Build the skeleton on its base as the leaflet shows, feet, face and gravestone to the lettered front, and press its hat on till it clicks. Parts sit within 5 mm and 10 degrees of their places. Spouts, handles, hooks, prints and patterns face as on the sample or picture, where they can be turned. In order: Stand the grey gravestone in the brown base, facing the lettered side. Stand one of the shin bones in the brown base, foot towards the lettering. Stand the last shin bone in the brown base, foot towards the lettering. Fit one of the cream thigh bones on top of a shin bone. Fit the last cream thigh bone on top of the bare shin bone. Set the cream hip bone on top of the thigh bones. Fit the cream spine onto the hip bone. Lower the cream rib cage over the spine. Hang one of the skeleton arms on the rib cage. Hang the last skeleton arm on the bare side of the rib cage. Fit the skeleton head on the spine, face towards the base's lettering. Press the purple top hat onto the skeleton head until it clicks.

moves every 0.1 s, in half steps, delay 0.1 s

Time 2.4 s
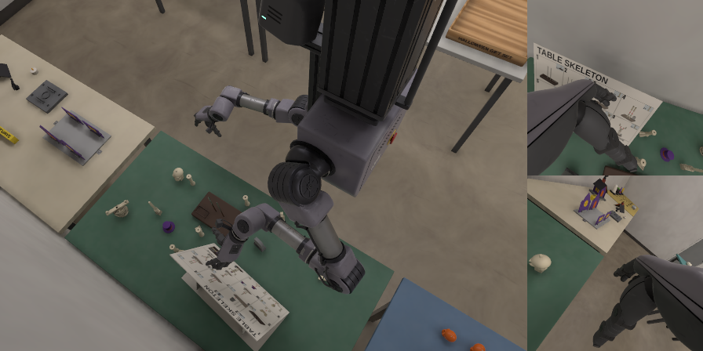C564 R415839473500600500418500557096t515488623i526605624m505606625r484606622l460602603e515774443 L433816337437570535511463592096t515512623i526395624m505394625r484394622l460398603e537775305

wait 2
R502502504500502500500
R506504510502506502500
R510508516502510504500
R514510520502514506500
R516510526504518508500
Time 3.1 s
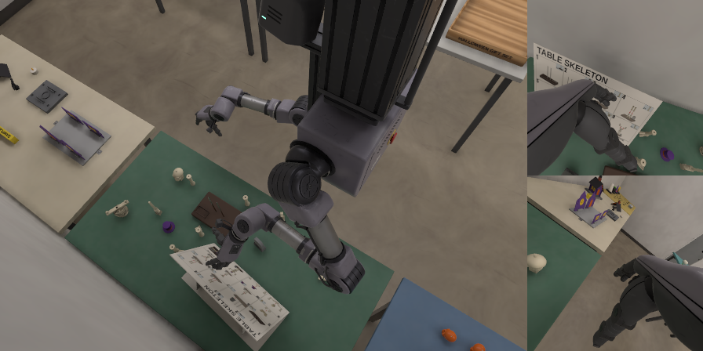C564 R416840474499600501420498560096t515488623i526605624m505606625r484606622l460602603e516775443 L433816337437570535511463592096t515512623i526395624m505394625r484394622l460398603e537775305

R520512532506520510500
R527514536506522512500
R531514544508526514500
R537514547508528516500
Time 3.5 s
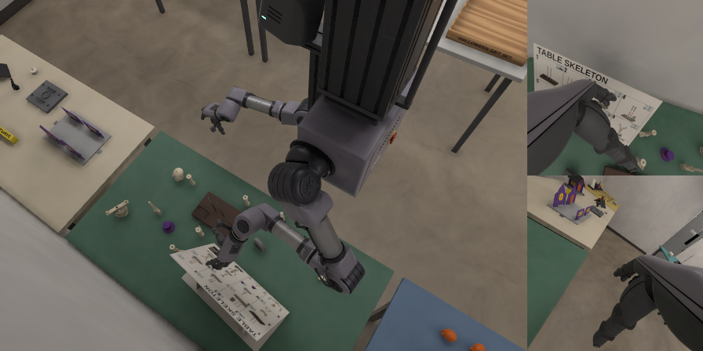C564 R420842481492600505430491570096t515488623i526605624m505606625r484606622l460602603e520778442 L433816337438570535511463592096t515512623i526395624m505394625r484394622l460398603e537775305

R541510547510528520500
R543506551512528524500
R539498551514526528500
R537490553516524530500
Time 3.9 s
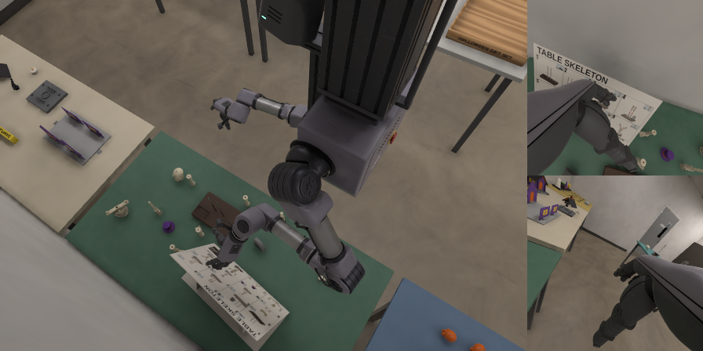C564 R428844492480597515448476582096t515488623i526605624m505606625r484606622l460602603e528783441 L433816337438570535511463592096t515512623i526395624m505394625r484394622l460398603e537775305

R539484549518520534500
R539478543519516536500
R541472539519512538500
R543466535517508538500
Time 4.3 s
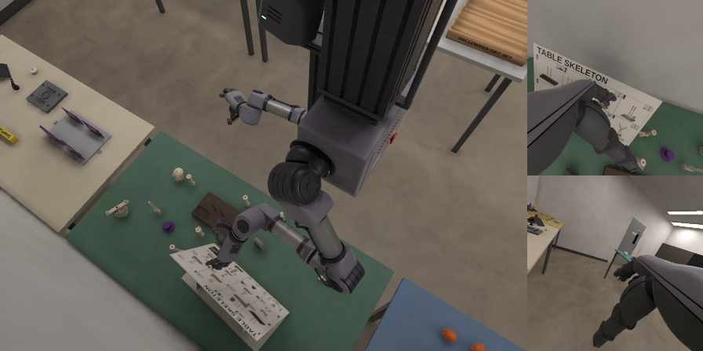C564 R436841503460586531469456584096t515488623i526605624m505606625r484606622l460602603e537787438 L433816337438570535511463592096t515512623i526395624m505394625r484394622l460398603e537775305

R544464527515502540500
R544462517513496540500
R544460509509492538500
R546460501507486536500
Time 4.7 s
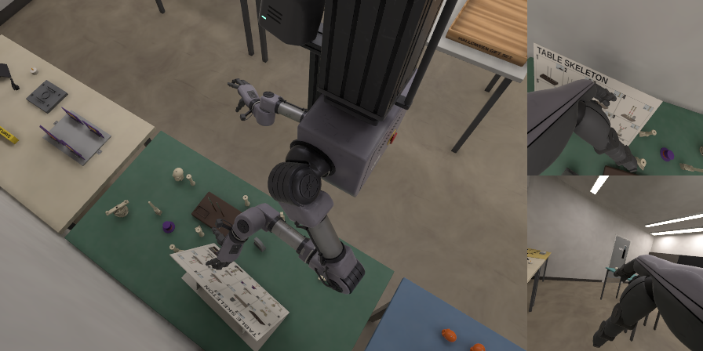C564 R444833509439568540485440579096t515488623i526605624m505606625r484606622l460602603e548790435 L433816337438570535511463592096t515512623i526395624m505394625r484394622l460398603e537775305

R548462493502482532500
R548464483498478526500
R550466479494476522500
R552472475488476518500e558500477
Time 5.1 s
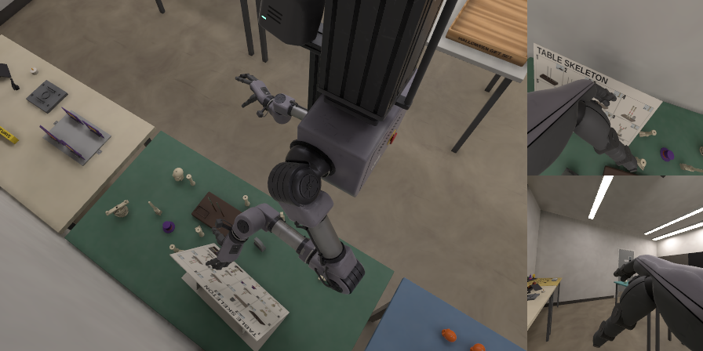C564 R453824507420551532489436576096t515488623i526605624m505606625r484606622l460602603e560792430 L433816337438570535511463592096t515512623i526395624m505394625r484394622l460398603e537775305

R554474471484476512500e556500473
R554478467482476506500e558496475
R558482471478480502500
R560484473476484498500
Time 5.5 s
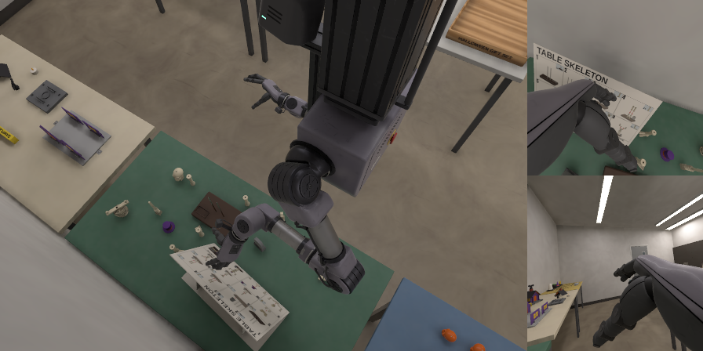C564 R464819500412546512480442579096t515488623i526605624m505606625r484606622l460602603e572791426 L433816337438570535511463592096t515512623i526395624m505394625r484394622l460398603e537775305

R560486475474488494500
R560488479472492490500
R562490483472498488500
R564488487474504486500
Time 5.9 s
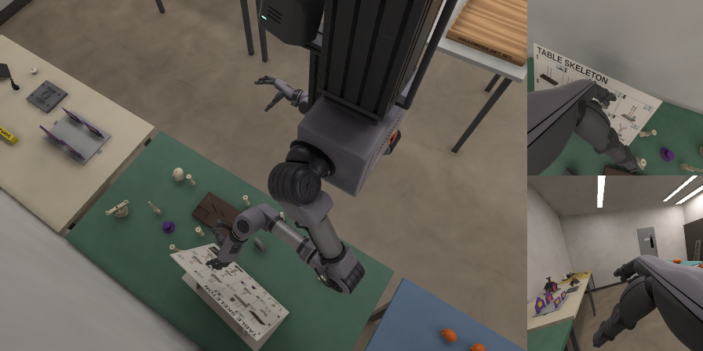C564 R477816494414550494471459586096t515488623i526605624m505606625r484606622l460602603e584789422 L433816337438570535511463592096t515512623i526395624m505394625r484394622l460398603e537775305

R564486491474508486500
R562484495476512486500
R560482499478516488500
R560480501480520490500
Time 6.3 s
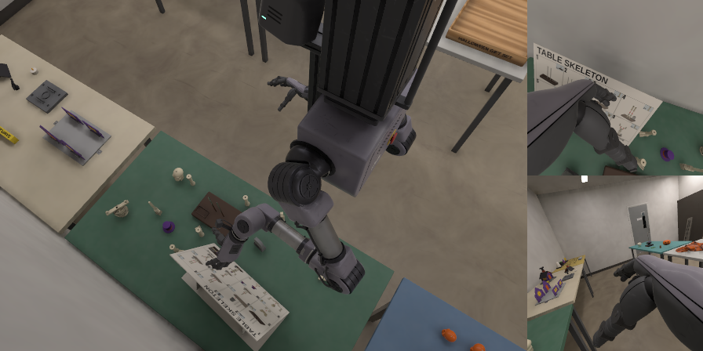C564 R491813492419557488472479594096t515488623i526605624m505606625r484606622l460602603e595785418 L433816337438570535511463592096t515512623i526395624m505394625r484394622l460398603e537775305

R556476503484524492500
R554474505486526492500
R550472507488526494500
R548470509492524496500
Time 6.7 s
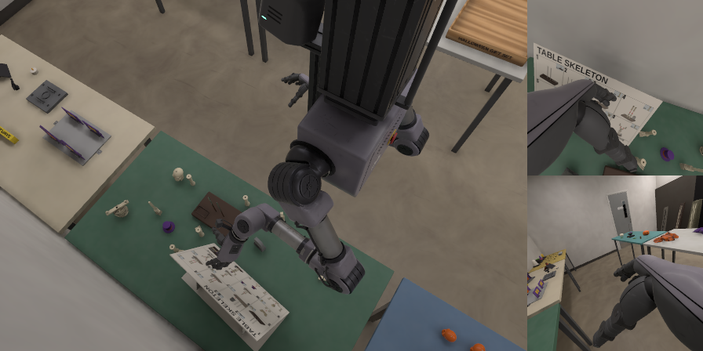C564 R503809493421562494487493599096t515488623i526605624m505606625r484606622l460602603e604781415 L433816337438570535512463592096t515512623i526395624m505394625r484394622l460398603e537775305

R542470509494524498500
R538472507496522500500
R534472508496520502500
R532474508498518502500
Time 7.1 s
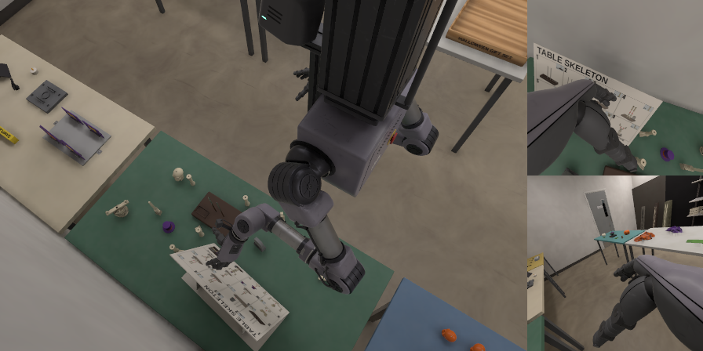C564 R513802495422563504504498600096t515488623i526605624m505606625r484606622l460602603e610777414 L433816337438570535512463592096t515512623i526395624m505394625r484394622l460398603e537775305

R524478506498516502500
R520480504500514502500
R516484504500510502500
R512490504500508500500
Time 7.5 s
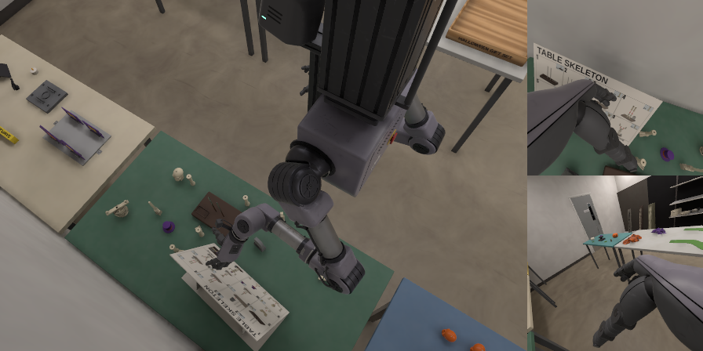C564 R518797496422562513516500599096t515488623i526605624m505606625r484606622l460602603e613775413 L433816337438570535511463592096t515512623i526395624m505394625r484394622l460398603e537775305

R506494502
hold
hold
hold
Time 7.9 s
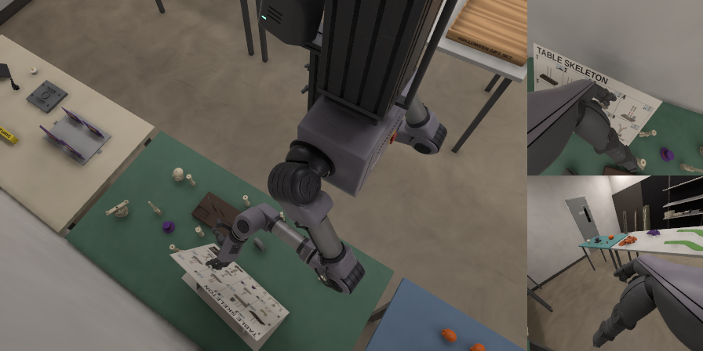C564 R520796497423562516520500598096t515488623i526605624m505606625r484606622l460602603e614774412 L433816337438570535511463592096t515512623i526395624m505394625r484394622l460398603e537775305

hold
L500496504498504500500
L498492510496508502500
L496488518494514504500
L496482526492522508500
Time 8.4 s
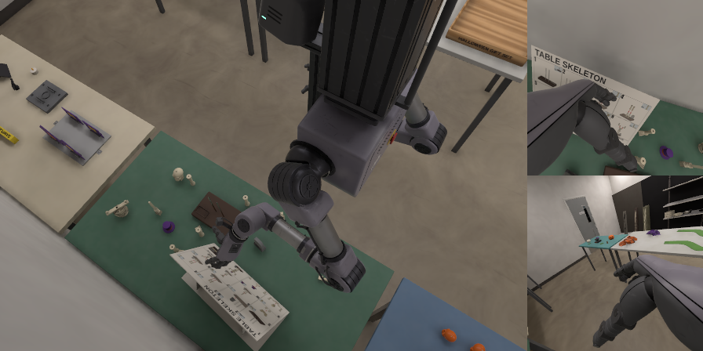C564 R520796497423562515520500598096t515488623i526605624m505606625r484606622l460602603e614774412 L433815338438570537516465592096t515512623i526395624m505394625r484394622l460398603e537776306

L496476530490528510500
L496474532488530510500
L494474534490530510500
L495474536490532512500
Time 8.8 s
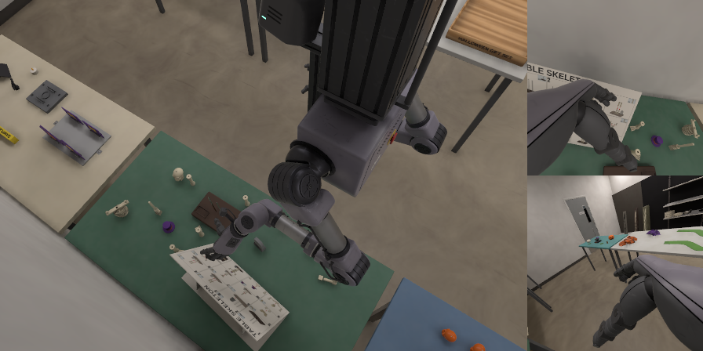C564 R520796497423562516520500598096t515488623i526605624m505606625r484606622l460602603e614774412 L432810345442569543536474590096t515512623i526395624m505394625r484394622l460398603e541776310

L495472536490532514500
L495472536492532514500
L495474536494532514500
L494474534494532514500
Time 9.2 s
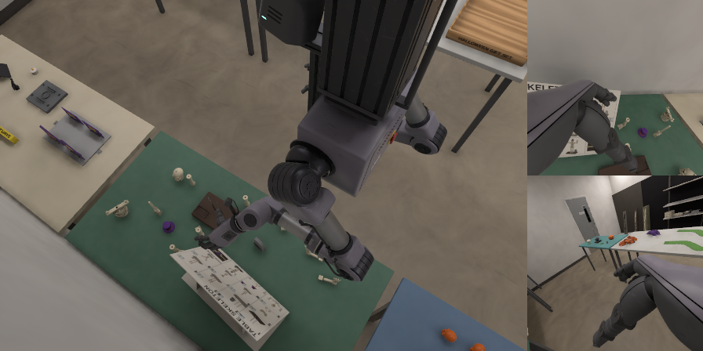C564 R520796497423562516520500598096t515488623i526605624m505606625r484606622l460602603e614774412 L431804353446567552558484580096t515512623i526395624m505394625r484394622l460398603e544776313

L494474534494534514500
L494474534494534514500
L494476532496530514500
L494478530498526514500
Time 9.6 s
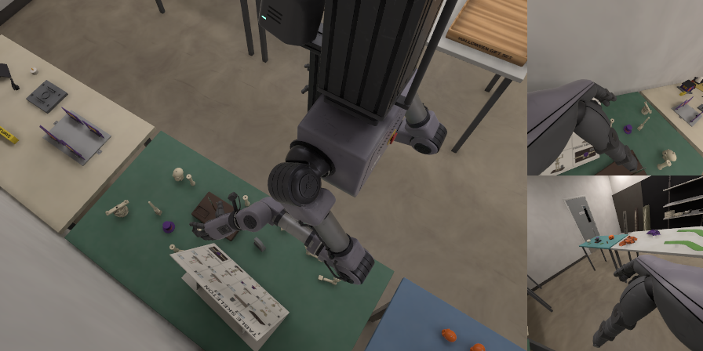C564 R520796497423562515520500598096t515488623i526605624m505606625r484606622l460602603e614774412 L430799361453564561577495564096t515512623i526395624m505394625r484394622l460398603e544775311

L496484520500520510500
L498490512500512506500
L500496506500506502500
R500498502
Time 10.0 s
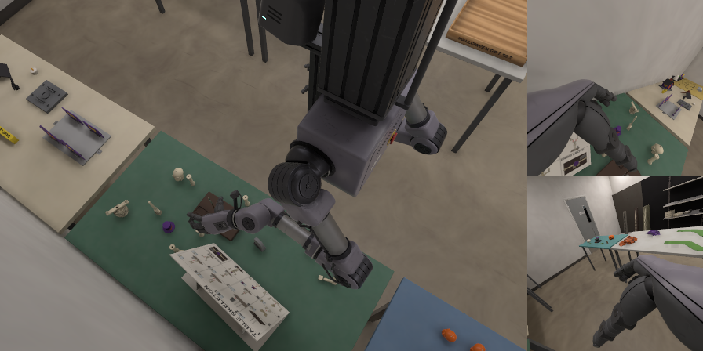C564 R520796497423562515520500598096t515488623i526605624m505606625r484606622l460602603e614774412 L429796365457562566584500554096t515512623i526395624m505394625r484394622l460398603e542774308

hold
hold
R500502500
R500508500e500508498 L500508498e500508500
R500522500e500520498 L500522500e500522500
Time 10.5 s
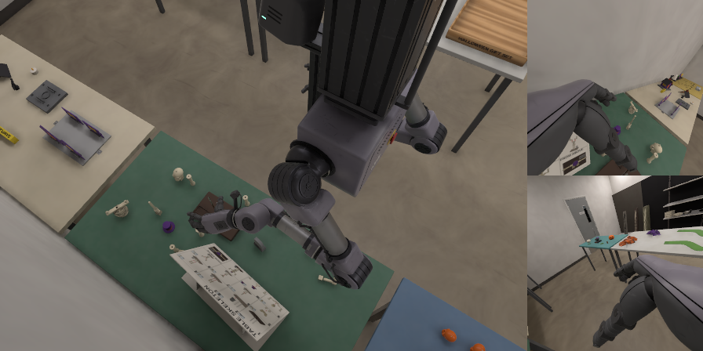C564 R520796497423562515520500598096t515488623i526605624m505606625r484606622l460602603e614774413 L429796365458562567584500554096t515512623i526395624m505394625r484394622l460398603e542774307

R500536500e500534498 L500536500e500536500
R500548500e502540500 L500548500e500542500
R500552500e502542500 L500552500e500544498
R500548500e502542500 L500548500e500542500
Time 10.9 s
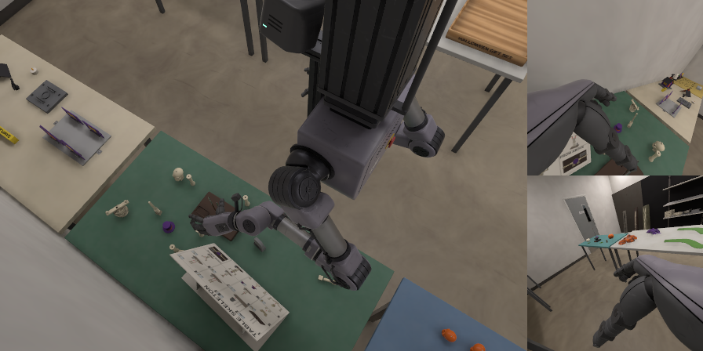C564 R520803497423562516520500598096t515488623i526605624m505606625r484606622l460602603e614780413 L429803365458562567584500554096t515512623i526395624m505394625r484394622l460398603e542780307

R500544500e500542500 L500544500e500542500
R500540500e500542498 L500540498e500542500
R500542500e500542498 L500542498e500542500
R500542500e500540500 L500540500e500542500
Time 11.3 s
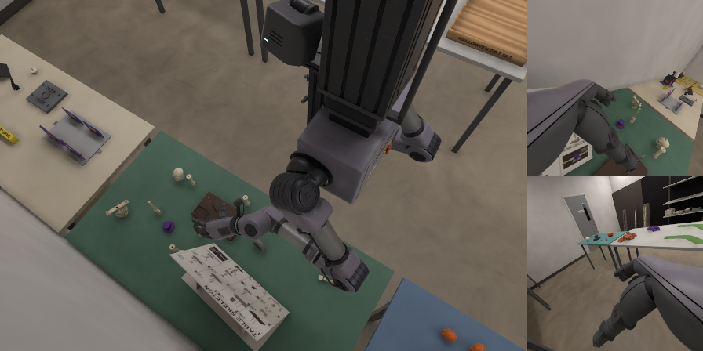C564 R520813497423562515520500598096t515488623i526605624m505606625r484606622l460602603e614789413 L429813365458562567584500554096t515512623i526395624m505394625r484394622l460398603e542789307

R500538500e502540500 L500538500e500542502
R500540500e502542500 L500540500e500544502
R500536500e500542500 L500536500e500544500
R500526500e500538500 L500526500e500538502
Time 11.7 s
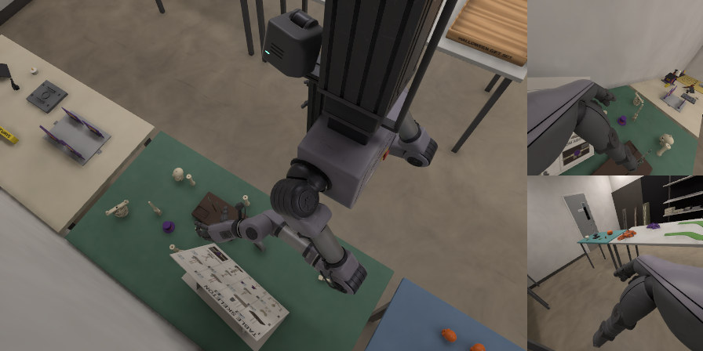C564 R520821497423562515520500598096t515488623i526605624m505606625r484606622l460602603e614798413 L429821365458562567584500554096t515512623i526395624m505394625r484394622l460398603e542798307

hold
R500500500
hold
hold
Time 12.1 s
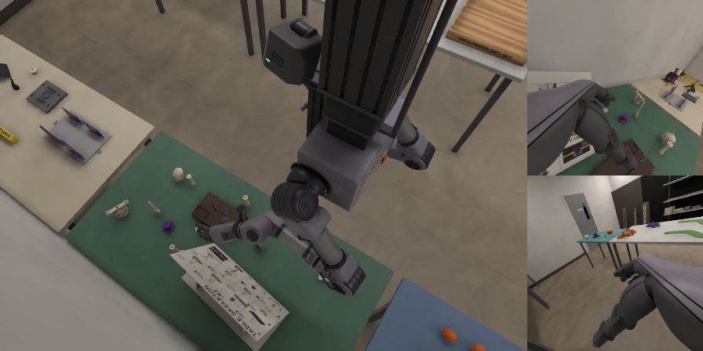C564 R520824497423562515520500598096t515488623i526605624m505606625r484606622l460602603e614803413 L429824365458561567584500554096t515512623i526395624m505394625r484394622l460398603e542803307

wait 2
Rr500497501
Rr502477499l503488505
Rr505443480l509458503
Rr504442455l512439479
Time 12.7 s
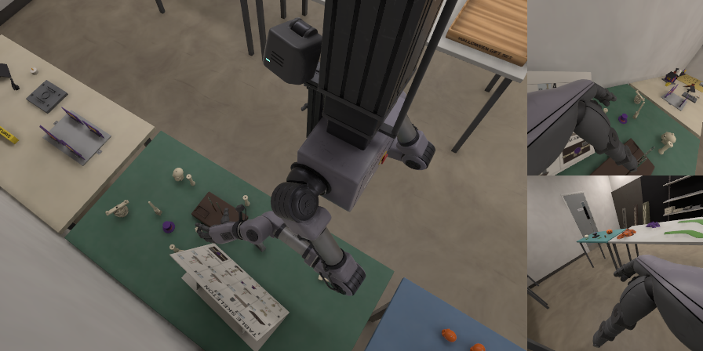C564 R520825497423562515520500598096t515488623i526605624m505606625r485598623l461599605e614803413 L429825365458562567584500554096t515512623i526395624m505394625r484394622l460398603e542803307

Rr502465451l509454455
Rl503482457
hold
Rr500500495l500500493
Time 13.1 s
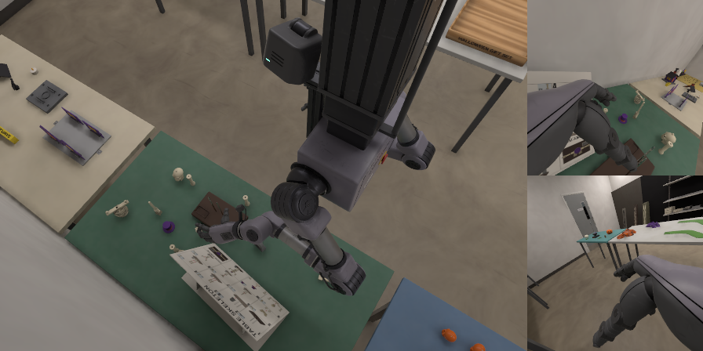C564 R520825497423562515520500598096t515488623i526605624m505606625r489540572l473537567e614803413 L429825365458562567584500554096t515512623i526395624m505394625r484394622l460398603e542803307

Rr500501496l500500498
B500499504
Rr500500499 B499498509
L500500500 B498497516
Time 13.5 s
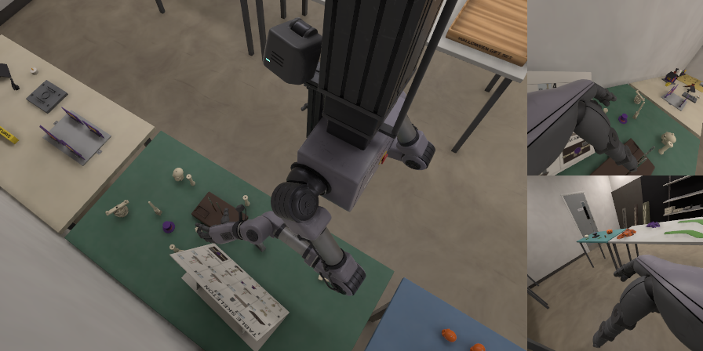C564 R520825497423562515519500598096t515488623i526605624m505606625r489540566l473538560e614803413 L429825364458562566584500554096t515512623i526395624m505394625r484394622l460398603e542803307

B497496522
B497494528
B497493533
B496492538
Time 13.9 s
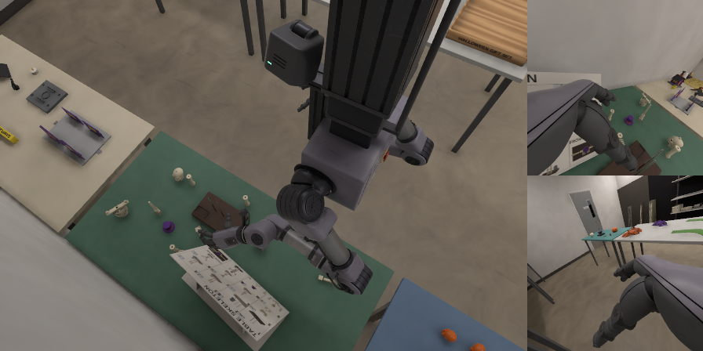C564 R515825496422562510513500599096t515488623i526605624m505606625r489540566l473538560e614803418 L433825358454562564581500559096t515512623i526395624m505394625r484394622l460398603e549803308

B496491544
B495490549
B495489555
B494488559
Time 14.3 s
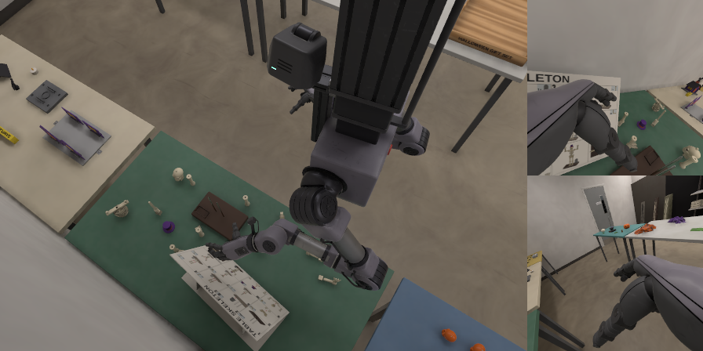C564 R504825494421562501501500600096t515488623i526605624m505606625r489540566l473538560e612803429 L440825347446561557573500568096t515512623i526395624m505394625r484394622l460398603e562803311

B494487563
B494486567
B493485572
B493485574
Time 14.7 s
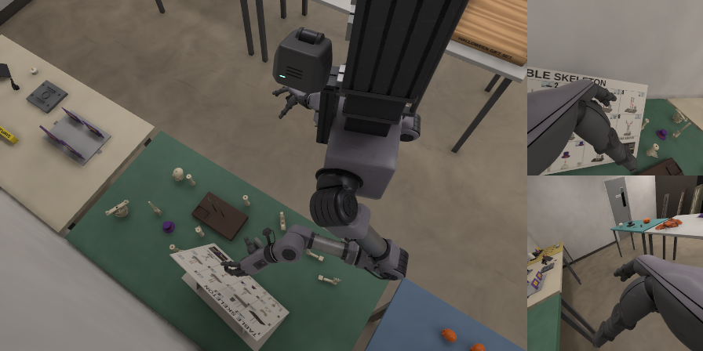C564 R489825488423562486482500598096t515488623i526605624m505606625r489540566l473538560e608803444 L454825331436562546559500581096t515512623i526395624m505394625r484394622l460398603e580803319

B492484578
B493483580
B492482583
B492482586
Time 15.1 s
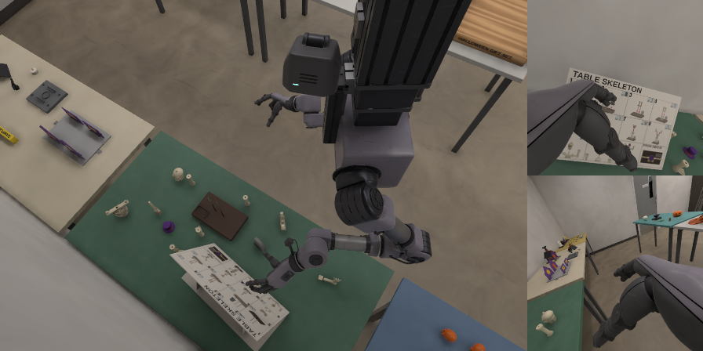C564 R474825477428562469461500592096t515488623i526605624m505606625r489540566l473538560e599803461 L474825317428561531539500592096t515512623i526395624m505394625r484394622l460398603e600803333

B492483585
B492482587
B492482588
B492481588
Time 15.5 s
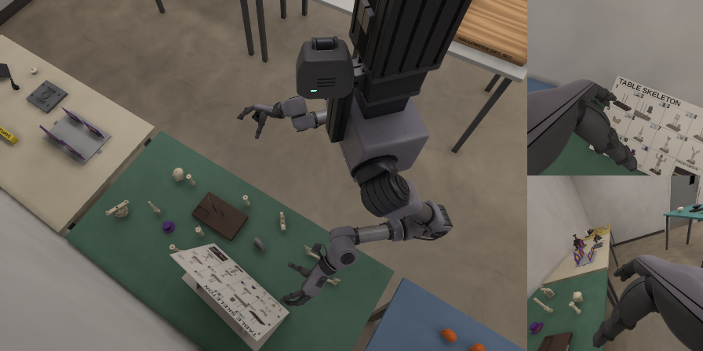C564 R459825461438562452439500579096t515488623i526605624m505606625r489540566l473538560e585803477 L500825306422561512515500599096t515512623i526395624m505394625r484394622l460398603e618803354

B492482587
B492482586
B492482587
B492482584
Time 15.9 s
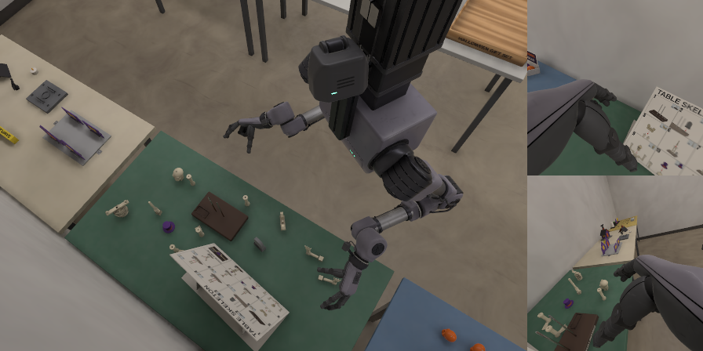C564 R449825442452562438420500561096t515488623i526605624m505606625r489540566l473538560e566803490 L529825303422561491489500599096t515512623i526395624m505394625r484394622l460398603e630803379

B493483583
B493483581
B493484579
B493484576
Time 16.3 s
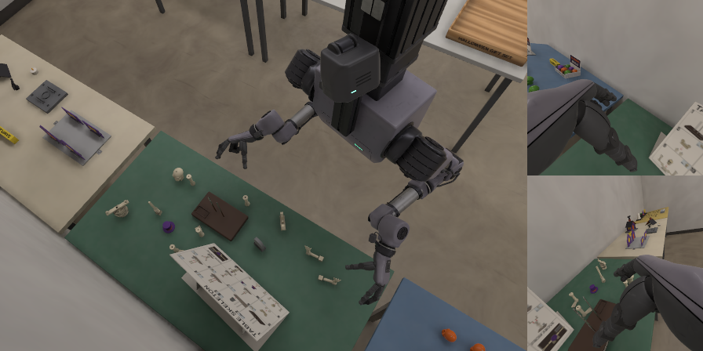C564 R444825422469562428408500539096t515488623i526605624m505606625r489540566l473538560e546803496 L555825306426561472465500594096t515512623i526395624m505394625r484394622l460398603e635803404

B493485573
B493486567
B494487563
B494488559
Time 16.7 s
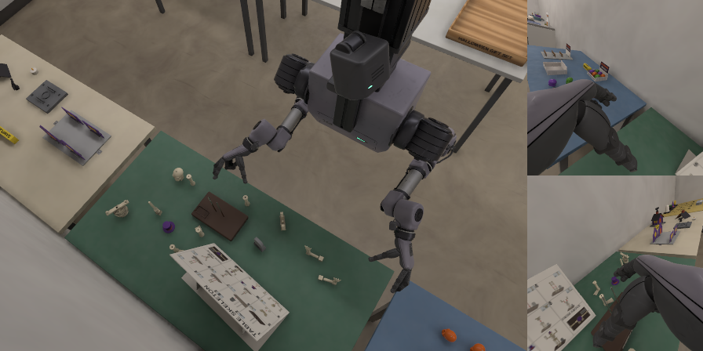C564 R444825403485562423402500519096t515488623i526605624m505606625r489540566l473538560e528803498 L578825314434561457446500584096t515512623i526395624m505394625r484394622l460398603e634803428

B495489555
B495490551
B495491546
B496492540
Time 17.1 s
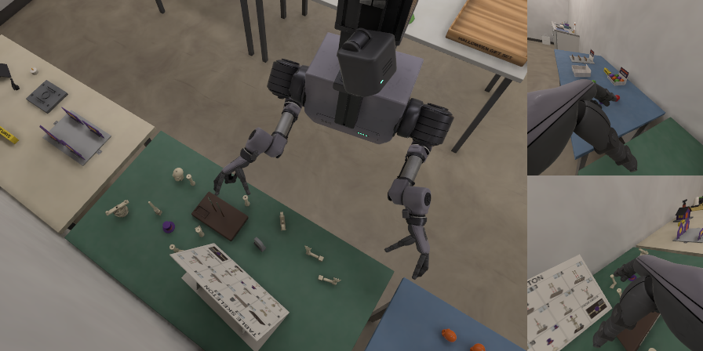C564 R447825390498562422400500502096t515488623i526605624m505606625r489540566l473538560e514803497 L593825324442561447433500574096t515512623i526395624m505394625r484394622l460398603e630803445

B497493534
B497494528
B497495522
B498497516
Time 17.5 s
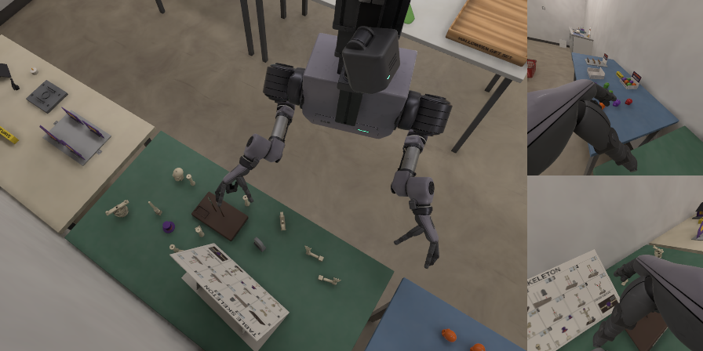C564 R450825381507562422400500492096t515488623i526605624m505606625r489540566l473538560e505803495 L602825331448561441425500566096t515512623i526395624m505394625r484394622l460398603e626803455

B499498511
hold
hold
hold
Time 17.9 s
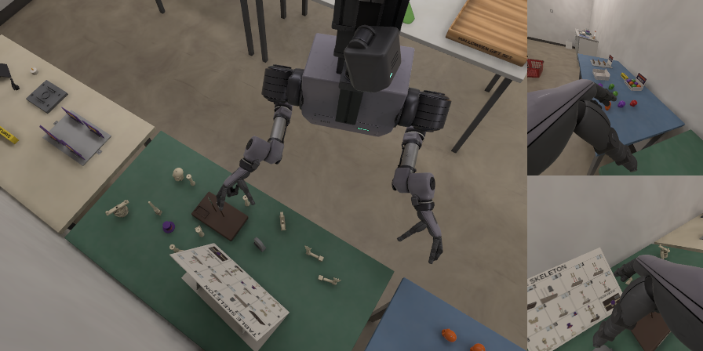C564 R451825379509562422401500488096t515488623i526605624m505606625r489540566l473538560e502803494 L605825334450561439423500564096t515512623i526395624m505394625r484394622l460398603e625803459

hold
R500506498500496500500t500503501i500497501m500497500
R502516494502492500500t500506501i499494501m500493500
R506530488504484500500t500509501i499491501m500491500
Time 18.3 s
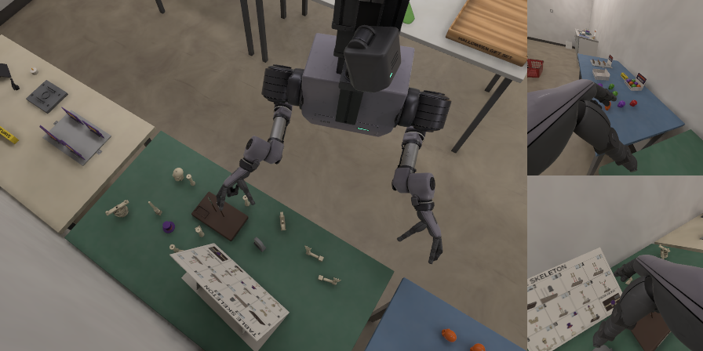C564 R451825378510562422401500487096t515488623i526605625m505606625r489540566l473538560e501803495 L605825334450562439423500564096t515512623i526395624m505394625r484394622l460398603e625803459

R508542482504476500500t500510500i499491500m500490500
R508552476504470502500t500510500i499491500m500490500
R510560474506468502500t500510500i499490500m500489500
R512562474506466502500t500511500i499490500m500489500
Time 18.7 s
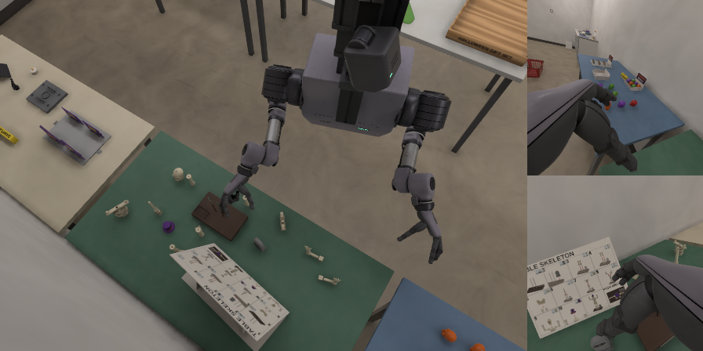C564 R453834375522564427404500471076t515501624i525592626m505593625r489540566l473538560e494803494 L605825334450562439423500564096t515512623i526395624m505394625r484394622l460398603e625803459

R512562474506466502500t500511500i499490500m500489500
R510562474506466504500t500511500i499490500m500490500
R512562472506466504500t500510500i499490500m500490500
R512556474506468504500t500510500i499489500m500489500
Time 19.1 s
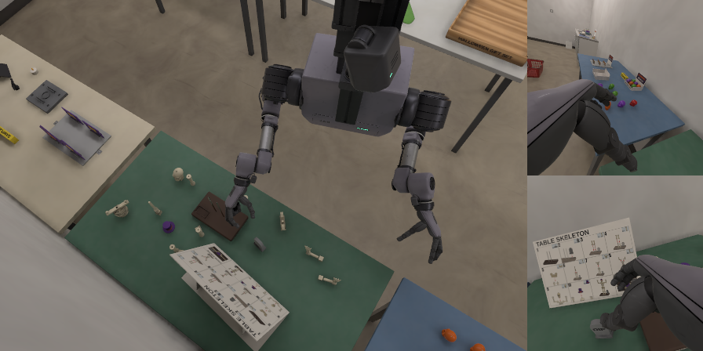C564 R456847370538568437414500449049t515514624i523579626m505579625r489540566l473538560e487807489 L605825334450562439423500564096t515512623i526395624m505394625r484394622l460398603e625803459

R510548480506472504500t500508500i499494500m500495500
R508534486504480502500t500503500i500496500m500496500
R504522490502488502500t500499500m500499500
R502510496500494500500t500503499i500496499m500496499r500500499l500500499
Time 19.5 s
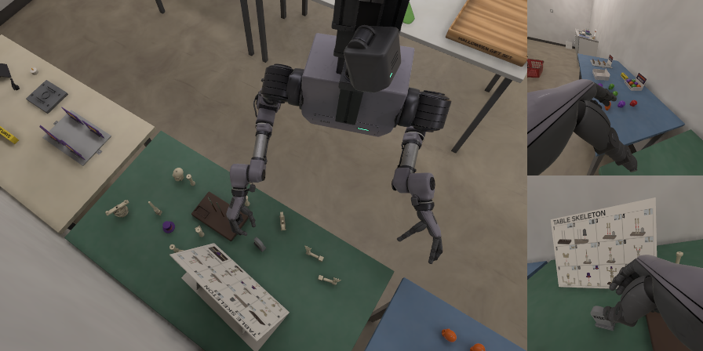C564 R458858365548570447426500433030t515524624i522569626m505570625r489540566l473538560e482810483 L605825334450562439423500564096t515512623i526395624m505394625r484394622l460398603e624803459

Rt500502500i500500499m500499500r500500499l500500499
Ri500501500r500500501l500499500
Rr500500501l500500501
R502502498m500501500
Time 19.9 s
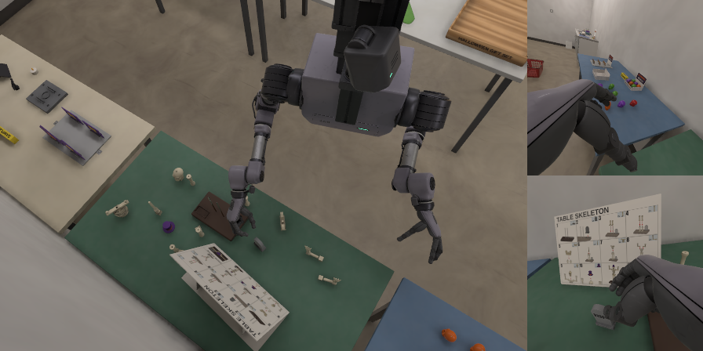C564 R459859365549570449428500431027t515525624i522568625m505568625r489540566l473537559e481810482 L605825334450562439423500564096t515512623i526395624m505394625r484394622l460398603e625803459

R504510496
R508522490
R516536482
R524548476502500500500
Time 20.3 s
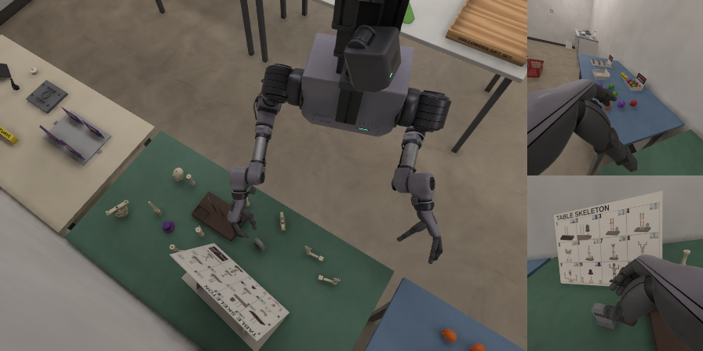C564 R459861364549570449428500431028t515525624i522569626m505568625r489540566l473538560e483811480 L605825334450562439423500564096t515512623i526395624m505394625r484394622l460398603e625803459

R526550474
R522542476t500502500i500498500m500498500
R516532482t500505500i499494500m500495500
R512522488m500495500
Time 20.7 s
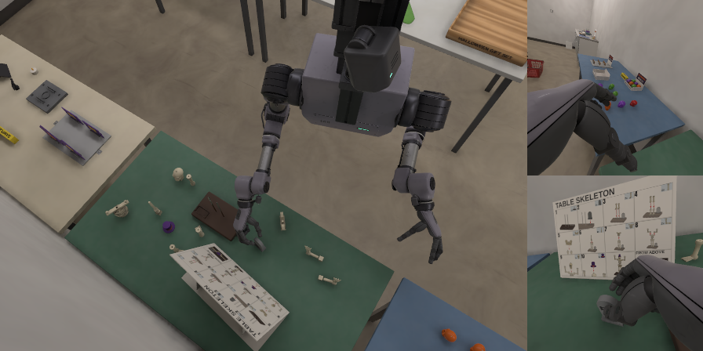C564 R464871359549571449428501431027t515526624i522568626m505568625r489540566l473538560e491815472 L605825334450562439423500564096t515512623i526395624m505394625r484394622l460398603e624803459

R508512494t500505500i499494500m500495500
Rt500504500i499494500m500495500
Rt500504500i499494500m500495500
Rt500504500i499494500m500495500
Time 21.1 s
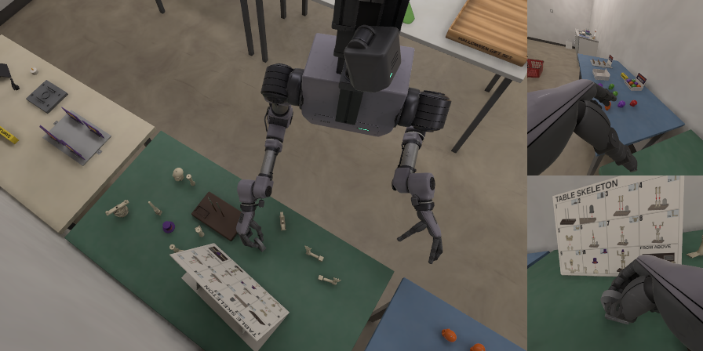C564 R466874357549571449428501431014t515532624i522560626m505561625r489540566l473538560e493816469 L605825334450562439423500564096t515512623i526395624m505394625r484394622l460398603e625803459

Rt499500500i500498499m500495500
Rt500502499i500497499m500499499
Rt501510497i500495498m500497498r500500498l500500498
Rt502517495i499492498m500495497r500500497
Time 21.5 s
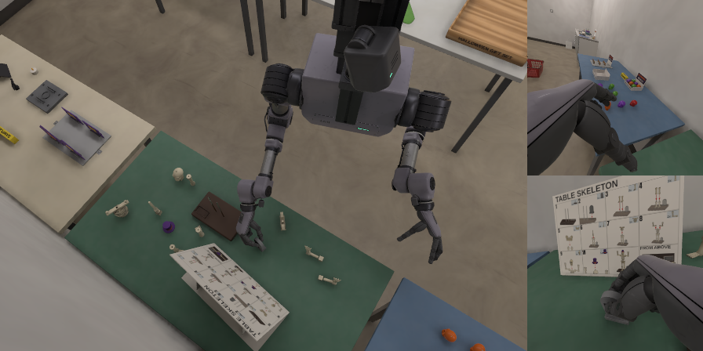C564 R466874357549571449428501431010t515531625i521557626m505557626r489540566l473538560e493816469 L605825334450562439423500564096t515512623i526395624m505394625r484394622l460398603e625803459

R500498500t502519494i499490497m500493497r500500497l500500497
R498488500i499490496r500500497
R498474504i499489496m500492496r500500497l500500498
R500452514r500500497l500500498
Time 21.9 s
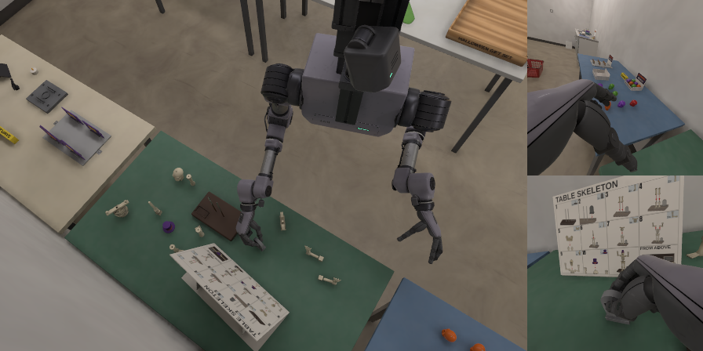C564 R466873357549571449428501431008t515534624i521557626m505558625r489540563l473538557e493816469 L605825334450562439423500564096t515512623i526395624m505394625r484394622l460398603e625803459

R502432526500502502500r500500497l500500498
R505422544500504500500
R505418558500506500500r500501497l500501498
R505418566500506500500
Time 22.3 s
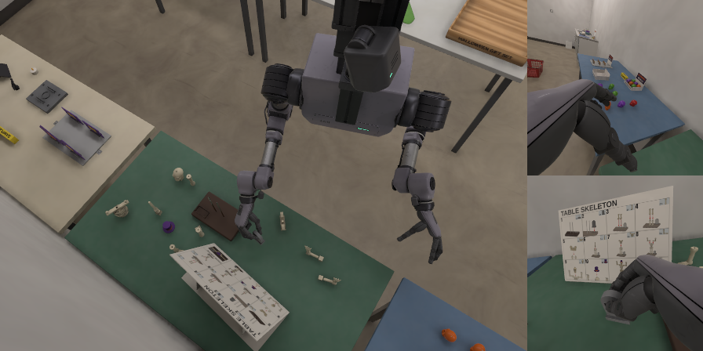C564 R466860362548571449427500432008t515534624i521557626m505557625r489540559l473538555e493813478 L605825334450561439423500564096t515512623i526395624m505394625r484394622l460398603e625803459

R507422566498506500500
R505426560498506498500m500493497r500501499l500501498
R505432554500506498500
R503452538500504500500
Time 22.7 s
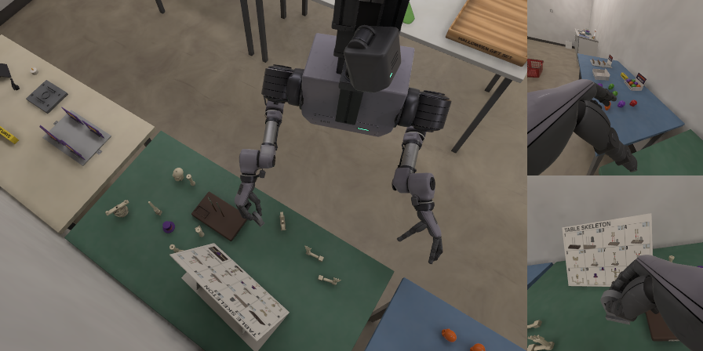C564 R467843376545571446423500436008t515534624i521557626m505557625r488541557l473539553e491803495 L605825334450562439423500564096t515512623i526395624m505394625r484394622l460398603e625803459

R502472522t503518494r500501499l500501499
R502488510
hold
hold
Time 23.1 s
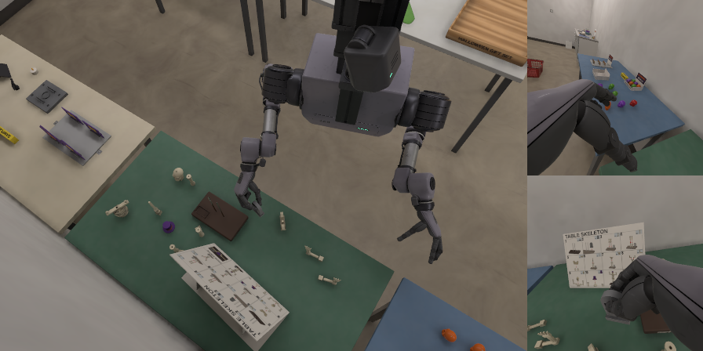C564 R468836382544571445422500437008t515534624i521557626m505557625r488543556l472540551e489796502 L605825334450562439423500564096t515512623i526395624m505394625r484394622l460398603e625803459

hold
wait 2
B498496502
B494488506
B489479511
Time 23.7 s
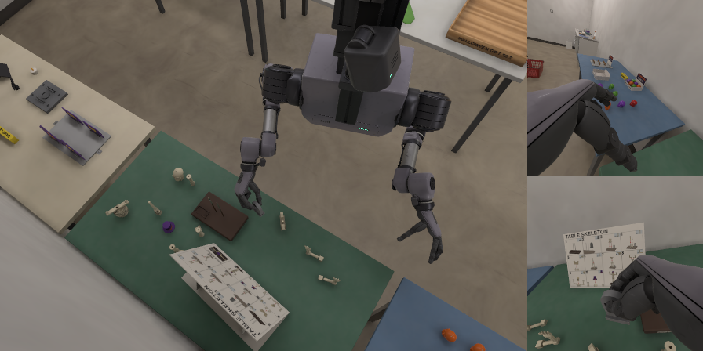C564 R468836382544571445422500437008t515534624i521557626m505557625r488543556l472540551e488796502 L605825334450562439423500563096t515512623i526395624m505394625r484394622l460398603e624803459

B484471516
B481463520
B478456523
B475450527
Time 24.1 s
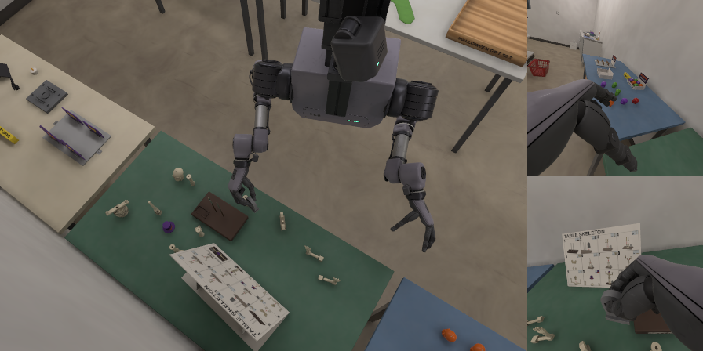C564 R461836387547571447425500434008t515534624i521557626m505557625r488543556l472540551e476796508 L600825345453562437420500560096t515512623i526395624m505394625r484394622l460398603e614803471

B472446529
B470442531
B469438532
B468436534
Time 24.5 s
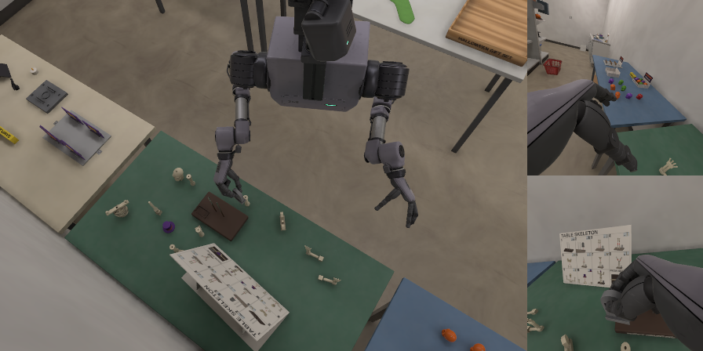C564 R447836397551571452431500428008t515534624i521557626m505557625r488543556l472540551e452796519 L589825367458562433415500553096t515512623i526395624m505394625r484394622l460398603e592803493

B468436534
B468437534
B470440532
B472443530
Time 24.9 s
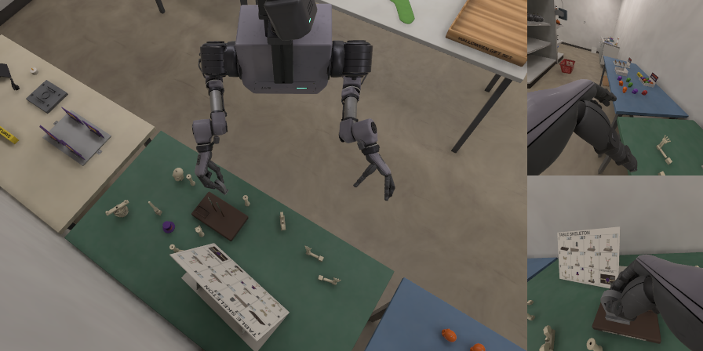C564 R428836407555571457439500421008t515534624i521557626m505557625r488543556l472540551e421796529 L572825391465562429410500545096t515512623i526395624m505394625r484394622l460398603e564803517

B474447528
B476453525
B478459523
B482466519
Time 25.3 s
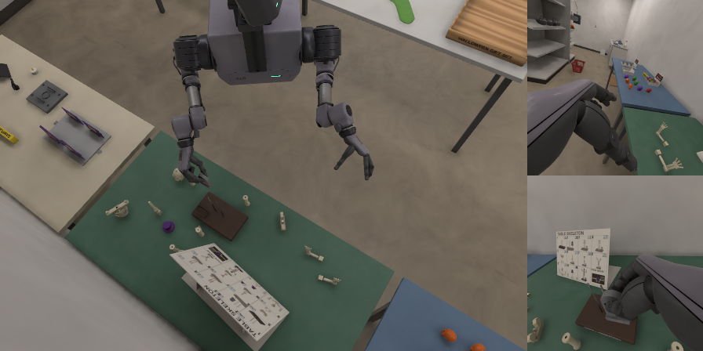C564 R412836414559571462445500416008t515534624i521557626m505557625r488543556l472540551e395796534 L557825410471561427407500537096t515512623i526395624m505394625r484394622l460398603e538803535

B487474514
B491483509
B496492504
hold
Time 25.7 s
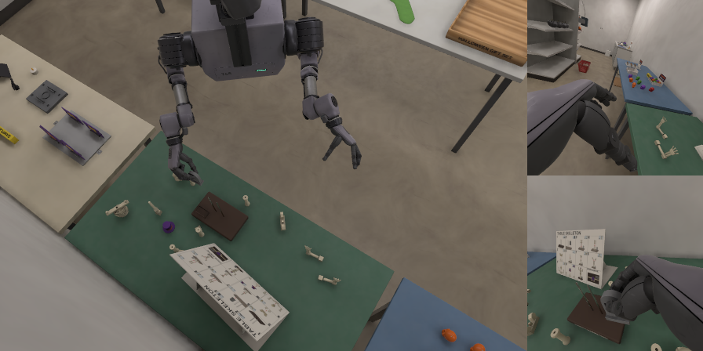C564 R403836417561571464449500414008t515534624i521557626m505557625r488543556l472540551e381796537 L548825420474561425405500533096t515512623i526395624m505394625r484394622l460398603e524803544

hold
hold
hold
hold
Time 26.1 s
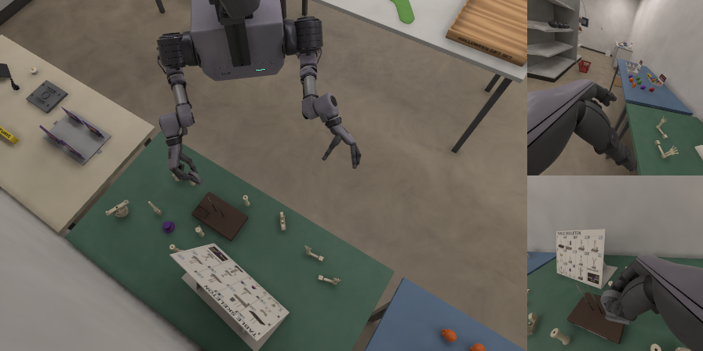C564 R404836417561571464449500414008t515534624i521557626m505557625r488543556l472540551e381796537 L549825420474562425405500532096t515512623i526395624m505394625r484394622l460398603e523803544

R500500498
R500508492
R500520482500502500500
R499536464500506500500
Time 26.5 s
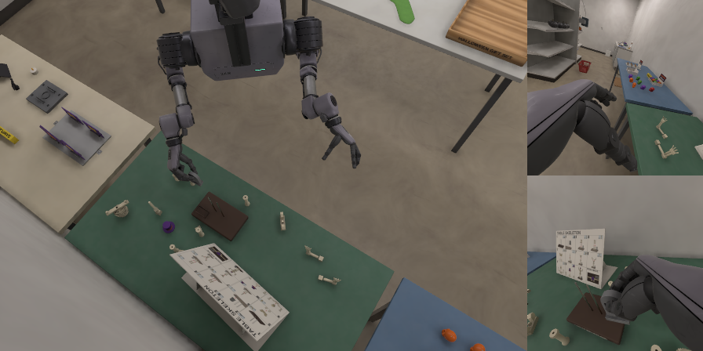C564 R403837415561571464449500414008t515534624i521557626m505557625r488543556l472540551e381797536 L549825420474562425405500532096t515512623i526395624m505394625r484394622l460398603e523803544

R501552448498508498500
R501566436498508498500
R499572432498510498500
R499570438498510500500
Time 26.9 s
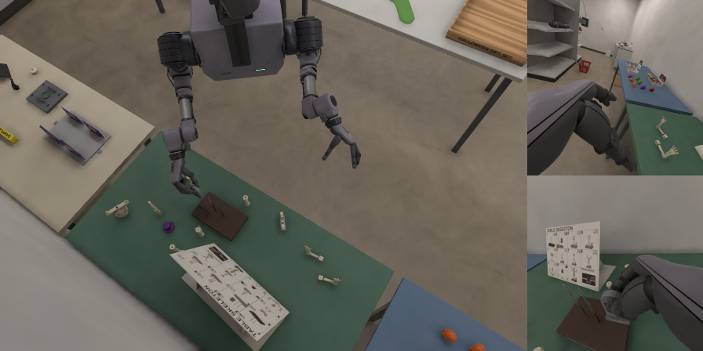C564 R403849404560570461445500417008t515534624i521557626m505557625r488543556l472540551e389806527 L549825420475562425405500532096t515512623i526395624m505394625r484394622l460398603e523803544

R499566450500508500500
R500552470
R500536488
R500518498
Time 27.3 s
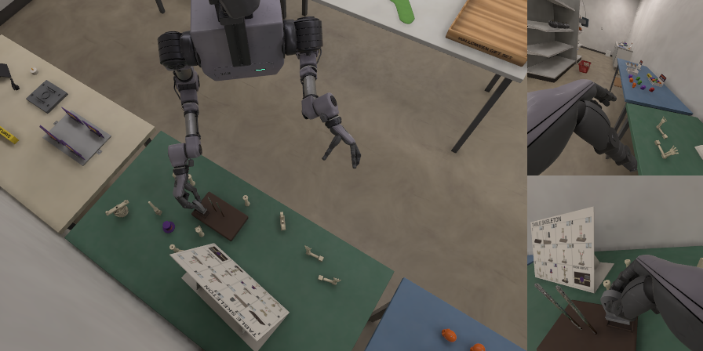C564 R403861395558569458441500419008t515534624i521557626m505557625r488543556l472540551e396813516 L549825420475561425405500532096t515512623i526395624m505394625r484394622l460398603e523803544

hold
hold
hold
R498506500498502500500
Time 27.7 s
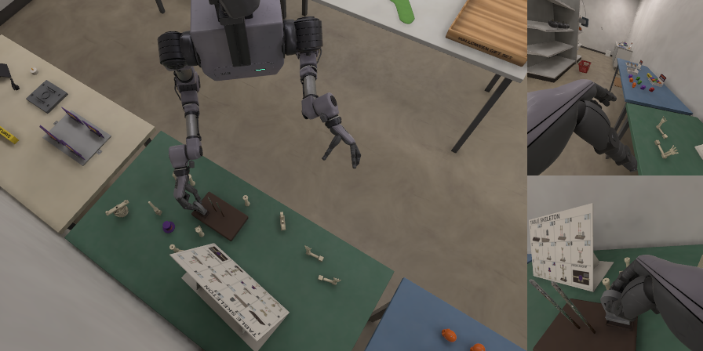C564 R403863395558570458441500419008t515534624i521557626m505557625r488543556l472540551e396814515 L549825420474562425405500532096t515512623i526395624m505394625r484394622l460398603e523803544

R498514500
R500518500498502500500
R500518500
R500516500
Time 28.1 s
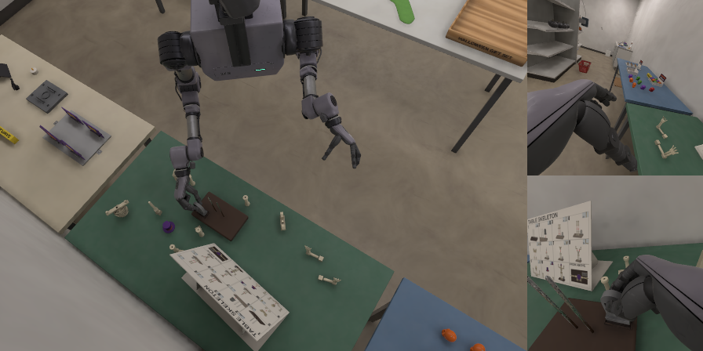C564 R403866394557569456440499420008t515534624i521557626m505557625r488543556l472540551e397814515 L549825420474562425405500532096t515512623i526395624m505394625r484394622l460398603e523803544

R500514500
R500508500
hold
hold
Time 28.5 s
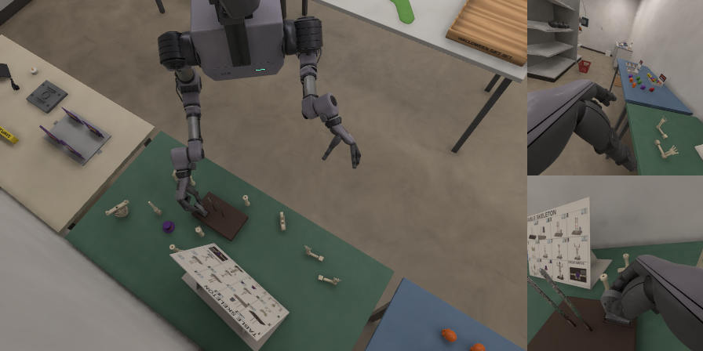C564 R403868394557569456440499420008t515534624i521557626m505557625r488543556l472540551e398814514 L549825420474562425405500532096t515512623i526395624m505394625r484394622l460398603e523803544

R500504500
R502506500
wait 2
R502504502502498500500t502509497i500494498m500497499
R502502500t500501500i500500501m500499500
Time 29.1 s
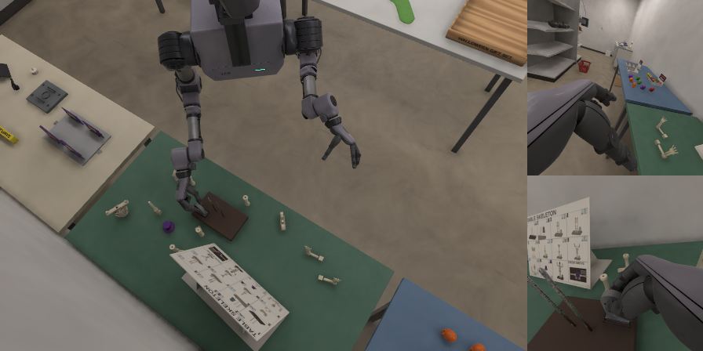C564 R403868394557569456440498420008t515534624i521557626m505557625r488543556l472540551e398814514 L548825420474562425405500532096t515512623i526395624m505394625r484394622l460398603e523803544

Rt500499500i500501500m500501500
hold
Rt500499500i500501499m500501500
Ri500501500m500501500
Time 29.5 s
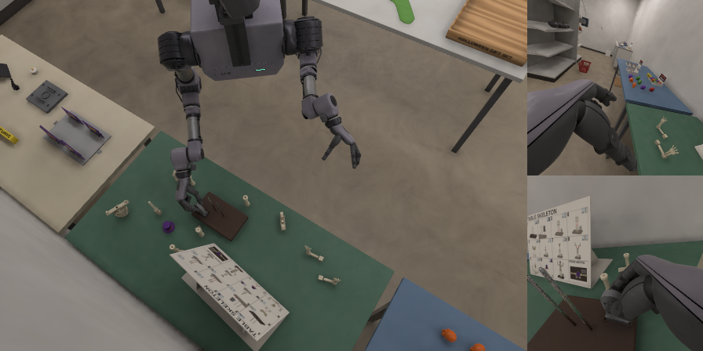C564 R403868394558569457441499419011t515532625i521558626m505558625r488543556l472540551e397815514 L549825420474562425405500532096t515512623i526395624m505394625r484394622l460398603e523803544

Rt500495500i501505500m500505500r500500501
Ri501507500m500506500r500498505l500499504
Rt500497499r500497506l501497505
Rt500501499r500498506l501498506
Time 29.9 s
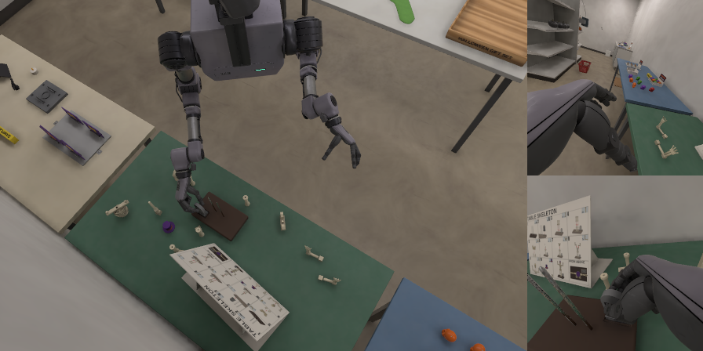C564 R403868394558569457441499419021t515528625i522564626m505564625r488541559l472539553e398815513 L549825420474562425405500532096t515512623i526395624m505394625r484394622l460398603e523803544

R498498502t500501500i500500499r500500505l500499504
R492490506r500500504l500500503
R484480512l500500502
R474464518
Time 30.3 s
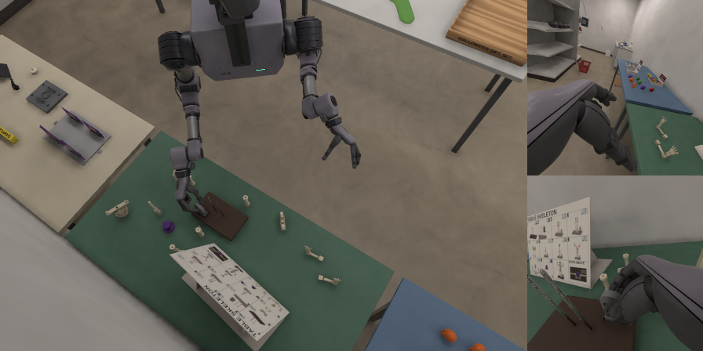C564 R402867395558569457441499420021t515528624i522565625m505565625r489540565l473538559e397814514 L549825420474562425405500532096t515512623i526395624m505394625r484394622l460398603e523803544

R462450519500498500500t500498500i500502500m500502500
R452442491500490502500t500495500i501506500m500506500
R445442457502482504500t500492500i501508500m500508500
R445446425504474506500
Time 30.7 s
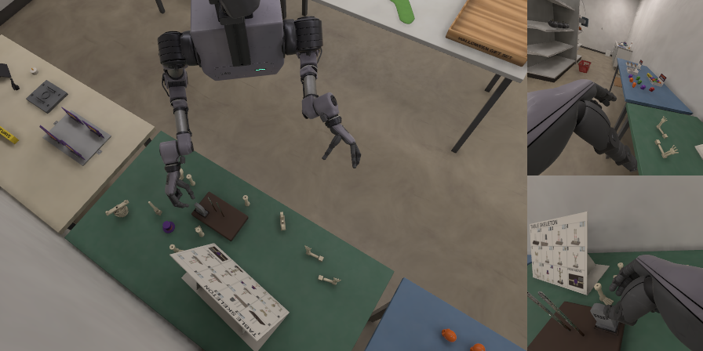C564 R394857396559570460445499417029t515525625i522569625m505569625r489540566l473538559e383810517 L549825420474562426405500533096t515512623i526395624m505394625r484394622l460398603e523803544

R447456413504470506500
R445472407504468506500
R443488405504468506500
R443508405502468508500
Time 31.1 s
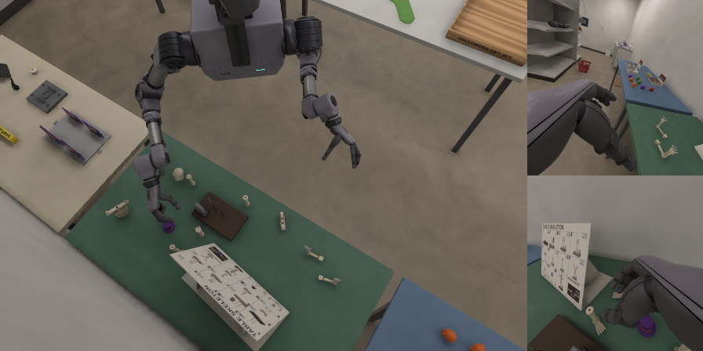C564 R382849378563574476464500407038t515520624i523573625m505573625r489540566l473538559e359804498 L549825420474561425405500532096t515512623i526395624m505394625r484394622l460398603e523803544

R447522409502470506500
R453534415502472506500
R457534423502474506500
R471526448500482506500
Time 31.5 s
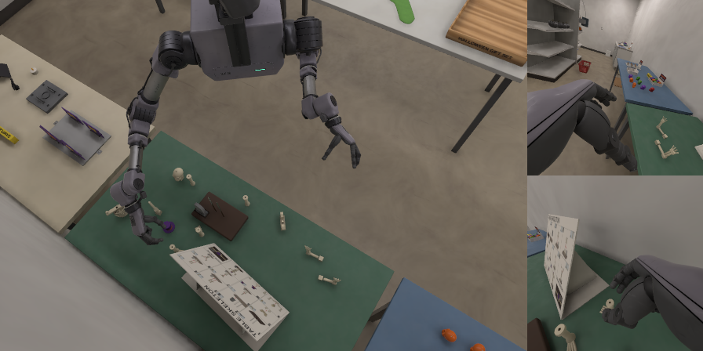C564 R371854360564576490485500401038t515520624i523573625m505573625r489540566l473538559e356803471 L548825420475561425405500532096t515512623i526395624m505394625r484394622l460398603e523803544

R482516468500488504500
R492510488
hold
R498502500
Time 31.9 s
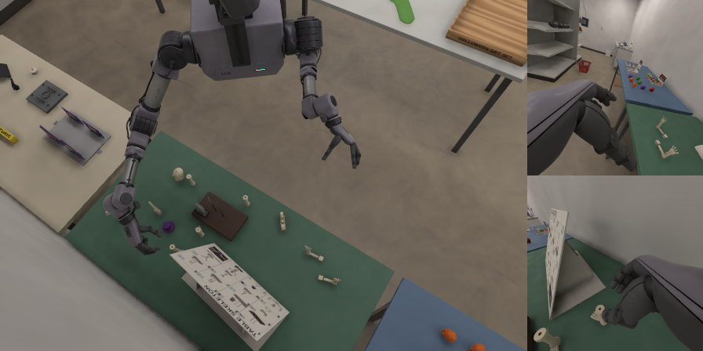C564 R368857354563577496493500400038t515520624i523573625m505573625r489540566l473538559e360802457 L549825420474561425405500532096t515512623i526395624m505394625r484394622l460398603e523803544

hold
hold
R506510500
R514524500
R524542498
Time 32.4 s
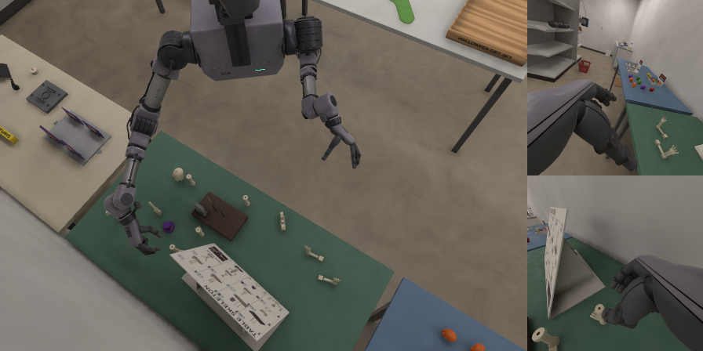C564 R368859354563578495493500400038t515520624i523573625m505573625r489540566l473538559e361802457 L548825420474562425405500532096t515512623i526395624m505394625r484394622l460398603e523803544

R530554498
R532552498
R528544498t500503500i500499500m500498500
R522536498t500506500i500496500m500495500
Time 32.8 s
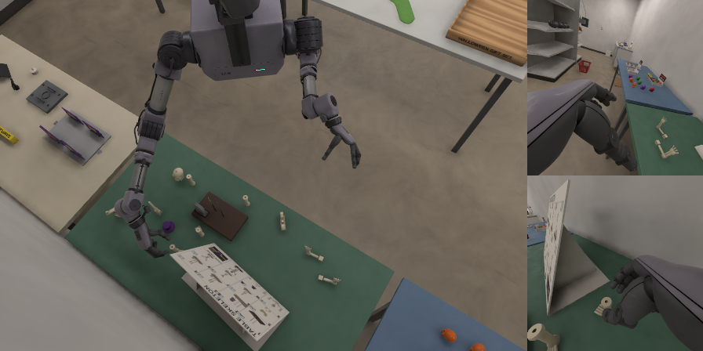C564 R375869353563578495493500400038t515520624i523573625m505573625r489540566l473538559e367805453 L549825420475562425405500532096t515512623i526395624m505394625r484394622l460398603e523803544

R518526500m500495500
R510512500t500505500i500496500m500495500
R502504500t500504500i500496500m500495500
Rt500504500i500496500m500495500
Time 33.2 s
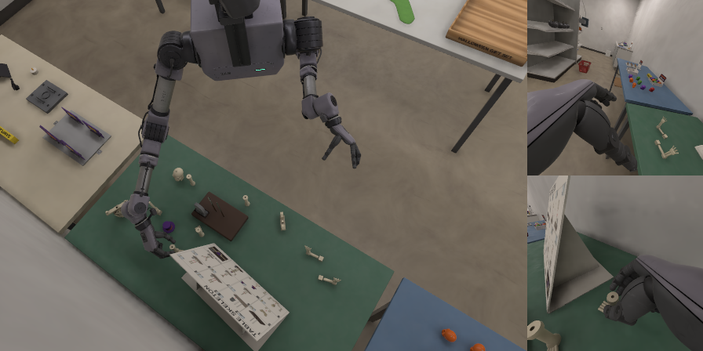C564 R378874353563578495493500400026t515527624i522569625m505567625r489540566l473538559e371806451 L549825420474562425405500532096t515512623i526395624m505394625r484394622l460398603e523803544

R500500500t500504500i500496500m500495500
Rt500504500i500496500m500495500
Rt500504500i500496500m500495500
Rt499500500i500496500m500499500
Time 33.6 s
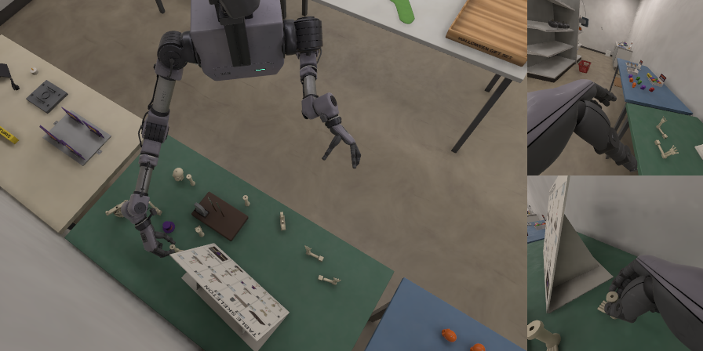C564 R377874353563578495493500400017t515530625i522564625m505561626r489540566l473538559e371806451 L549825420474562425405500532096t515512623i526395624m505394625r484394622l460398603e523803544

Rt500506498i500499499m500498498
R500498500t501512497i500497499m500496498r500501498l500500498
R500490500t502516495i500495498m500493497r500500497
R500476502r500500497l500500497
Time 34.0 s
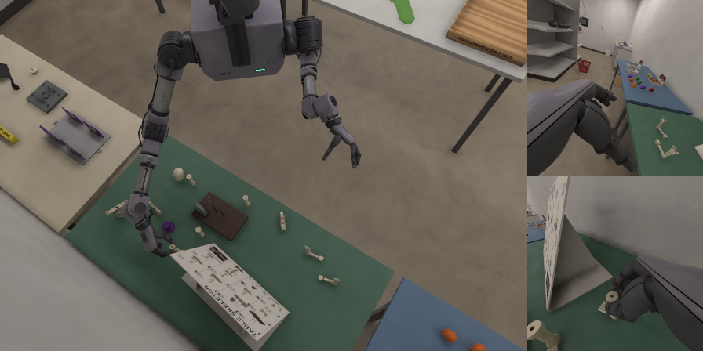C564 R377873353563578495493500400014t515533624i522564625m505561625r489541564l473538558e371806451 L549825420474562425405500532096t515512623i526395624m505394625r484394622l460398603e523803544

R504452508500498500500t501513496i499492498m500492497r500500497
R512432516500494500500r500500497l500500498
R522420528500488500500r500500497l500500498
R531416538500484500500
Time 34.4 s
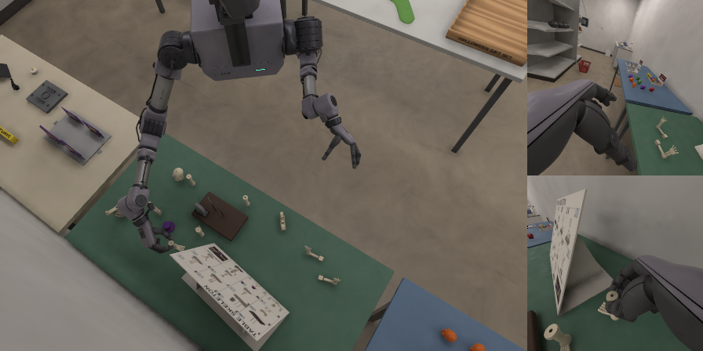C564 R379862356563578497495500400013t515533624i522564625m505560625r489540560l473538555e368807457 L549825420474562425405500532096t515512623i526395624m505394625r484394622l460398603e523803544

R535416543500482500500m500493497r500501497l500501498
R537414545500482498500
R537414543500480498500r500501498l500501498
R535416543500480498500
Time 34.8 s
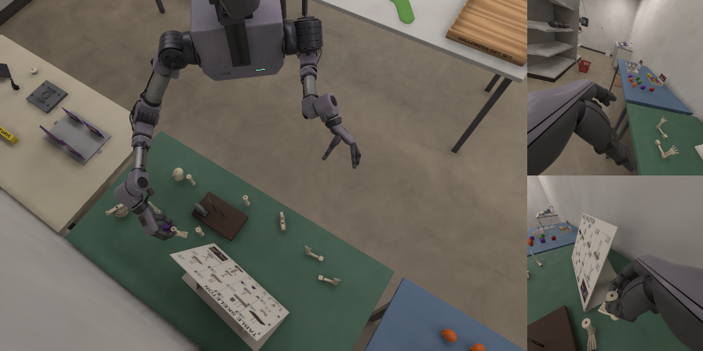C564 R387845365562578504507500400013t515533624i522563625m505560625r488541557l473539553e359805468 L549825420474562425405500533096t515512623i526395624m505394625r484394622l460398603e523803544

R533422542500482498500r500501499l500501498
R529432536502484498500
R520450526502488498500
R512470514
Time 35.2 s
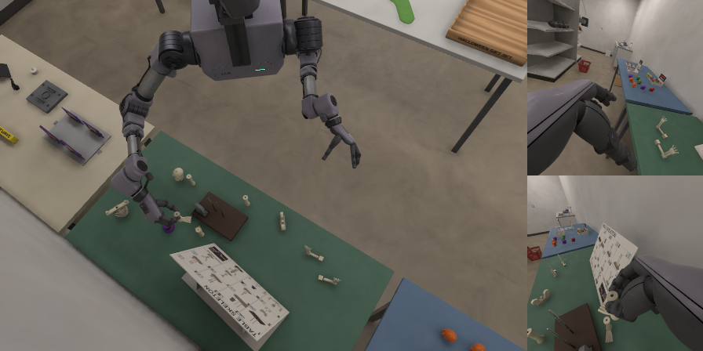C564 R393829373561578512519500402013t515533624i522563625m505560625r488542556l472540551e350798473 L549825420474562425405500533096t515512623i526395624m505394625r484394622l460398603e523803544

R506486508
R502496502500498500500
hold
hold
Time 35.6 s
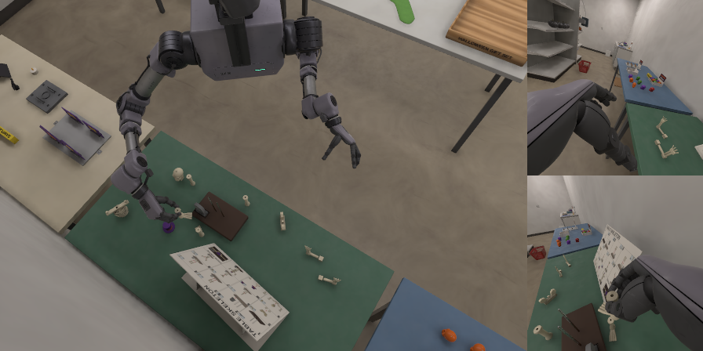C564 R394826375561578514521500402013t515533624i522563625m505560625r488542556l472540551e348796473 L549825420474562425405500532096t515512623i526395624m505394625r484394622l460398603e523803544

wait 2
B500499503
B498494511
B494487523
B491480536
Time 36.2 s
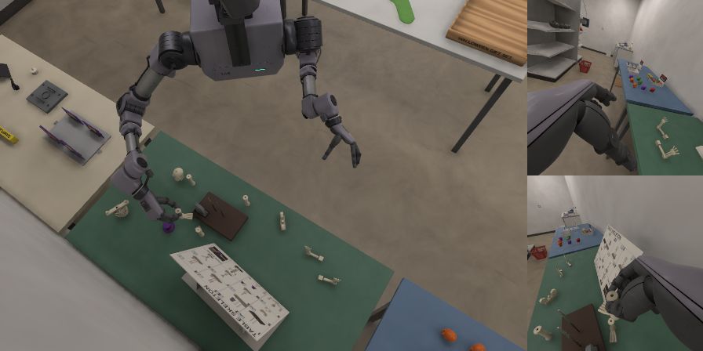C564 R395826374561578514523500403013t515533624i522563625m505560625r488542556l472540551e347796472 L549825421475561425405500531096t515512623i526395624m505394625r484394622l460398603e522803545

B489473547
B487467556
B485463565
B484459572
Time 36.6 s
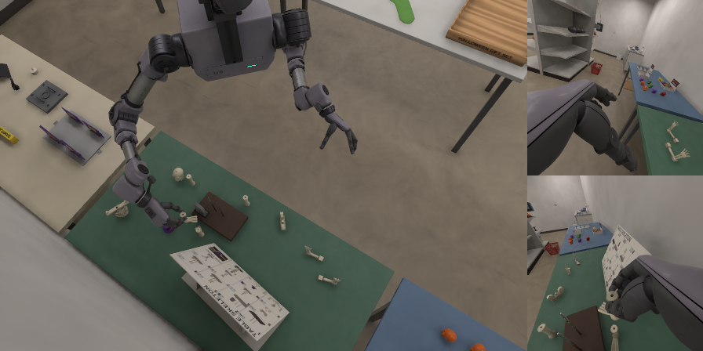C564 R400826370558578522535500406013t515533624i522563625m505560625r488542556l472540551e340796460 L547825436485561423402500519096t515512623i526395624m505394625r484394622l460398603e504803555

B484456576
B483454579
B483455578
B483455578
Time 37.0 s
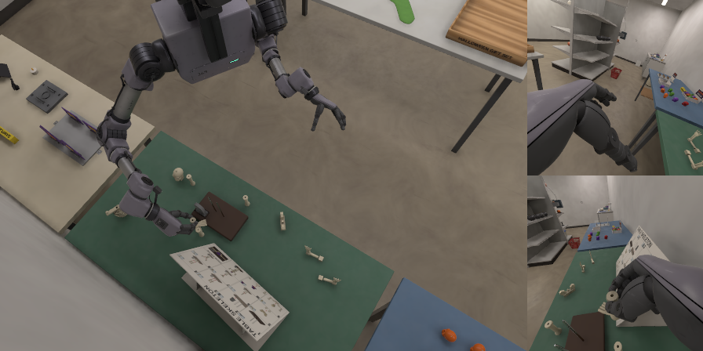C564 R411826364552578535555500417013t515533624i522563625m505560625r488542556l472540551e332796439 L539825461502561421400500497096t515512623i526395624m505394625r484394622l460398603e471803568

B484457576
B485461569
B487465562
B489470552
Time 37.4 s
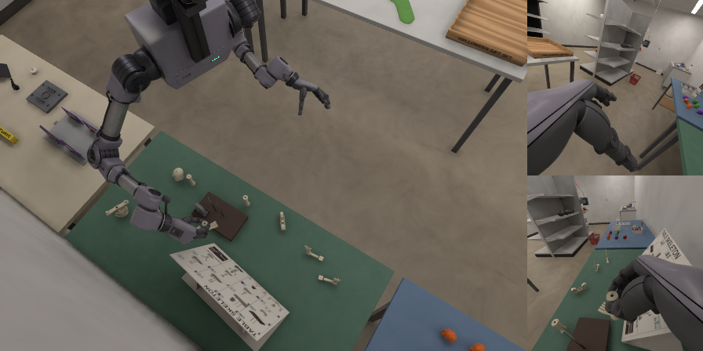C564 R422826361543578545572500431013t515533624i522563625m505560625r488542556l472540551e329796417 L526825483520561424403500475096t515512623i526395624m505394625r484394622l460398603e437803573

B490476542
B493483529
B496491517
hold
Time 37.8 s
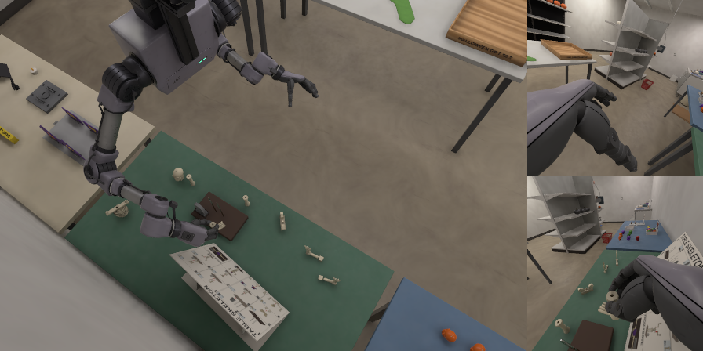C564 R429826360537578550580500440013t515533624i522563625m505560625r488542556l472540551e330796404 L516825495529561427407500463096t515512623i526395624m505394625r484394622l460398603e416803572

R502500500
hold
hold
hold
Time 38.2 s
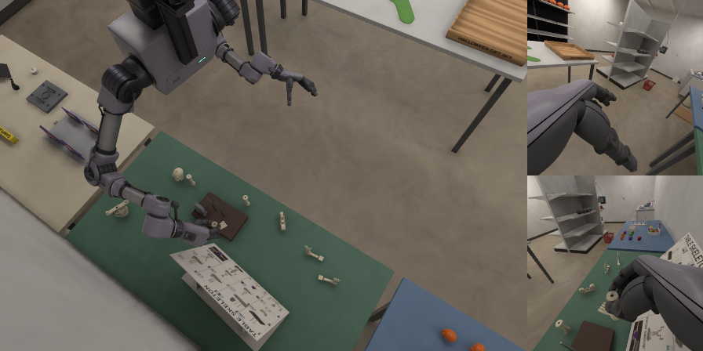C564 R430826360537578551581500441013t515533624i522563625m505560625r488542556l472540551e330796403 L516825496530562427408500462096t515512623i526395624m505394625r484394622l460398603e415803572

hold
R500500508500498500500
R498498520500494498500
R497496540500488496500
R493494558500484496500
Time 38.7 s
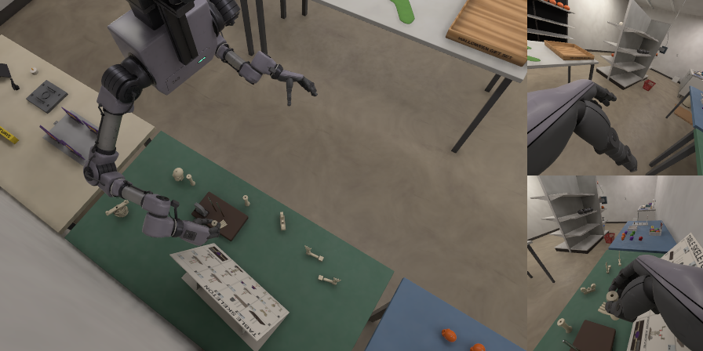C564 R430826362536578551582500443013t515533624i522563625m505560625r488542556l472540551e329796403 L516825496530562427408500462096t515512623i526395624m505394625r484394622l460398603e415803572

R493494576500478496500
R491494584502474494500i499491497r500501500l500501500
R493494578502476494500
R493492566502480494500
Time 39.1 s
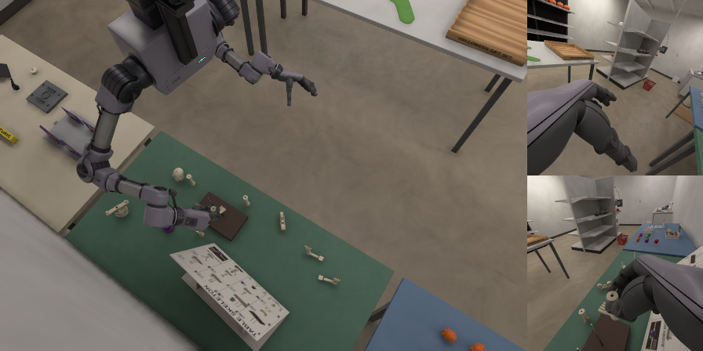C564 R428825377531577556589497455013t515533624i522563625m505560625r488543556l472540551e323793405 L516825496530562427408500462096t515512623i526395624m505394625r484394622l460398603e415803572

R497494548502484496500
R498496528500490498500
R500498512
R498500504
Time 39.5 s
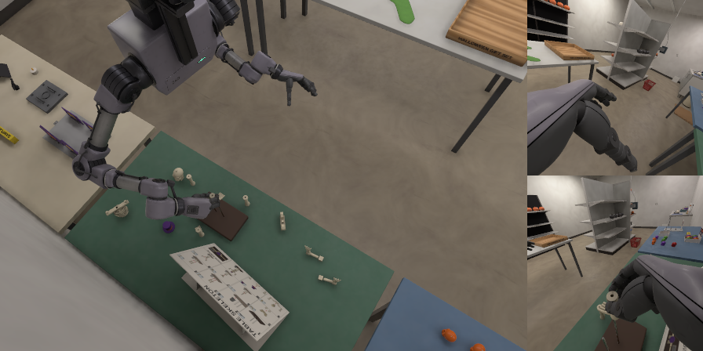C564 R427824387526576560594494466013t515533624i522563625m505560625r488543556l472540551e321792407 L516825496530562427408500462096t515512623i526395624m505394625r484394622l460398603e415803572

R498502500502500500500
R500500500
hold
hold
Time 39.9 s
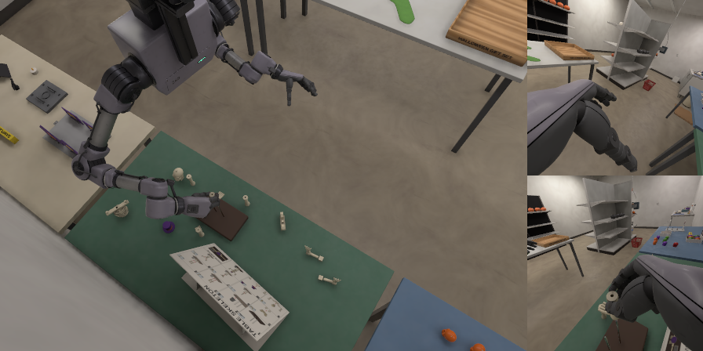C564 R427824388526575560594494466013t515533624i522563625m505560625r488543556l472540551e320792407 L516825496530562427408500462096t515512623i526395624m505394625r484394622l460398603e415803572

hold
R502508500
R502516500498498502500
R502520500
R500522500
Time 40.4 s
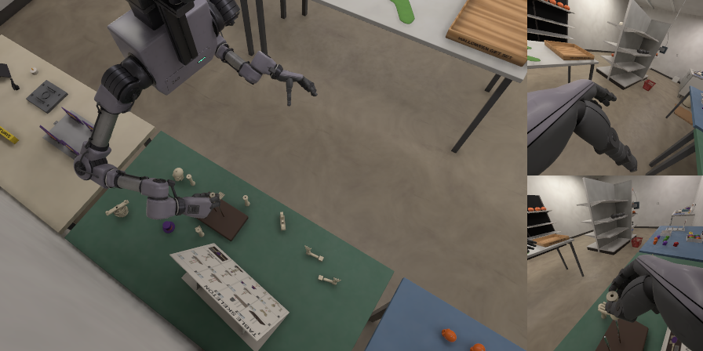C564 R427826388526576560594495467013t515533624i522563625m505560625r488543556l472540551e322794408 L516825496530562427408500462096t515512623i526395624m505394625r484394622l460398603e415803572

R500532500
R500546500
R500564500
R500578500
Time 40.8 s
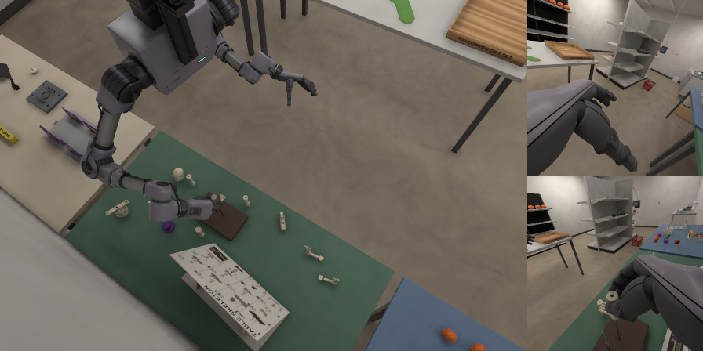C564 R427832388525576560594495467013t515533624i522563625m505560625r488543556l472540551e325799413 L516825496530562427408500462096t515512623i526395624m505394625r484394622l460398603e415803572

R500582500t502513496m500494498
R500584500500500500500
R500584500
R500584500
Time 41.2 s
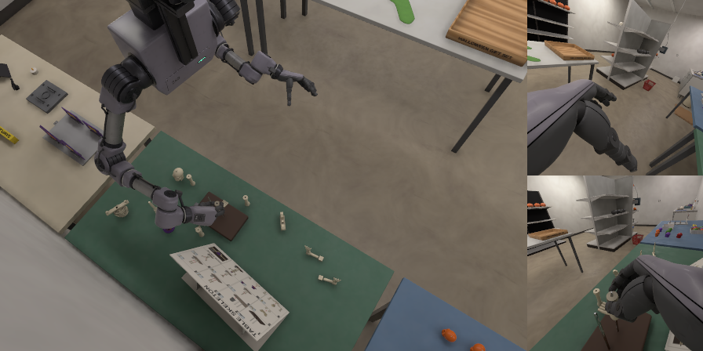C564 R427849388525576560594495467013t515533624i522563625m505560625r488543556l472540551e332807420 L516825496530562427408500462096t515512623i526395624m505394625r484394622l460398603e415803572

R500574500
R500562500
R500542500
R500524500
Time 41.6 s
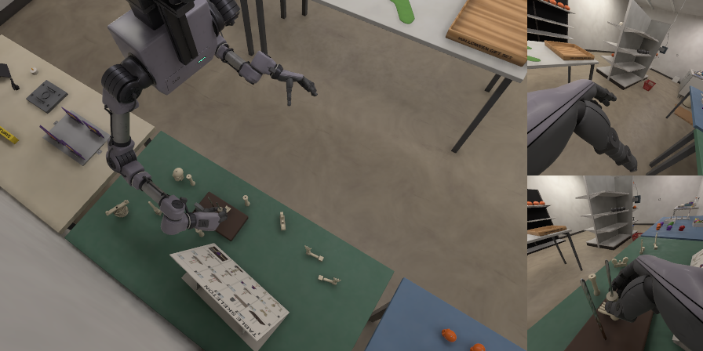C564 R427865388525576560594495467013t516533624i522563625m505560625r488543556l472540551e340812425 L516825496530562427408500462096t515512623i526395624m505394625r484394622l460398603e415803572

R500510500
hold
hold
Rt501510497i499494498m500496498
Rt500503499i500498499m500499499
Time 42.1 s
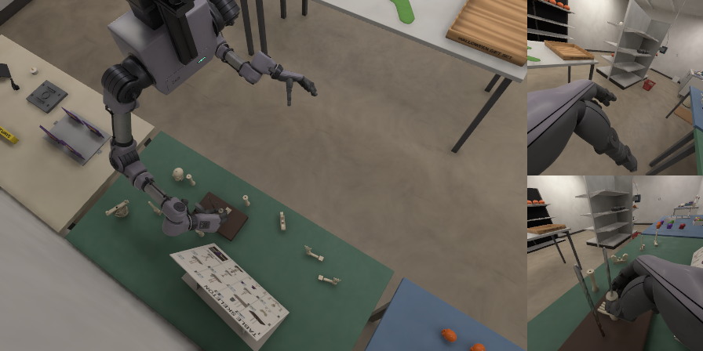C564 R428868388525576560594495467013t516532624i522563625m505559625r488543556l472540551e342813425 L516825496530562427408500462096t515512623i526395624m505394625r484394622l460398603e415803572

Rt500499500i500501500m500501500
hold
Ri500501500m500501500
Rt500499500i500501500m500501500
Rt500497500i500503500m500503500
Rt500493500i501506500m500509500r500499503l500499502
R500500500r500498506l501498505
Rt499496500i500503500r500497507l501498506
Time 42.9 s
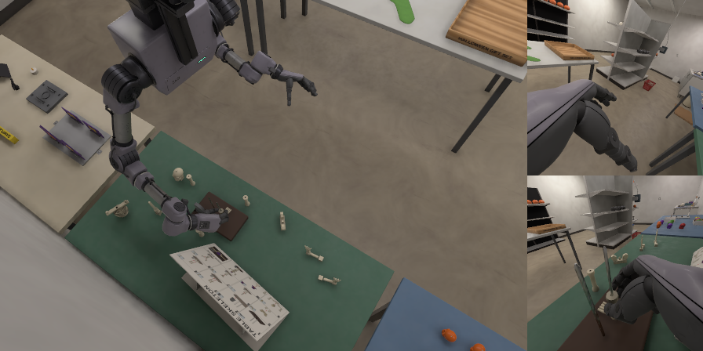C564 R427868388525576560594495467023t516528624i522568625m505565625r488543557l472540551e342813425 L516825496530562427408500462096t515512623i526395624m505394625r484394622l460398603e415803572

Ri500499500r500498506l500499505
Rl500499503
Ri500499500r500500502l500499502
hold
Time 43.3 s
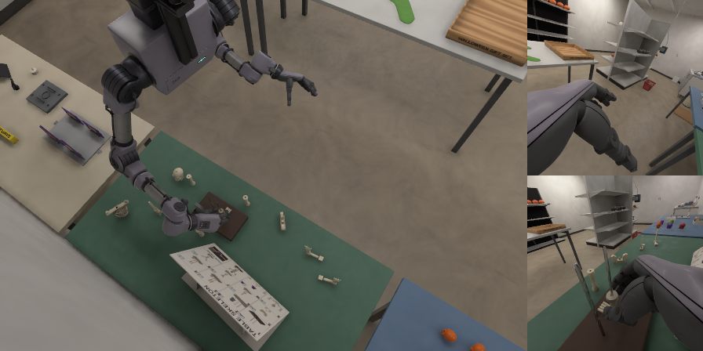C564 R427868388525576560594495467031t515524624i523570625m505570625r489540565l473537559e342813425 L516825496530562427408500462096t515512623i526395624m505394625r484394622l460398603e415803572

Rr500500501l500500501
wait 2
R498490492
R494478484
R488460472
R483450464500504500500t500498500i500502500m500502500
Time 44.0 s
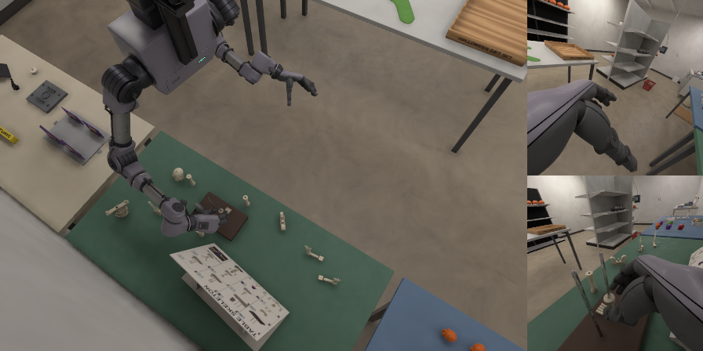C564 R427865386525576560594495467031t515524624i523570625m505570625r489540566l473537560e340812424 L516825496530561427408500462096t515512623i526395624m505394625r484394622l460398603e415803572

R484456468500516500500t500496500i500504500m500503500
R486472478500526500500t500497500m500503500
R490486490500534500500
R494496496500538500500
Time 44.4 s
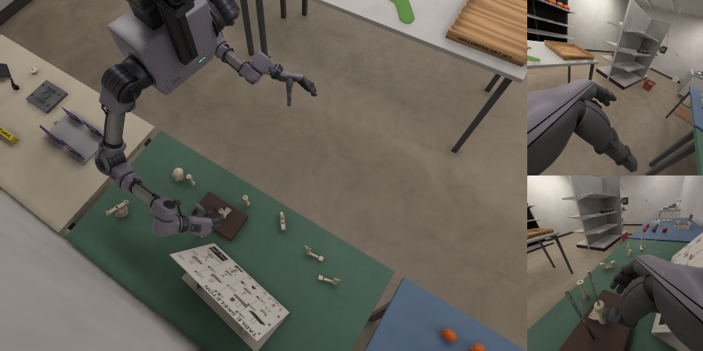C564 R424857380533576556589495455037t515521624i523573625m505573625r489540566l473537560e332807419 L516825496530562427408500462096t515512623i526395624m505394625r484394622l460398603e415803572

R494500498500538500500
R494502500500538502500
R494502498500540502500
R494502500500540500500
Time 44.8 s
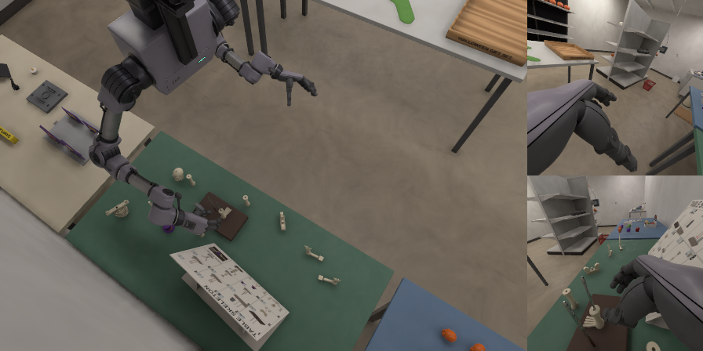C564 R423857379546577545573496432037t515521624i523574625m505573625r489540566l473537560e325806427 L516825496530562427408500462096t515512623i526395624m505394625r484394622l460398603e415803572

R494500500500538500500
R492500500500538500500
R490502498500538502500
R486502500502540502500
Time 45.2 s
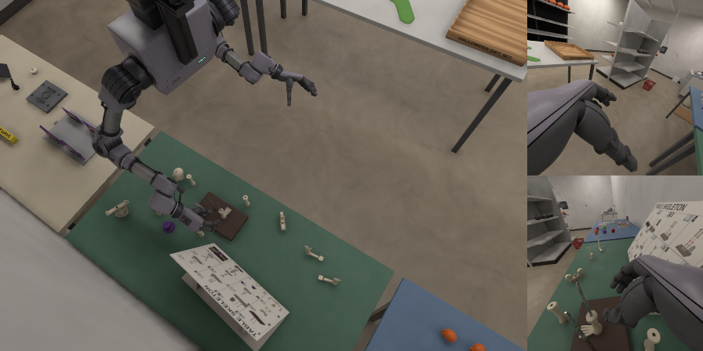C564 R422857378557576530551496414037t515521624i523574625m505573625r489540566l473537560e324808440 L516825496530561427408500462096t515512623i526395624m505394625r484394622l460398603e415803572

R482502500500538500500
R478502500500538500500
R474502500500540502500
R470502500502540502500
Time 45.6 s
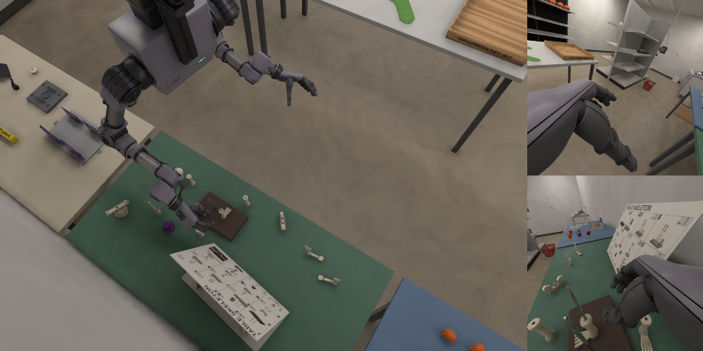C564 R418857377563577514525497403037t515521624i523574625m505573625r489540566l473537560e327810453 L516825496530562427408500462096t515512623i526395624m505394625r484394622l460398603e415803572

R466502500502538500500
R462502499500538500500
R458502499500538502500
R456502501502540502500
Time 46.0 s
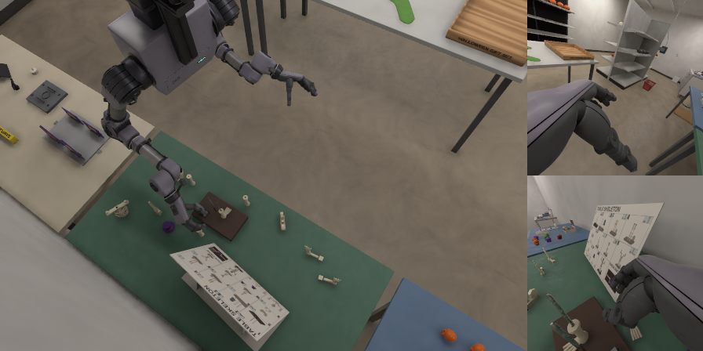C564 R410857376564577497498498400037t515521624i523574625m505573625r489540566l473537560e328810463 L516825496530562427408500462096t515512623i526395624m505394625r484394622l460398603e415803572

R454500499502540500500
R452500499500540500500
R456500499500536500500
R462500501500532500500
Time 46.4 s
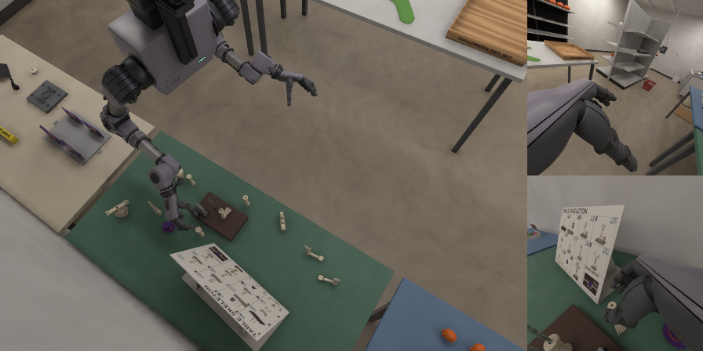C564 R400857376560578480470499405037t515521624i523574625m505573625r489540566l473537560e327807470 L516825496530562427408500462096t515512623i526395624m505394625r484394622l460398603e415803572

R472500498500524500500
R484502500502514500500
R492502500502506500500
hold
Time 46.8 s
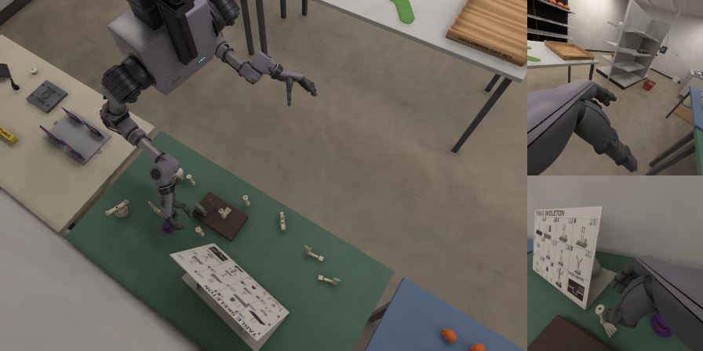C564 R395858375556578472456500410037t515521624i523574625m505573625r489540566l473537560e327806472 L516825496530562427408500462096t515512623i526395624m505394625r484394622l460398603e415803572

hold
hold
R506510496
R512522494
R522540490500502500500
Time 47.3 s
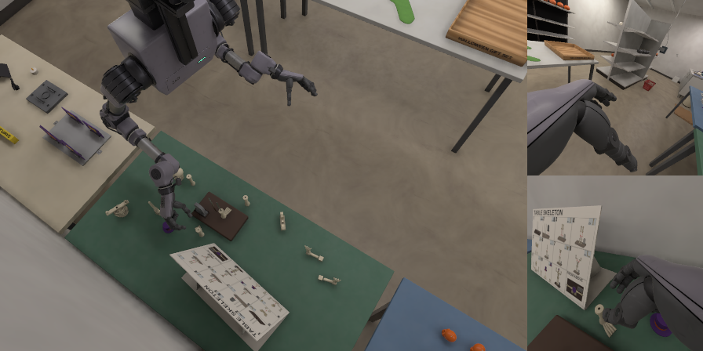C564 R395858375556578472456500410037t515521624i523574625m505573625r489540566l473537560e327807472 L516825496530562427408500462096t515512623i526395624m505394625r484394622l460398603e415803572

R528552486
R530552486
R526544488t500503500i500499500m500498500
R518534490t500506500i500496500m500495500
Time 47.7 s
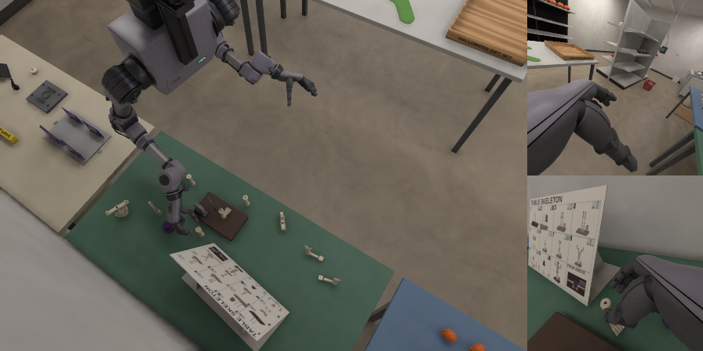C564 R400868372556578471455500411037t515521624i523574625m505573625r489540566l473537560e335811470 L516825496530562427408500462096t515512623i526395624m505394625r484394622l460398603e415803572

R514526494m500495500
R508514496t500505500i500496500m500495500
Rt500504500i500496500m500495500
Rt500504500i500496500m500495500
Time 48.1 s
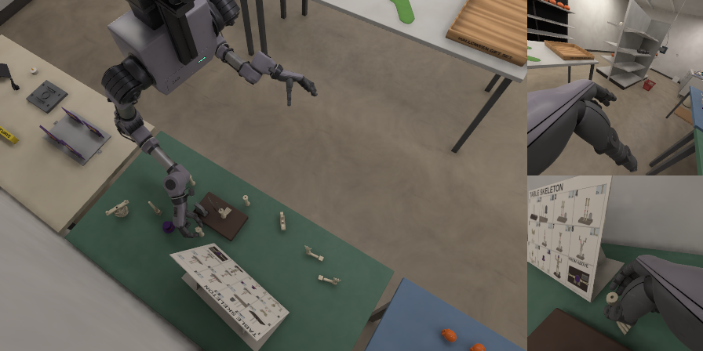C564 R403874371556578472455500411027t515527624i523570625m505568625r489540566l473537560e339814467 L516825496530562427408500462096t515512623i526395624m505394625r484394622l460398603e415803572

Rt500504500i500496500m500495500
Rt500504500i500496500m500495500
Rt500504500i500496500m500495500
Rt500499500i500496500m500500499
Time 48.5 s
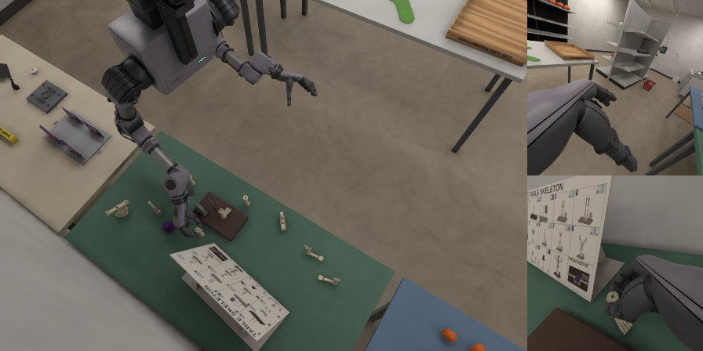C564 R403874371556578472455500411017t515531625i522564625m505562626r489540566l473537560e339814467 L516825496530562427408500462096t515512623i526395624m505394625r484394622l460398603e415803572

Ri500498500
R500498500t500508498m500496498r500500499
R500486500t501514496i500497499m500493498r500500497l500500498
R500470500
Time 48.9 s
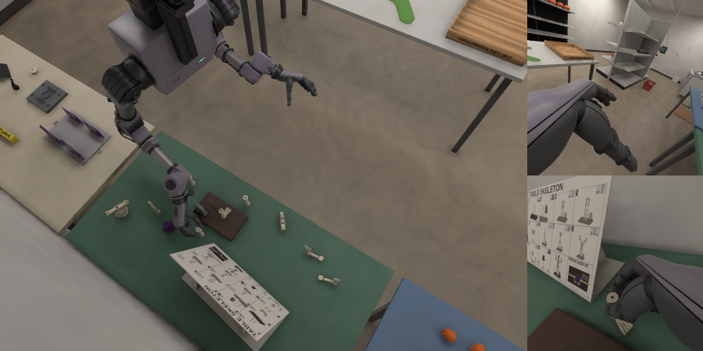C564 R403873371556578472455500411016t515530625i522562625m505562625r489540566l473537560e339814467 L516825496530562427408500462096t515512623i526395624m505394625r484394622l460398603e415803572

R498442502t501511497i500496498m500493498r500500497l500500497
R496418504r500500497
R490400510r500500497l500500498
R480396520t501512497i500495499m500492497r500500497l500500498
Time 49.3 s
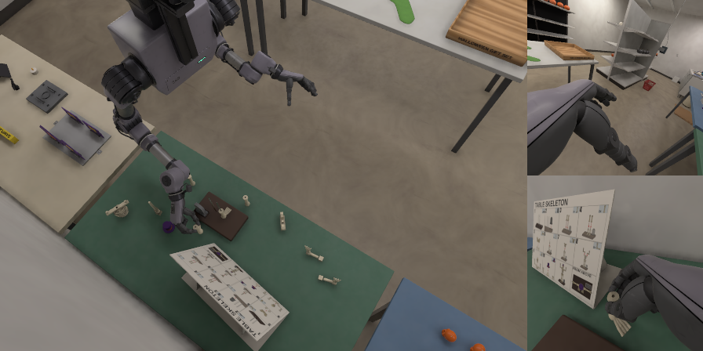C564 R403862371556578472455500411014t515533624i522562625m505561626r489540562l473537556e337812470 L516825496530561427408500462096t515512623i526395624m505394625r484394622l460398603e415803572

R464402535t501513496m500491496r500501497l500500498
R453414545t501514495i500494498r500501497l500501498
R447424551l500501498
R447438551t501514496r500501498l500501498
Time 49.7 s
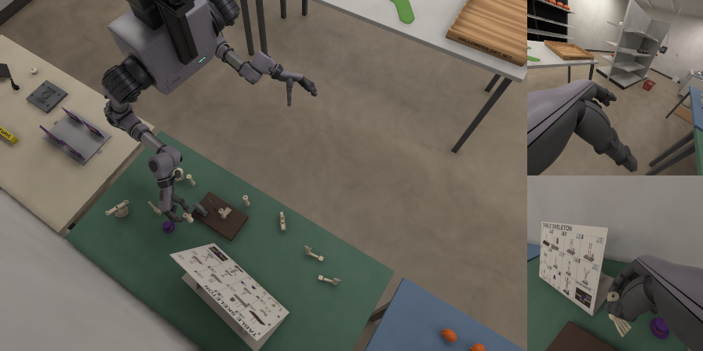C564 R396842378556578472455500411013t515533624i522562625m505561625r488541558l473538554e328806476 L516825496530561427408500462096t515512623i526395624m505394625r484394622l460398603e415803572

R461458539l500501498
R474474524
R490488510
hold
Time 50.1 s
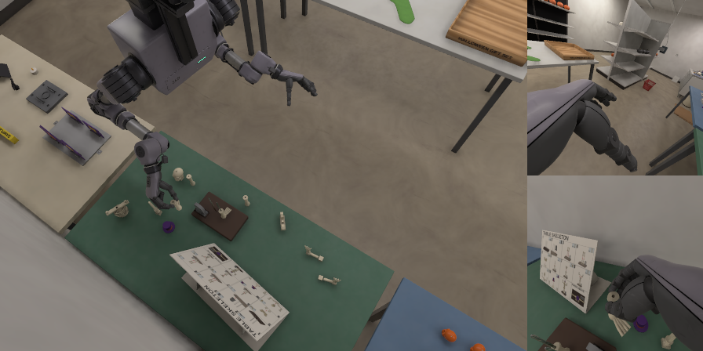C564 R388832386556578472455500411013t515533624i522562625m505561625r488542556l472539552e316795482 L516825496530562427408500462096t515512623i526395624m505394625r484394622l460398603e415803572

R500500500
hold
hold
B501503498
B503508494
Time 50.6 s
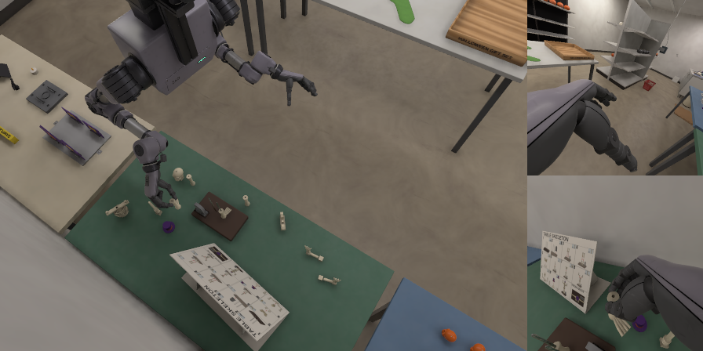C564 R387831387556578472455500411013t515533624i522562625m505561625r488542556l472539551e316794482 L516825496530562427408500462096t515512623i526395624m505394625r484394622l460398603e415803572

B506513489
B509518485
R502500500 B511524481
B513529477
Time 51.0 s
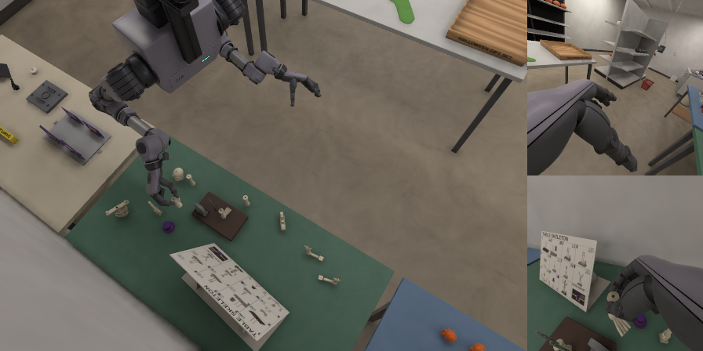C564 R389831389555578470452500412013t515533624i522562625m505561625r488542556l472539551e320794486 L521825494528562426407500464096t515512623i526395624m505394625r484394622l460398603e422803573

B515533473
B518538469
B520542466
B522546462
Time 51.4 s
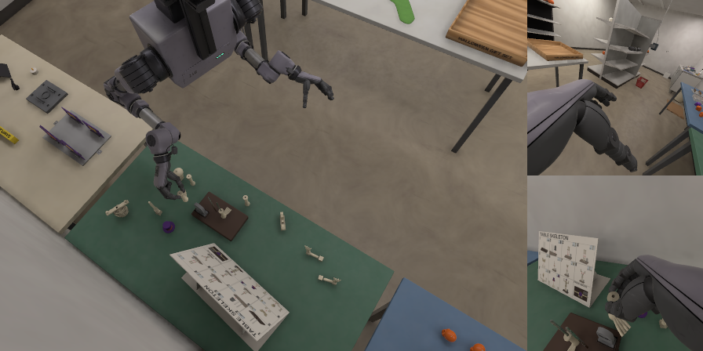C564 R395831395553578466446500416013t515533624i522562625m505561625r488542556l472539551e334794498 L534825490522562424404500472096t515512623i526395624m505394625r484394622l460398603e442803576

B524550459
B525553457
Ri500495499m500490496r500501500l500501499 B527557454
B529560450
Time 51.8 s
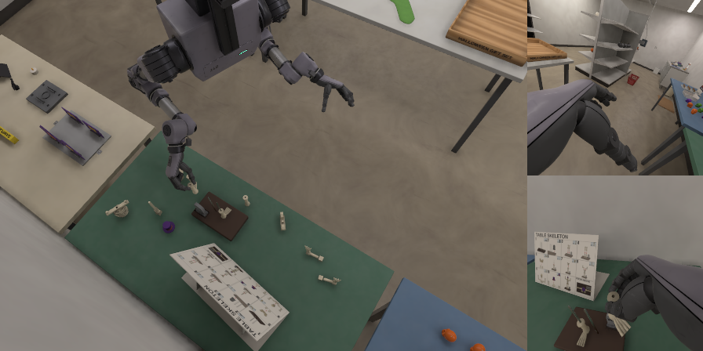C564 R405831404548578460436500423013t515533624i522562625m505561625r488542556l472539551e356794513 L554825482513562422401500483096t515512623i526395624m505394625r484394622l460398603e473803578

B531562449
B532563448
B532566446
B533567445
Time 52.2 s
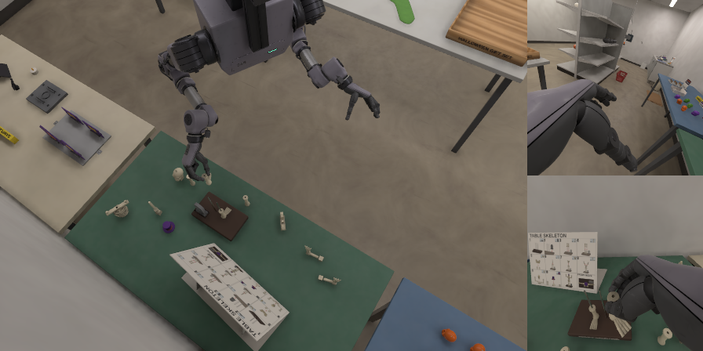C564 R419831413542578453425500433013t515533624i522562625m505560625r488543556l472540550e387794528 L578825468502562421400500498096t515512623i526395624m505394625r484394622l460398603e512803575

B533567445
B534568444
B534569443
B534568444
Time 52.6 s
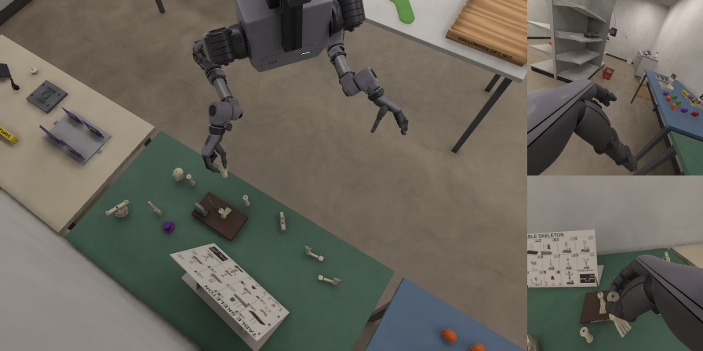C564 R435831421534578447416500446013t515533624i522562625m505560625r488543556l472540550e423794540 L601825449489562422401500514096t515512623i526395624m505394625r484394622l460398603e554803566

B533567445
B532565447
B532565447
B530562449
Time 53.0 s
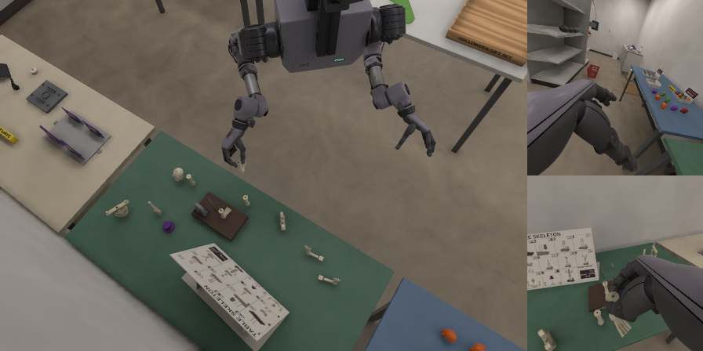C564 R453831426525578442408500461013t515533624i522562625m505560625r488543556l472540550e460794545 L621825426476562425405500530096t515512623i526395624m505394625r484394622l460398603e593803549

B529560450
B528558452
B526553457
Rt500513496m500490495 B524550459
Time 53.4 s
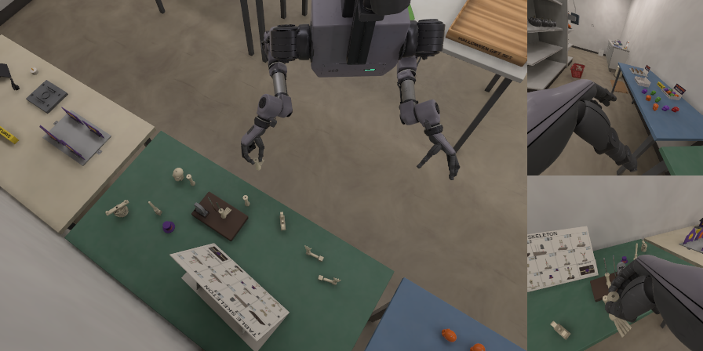C564 R470831428516578439403500475013t515533624i522562625m505560625r488543556l472540550e494794545 L636825403465562429410500544096t515512623i526395624m505394625r484394622l460398603e626803530

B522547461
B520542466
B518538469
B515533473
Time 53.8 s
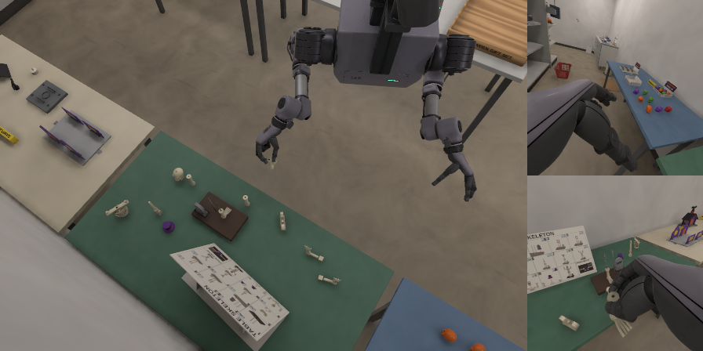C564 R482831428509578438401500486013t515532624i522562625m505560625r488543556l472540550e520794541 L645825384458562434416500554096t515512623i526395624m505394625r484394622l460398603e650803511

B513528477
B511523481
B508518485
B506513489
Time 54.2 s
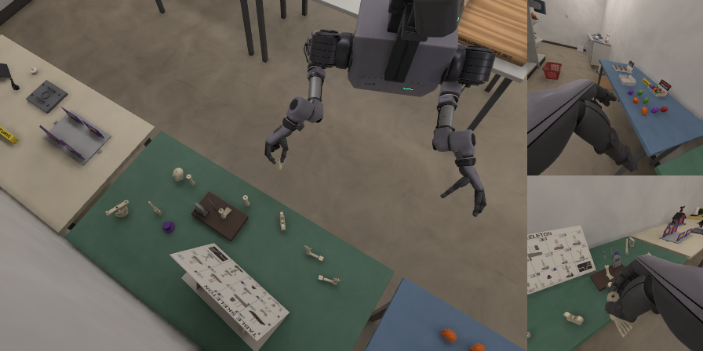C564 R490831427504578437400500493013t515532624i522562625m505560625r488543556l472540550e536794537 L649825372453562437420500560096t515512623i526395624m505394625r484394622l460398603e663803498

B503508494
hold
hold
hold
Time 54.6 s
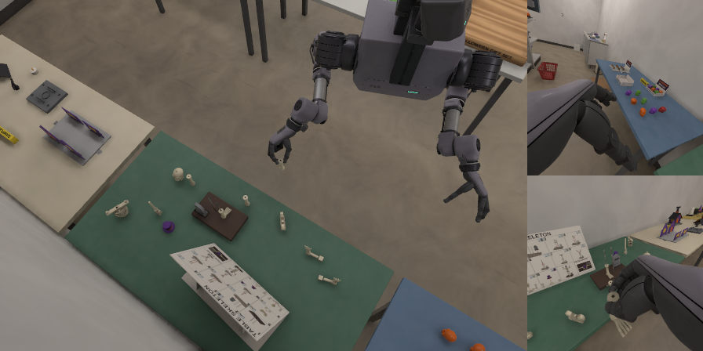C564 R492831426503578437400500495013t515532624i522562625m505560625r488543556l472540550e540794536 L651825368451562438421500562096t515512623i526395624m505394625r484394622l460398603e667803494

hold
hold
hold
R494506490500498498500
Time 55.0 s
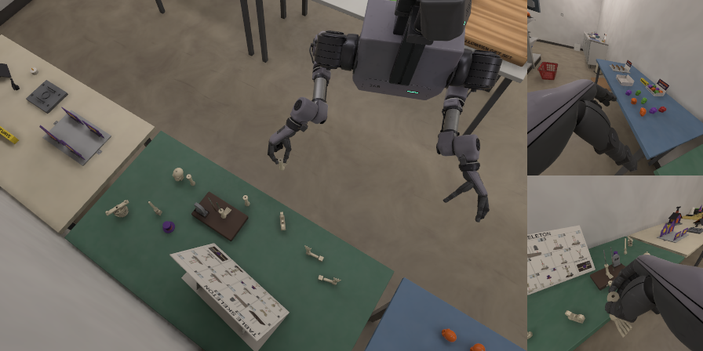C564 R492831427503578437400500495013t515532624i522562625m505560625r488543556l472540550e540794536 L650825368452562438421500562096t515512623i526395624m505394625r484394622l460398603e667803494

R486512478498494498500
R471520462496490496500
R459526451496488496500
R445526443498490496500
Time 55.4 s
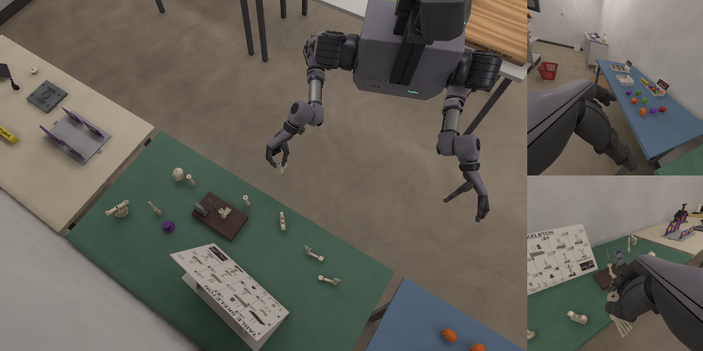C564 R490834422507577436400502491013t515532624i522562625m505560625r488543556l472540550e531796534 L651825368451562438421500562096t515512623i526395624m505394625r484394622l460398603e667803494

R437520443498492496500
R431510449498494498500
R427502453500496500500
R425494455500498502500
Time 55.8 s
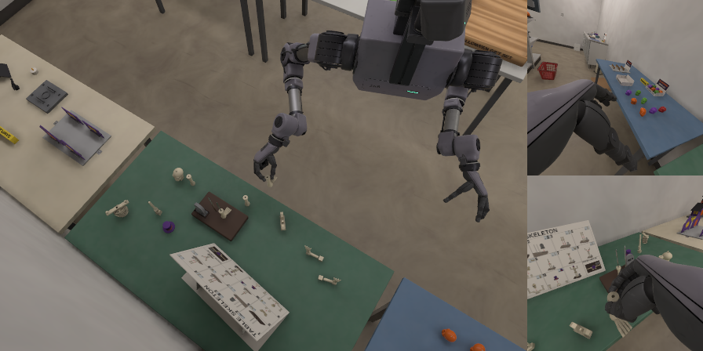C564 R477838410513575435401504485013t515532624i522562625m505560625r488543556l472540550e506795526 L650825368451561438421500562096t515512623i526395624m505394625r484394622l460398603e667803494

R423488457
R421482461500502504500
R425476463500504504500
R427472465498506504500
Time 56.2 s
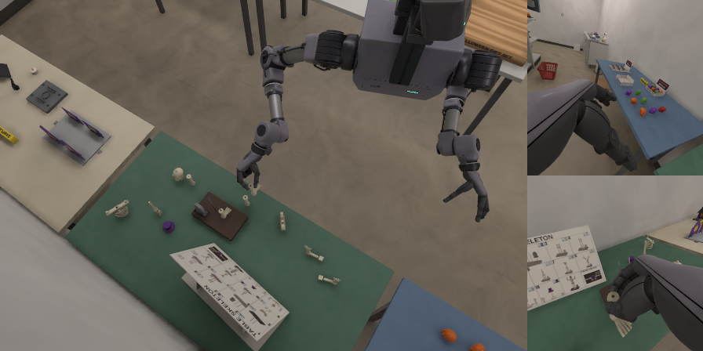C564 R460836401513575436401503484013t515532624i522562625m505560625r488543556l472540550e487789517 L650825368451561438421500562096t515512623i526395624m505394625r484394622l460398603e667803494

R428468469498506504500
R428462471498506504500
R426460471498506506500
R426462479498508506500
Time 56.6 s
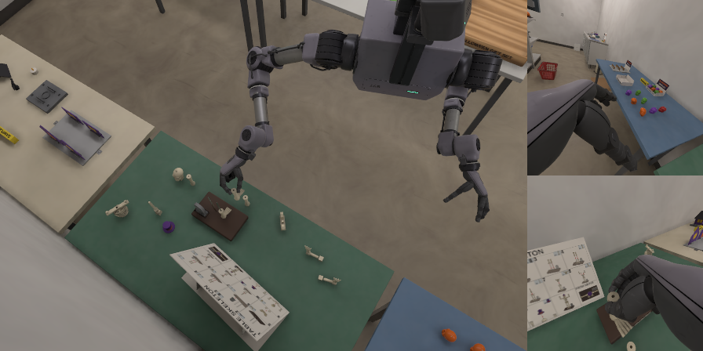C564 R445829394509575434401500487013t515532624i522562625m505560625r488543556l472540550e475781510 L650825368451561438421500562096t515512623i526395624m505394625r484394622l460398603e667803494

R426470489500510506500
R422484505506512508500
R428498515510512508500
R446502517508510506500
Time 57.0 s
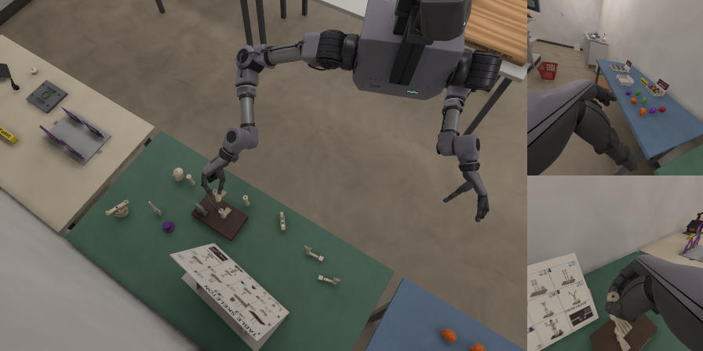C564 R428823392501576435400496494013t515532624i522562625m505560625r488543556l472540550e467774505 L650825368451561438421500562096t515512623i526395624m505394625r484394622l460398603e667803494

R466502512506506504500
R484502506
hold
hold
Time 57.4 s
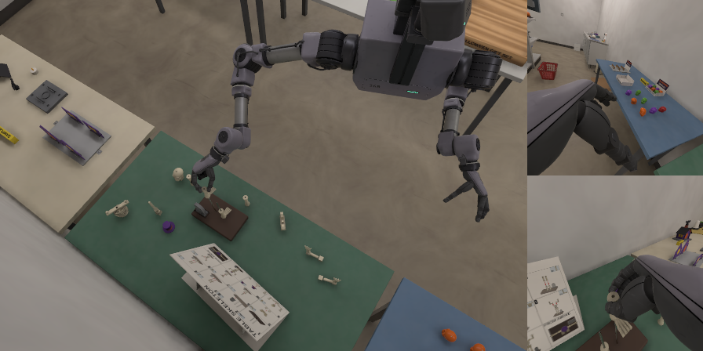C564 R420823395496579438400493498013t515532624i522562625m505560625r488543556l472540550e465771503 L650825368451562438421500562096t515512623i526395624m505394625r484394622l460398603e667803494

hold
R500508502
R500518502
R500522502
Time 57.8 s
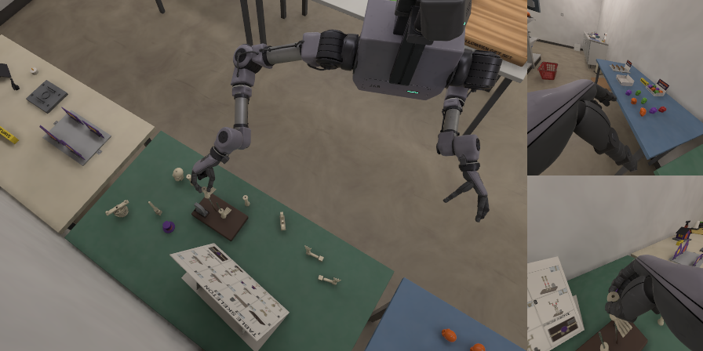C564 R420824395496579438400493498013t515532624i522562625m505560625r488543556l472540550e466772503 L650825368451561438421500562096t515512623i526395624m505394625r484394622l460398603e667803494

R500522500498502500500
R498530500
R500544500500500500500
R500562500
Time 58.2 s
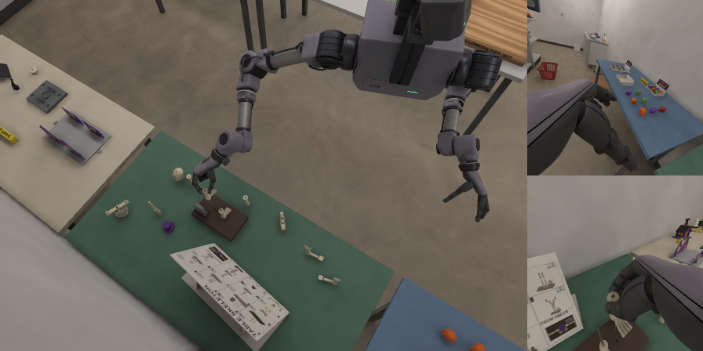C564 R419829395495578438400493499013t515532624i522562625m505560625r488543556l472540550e471781503 L650825368452562438421500561096t515512623i526395624m505394625r484394622l460398603e667803494

R500576500
R500584500
R500584500
R500586500
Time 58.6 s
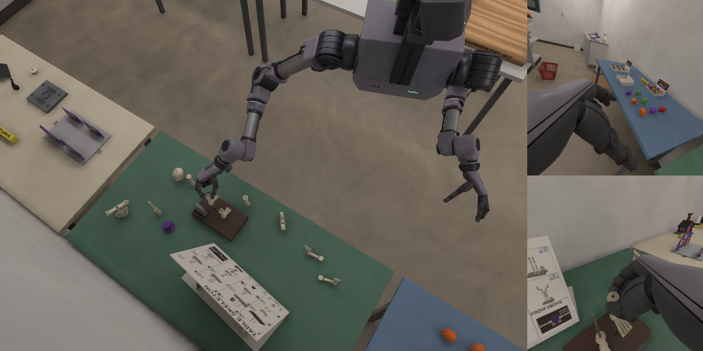C564 R419844395496578438400493499013t515532624i522562625m505560625r488543556l472540550e482796498 L651825368452562438421500561096t515512623i526395624m505394625r484394622l460398603e667803494

R500584500
R500574500
R500562500
R500544500
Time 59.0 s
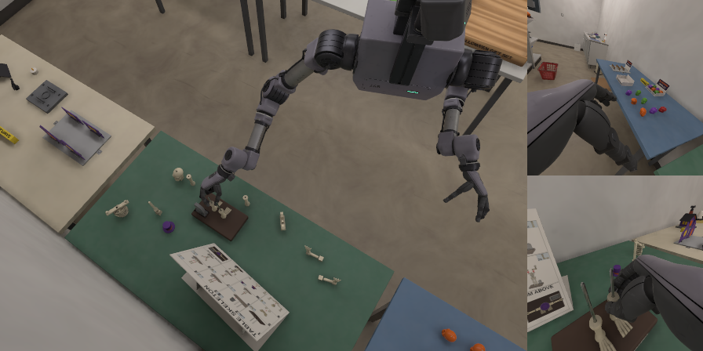C564 R419862395496578438400493499013t515532624i522562625m505560625r488543556l472540550e491805490 L651825368452562438421500561096t515512623i526395624m505394625r484394622l460398603e667803494

R500524500
R500510500
hold
hold
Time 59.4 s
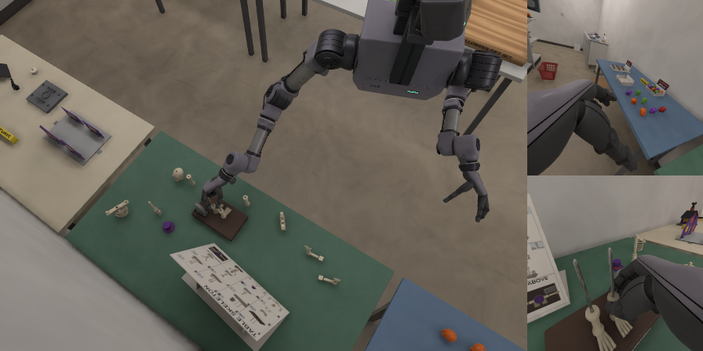C564 R419868395495578438400493499013t515532624i522562625m505560625r488543556l472540550e493807486 L650825368452562438421500562096t515512623i526395624m505394625r484394622l460398603e667803494

Rt499507499i500498500m500495498
Rt500499500i500499500m500499500
Ri500501500m500501500
hold
Rt500500499i500501500m500501500
Rt500499500i500501500m500501500
Rt500495500i501505500m500505500
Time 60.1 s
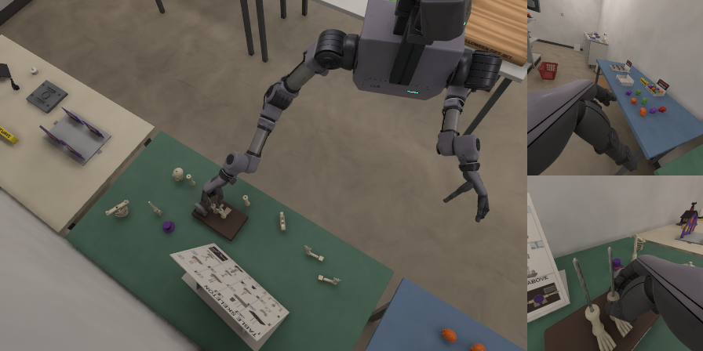C564 R420868395495578438400493499016t515531624i522563625m505562625r488543556l472540550e493808486 L650825368452562438421500562096t515512623i526395624m505394625r484394622l460398603e667803494

Rt500493500i501507500m500508500r500498505l500499504
Rr500499505l501498506
Ri500502500r500499505l501498506
Rr500499505l500499504
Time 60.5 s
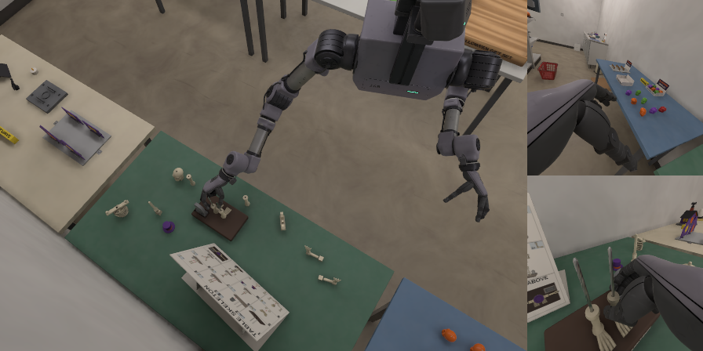C564 R420868395495578438400493499030t515524624i523570625m505569625r488541560l473539554e493808486 L650825368451562438421500562096t515512623i526395624m505394625r484394622l460398603e667803494

Rr500499505l500500503
Rl500500502
hold
hold
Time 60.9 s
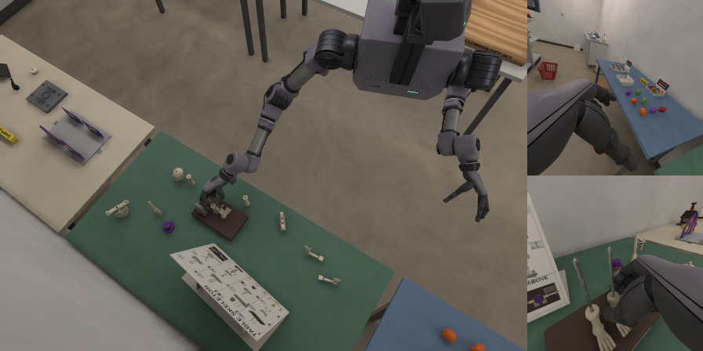C564 R420868395495578438400493499031t515523624i523570625m505570625r489540566l473538559e493807486 L650825368451562438421500562096t515512623i526395624m505394625r484394622l460398603e667803494

R500492506
R500480514
R500464526
R503452536t500498500i500502500m500502500
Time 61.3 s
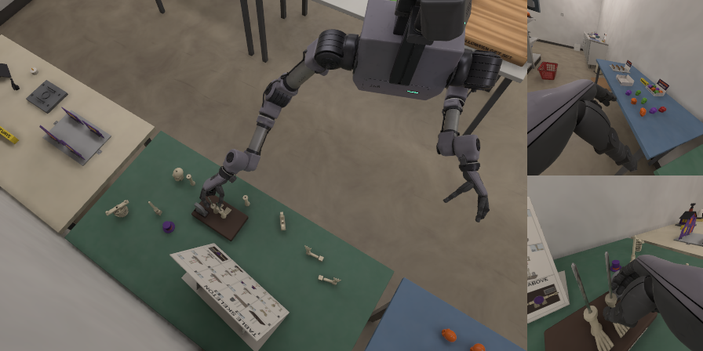C564 R420865397495578438400493499031t515523624i523570625m505570625r489540566l473538559e493807489 L651825368451562438421500562096t515512623i526395624m505394625r484394622l460398603e667803494

R517456550498502500500t500497500i500503500m500503500
R533466560498506498500m500503500
R551482569496510496500
R563494573494514498500i500501500
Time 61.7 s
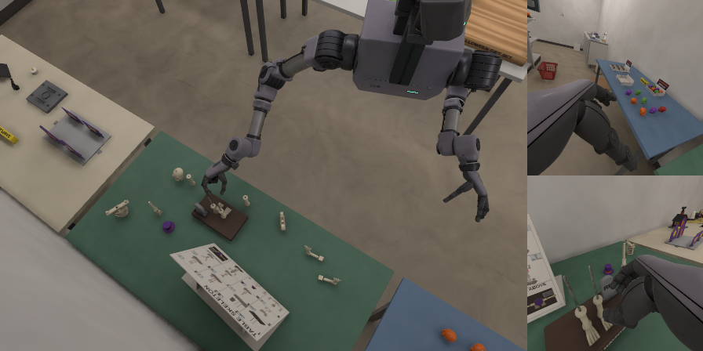C564 R425857408494578438400494502037t515521624i523573625m505573625r489540566l473538559e488798504 L650825368451562438421500562096t515512623i526395624m505394625r484394622l460398603e667803494

R569502571494516498500
R577502565492518496500
R585502541490522496500
R592502515488526496500
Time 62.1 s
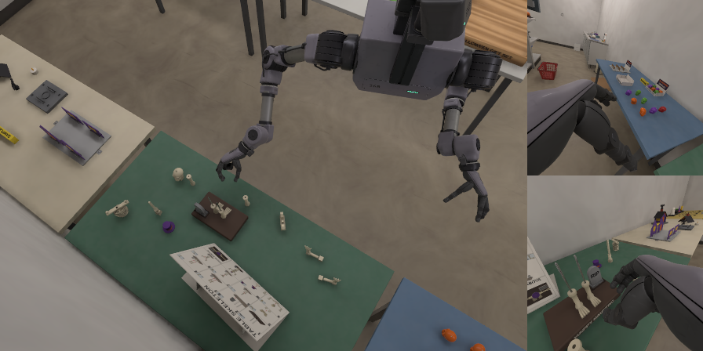C564 R439856422487575435401496515037t515521624i523573625m505573625r489540566l473538559e491791519 L650825368451561438421500562096t515512623i526395624m505394625r484394622l460398603e667803494

R586502481490526496500
R567502461490522498500
R545500461492516500500
R526502476496510500500
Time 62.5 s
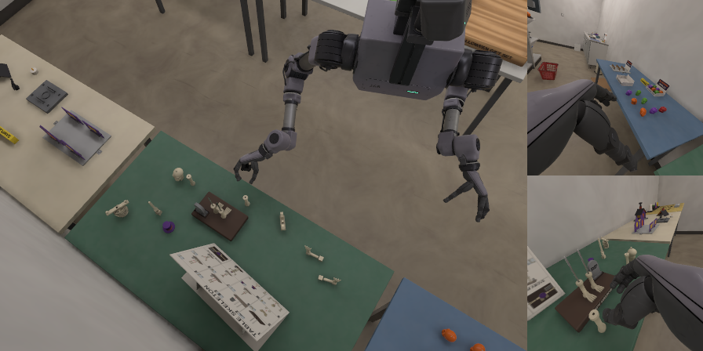C564 R455856418476570433405499533037t515521624i523573625m505573625r489540566l473538559e512804518 L651825368452562438421500561096t515512623i526395624m505394625r484394622l460398603e667803494

R510500490
R502500496
hold
hold
R498510494
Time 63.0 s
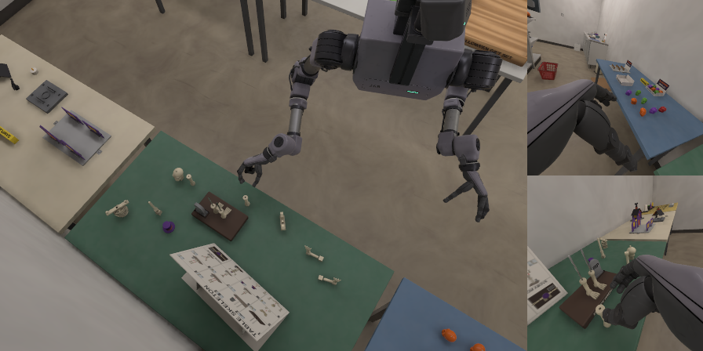C564 R457856416474569433407499535037t515521624i523573625m505573625r489540566l473538559e518808514 L650825368452562438421500562096t515512623i526395624m505394625r484394622l460398603e667803494

R494522486
R490536474
R488546468500500498500
R488548466
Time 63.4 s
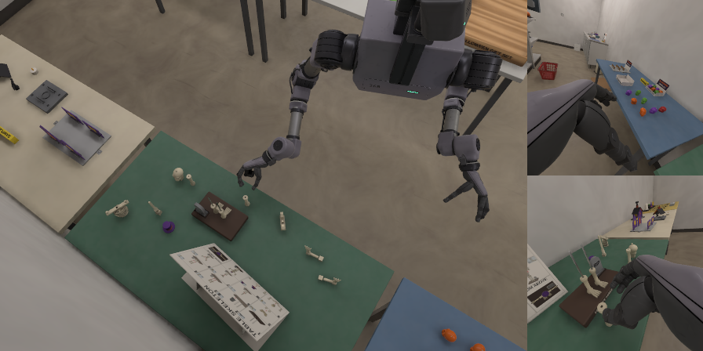C564 R456861413474569433406500535037t515521624i523573625m505573625r489540566l473538559e519811510 L650825368452562438421500562096t515512623i526395624m505394625r484394622l460398603e667803494

R490542470t500501500i500499500m500498500
R492532476t500505500i500495500m500495500
R494522482
R496512490t500504500i500495500m500495500
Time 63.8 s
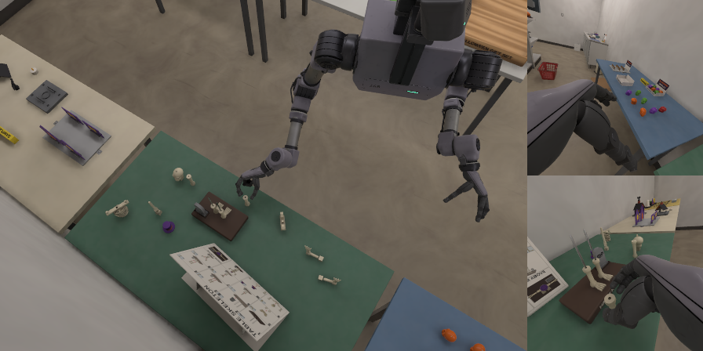C564 R454870406475569433406500535034t515522624i523572625m505571625r489540566l473538559e520815501 L650825368452562438421500561096t515512623i526395624m505394625r484394622l460398603e667803494

Rt500503500i500495500m500495500
Rt500503500i500495500m500495500
Rt500503500i500495500m500495500
Rt500504500i500495500m500495500
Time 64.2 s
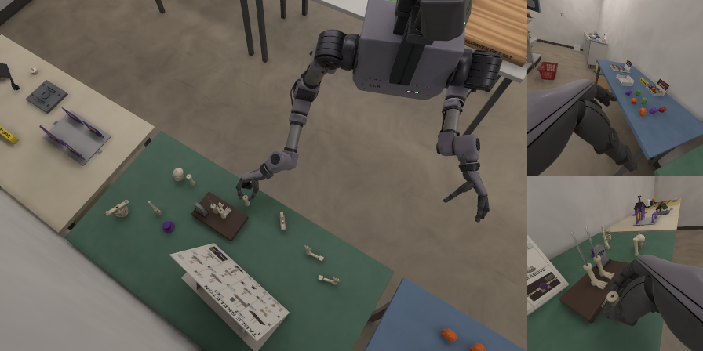C564 R453871405475570433406500535023t515527624i522565625m505565625r489540566l473538559e520815499 L650825368452562438421500562096t515512623i526395624m505394625r484394622l460398603e667803494

Rt500504500i500495500m500495500
Rt500499500i500497500m500495500
Rt500503499i500498499m500499499
R500498500t501510497i500497498m500498498r500500498l500500499
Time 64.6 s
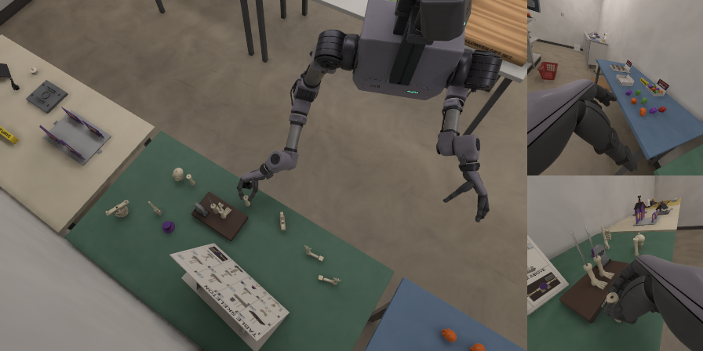C564 R453871405475570433406500535017t515528625i522561626m505560626r489540566l473538559e520815499 L650825368451562438421500562096t515512623i526395624m505394625r484394622l460398603e667803494

R500488500t501516496i500495498m500496497r500500497l500500497
R500474500i499493498m500494497r500500497
R500452502r500500497l500500498
R498430500r500500497l500500498
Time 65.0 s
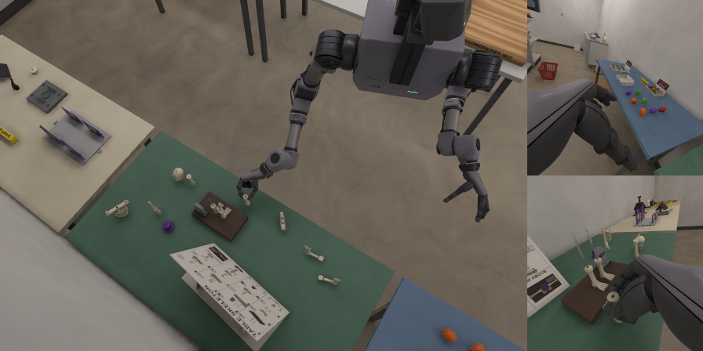C564 R453869405475569433406501535014t515531624i522561625m505560625r489540563l473538557e520815500 L650825368451562438421500562096t515512623i526395624m505394625r484394622l460398603e667803494

R492412496500504500500r500500497l500500498
R486404488500508500500r500501497l500500498
R476402480500516502500
R464406473500522502500t502512497r500501497l500501498
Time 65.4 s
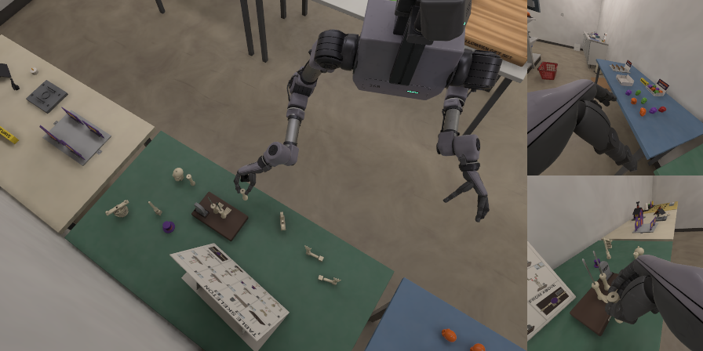C564 R452851404473570433407501538014t515531624i522561625m505560625r488541559l473538554e515813503 L650825368451561438421500562096t515512623i526395624m505394625r484394622l460398603e667803494

R453414465500528500500
R447424461500534500500
R443424457500538500500r500501499l500501499
R443430457500536502500
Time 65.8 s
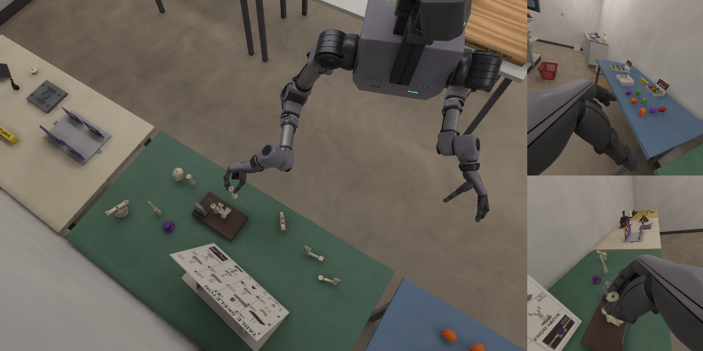C564 R442833398461569440417501555013t515531624i522561625m505560625r488542556l473539552e508814489 L650825369451562438421500562096t515512623i526395624m505394625r484394622l460398603e667803494

R445438459500534502500
R453452465500530500500
R470480476500520500500
R486508490
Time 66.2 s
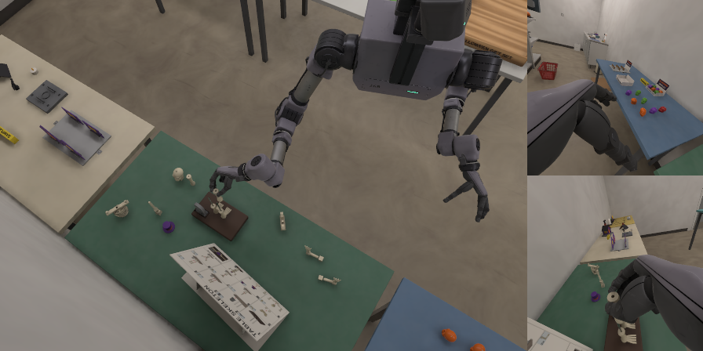C564 R431820390447569451432501573013t515531624i522561625m505560625r488543556l472540552e502813467 L650825368452561438421500561096t515512623i526395624m505394625r484394622l460398603e667803494

R498516500
hold
hold
hold
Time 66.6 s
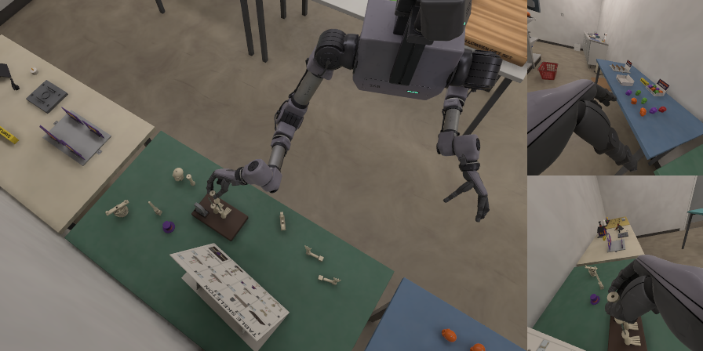C564 R429821389446569453435500576013t515531624i522561625m505560625r488543556l472540552e503813464 L651825368452562438421500562096t515512623i526395624m505394625r484394622l460398603e667803494

R498504498502502504500
R498508498504502506500
R498512498504500506500
R498516500502500506500
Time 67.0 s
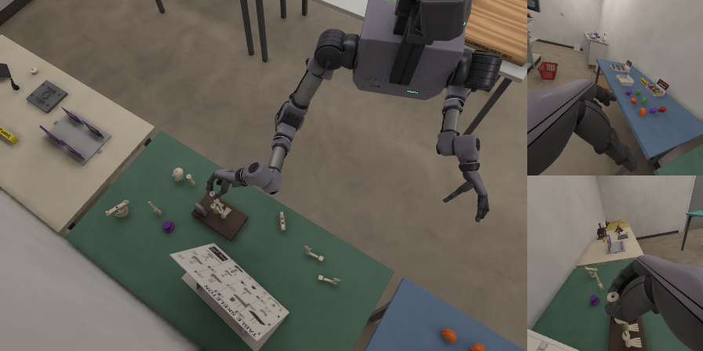C564 R429822389444569454435498576013t515531624i522561625m505560625r488543556l472540552e504813463 L650825368452562438421500562096t515512623i526395624m505394625r484394622l460398603e667803494

R500516500
R500516500
R500524500
R500536500
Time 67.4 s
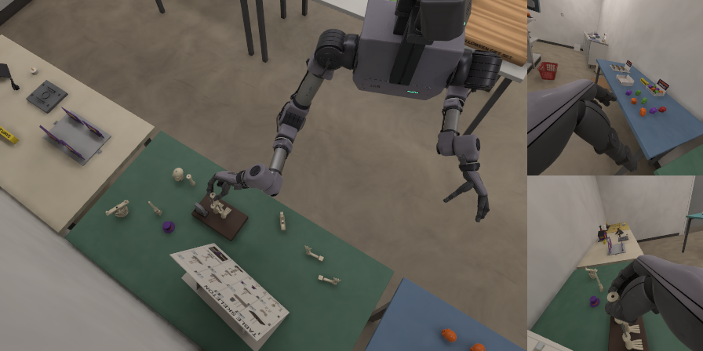C564 R428825389442568455436495576013t515531624i522561625m505560625r488543556l472540552e505814463 L651825368452562438421500562096t515512623i526395624m505394625r484394622l460398603e667803494

R500558500
R500574500
R500578502
R502570502
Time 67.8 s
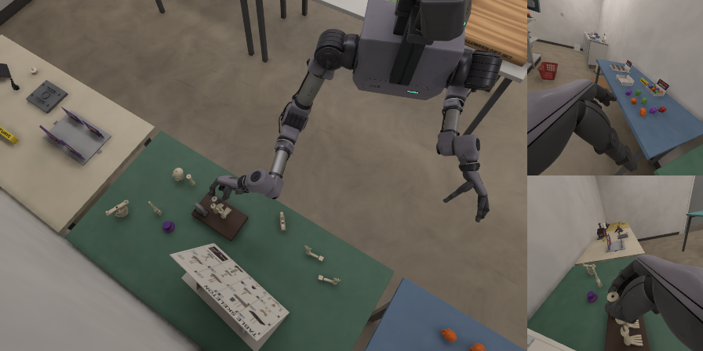C564 R428837389442568455436495576013t515531624i522561625m505560625r488543556l472540552e508815463 L650825368452562438421500562096t515512623i526395624m505394625r484394622l460398603e667803494

R500550500
R500528500
R500512500
hold
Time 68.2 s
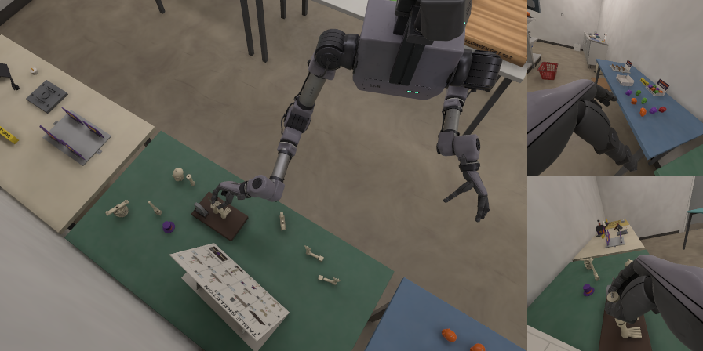C564 R428848389442568455436495576013t515531624i522561625m505560625r488543556l472540552e510815463 L650825368452562438421500561096t515512623i526395624m505394625r484394622l460398603e667803494

hold
Rt501509497i500494498m500496498l500501499
Rt500503499i500498499m500499499
R500498500t500499500i500501500m500501500l500499500
Rl500499501
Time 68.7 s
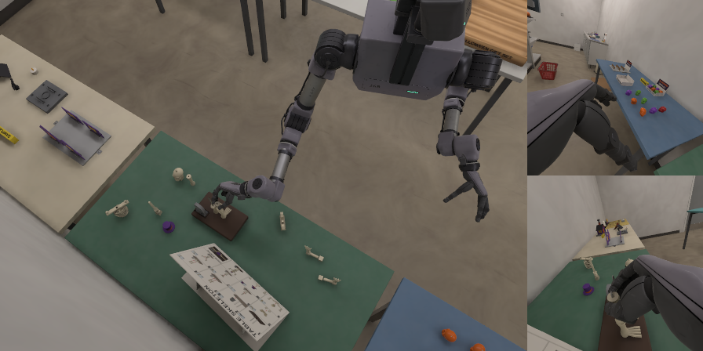C564 R428848389442568455436496576015t515530624i522561625m505560624r488543556l472540551e510815463 L650825368451562438421500562096t515512623i526395624m505394625r484394622l460398603e667803494

Ri500501500m500501500
Rt500499500i500501500m500501500
Rt500497500i500503500m500503500
Rt500493500i501507500m500508500r500499503l500499502
Rt500495500r500498506l500499504
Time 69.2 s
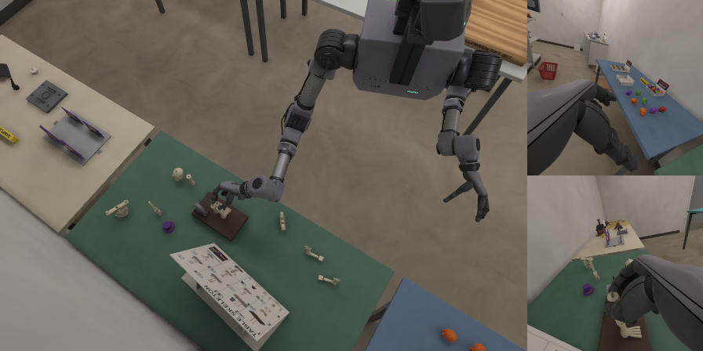C564 R428848389442568455436496576019t515529624i522563625m505562625r488543556l472539552e510815463 L650825368451562438421500562096t515512623i526395624m505394625r484394622l460398603e667803494

Rr500497507l500499505
Rr500499506l500499505
R506492506r500500504
R514480512
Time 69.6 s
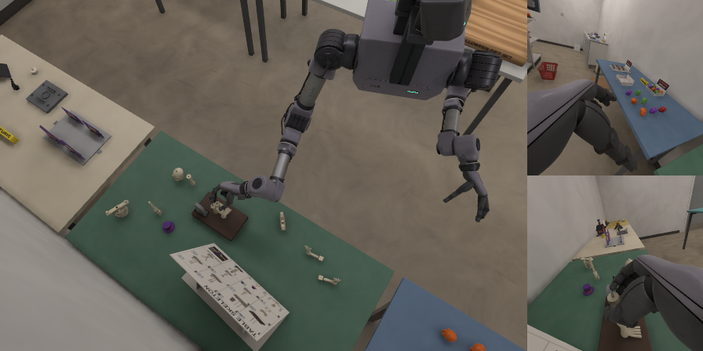C564 R428848389442568455436496576030t515524624i522569625m505570625r489540563l473538557e510815463 L650825368451562438421500562096t515512623i526395624m505394625r484394622l460398603e667803494

R526462524l500500501
R529454536t500498500i500503500m500503500r500500501
R501474556502500496500t500497500i500504500m500504500
R463500573504500494500
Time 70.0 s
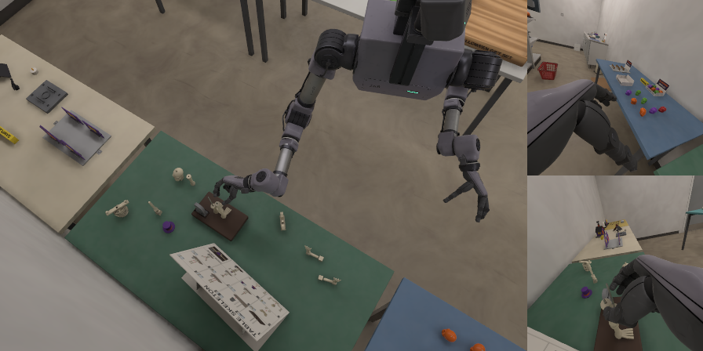C564 R433841394442568455435496576032t515523624i523570625m505570625r489540565l473538559e511816469 L651825368451561438421500562096t515512623i526395624m505394625r484394622l460398603e667803494

R437516581504502492500
R429526579504502492500
R427532579504502492500
R427532581504502492500
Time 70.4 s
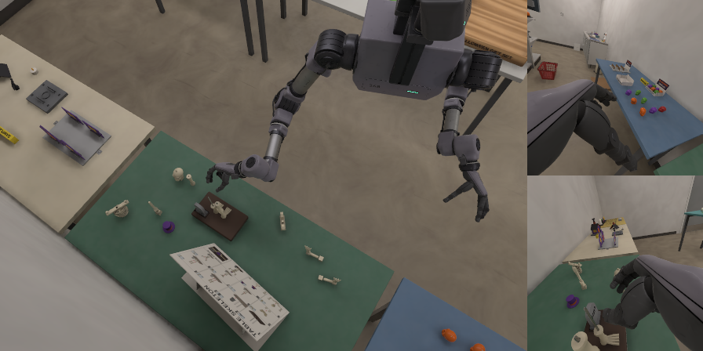C564 R423844409445572457436497577037t515521624i523573625m505574625r489540566l473538559e499811484 L650825368451561438421500562096t515512623i526395624m505394625r484394622l460398603e667803494

R427530581504502492500
R429528577504502492500
R433528575504502492500
R443524565504502494500
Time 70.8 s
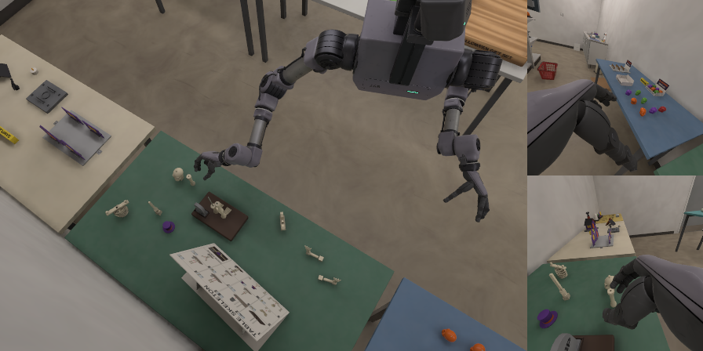C564 R407850427449576459437499577037t515521624i523573625m505574625r489540566l473538559e487800496 L650825368451561438421500562096t515512623i526395624m505394625r484394622l460398603e667803494

R457520551504502494500
R474512530
R488506512
R496502504
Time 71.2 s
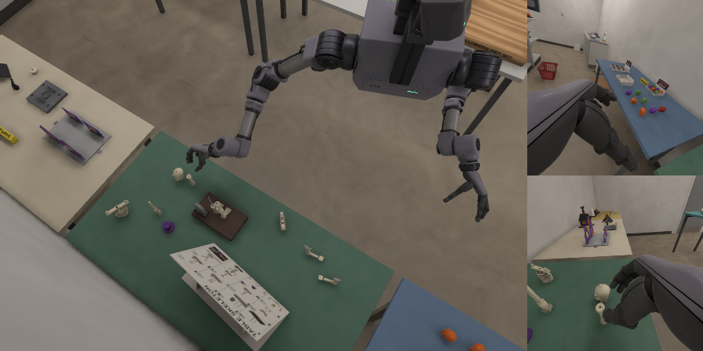C564 R398855437452579461437500578037t515521624i523573625m505574625r489540566l473538559e481794500 L650825368451562438421500562096t515512623i526395624m505394625r484394622l460398603e667803494

hold
hold
R496510498
R490522492
R482540486
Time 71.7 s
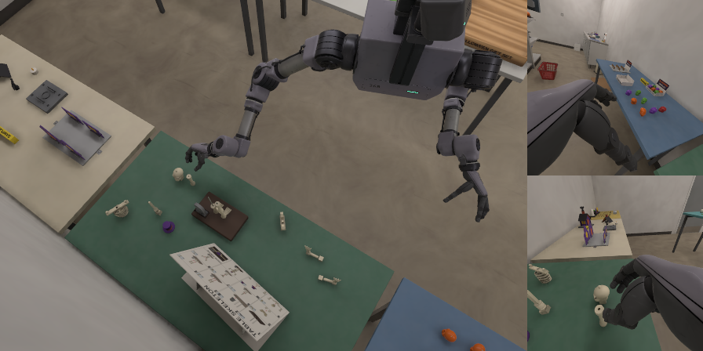C564 R397855438452579462437500578037t515521624i523573625m505574625r489540566l473538559e481795500 L650825368451562438421500562096t515512623i526395624m505394625r484394622l460398603e667803494

R478552482
R478554480
R480546482t500502500i500499500m500499500
R482534486t500505500i500495500m500496500
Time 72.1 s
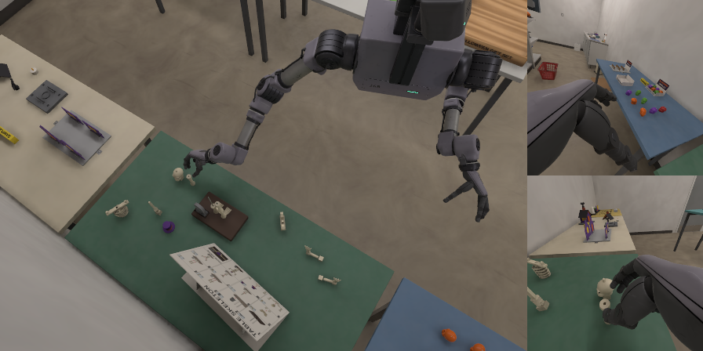C564 R393865435452579462437500578038t515521624i523573625m505574625r489540566l473538559e485802488 L651825368452562438421500561096t515512623i526395624m505394625r484394622l460398603e667803494

R488524490
R494514494t500504500i500495500m500496500
Rt500503500i500495500m500496500
Rt500503500i500495500m500496500
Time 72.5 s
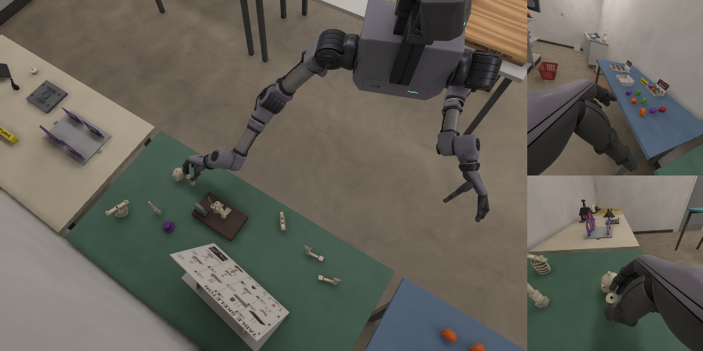C564 R390871432452579461437500578028t515526624i522568625m505569625r489540566l473538559e487804479 L650825368452562438421500561096t515512623i526395624m505394625r484394622l460398603e667803494

Rt500503500i500495500m500496500
Rt500503500i500495500m500496500
Rt500503500i500495500m500496500
Rt500499500i500499500m500496500
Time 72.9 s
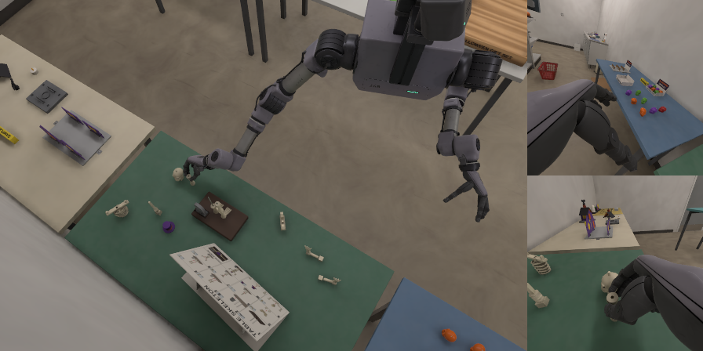C564 R390871432452579462437500578019t515529624i522562625m505564625r489540566l473538559e487804479 L650825368451562438421500562096t515512623i526395624m505394625r484394622l460398603e667803494

Rm500496500
R500498500m500496500
R498490496500498500500m500496500
R492476492498494502500t501506499i500497499m500499499
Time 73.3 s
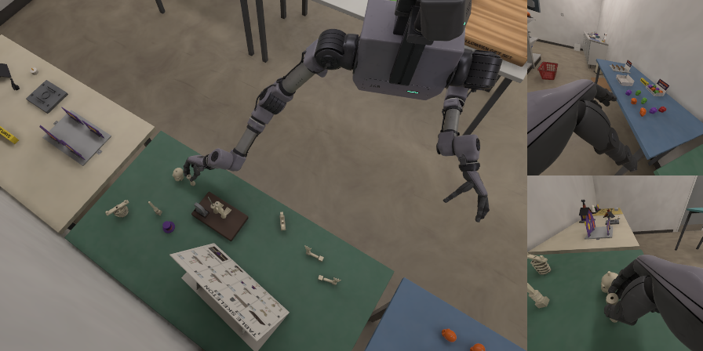C564 R390871432452579462437500578018t515527624i522561626m505560625r489540566l473538559e487804479 L650825368451562438421500562096t515512623i526395624m505394625r484394622l460398603e667803494

R486454486498488504500t501512497i500494498m500498498r500500497l500500498
R482436480496484506500t501516496i499493498m500496497
R484424472496480506500t501512497r500500497l500500497
R488422466496478506500t501508498i500495498m500496498r500500497
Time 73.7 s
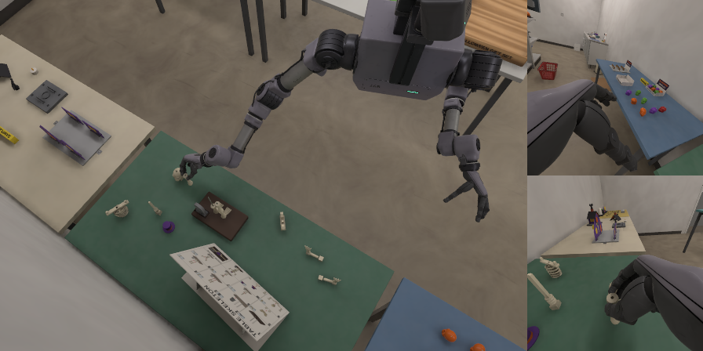C564 R387862429453577457432499573015t515530624i522560625m505560625r489540564l473538558e484801485 L650825368451562438421500562096t515512623i526395624m505394625r484394622l460398603e667803494

R495424462496476504500l500500498
R505424458496474504500m500496499r500500497l500500498
R517428454498474504500i500495499r500501497l500500498
R525434452500472502500
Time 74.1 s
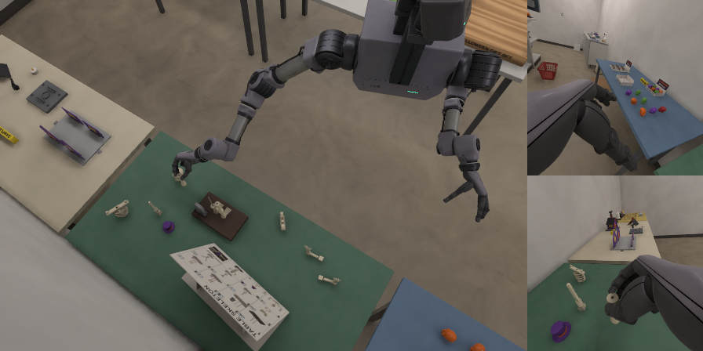C564 R387845421458574447420498560015t515530624i522560625m505560624r489540560l473538555e477793493 L650825368451561438421500562096t515512623i526395624m505394625r484394622l460398603e667803494

R535440449502472500500r500501497l500501498
R543446451502472500500
R551452451502470498500
R557458453504470496500t501510498i500494498m500495498r500501499l500501498
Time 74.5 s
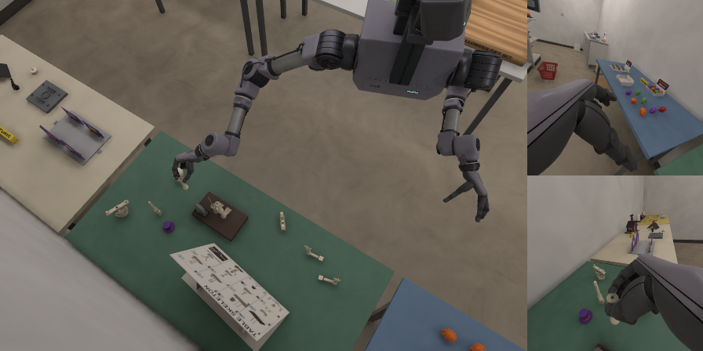C564 R394832410469574441410497544015t515530624i522560625m505560625r488542557l473538553e471784498 L650825368451561438421500562096t515512623i526395624m505394625r484394622l460398603e667803494

R561462457504470496500t501511497
R567468459504470496500t500510497l500501499
R569474463506472496500t500509498m500496498
R566480467506476496500t501511497m500495498l500501500
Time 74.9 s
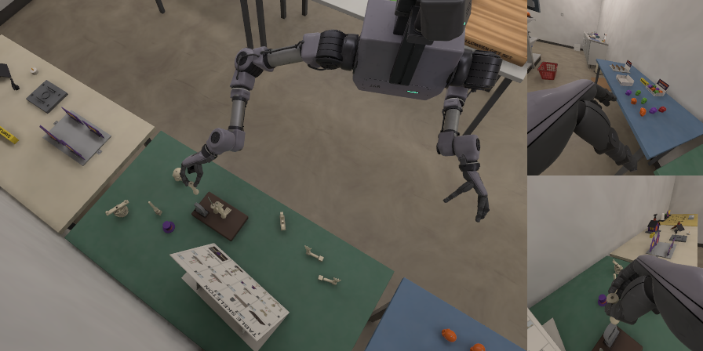C564 R408824401484576438403498523015t515530624i522560625m505560625r488543556l472539551e466774502 L650825368451561438421500562096t515512623i526395624m505394625r484394622l460398603e667803494

R550484475504480496500t501509498i500495499m500496498
R532492486502488496500t501511497m500495498
R514496492502494498500t501509497m500496498
Rt501509498
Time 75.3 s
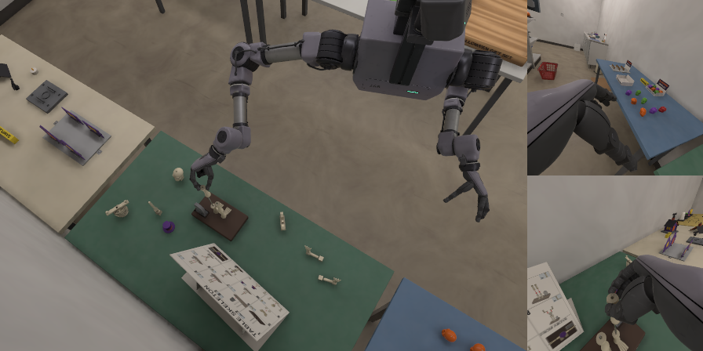C564 R419821396494579439400500509015t514530624i522560625m505560625r488543556l472540551e463768502 L650825368451561438421500562096t515512623i526395624m505394625r484394622l460398603e667803494

Rt501508498
hold
hold
hold
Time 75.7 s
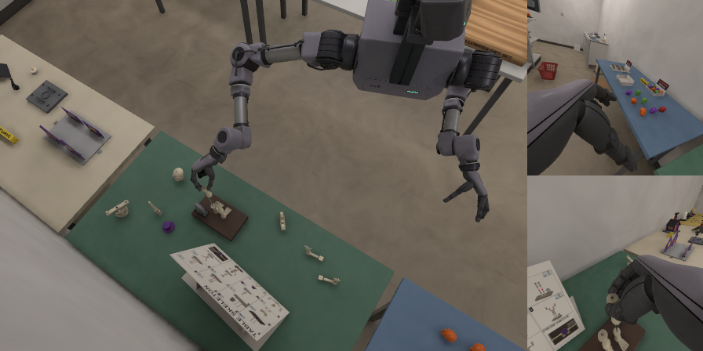C564 R420821395495579439400500508015t515529624i522560625m505560625r488543556l472540551e464769502 L650825368451562438421500562096t515512623i526395624m505394625r484394622l460398603e667803494

R500500500498500504500
R500502500496500506500
R500504502494500508500
R498504502492500508500
R498508502494500508500
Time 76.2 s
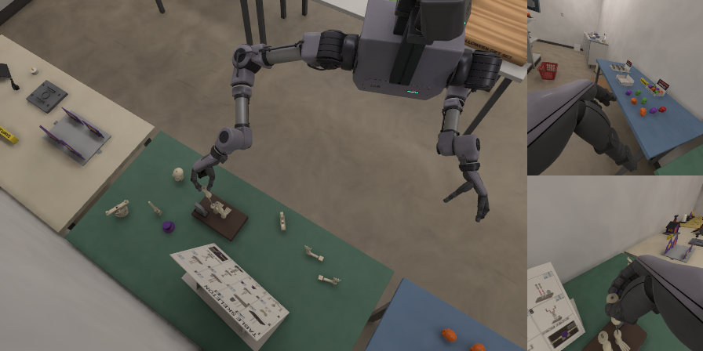C564 R419821395492577437400497508015t515529624i522560625m505560625r488543556l472540551e465771503 L651825368452562438421500562096t515512623i526395624m505394625r484394622l460398603e667803494

R500510500494500506500
R502514498
R500516500
R500522500
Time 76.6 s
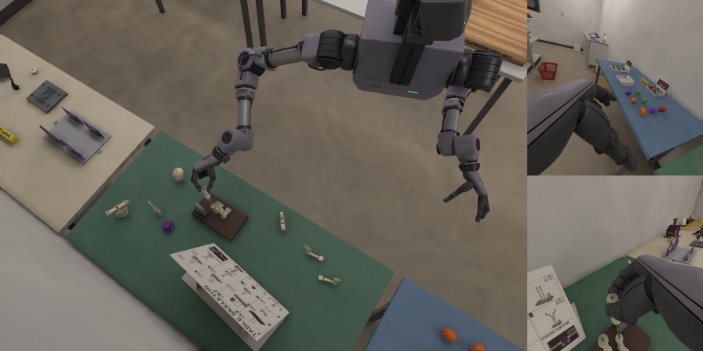C564 R419823395489574434401493509015t515529624i522560625m505560625r488543556l472540551e469778503 L650825368452562438421500562096t515512623i526395624m505394625r484394622l460398603e667803494

R500534500
R500556500
R500574500
R500580500
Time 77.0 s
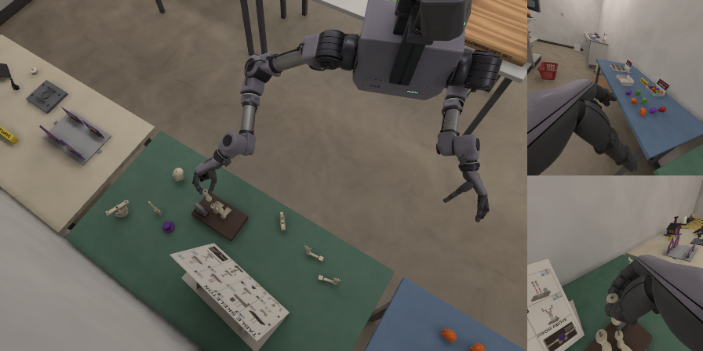C564 R419831395489574434401493508015t515529624i522560625m505560625r488543556l472540551e476787502 L650825368452562438421500561096t515512623i526395624m505394625r484394622l460398603e667803494

R500574500
R500552500
R500530500
R500512500
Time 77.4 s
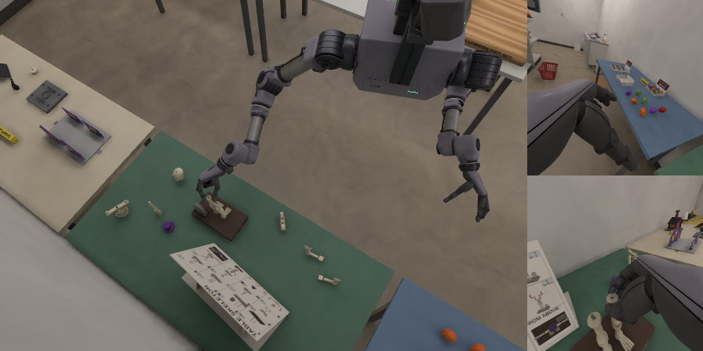C564 R419846395489574434401493508015t515529624i522560625m505560625r488543556l472540551e485799497 L651825368452562438421500561096t515512623i526395624m505394625r484394622l460398603e667803494

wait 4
Rt501507498i500496498m500498499
R498498500t500502500i500499500m500499500
Rt500499500i500501500m500501500
hold
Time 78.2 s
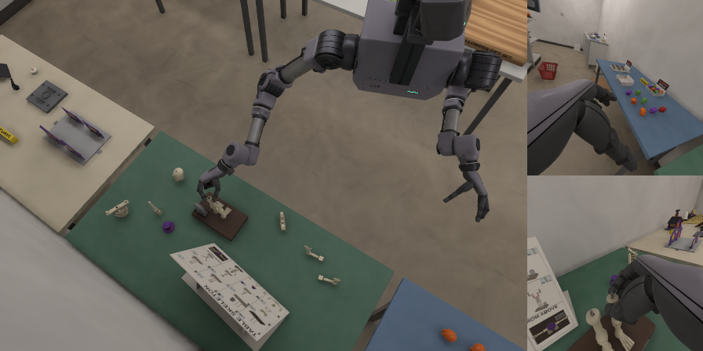C564 R419847395489574434401493509016t515529624i522560625m505560625r488543556l472540551e486800496 L651825368452562438421500562096t515512623i526395624m505394625r484394622l460398603e667803494

Rt500499500i500501500m500501500
Ri500501500m500501500
Rt500497500i500503500m500503500
Rt500494500i501508500m500508500r500499503l500499502
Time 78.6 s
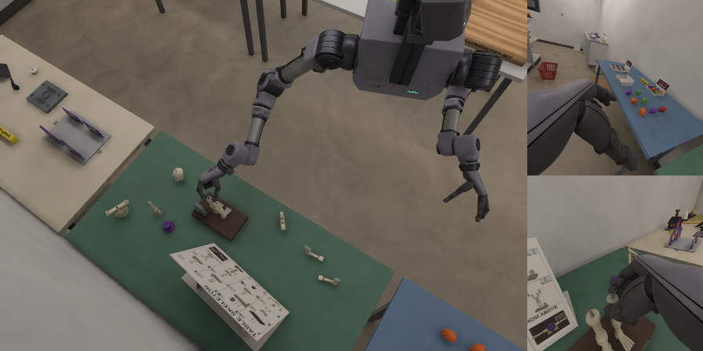C564 R419847395489574434401493509019t514527624i522562626m505561625r488543556l472540551e486800496 L650825368451562438421500562096t515512623i526395624m505394625r484394622l460398603e667803494

Rt500496500r500498506l500499504
Rr500498506l500499504
R500498502t501501500r500499506l500499505
R502490508
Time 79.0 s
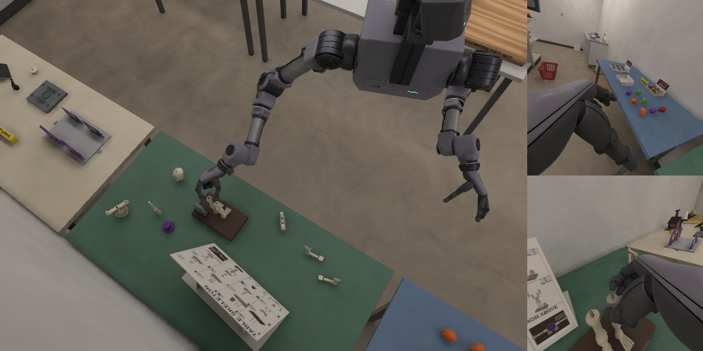C564 R419847395489574434401493509031t514523624i522569626m505569625r489541561l473539555e486800496 L650825368451562438421500562096t515512623i526395624m505394625r484394622l460398603e667803494

R502480516r500500503l500499503
R504464528l500499502
R511456536t500502500i500499500m500499500
R536470531500498500500t500504500i500497500
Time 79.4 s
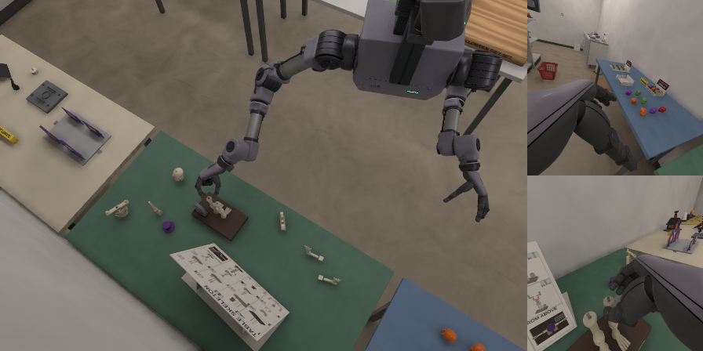C564 R420843398489574434401493509030t515524624i523570626m505569625r489540565l473538559e482795501 L651825368451561438421500562096t515512623i526395624m505394625r484394622l460398603e667803494

R566496519500496498500t500501500i500499500
R588522505500494496500
R592536497500492496500
R594542493500492496500
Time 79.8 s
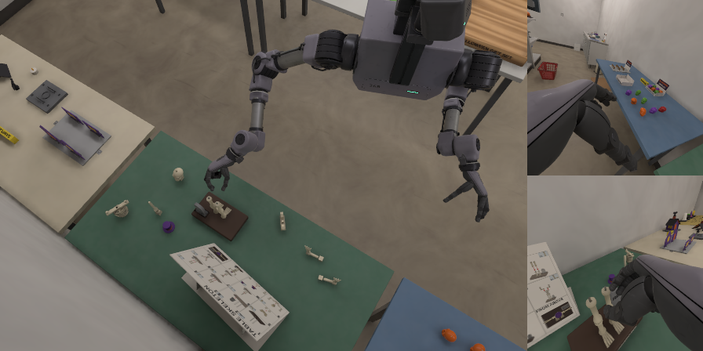C564 R431841403491574434400494506027t515526624i522568626m505568625r489540566l473538559e483790510 L650825368451562438421500562096t515512623i526395624m505394625r484394622l460398603e667803494

R594542493500494498500
R594542493500494498500
R594542493500492496500
R594542493498492496500
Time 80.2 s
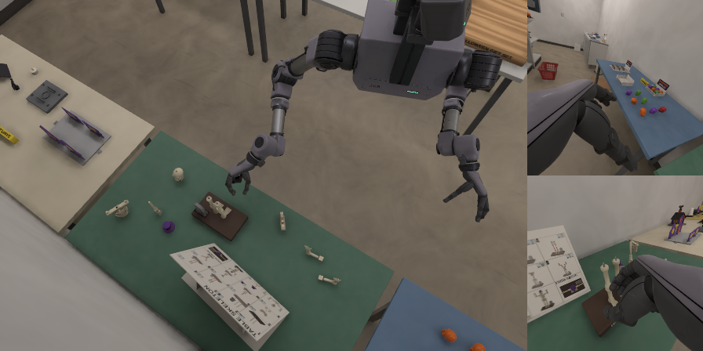C564 R452850401495575434400495502028t515525624i522568626m505568625r489540566l473538559e503804510 L651825368452562438421500561096t515512623i526395624m505394625r484394622l460398603e667803494

R592542493498492496500
R594542495500494496500
R594542495500494496500
R586538495500494498500
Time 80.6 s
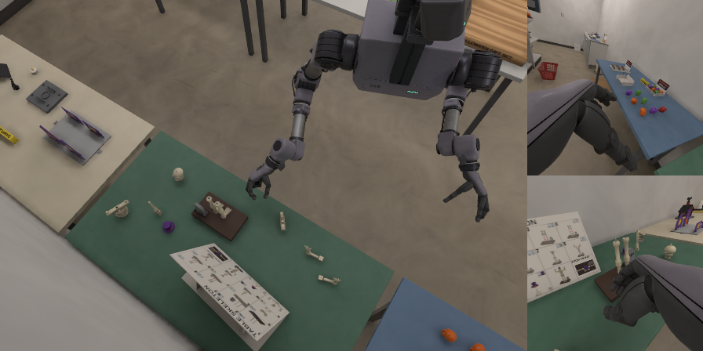C564 R472858400500574433400498497028t515525624i522568626m505568625r489540566l473538559e524813508 L650825368452562438421500561096t515512623i526395624m505394625r484394622l460398603e667803494

R574534495500494498500
R554526495
R534516498500496498500
R514506500
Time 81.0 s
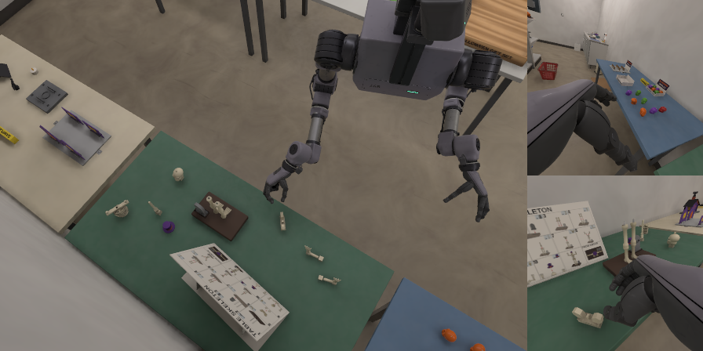C564 R488866399503574433400499494028t515525624i522568626m505568625r489540566l473538559e541815506 L651825368452562438421500561096t515512623i526395624m505394625r484394622l460398603e667803494

hold
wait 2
R500500500
R500502500
R500510494
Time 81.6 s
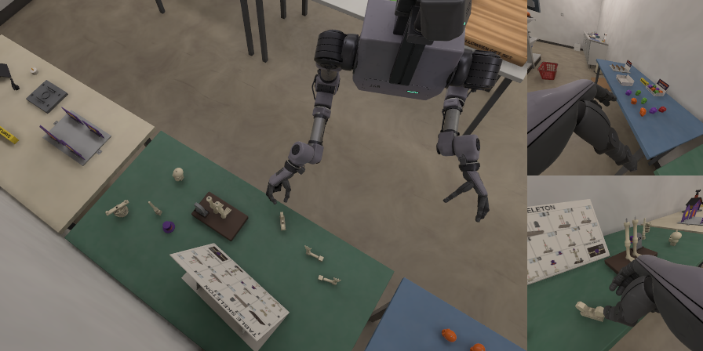C564 R490866398505574433400499492028t515525624i522568626m505568625r489540566l473538559e542815506 L650825368451562438421500562096t515512623i526395624m505394625r484394622l460398603e667803494

R502520486500500498500
R502536476
R502550470
R504552468
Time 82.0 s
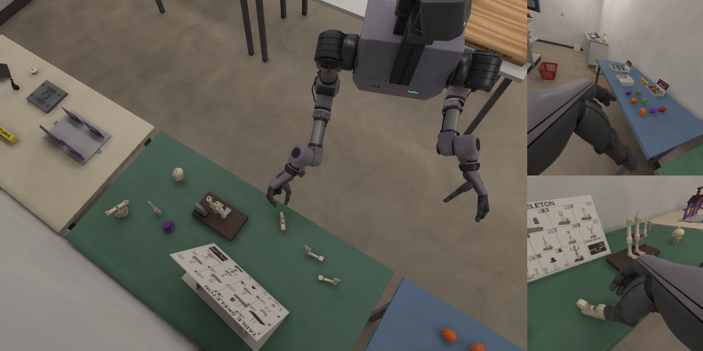C564 R490871396505574433400500492028t515525624i522568626m505568625r489540566l473538559e542816502 L650825368452562438421500562096t515512623i526395624m505394625r484394622l460398603e667803494

R504544470t500501500i500498500m500499500
R502534476t500504500i499494500m500496500
R502522484
R500512492t500504500i499494499m500496500
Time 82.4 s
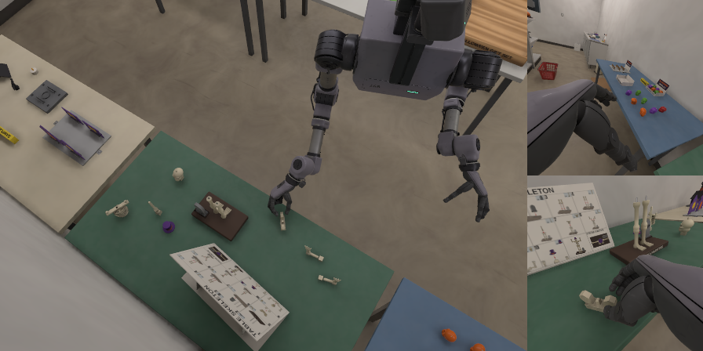C564 R490880389505574433400500492025t515526624i522566626m505567625r489540566l473538559e540818494 L650825368452562438421500561096t515512623i526395624m505394625r484394622l460398603e667803494

Rt500504500i499494499m500496500
Rt500504500i500495500m500496500
Rt500504500m500496500
Rt500504500i500496500m500496500
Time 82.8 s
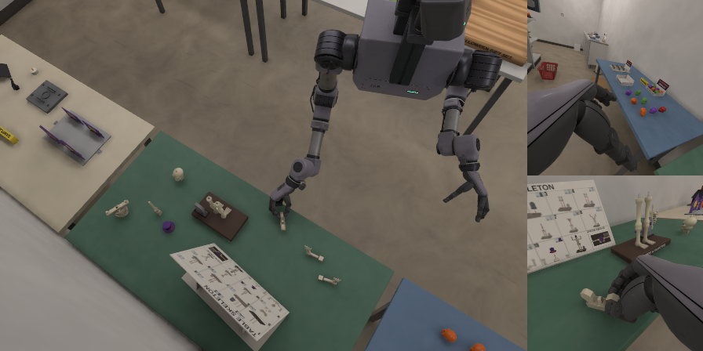C564 R490882388505574433400500492013t515532624i521558625m505561625r489540566l473538559e540819493 L650825368451562438421500562096t515512623i526395624m505394625r484394622l460398603e667803494

Rt500499500i500498500m500496500
Ri500500499m500496500
Rm500495500
R502498500i500501500m500498500
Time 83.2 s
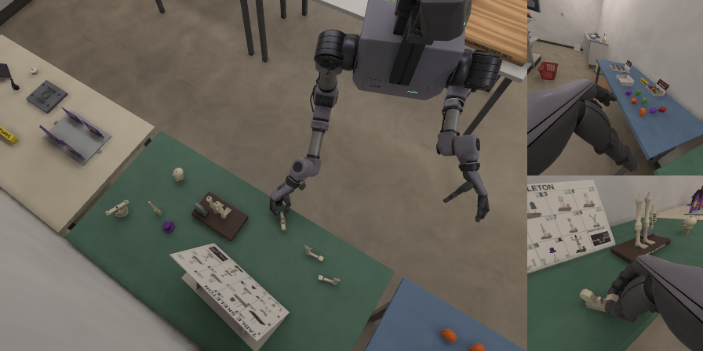C564 R490882388505574433400500492010t515531625i521557625m505557625r489540566l473538559e540819493 L650825368451562438421500562096t515512623i526395624m505394625r484394622l460398603e667803494

R502488500t500509498i500496500m500498499
R502474500t501517495i499492498m500496497r500500497l500500498
R502448496500494500500t502521492i499490496m500492495
R506424492500488500500t502519493i499490496r500500497l500500497
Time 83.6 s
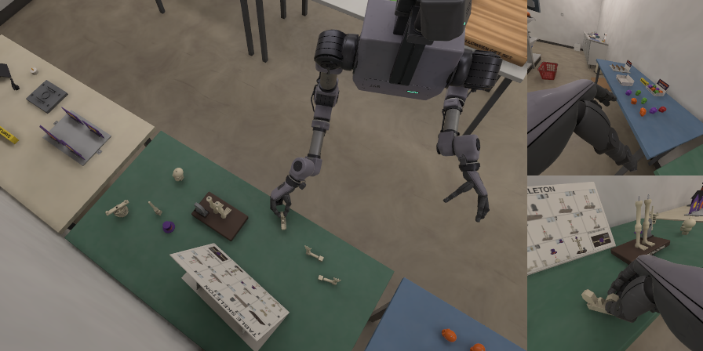C564 R491879389505574433400500492007t515533624i521557625m505556625r489540565l473538559e541818494 L650825368451562438421500562096t515512623i526395624m505394625r484394622l460398603e667803494

R512406488500480500500i499489496m500491496r500500497
R518400484500472500500l500500498
R520394480500468500500r500500497l500500498
R520398482500468500500
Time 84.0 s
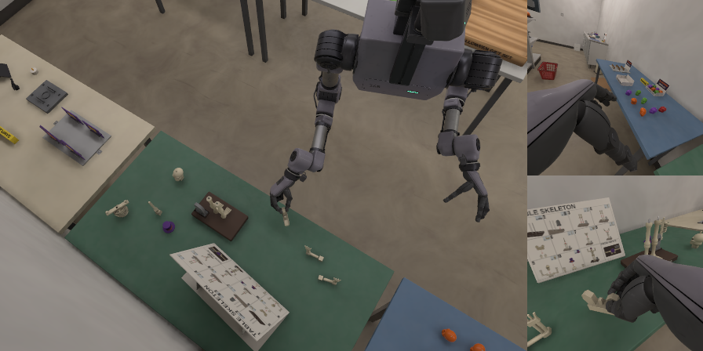C564 R493861386515574435402501479006t515534624i521556625m505555625r489540561l473538556e544817497 L651825368451562438421500562096t515512623i526395624m505394625r484394622l460398603e667803494

R522396482500466502500r500501497l500501498
R520400482500466502500
R518404482500468500500r500501498l500501498
R516414484500472500500
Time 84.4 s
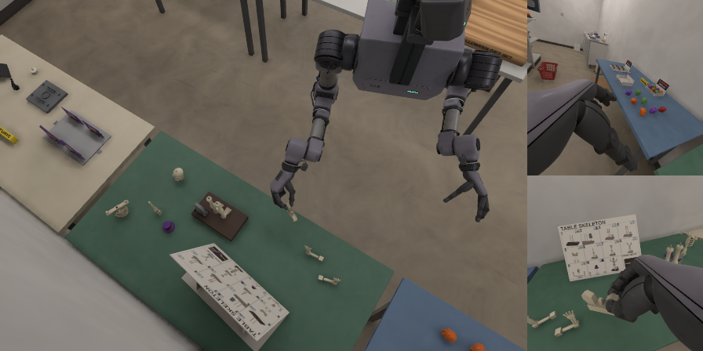C564 R498839383529574440410500457006t515534624i521556625m505555625r488541557l473538553e539818497 L651825368451562438421500562096t515512623i526395624m505394625r484394622l460398603e667803494

R512440488500480500500
R508460492500488500500r500501499l500501499
R504482496
R502494498498498498500
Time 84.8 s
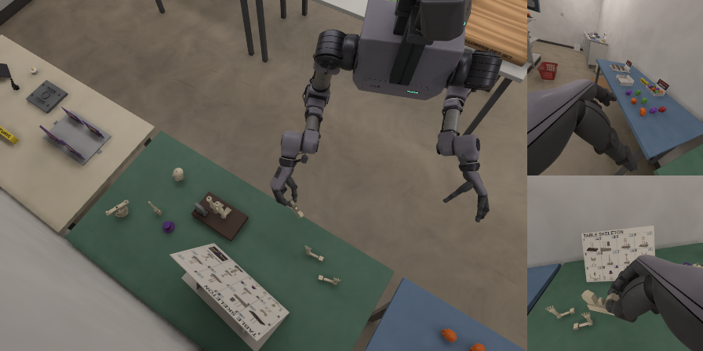C564 R501826380538575445418500443006t515534624i521556625m505555625r488542556l472539552e531818493 L650825368451561438421500562096t515512623i526395624m505394625r484394622l460398603e667803494

hold
R498502502500500500500
B500499500
B499496502
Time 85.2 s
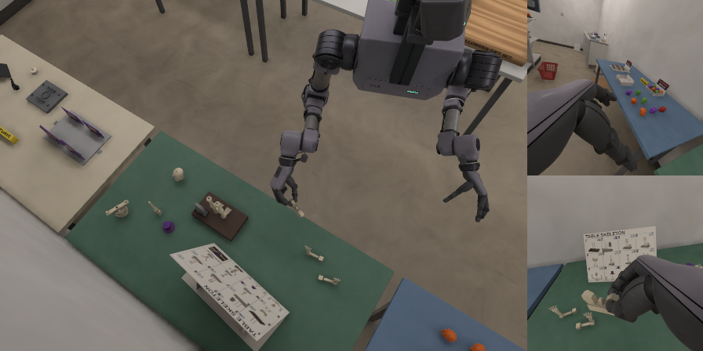C564 R502825380539574445418500443006t515534624i521556625m505555625r488542556l472540551e530818493 L650825368451562438421500562096t515512623i526395624m505394625r484394622l460398603e667803494

B497489505
B495480508
B493472511
B491465514
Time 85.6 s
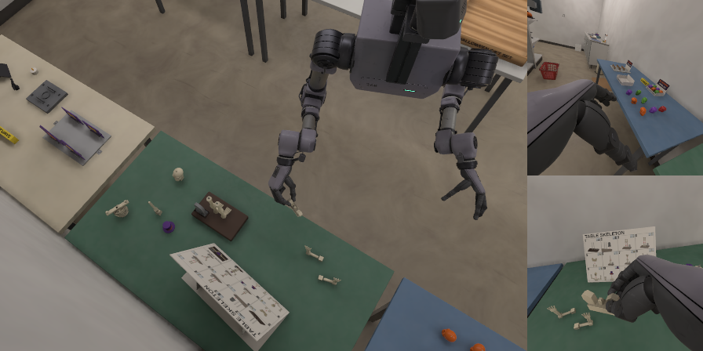C564 R499825381539574445419500442006t515534624i521556625m505555625r488542556l472540551e526818495 L648825371452562437420500561096t515512623i526395624m505394625r484394622l460398603e663803497

B490457517
B488450520
B487445522
B486441524
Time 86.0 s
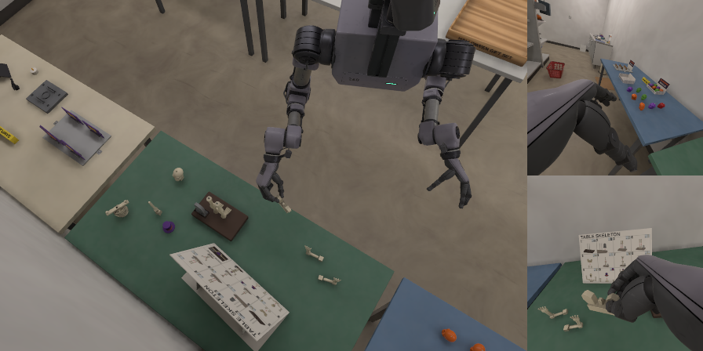C564 R487825385542574447422500438006t515534624i521556625m505555625r488542556l472540551e509818500 L637825382455562435418500557096t515512623i526395624m505394625r484394622l460398603e645803509

B485436527
B484432528
B484430528
B484431528
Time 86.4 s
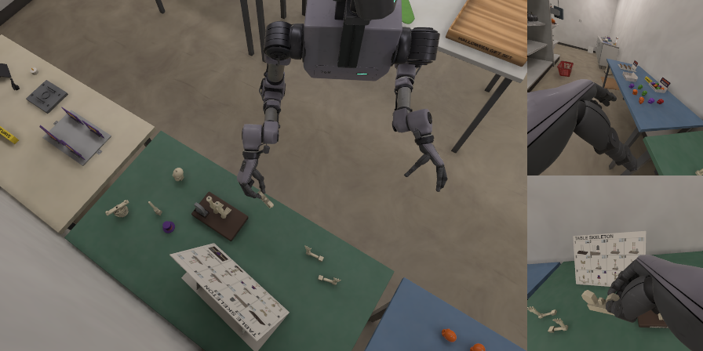C564 R470825390546574451427500432006t515534624i521556625m505555625r488542556l472540551e483818506 L619825399460562432413500550096t515512623i526395624m505394625r484394622l460398603e618803525

B484430529
Rt503518494l500501499 B484429529
B485432528
B485435526
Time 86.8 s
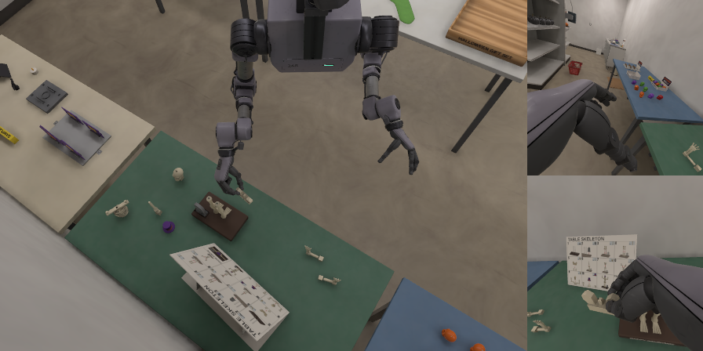C564 R449825393549574455433500426006t515534624i521556625m505555625r488542556l472540551e453818510 L597825415466562429410500543096t515512623i526395624m505394625r484394622l460398603e586803541

B485438525
B486442524
B488448521
B489454519
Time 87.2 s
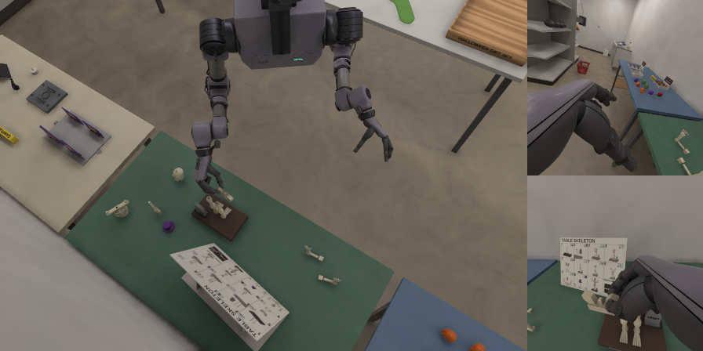C564 R431825395553574459438500421006t515534624i521556625m505555625r488542556l472541550e426818512 L577825428472562426407500536096t515512623i526395624m505394625r484394622l460398603e556803552

B491462516
B492469513
B494475510
B496484507
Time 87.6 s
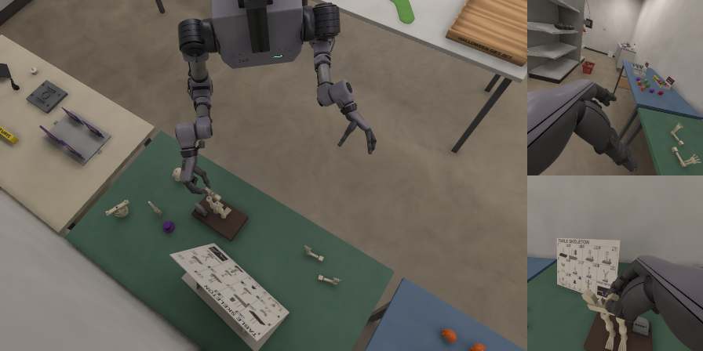C564 R419825395555574461442500418006t515534624i521556625m505555625r488542556l472541550e408818512 L564825435476561425405500531096t515512623i526395624m505394625r484394622l460398603e536803559

B498492503
hold
Ri499488495m500492496
hold
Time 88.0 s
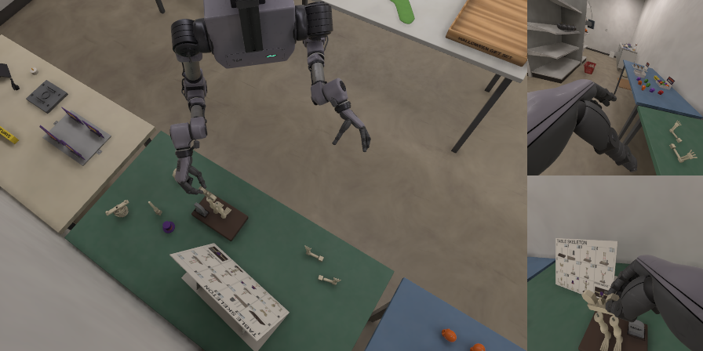C564 R416825395555574462443500418006t515534624i521556625m505555625r488542556l472541550e403818511 L560825437477562425405500530096t515512623i526395624m505394625r484394622l460398603e531803560

hold
R500502500496500500500
R502506502490498498500
R502518502484496496500
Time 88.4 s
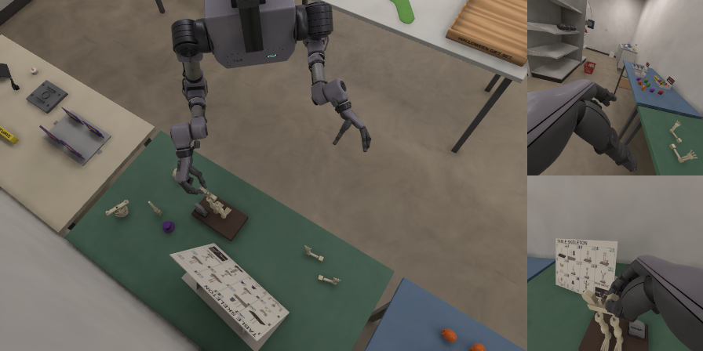C564 R417825395555574461443499418006t515534624i521556625m505555625r488542556l472541550e404818512 L560825437476561425405500530096t515512623i526395624m505394625r484394622l460398603e531803560

R502526504480496494500
R500530502486498496500
R500530502492500498500
R500518500
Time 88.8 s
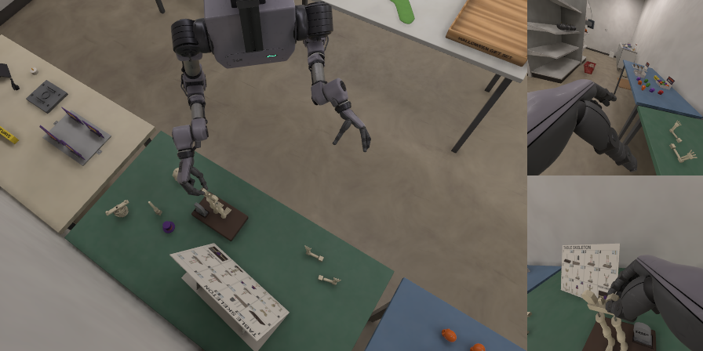C564 R417829396558568455445491417006t515534624i521556625m505555625r488542556l472541550e402816518 L560825437476562425405500530096t515512623i526395624m505394625r484394622l460398603e531803560

hold
hold
hold
R502506498502498498500
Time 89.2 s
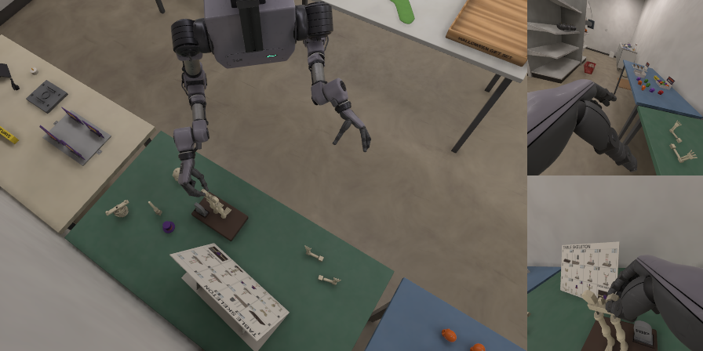C564 R417832395558567454445490417006t515534624i521556625m505555625r488542556l472541550e403816519 L560825437476562425405500530096t515512623i526395624m505394625r484394622l460398603e531803560

R502512498504498498500
R502516498
R502518500
R500518502
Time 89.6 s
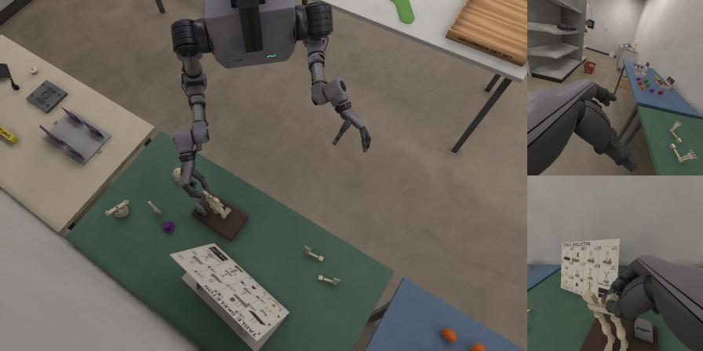C564 R417834395559567455446492416006t515534624i521556625m505555625r488542556l472541550e403816519 L560825437476562425405500530096t515512623i526395624m505394625r484394622l460398603e531803560

R498516500
R500516500
R502512500
R500508500
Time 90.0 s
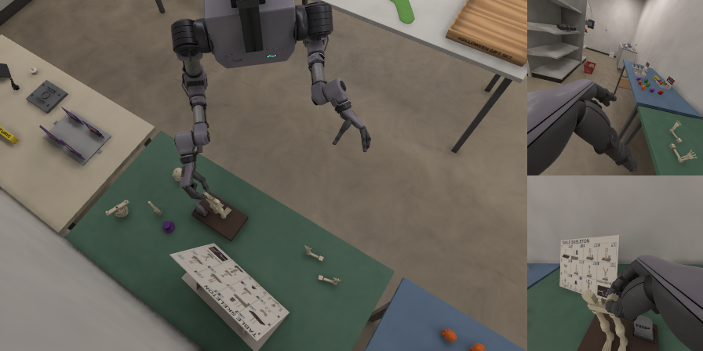C564 R417838395559567455446492416006t515534624i521556625m505555625r488542556l472541550e403816519 L560825437476562425405500530096t515512623i526395624m505394625r484394622l460398603e531803560

hold
Rt502515495i499490496m500494497r500501500
Rt502516495i499489496m500493497
Rt502517495
Rt501508498i500495498m500497499
R500500500t500500499i500501500m500500499r500499500
Rt500499500m500501500
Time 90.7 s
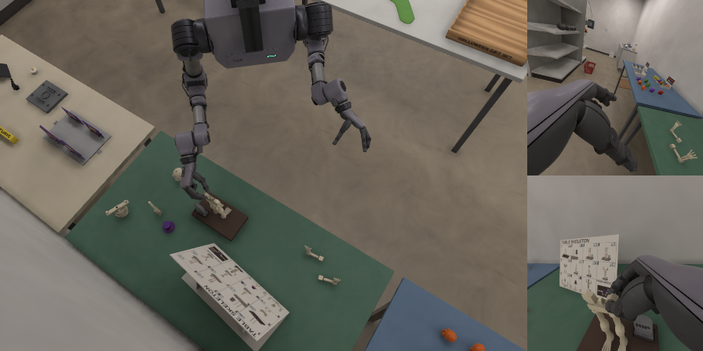C564 R417838395559567455446492416007t515533624i521556625m505555625r488543556l472541550e403816519 L560825437476562425405500530096t515512623i526395624m505394625r484394622l460398603e531803560

hold
Ri500501500m500501500
Rt500499500i500502500m500502500
Rt500495500i501506500m500506500r500500501l500499501
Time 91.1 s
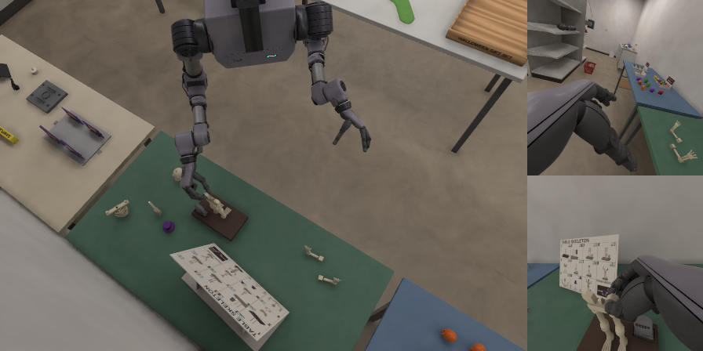C564 R417838395559567455446492416011t515531624i521558625m505557625r488542556l472541550e403816519 L560825437476562425405500530096t515512623i526395624m505394625r484394622l460398603e531803560

Ri501506500m500507500r500499505l500499504
Rt500498500r500499505l500499504
Rt500501500i500502500r500499505l500499505
Rr500499505l500499504
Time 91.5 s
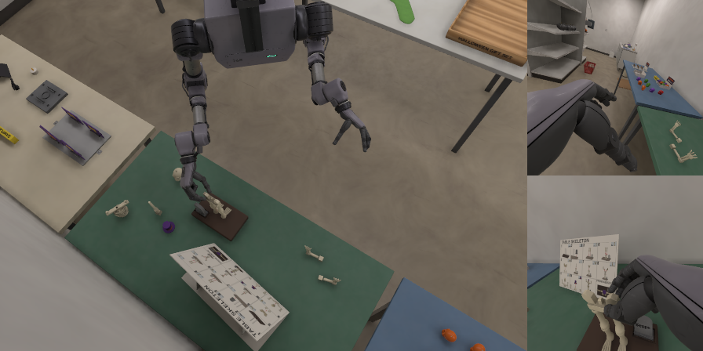C564 R417838395559567455446492416021t515527624i522564625m505564625r488541560l472539554e403816519 L560825437476562425405500530096t515512623i526395624m505394625r484394622l460398603e531803560

R496494504m500501500r500499505l500499504
R490484510l500499503
R476470518
R462456527
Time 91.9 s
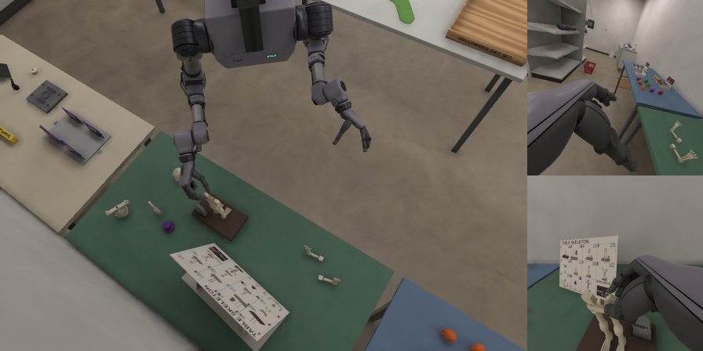C564 R416836397559567455446492416021t515529625i522565625m505565625r489540566l473538559e402816520 L560825437476562425405500530096t515512623i526395624m505394625r484394622l460398603e531803560

R449466541502510500500t500497500i500504500m500504500
R439494553502522500500t500494500i501507500m500506500
R435520563502532500500
R433536563504538500500
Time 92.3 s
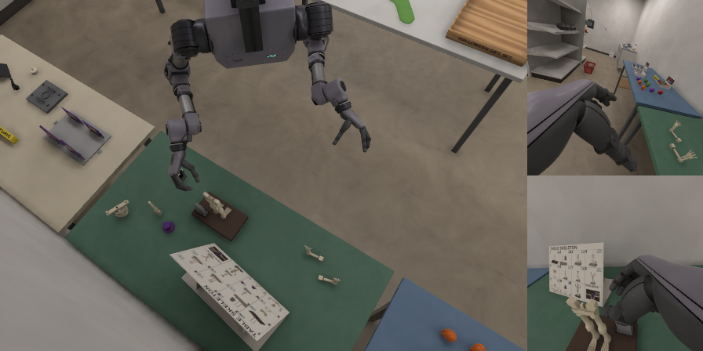C564 R404832406554568450437493422030t515525625i523570625m505570625r489540566l473538560e385808528 L560825437476562425405500530096t515512623i526395624m505394625r484394622l460398603e532803560

R435542561504540500500
R437544555502540498500
R437546547502540498500
R437544535502540498500
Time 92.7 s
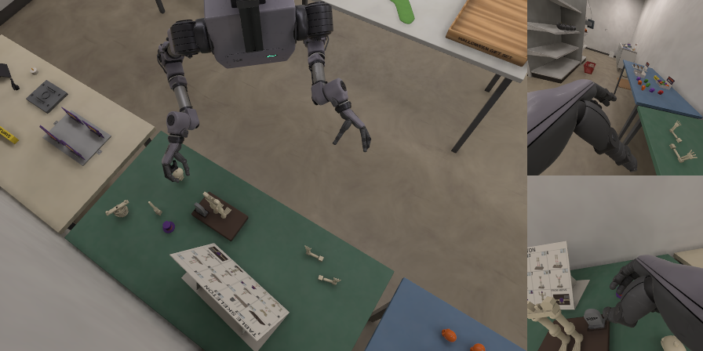C564 R390840418538569439418495443033t515523624i523572625m505571625r489540566l473538560e379798540 L560825437476562425405500530096t515512623i526395624m505394625r484394622l460398603e531803560

R440544519502540498500
R440544507504540498500
R442542493504540498500
R442544481504540498500
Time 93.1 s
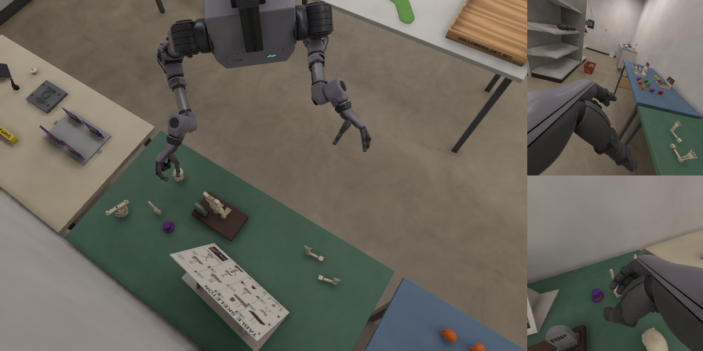C564 R376850421521570432405497468033t515523624i523572625m505571625r489540566l473538560e379798540 L560825437476562425405500530096t515512623i526395624m505394625r484394622l460398603e531803560

R444544469502540500500
R445544461502540498500
R447542457504538498500
R453538459504536498500
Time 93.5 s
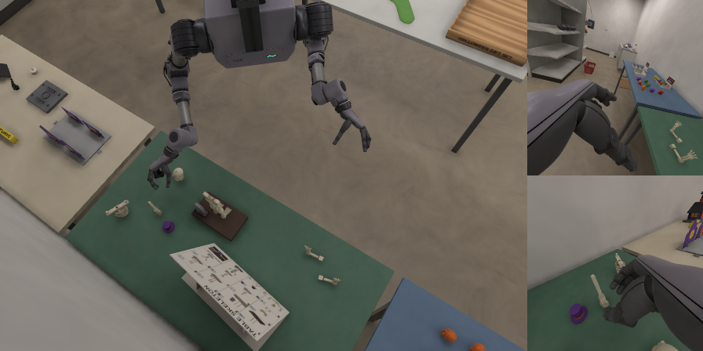C564 R363859414502571429400499497033t515523624i523572625m505571625r489540566l473538560e384807530 L560825437477562425405500530096t515512623i526395624m505394625r484394622l460398603e531803560

R462530469502530498500
R476520478502520500500
R486510490502510500500
R496504496
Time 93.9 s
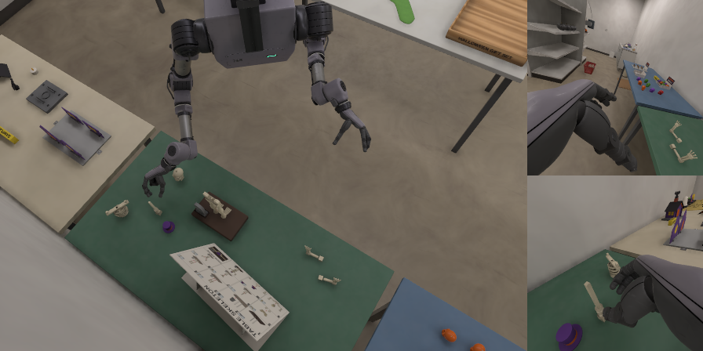C564 R356865408490572431401500515033t515523624i523572625m505571625r489540566l473538560e388813517 L560825437476562425405500530096t515512623i526395624m505394625r484394622l460398603e531803560

hold
R500500500
hold
R500506496
R498516490
R498530480
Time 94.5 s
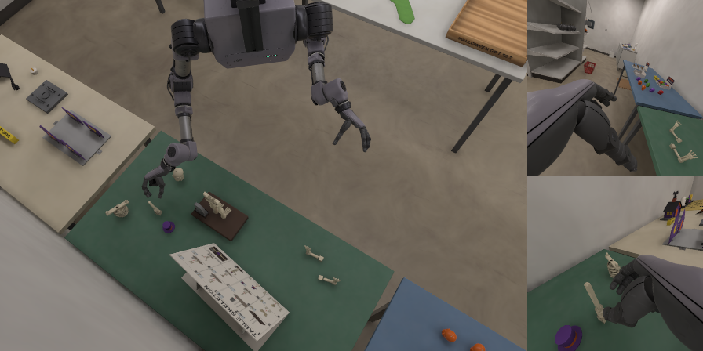C564 R355865408489572432401500516033t515523624i523572625m505571625r489540566l473538560e389813515 L560825437476562425405500530096t515512623i526395624m505394625r484394622l460398603e531803560

R496546470
R496550466
R496546468t500501500
R496536474t500505500i500496500m500497500
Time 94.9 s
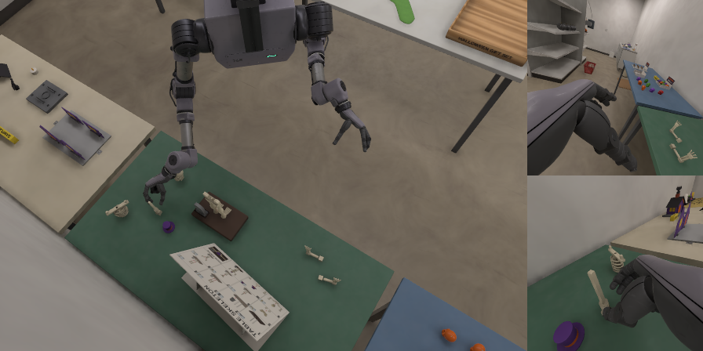C564 R355874402489572432401500516033t515523624i523572625m505571625r489540566l473538560e392816508 L560825437477562425405500530096t515512623i526395624m505394625r484394622l460398603e531803560

R498528480t500506500i500495500m500496500
R498516488t500505500i500495500m500496500
R500506494t500505500i500495500m500496500
Rt500504500i500495500m500496500
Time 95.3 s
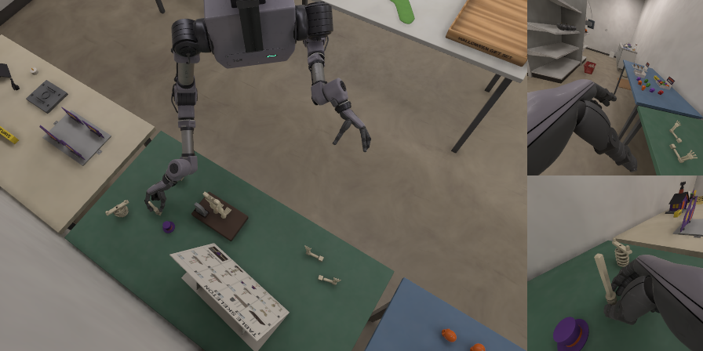C564 R354880398489572432401500516023t515528624i522567625m505567625r489540566l473538560e394817501 L560825437476561425405500530096t515512623i526395624m505394625r484394622l460398603e531803560

Rt500504500i499495500m500496500
Rt500504500i499495500m500496500
Rt500502500i499494500m500496500
Rt500500499i500499499m500495500
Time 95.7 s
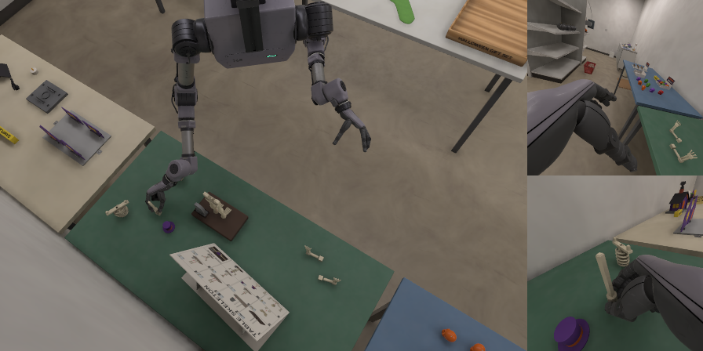C564 R354880398489572432401500516015t515532625i522562626m505562625r489540566l473538560e394817501 L560825437476562425405500530096t515512623i526395624m505394625r484394622l460398603e531803560

Rt500504499i500497499m500499500
Rt501513496i500494498m500498498r500500499l500500499
R500494500t502521494i499491497m500495497r500500497l500500497
R500482500498498502500t501517495
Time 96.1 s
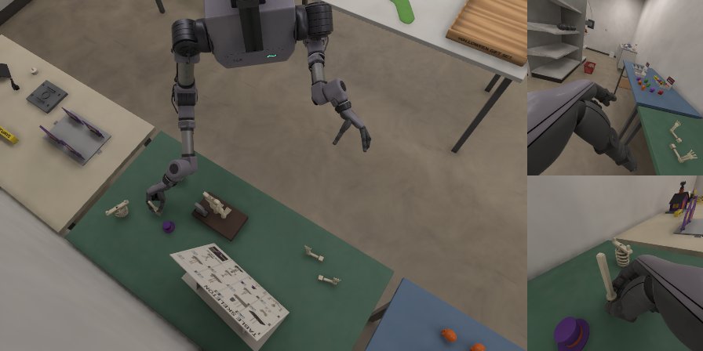C564 R354880398489572432401500516013t515532624i522560626m505561625r489540566l473538559e394817501 L560825437476562425405500530096t515512623i526395624m505394625r484394622l460398603e531803560

R506458500498494502500m500493497r500500497l500500498
R516434500500490500500t502515495i499490497r500500497l500500498
R530418496500482500500t502516495l500500498
R544412493500474500500r500500497l500500498
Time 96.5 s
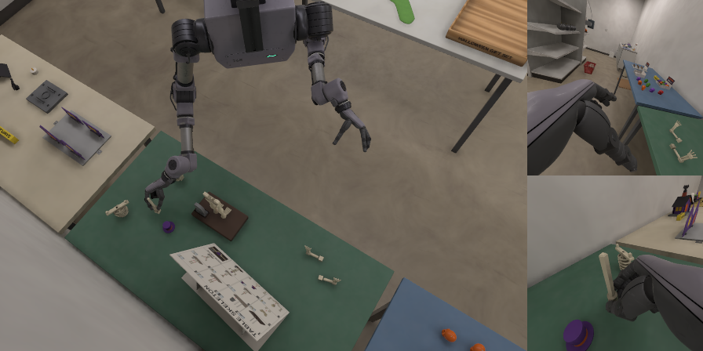C564 R356872398492572431401500512011t515534624i522560626m505561625r489540562l473538556e392816505 L560825437476562425405500530096t515512623i526395624m505394625r484394622l460398603e531803560

R552410495500468500500t503518494i499489496m500492497l500501498
R556410495500466500500t503520493i499488496m500491496r500501497l500501498
R554412495500466500500t503521492i499487496l500501498
R556410493500466500500r500501498l500501498
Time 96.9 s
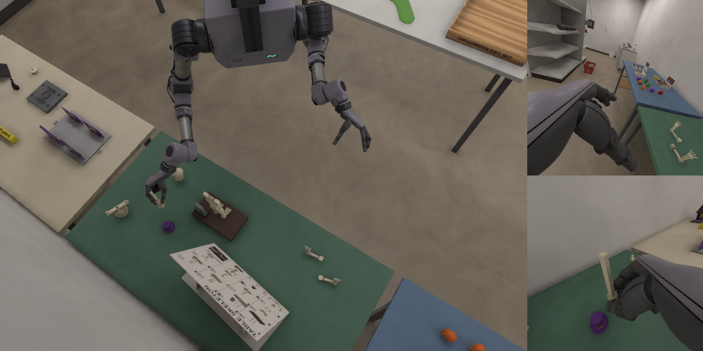C564 R366853397506572431400500491011t515534624i522560626m505560625r488541558l473539553e388814513 L560825437476562425405500530096t515512623i526395624m505394625r484394622l460398603e531803560

R558412493500464500500r500501499
R560418493500462500500i499487495r500501499l500501499
R560428493500462500500
R562436493500462498500
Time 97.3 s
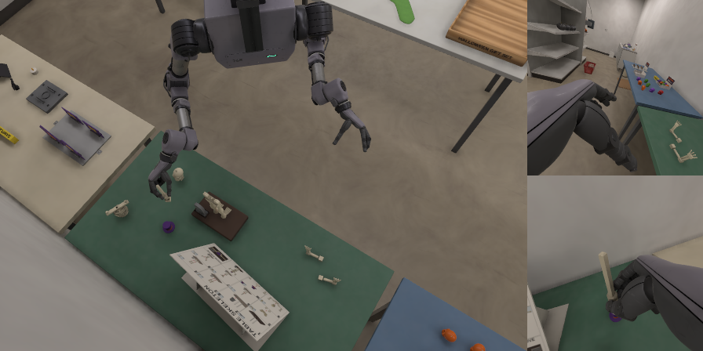C564 R379835396524572435406500466011t515534624i522560626m505560625r488542556l472540551e384811516 L560825437476562425405500530096t515512623i526395624m505394625r484394622l460398603e531803560

R562450493500462498500
R562458491500462500500
R562468491498462500500
R562480491500462498500
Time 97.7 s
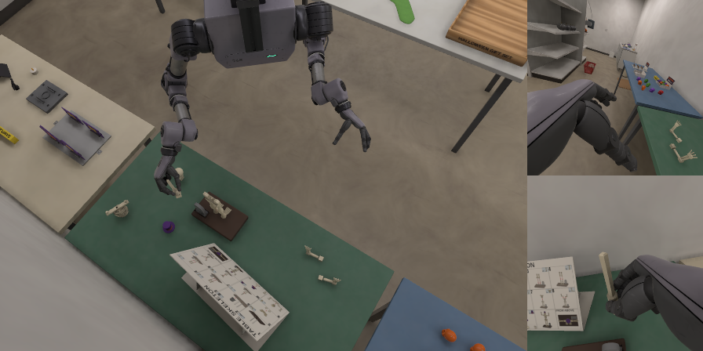C564 R393823394541572444419500441011t515534624i522560626m505560625r488542556l472540551e383811515 L560825437476562425405500530096t515512623i526395624m505394625r484394622l460398603e531803560

R562490493500462500500
R562496491500462500500
R564502491500460500500
R562502491500462500500
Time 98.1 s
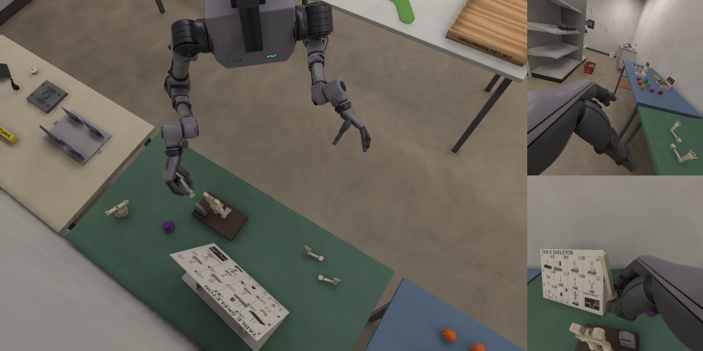C564 R407821393554572457438500421011t515534624i522560626m505560625r488542556l472540551e386814511 L560825437477562425405500530096t515512623i526395624m505394625r484394622l460398603e531803560

R560508491500464500500
R556514491502466498500
R538520493502476498500
R518524498500488500500
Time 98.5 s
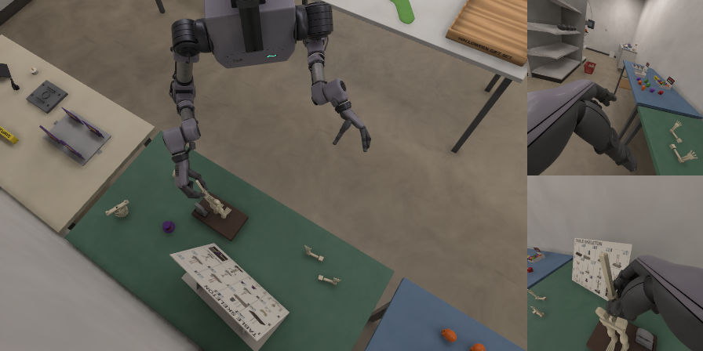C564 R420822392564572473461500408011t515534624i522560626m505560625r488542556l472540551e391816505 L560825437477562425405500530096t515512623i526395624m505394625r484394622l460398603e531803560

R506520502
hold
hold
hold
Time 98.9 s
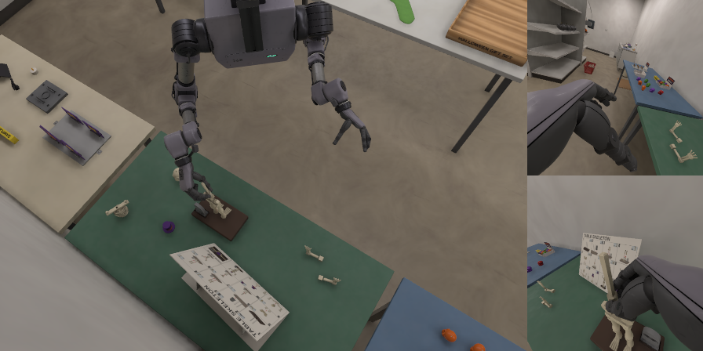C564 R423826392565572477467500406011t515534624i522560626m505560625r488542556l472540551e393817505 L560825437476562425405500530096t515512623i526395624m505394625r484394622l460398603e531803560

hold
R500504500500500502500
R502506500500502506500
R502510500498502506500
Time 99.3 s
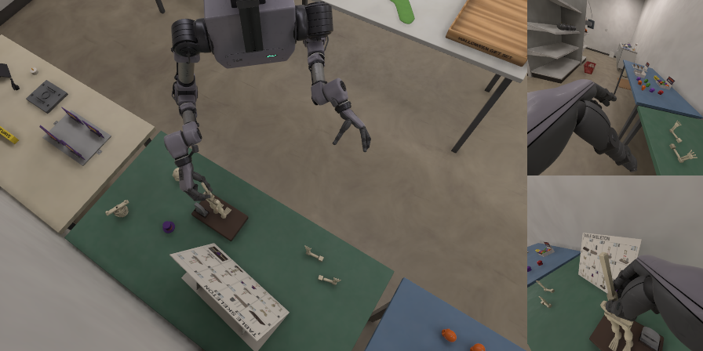C564 R423826392564573477466500406011t515534624i522560626m505560625r488542556l472540551e394817505 L560825437476562425405500530096t515512623i526395624m505394625r484394622l460398603e531803560

R502512500498502504500
R500514502
R500512500
R500514500
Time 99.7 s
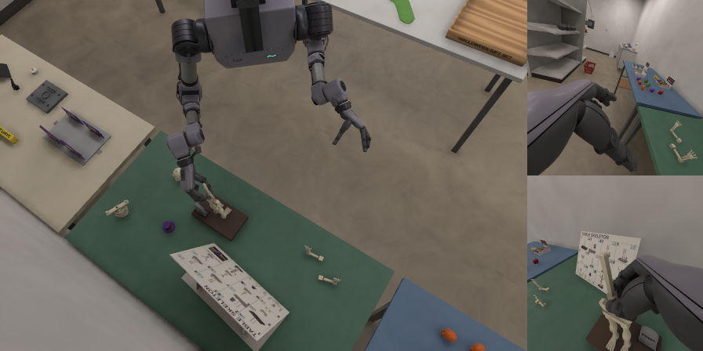C564 R423829392562574475465498406011t515534624i522560626m505560625r488542556l472540551e398818506 L560825437476562425405500530096t515512623i526395624m505394625r484394622l460398603e531803560

R500516500
R500516500
R500514500
hold
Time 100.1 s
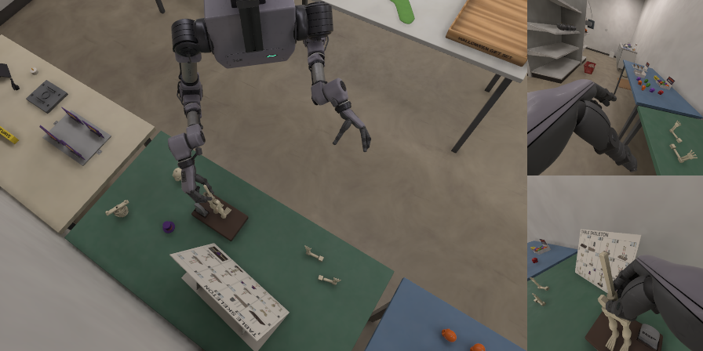C564 R423832392562574475465498406011t515534624i522560626m505560625r488542556l472540551e399818506 L560825437476562425405500530096t515512623i526395624m505394625r484394622l460398603e531803560

hold
hold
Rt502511497i499493498m500495498
R500500500t499500500i500499500m500499500
Rt500499500i500501500m500501500
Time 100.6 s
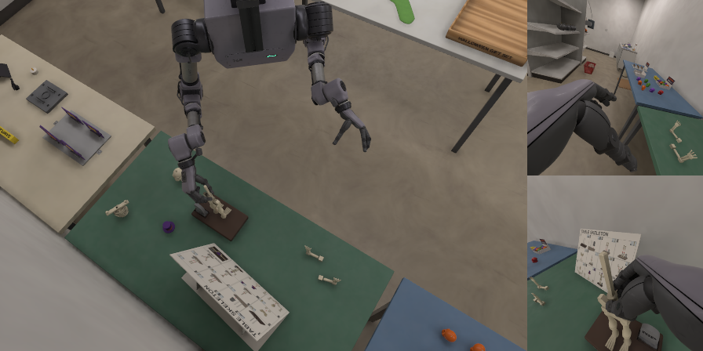C564 R423833392562574475465498406011t515534624i522560626m505560625r488542556l472540551e399818507 L560825437476562425405500530096t515512623i526395624m505394625r484394622l460398603e531803560

hold
R500500500t500500499i500501500m500501500
Ri500501500m500501500
Rt500495500i500505500m500505500
Rt500492500i501507499m500509500r500498505l500499504
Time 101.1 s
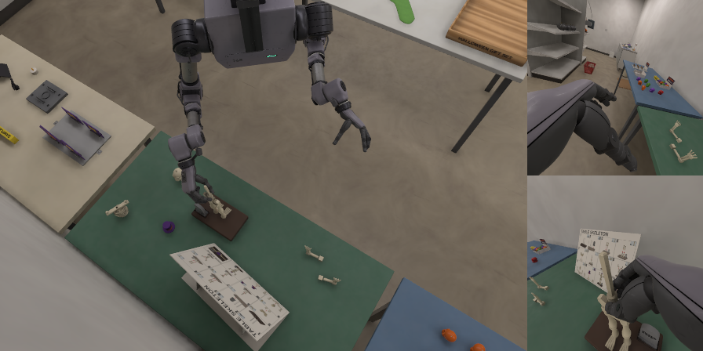C564 R423833392562574475465498406015t515532624i522562626m505562625r488542556l472540551e399818507 L560825437476562425405500530096t515512623i526395624m505394625r484394622l460398603e531803560

Rt500494500m500506500r500498506
Rm500502500r500498506l500499505
R498498500i500501500m500499500r500500505l500499504
R492490502i500499500l500499504
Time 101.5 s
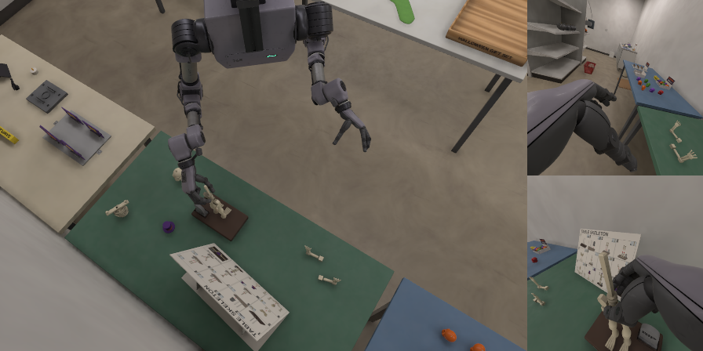C564 R423832392562574475465498406029t515525624i522569625m505569625r489540562l473539555e399818507 L560825437476562425405500530096t515512623i526395624m505394625r484394622l460398603e531803560

R484478506r500500502
R470460512500502500500t500501500r500500501
R456450517500504500500t500499500i500501500m500501500
R446466517500516502500t500499500
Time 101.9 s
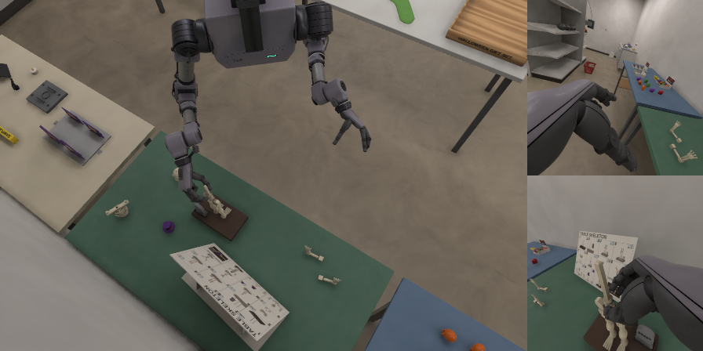C564 R420828393562574475465498407028t515525624i522568625m505569625r489540565l473538559e391816507 L560825437476562425405500530096t515512623i526395624m505394625r484394622l460398603e531803560

R442488515500528502500
R446510513502536500500
R446518511502538502500
R446522509500540502500
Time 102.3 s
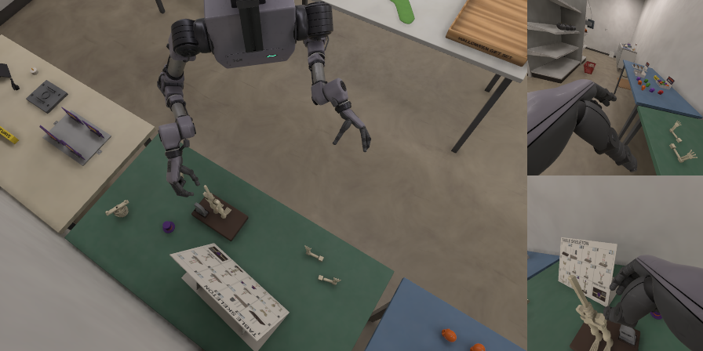C564 R407824396556575465449498414030t515524624i522569625m505569625r489540566l473538559e379810513 L560825437476562425405500530096t515512623i526395624m505394625r484394622l460398603e531803560

R446524511500540502500
R446524511502540502500
R446522509502540502500
R448522509502540502500
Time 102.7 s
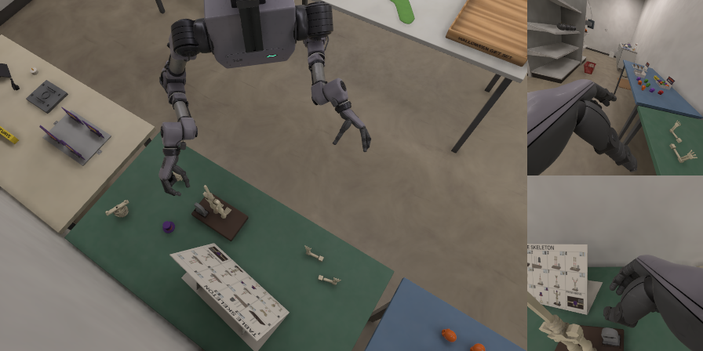C564 R395829398543576451427498432030t515524624i522569625m505569625r489540566l473538559e381810518 L560825437476562425405500530096t515512623i526395624m505394625r484394622l460398603e531803560

R446524509502542502500
R446524509502542500500
R448522507502540500500
R448522507502540502500
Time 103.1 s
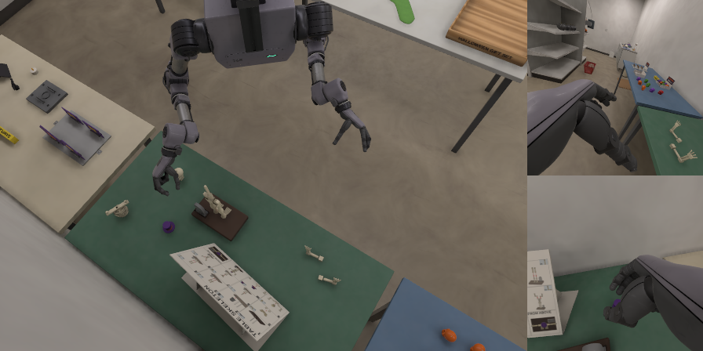C564 R384833399527577442410499456030t515524624i522569625m505569625r489540566l473538559e384811519 L560825437476562425405500530096t515512623i526395624m505394625r484394622l460398603e531803560

R446522507502540502500
R448522509504540500500
R448522507504540500500
R448522505502540500500
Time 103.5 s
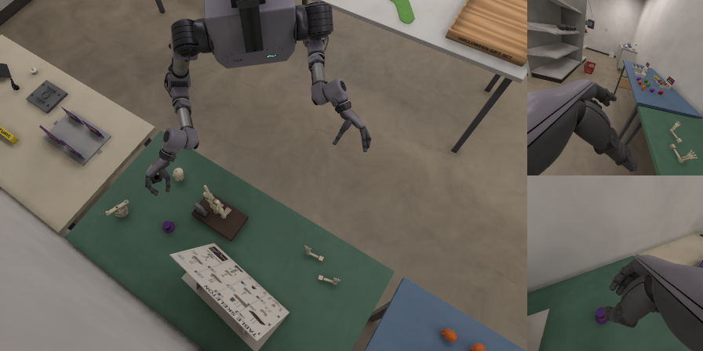C564 R371838401509578438401499484030t515524624i522569625m505569625r489540566l473538559e385812516 L560825437476562425405500530096t515512623i526395624m505394625r484394622l460398603e531803560

R448522507502540500500
R448520507502540500500
R448520505504540500500
R448522505504538500500
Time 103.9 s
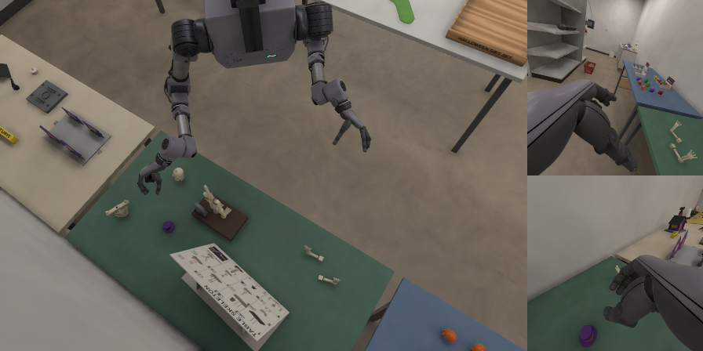C564 R360843402491579439401500514030t515524624i522569625m505569625r489540566l473538559e386814509 L560825437476562425405500530096t515512623i526395624m505394625r484394622l460398603e531803560

R448522505502538500500
R446522507502540500500
R446520505502540500500
R446520505502540500500
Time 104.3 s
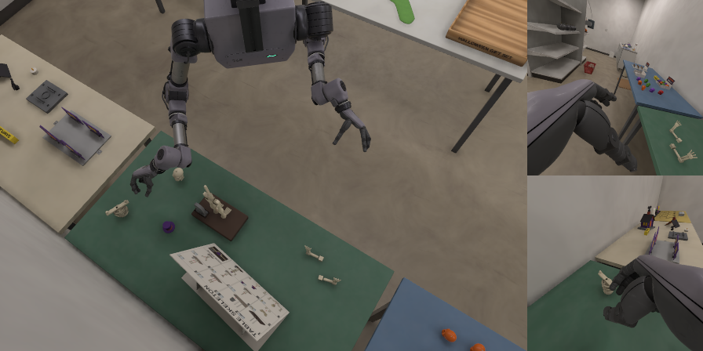C564 R348847404475580445409500541030t515524624i522569625m505569625r489540566l473538559e384814501 L560825437476562425405500530096t515512623i526395624m505394625r484394622l460398603e531803560

R448520505502540498500
R446522505502540498500
R446522503502540498500
R450520505502538498500
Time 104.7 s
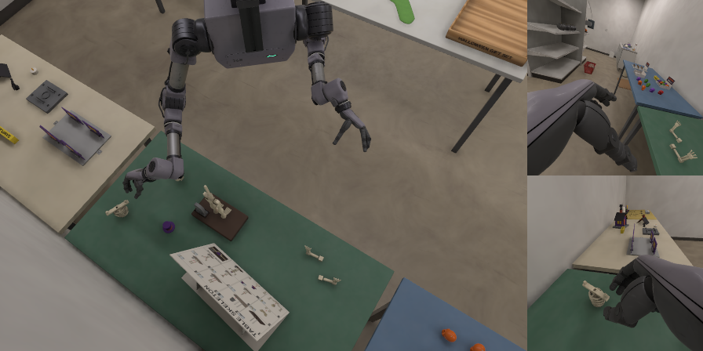C564 R336852405461581455425500566030t515524624i522569625m505569625r489540566l473538559e382813490 L560825437476562425405500530096t515512623i526395624m505394625r484394622l460398603e531803560

R454518503502534498500
R468512502502524500500
R480506502502514500500
R490504502500506500500
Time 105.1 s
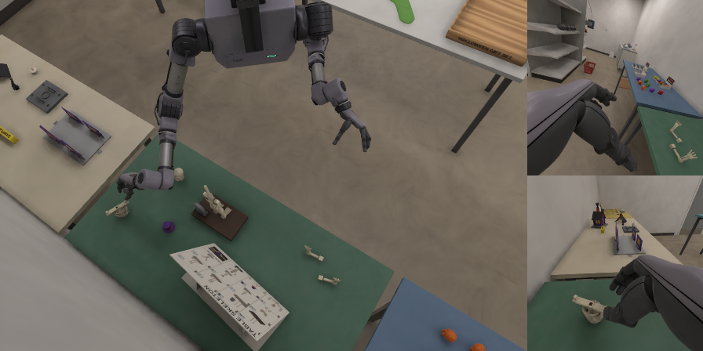C564 R326856406453582467442500582030t515524624i522569625m505569625r489540566l473538559e381811480 L560825437476561425405500530096t515512623i526395624m505394625r484394622l460398603e531803560

R496502500500502500500
hold
hold
hold
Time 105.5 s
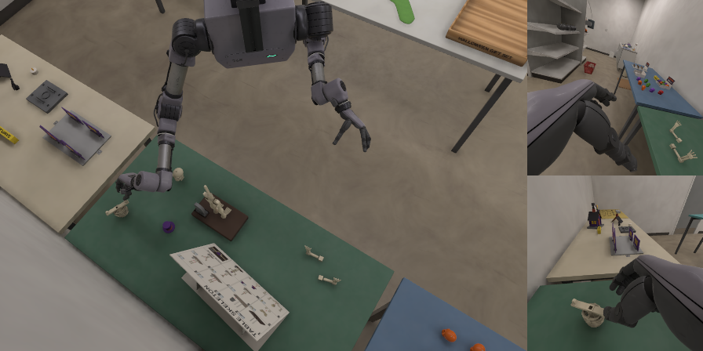C564 R325856407452582468445500583030t515524624i522569625m505569625r489540566l473538559e381811479 L560825437476562425405500530096t515512623i526395624m505394625r484394622l460398603e531803560

R496510498
R492524494
R484542488
R478554484500500498500
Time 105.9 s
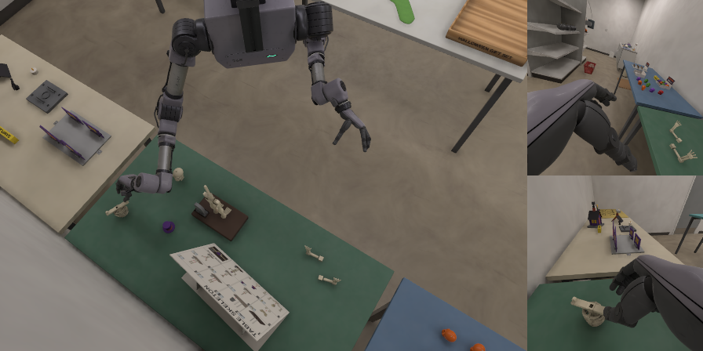C564 R323859406452582468445500583030t515524624i522569625m505569625r489540566l473538559e381811477 L560825437476562425405500530096t515512623i526395624m505394625r484394622l460398603e531803560

R478556484
R480548486t500501500i500499500m500499500
R484538490t500504500i500496500m500496500
R488526492i500496500m500496500
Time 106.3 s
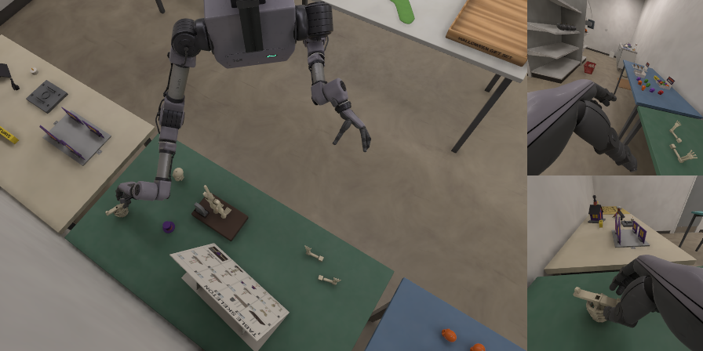C564 R319871403453582469445500583029t515524624i522569625m505569625r489540566l473538559e384810469 L560825437476562425405500530096t515512623i526395624m505394625r484394622l460398603e531803560

R494512496t500504500i500495500m500496500
R498504498t500503500i500495500m500496500
Rt500503500i500495500m500496500
Rt500503500i500495500m500496500
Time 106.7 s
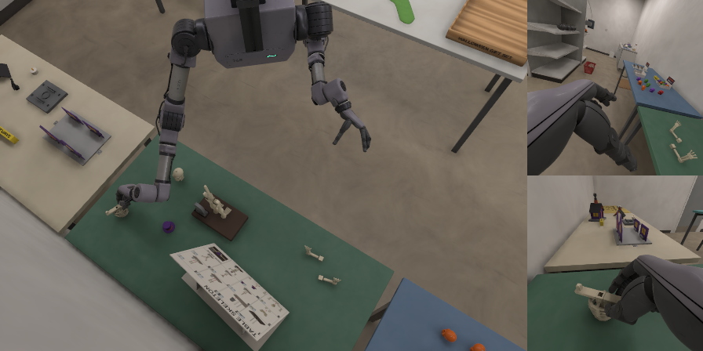C564 R318873402453582468445500583018t515529624i522562625m505563625r489540566l473538559e385809466 L560825437476562425405500530096t515512623i526395624m505394625r484394622l460398603e531803560

Rt500503500i500495500m500495500
Rt500504500i500497500m500495500
Rt500499500i500500499m500495500
Rt501505499i500496499m500499499
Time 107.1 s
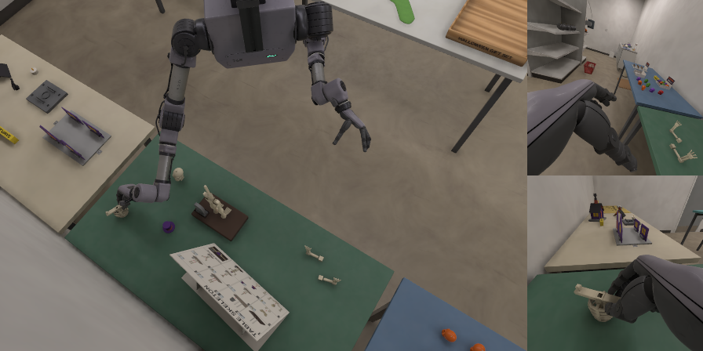C564 R317873402453582468445500583013t515530625i521559626m505559626r489540566l473538559e385809466 L560825437476562425405500530096t515512623i526395624m505394625r484394622l460398603e531803560

R500498500t501515495i499492497m500496497r500500498l500500498
R500486500t502523492i499489497m500493496r500500497
R504470500500498500500t502523492i499489496m500491496r500500497l500500497
R514446494500490500500i499488495m500490495r500500497
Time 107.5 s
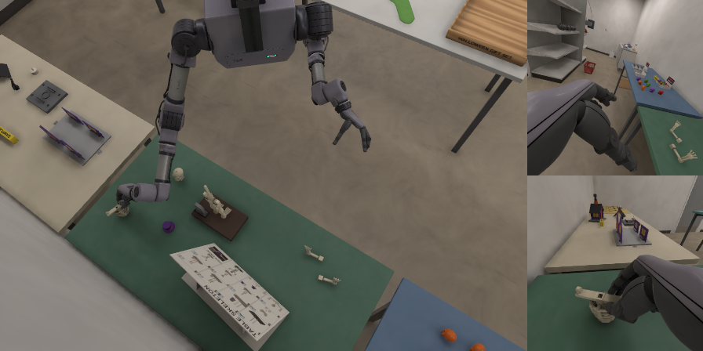C564 R318871402453582468445500583010t515533624i521558626m505558625r489540563l473538558e385809466 L560825437476562425405500530096t515512623i526395624m505394625r484394622l460398603e531803560

R526426490500482500500i499487495r500500497l500500498
R540418483498472500500r500500497l500500498
R548420479500464500500t504522492r500501497l500500498
R552420477500460500500
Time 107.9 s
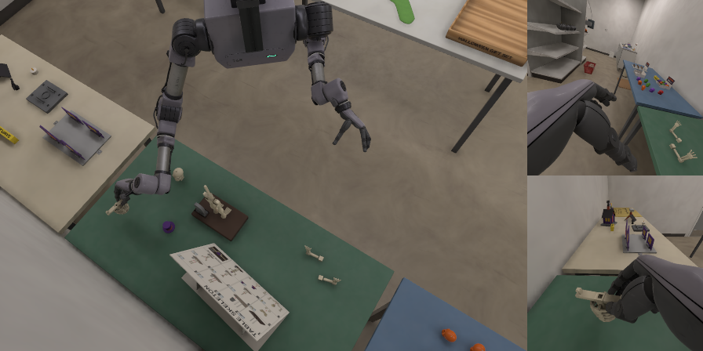C564 R324856399458582461432501574010t514532624i521558625m505558624r489540560l473538555e381810476 L560825437476562425405500530096t515512623i526395624m505394625r484394622l460398603e531803560

R554420475500460500500m500491496r500501498l500501498
R554422477500460500500
R554420475498460500500r500501498l500501498
R552422475498462500500
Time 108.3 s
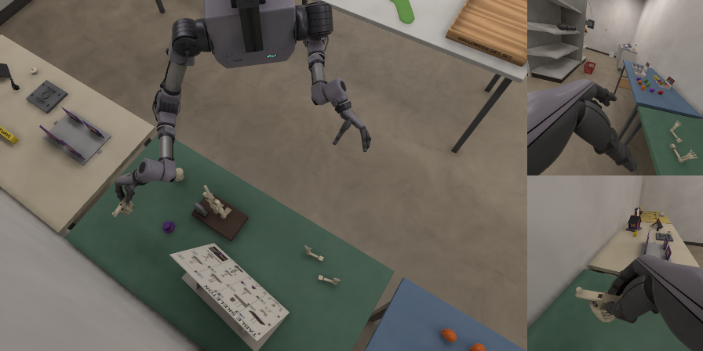C564 R336839394472582451414500551010t515533624i521558625m505558624r488542557l473539553e378810484 L560825437476562425405500530096t515512623i526395624m505394625r484394622l460398603e531803560

R554420475500460500500
R552424475500460500500
R552420475500460500500
R550424475500462500500
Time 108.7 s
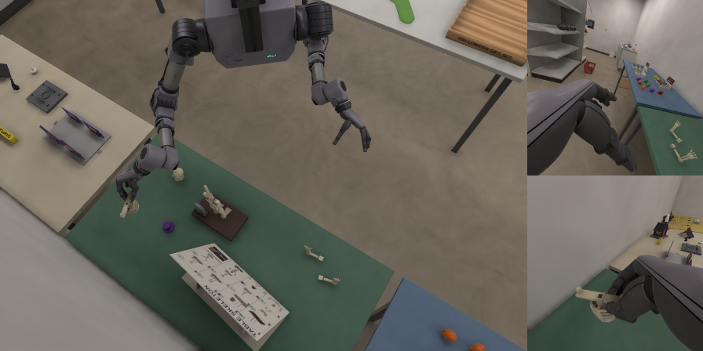C564 R348822388487582445403500524010t515533624i521558625m505558624r488542556l472539552e375809487 L560825437476562425405500530096t515512623i526395624m505394625r484394622l460398603e531803560

R546432479500466500500
R534450486498476500500
R520468490498484500500
R510486494
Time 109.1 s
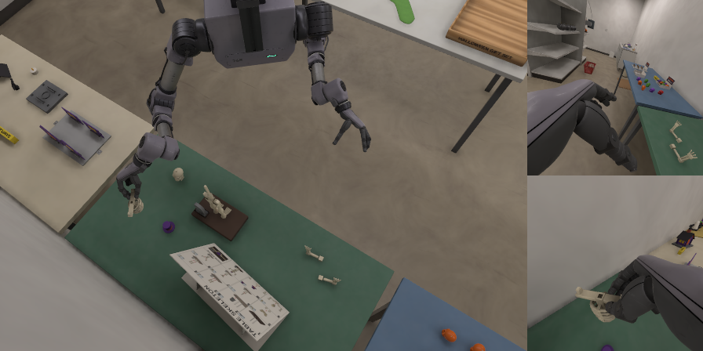C564 R357810384498582443400500503010t515533624i521558625m505558624r488542556l472539552e373807484 L560825437476561425405500530096t515512623i526395624m505394625r484394622l460398603e531803560

hold
R500500500
hold
B499501500
B493506500
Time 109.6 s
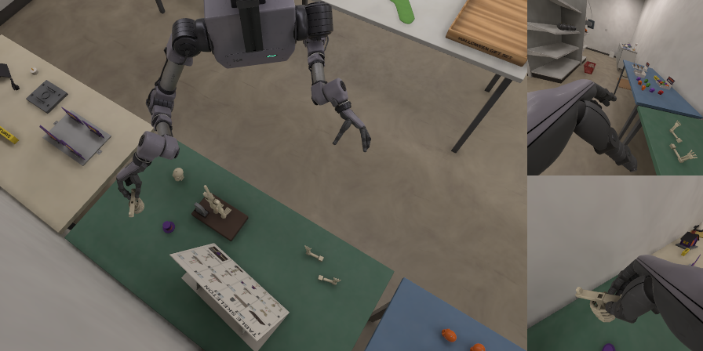C564 R358809384500582443400500501010t515533624i521558625m505558624r488542556l472539552e372807484 L560825437476562425405500530096t515512623i526395624m505394625r484394622l460398603e531803560

B483516500
B471526500
B462533500
B458537500
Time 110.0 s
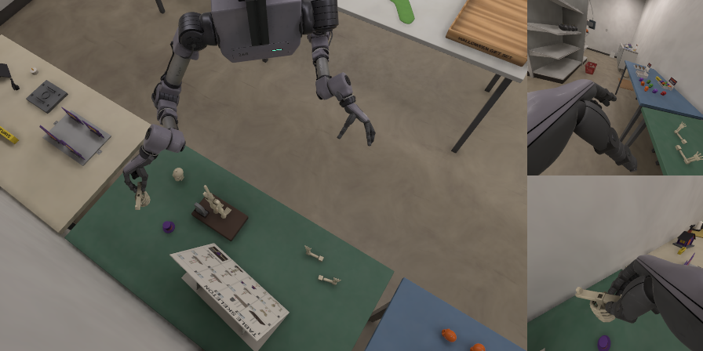C564 R364808393500582443400500501010t515533624i521558625m505558624r488542556l472539552e377807491 L567825446477561425405500530096t515512623i526395624m505394625r484394622l460398603e536803567

B459536500
B465530500
B475522500
B488511500
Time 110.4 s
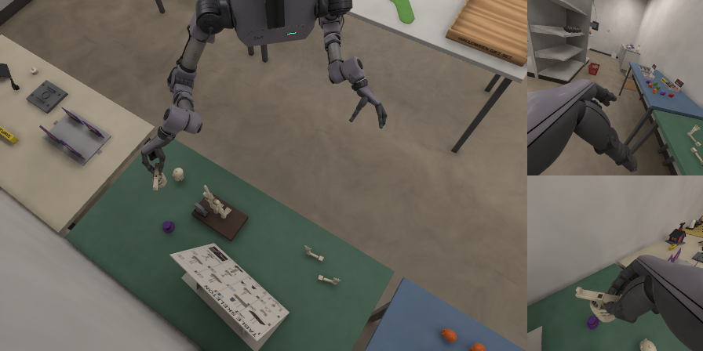C564 R377809411500582443400500501010t515533624i521558625m505558624r488542556l472539552e390807509 L580825464476562425405500530096t515512623i526395624m505394625r484394622l460398603e550803585

hold
hold
hold
Ri499487495m500492497r500501500l500501499
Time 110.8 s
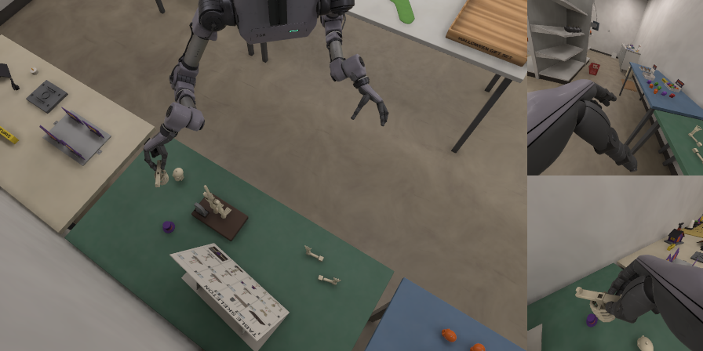C564 R378808412499582442400500501010t515533624i521558625m505558624r488542556l472539552e393807513 L580825465476561425405500530096t515512623i526395624m505394625r484394622l460398603e552803589

hold
hold
R506490498500496500500
R512476494498490500500
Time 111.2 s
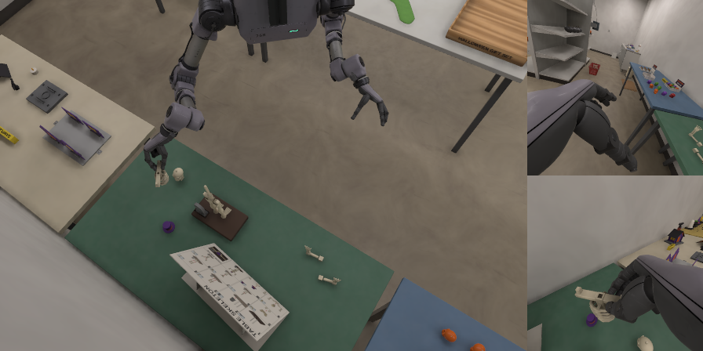C564 R378809412500582443400500501010t515533624i521558625m505558625r488543556l472540551e393807512 L581825465476562425405500530096t515512623i526395624m505394625r484394622l460398603e552803588

R522454490498484500500
R532436486498476498500
R542422479496468498500
R546420477496466498500
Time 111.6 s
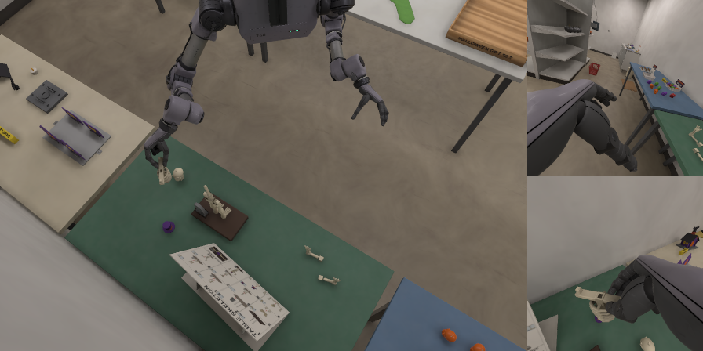C564 R384798410508581442401501487010t515533624i521558625m505558625r488543556l472540551e390805509 L581825465476561425405500530096t515512623i526395624m505394625r484394622l460398603e552803589

R550426475496464496500
R550440475496462496500
R550456477496462496500
R550470475496462496500
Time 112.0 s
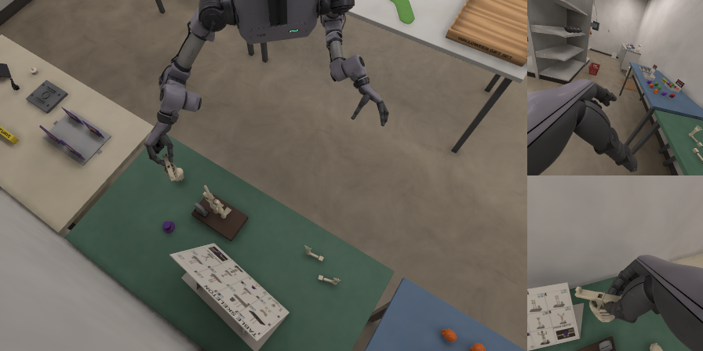C564 R395783405525579444408502461010t515533624i521558625m505558625r488543556l472540551e385799502 L581825465476561425405500530096t515512623i526395624m505394625r484394622l460398603e552803589

R550484475496462496500
R552498473496462496500
R552512473498464496500
R550524473498464494500
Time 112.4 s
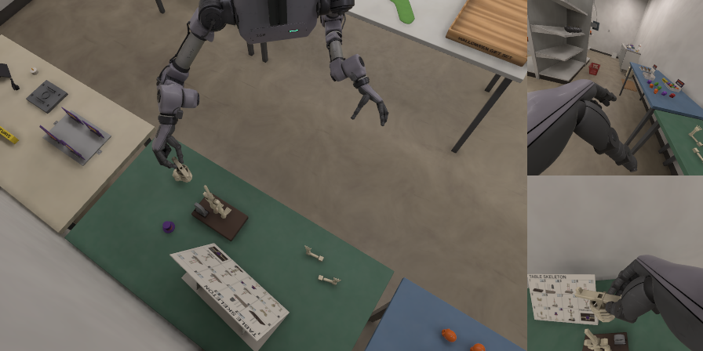C564 R406781400542577452422503437010t515533624i521558625m505558625r488543556l472540551e384797499 L581825465476562425405500530096t515512623i526395624m505394625r484394622l460398603e552803589

R546534475498466494500
R540536479498470496500
R530528486498478498500
R520518492498486498500
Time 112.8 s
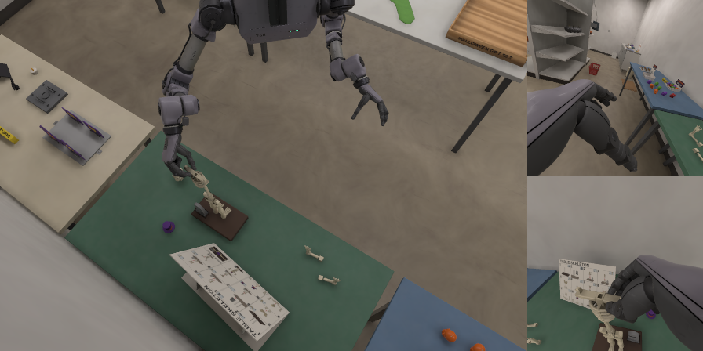C564 R416787395554575462439504421010t515533624i521558625m505558625r488543556l472540551e388800498 L581825465477562425405500530096t515512623i526395624m505394625r484394622l460398603e552803589

R508508496
hold
R500500500500500500500
hold
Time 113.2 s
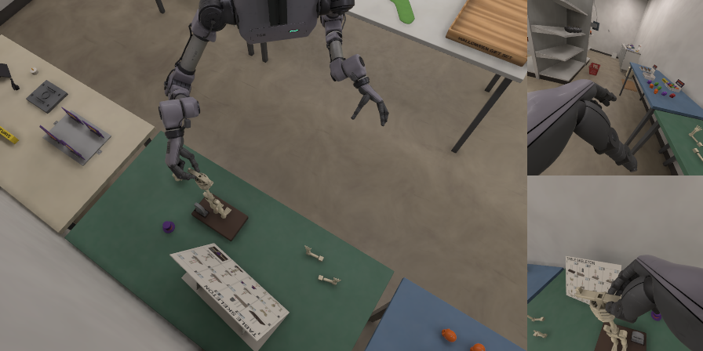C564 R418789394556574464442504418010t515533624i521558625m505558625r488543556l472540551e390801498 L581825465476561425405500530096t515512623i526395624m505394625r484394622l460398603e552803589

hold
R498506500
R498514500500498502500
R498518500
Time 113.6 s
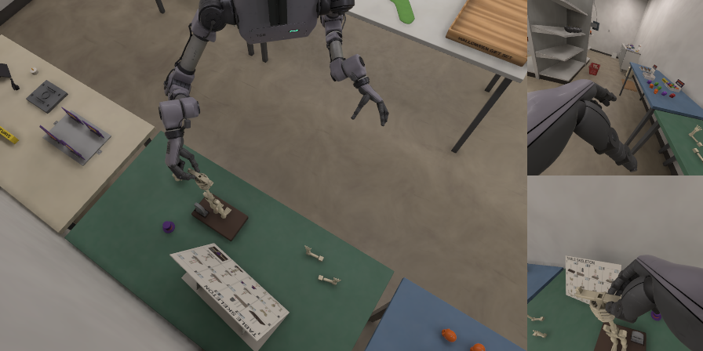C564 R418790395556575464443504418010t515533624i521558625m505558625r488543556l472540551e390801499 L581825465476562425405500530096t515512623i526395624m505394625r484394622l460398603e552803589

R500518500
R500516500
R500514500
hold
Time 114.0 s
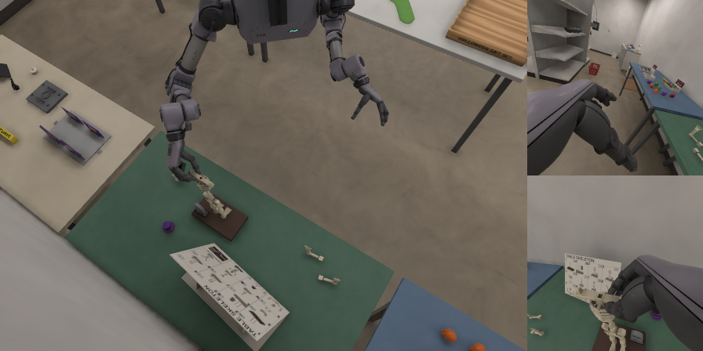C564 R418794395556575465443503418010t515533624i521558625m505558625r488543556l472540551e391802500 L581825465476562425405500530096t515512623i526395624m505394625r484394622l460398603e552803589

hold
R500500500
hold
R500502500
R500510500
R500524500
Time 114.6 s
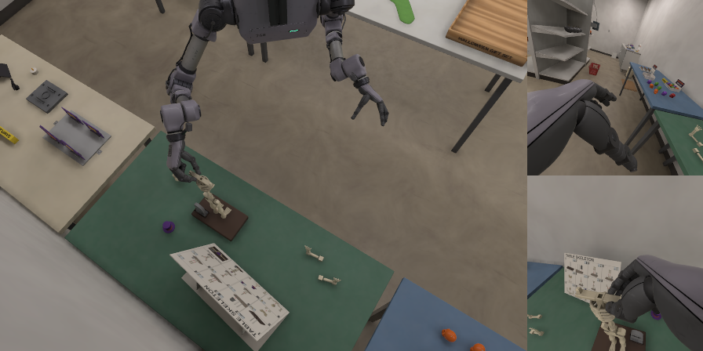C564 R418795395556575465443503418010t515533624i521558625m505558625r488543556l472540551e391803501 L581825465476562425405500530096t515512623i526395624m505394625r484394622l460398603e552803589

R500546502500502500500
R500564500
R500570500
R500562500
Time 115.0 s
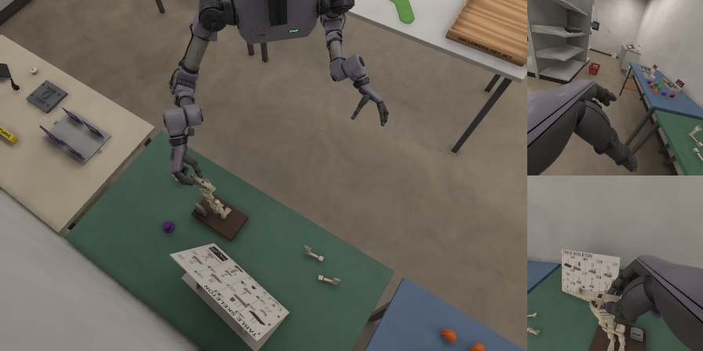C564 R418803395556575464443503418010t515533624i521558625m505558625r488543556l472540551e394806505 L581825465476562425405500530096t515512623i526395624m505394625r484394622l460398603e552803589

R500542502t505522492i499486494
R500526502502502500500
R500510500
hold
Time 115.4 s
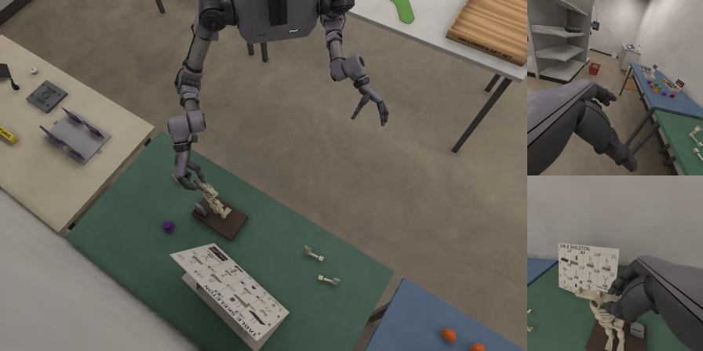C564 R418813395555575464442504418010t516532624i521558625m505558625r488543556l472540551e398809509 L581825465476562425405500530096t515512623i526395624m505394625r484394622l460398603e552803589

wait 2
Rt501511497i499493498m500497499
Rt499500500i500499500m500499500
Rt500499500i500501500m500501500
R500500500
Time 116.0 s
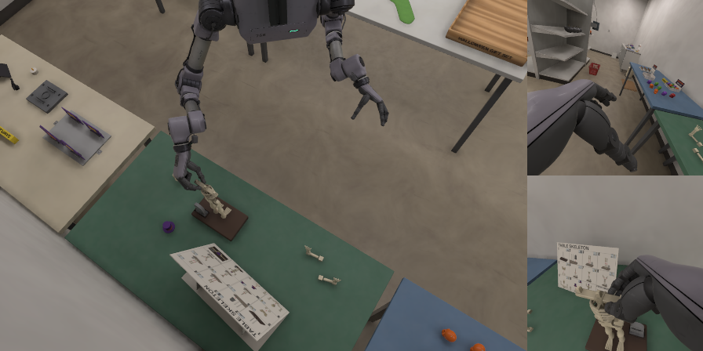C564 R418813395555575464442504419012t515530625i521558626m505558625r488543556l472540551e399810508 L581825465476562425405500530096t515512623i526395624m505394625r484394622l460398603e552803589

Rt501500500i500501500m500501500
Ri500501500m500501500
Rt500496500i501505500m500505500
Rt500495500i501506500m500507500r500498504l500499504
Rt499497500r500499505l501497505
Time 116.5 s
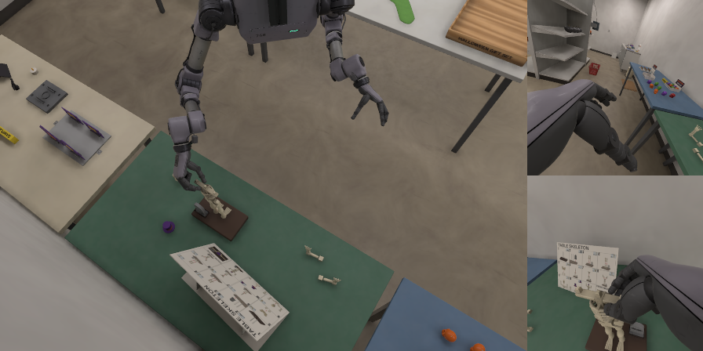C564 R418813395555575464442504419019t516528625i522562625m505562625r488543556l472540551e398810508 L581825465476562425405500530096t515512623i526395624m505394625r484394622l460398603e552803589

Rt499500500i500503500r500499505l501498506
R498498500r500499505l500499505
R494490504t500501500r500499504
R488480508r500499504l500500502
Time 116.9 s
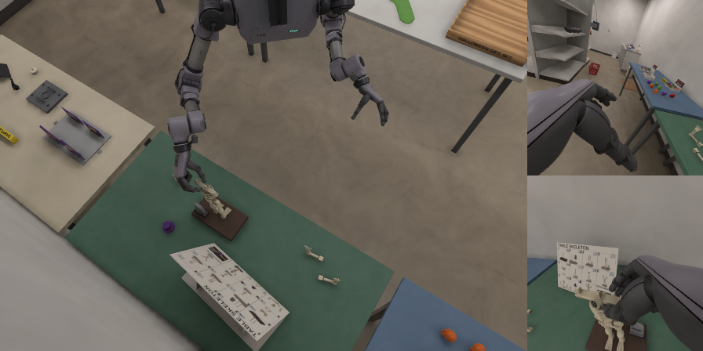C564 R418813395555575464442504419024t515526625i522566625m505566625r489541563l473538558e398809508 L581825465476562425405500530096t515512623i526395624m505394625r484394622l460398603e552803589

R476464514
R468450518t500501500
R470438518i500499500m500499500
R480434514t500501500
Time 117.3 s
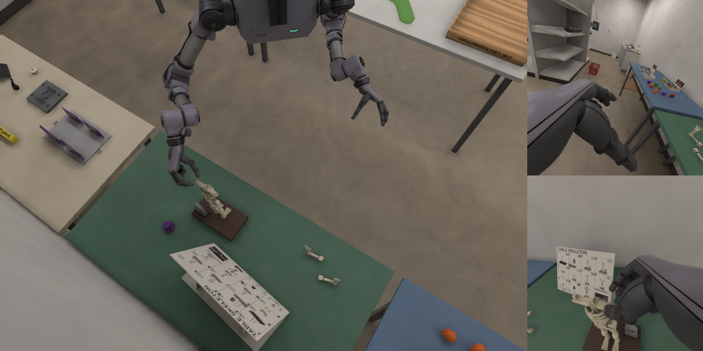C564 R412805398555575464442504419024t515527625i522567625m505566625r489540566l473538559e387803510 L581825465476561425405500530096t515512623i526395624m505394625r484394622l460398603e552803589

R490446506
R496466502
R500484500
R500494500
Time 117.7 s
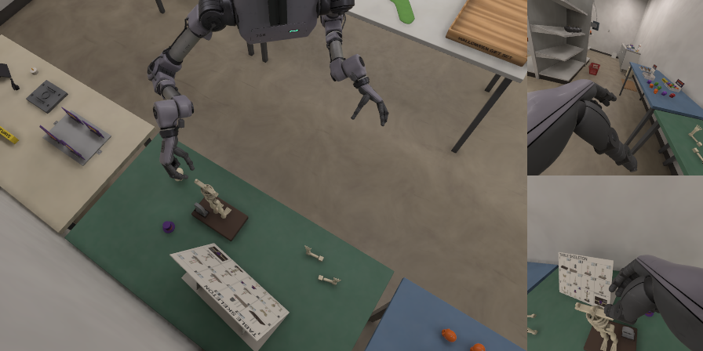C564 R411795399555575464442504419022t515528625i522566625m505565625r489540566l473538559e375792510 L581825465476562425405500530096t515512623i526395624m505394625r484394622l460398603e552803589

hold
hold
hold
B505504504
B514511512
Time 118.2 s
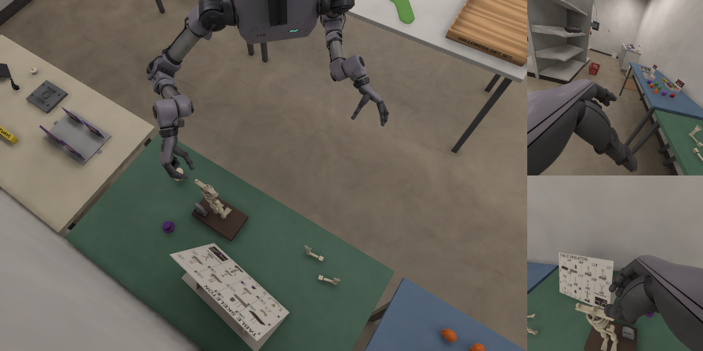C564 R411795399555575464442504419022t515528625i522566625m505565625r489540566l473538559e374791510 L581825465476562425405500530096t515512623i526395624m505394625r484394622l460398603e552803589

B523520521
B532527529
B539534535
B545539540
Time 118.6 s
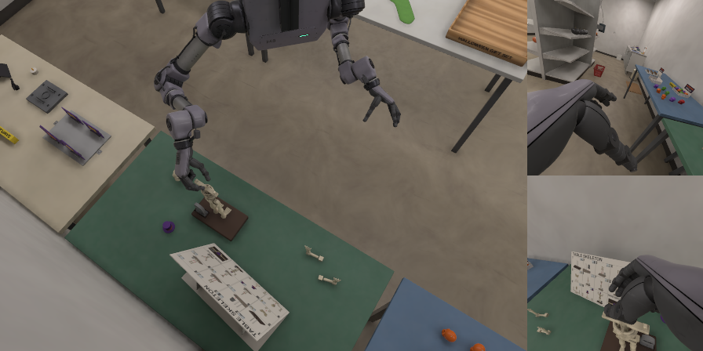C564 R430795385558575468448504415022t515528625i522566625m505565625r489540566l473538559e384791496 L595825462482562423403500523096t515512623i526395624m505394625r484394622l460398603e557803584

B548543544
B550545546
B550545546
B546542543
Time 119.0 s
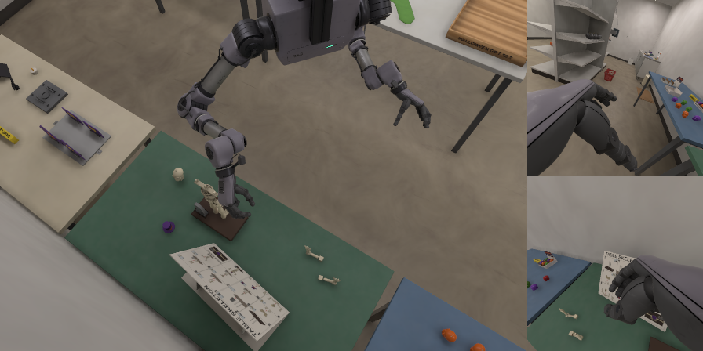C564 R472795360561575476459504409022t515528625i522566625m505565625r489540566l473538559e411791465 L626825458492561421401500511096t515512623i526395624m505394625r484394622l460398603e571803574

B543538540
B538534535
B531527528
B523520522
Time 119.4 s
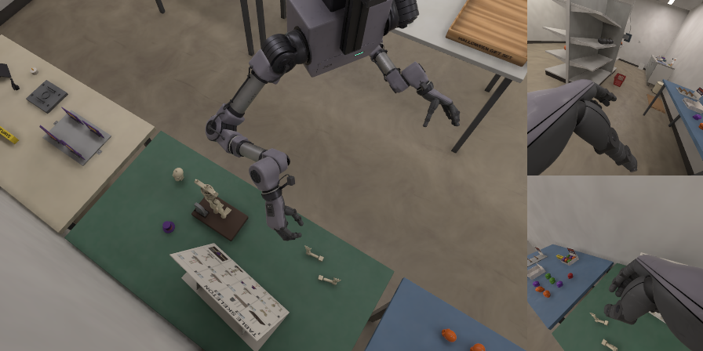C564 R510795343563575483469504405022t515528625i522566625m505565625r489540566l473538559e439791439 L652825457500561421400500500096t515512623i526395624m505394625r484394622l460398603e585803567

B514512513
hold
hold
hold
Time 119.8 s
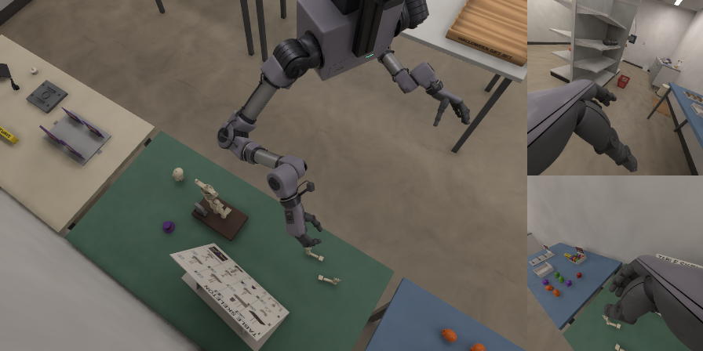C564 R521795339564575485473504404022t515528625i522566625m505565625r489540566l473538559e450791431 L659825458503561421400500496096t515512623i526395624m505394625r484394622l460398603e591803565

hold
hold
hold
R502510496
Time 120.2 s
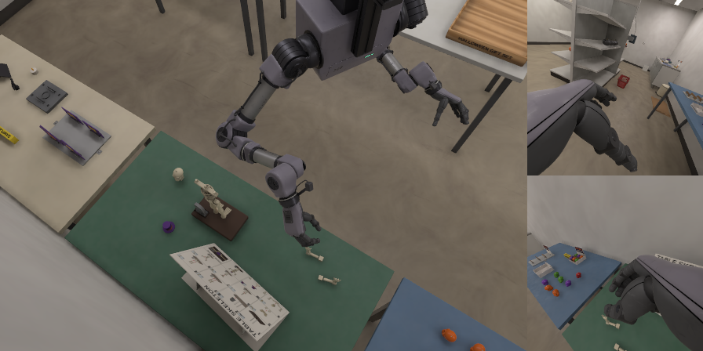C564 R520795339564575485472504404022t515528625i522566625m505565625r489540566l473538559e449791431 L659825458503562421400500496096t515512623i526395624m505394625r484394622l460398603e590803565

R506524492500500502500
R512544486500502504500
R516564480500502506500
R520580476500502508500
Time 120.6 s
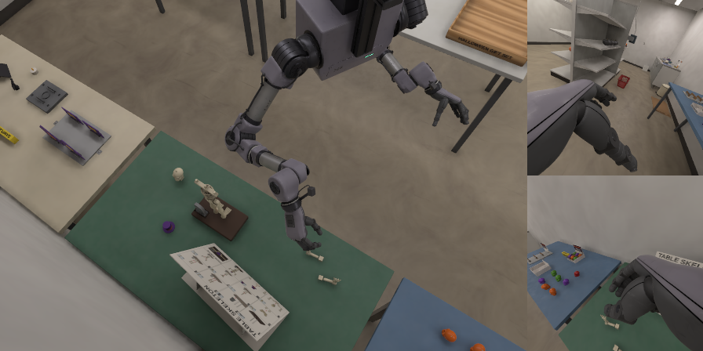C564 R522801337562577485472504404022t515528625i522566625m505565625r489540566l473538559e456797432 L659825458503562421400500496096t515512623i526395624m505394625r484394622l460398603e590803565

R522588474500502510500
R524596472500502510500
R524594472500502508500
R524594470500502508500
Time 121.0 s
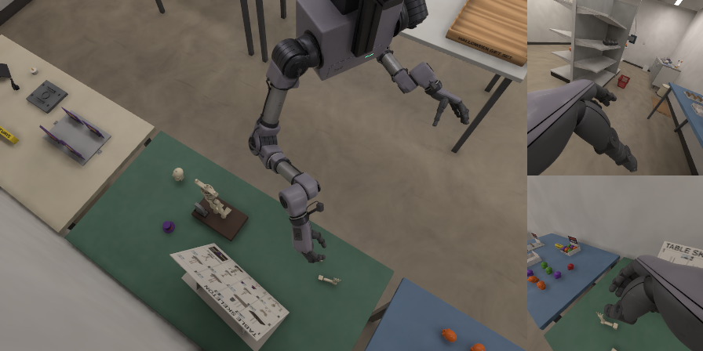C564 R526821331557580485471502404022t515528625i522566625m505565625r489540566l473538559e476810435 L659825458503562421400500496096t515512623i526395624m505394625r484394622l460398603e590803565

R522592470500504510500
R522594470500504510500
R522594472500504510500
R520584474500502508500
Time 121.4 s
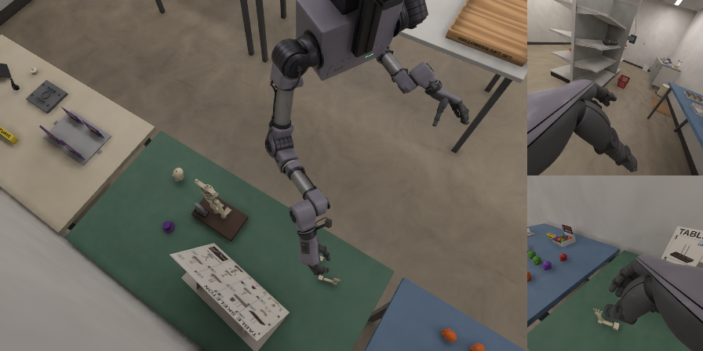C564 R531841325552584485469501405022t515528625i522566625m505565625r489540566l473538559e492814435 L659825458503562421400500496096t515512623i526395624m505394625r484394622l460398603e590803565

R518574476500502508500
R512554482
R508534488500502504500
R502516494
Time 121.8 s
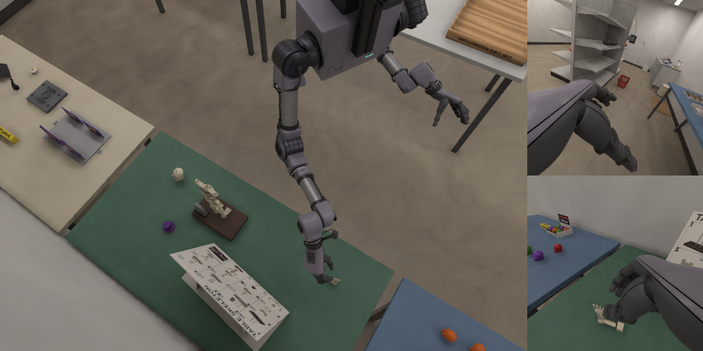C564 R534855320548586485469500405022t515528625i522566625m505565625r489540566l473538559e501814432 L659825458503562421400500496096t515512623i526395624m505394625r484394622l460398603e590803565

R500504498
hold
hold
hold
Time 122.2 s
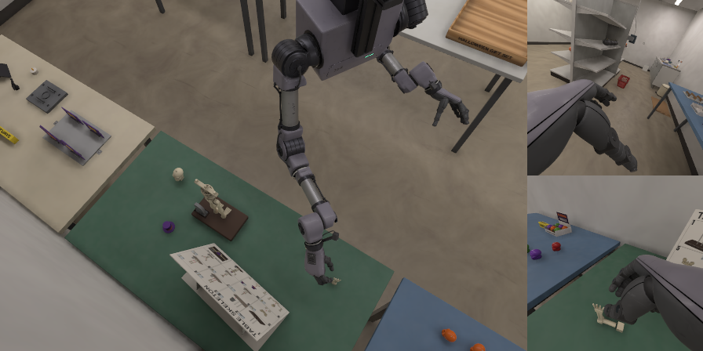C564 R534856320547587484468500405022t515528625i522566625m505565625r489540566l473538559e503813431 L659825458503562421400500496096t515512623i526395624m505394625r484394622l460398603e590803565

hold
R498500498
hold
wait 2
R504510500
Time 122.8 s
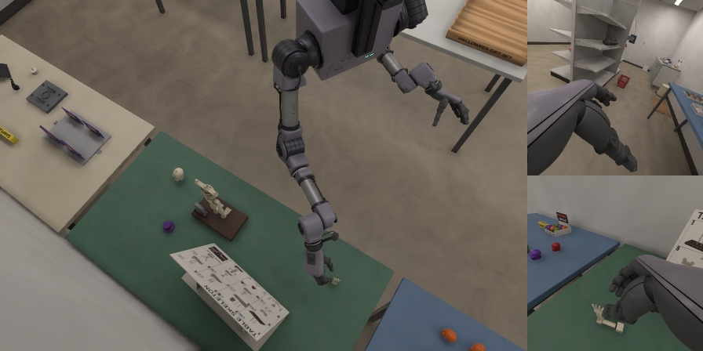C564 R534856320547587484468500405022t515528625i522566625m505565625r489540566l473538559e502813431 L659825458503562421400500496096t515512623i526395624m505394625r484394622l460398603e590803565

R508524498
R516542496
R522556494498500500500
R524556492
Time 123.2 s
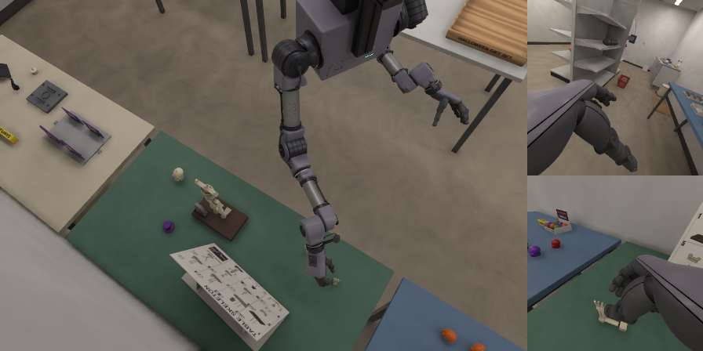C564 R536862319547587484468500405022t515528625i522566625m505565625r489540566l473538559e505813431 L659825458503562421400500496096t515512623i526395624m505394625r484394622l460398603e590803565

R522548494t500502500i500498500m500498500
R518538494t500505500i500495500m500495500
R512528496500502500500t500505500i500495500
R506514498t500505500i499495500m500495500
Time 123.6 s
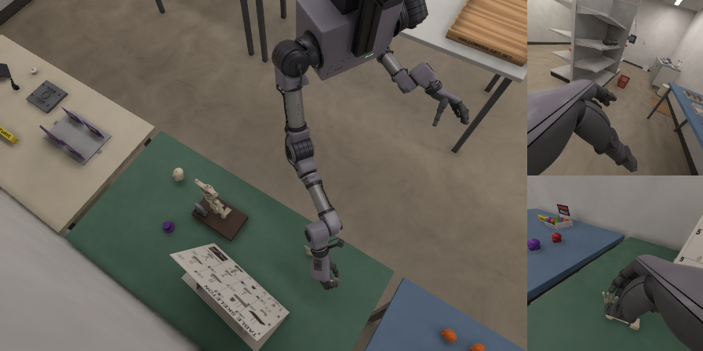C564 R541872318547587484468500405016t515531625i522562625m505562625r489540566l473538559e511811427 L659825458503562421400500496096t515512623i526395624m505394625r484394622l460398603e590803565

Rt500505500i499495500m500495500
Rt500505500i499494500m500495500
Rt500505500i499494500m500495500
Rt500501500i499494500m500495500
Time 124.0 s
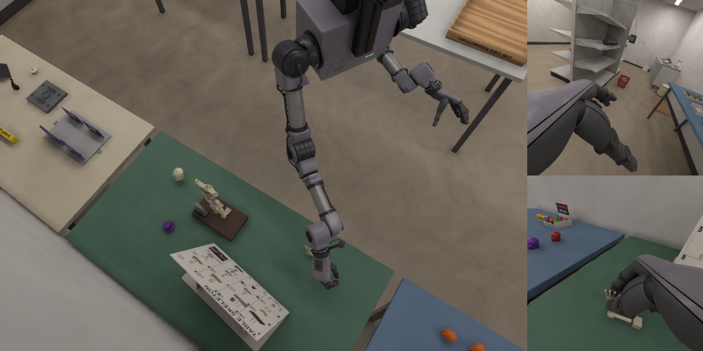C564 R541873318547587483467500405005t515536625i521556626m505556626r489540566l473538559e512811426 L659825458503562421400500496096t515512623i526395624m505394625r484394622l460398603e590803565

Rt500506498i500497499m500498499
Rt501515495i500494497m500495497r500500497l500500498
Rt503523491i499491495m500493495
Rt503523491i499489495m500491495r500500497l500500497
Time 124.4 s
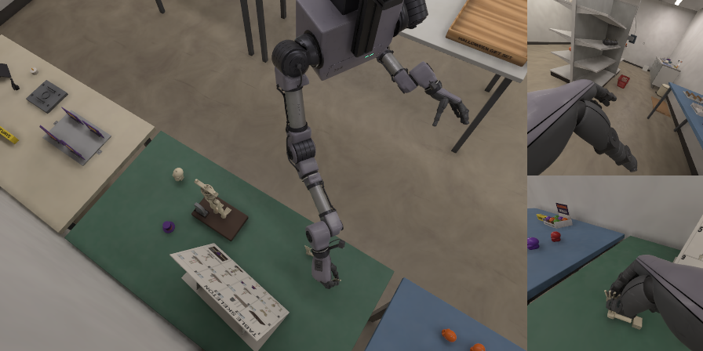C564 R541873318547587483467500405002t515537625i521555626m505555625r489540564l473538558e512811426 L659825458503562421400500496096t515512623i526395624m505394625r484394622l460398603e590803565

Ri499488495m500490495r500500497
R500492500i499487495l500500498
R500480500r500500497l500500498
R498456502r500500497l500500498
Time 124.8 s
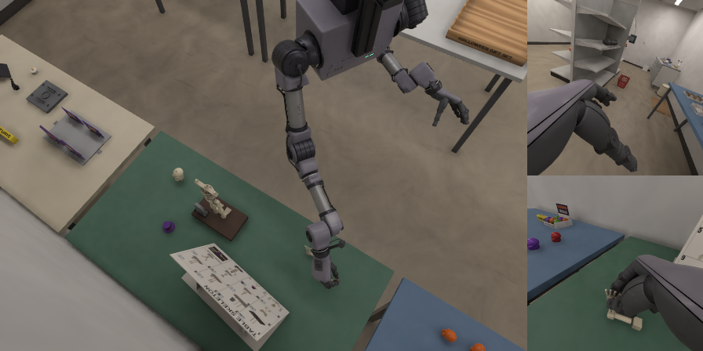C564 R541872318547586483467500405001t515538624i521555626m505555625r489540561l473538555e512811427 L659825458503562421400500496096t515512623i526395624m505394625r484394622l460398603e590803565

R496428504
R492406508500498500500r500501497l500501498
R490398512
R488388514
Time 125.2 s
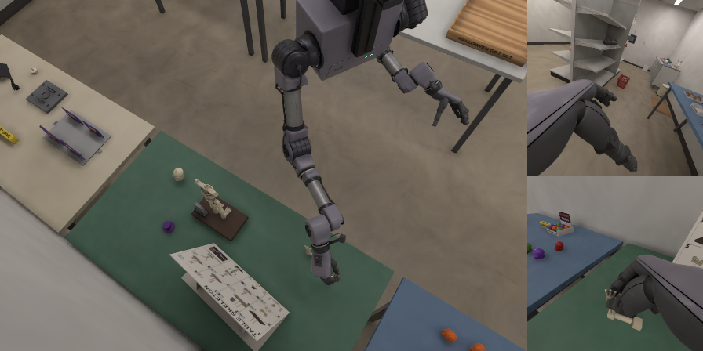C564 R540856319547587483468499405001t515538624i521555626m505555625r488541557l473538553e508813430 L659825458503562421400500496096t515512623i526395624m505394625r484394622l460398603e590803565

R488390516502498500500r500501499l500501498
R486386516
R486386516500496500500
R488390516
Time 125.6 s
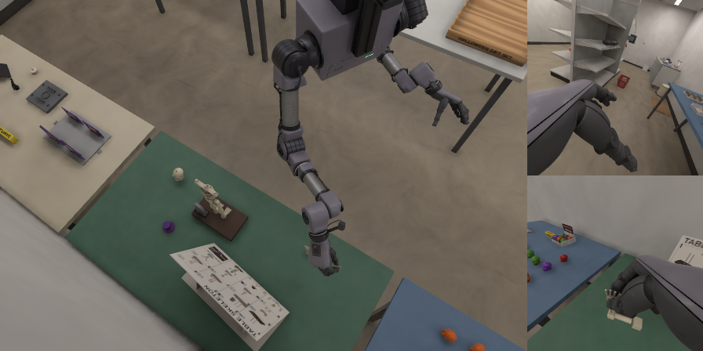C564 R537832323547587484469500405001t515538624i521555626m505555625r488542556l472539551e503813431 L659825458503561421400500496096t515512623i526395624m505394625r484394622l460398603e591803565

R488388516
R488394514502498500500
R488398512
R490416510
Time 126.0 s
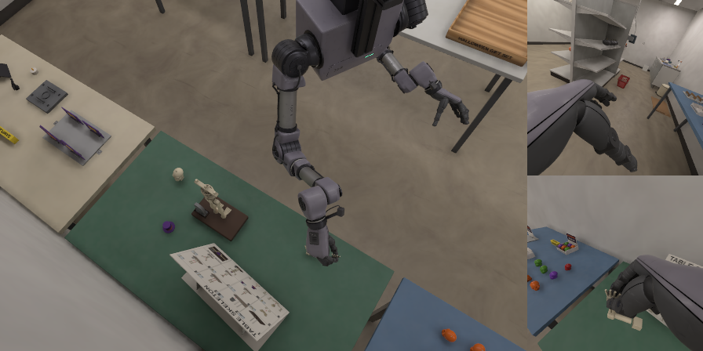C564 R535810326547587485470500405001t515538624i521555626m505555625r488542556l472539551e499811426 L659825458503562421400500496096t515512623i526395624m505394625r484394622l460398603e591803565

R494444506500498500500
R496468504
R498486502
hold
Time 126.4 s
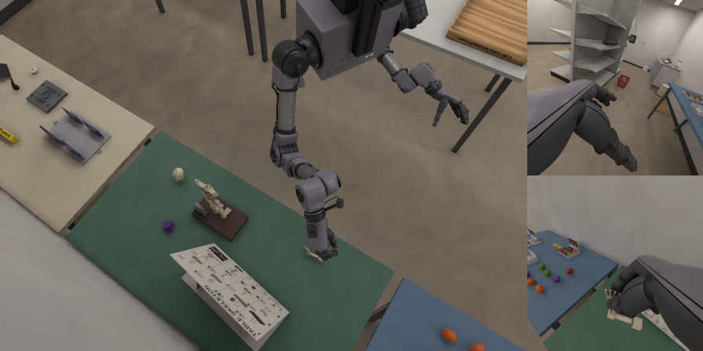C564 R533799328547587485471499404001t515538624i521555626m505555625r488542556l472539551e497807421 L659825458503561421400500496096t515512623i526395624m505394625r484394622l460398603e590803565

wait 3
B499499499
B494495491
B486489475
B476482458
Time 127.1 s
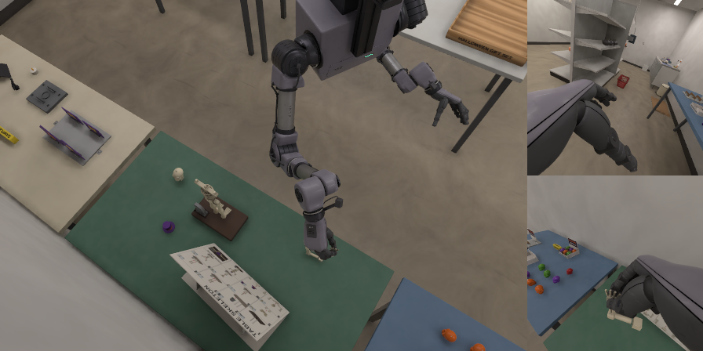C564 R532799328547587485470500405001t515538624i521555626m505555625r488542556l472539551e495807422 L658824458502561421400500497096t515512623i526395624m505394625r484394622l460398603e590803565

B467476444
B461472435
B460471433
B461473435
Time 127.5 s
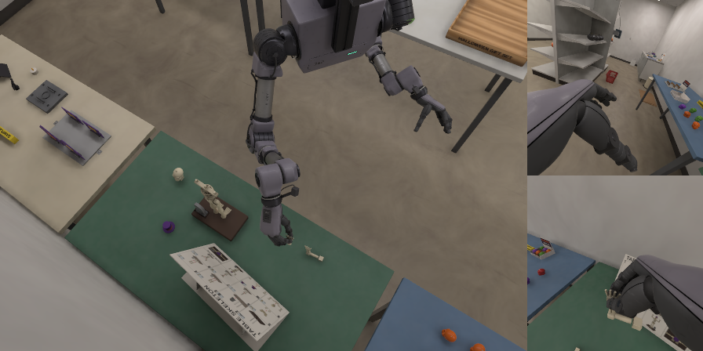C564 R492799341544587478456500410001t515538624i521555626m505555625r488542556l472539551e470807439 L636825450490562422401500512096t515512623i526395624m505394625r484394622l460398603e586803566

B467477445
B475482457
B485488473
hold
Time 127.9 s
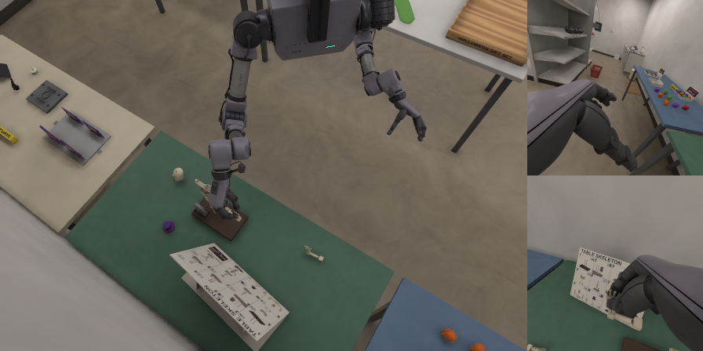C564 R451799362540587471442500419001t515538624i521555626m505555625r488542556l472539551e446807462 L612825446478562425404500529096t515512623i526395624m505394625r484394622l460398603e581803568

hold
hold
hold
hold
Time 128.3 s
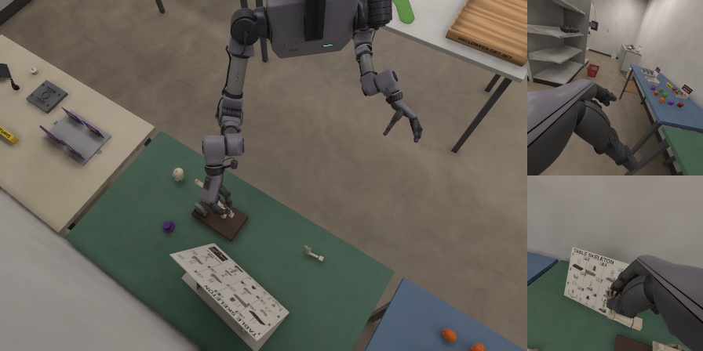C564 R448799364540587470440500420001t515538624i521555626m505555625r488542556l472539551e444807464 L610825445476561425405500530096t515512623i526395624m505394625r484394622l460398603e581803568

hold
R500490500
R500476502
R496458506
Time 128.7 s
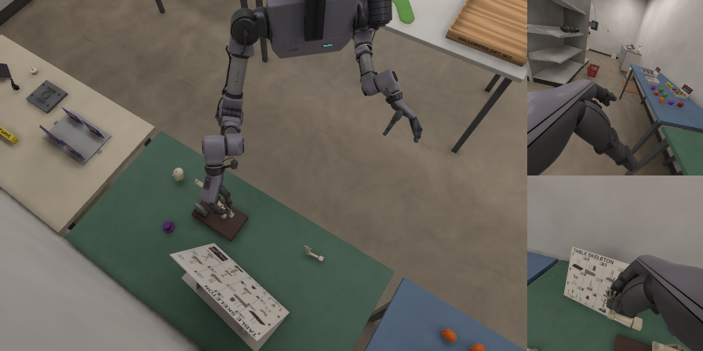C564 R447798364540587470440500420001t515538624i521555626m505555625r488542556l472539551e444807464 L609825445476562425405500530096t515512623i526395624m505394625r484394622l460398603e581803568

R492450516498498500500
R487464540496496502500
R483488560496494504500
R489500556496494504500
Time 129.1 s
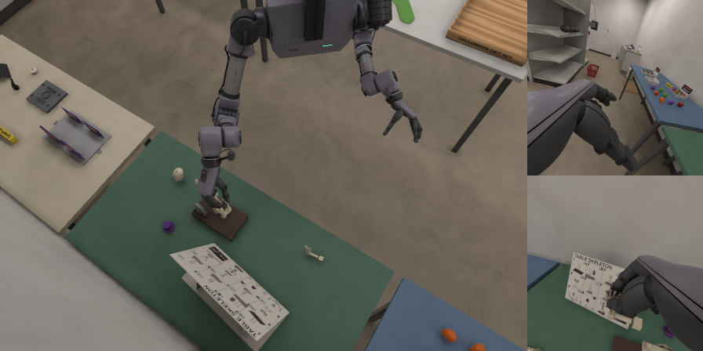C564 R446790368539587469441498419001t515538624i521555626m505555625r488542556l472539551e439805464 L609825445476561425405500530096t515512623i526395624m505394625r484394622l460398603e581803568

R497500536
R500498516498496500500
R500500504500498500500
hold
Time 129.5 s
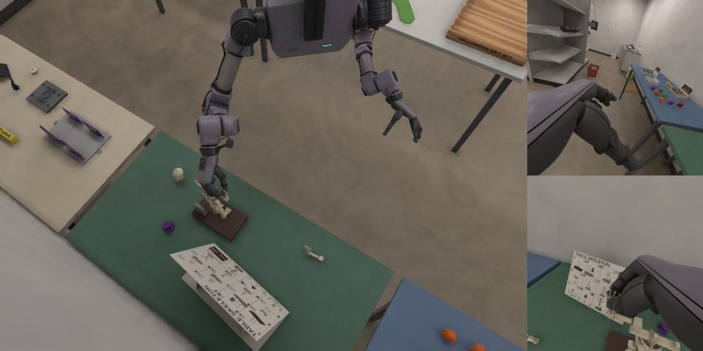C564 R444789377539587468444495417001t515538624i521555626m505555625r488542556l472539551e429805473 L609825445476562425405500530096t515512623i526395624m505394625r484394622l460398603e581803568

hold
hold
hold
hold
R502500498
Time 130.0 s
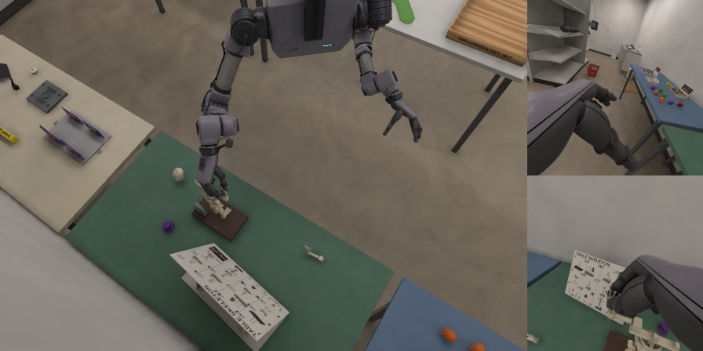C564 R444790377539587469444495417001t515538624i521555626m505555625r488542556l472539551e429805473 L609825445476562425405500530096t515512623i526395624m505394625r484394622l460398603e581803568

hold
R502500500
hold
hold
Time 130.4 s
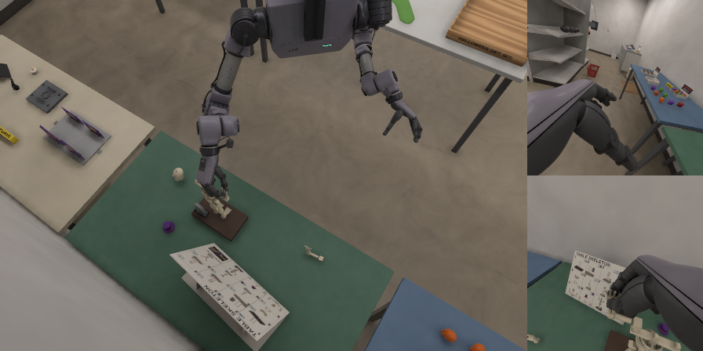C564 R445790377539587469444495417001t515538624i521555626m505555625r488542556l472539551e430805472 L609825445476562425405500530096t515512623i526395624m505394625r484394622l460398603e581803568

R498506500
R496512502
R496516502
R498516500
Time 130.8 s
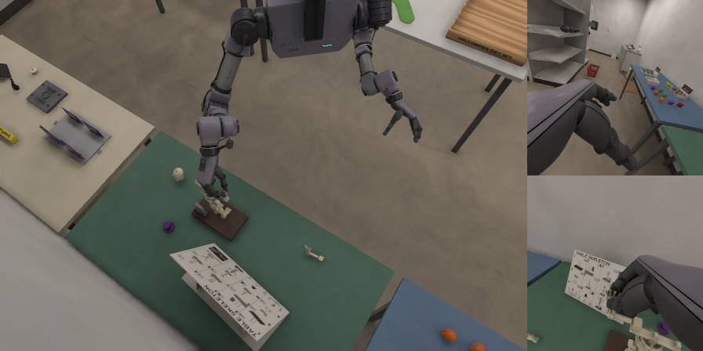C564 R444791377539587469444495417001t515538624i521555626m505555625r488542556l472539551e429806474 L609825445476562425405500530096t515512623i526395624m505394625r484394622l460398603e581803568

R500518500
R500516500
R500514502
R502512502
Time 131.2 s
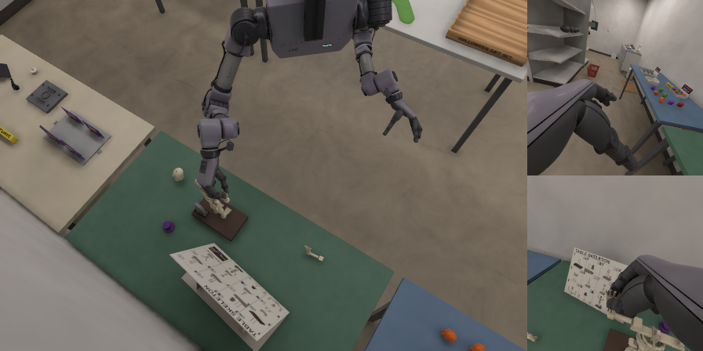C564 R444795377539587469444495417001t515538624i521555626m505555625r488542556l472539551e429807476 L609825445476562425405500530096t515512623i526395624m505394625r484394622l460398603e581803568

hold
hold
hold
Rt503516494i499490496m500493496r500501500l500501500
R500498502t501506498i500497499m500497499r500501500
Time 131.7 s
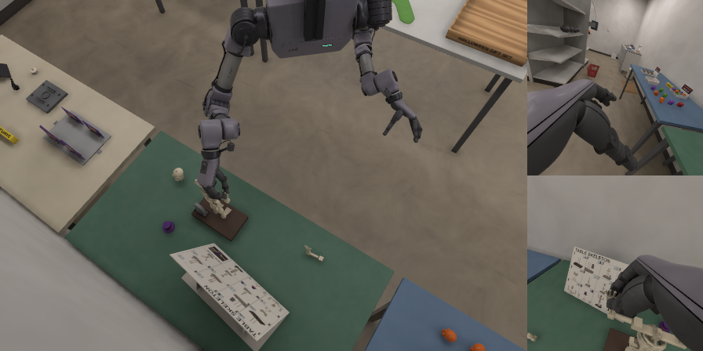C564 R444796377539587469444495417001t515538624i521555626m505555625r488542556l472539551e430807477 L609825445476562425405500530096t515512623i526395624m505394625r484394622l460398603e581803568

Rt500499500i500501500m500501500r500499500l500499500
Rr500499500l500499500
Ri500501500m500501500
Rt500499500m500501500
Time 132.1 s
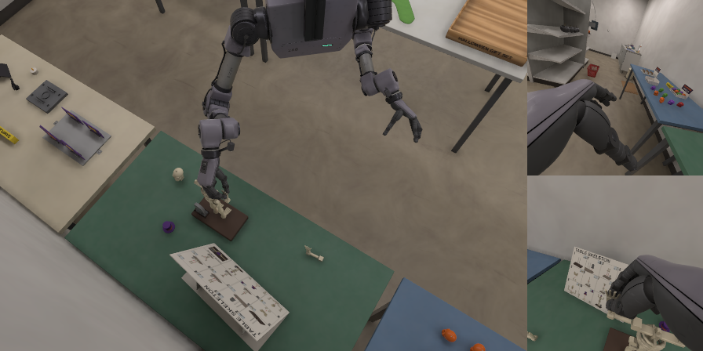C564 R444796377539587469444495417005t515536625i521557626m505556625r488542556l472539551e430807477 L609825445476562425405500530096t515512623i526395624m505394625r484394622l460398603e581803568

Rt500497500i500503500m500503500
Rt500493500i501507500m500506500r500499503l500499502
Rt500495500i501506500r500499505l500499504
Rt500498500r500500506l500500506
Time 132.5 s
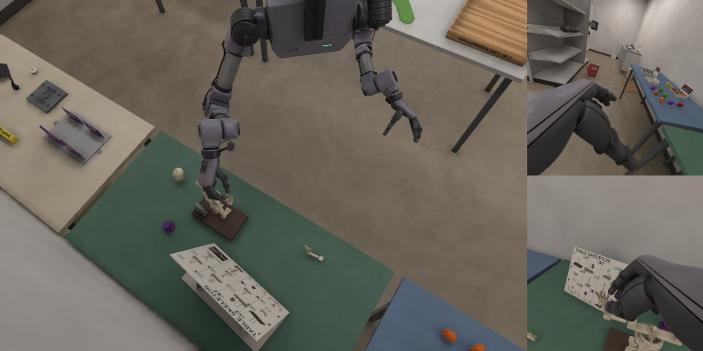C564 R444796377539587469444495417014t515532625i522562626m505561625r488541558l473538552e430807477 L609825445476562425405500530096t515512623i526395624m505394625r484394622l460398603e581803568

Rr500499506l500499505
R498494502r500499505l500499504
R494484504
R486466510
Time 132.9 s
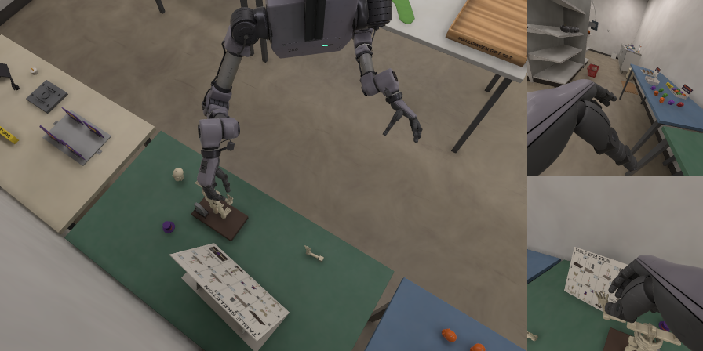C564 R444795378539587469444495417017t515531625i522564626m505563626r489540565l473537558e429807477 L609825445476562425405500530096t515512623i526395624m505394625r484394622l460398603e581803568

R480450516i500499500m500499500l500500501
R478436516t500497500i500502500m500503500
R482428512
R490438508
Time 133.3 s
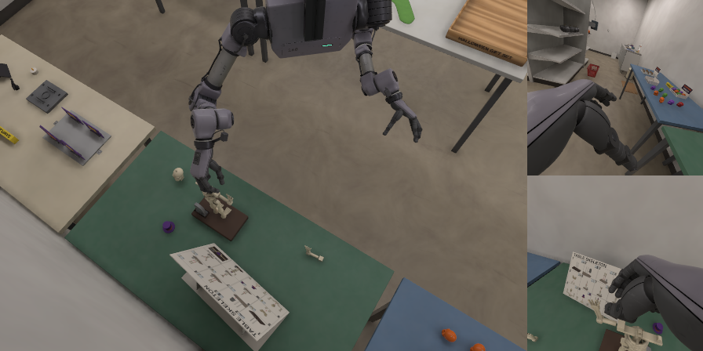C564 R440784381538587469444495417019t515529625i522564626m505564626r489540566l473537559e418800476 L609825445476561425405500530096t515512623i526395624m505394625r484394622l460398603e581803568

R496456504
R500476502
R500490500
hold
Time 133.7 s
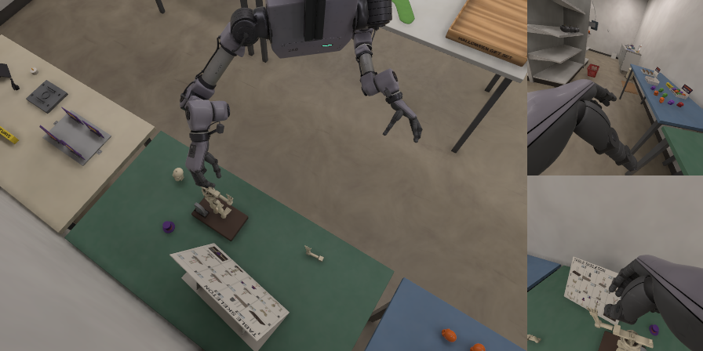C564 R439775382539587469444495417022t515528625i522565626m505566626r489540566l473537560e411792473 L609825445476561425405500530096t515512623i526395624m505394625r484394622l460398603e581803568

hold
hold
B500500505
B500500518
B500501535
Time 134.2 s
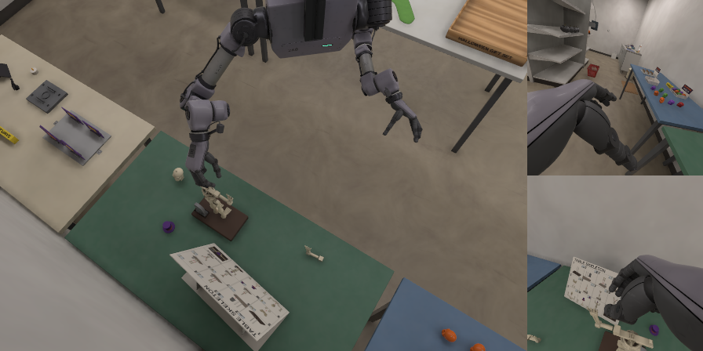C564 R440775381539587469444495417022t515528625i522565626m505566626r489540566l473537560e411792473 L610825445476562425405500530096t515512623i526395624m505394625r484394622l460398603e581803569

B500501551
B500500562
B500500568
B499500568
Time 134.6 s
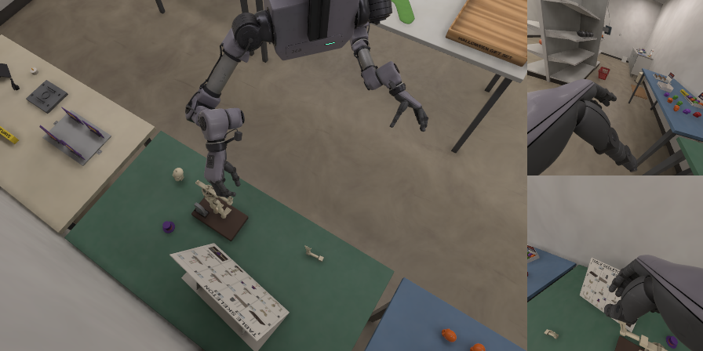C564 R460775372543587474456495410022t515528625i522565626m505566626r489540566l473537560e419792458 L619825458487562422401500517096t515512623i526395624m505394625r484394622l460398603e574803576

B499501563
B500500553
B500500538
B500500519
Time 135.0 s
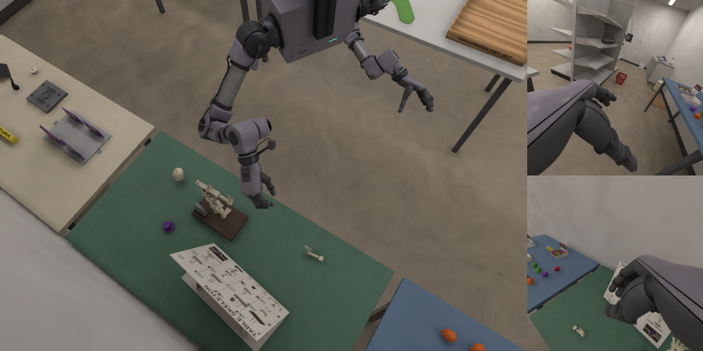C564 R488775363546587483473495404022t515528625i522565626m505566626r489540566l473537560e433793441 L629825477501562421400500498096t515512623i526395624m505394625r484394622l460398603e563803585

hold
hold
hold
hold
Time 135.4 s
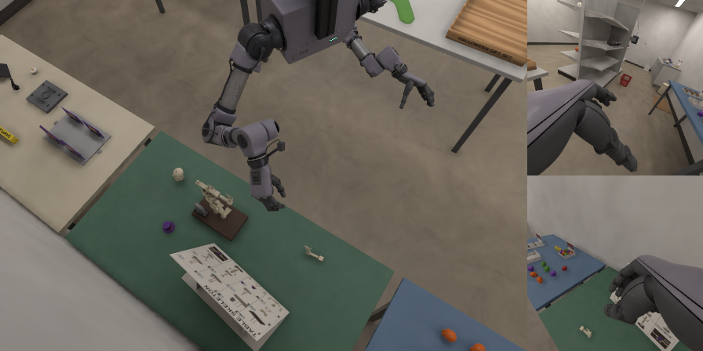C564 R493775362547587484476495403022t515528625i522565626m505566626r489540566l473537560e435792438 L630825481504561421400500495096t515512623i526395624m505394625r484394622l460398603e561803586

hold
R502512498
R504528498500502498500
R510556496500506496500
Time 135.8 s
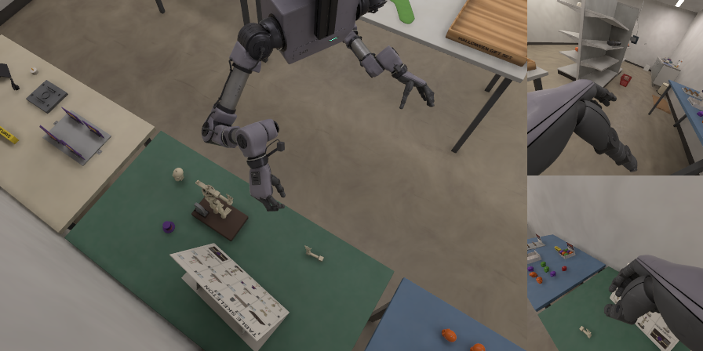C564 R493776362547587484476495403022t515528625i522565626m505566626r489540566l473537560e435793438 L630825481504561421400500495096t515512623i526395624m505394625r484394622l460398603e561803586

R512578494500508494500
R516598492500508494500
R516606490500508494500
R518606490500510494500
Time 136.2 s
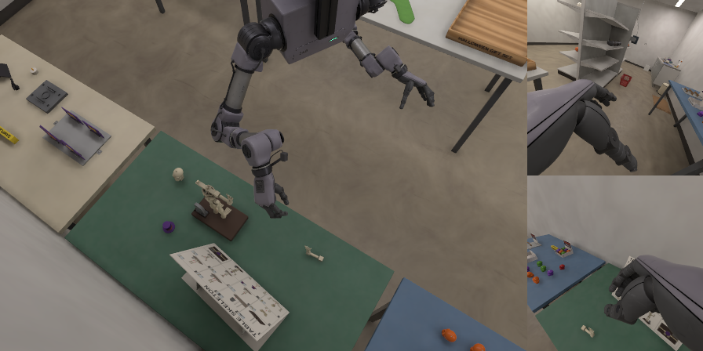C564 R496791360550585482472496404022t515528625i522565626m505566626r489540566l473537560e443803447 L630825481504562421400500495096t515512623i526395624m505394625r484394622l460398603e561803586

R516608490500510494500
R518608490498510492500
R516608490498510492500
R516606492498508494500
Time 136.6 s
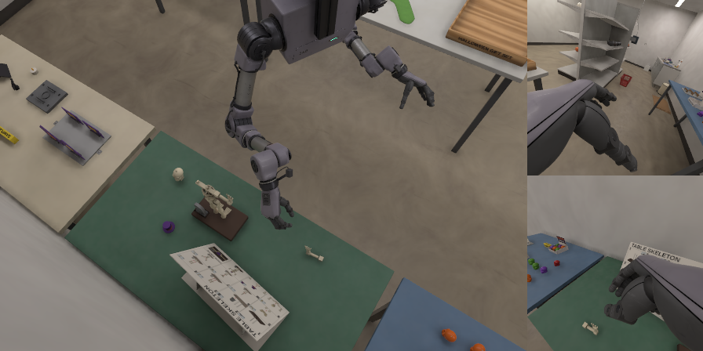C564 R500814358553582479465498406022t515528625i522565626m505566626r489540566l473537560e454813459 L630825481504562421400500495096t515512623i526395624m505394625r484394622l460398603e561803586

R518608490498510494500
R518608490500510494500
R518606490500510492500
R516600490498510494500
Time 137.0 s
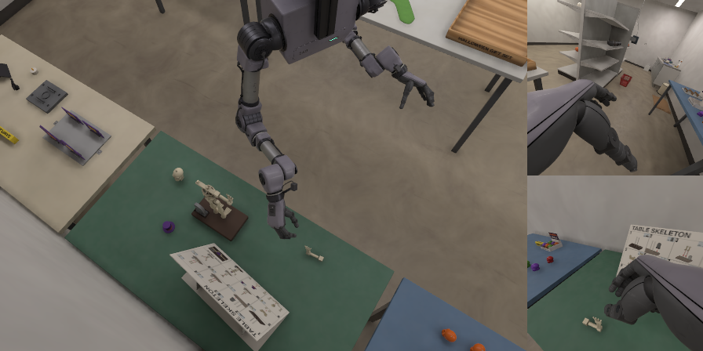C564 R503837356555580475459499409022t515528625i522566626m505566626r489540566l473537560e463817467 L630825481504562421400500495096t515512623i526395624m505394625r484394622l460398603e561803586

R514588492498508494500
R510564494498506496500
R504538496
R502518498
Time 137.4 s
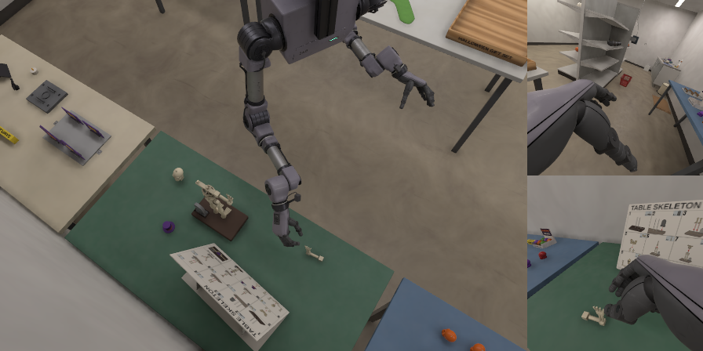C564 R506855354557577471455500411022t515528625i522565626m505566626r489540566l473537560e469819469 L630825481504562421400500495096t515512623i526395624m505394625r484394622l460398603e561803586

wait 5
R498500500
hold
hold
hold
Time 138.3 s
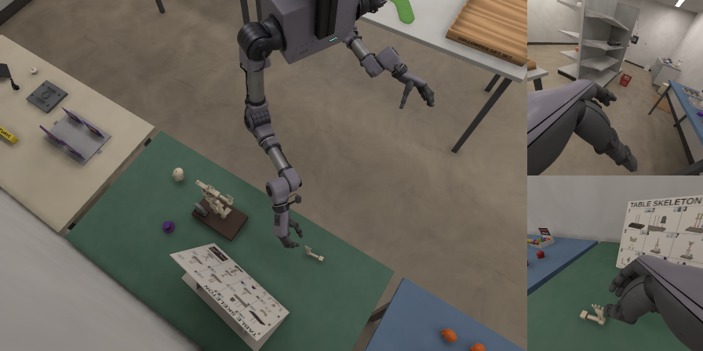C564 R506857353557577470454500411022t515528625i522565626m505566626r489540566l473537560e470819469 L630825481504562421400500495096t515512623i526395624m505394625r484394622l460398603e561803586

R506510498500502498500
R512522494
R522538490
R528550486
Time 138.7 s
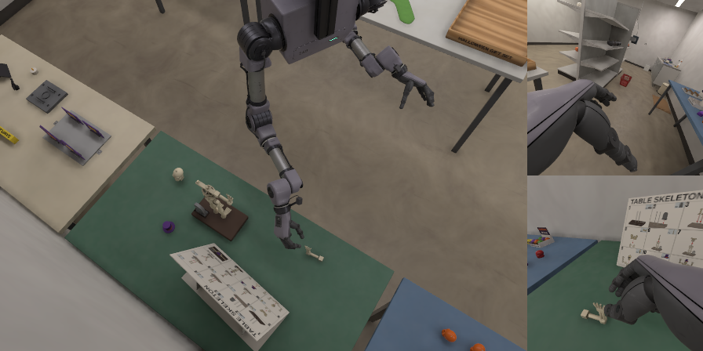C564 R508861353557576470453500412022t515528625i522566626m505566626r489540566l473537560e472819469 L630825481504562421400500495096t515512623i526395624m505394625r484394622l460398603e561803586

R530552484
R526544486t500503500i500496500m500498500
R520534490t500507500i499493500m500494500
R516526494i499493500
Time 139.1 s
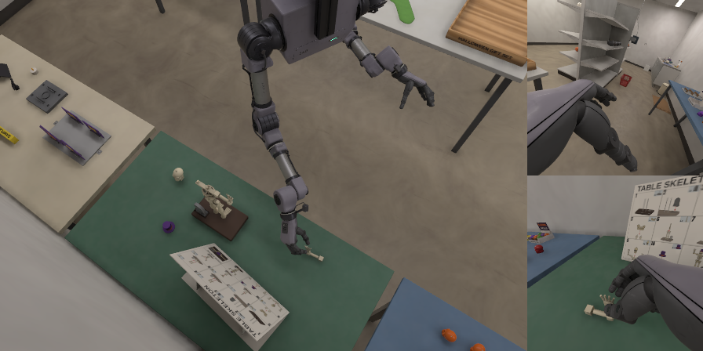C564 R514871349557576470453500412019t515529625i522563626m505565626r489540566l473537560e479818464 L630825481504561421400500495096t515512623i526395624m505394625r484394622l460398603e561803586

R508512496t500506499i499492499m500494499
R502504498t500505500i499492500m500494500
Rt500504500i499493500m500495500
Rt500499500i500498499m500495500
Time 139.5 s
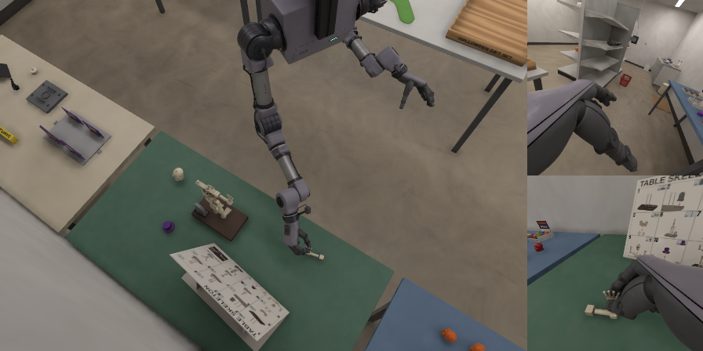C564 R515873349557576470453500412005t515536625i521555627m505557626r489540566l473537560e481817462 L630825481504562421400500495096t515512623i526395624m505394625r484394622l460398603e561803586

Rt501506498i500494498m500498499
Rt502515495i499492497m500496497r500500498l500500498
Rt503523491i499488495m500493495r500500497
Rt503523491i499487495m500492495r500500497l500500497
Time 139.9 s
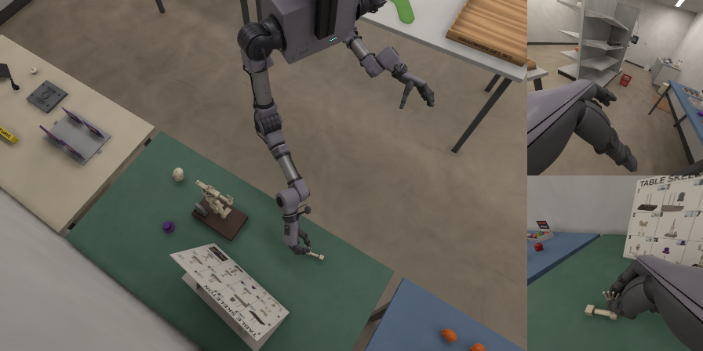C564 R515873349557576470453500412002t515537624i521553626m505555625r489540564l473537558e481817462 L630825481504562421400500495096t515512623i526395624m505394625r484394622l460398603e561803586

R500498500i499486495m500491496r500500497
R500488500r500500497l500500498
R498474502i499486494r500500497l500500498
R496450506r500501497l500500498
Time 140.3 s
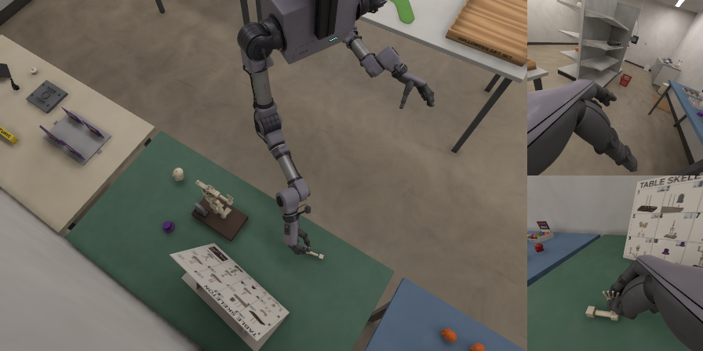C564 R515871349557576470453500412001t515537624i521553626m505555625r489540560l473537556e481817462 L630825481504562421400500495096t515512623i526395624m505394625r484394622l460398603e561803586

R492430512
R488412518500496500500r500501498l500501498
R482404526
R480400530502494500500
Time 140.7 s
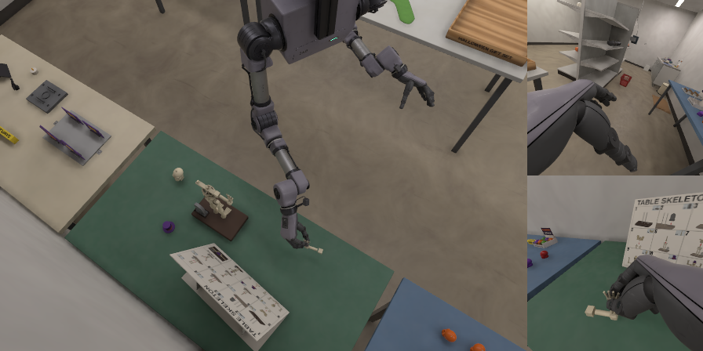C564 R513856352557576470454500411001t515537624i521553626m505554625r488541557l473538553e477818467 L630825481504562421400500495096t515512623i526395624m505394625r484394622l460398603e561803586

R480404530r500501499l500501498
R480402528500494502500
R480402530
R480400530502494502500
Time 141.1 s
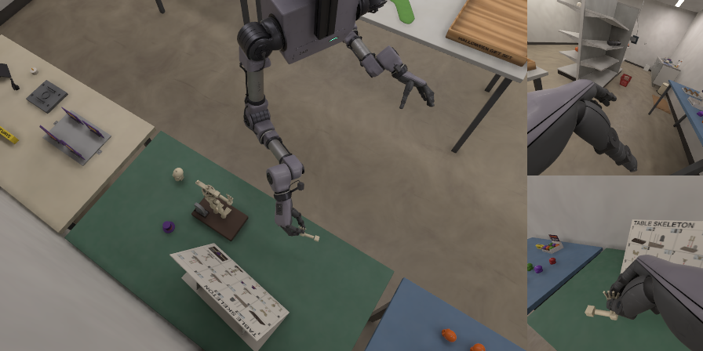C564 R509835358557577472457499410001t515537624i521553626m505554625r488542556l472539551e470819470 L630825481504562421400500495096t515512623i526395624m505394625r484394622l460398603e561803586

R480400530m500492496r500501499l500501500
R478402528502496500500
R478404530500494500500
R478400530500494500500
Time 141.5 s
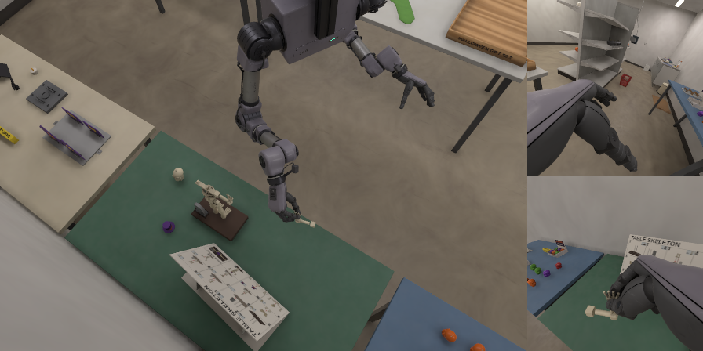C564 R505814365558578475460500408001t515537624i521553626m505554625r488543555l472540551e462818468 L630825481504562421400500495096t515512623i526395624m505394625r484394622l460398603e561803586

R480404528502496502500
R482408526502496502500
R484422522500496500500
R488444516500496500500
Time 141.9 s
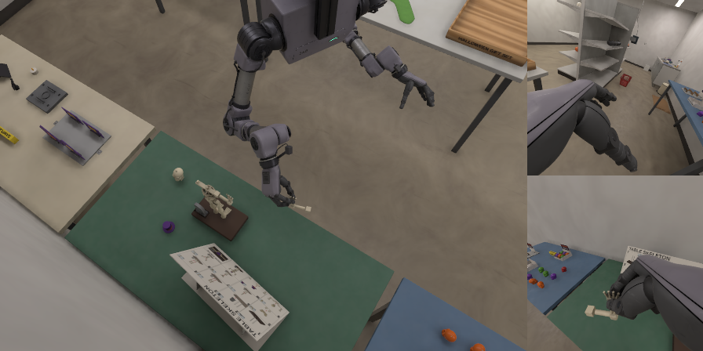C564 R501795371557578477463500407001t515537624i521553626m505554625r488543555l472540551e450812460 L630825481504561421400500495096t515512623i526395624m505394625r484394622l460398603e561803587

R492464510
R498482504
hold
hold
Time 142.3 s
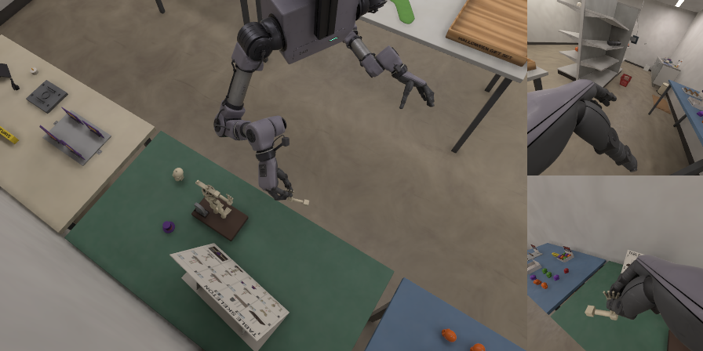C564 R500788373558579478464500407001t515537624i521553626m505554625r488543555l472540551e442807455 L630825481504562421400500495096t515512623i526395624m505394625r484394622l460398603e561803586

hold
B497498496
B490492487
B479483473
B467474459
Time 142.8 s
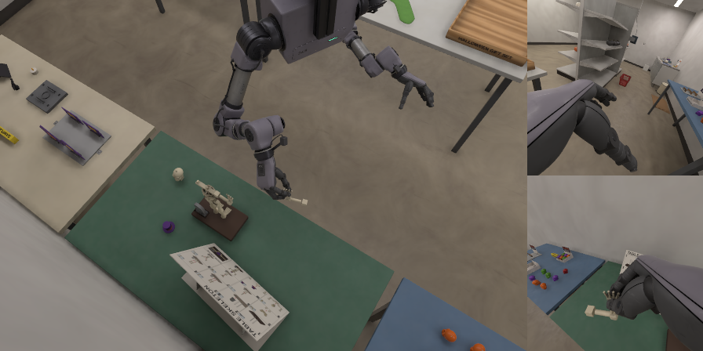C564 R496788374558578477463500407001t515537624i521553626m505554625r488543555l472540551e440807457 L629824480503561421400500497096t515512623i526395624m505394625r484394622l460398603e560803587

B458468448
B453465442
B451463439
B452464441
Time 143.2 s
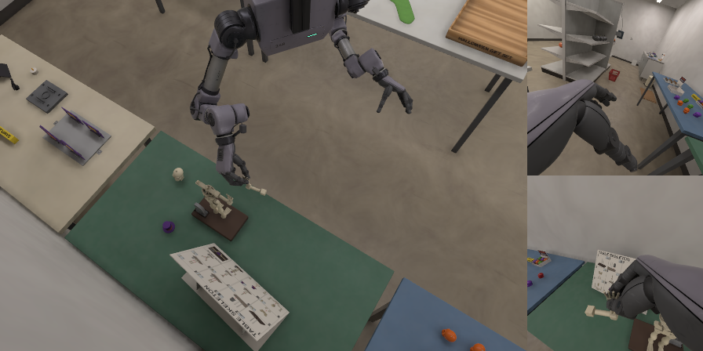C564 R457788389554578469450500414001t515537624i521553626m505554625r488543555l472540551e413807479 L603825475491561422401500511096t515512623i526395624m505394625r484394622l460398603e551803590

B455467444
B461471451
B471478463
B483486478
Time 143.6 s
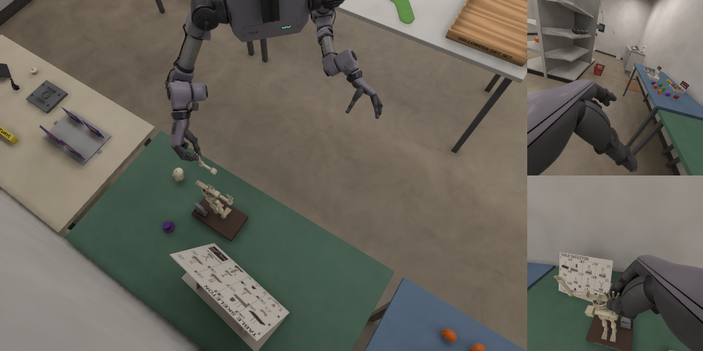C564 R415788414548579461436500423001t515537624i521553626m505554625r488543555l472540551e387807509 L573825474479562424404500527096t515512623i526395624m505394625r484394622l460398603e541803596

B493495490
hold
hold
hold
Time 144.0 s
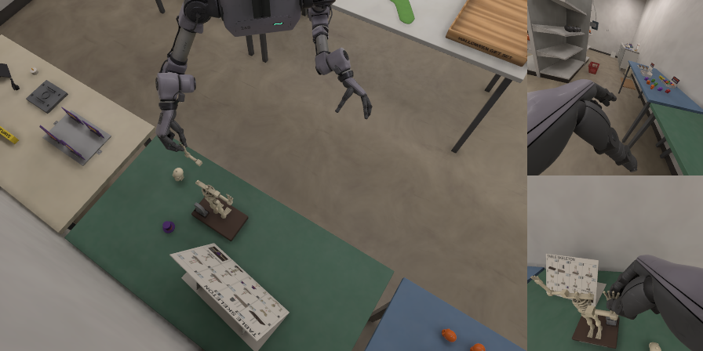C564 R406788421546578458433500426001t515537624i521553626m505554625r488543555l472540551e381807517 L566825474476562425405500531096t515512623i526395624m505394625r484394622l460398603e539803598

hold
hold
R500500498
R500500492
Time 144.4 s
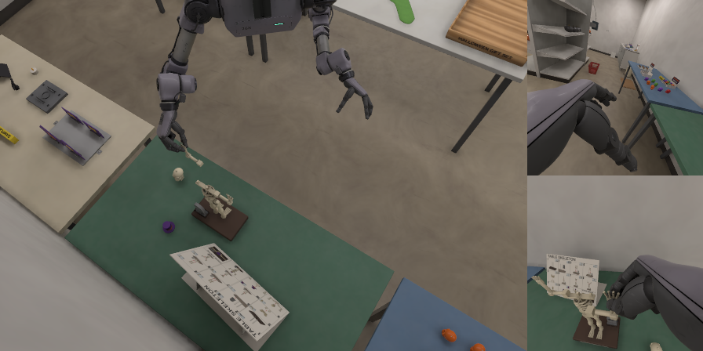C564 R406788420546579459433500426001t515537624i521553626m505554625r488543555l472540551e382807517 L567825474476562425405500531096t515512623i526395624m505394625r484394622l460398603e539803598

R500498482500498502500
R498498466
R495496450498498504500
R495496442498498504500
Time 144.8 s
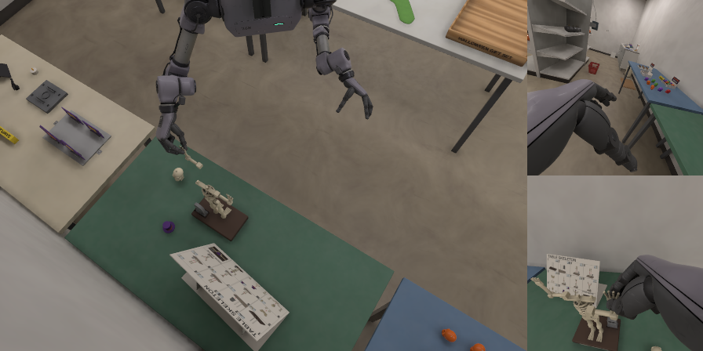C564 R406788417546579459434499425001t515537624i521553626m505554625r488543555l472540551e385808513 L566825474476562425405500531096t515512623i526395624m505394625r484394622l460398603e539803598

R497496444498496504500
R497498458
R498498474500500504500
R500500488500500502500
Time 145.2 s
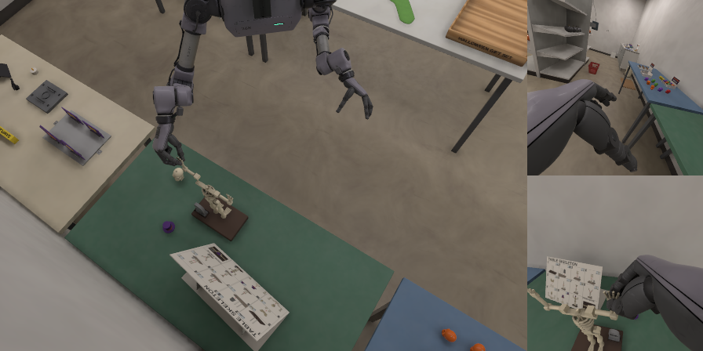C564 R405787406545580459436497423001t515537624i521553626m505554625r488543555l472540551e391808503 L566825474476561425405500531096t515512623i526395624m505394625r484394622l460398603e539803598

R500500496
hold
hold
hold
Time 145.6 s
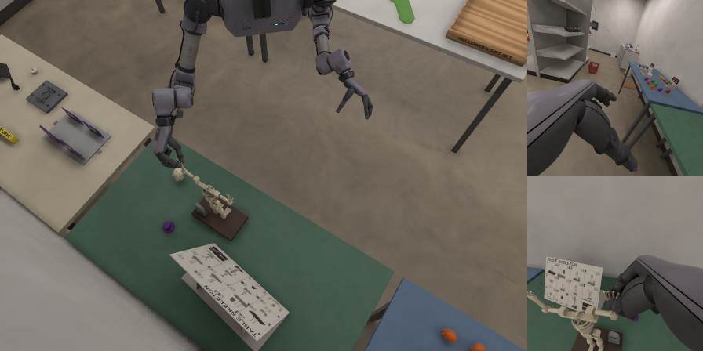C564 R405787404544580460436497423001t515537624i521553626m505554625r488543555l472540551e393808502 L566825474476562425405500531096t515512623i526395624m505394625r484394622l460398603e539803598

hold
hold
R502500500
hold
hold
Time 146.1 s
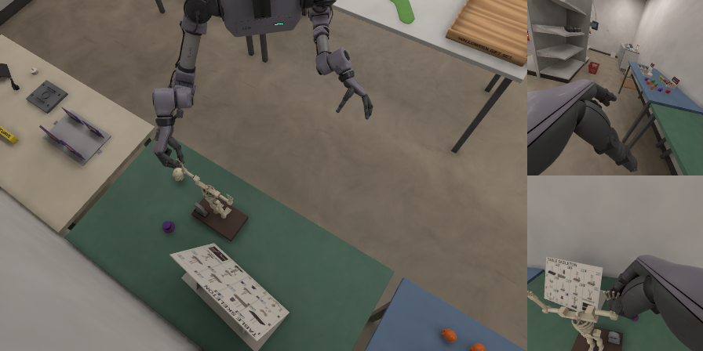C564 R405787404544580459436497423001t515537624i521553626m505554625r488543555l472540551e393808502 L566825474476562425405500531096t515512623i526395624m505394625r484394622l460398603e539803598

hold
R500506500
R500514500
R500520502
R500520502
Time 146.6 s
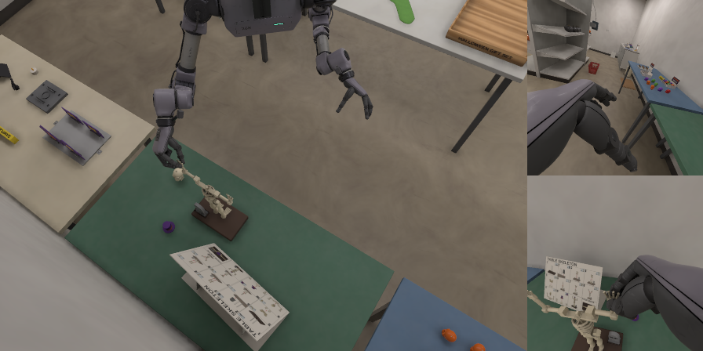C564 R405788404544580459436496423001t515537624i521553626m505554625r488543555l472540551e393808502 L566825474476562425405500531096t515512623i526395624m505394625r484394622l460398603e539803598

R498518500
R498518500
R494516504498500498500
R492514506496500496500
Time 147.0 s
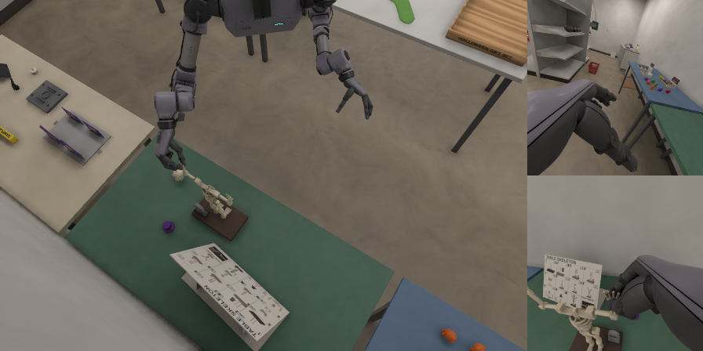C564 R405792404544580459436496423001t515537624i521553626m505554625r488543555l472540551e393809505 L566825474476561425405500531096t515512623i526395624m505394625r484394622l460398603e539803598

R488510506496500494500
R488508508496500494500
R490508508496500494500
R492506506498500494500
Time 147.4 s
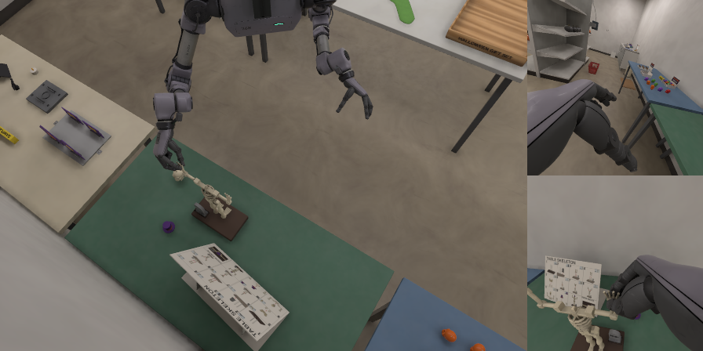C564 R403795406547577457436497423001t515537624i521553626m505554625r488543555l472540551e387808511 L566825474476561425405500531096t515512623i526395624m505394625r484394622l460398603e539803598

R496504504498500496500
R498500502
hold
hold
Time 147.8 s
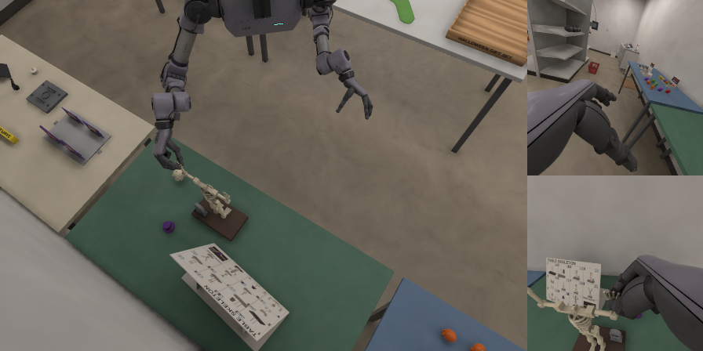C564 R402796407549575456436497424001t515537624i521553626m505554625r488543555l472540551e382807515 L566825474476562425405500531096t515512623i526395624m505394625r484394622l460398603e539803598

Ri499488495m500493496
Rt502511497i500494498m500497499
R500498500t500499500i500499500m500499500
Ri500501500m500501500
Rt500499500
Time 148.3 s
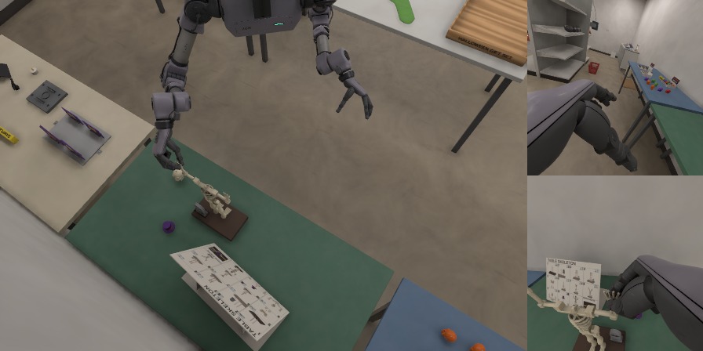C564 R402796407549575456436497424003t515536625i521554627m505555626r488543555l472540551e382807515 L566825474476562425405500531096t515512623i526395624m505394625r484394622l460398603e539803598

Rm500501500
Rt500499500i500501500m500502500
Rt500495499i501506499m500505499r500499501l500500501
Rt500493500i501512500m500506500r500498505l500499504
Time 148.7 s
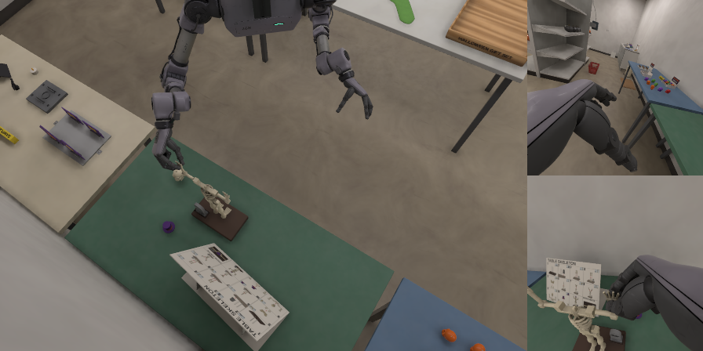C564 R402795406549575456436497424006t515534625i521555626m505557625r488543555l472540551e382807514 L566825474476562425405500531096t515512623i526395624m505394625r484394622l460398603e539803598

Rt500496500i501507499l501498505
Rt501500500r500499505l501498506
Rr500499505
R496494502r500499505l500500503
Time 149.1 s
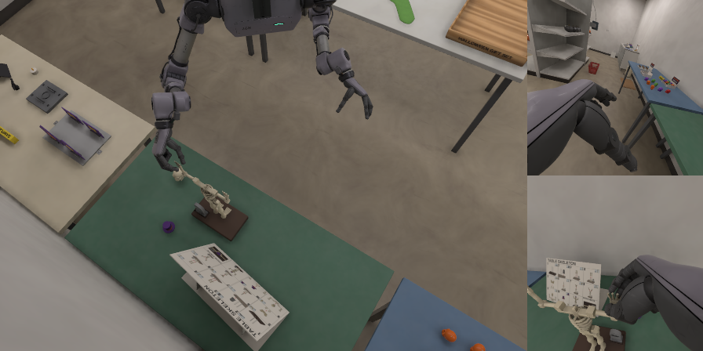C564 R402795406549575456436497424018t515529624i522563625m505563625r488541561l473538557e382807514 L566825474476562425405500531096t515512623i526395624m505394625r484394622l460398603e539803598

R490484508t500501500
R480468516
R472454524t500499500i500501500m500501500r500500501
R468470534500510500500t500495500i500504500m500505500
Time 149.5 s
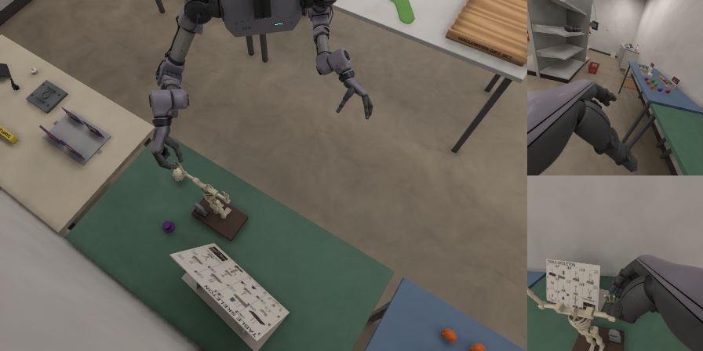C564 R400792408549575456435497424017t515531624i522563625m505563625r489540565l473538559e376803516 L567825474476562425405500531096t515512623i526395624m505394625r484394622l460398603e539803598

R473508540500522498500t500492500i501507500m500508500
R483544542500532496500t500490500i501510500m500510500
R487564540500536498500t500489500i501511500m500511500
R487572538498538498500t500489500i501511500m500511500
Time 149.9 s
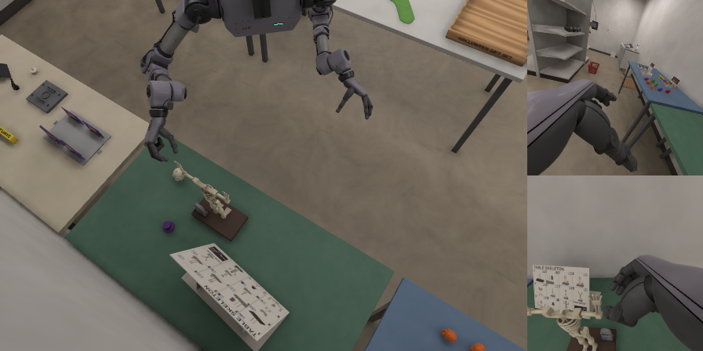C564 R394792416543575449425498433032t515523624i523571625m505571625r489540566l473538559e366797525 L566825474476562425405500531096t515512623i526395624m505394625r484394622l460398603e539803598

R489578538498538498500t500489500i501510500m500511500
R489576538500538500500t500490500i501509500m500509500
R489576538500538500500
R489574536500538498500
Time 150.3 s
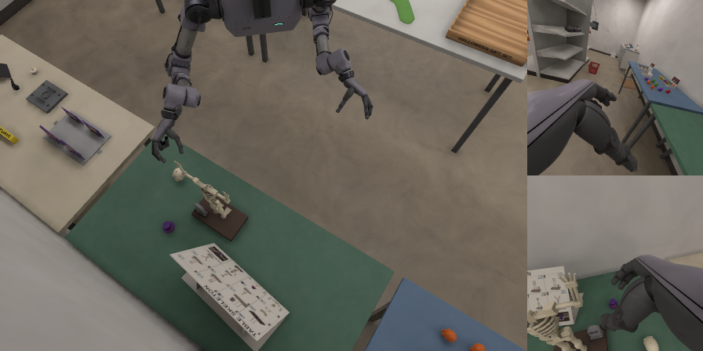C564 R390807424528574439410498456060t515510624i524584625m505585625r489540566l473538559e387812536 L566825474476562425405500531096t515512623i526395624m505394625r484394622l460398603e539803598

R489578538500540498500
R491576536498538500500
R491574536498538500500
R491574536498538500500
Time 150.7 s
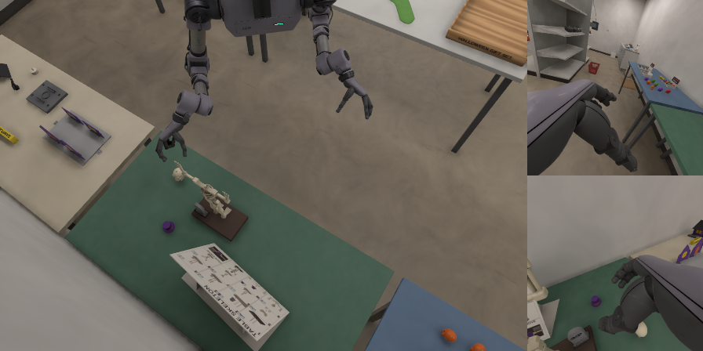C564 R387823431511573433402499483065t515506624i524587625m505587625r489540566l473538559e405818545 L567825474476562425405500531096t515512623i526395624m505394625r484394622l460398603e539803598

R490572534498538500500
R488574534498538500500
R488574534498538498500
R488574534498538498500
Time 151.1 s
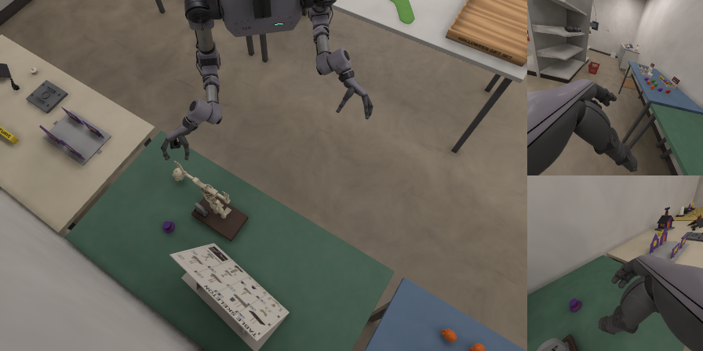C564 R385839439492572431401499511065t515506624i524587625m505587625r489540566l473538559e416819549 L567825474476562425405500531096t515512623i526395624m505394625r484394622l460398603e539803598

R488572534498538500500
R488570532498536500500
R490564528500532500500
R492550524500526500500
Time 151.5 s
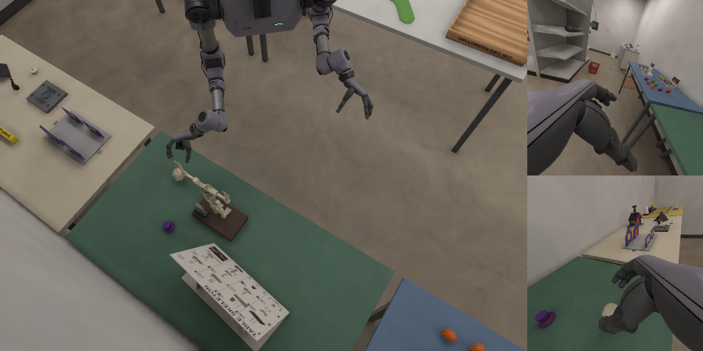C564 R381854446474571434407500537065t515506624i524587625m505587625r489540566l473538559e421820549 L566825474476562425405500531096t515512623i526395624m505394625r484394622l460398603e539803598

R494534516500518500500
R496518508500510500500
hold
hold
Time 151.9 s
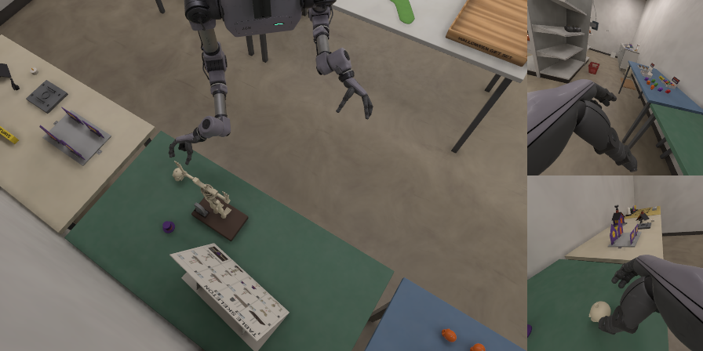C564 R380862450465570439413500550065t515506624i524587625m505587625r489540566l473538559e423820546 L566825474476562425405500531096t515512623i526395624m505394625r484394622l460398603e539803598

R500502500
R498510494
R492520488
R486536480
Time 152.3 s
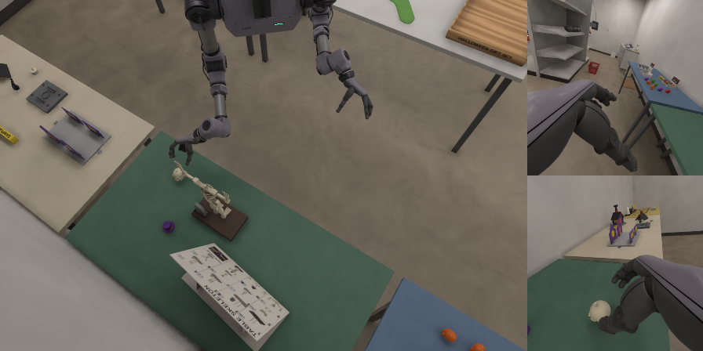C564 R380864449464571439413500550065t515506624i524587625m505587625r489540566l473538559e423820546 L566825474476562425405500531096t515512623i526395624m505394625r484394622l460398603e539803598

R484550472500500498500
R484548470
R486542472t500503500i500497500m500498500
R486532480t500506500i499494500m500495500
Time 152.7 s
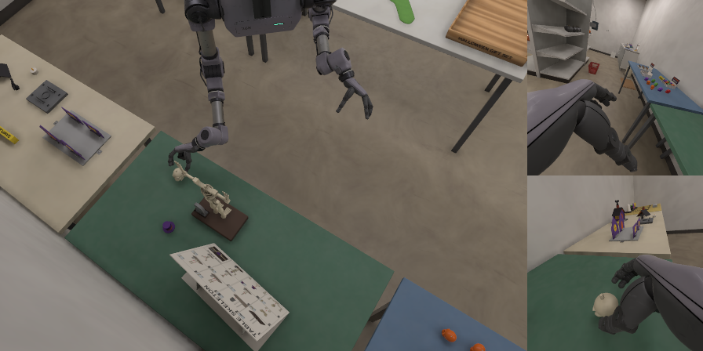C564 R376873444465571439414500550065t515507624i524587625m505587625r489540566l473538559e420821539 L566825474476562425405500531096t515512623i526395624m505394625r484394622l460398603e539803598

R490524484t500506500m500495500
R496512492t500505500i499495500m500495500
Rt500504500i500495500m500495500
Rt500504500i500495500m500495500
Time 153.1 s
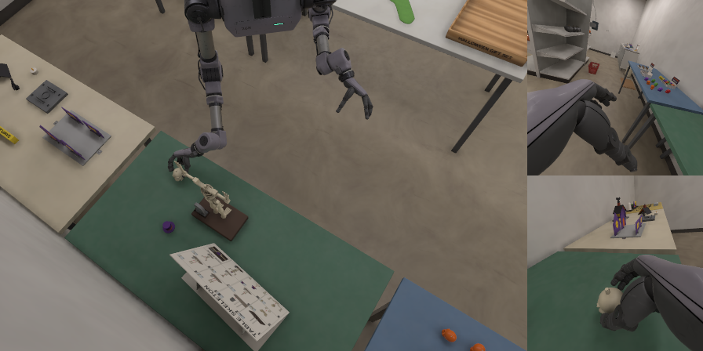C564 R374877441465571439414500550052t515513624i523580625m505581625r489540566l473538559e419821534 L566825474476561425405500531096t515512623i526395624m505394625r484394622l460398603e539803598

Rt500504500i500495500m500495500
Rt500504500i500496500m500495500
Rt500504500i500496500m500495500
Rt500504500i500496500m500495500
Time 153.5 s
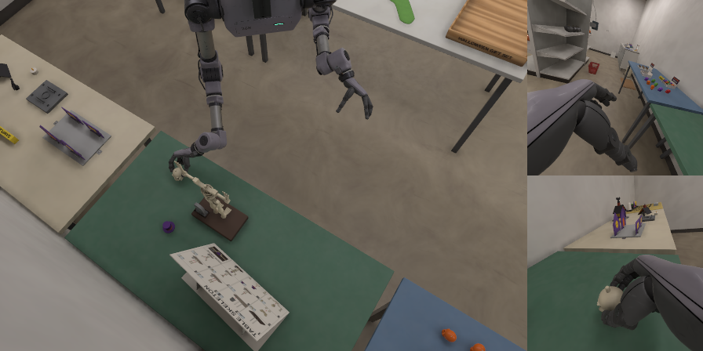C564 R374877441465571439413500550041t515518624i523574625m505574625r489540566l473538559e419821534 L566825474476562425405500531096t515512623i526395624m505394625r484394622l460398603e539803598

Rt500499500i500501500m500495500
Ri500501500m500495500
Rt500506499i500498500m500498499
R500498500t501516498i499493499m500496498r500500497l500500498
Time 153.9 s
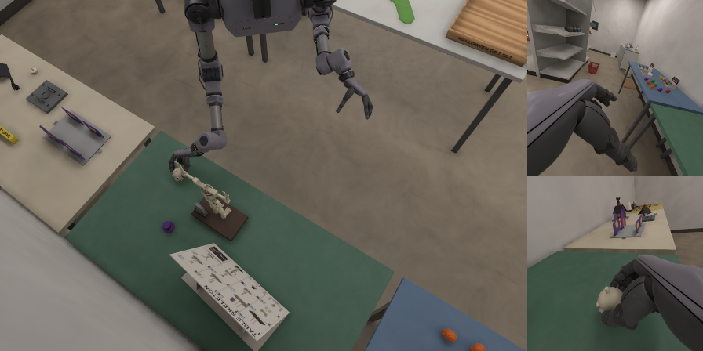C564 R374877441465571439414500550040t515516624i523574625m505569626r489540566l473538559e419821534 L566825474476562425405500531096t515512623i526395624m505394625r484394622l460398603e539803598

R500488498
R500472498t501511498r500500497l500500497
R500450500t501512498i499493499m500494498r500500497
R500434502t501514497i499492499m500493498r500500497l500500498
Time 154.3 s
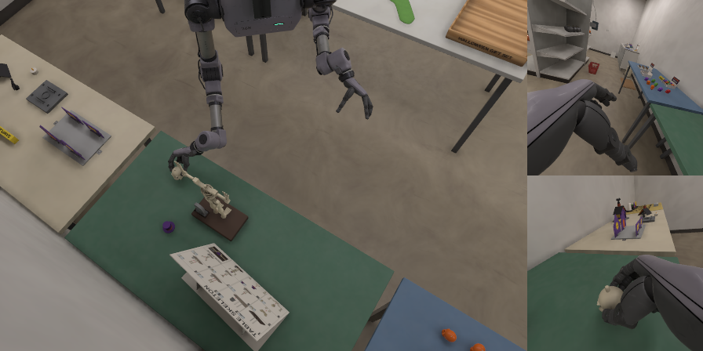C564 R374873441465571439413501550036t515520624i523573625m505570625r489540563l473538557e419821535 L566825474476561425405500531096t515512623i526395624m505394625r484394622l460398603e539803598

R500442500t501515497r500500497l500500498
R498460498t501516496i499492498m500492497r500501497l500500498
R498482500t501518496i499490498m500491497l500501498
R500494500t501520496i499489498m500490497r500501497l500501498
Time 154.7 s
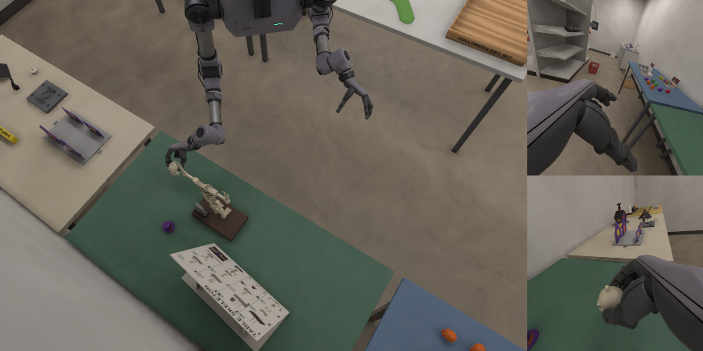C564 R374862441465571439413501550036t515520624i523572625m505570625r488541559l473538554e418821537 L566825474476561425405500531096t515512623i526395624m505394625r484394622l460398603e539803598

Rt502521495r500501498l500501498
Rl500501498
Rr500501499
B501495503
B501486508
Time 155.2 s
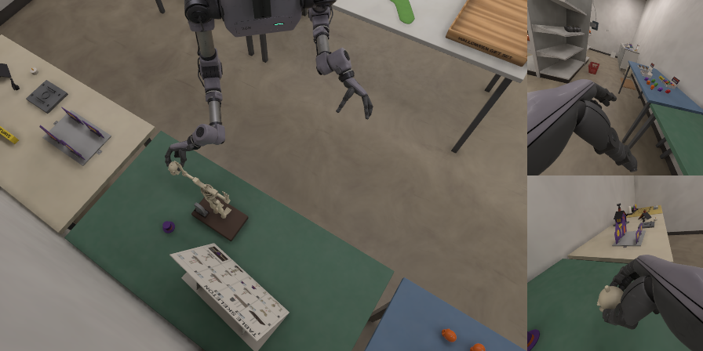C564 R374862441465571439413500550035t515520624i523572626m505570625r488542556l472540551e418821537 L566825474476562425405500531096t515512623i526395624m505394625r484394622l460398603e539803598

B502474514
B502463520
B503454525
B504446529
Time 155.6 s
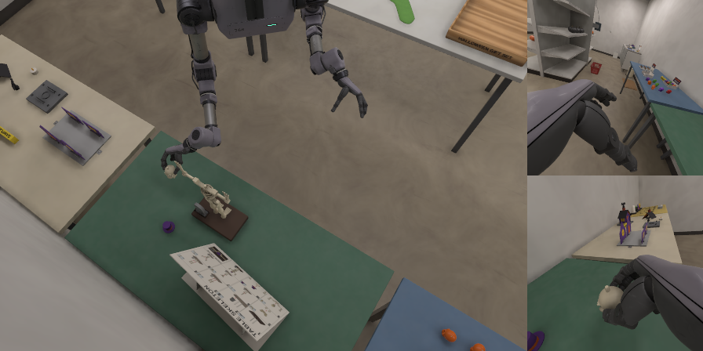C564 R369862436467571438412500547035t515520624i523572626m505570625r488543556l472540551e409821533 L560825476478562424404500528096t515512623i526395624m505394625r484394622l460398603e528803598

B505439532
B506435534
B506432537
B506431538
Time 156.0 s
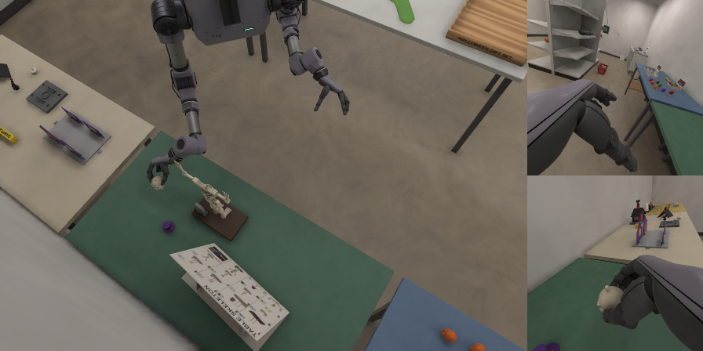C564 R356862421473571435408500539035t515520624i523572626m505570625r488543556l472540551e387821522 L542825479485562423402500519096t515512623i526395624m505394625r484394622l460398603e499803598

B506432537
B506434535
B505438533
B505444530
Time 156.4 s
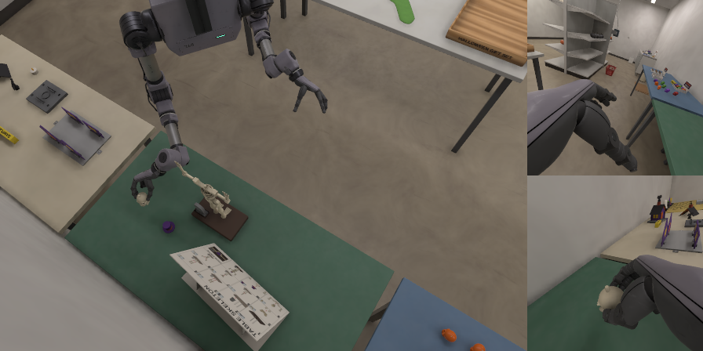C564 R342862403480571432404500529035t515520624i523572626m505570625r488543556l472540551e362821507 L521825481494561421400500508096t515512623i526395624m505394625r484394622l460398603e465803594

B504452526
B503461522
B502470517
B501481510
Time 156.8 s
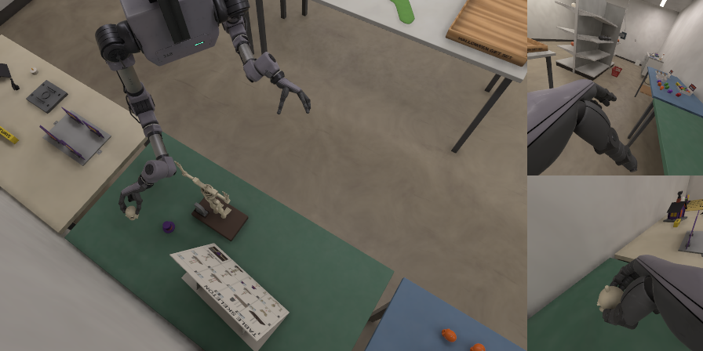C564 R333862388486571431402500521035t515520624i523572626m505570625r488543556l472540551e345821494 L505825480500561421400500500096t515512623i526395624m505394625r484394622l460398603e441803589

B500492504
hold
hold
hold
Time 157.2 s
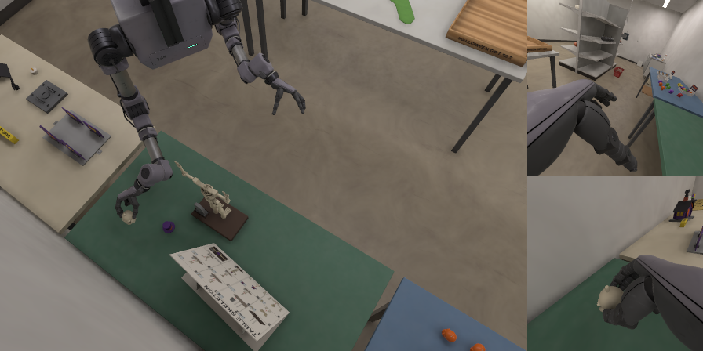C564 R331862385487571431402500519035t515520624i523572626m505570625r488543556l472540551e341821490 L502825480502562421400500498096t515512623i526395624m505394625r484394622l460398603e435803587

hold
hold
R506496498500496500500
R514488496500490500500
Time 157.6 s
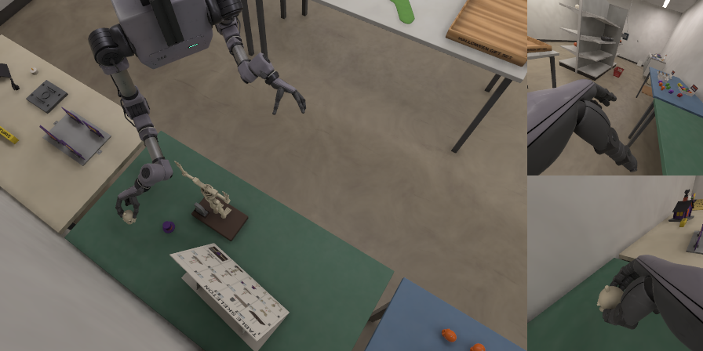C564 R331862385487571431402500519035t515520624i523572626m505570625r488543556l472540551e341821491 L502825480502562421400500498096t515512623i526395624m505394625r484394622l460398603e435803588

R526478492500480500500
R538470487498470500500
R546466485498466500500
R550462483500462500500
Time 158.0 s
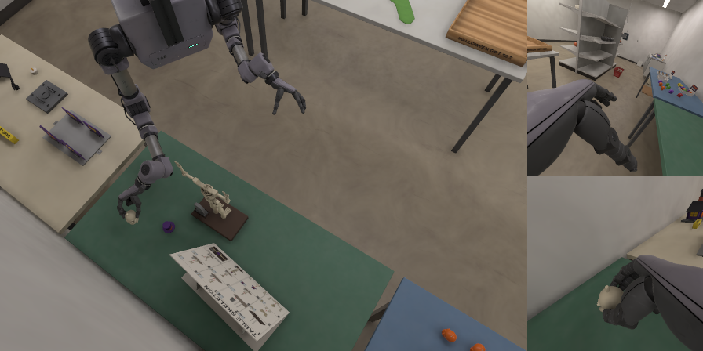C564 R337858383496571429400500506035t515520624i523572626m505570625r488543556l472540551e341821493 L502825480502562421400500498096t515512623i526395624m505394625r484394622l460398603e435803588

R550462481500460502500
R550460481498460502500
R552460483498460500500
R552458481498460498500
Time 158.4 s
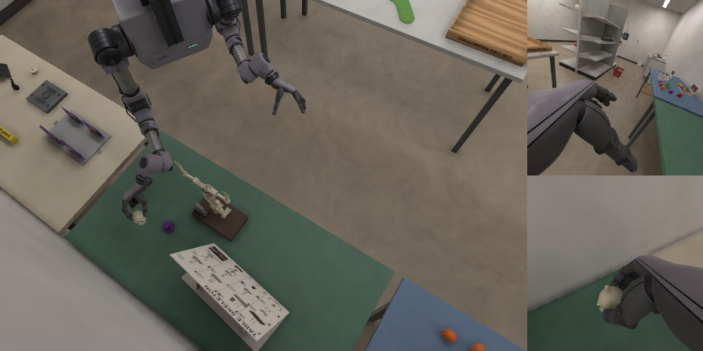C564 R348850380515571431403499478035t515520624i523572626m505570625r488543556l472540551e342820496 L502825480502562421400500498096t515512623i526395624m505394625r484394622l460398603e435803588

R550460481498462500500t503520495i499489497m500491497l500501499
R552458479498460500500
R554460479500460500500
R552460479500460500500
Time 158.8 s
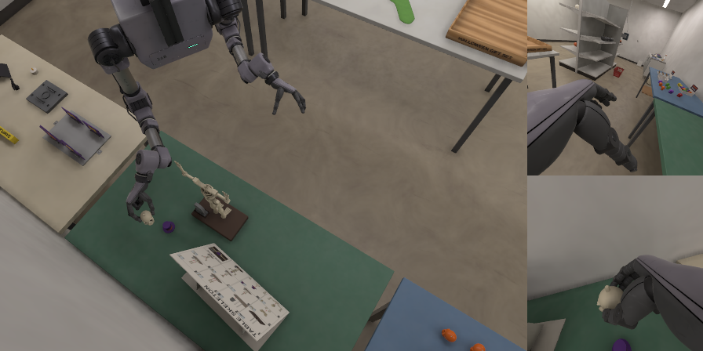C564 R360842376534570438413499451035t515520624i523572625m505570625r488543556l472540550e343821496 L502825480502562421400500498096t515512623i526395624m505394625r484394622l460398603e435803588

R550460481500460500500
R550460481498460500500
R550460481498462500500
R550460485500462500500
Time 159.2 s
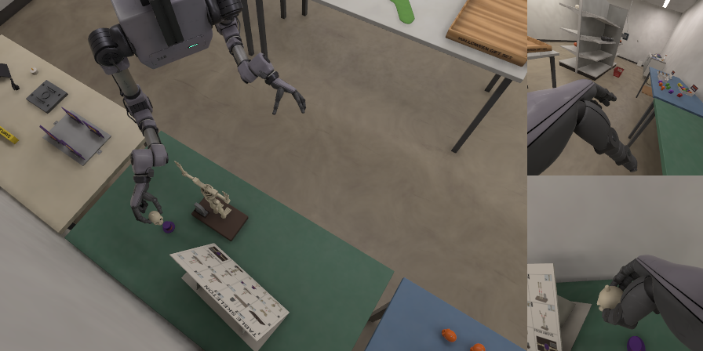C564 R371833372551570450431499428035t516520624i523572625m505570625r488543556l472541550e344821491 L502825480502562421400500498096t515512623i526395624m505394625r484394622l460398603e435803588

R548460489500460498500
R546460491500460498500
R542462495498462500500
R542460499498462500500
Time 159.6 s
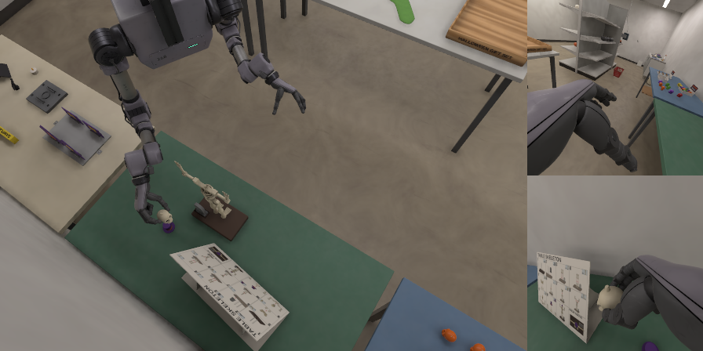C564 R382825370564569466454499411035t516520624i523572625m505570625r488543556l472541550e343820483 L502825480502562421400500498096t515512623i526395624m505394625r484394622l460398603e435803588

R542460505500460500500
R538460507500460500500
R538460511500460498500
R536460513500460498500
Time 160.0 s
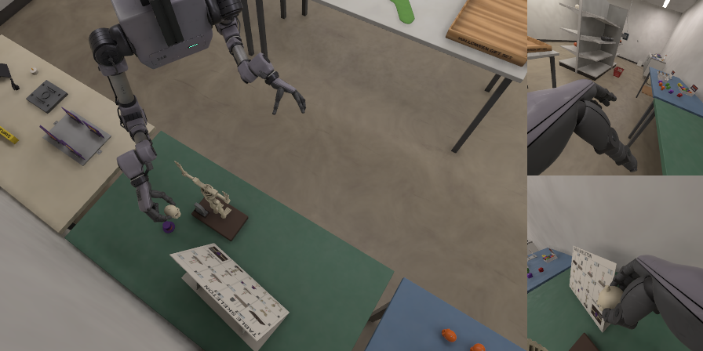C564 R392816372570569485481497402035t516521624i523572625m505570625r488543556l472541550e340819475 L502825480502561421400500498096t515512623i526395624m505394625r484394622l460398603e435803588

R536460515500460500500
R534462518500462500500
R536460519500460498500
R536460517500462498500
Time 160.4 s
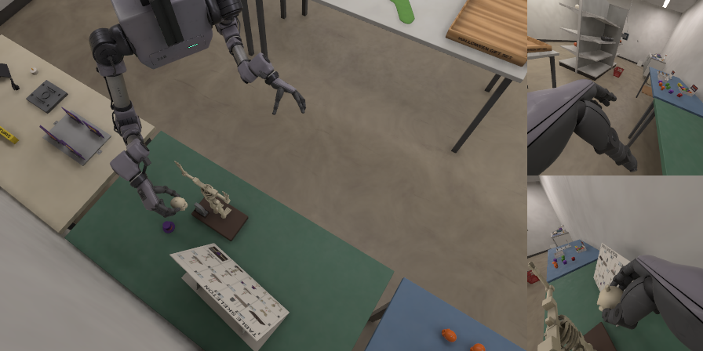C564 R400808376572569505510497401035t516521624i523572625m505570625r488543556l472541550e337816466 L502825480502561421400500498096t515512623i526395624m505394625r484394622l460398603e435803588

R536460517500460500500
R536460517500460500500
R536460517502462498500
R538460517502462498500
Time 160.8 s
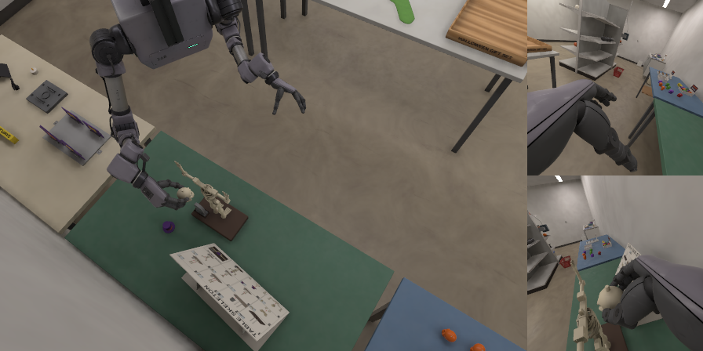C564 R407800381568569525538496408035t516521624i523572625m505570625r488543556l472541550e338813455 L502825480502561421400500498096t515512623i526395624m505394625r484394622l460398603e435803588

R538460519500460498500
R538462519500462500500
R538462519500462500500
R538466519500462498500t501520495
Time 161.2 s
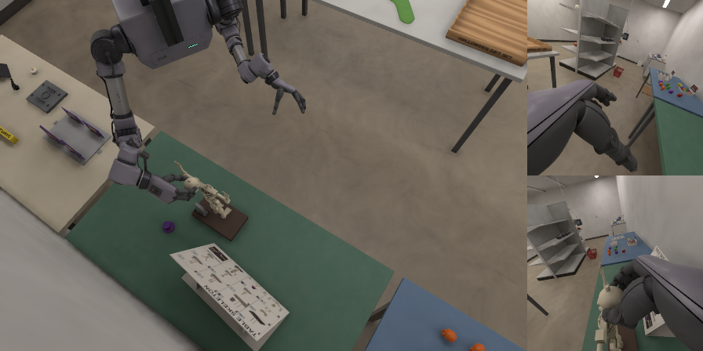C564 R415791386559568544562496422035t516521624i523572625m505570625r488543556l472541550e345808445 L502825480502561421400500498096t515512623i526395624m505394625r484394622l460398603e435803588

R534490518500466498500
R528516514500472500500
R518532508500484500500
R506530502500494500500
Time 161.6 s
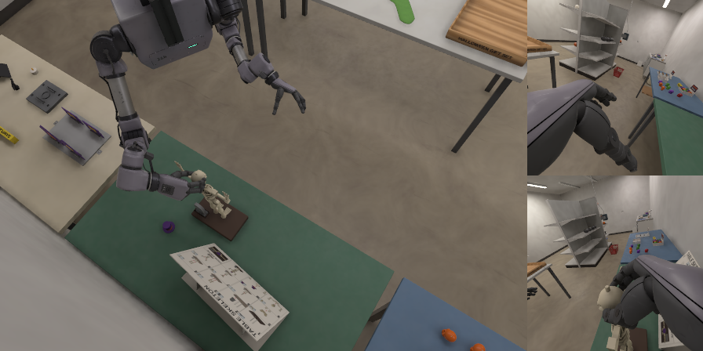C564 R422789390546568557580496440035t515521624i523572625m505570625r488543556l472541550e355804440 L502825480502562421400500498096t515512623i526395624m505394625r484394622l460398603e435803587

R500520502
R500506500
hold
hold
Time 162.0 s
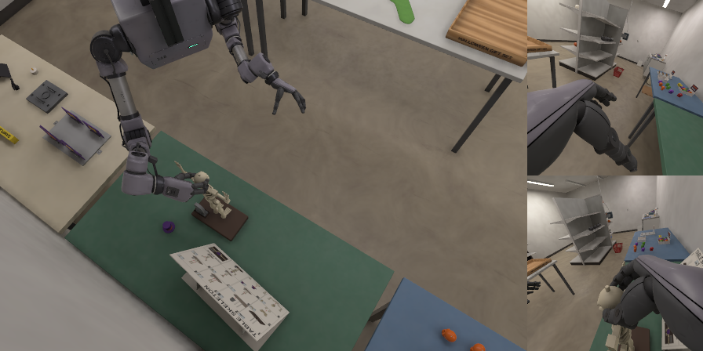C564 R423793390545568558581496442035t515521624i523572625m505570625r488543556l472541550e356805441 L502825480502562421400500498096t515512623i526395624m505394625r484394622l460398603e435803588

R500508498500500502500
R500514498498498502500
R502518500
R500518500
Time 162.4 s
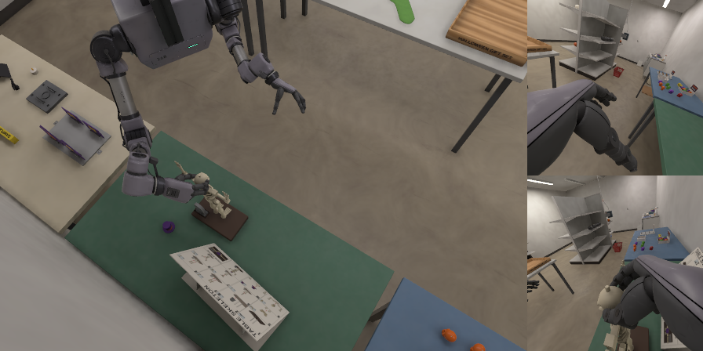C564 R423795390544569558582496443035t515521624i523572625m505570625r488543556l472541550e356805441 L502825480502562421400500498096t515512623i526395624m505394625r484394622l460398603e435803588

R500518500
R500516500
R500516500
R500514500
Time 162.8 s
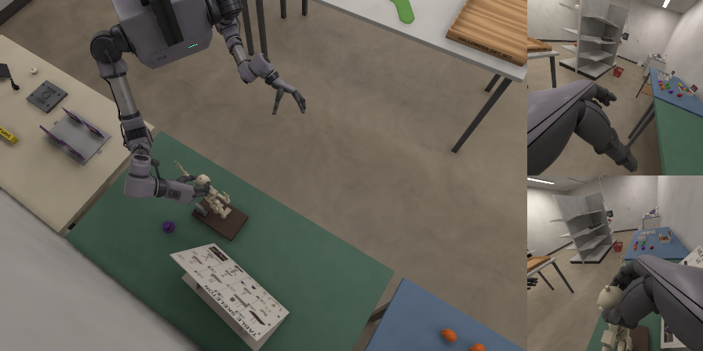C564 R423798390544569558582496443035t515521624i523572625m505570625r488543556l472541550e356806442 L502825480502562421400500498096t515512623i526395624m505394625r484394622l460398603e435803588

hold
R500502500
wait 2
Rt501510498i500494499m500496499
R500500500t499500500i500499500m500499500
Rt500499500i500501500m500501500
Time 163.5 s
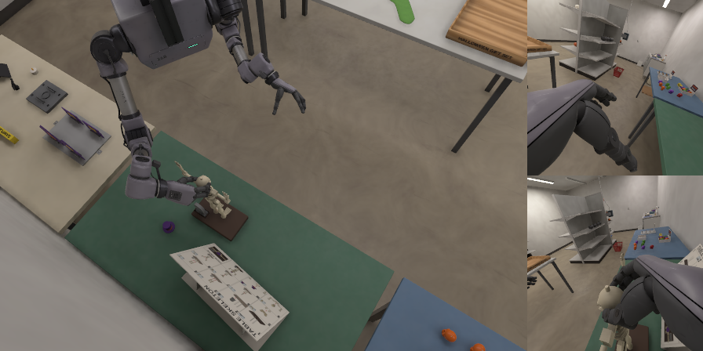C564 R423800390544569558582496443037t515519624i523572625m505570625r488543556l472541550e356806443 L502825480502562421400500498096t515512623i526395624m505394625r484394622l460398603e435803588

hold
Ri500501500m500501500
Rt500499500i500501500m500501500
Rt500496500i500505500m500506500
Rt500491500i501508500m500510500r500498505l500499504
Ri501508500m500510500r500499505l500499505
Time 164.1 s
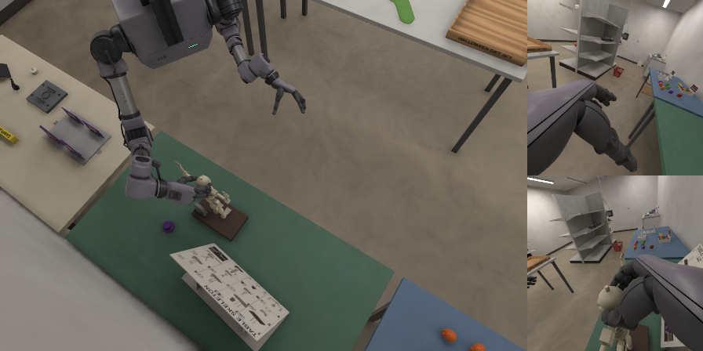C564 R423800390544569558582496443045t515516624i523577625m505575625r488543556l472540550e356806443 L502825480502562421400500498096t515512623i526395624m505394625r484394622l460398603e435803588

Rt500496500r500499505l500499504
Rt500499500m500503500r500499505l500499504
R496492494r500499505l500499504
R490482488l500499503
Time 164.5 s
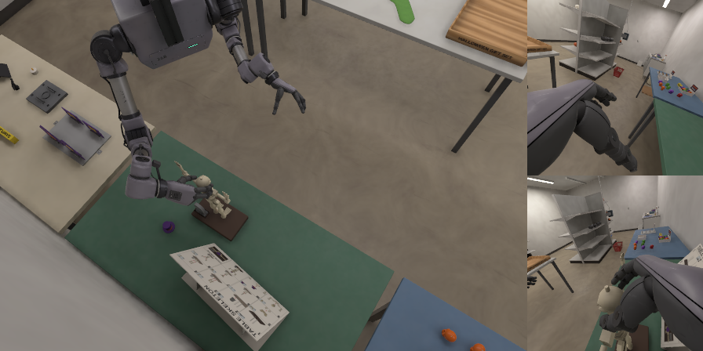C564 R423800390544569558582496443058t515510624i524583625m505583625r489540563l473539557e356806443 L502825480502562421400500498096t515512623i526395624m505394625r484394622l460398603e435803588

R480468474l500499502
R473456464t500501500i500499500m500499500
R461482455500510500500t500505500i500496500m500496500
R451528449500520502500t500505500i500495500m500495500
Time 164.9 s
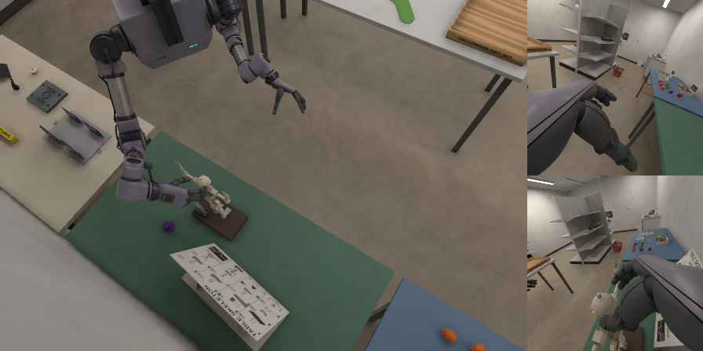C564 R418793384544569557582496442057t515510624i524583625m505583625r489540566l473538559e352802437 L502825480502561421400500498096t515512623i526395624m505394625r484394622l460398603e435803588

R445566451502528502500t500505500i500498500m500498500
R447580453500532502500t500499500
R447588457500532502500t500501500i500499500m500499500
R447588461500532500500t500508499i500495500m500495499r500500499l500500499
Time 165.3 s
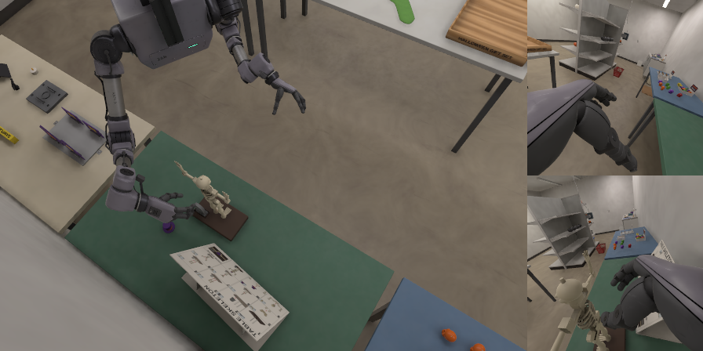C564 R407806373554569548568498427050t515514624i523580625m505580625r489540566l473538559e341803439 L502825480502562421400500498096t515512623i526395624m505394625r484394622l460398603e435803588

R444590467500534500500t500501500i500499500m500499500r500500501l500500501
R440588475500534502500r500500501l500500501
R436590487500532502500
R432590497500532502500
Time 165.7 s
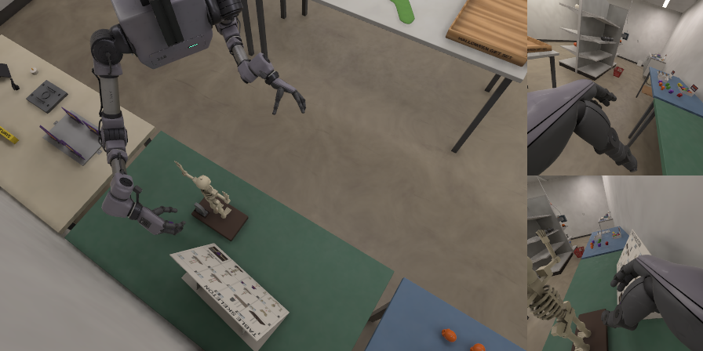C564 R396825366563569534549499413047t515516624i523578625m505578625r489540566l473538560e330807446 L502825480502562421400500498096t515512623i526395624m505394625r484394622l460398603e435803588

R428586509500532502500l500500499
R426582519500530502500
R424578529500530502500
R425576535500528502500
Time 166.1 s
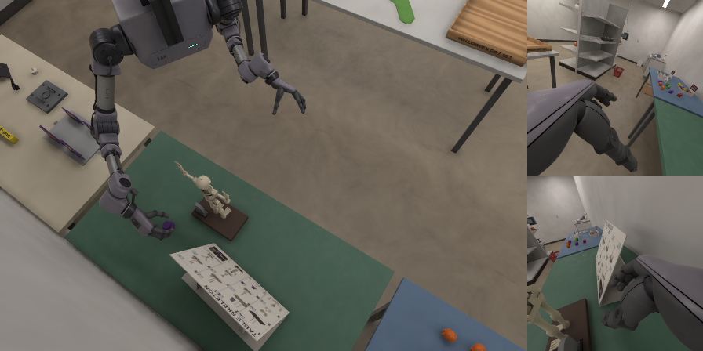C564 R380843368568570520529499404048t515515624i523578625m505579625r489540566l473538559e318809458 L502825480502562421400500498096t515512623i526395624m505394625r484394622l460398603e435803588

R423574539500528500500
R423574539500528500500
R429570537502526502500
R434566533502524502500
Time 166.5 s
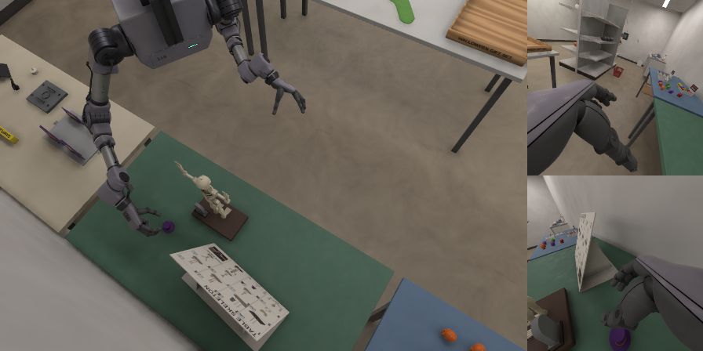C564 R364859375571570506509500400048t515515624i523578625m505579625r489540566l473538559e307808473 L502825480502562421400500498096t515512623i526395624m505394625r484394622l460398603e435803588

R448552527500518500500
R464534519500512500500
R484516508
hold
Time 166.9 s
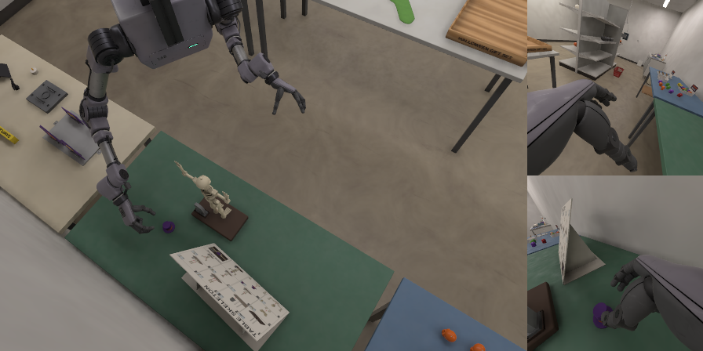C564 R355868380571571498497500400048t515515624i523578625m505579625r489540566l473538559e303807480 L502825480502562421400500498096t515512623i526395624m505394625r484394622l460398603e435803588

hold
R506510498
R514522498500502500500
R526538498
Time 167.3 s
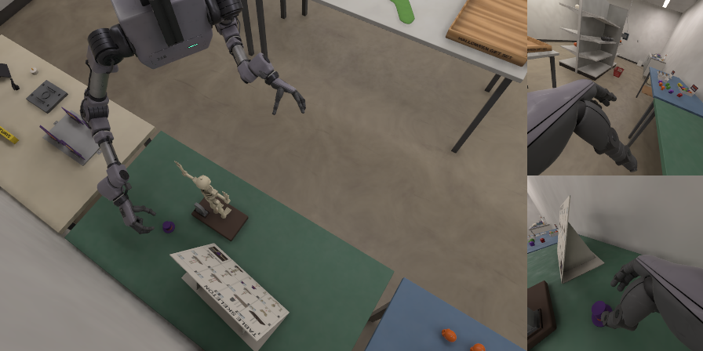C564 R355870380571571498497500400048t515515624i523578625m505579625r489540566l473538559e303808480 L502825480502562421400500498096t515512623i526395624m505394625r484394622l460398603e435803588

R534550500500500502500
R536550499
R532544500t500502500i500498500m500498500
R526534500t500505500i500495500m500495500
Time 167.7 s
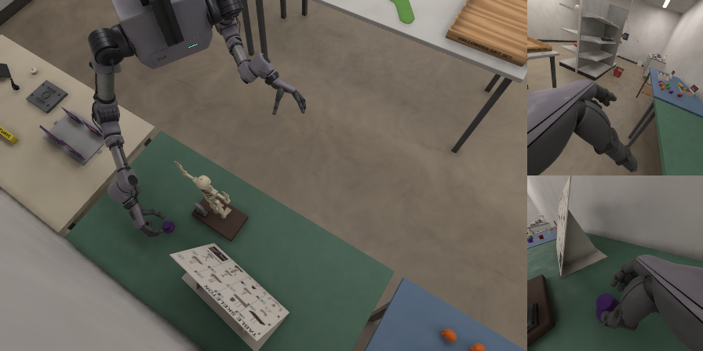C564 R362880380570571498497500400048t515515624i523578625m505579625r489540566l473538559e313813479 L502825480502562421400500498096t515512623i526395624m505394625r484394622l460398603e435803588

R518522498m500495500
R510512500t500504500i500495500m500495500
Rt500504500i500495500m500495500
Rt500504500i500495500m500495500
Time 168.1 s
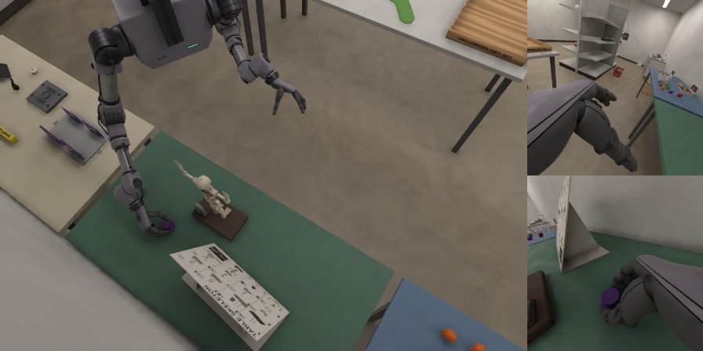C564 R365884379570571498496500400037t515521624i523572625m505572625r489540566l473538559e319815478 L502825480502561421400500498096t515512623i526395624m505394625r484394622l460398603e435803588

Rt500504500i500495500m500495500
Rt500504500i500495500m500495500
Rt500499500i500499500m500495500
Rt500499500m500495500
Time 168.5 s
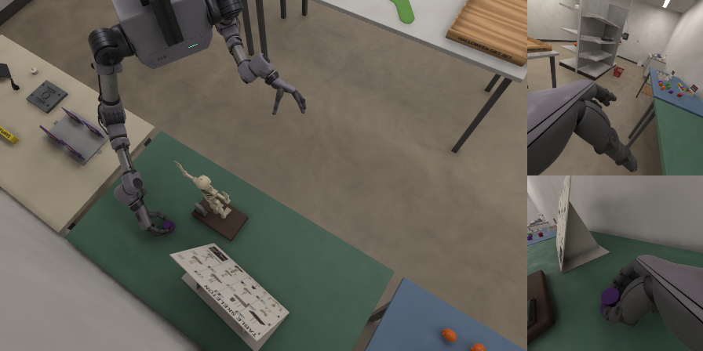C564 R365884380570571498496500400028t515524625i522568626m505566626r489540566l473538559e319815478 L502825480502562421400500498096t515512623i526395624m505394625r484394622l460398603e435803588

Rt501508499i500496499m500497499r500500499
Rt502523494i499489497m500493496r500500497l500500498
Rt503535488i499484495m500487494
R500494498t503535486i499482494m500485493r500500497l500500497
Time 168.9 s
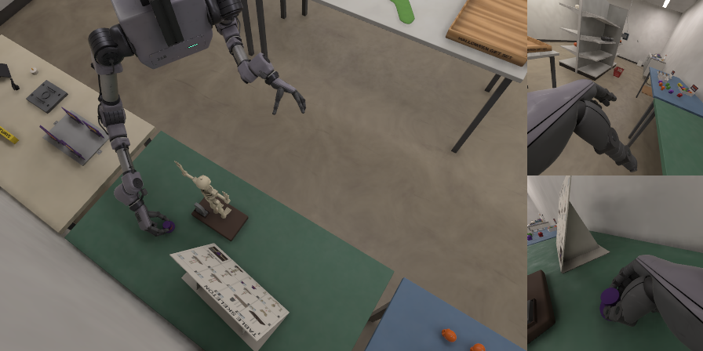C564 R365884380570571498496500400025t515525624i522567625m505564625r489540564l473538558e319815478 L502825480502562421400500498096t515512623i526395624m505394625r484394622l460398603e435803588

R500482498i498481494m500484493r500500497
R500460500r500500497l500500498
R498436500t505534487r500500497l500500498
R498416500r500501497l500500498
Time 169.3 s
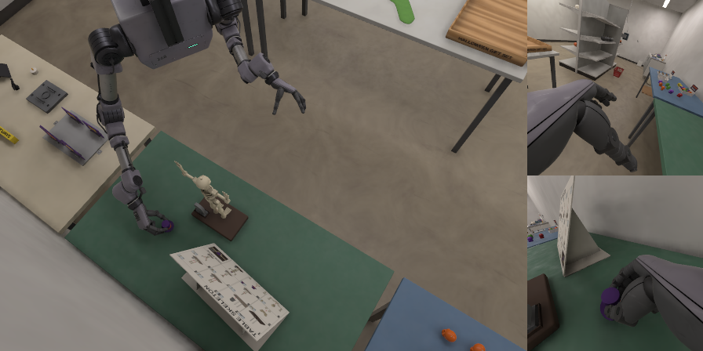C564 R365878379570571498496500400024t514527624i522567625m505565625r489540561l473538555e317815479 L502825480502562421400500498096t515512623i526395624m505394625r484394622l460398603e435803588

R500404500
R504398500i498480493r500501497l500501498
R508394500
R514396502500496498500
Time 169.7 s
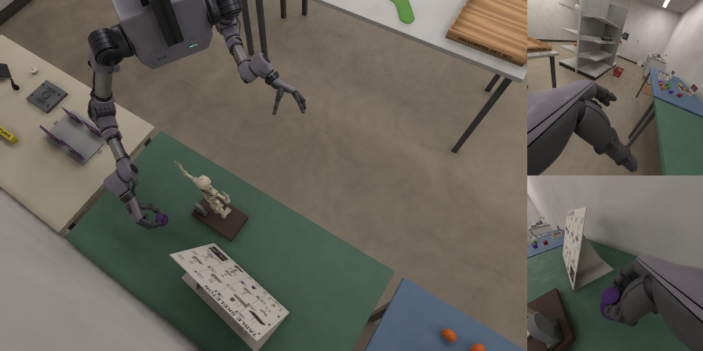C564 R365857379570572497496500400024t514527624i522567625m505565625r488542557l473538553e309811483 L502825480502562421400500498096t515512623i526395624m505394625r484394622l460398603e435803588

R522396504500492498500r500501499l500501499
R528400504500488500500
R536402505500484500500
R544402505500484498500
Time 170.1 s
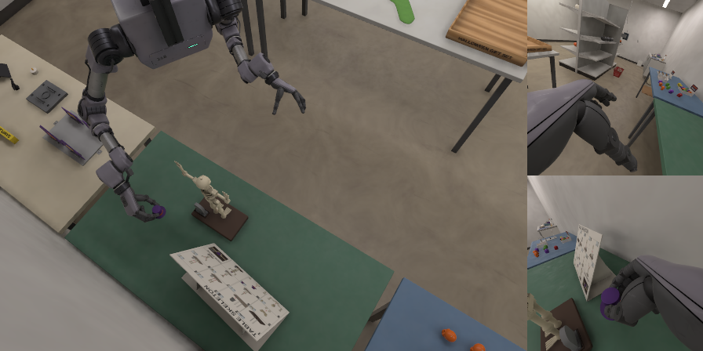C564 R370836381570572502502500400024t514527624i522567625m505565625r488543556l472539552e301807480 L502825480502562421400500498096t515512623i526395624m505394625r484394622l460398603e435803588

R544406505500484498500
R546402507500482500500
R544404507500482500500
R546406505500482500500
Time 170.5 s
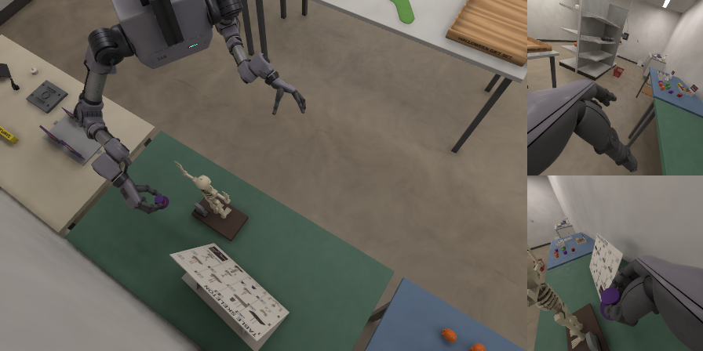C564 R380815382569572510514500401024t514527624i522567625m505565625r488543556l472539552e300804471 L502825480502561421400500498096t515512623i526395624m505394625r484394622l460398603e435803588

R546408505500484500500t506534486l500501499
R550406507500482498500
R554408509502480498500
R564418509502476500500
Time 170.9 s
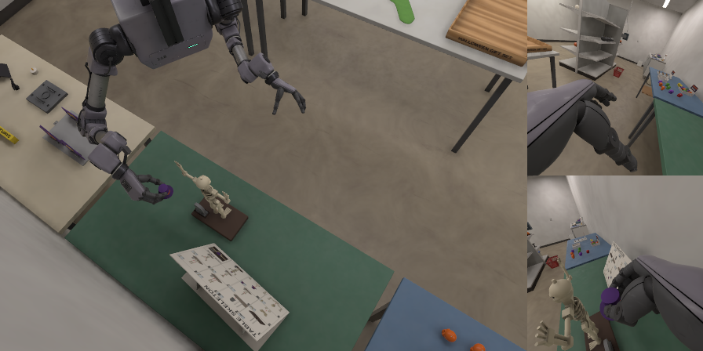C564 R390796384568571519527500404024t515527624i522567625m505564625r488543556l472540551e307804459 L502825480502562421400500498096t515512623i526395624m505394625r484394622l460398603e435803588

R578432511500470500500
R590448513500468500500
R596462515500466500500
R598474517500464500500
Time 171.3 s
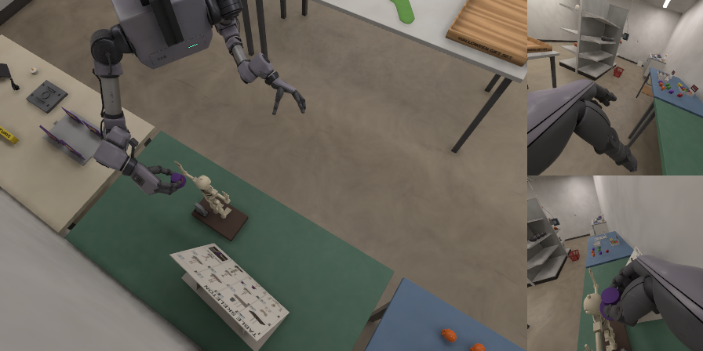C564 R406782387562571533546500411024t515527624i522567625m505564625r488543556l472540551e332807446 L502825480502562421400500498096t515512623i526395624m505394625r484394622l460398603e435803587

R590486515500466500500
R568500511500474500500
R534516508500488500500
R510520504
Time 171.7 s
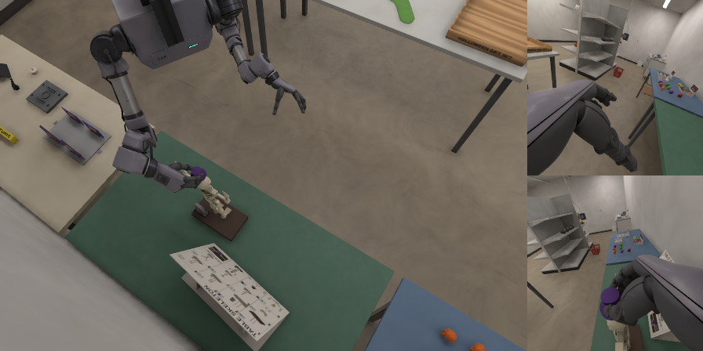C564 R423780390554571545564500424024t515527624i522567625m505564625r488543556l472540551e361804442 L502825480502561421400500498096t515512623i526395624m505394625r484394622l460398603e435803587

hold
hold
hold
hold
R496506498498500500500
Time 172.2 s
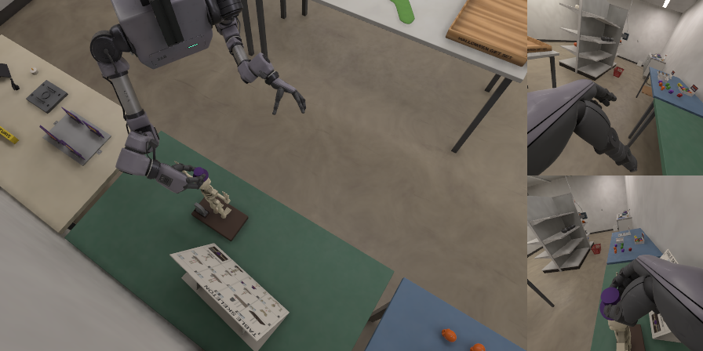C564 R423782391554571546564500424024t515527624i522567625m505564625r488543556l472540551e362805443 L502825480502561421400500498096t515512623i526395624m505394625r484394622l460398603e435803588

R494512498496500500500
R496516500
R498516500
R500514500
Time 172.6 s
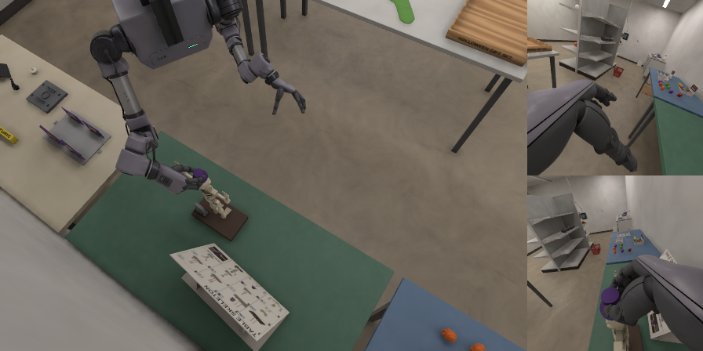C564 R423784390554572544564499424024t515527624i522567625m505564625r488543556l472540551e361806444 L502825480502562421400500498096t515512623i526395624m505394625r484394622l460398603e435803588

R500512500
R500512500
R500512500
hold
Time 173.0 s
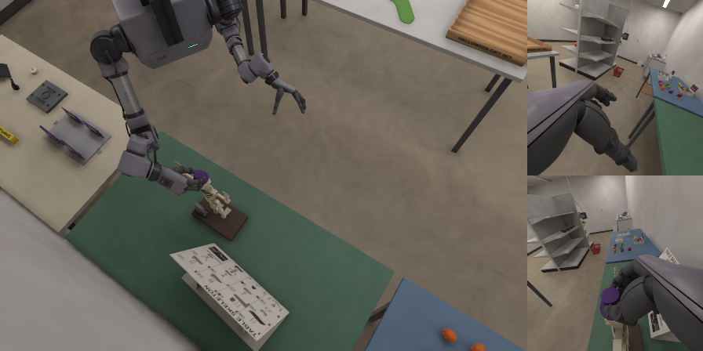C564 R423787390554572544564499424024t515527624i522567625m505564625r488543556l472540551e360807446 L502825480502562421400500498096t515512623i526395624m505394625r484394622l460398603e435803588

hold
R500502500
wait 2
R498508502
R498516502
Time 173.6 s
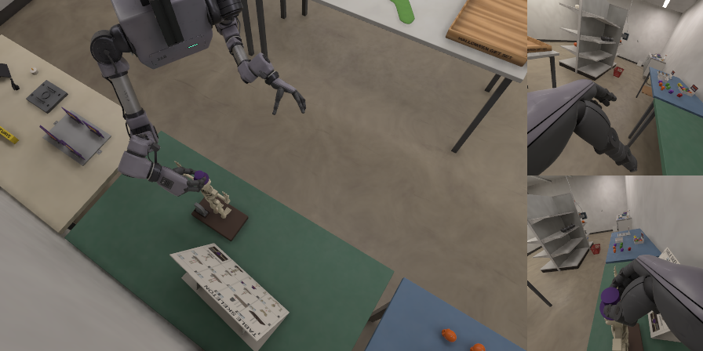C564 R423788390554572544564499424024t515527624i522567625m505564625r488543556l472540551e360808446 L502825480502561421400500498096t515512623i526395624m505394625r484394622l460398603e435803588

R498520502
R498524504
R498524506t503533487i498479493
Rt502533486i498481493
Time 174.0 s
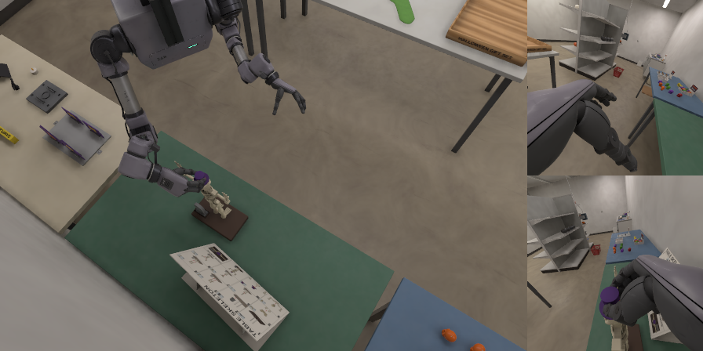C564 R423789390555572544564498424023t517527624i522567625m505564625r488543556l472540551e359808447 L502825480502561421400500498096t515512623i526395624m505394625r484394622l460398603e435803588

R498522506
hold
R498520506
R500514506
R500504504
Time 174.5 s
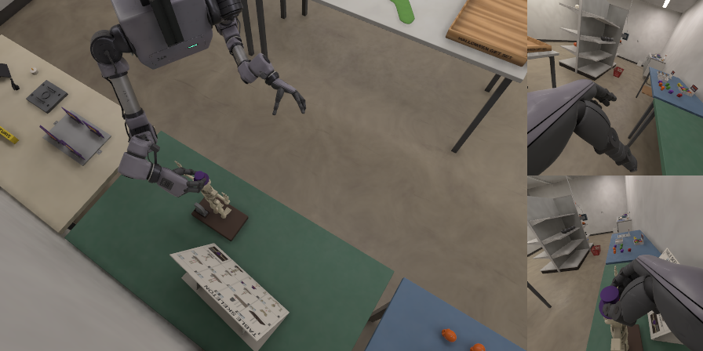C564 R422789390555572544564497424023t518527624i522568625m505564625r488543556l472540551e359808447 L502825480502561421400500498096t515512623i526395624m505394625r484394622l460398603e435803588

R502498504
R502492502
R502492500
hold
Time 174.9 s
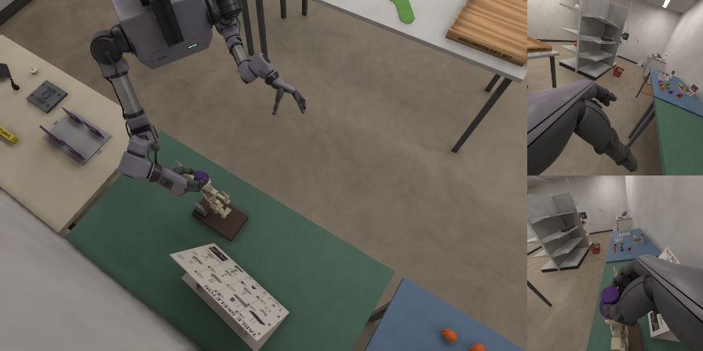C564 R423788390554572544564499424023t516527624i522567625m505564625r488543556l472540551e360808446 L502825480502562421400500498096t515512623i526395624m505394625r484394622l460398603e435803588

R500498500
hold
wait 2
R500506500
R500510500t503526491i499485496m500487494
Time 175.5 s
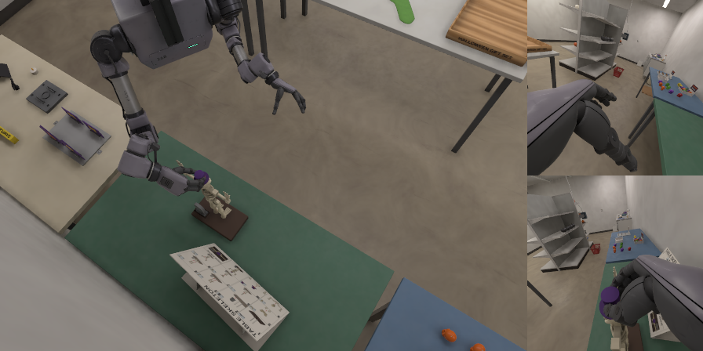C564 R423788390554572544564499424023t516527624i522567625m505565625r488543556l472540551e360807446 L502825480502562421400500498096t515512623i526395624m505394625r484394622l460398603e435803588

R500508500t501509498i500495499m500495498
Rt500499500i500501500m500501500
hold
Ri500501500m500501500
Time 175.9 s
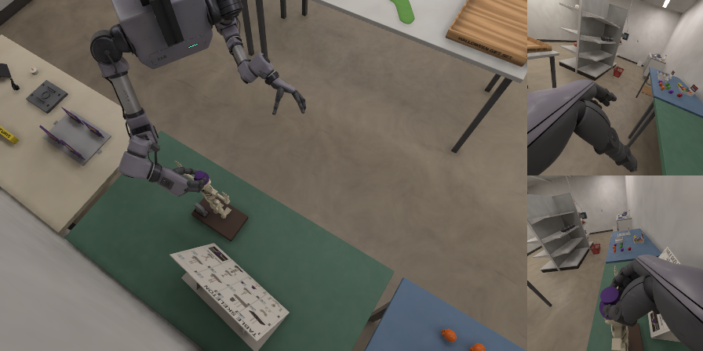C564 R423789390554572544564499424026t517525624i522568625m505565625r488543556l472540551e360808446 L502825480502561421400500498096t515512623i526395624m505394625r484394622l460398603e435803588

Rt499500500m500501500
Rt500498500i500503500m500503500
Rt499493500i501507500m500508500r500499503l500499502
Rt499491500i501508500m500510500r500498506l501498505
Rt499494500i500505500m500507500r500497506l501498506
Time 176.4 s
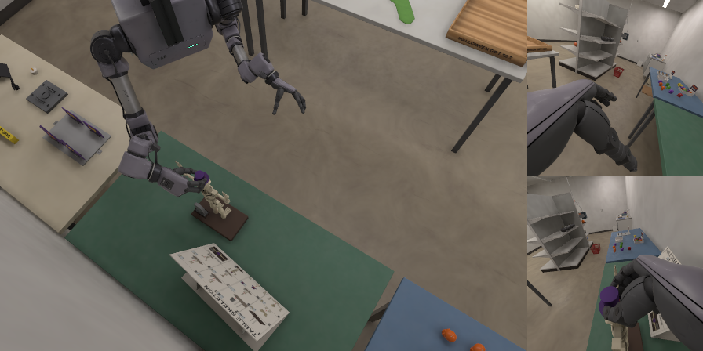C564 R423789390554572544564499424034t516522624i523573625m505570625r488542556l472540551e360808447 L502825480502562421400500498096t515512623i526395624m505394625r484394622l460398603e435803588

Rt499498500i500501500r500499506l500499505
Ri500499500r500500504l500499504
Rr500500503
hold
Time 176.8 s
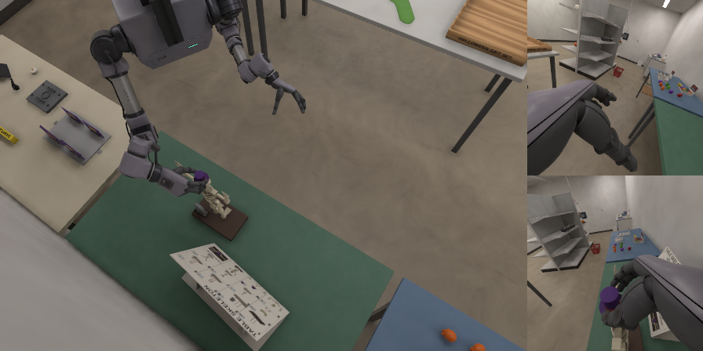C564 R423789390554572544564499424045t515517624i523577625m505577625r489540564l473538558e360808447 L502825480502562421400500498096t515512623i526395624m505394625r484394622l460398603e435803588

hold
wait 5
R494490494
R486480488
R476464480
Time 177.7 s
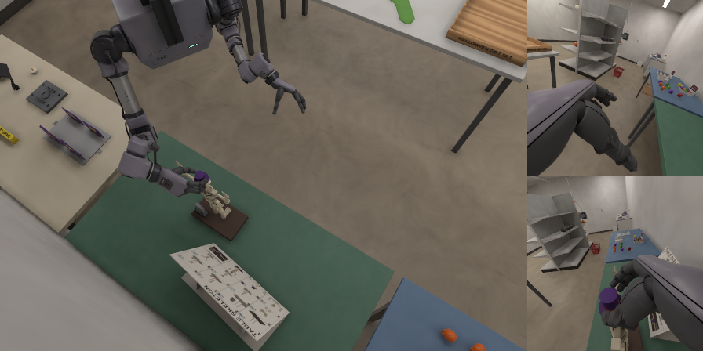C564 R422788390554572544564499423045t515517624i523577626m505577625r489540566l473537559e360807446 L502825480502562421400500498096t515512623i526395624m505394625r484394622l460398603e435803588

R468450474
R460436467
R455430463
R455428463
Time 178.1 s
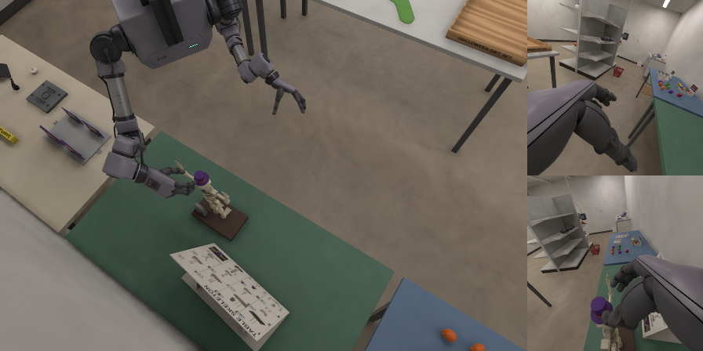C564 R414776384554572544564499424045t515517624i523577626m505577625r489540566l473537559e351802436 L502825480502561421400500498096t515512623i526395624m505394625r484394622l460398603e435803588

R460434467
R470450474
R480468482
R492486492
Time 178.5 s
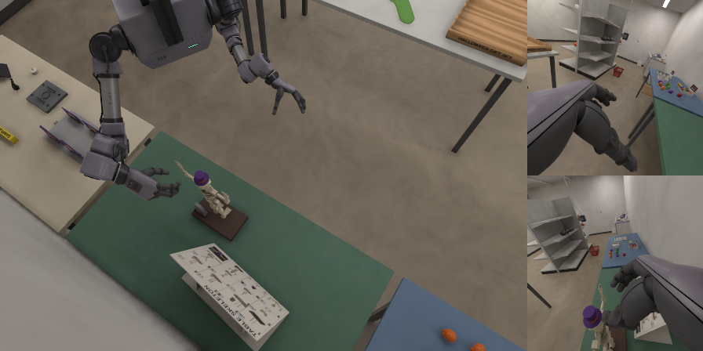C564 R407764377554572544564499424045t515517624i523577626m505577625r489540566l473537559e342791426 L502825480502561421400500498096t515512623i526395624m505394625r484394622l460398603e435803588

hold
hold
hold
hold
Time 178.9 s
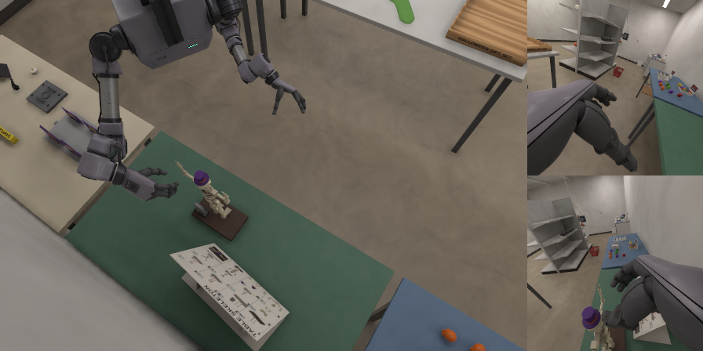C564 R406763377554572544564499424045t515517624i523577626m505577625r489540566l473537559e340790424 L502825480502562421400500498096t515512623i526395624m505394625r484394622l460398603e435803588

hold
hold
hold
hold
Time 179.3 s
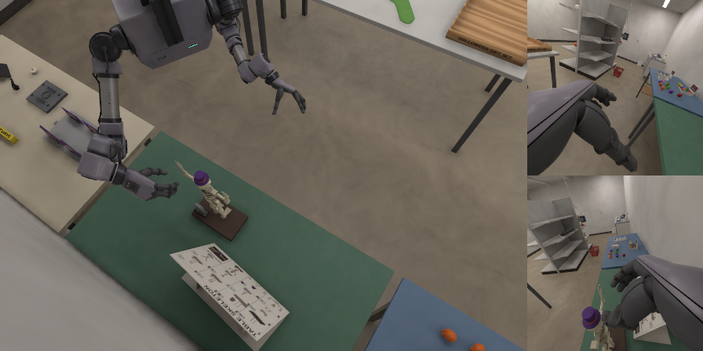C564 R406763377554572544564499424045t515517624i523577626m505577625r489540566l473537559e340790424 L502825480502562421400500498096t515512623i526395624m505394625r484394622l460398603e435803588

done
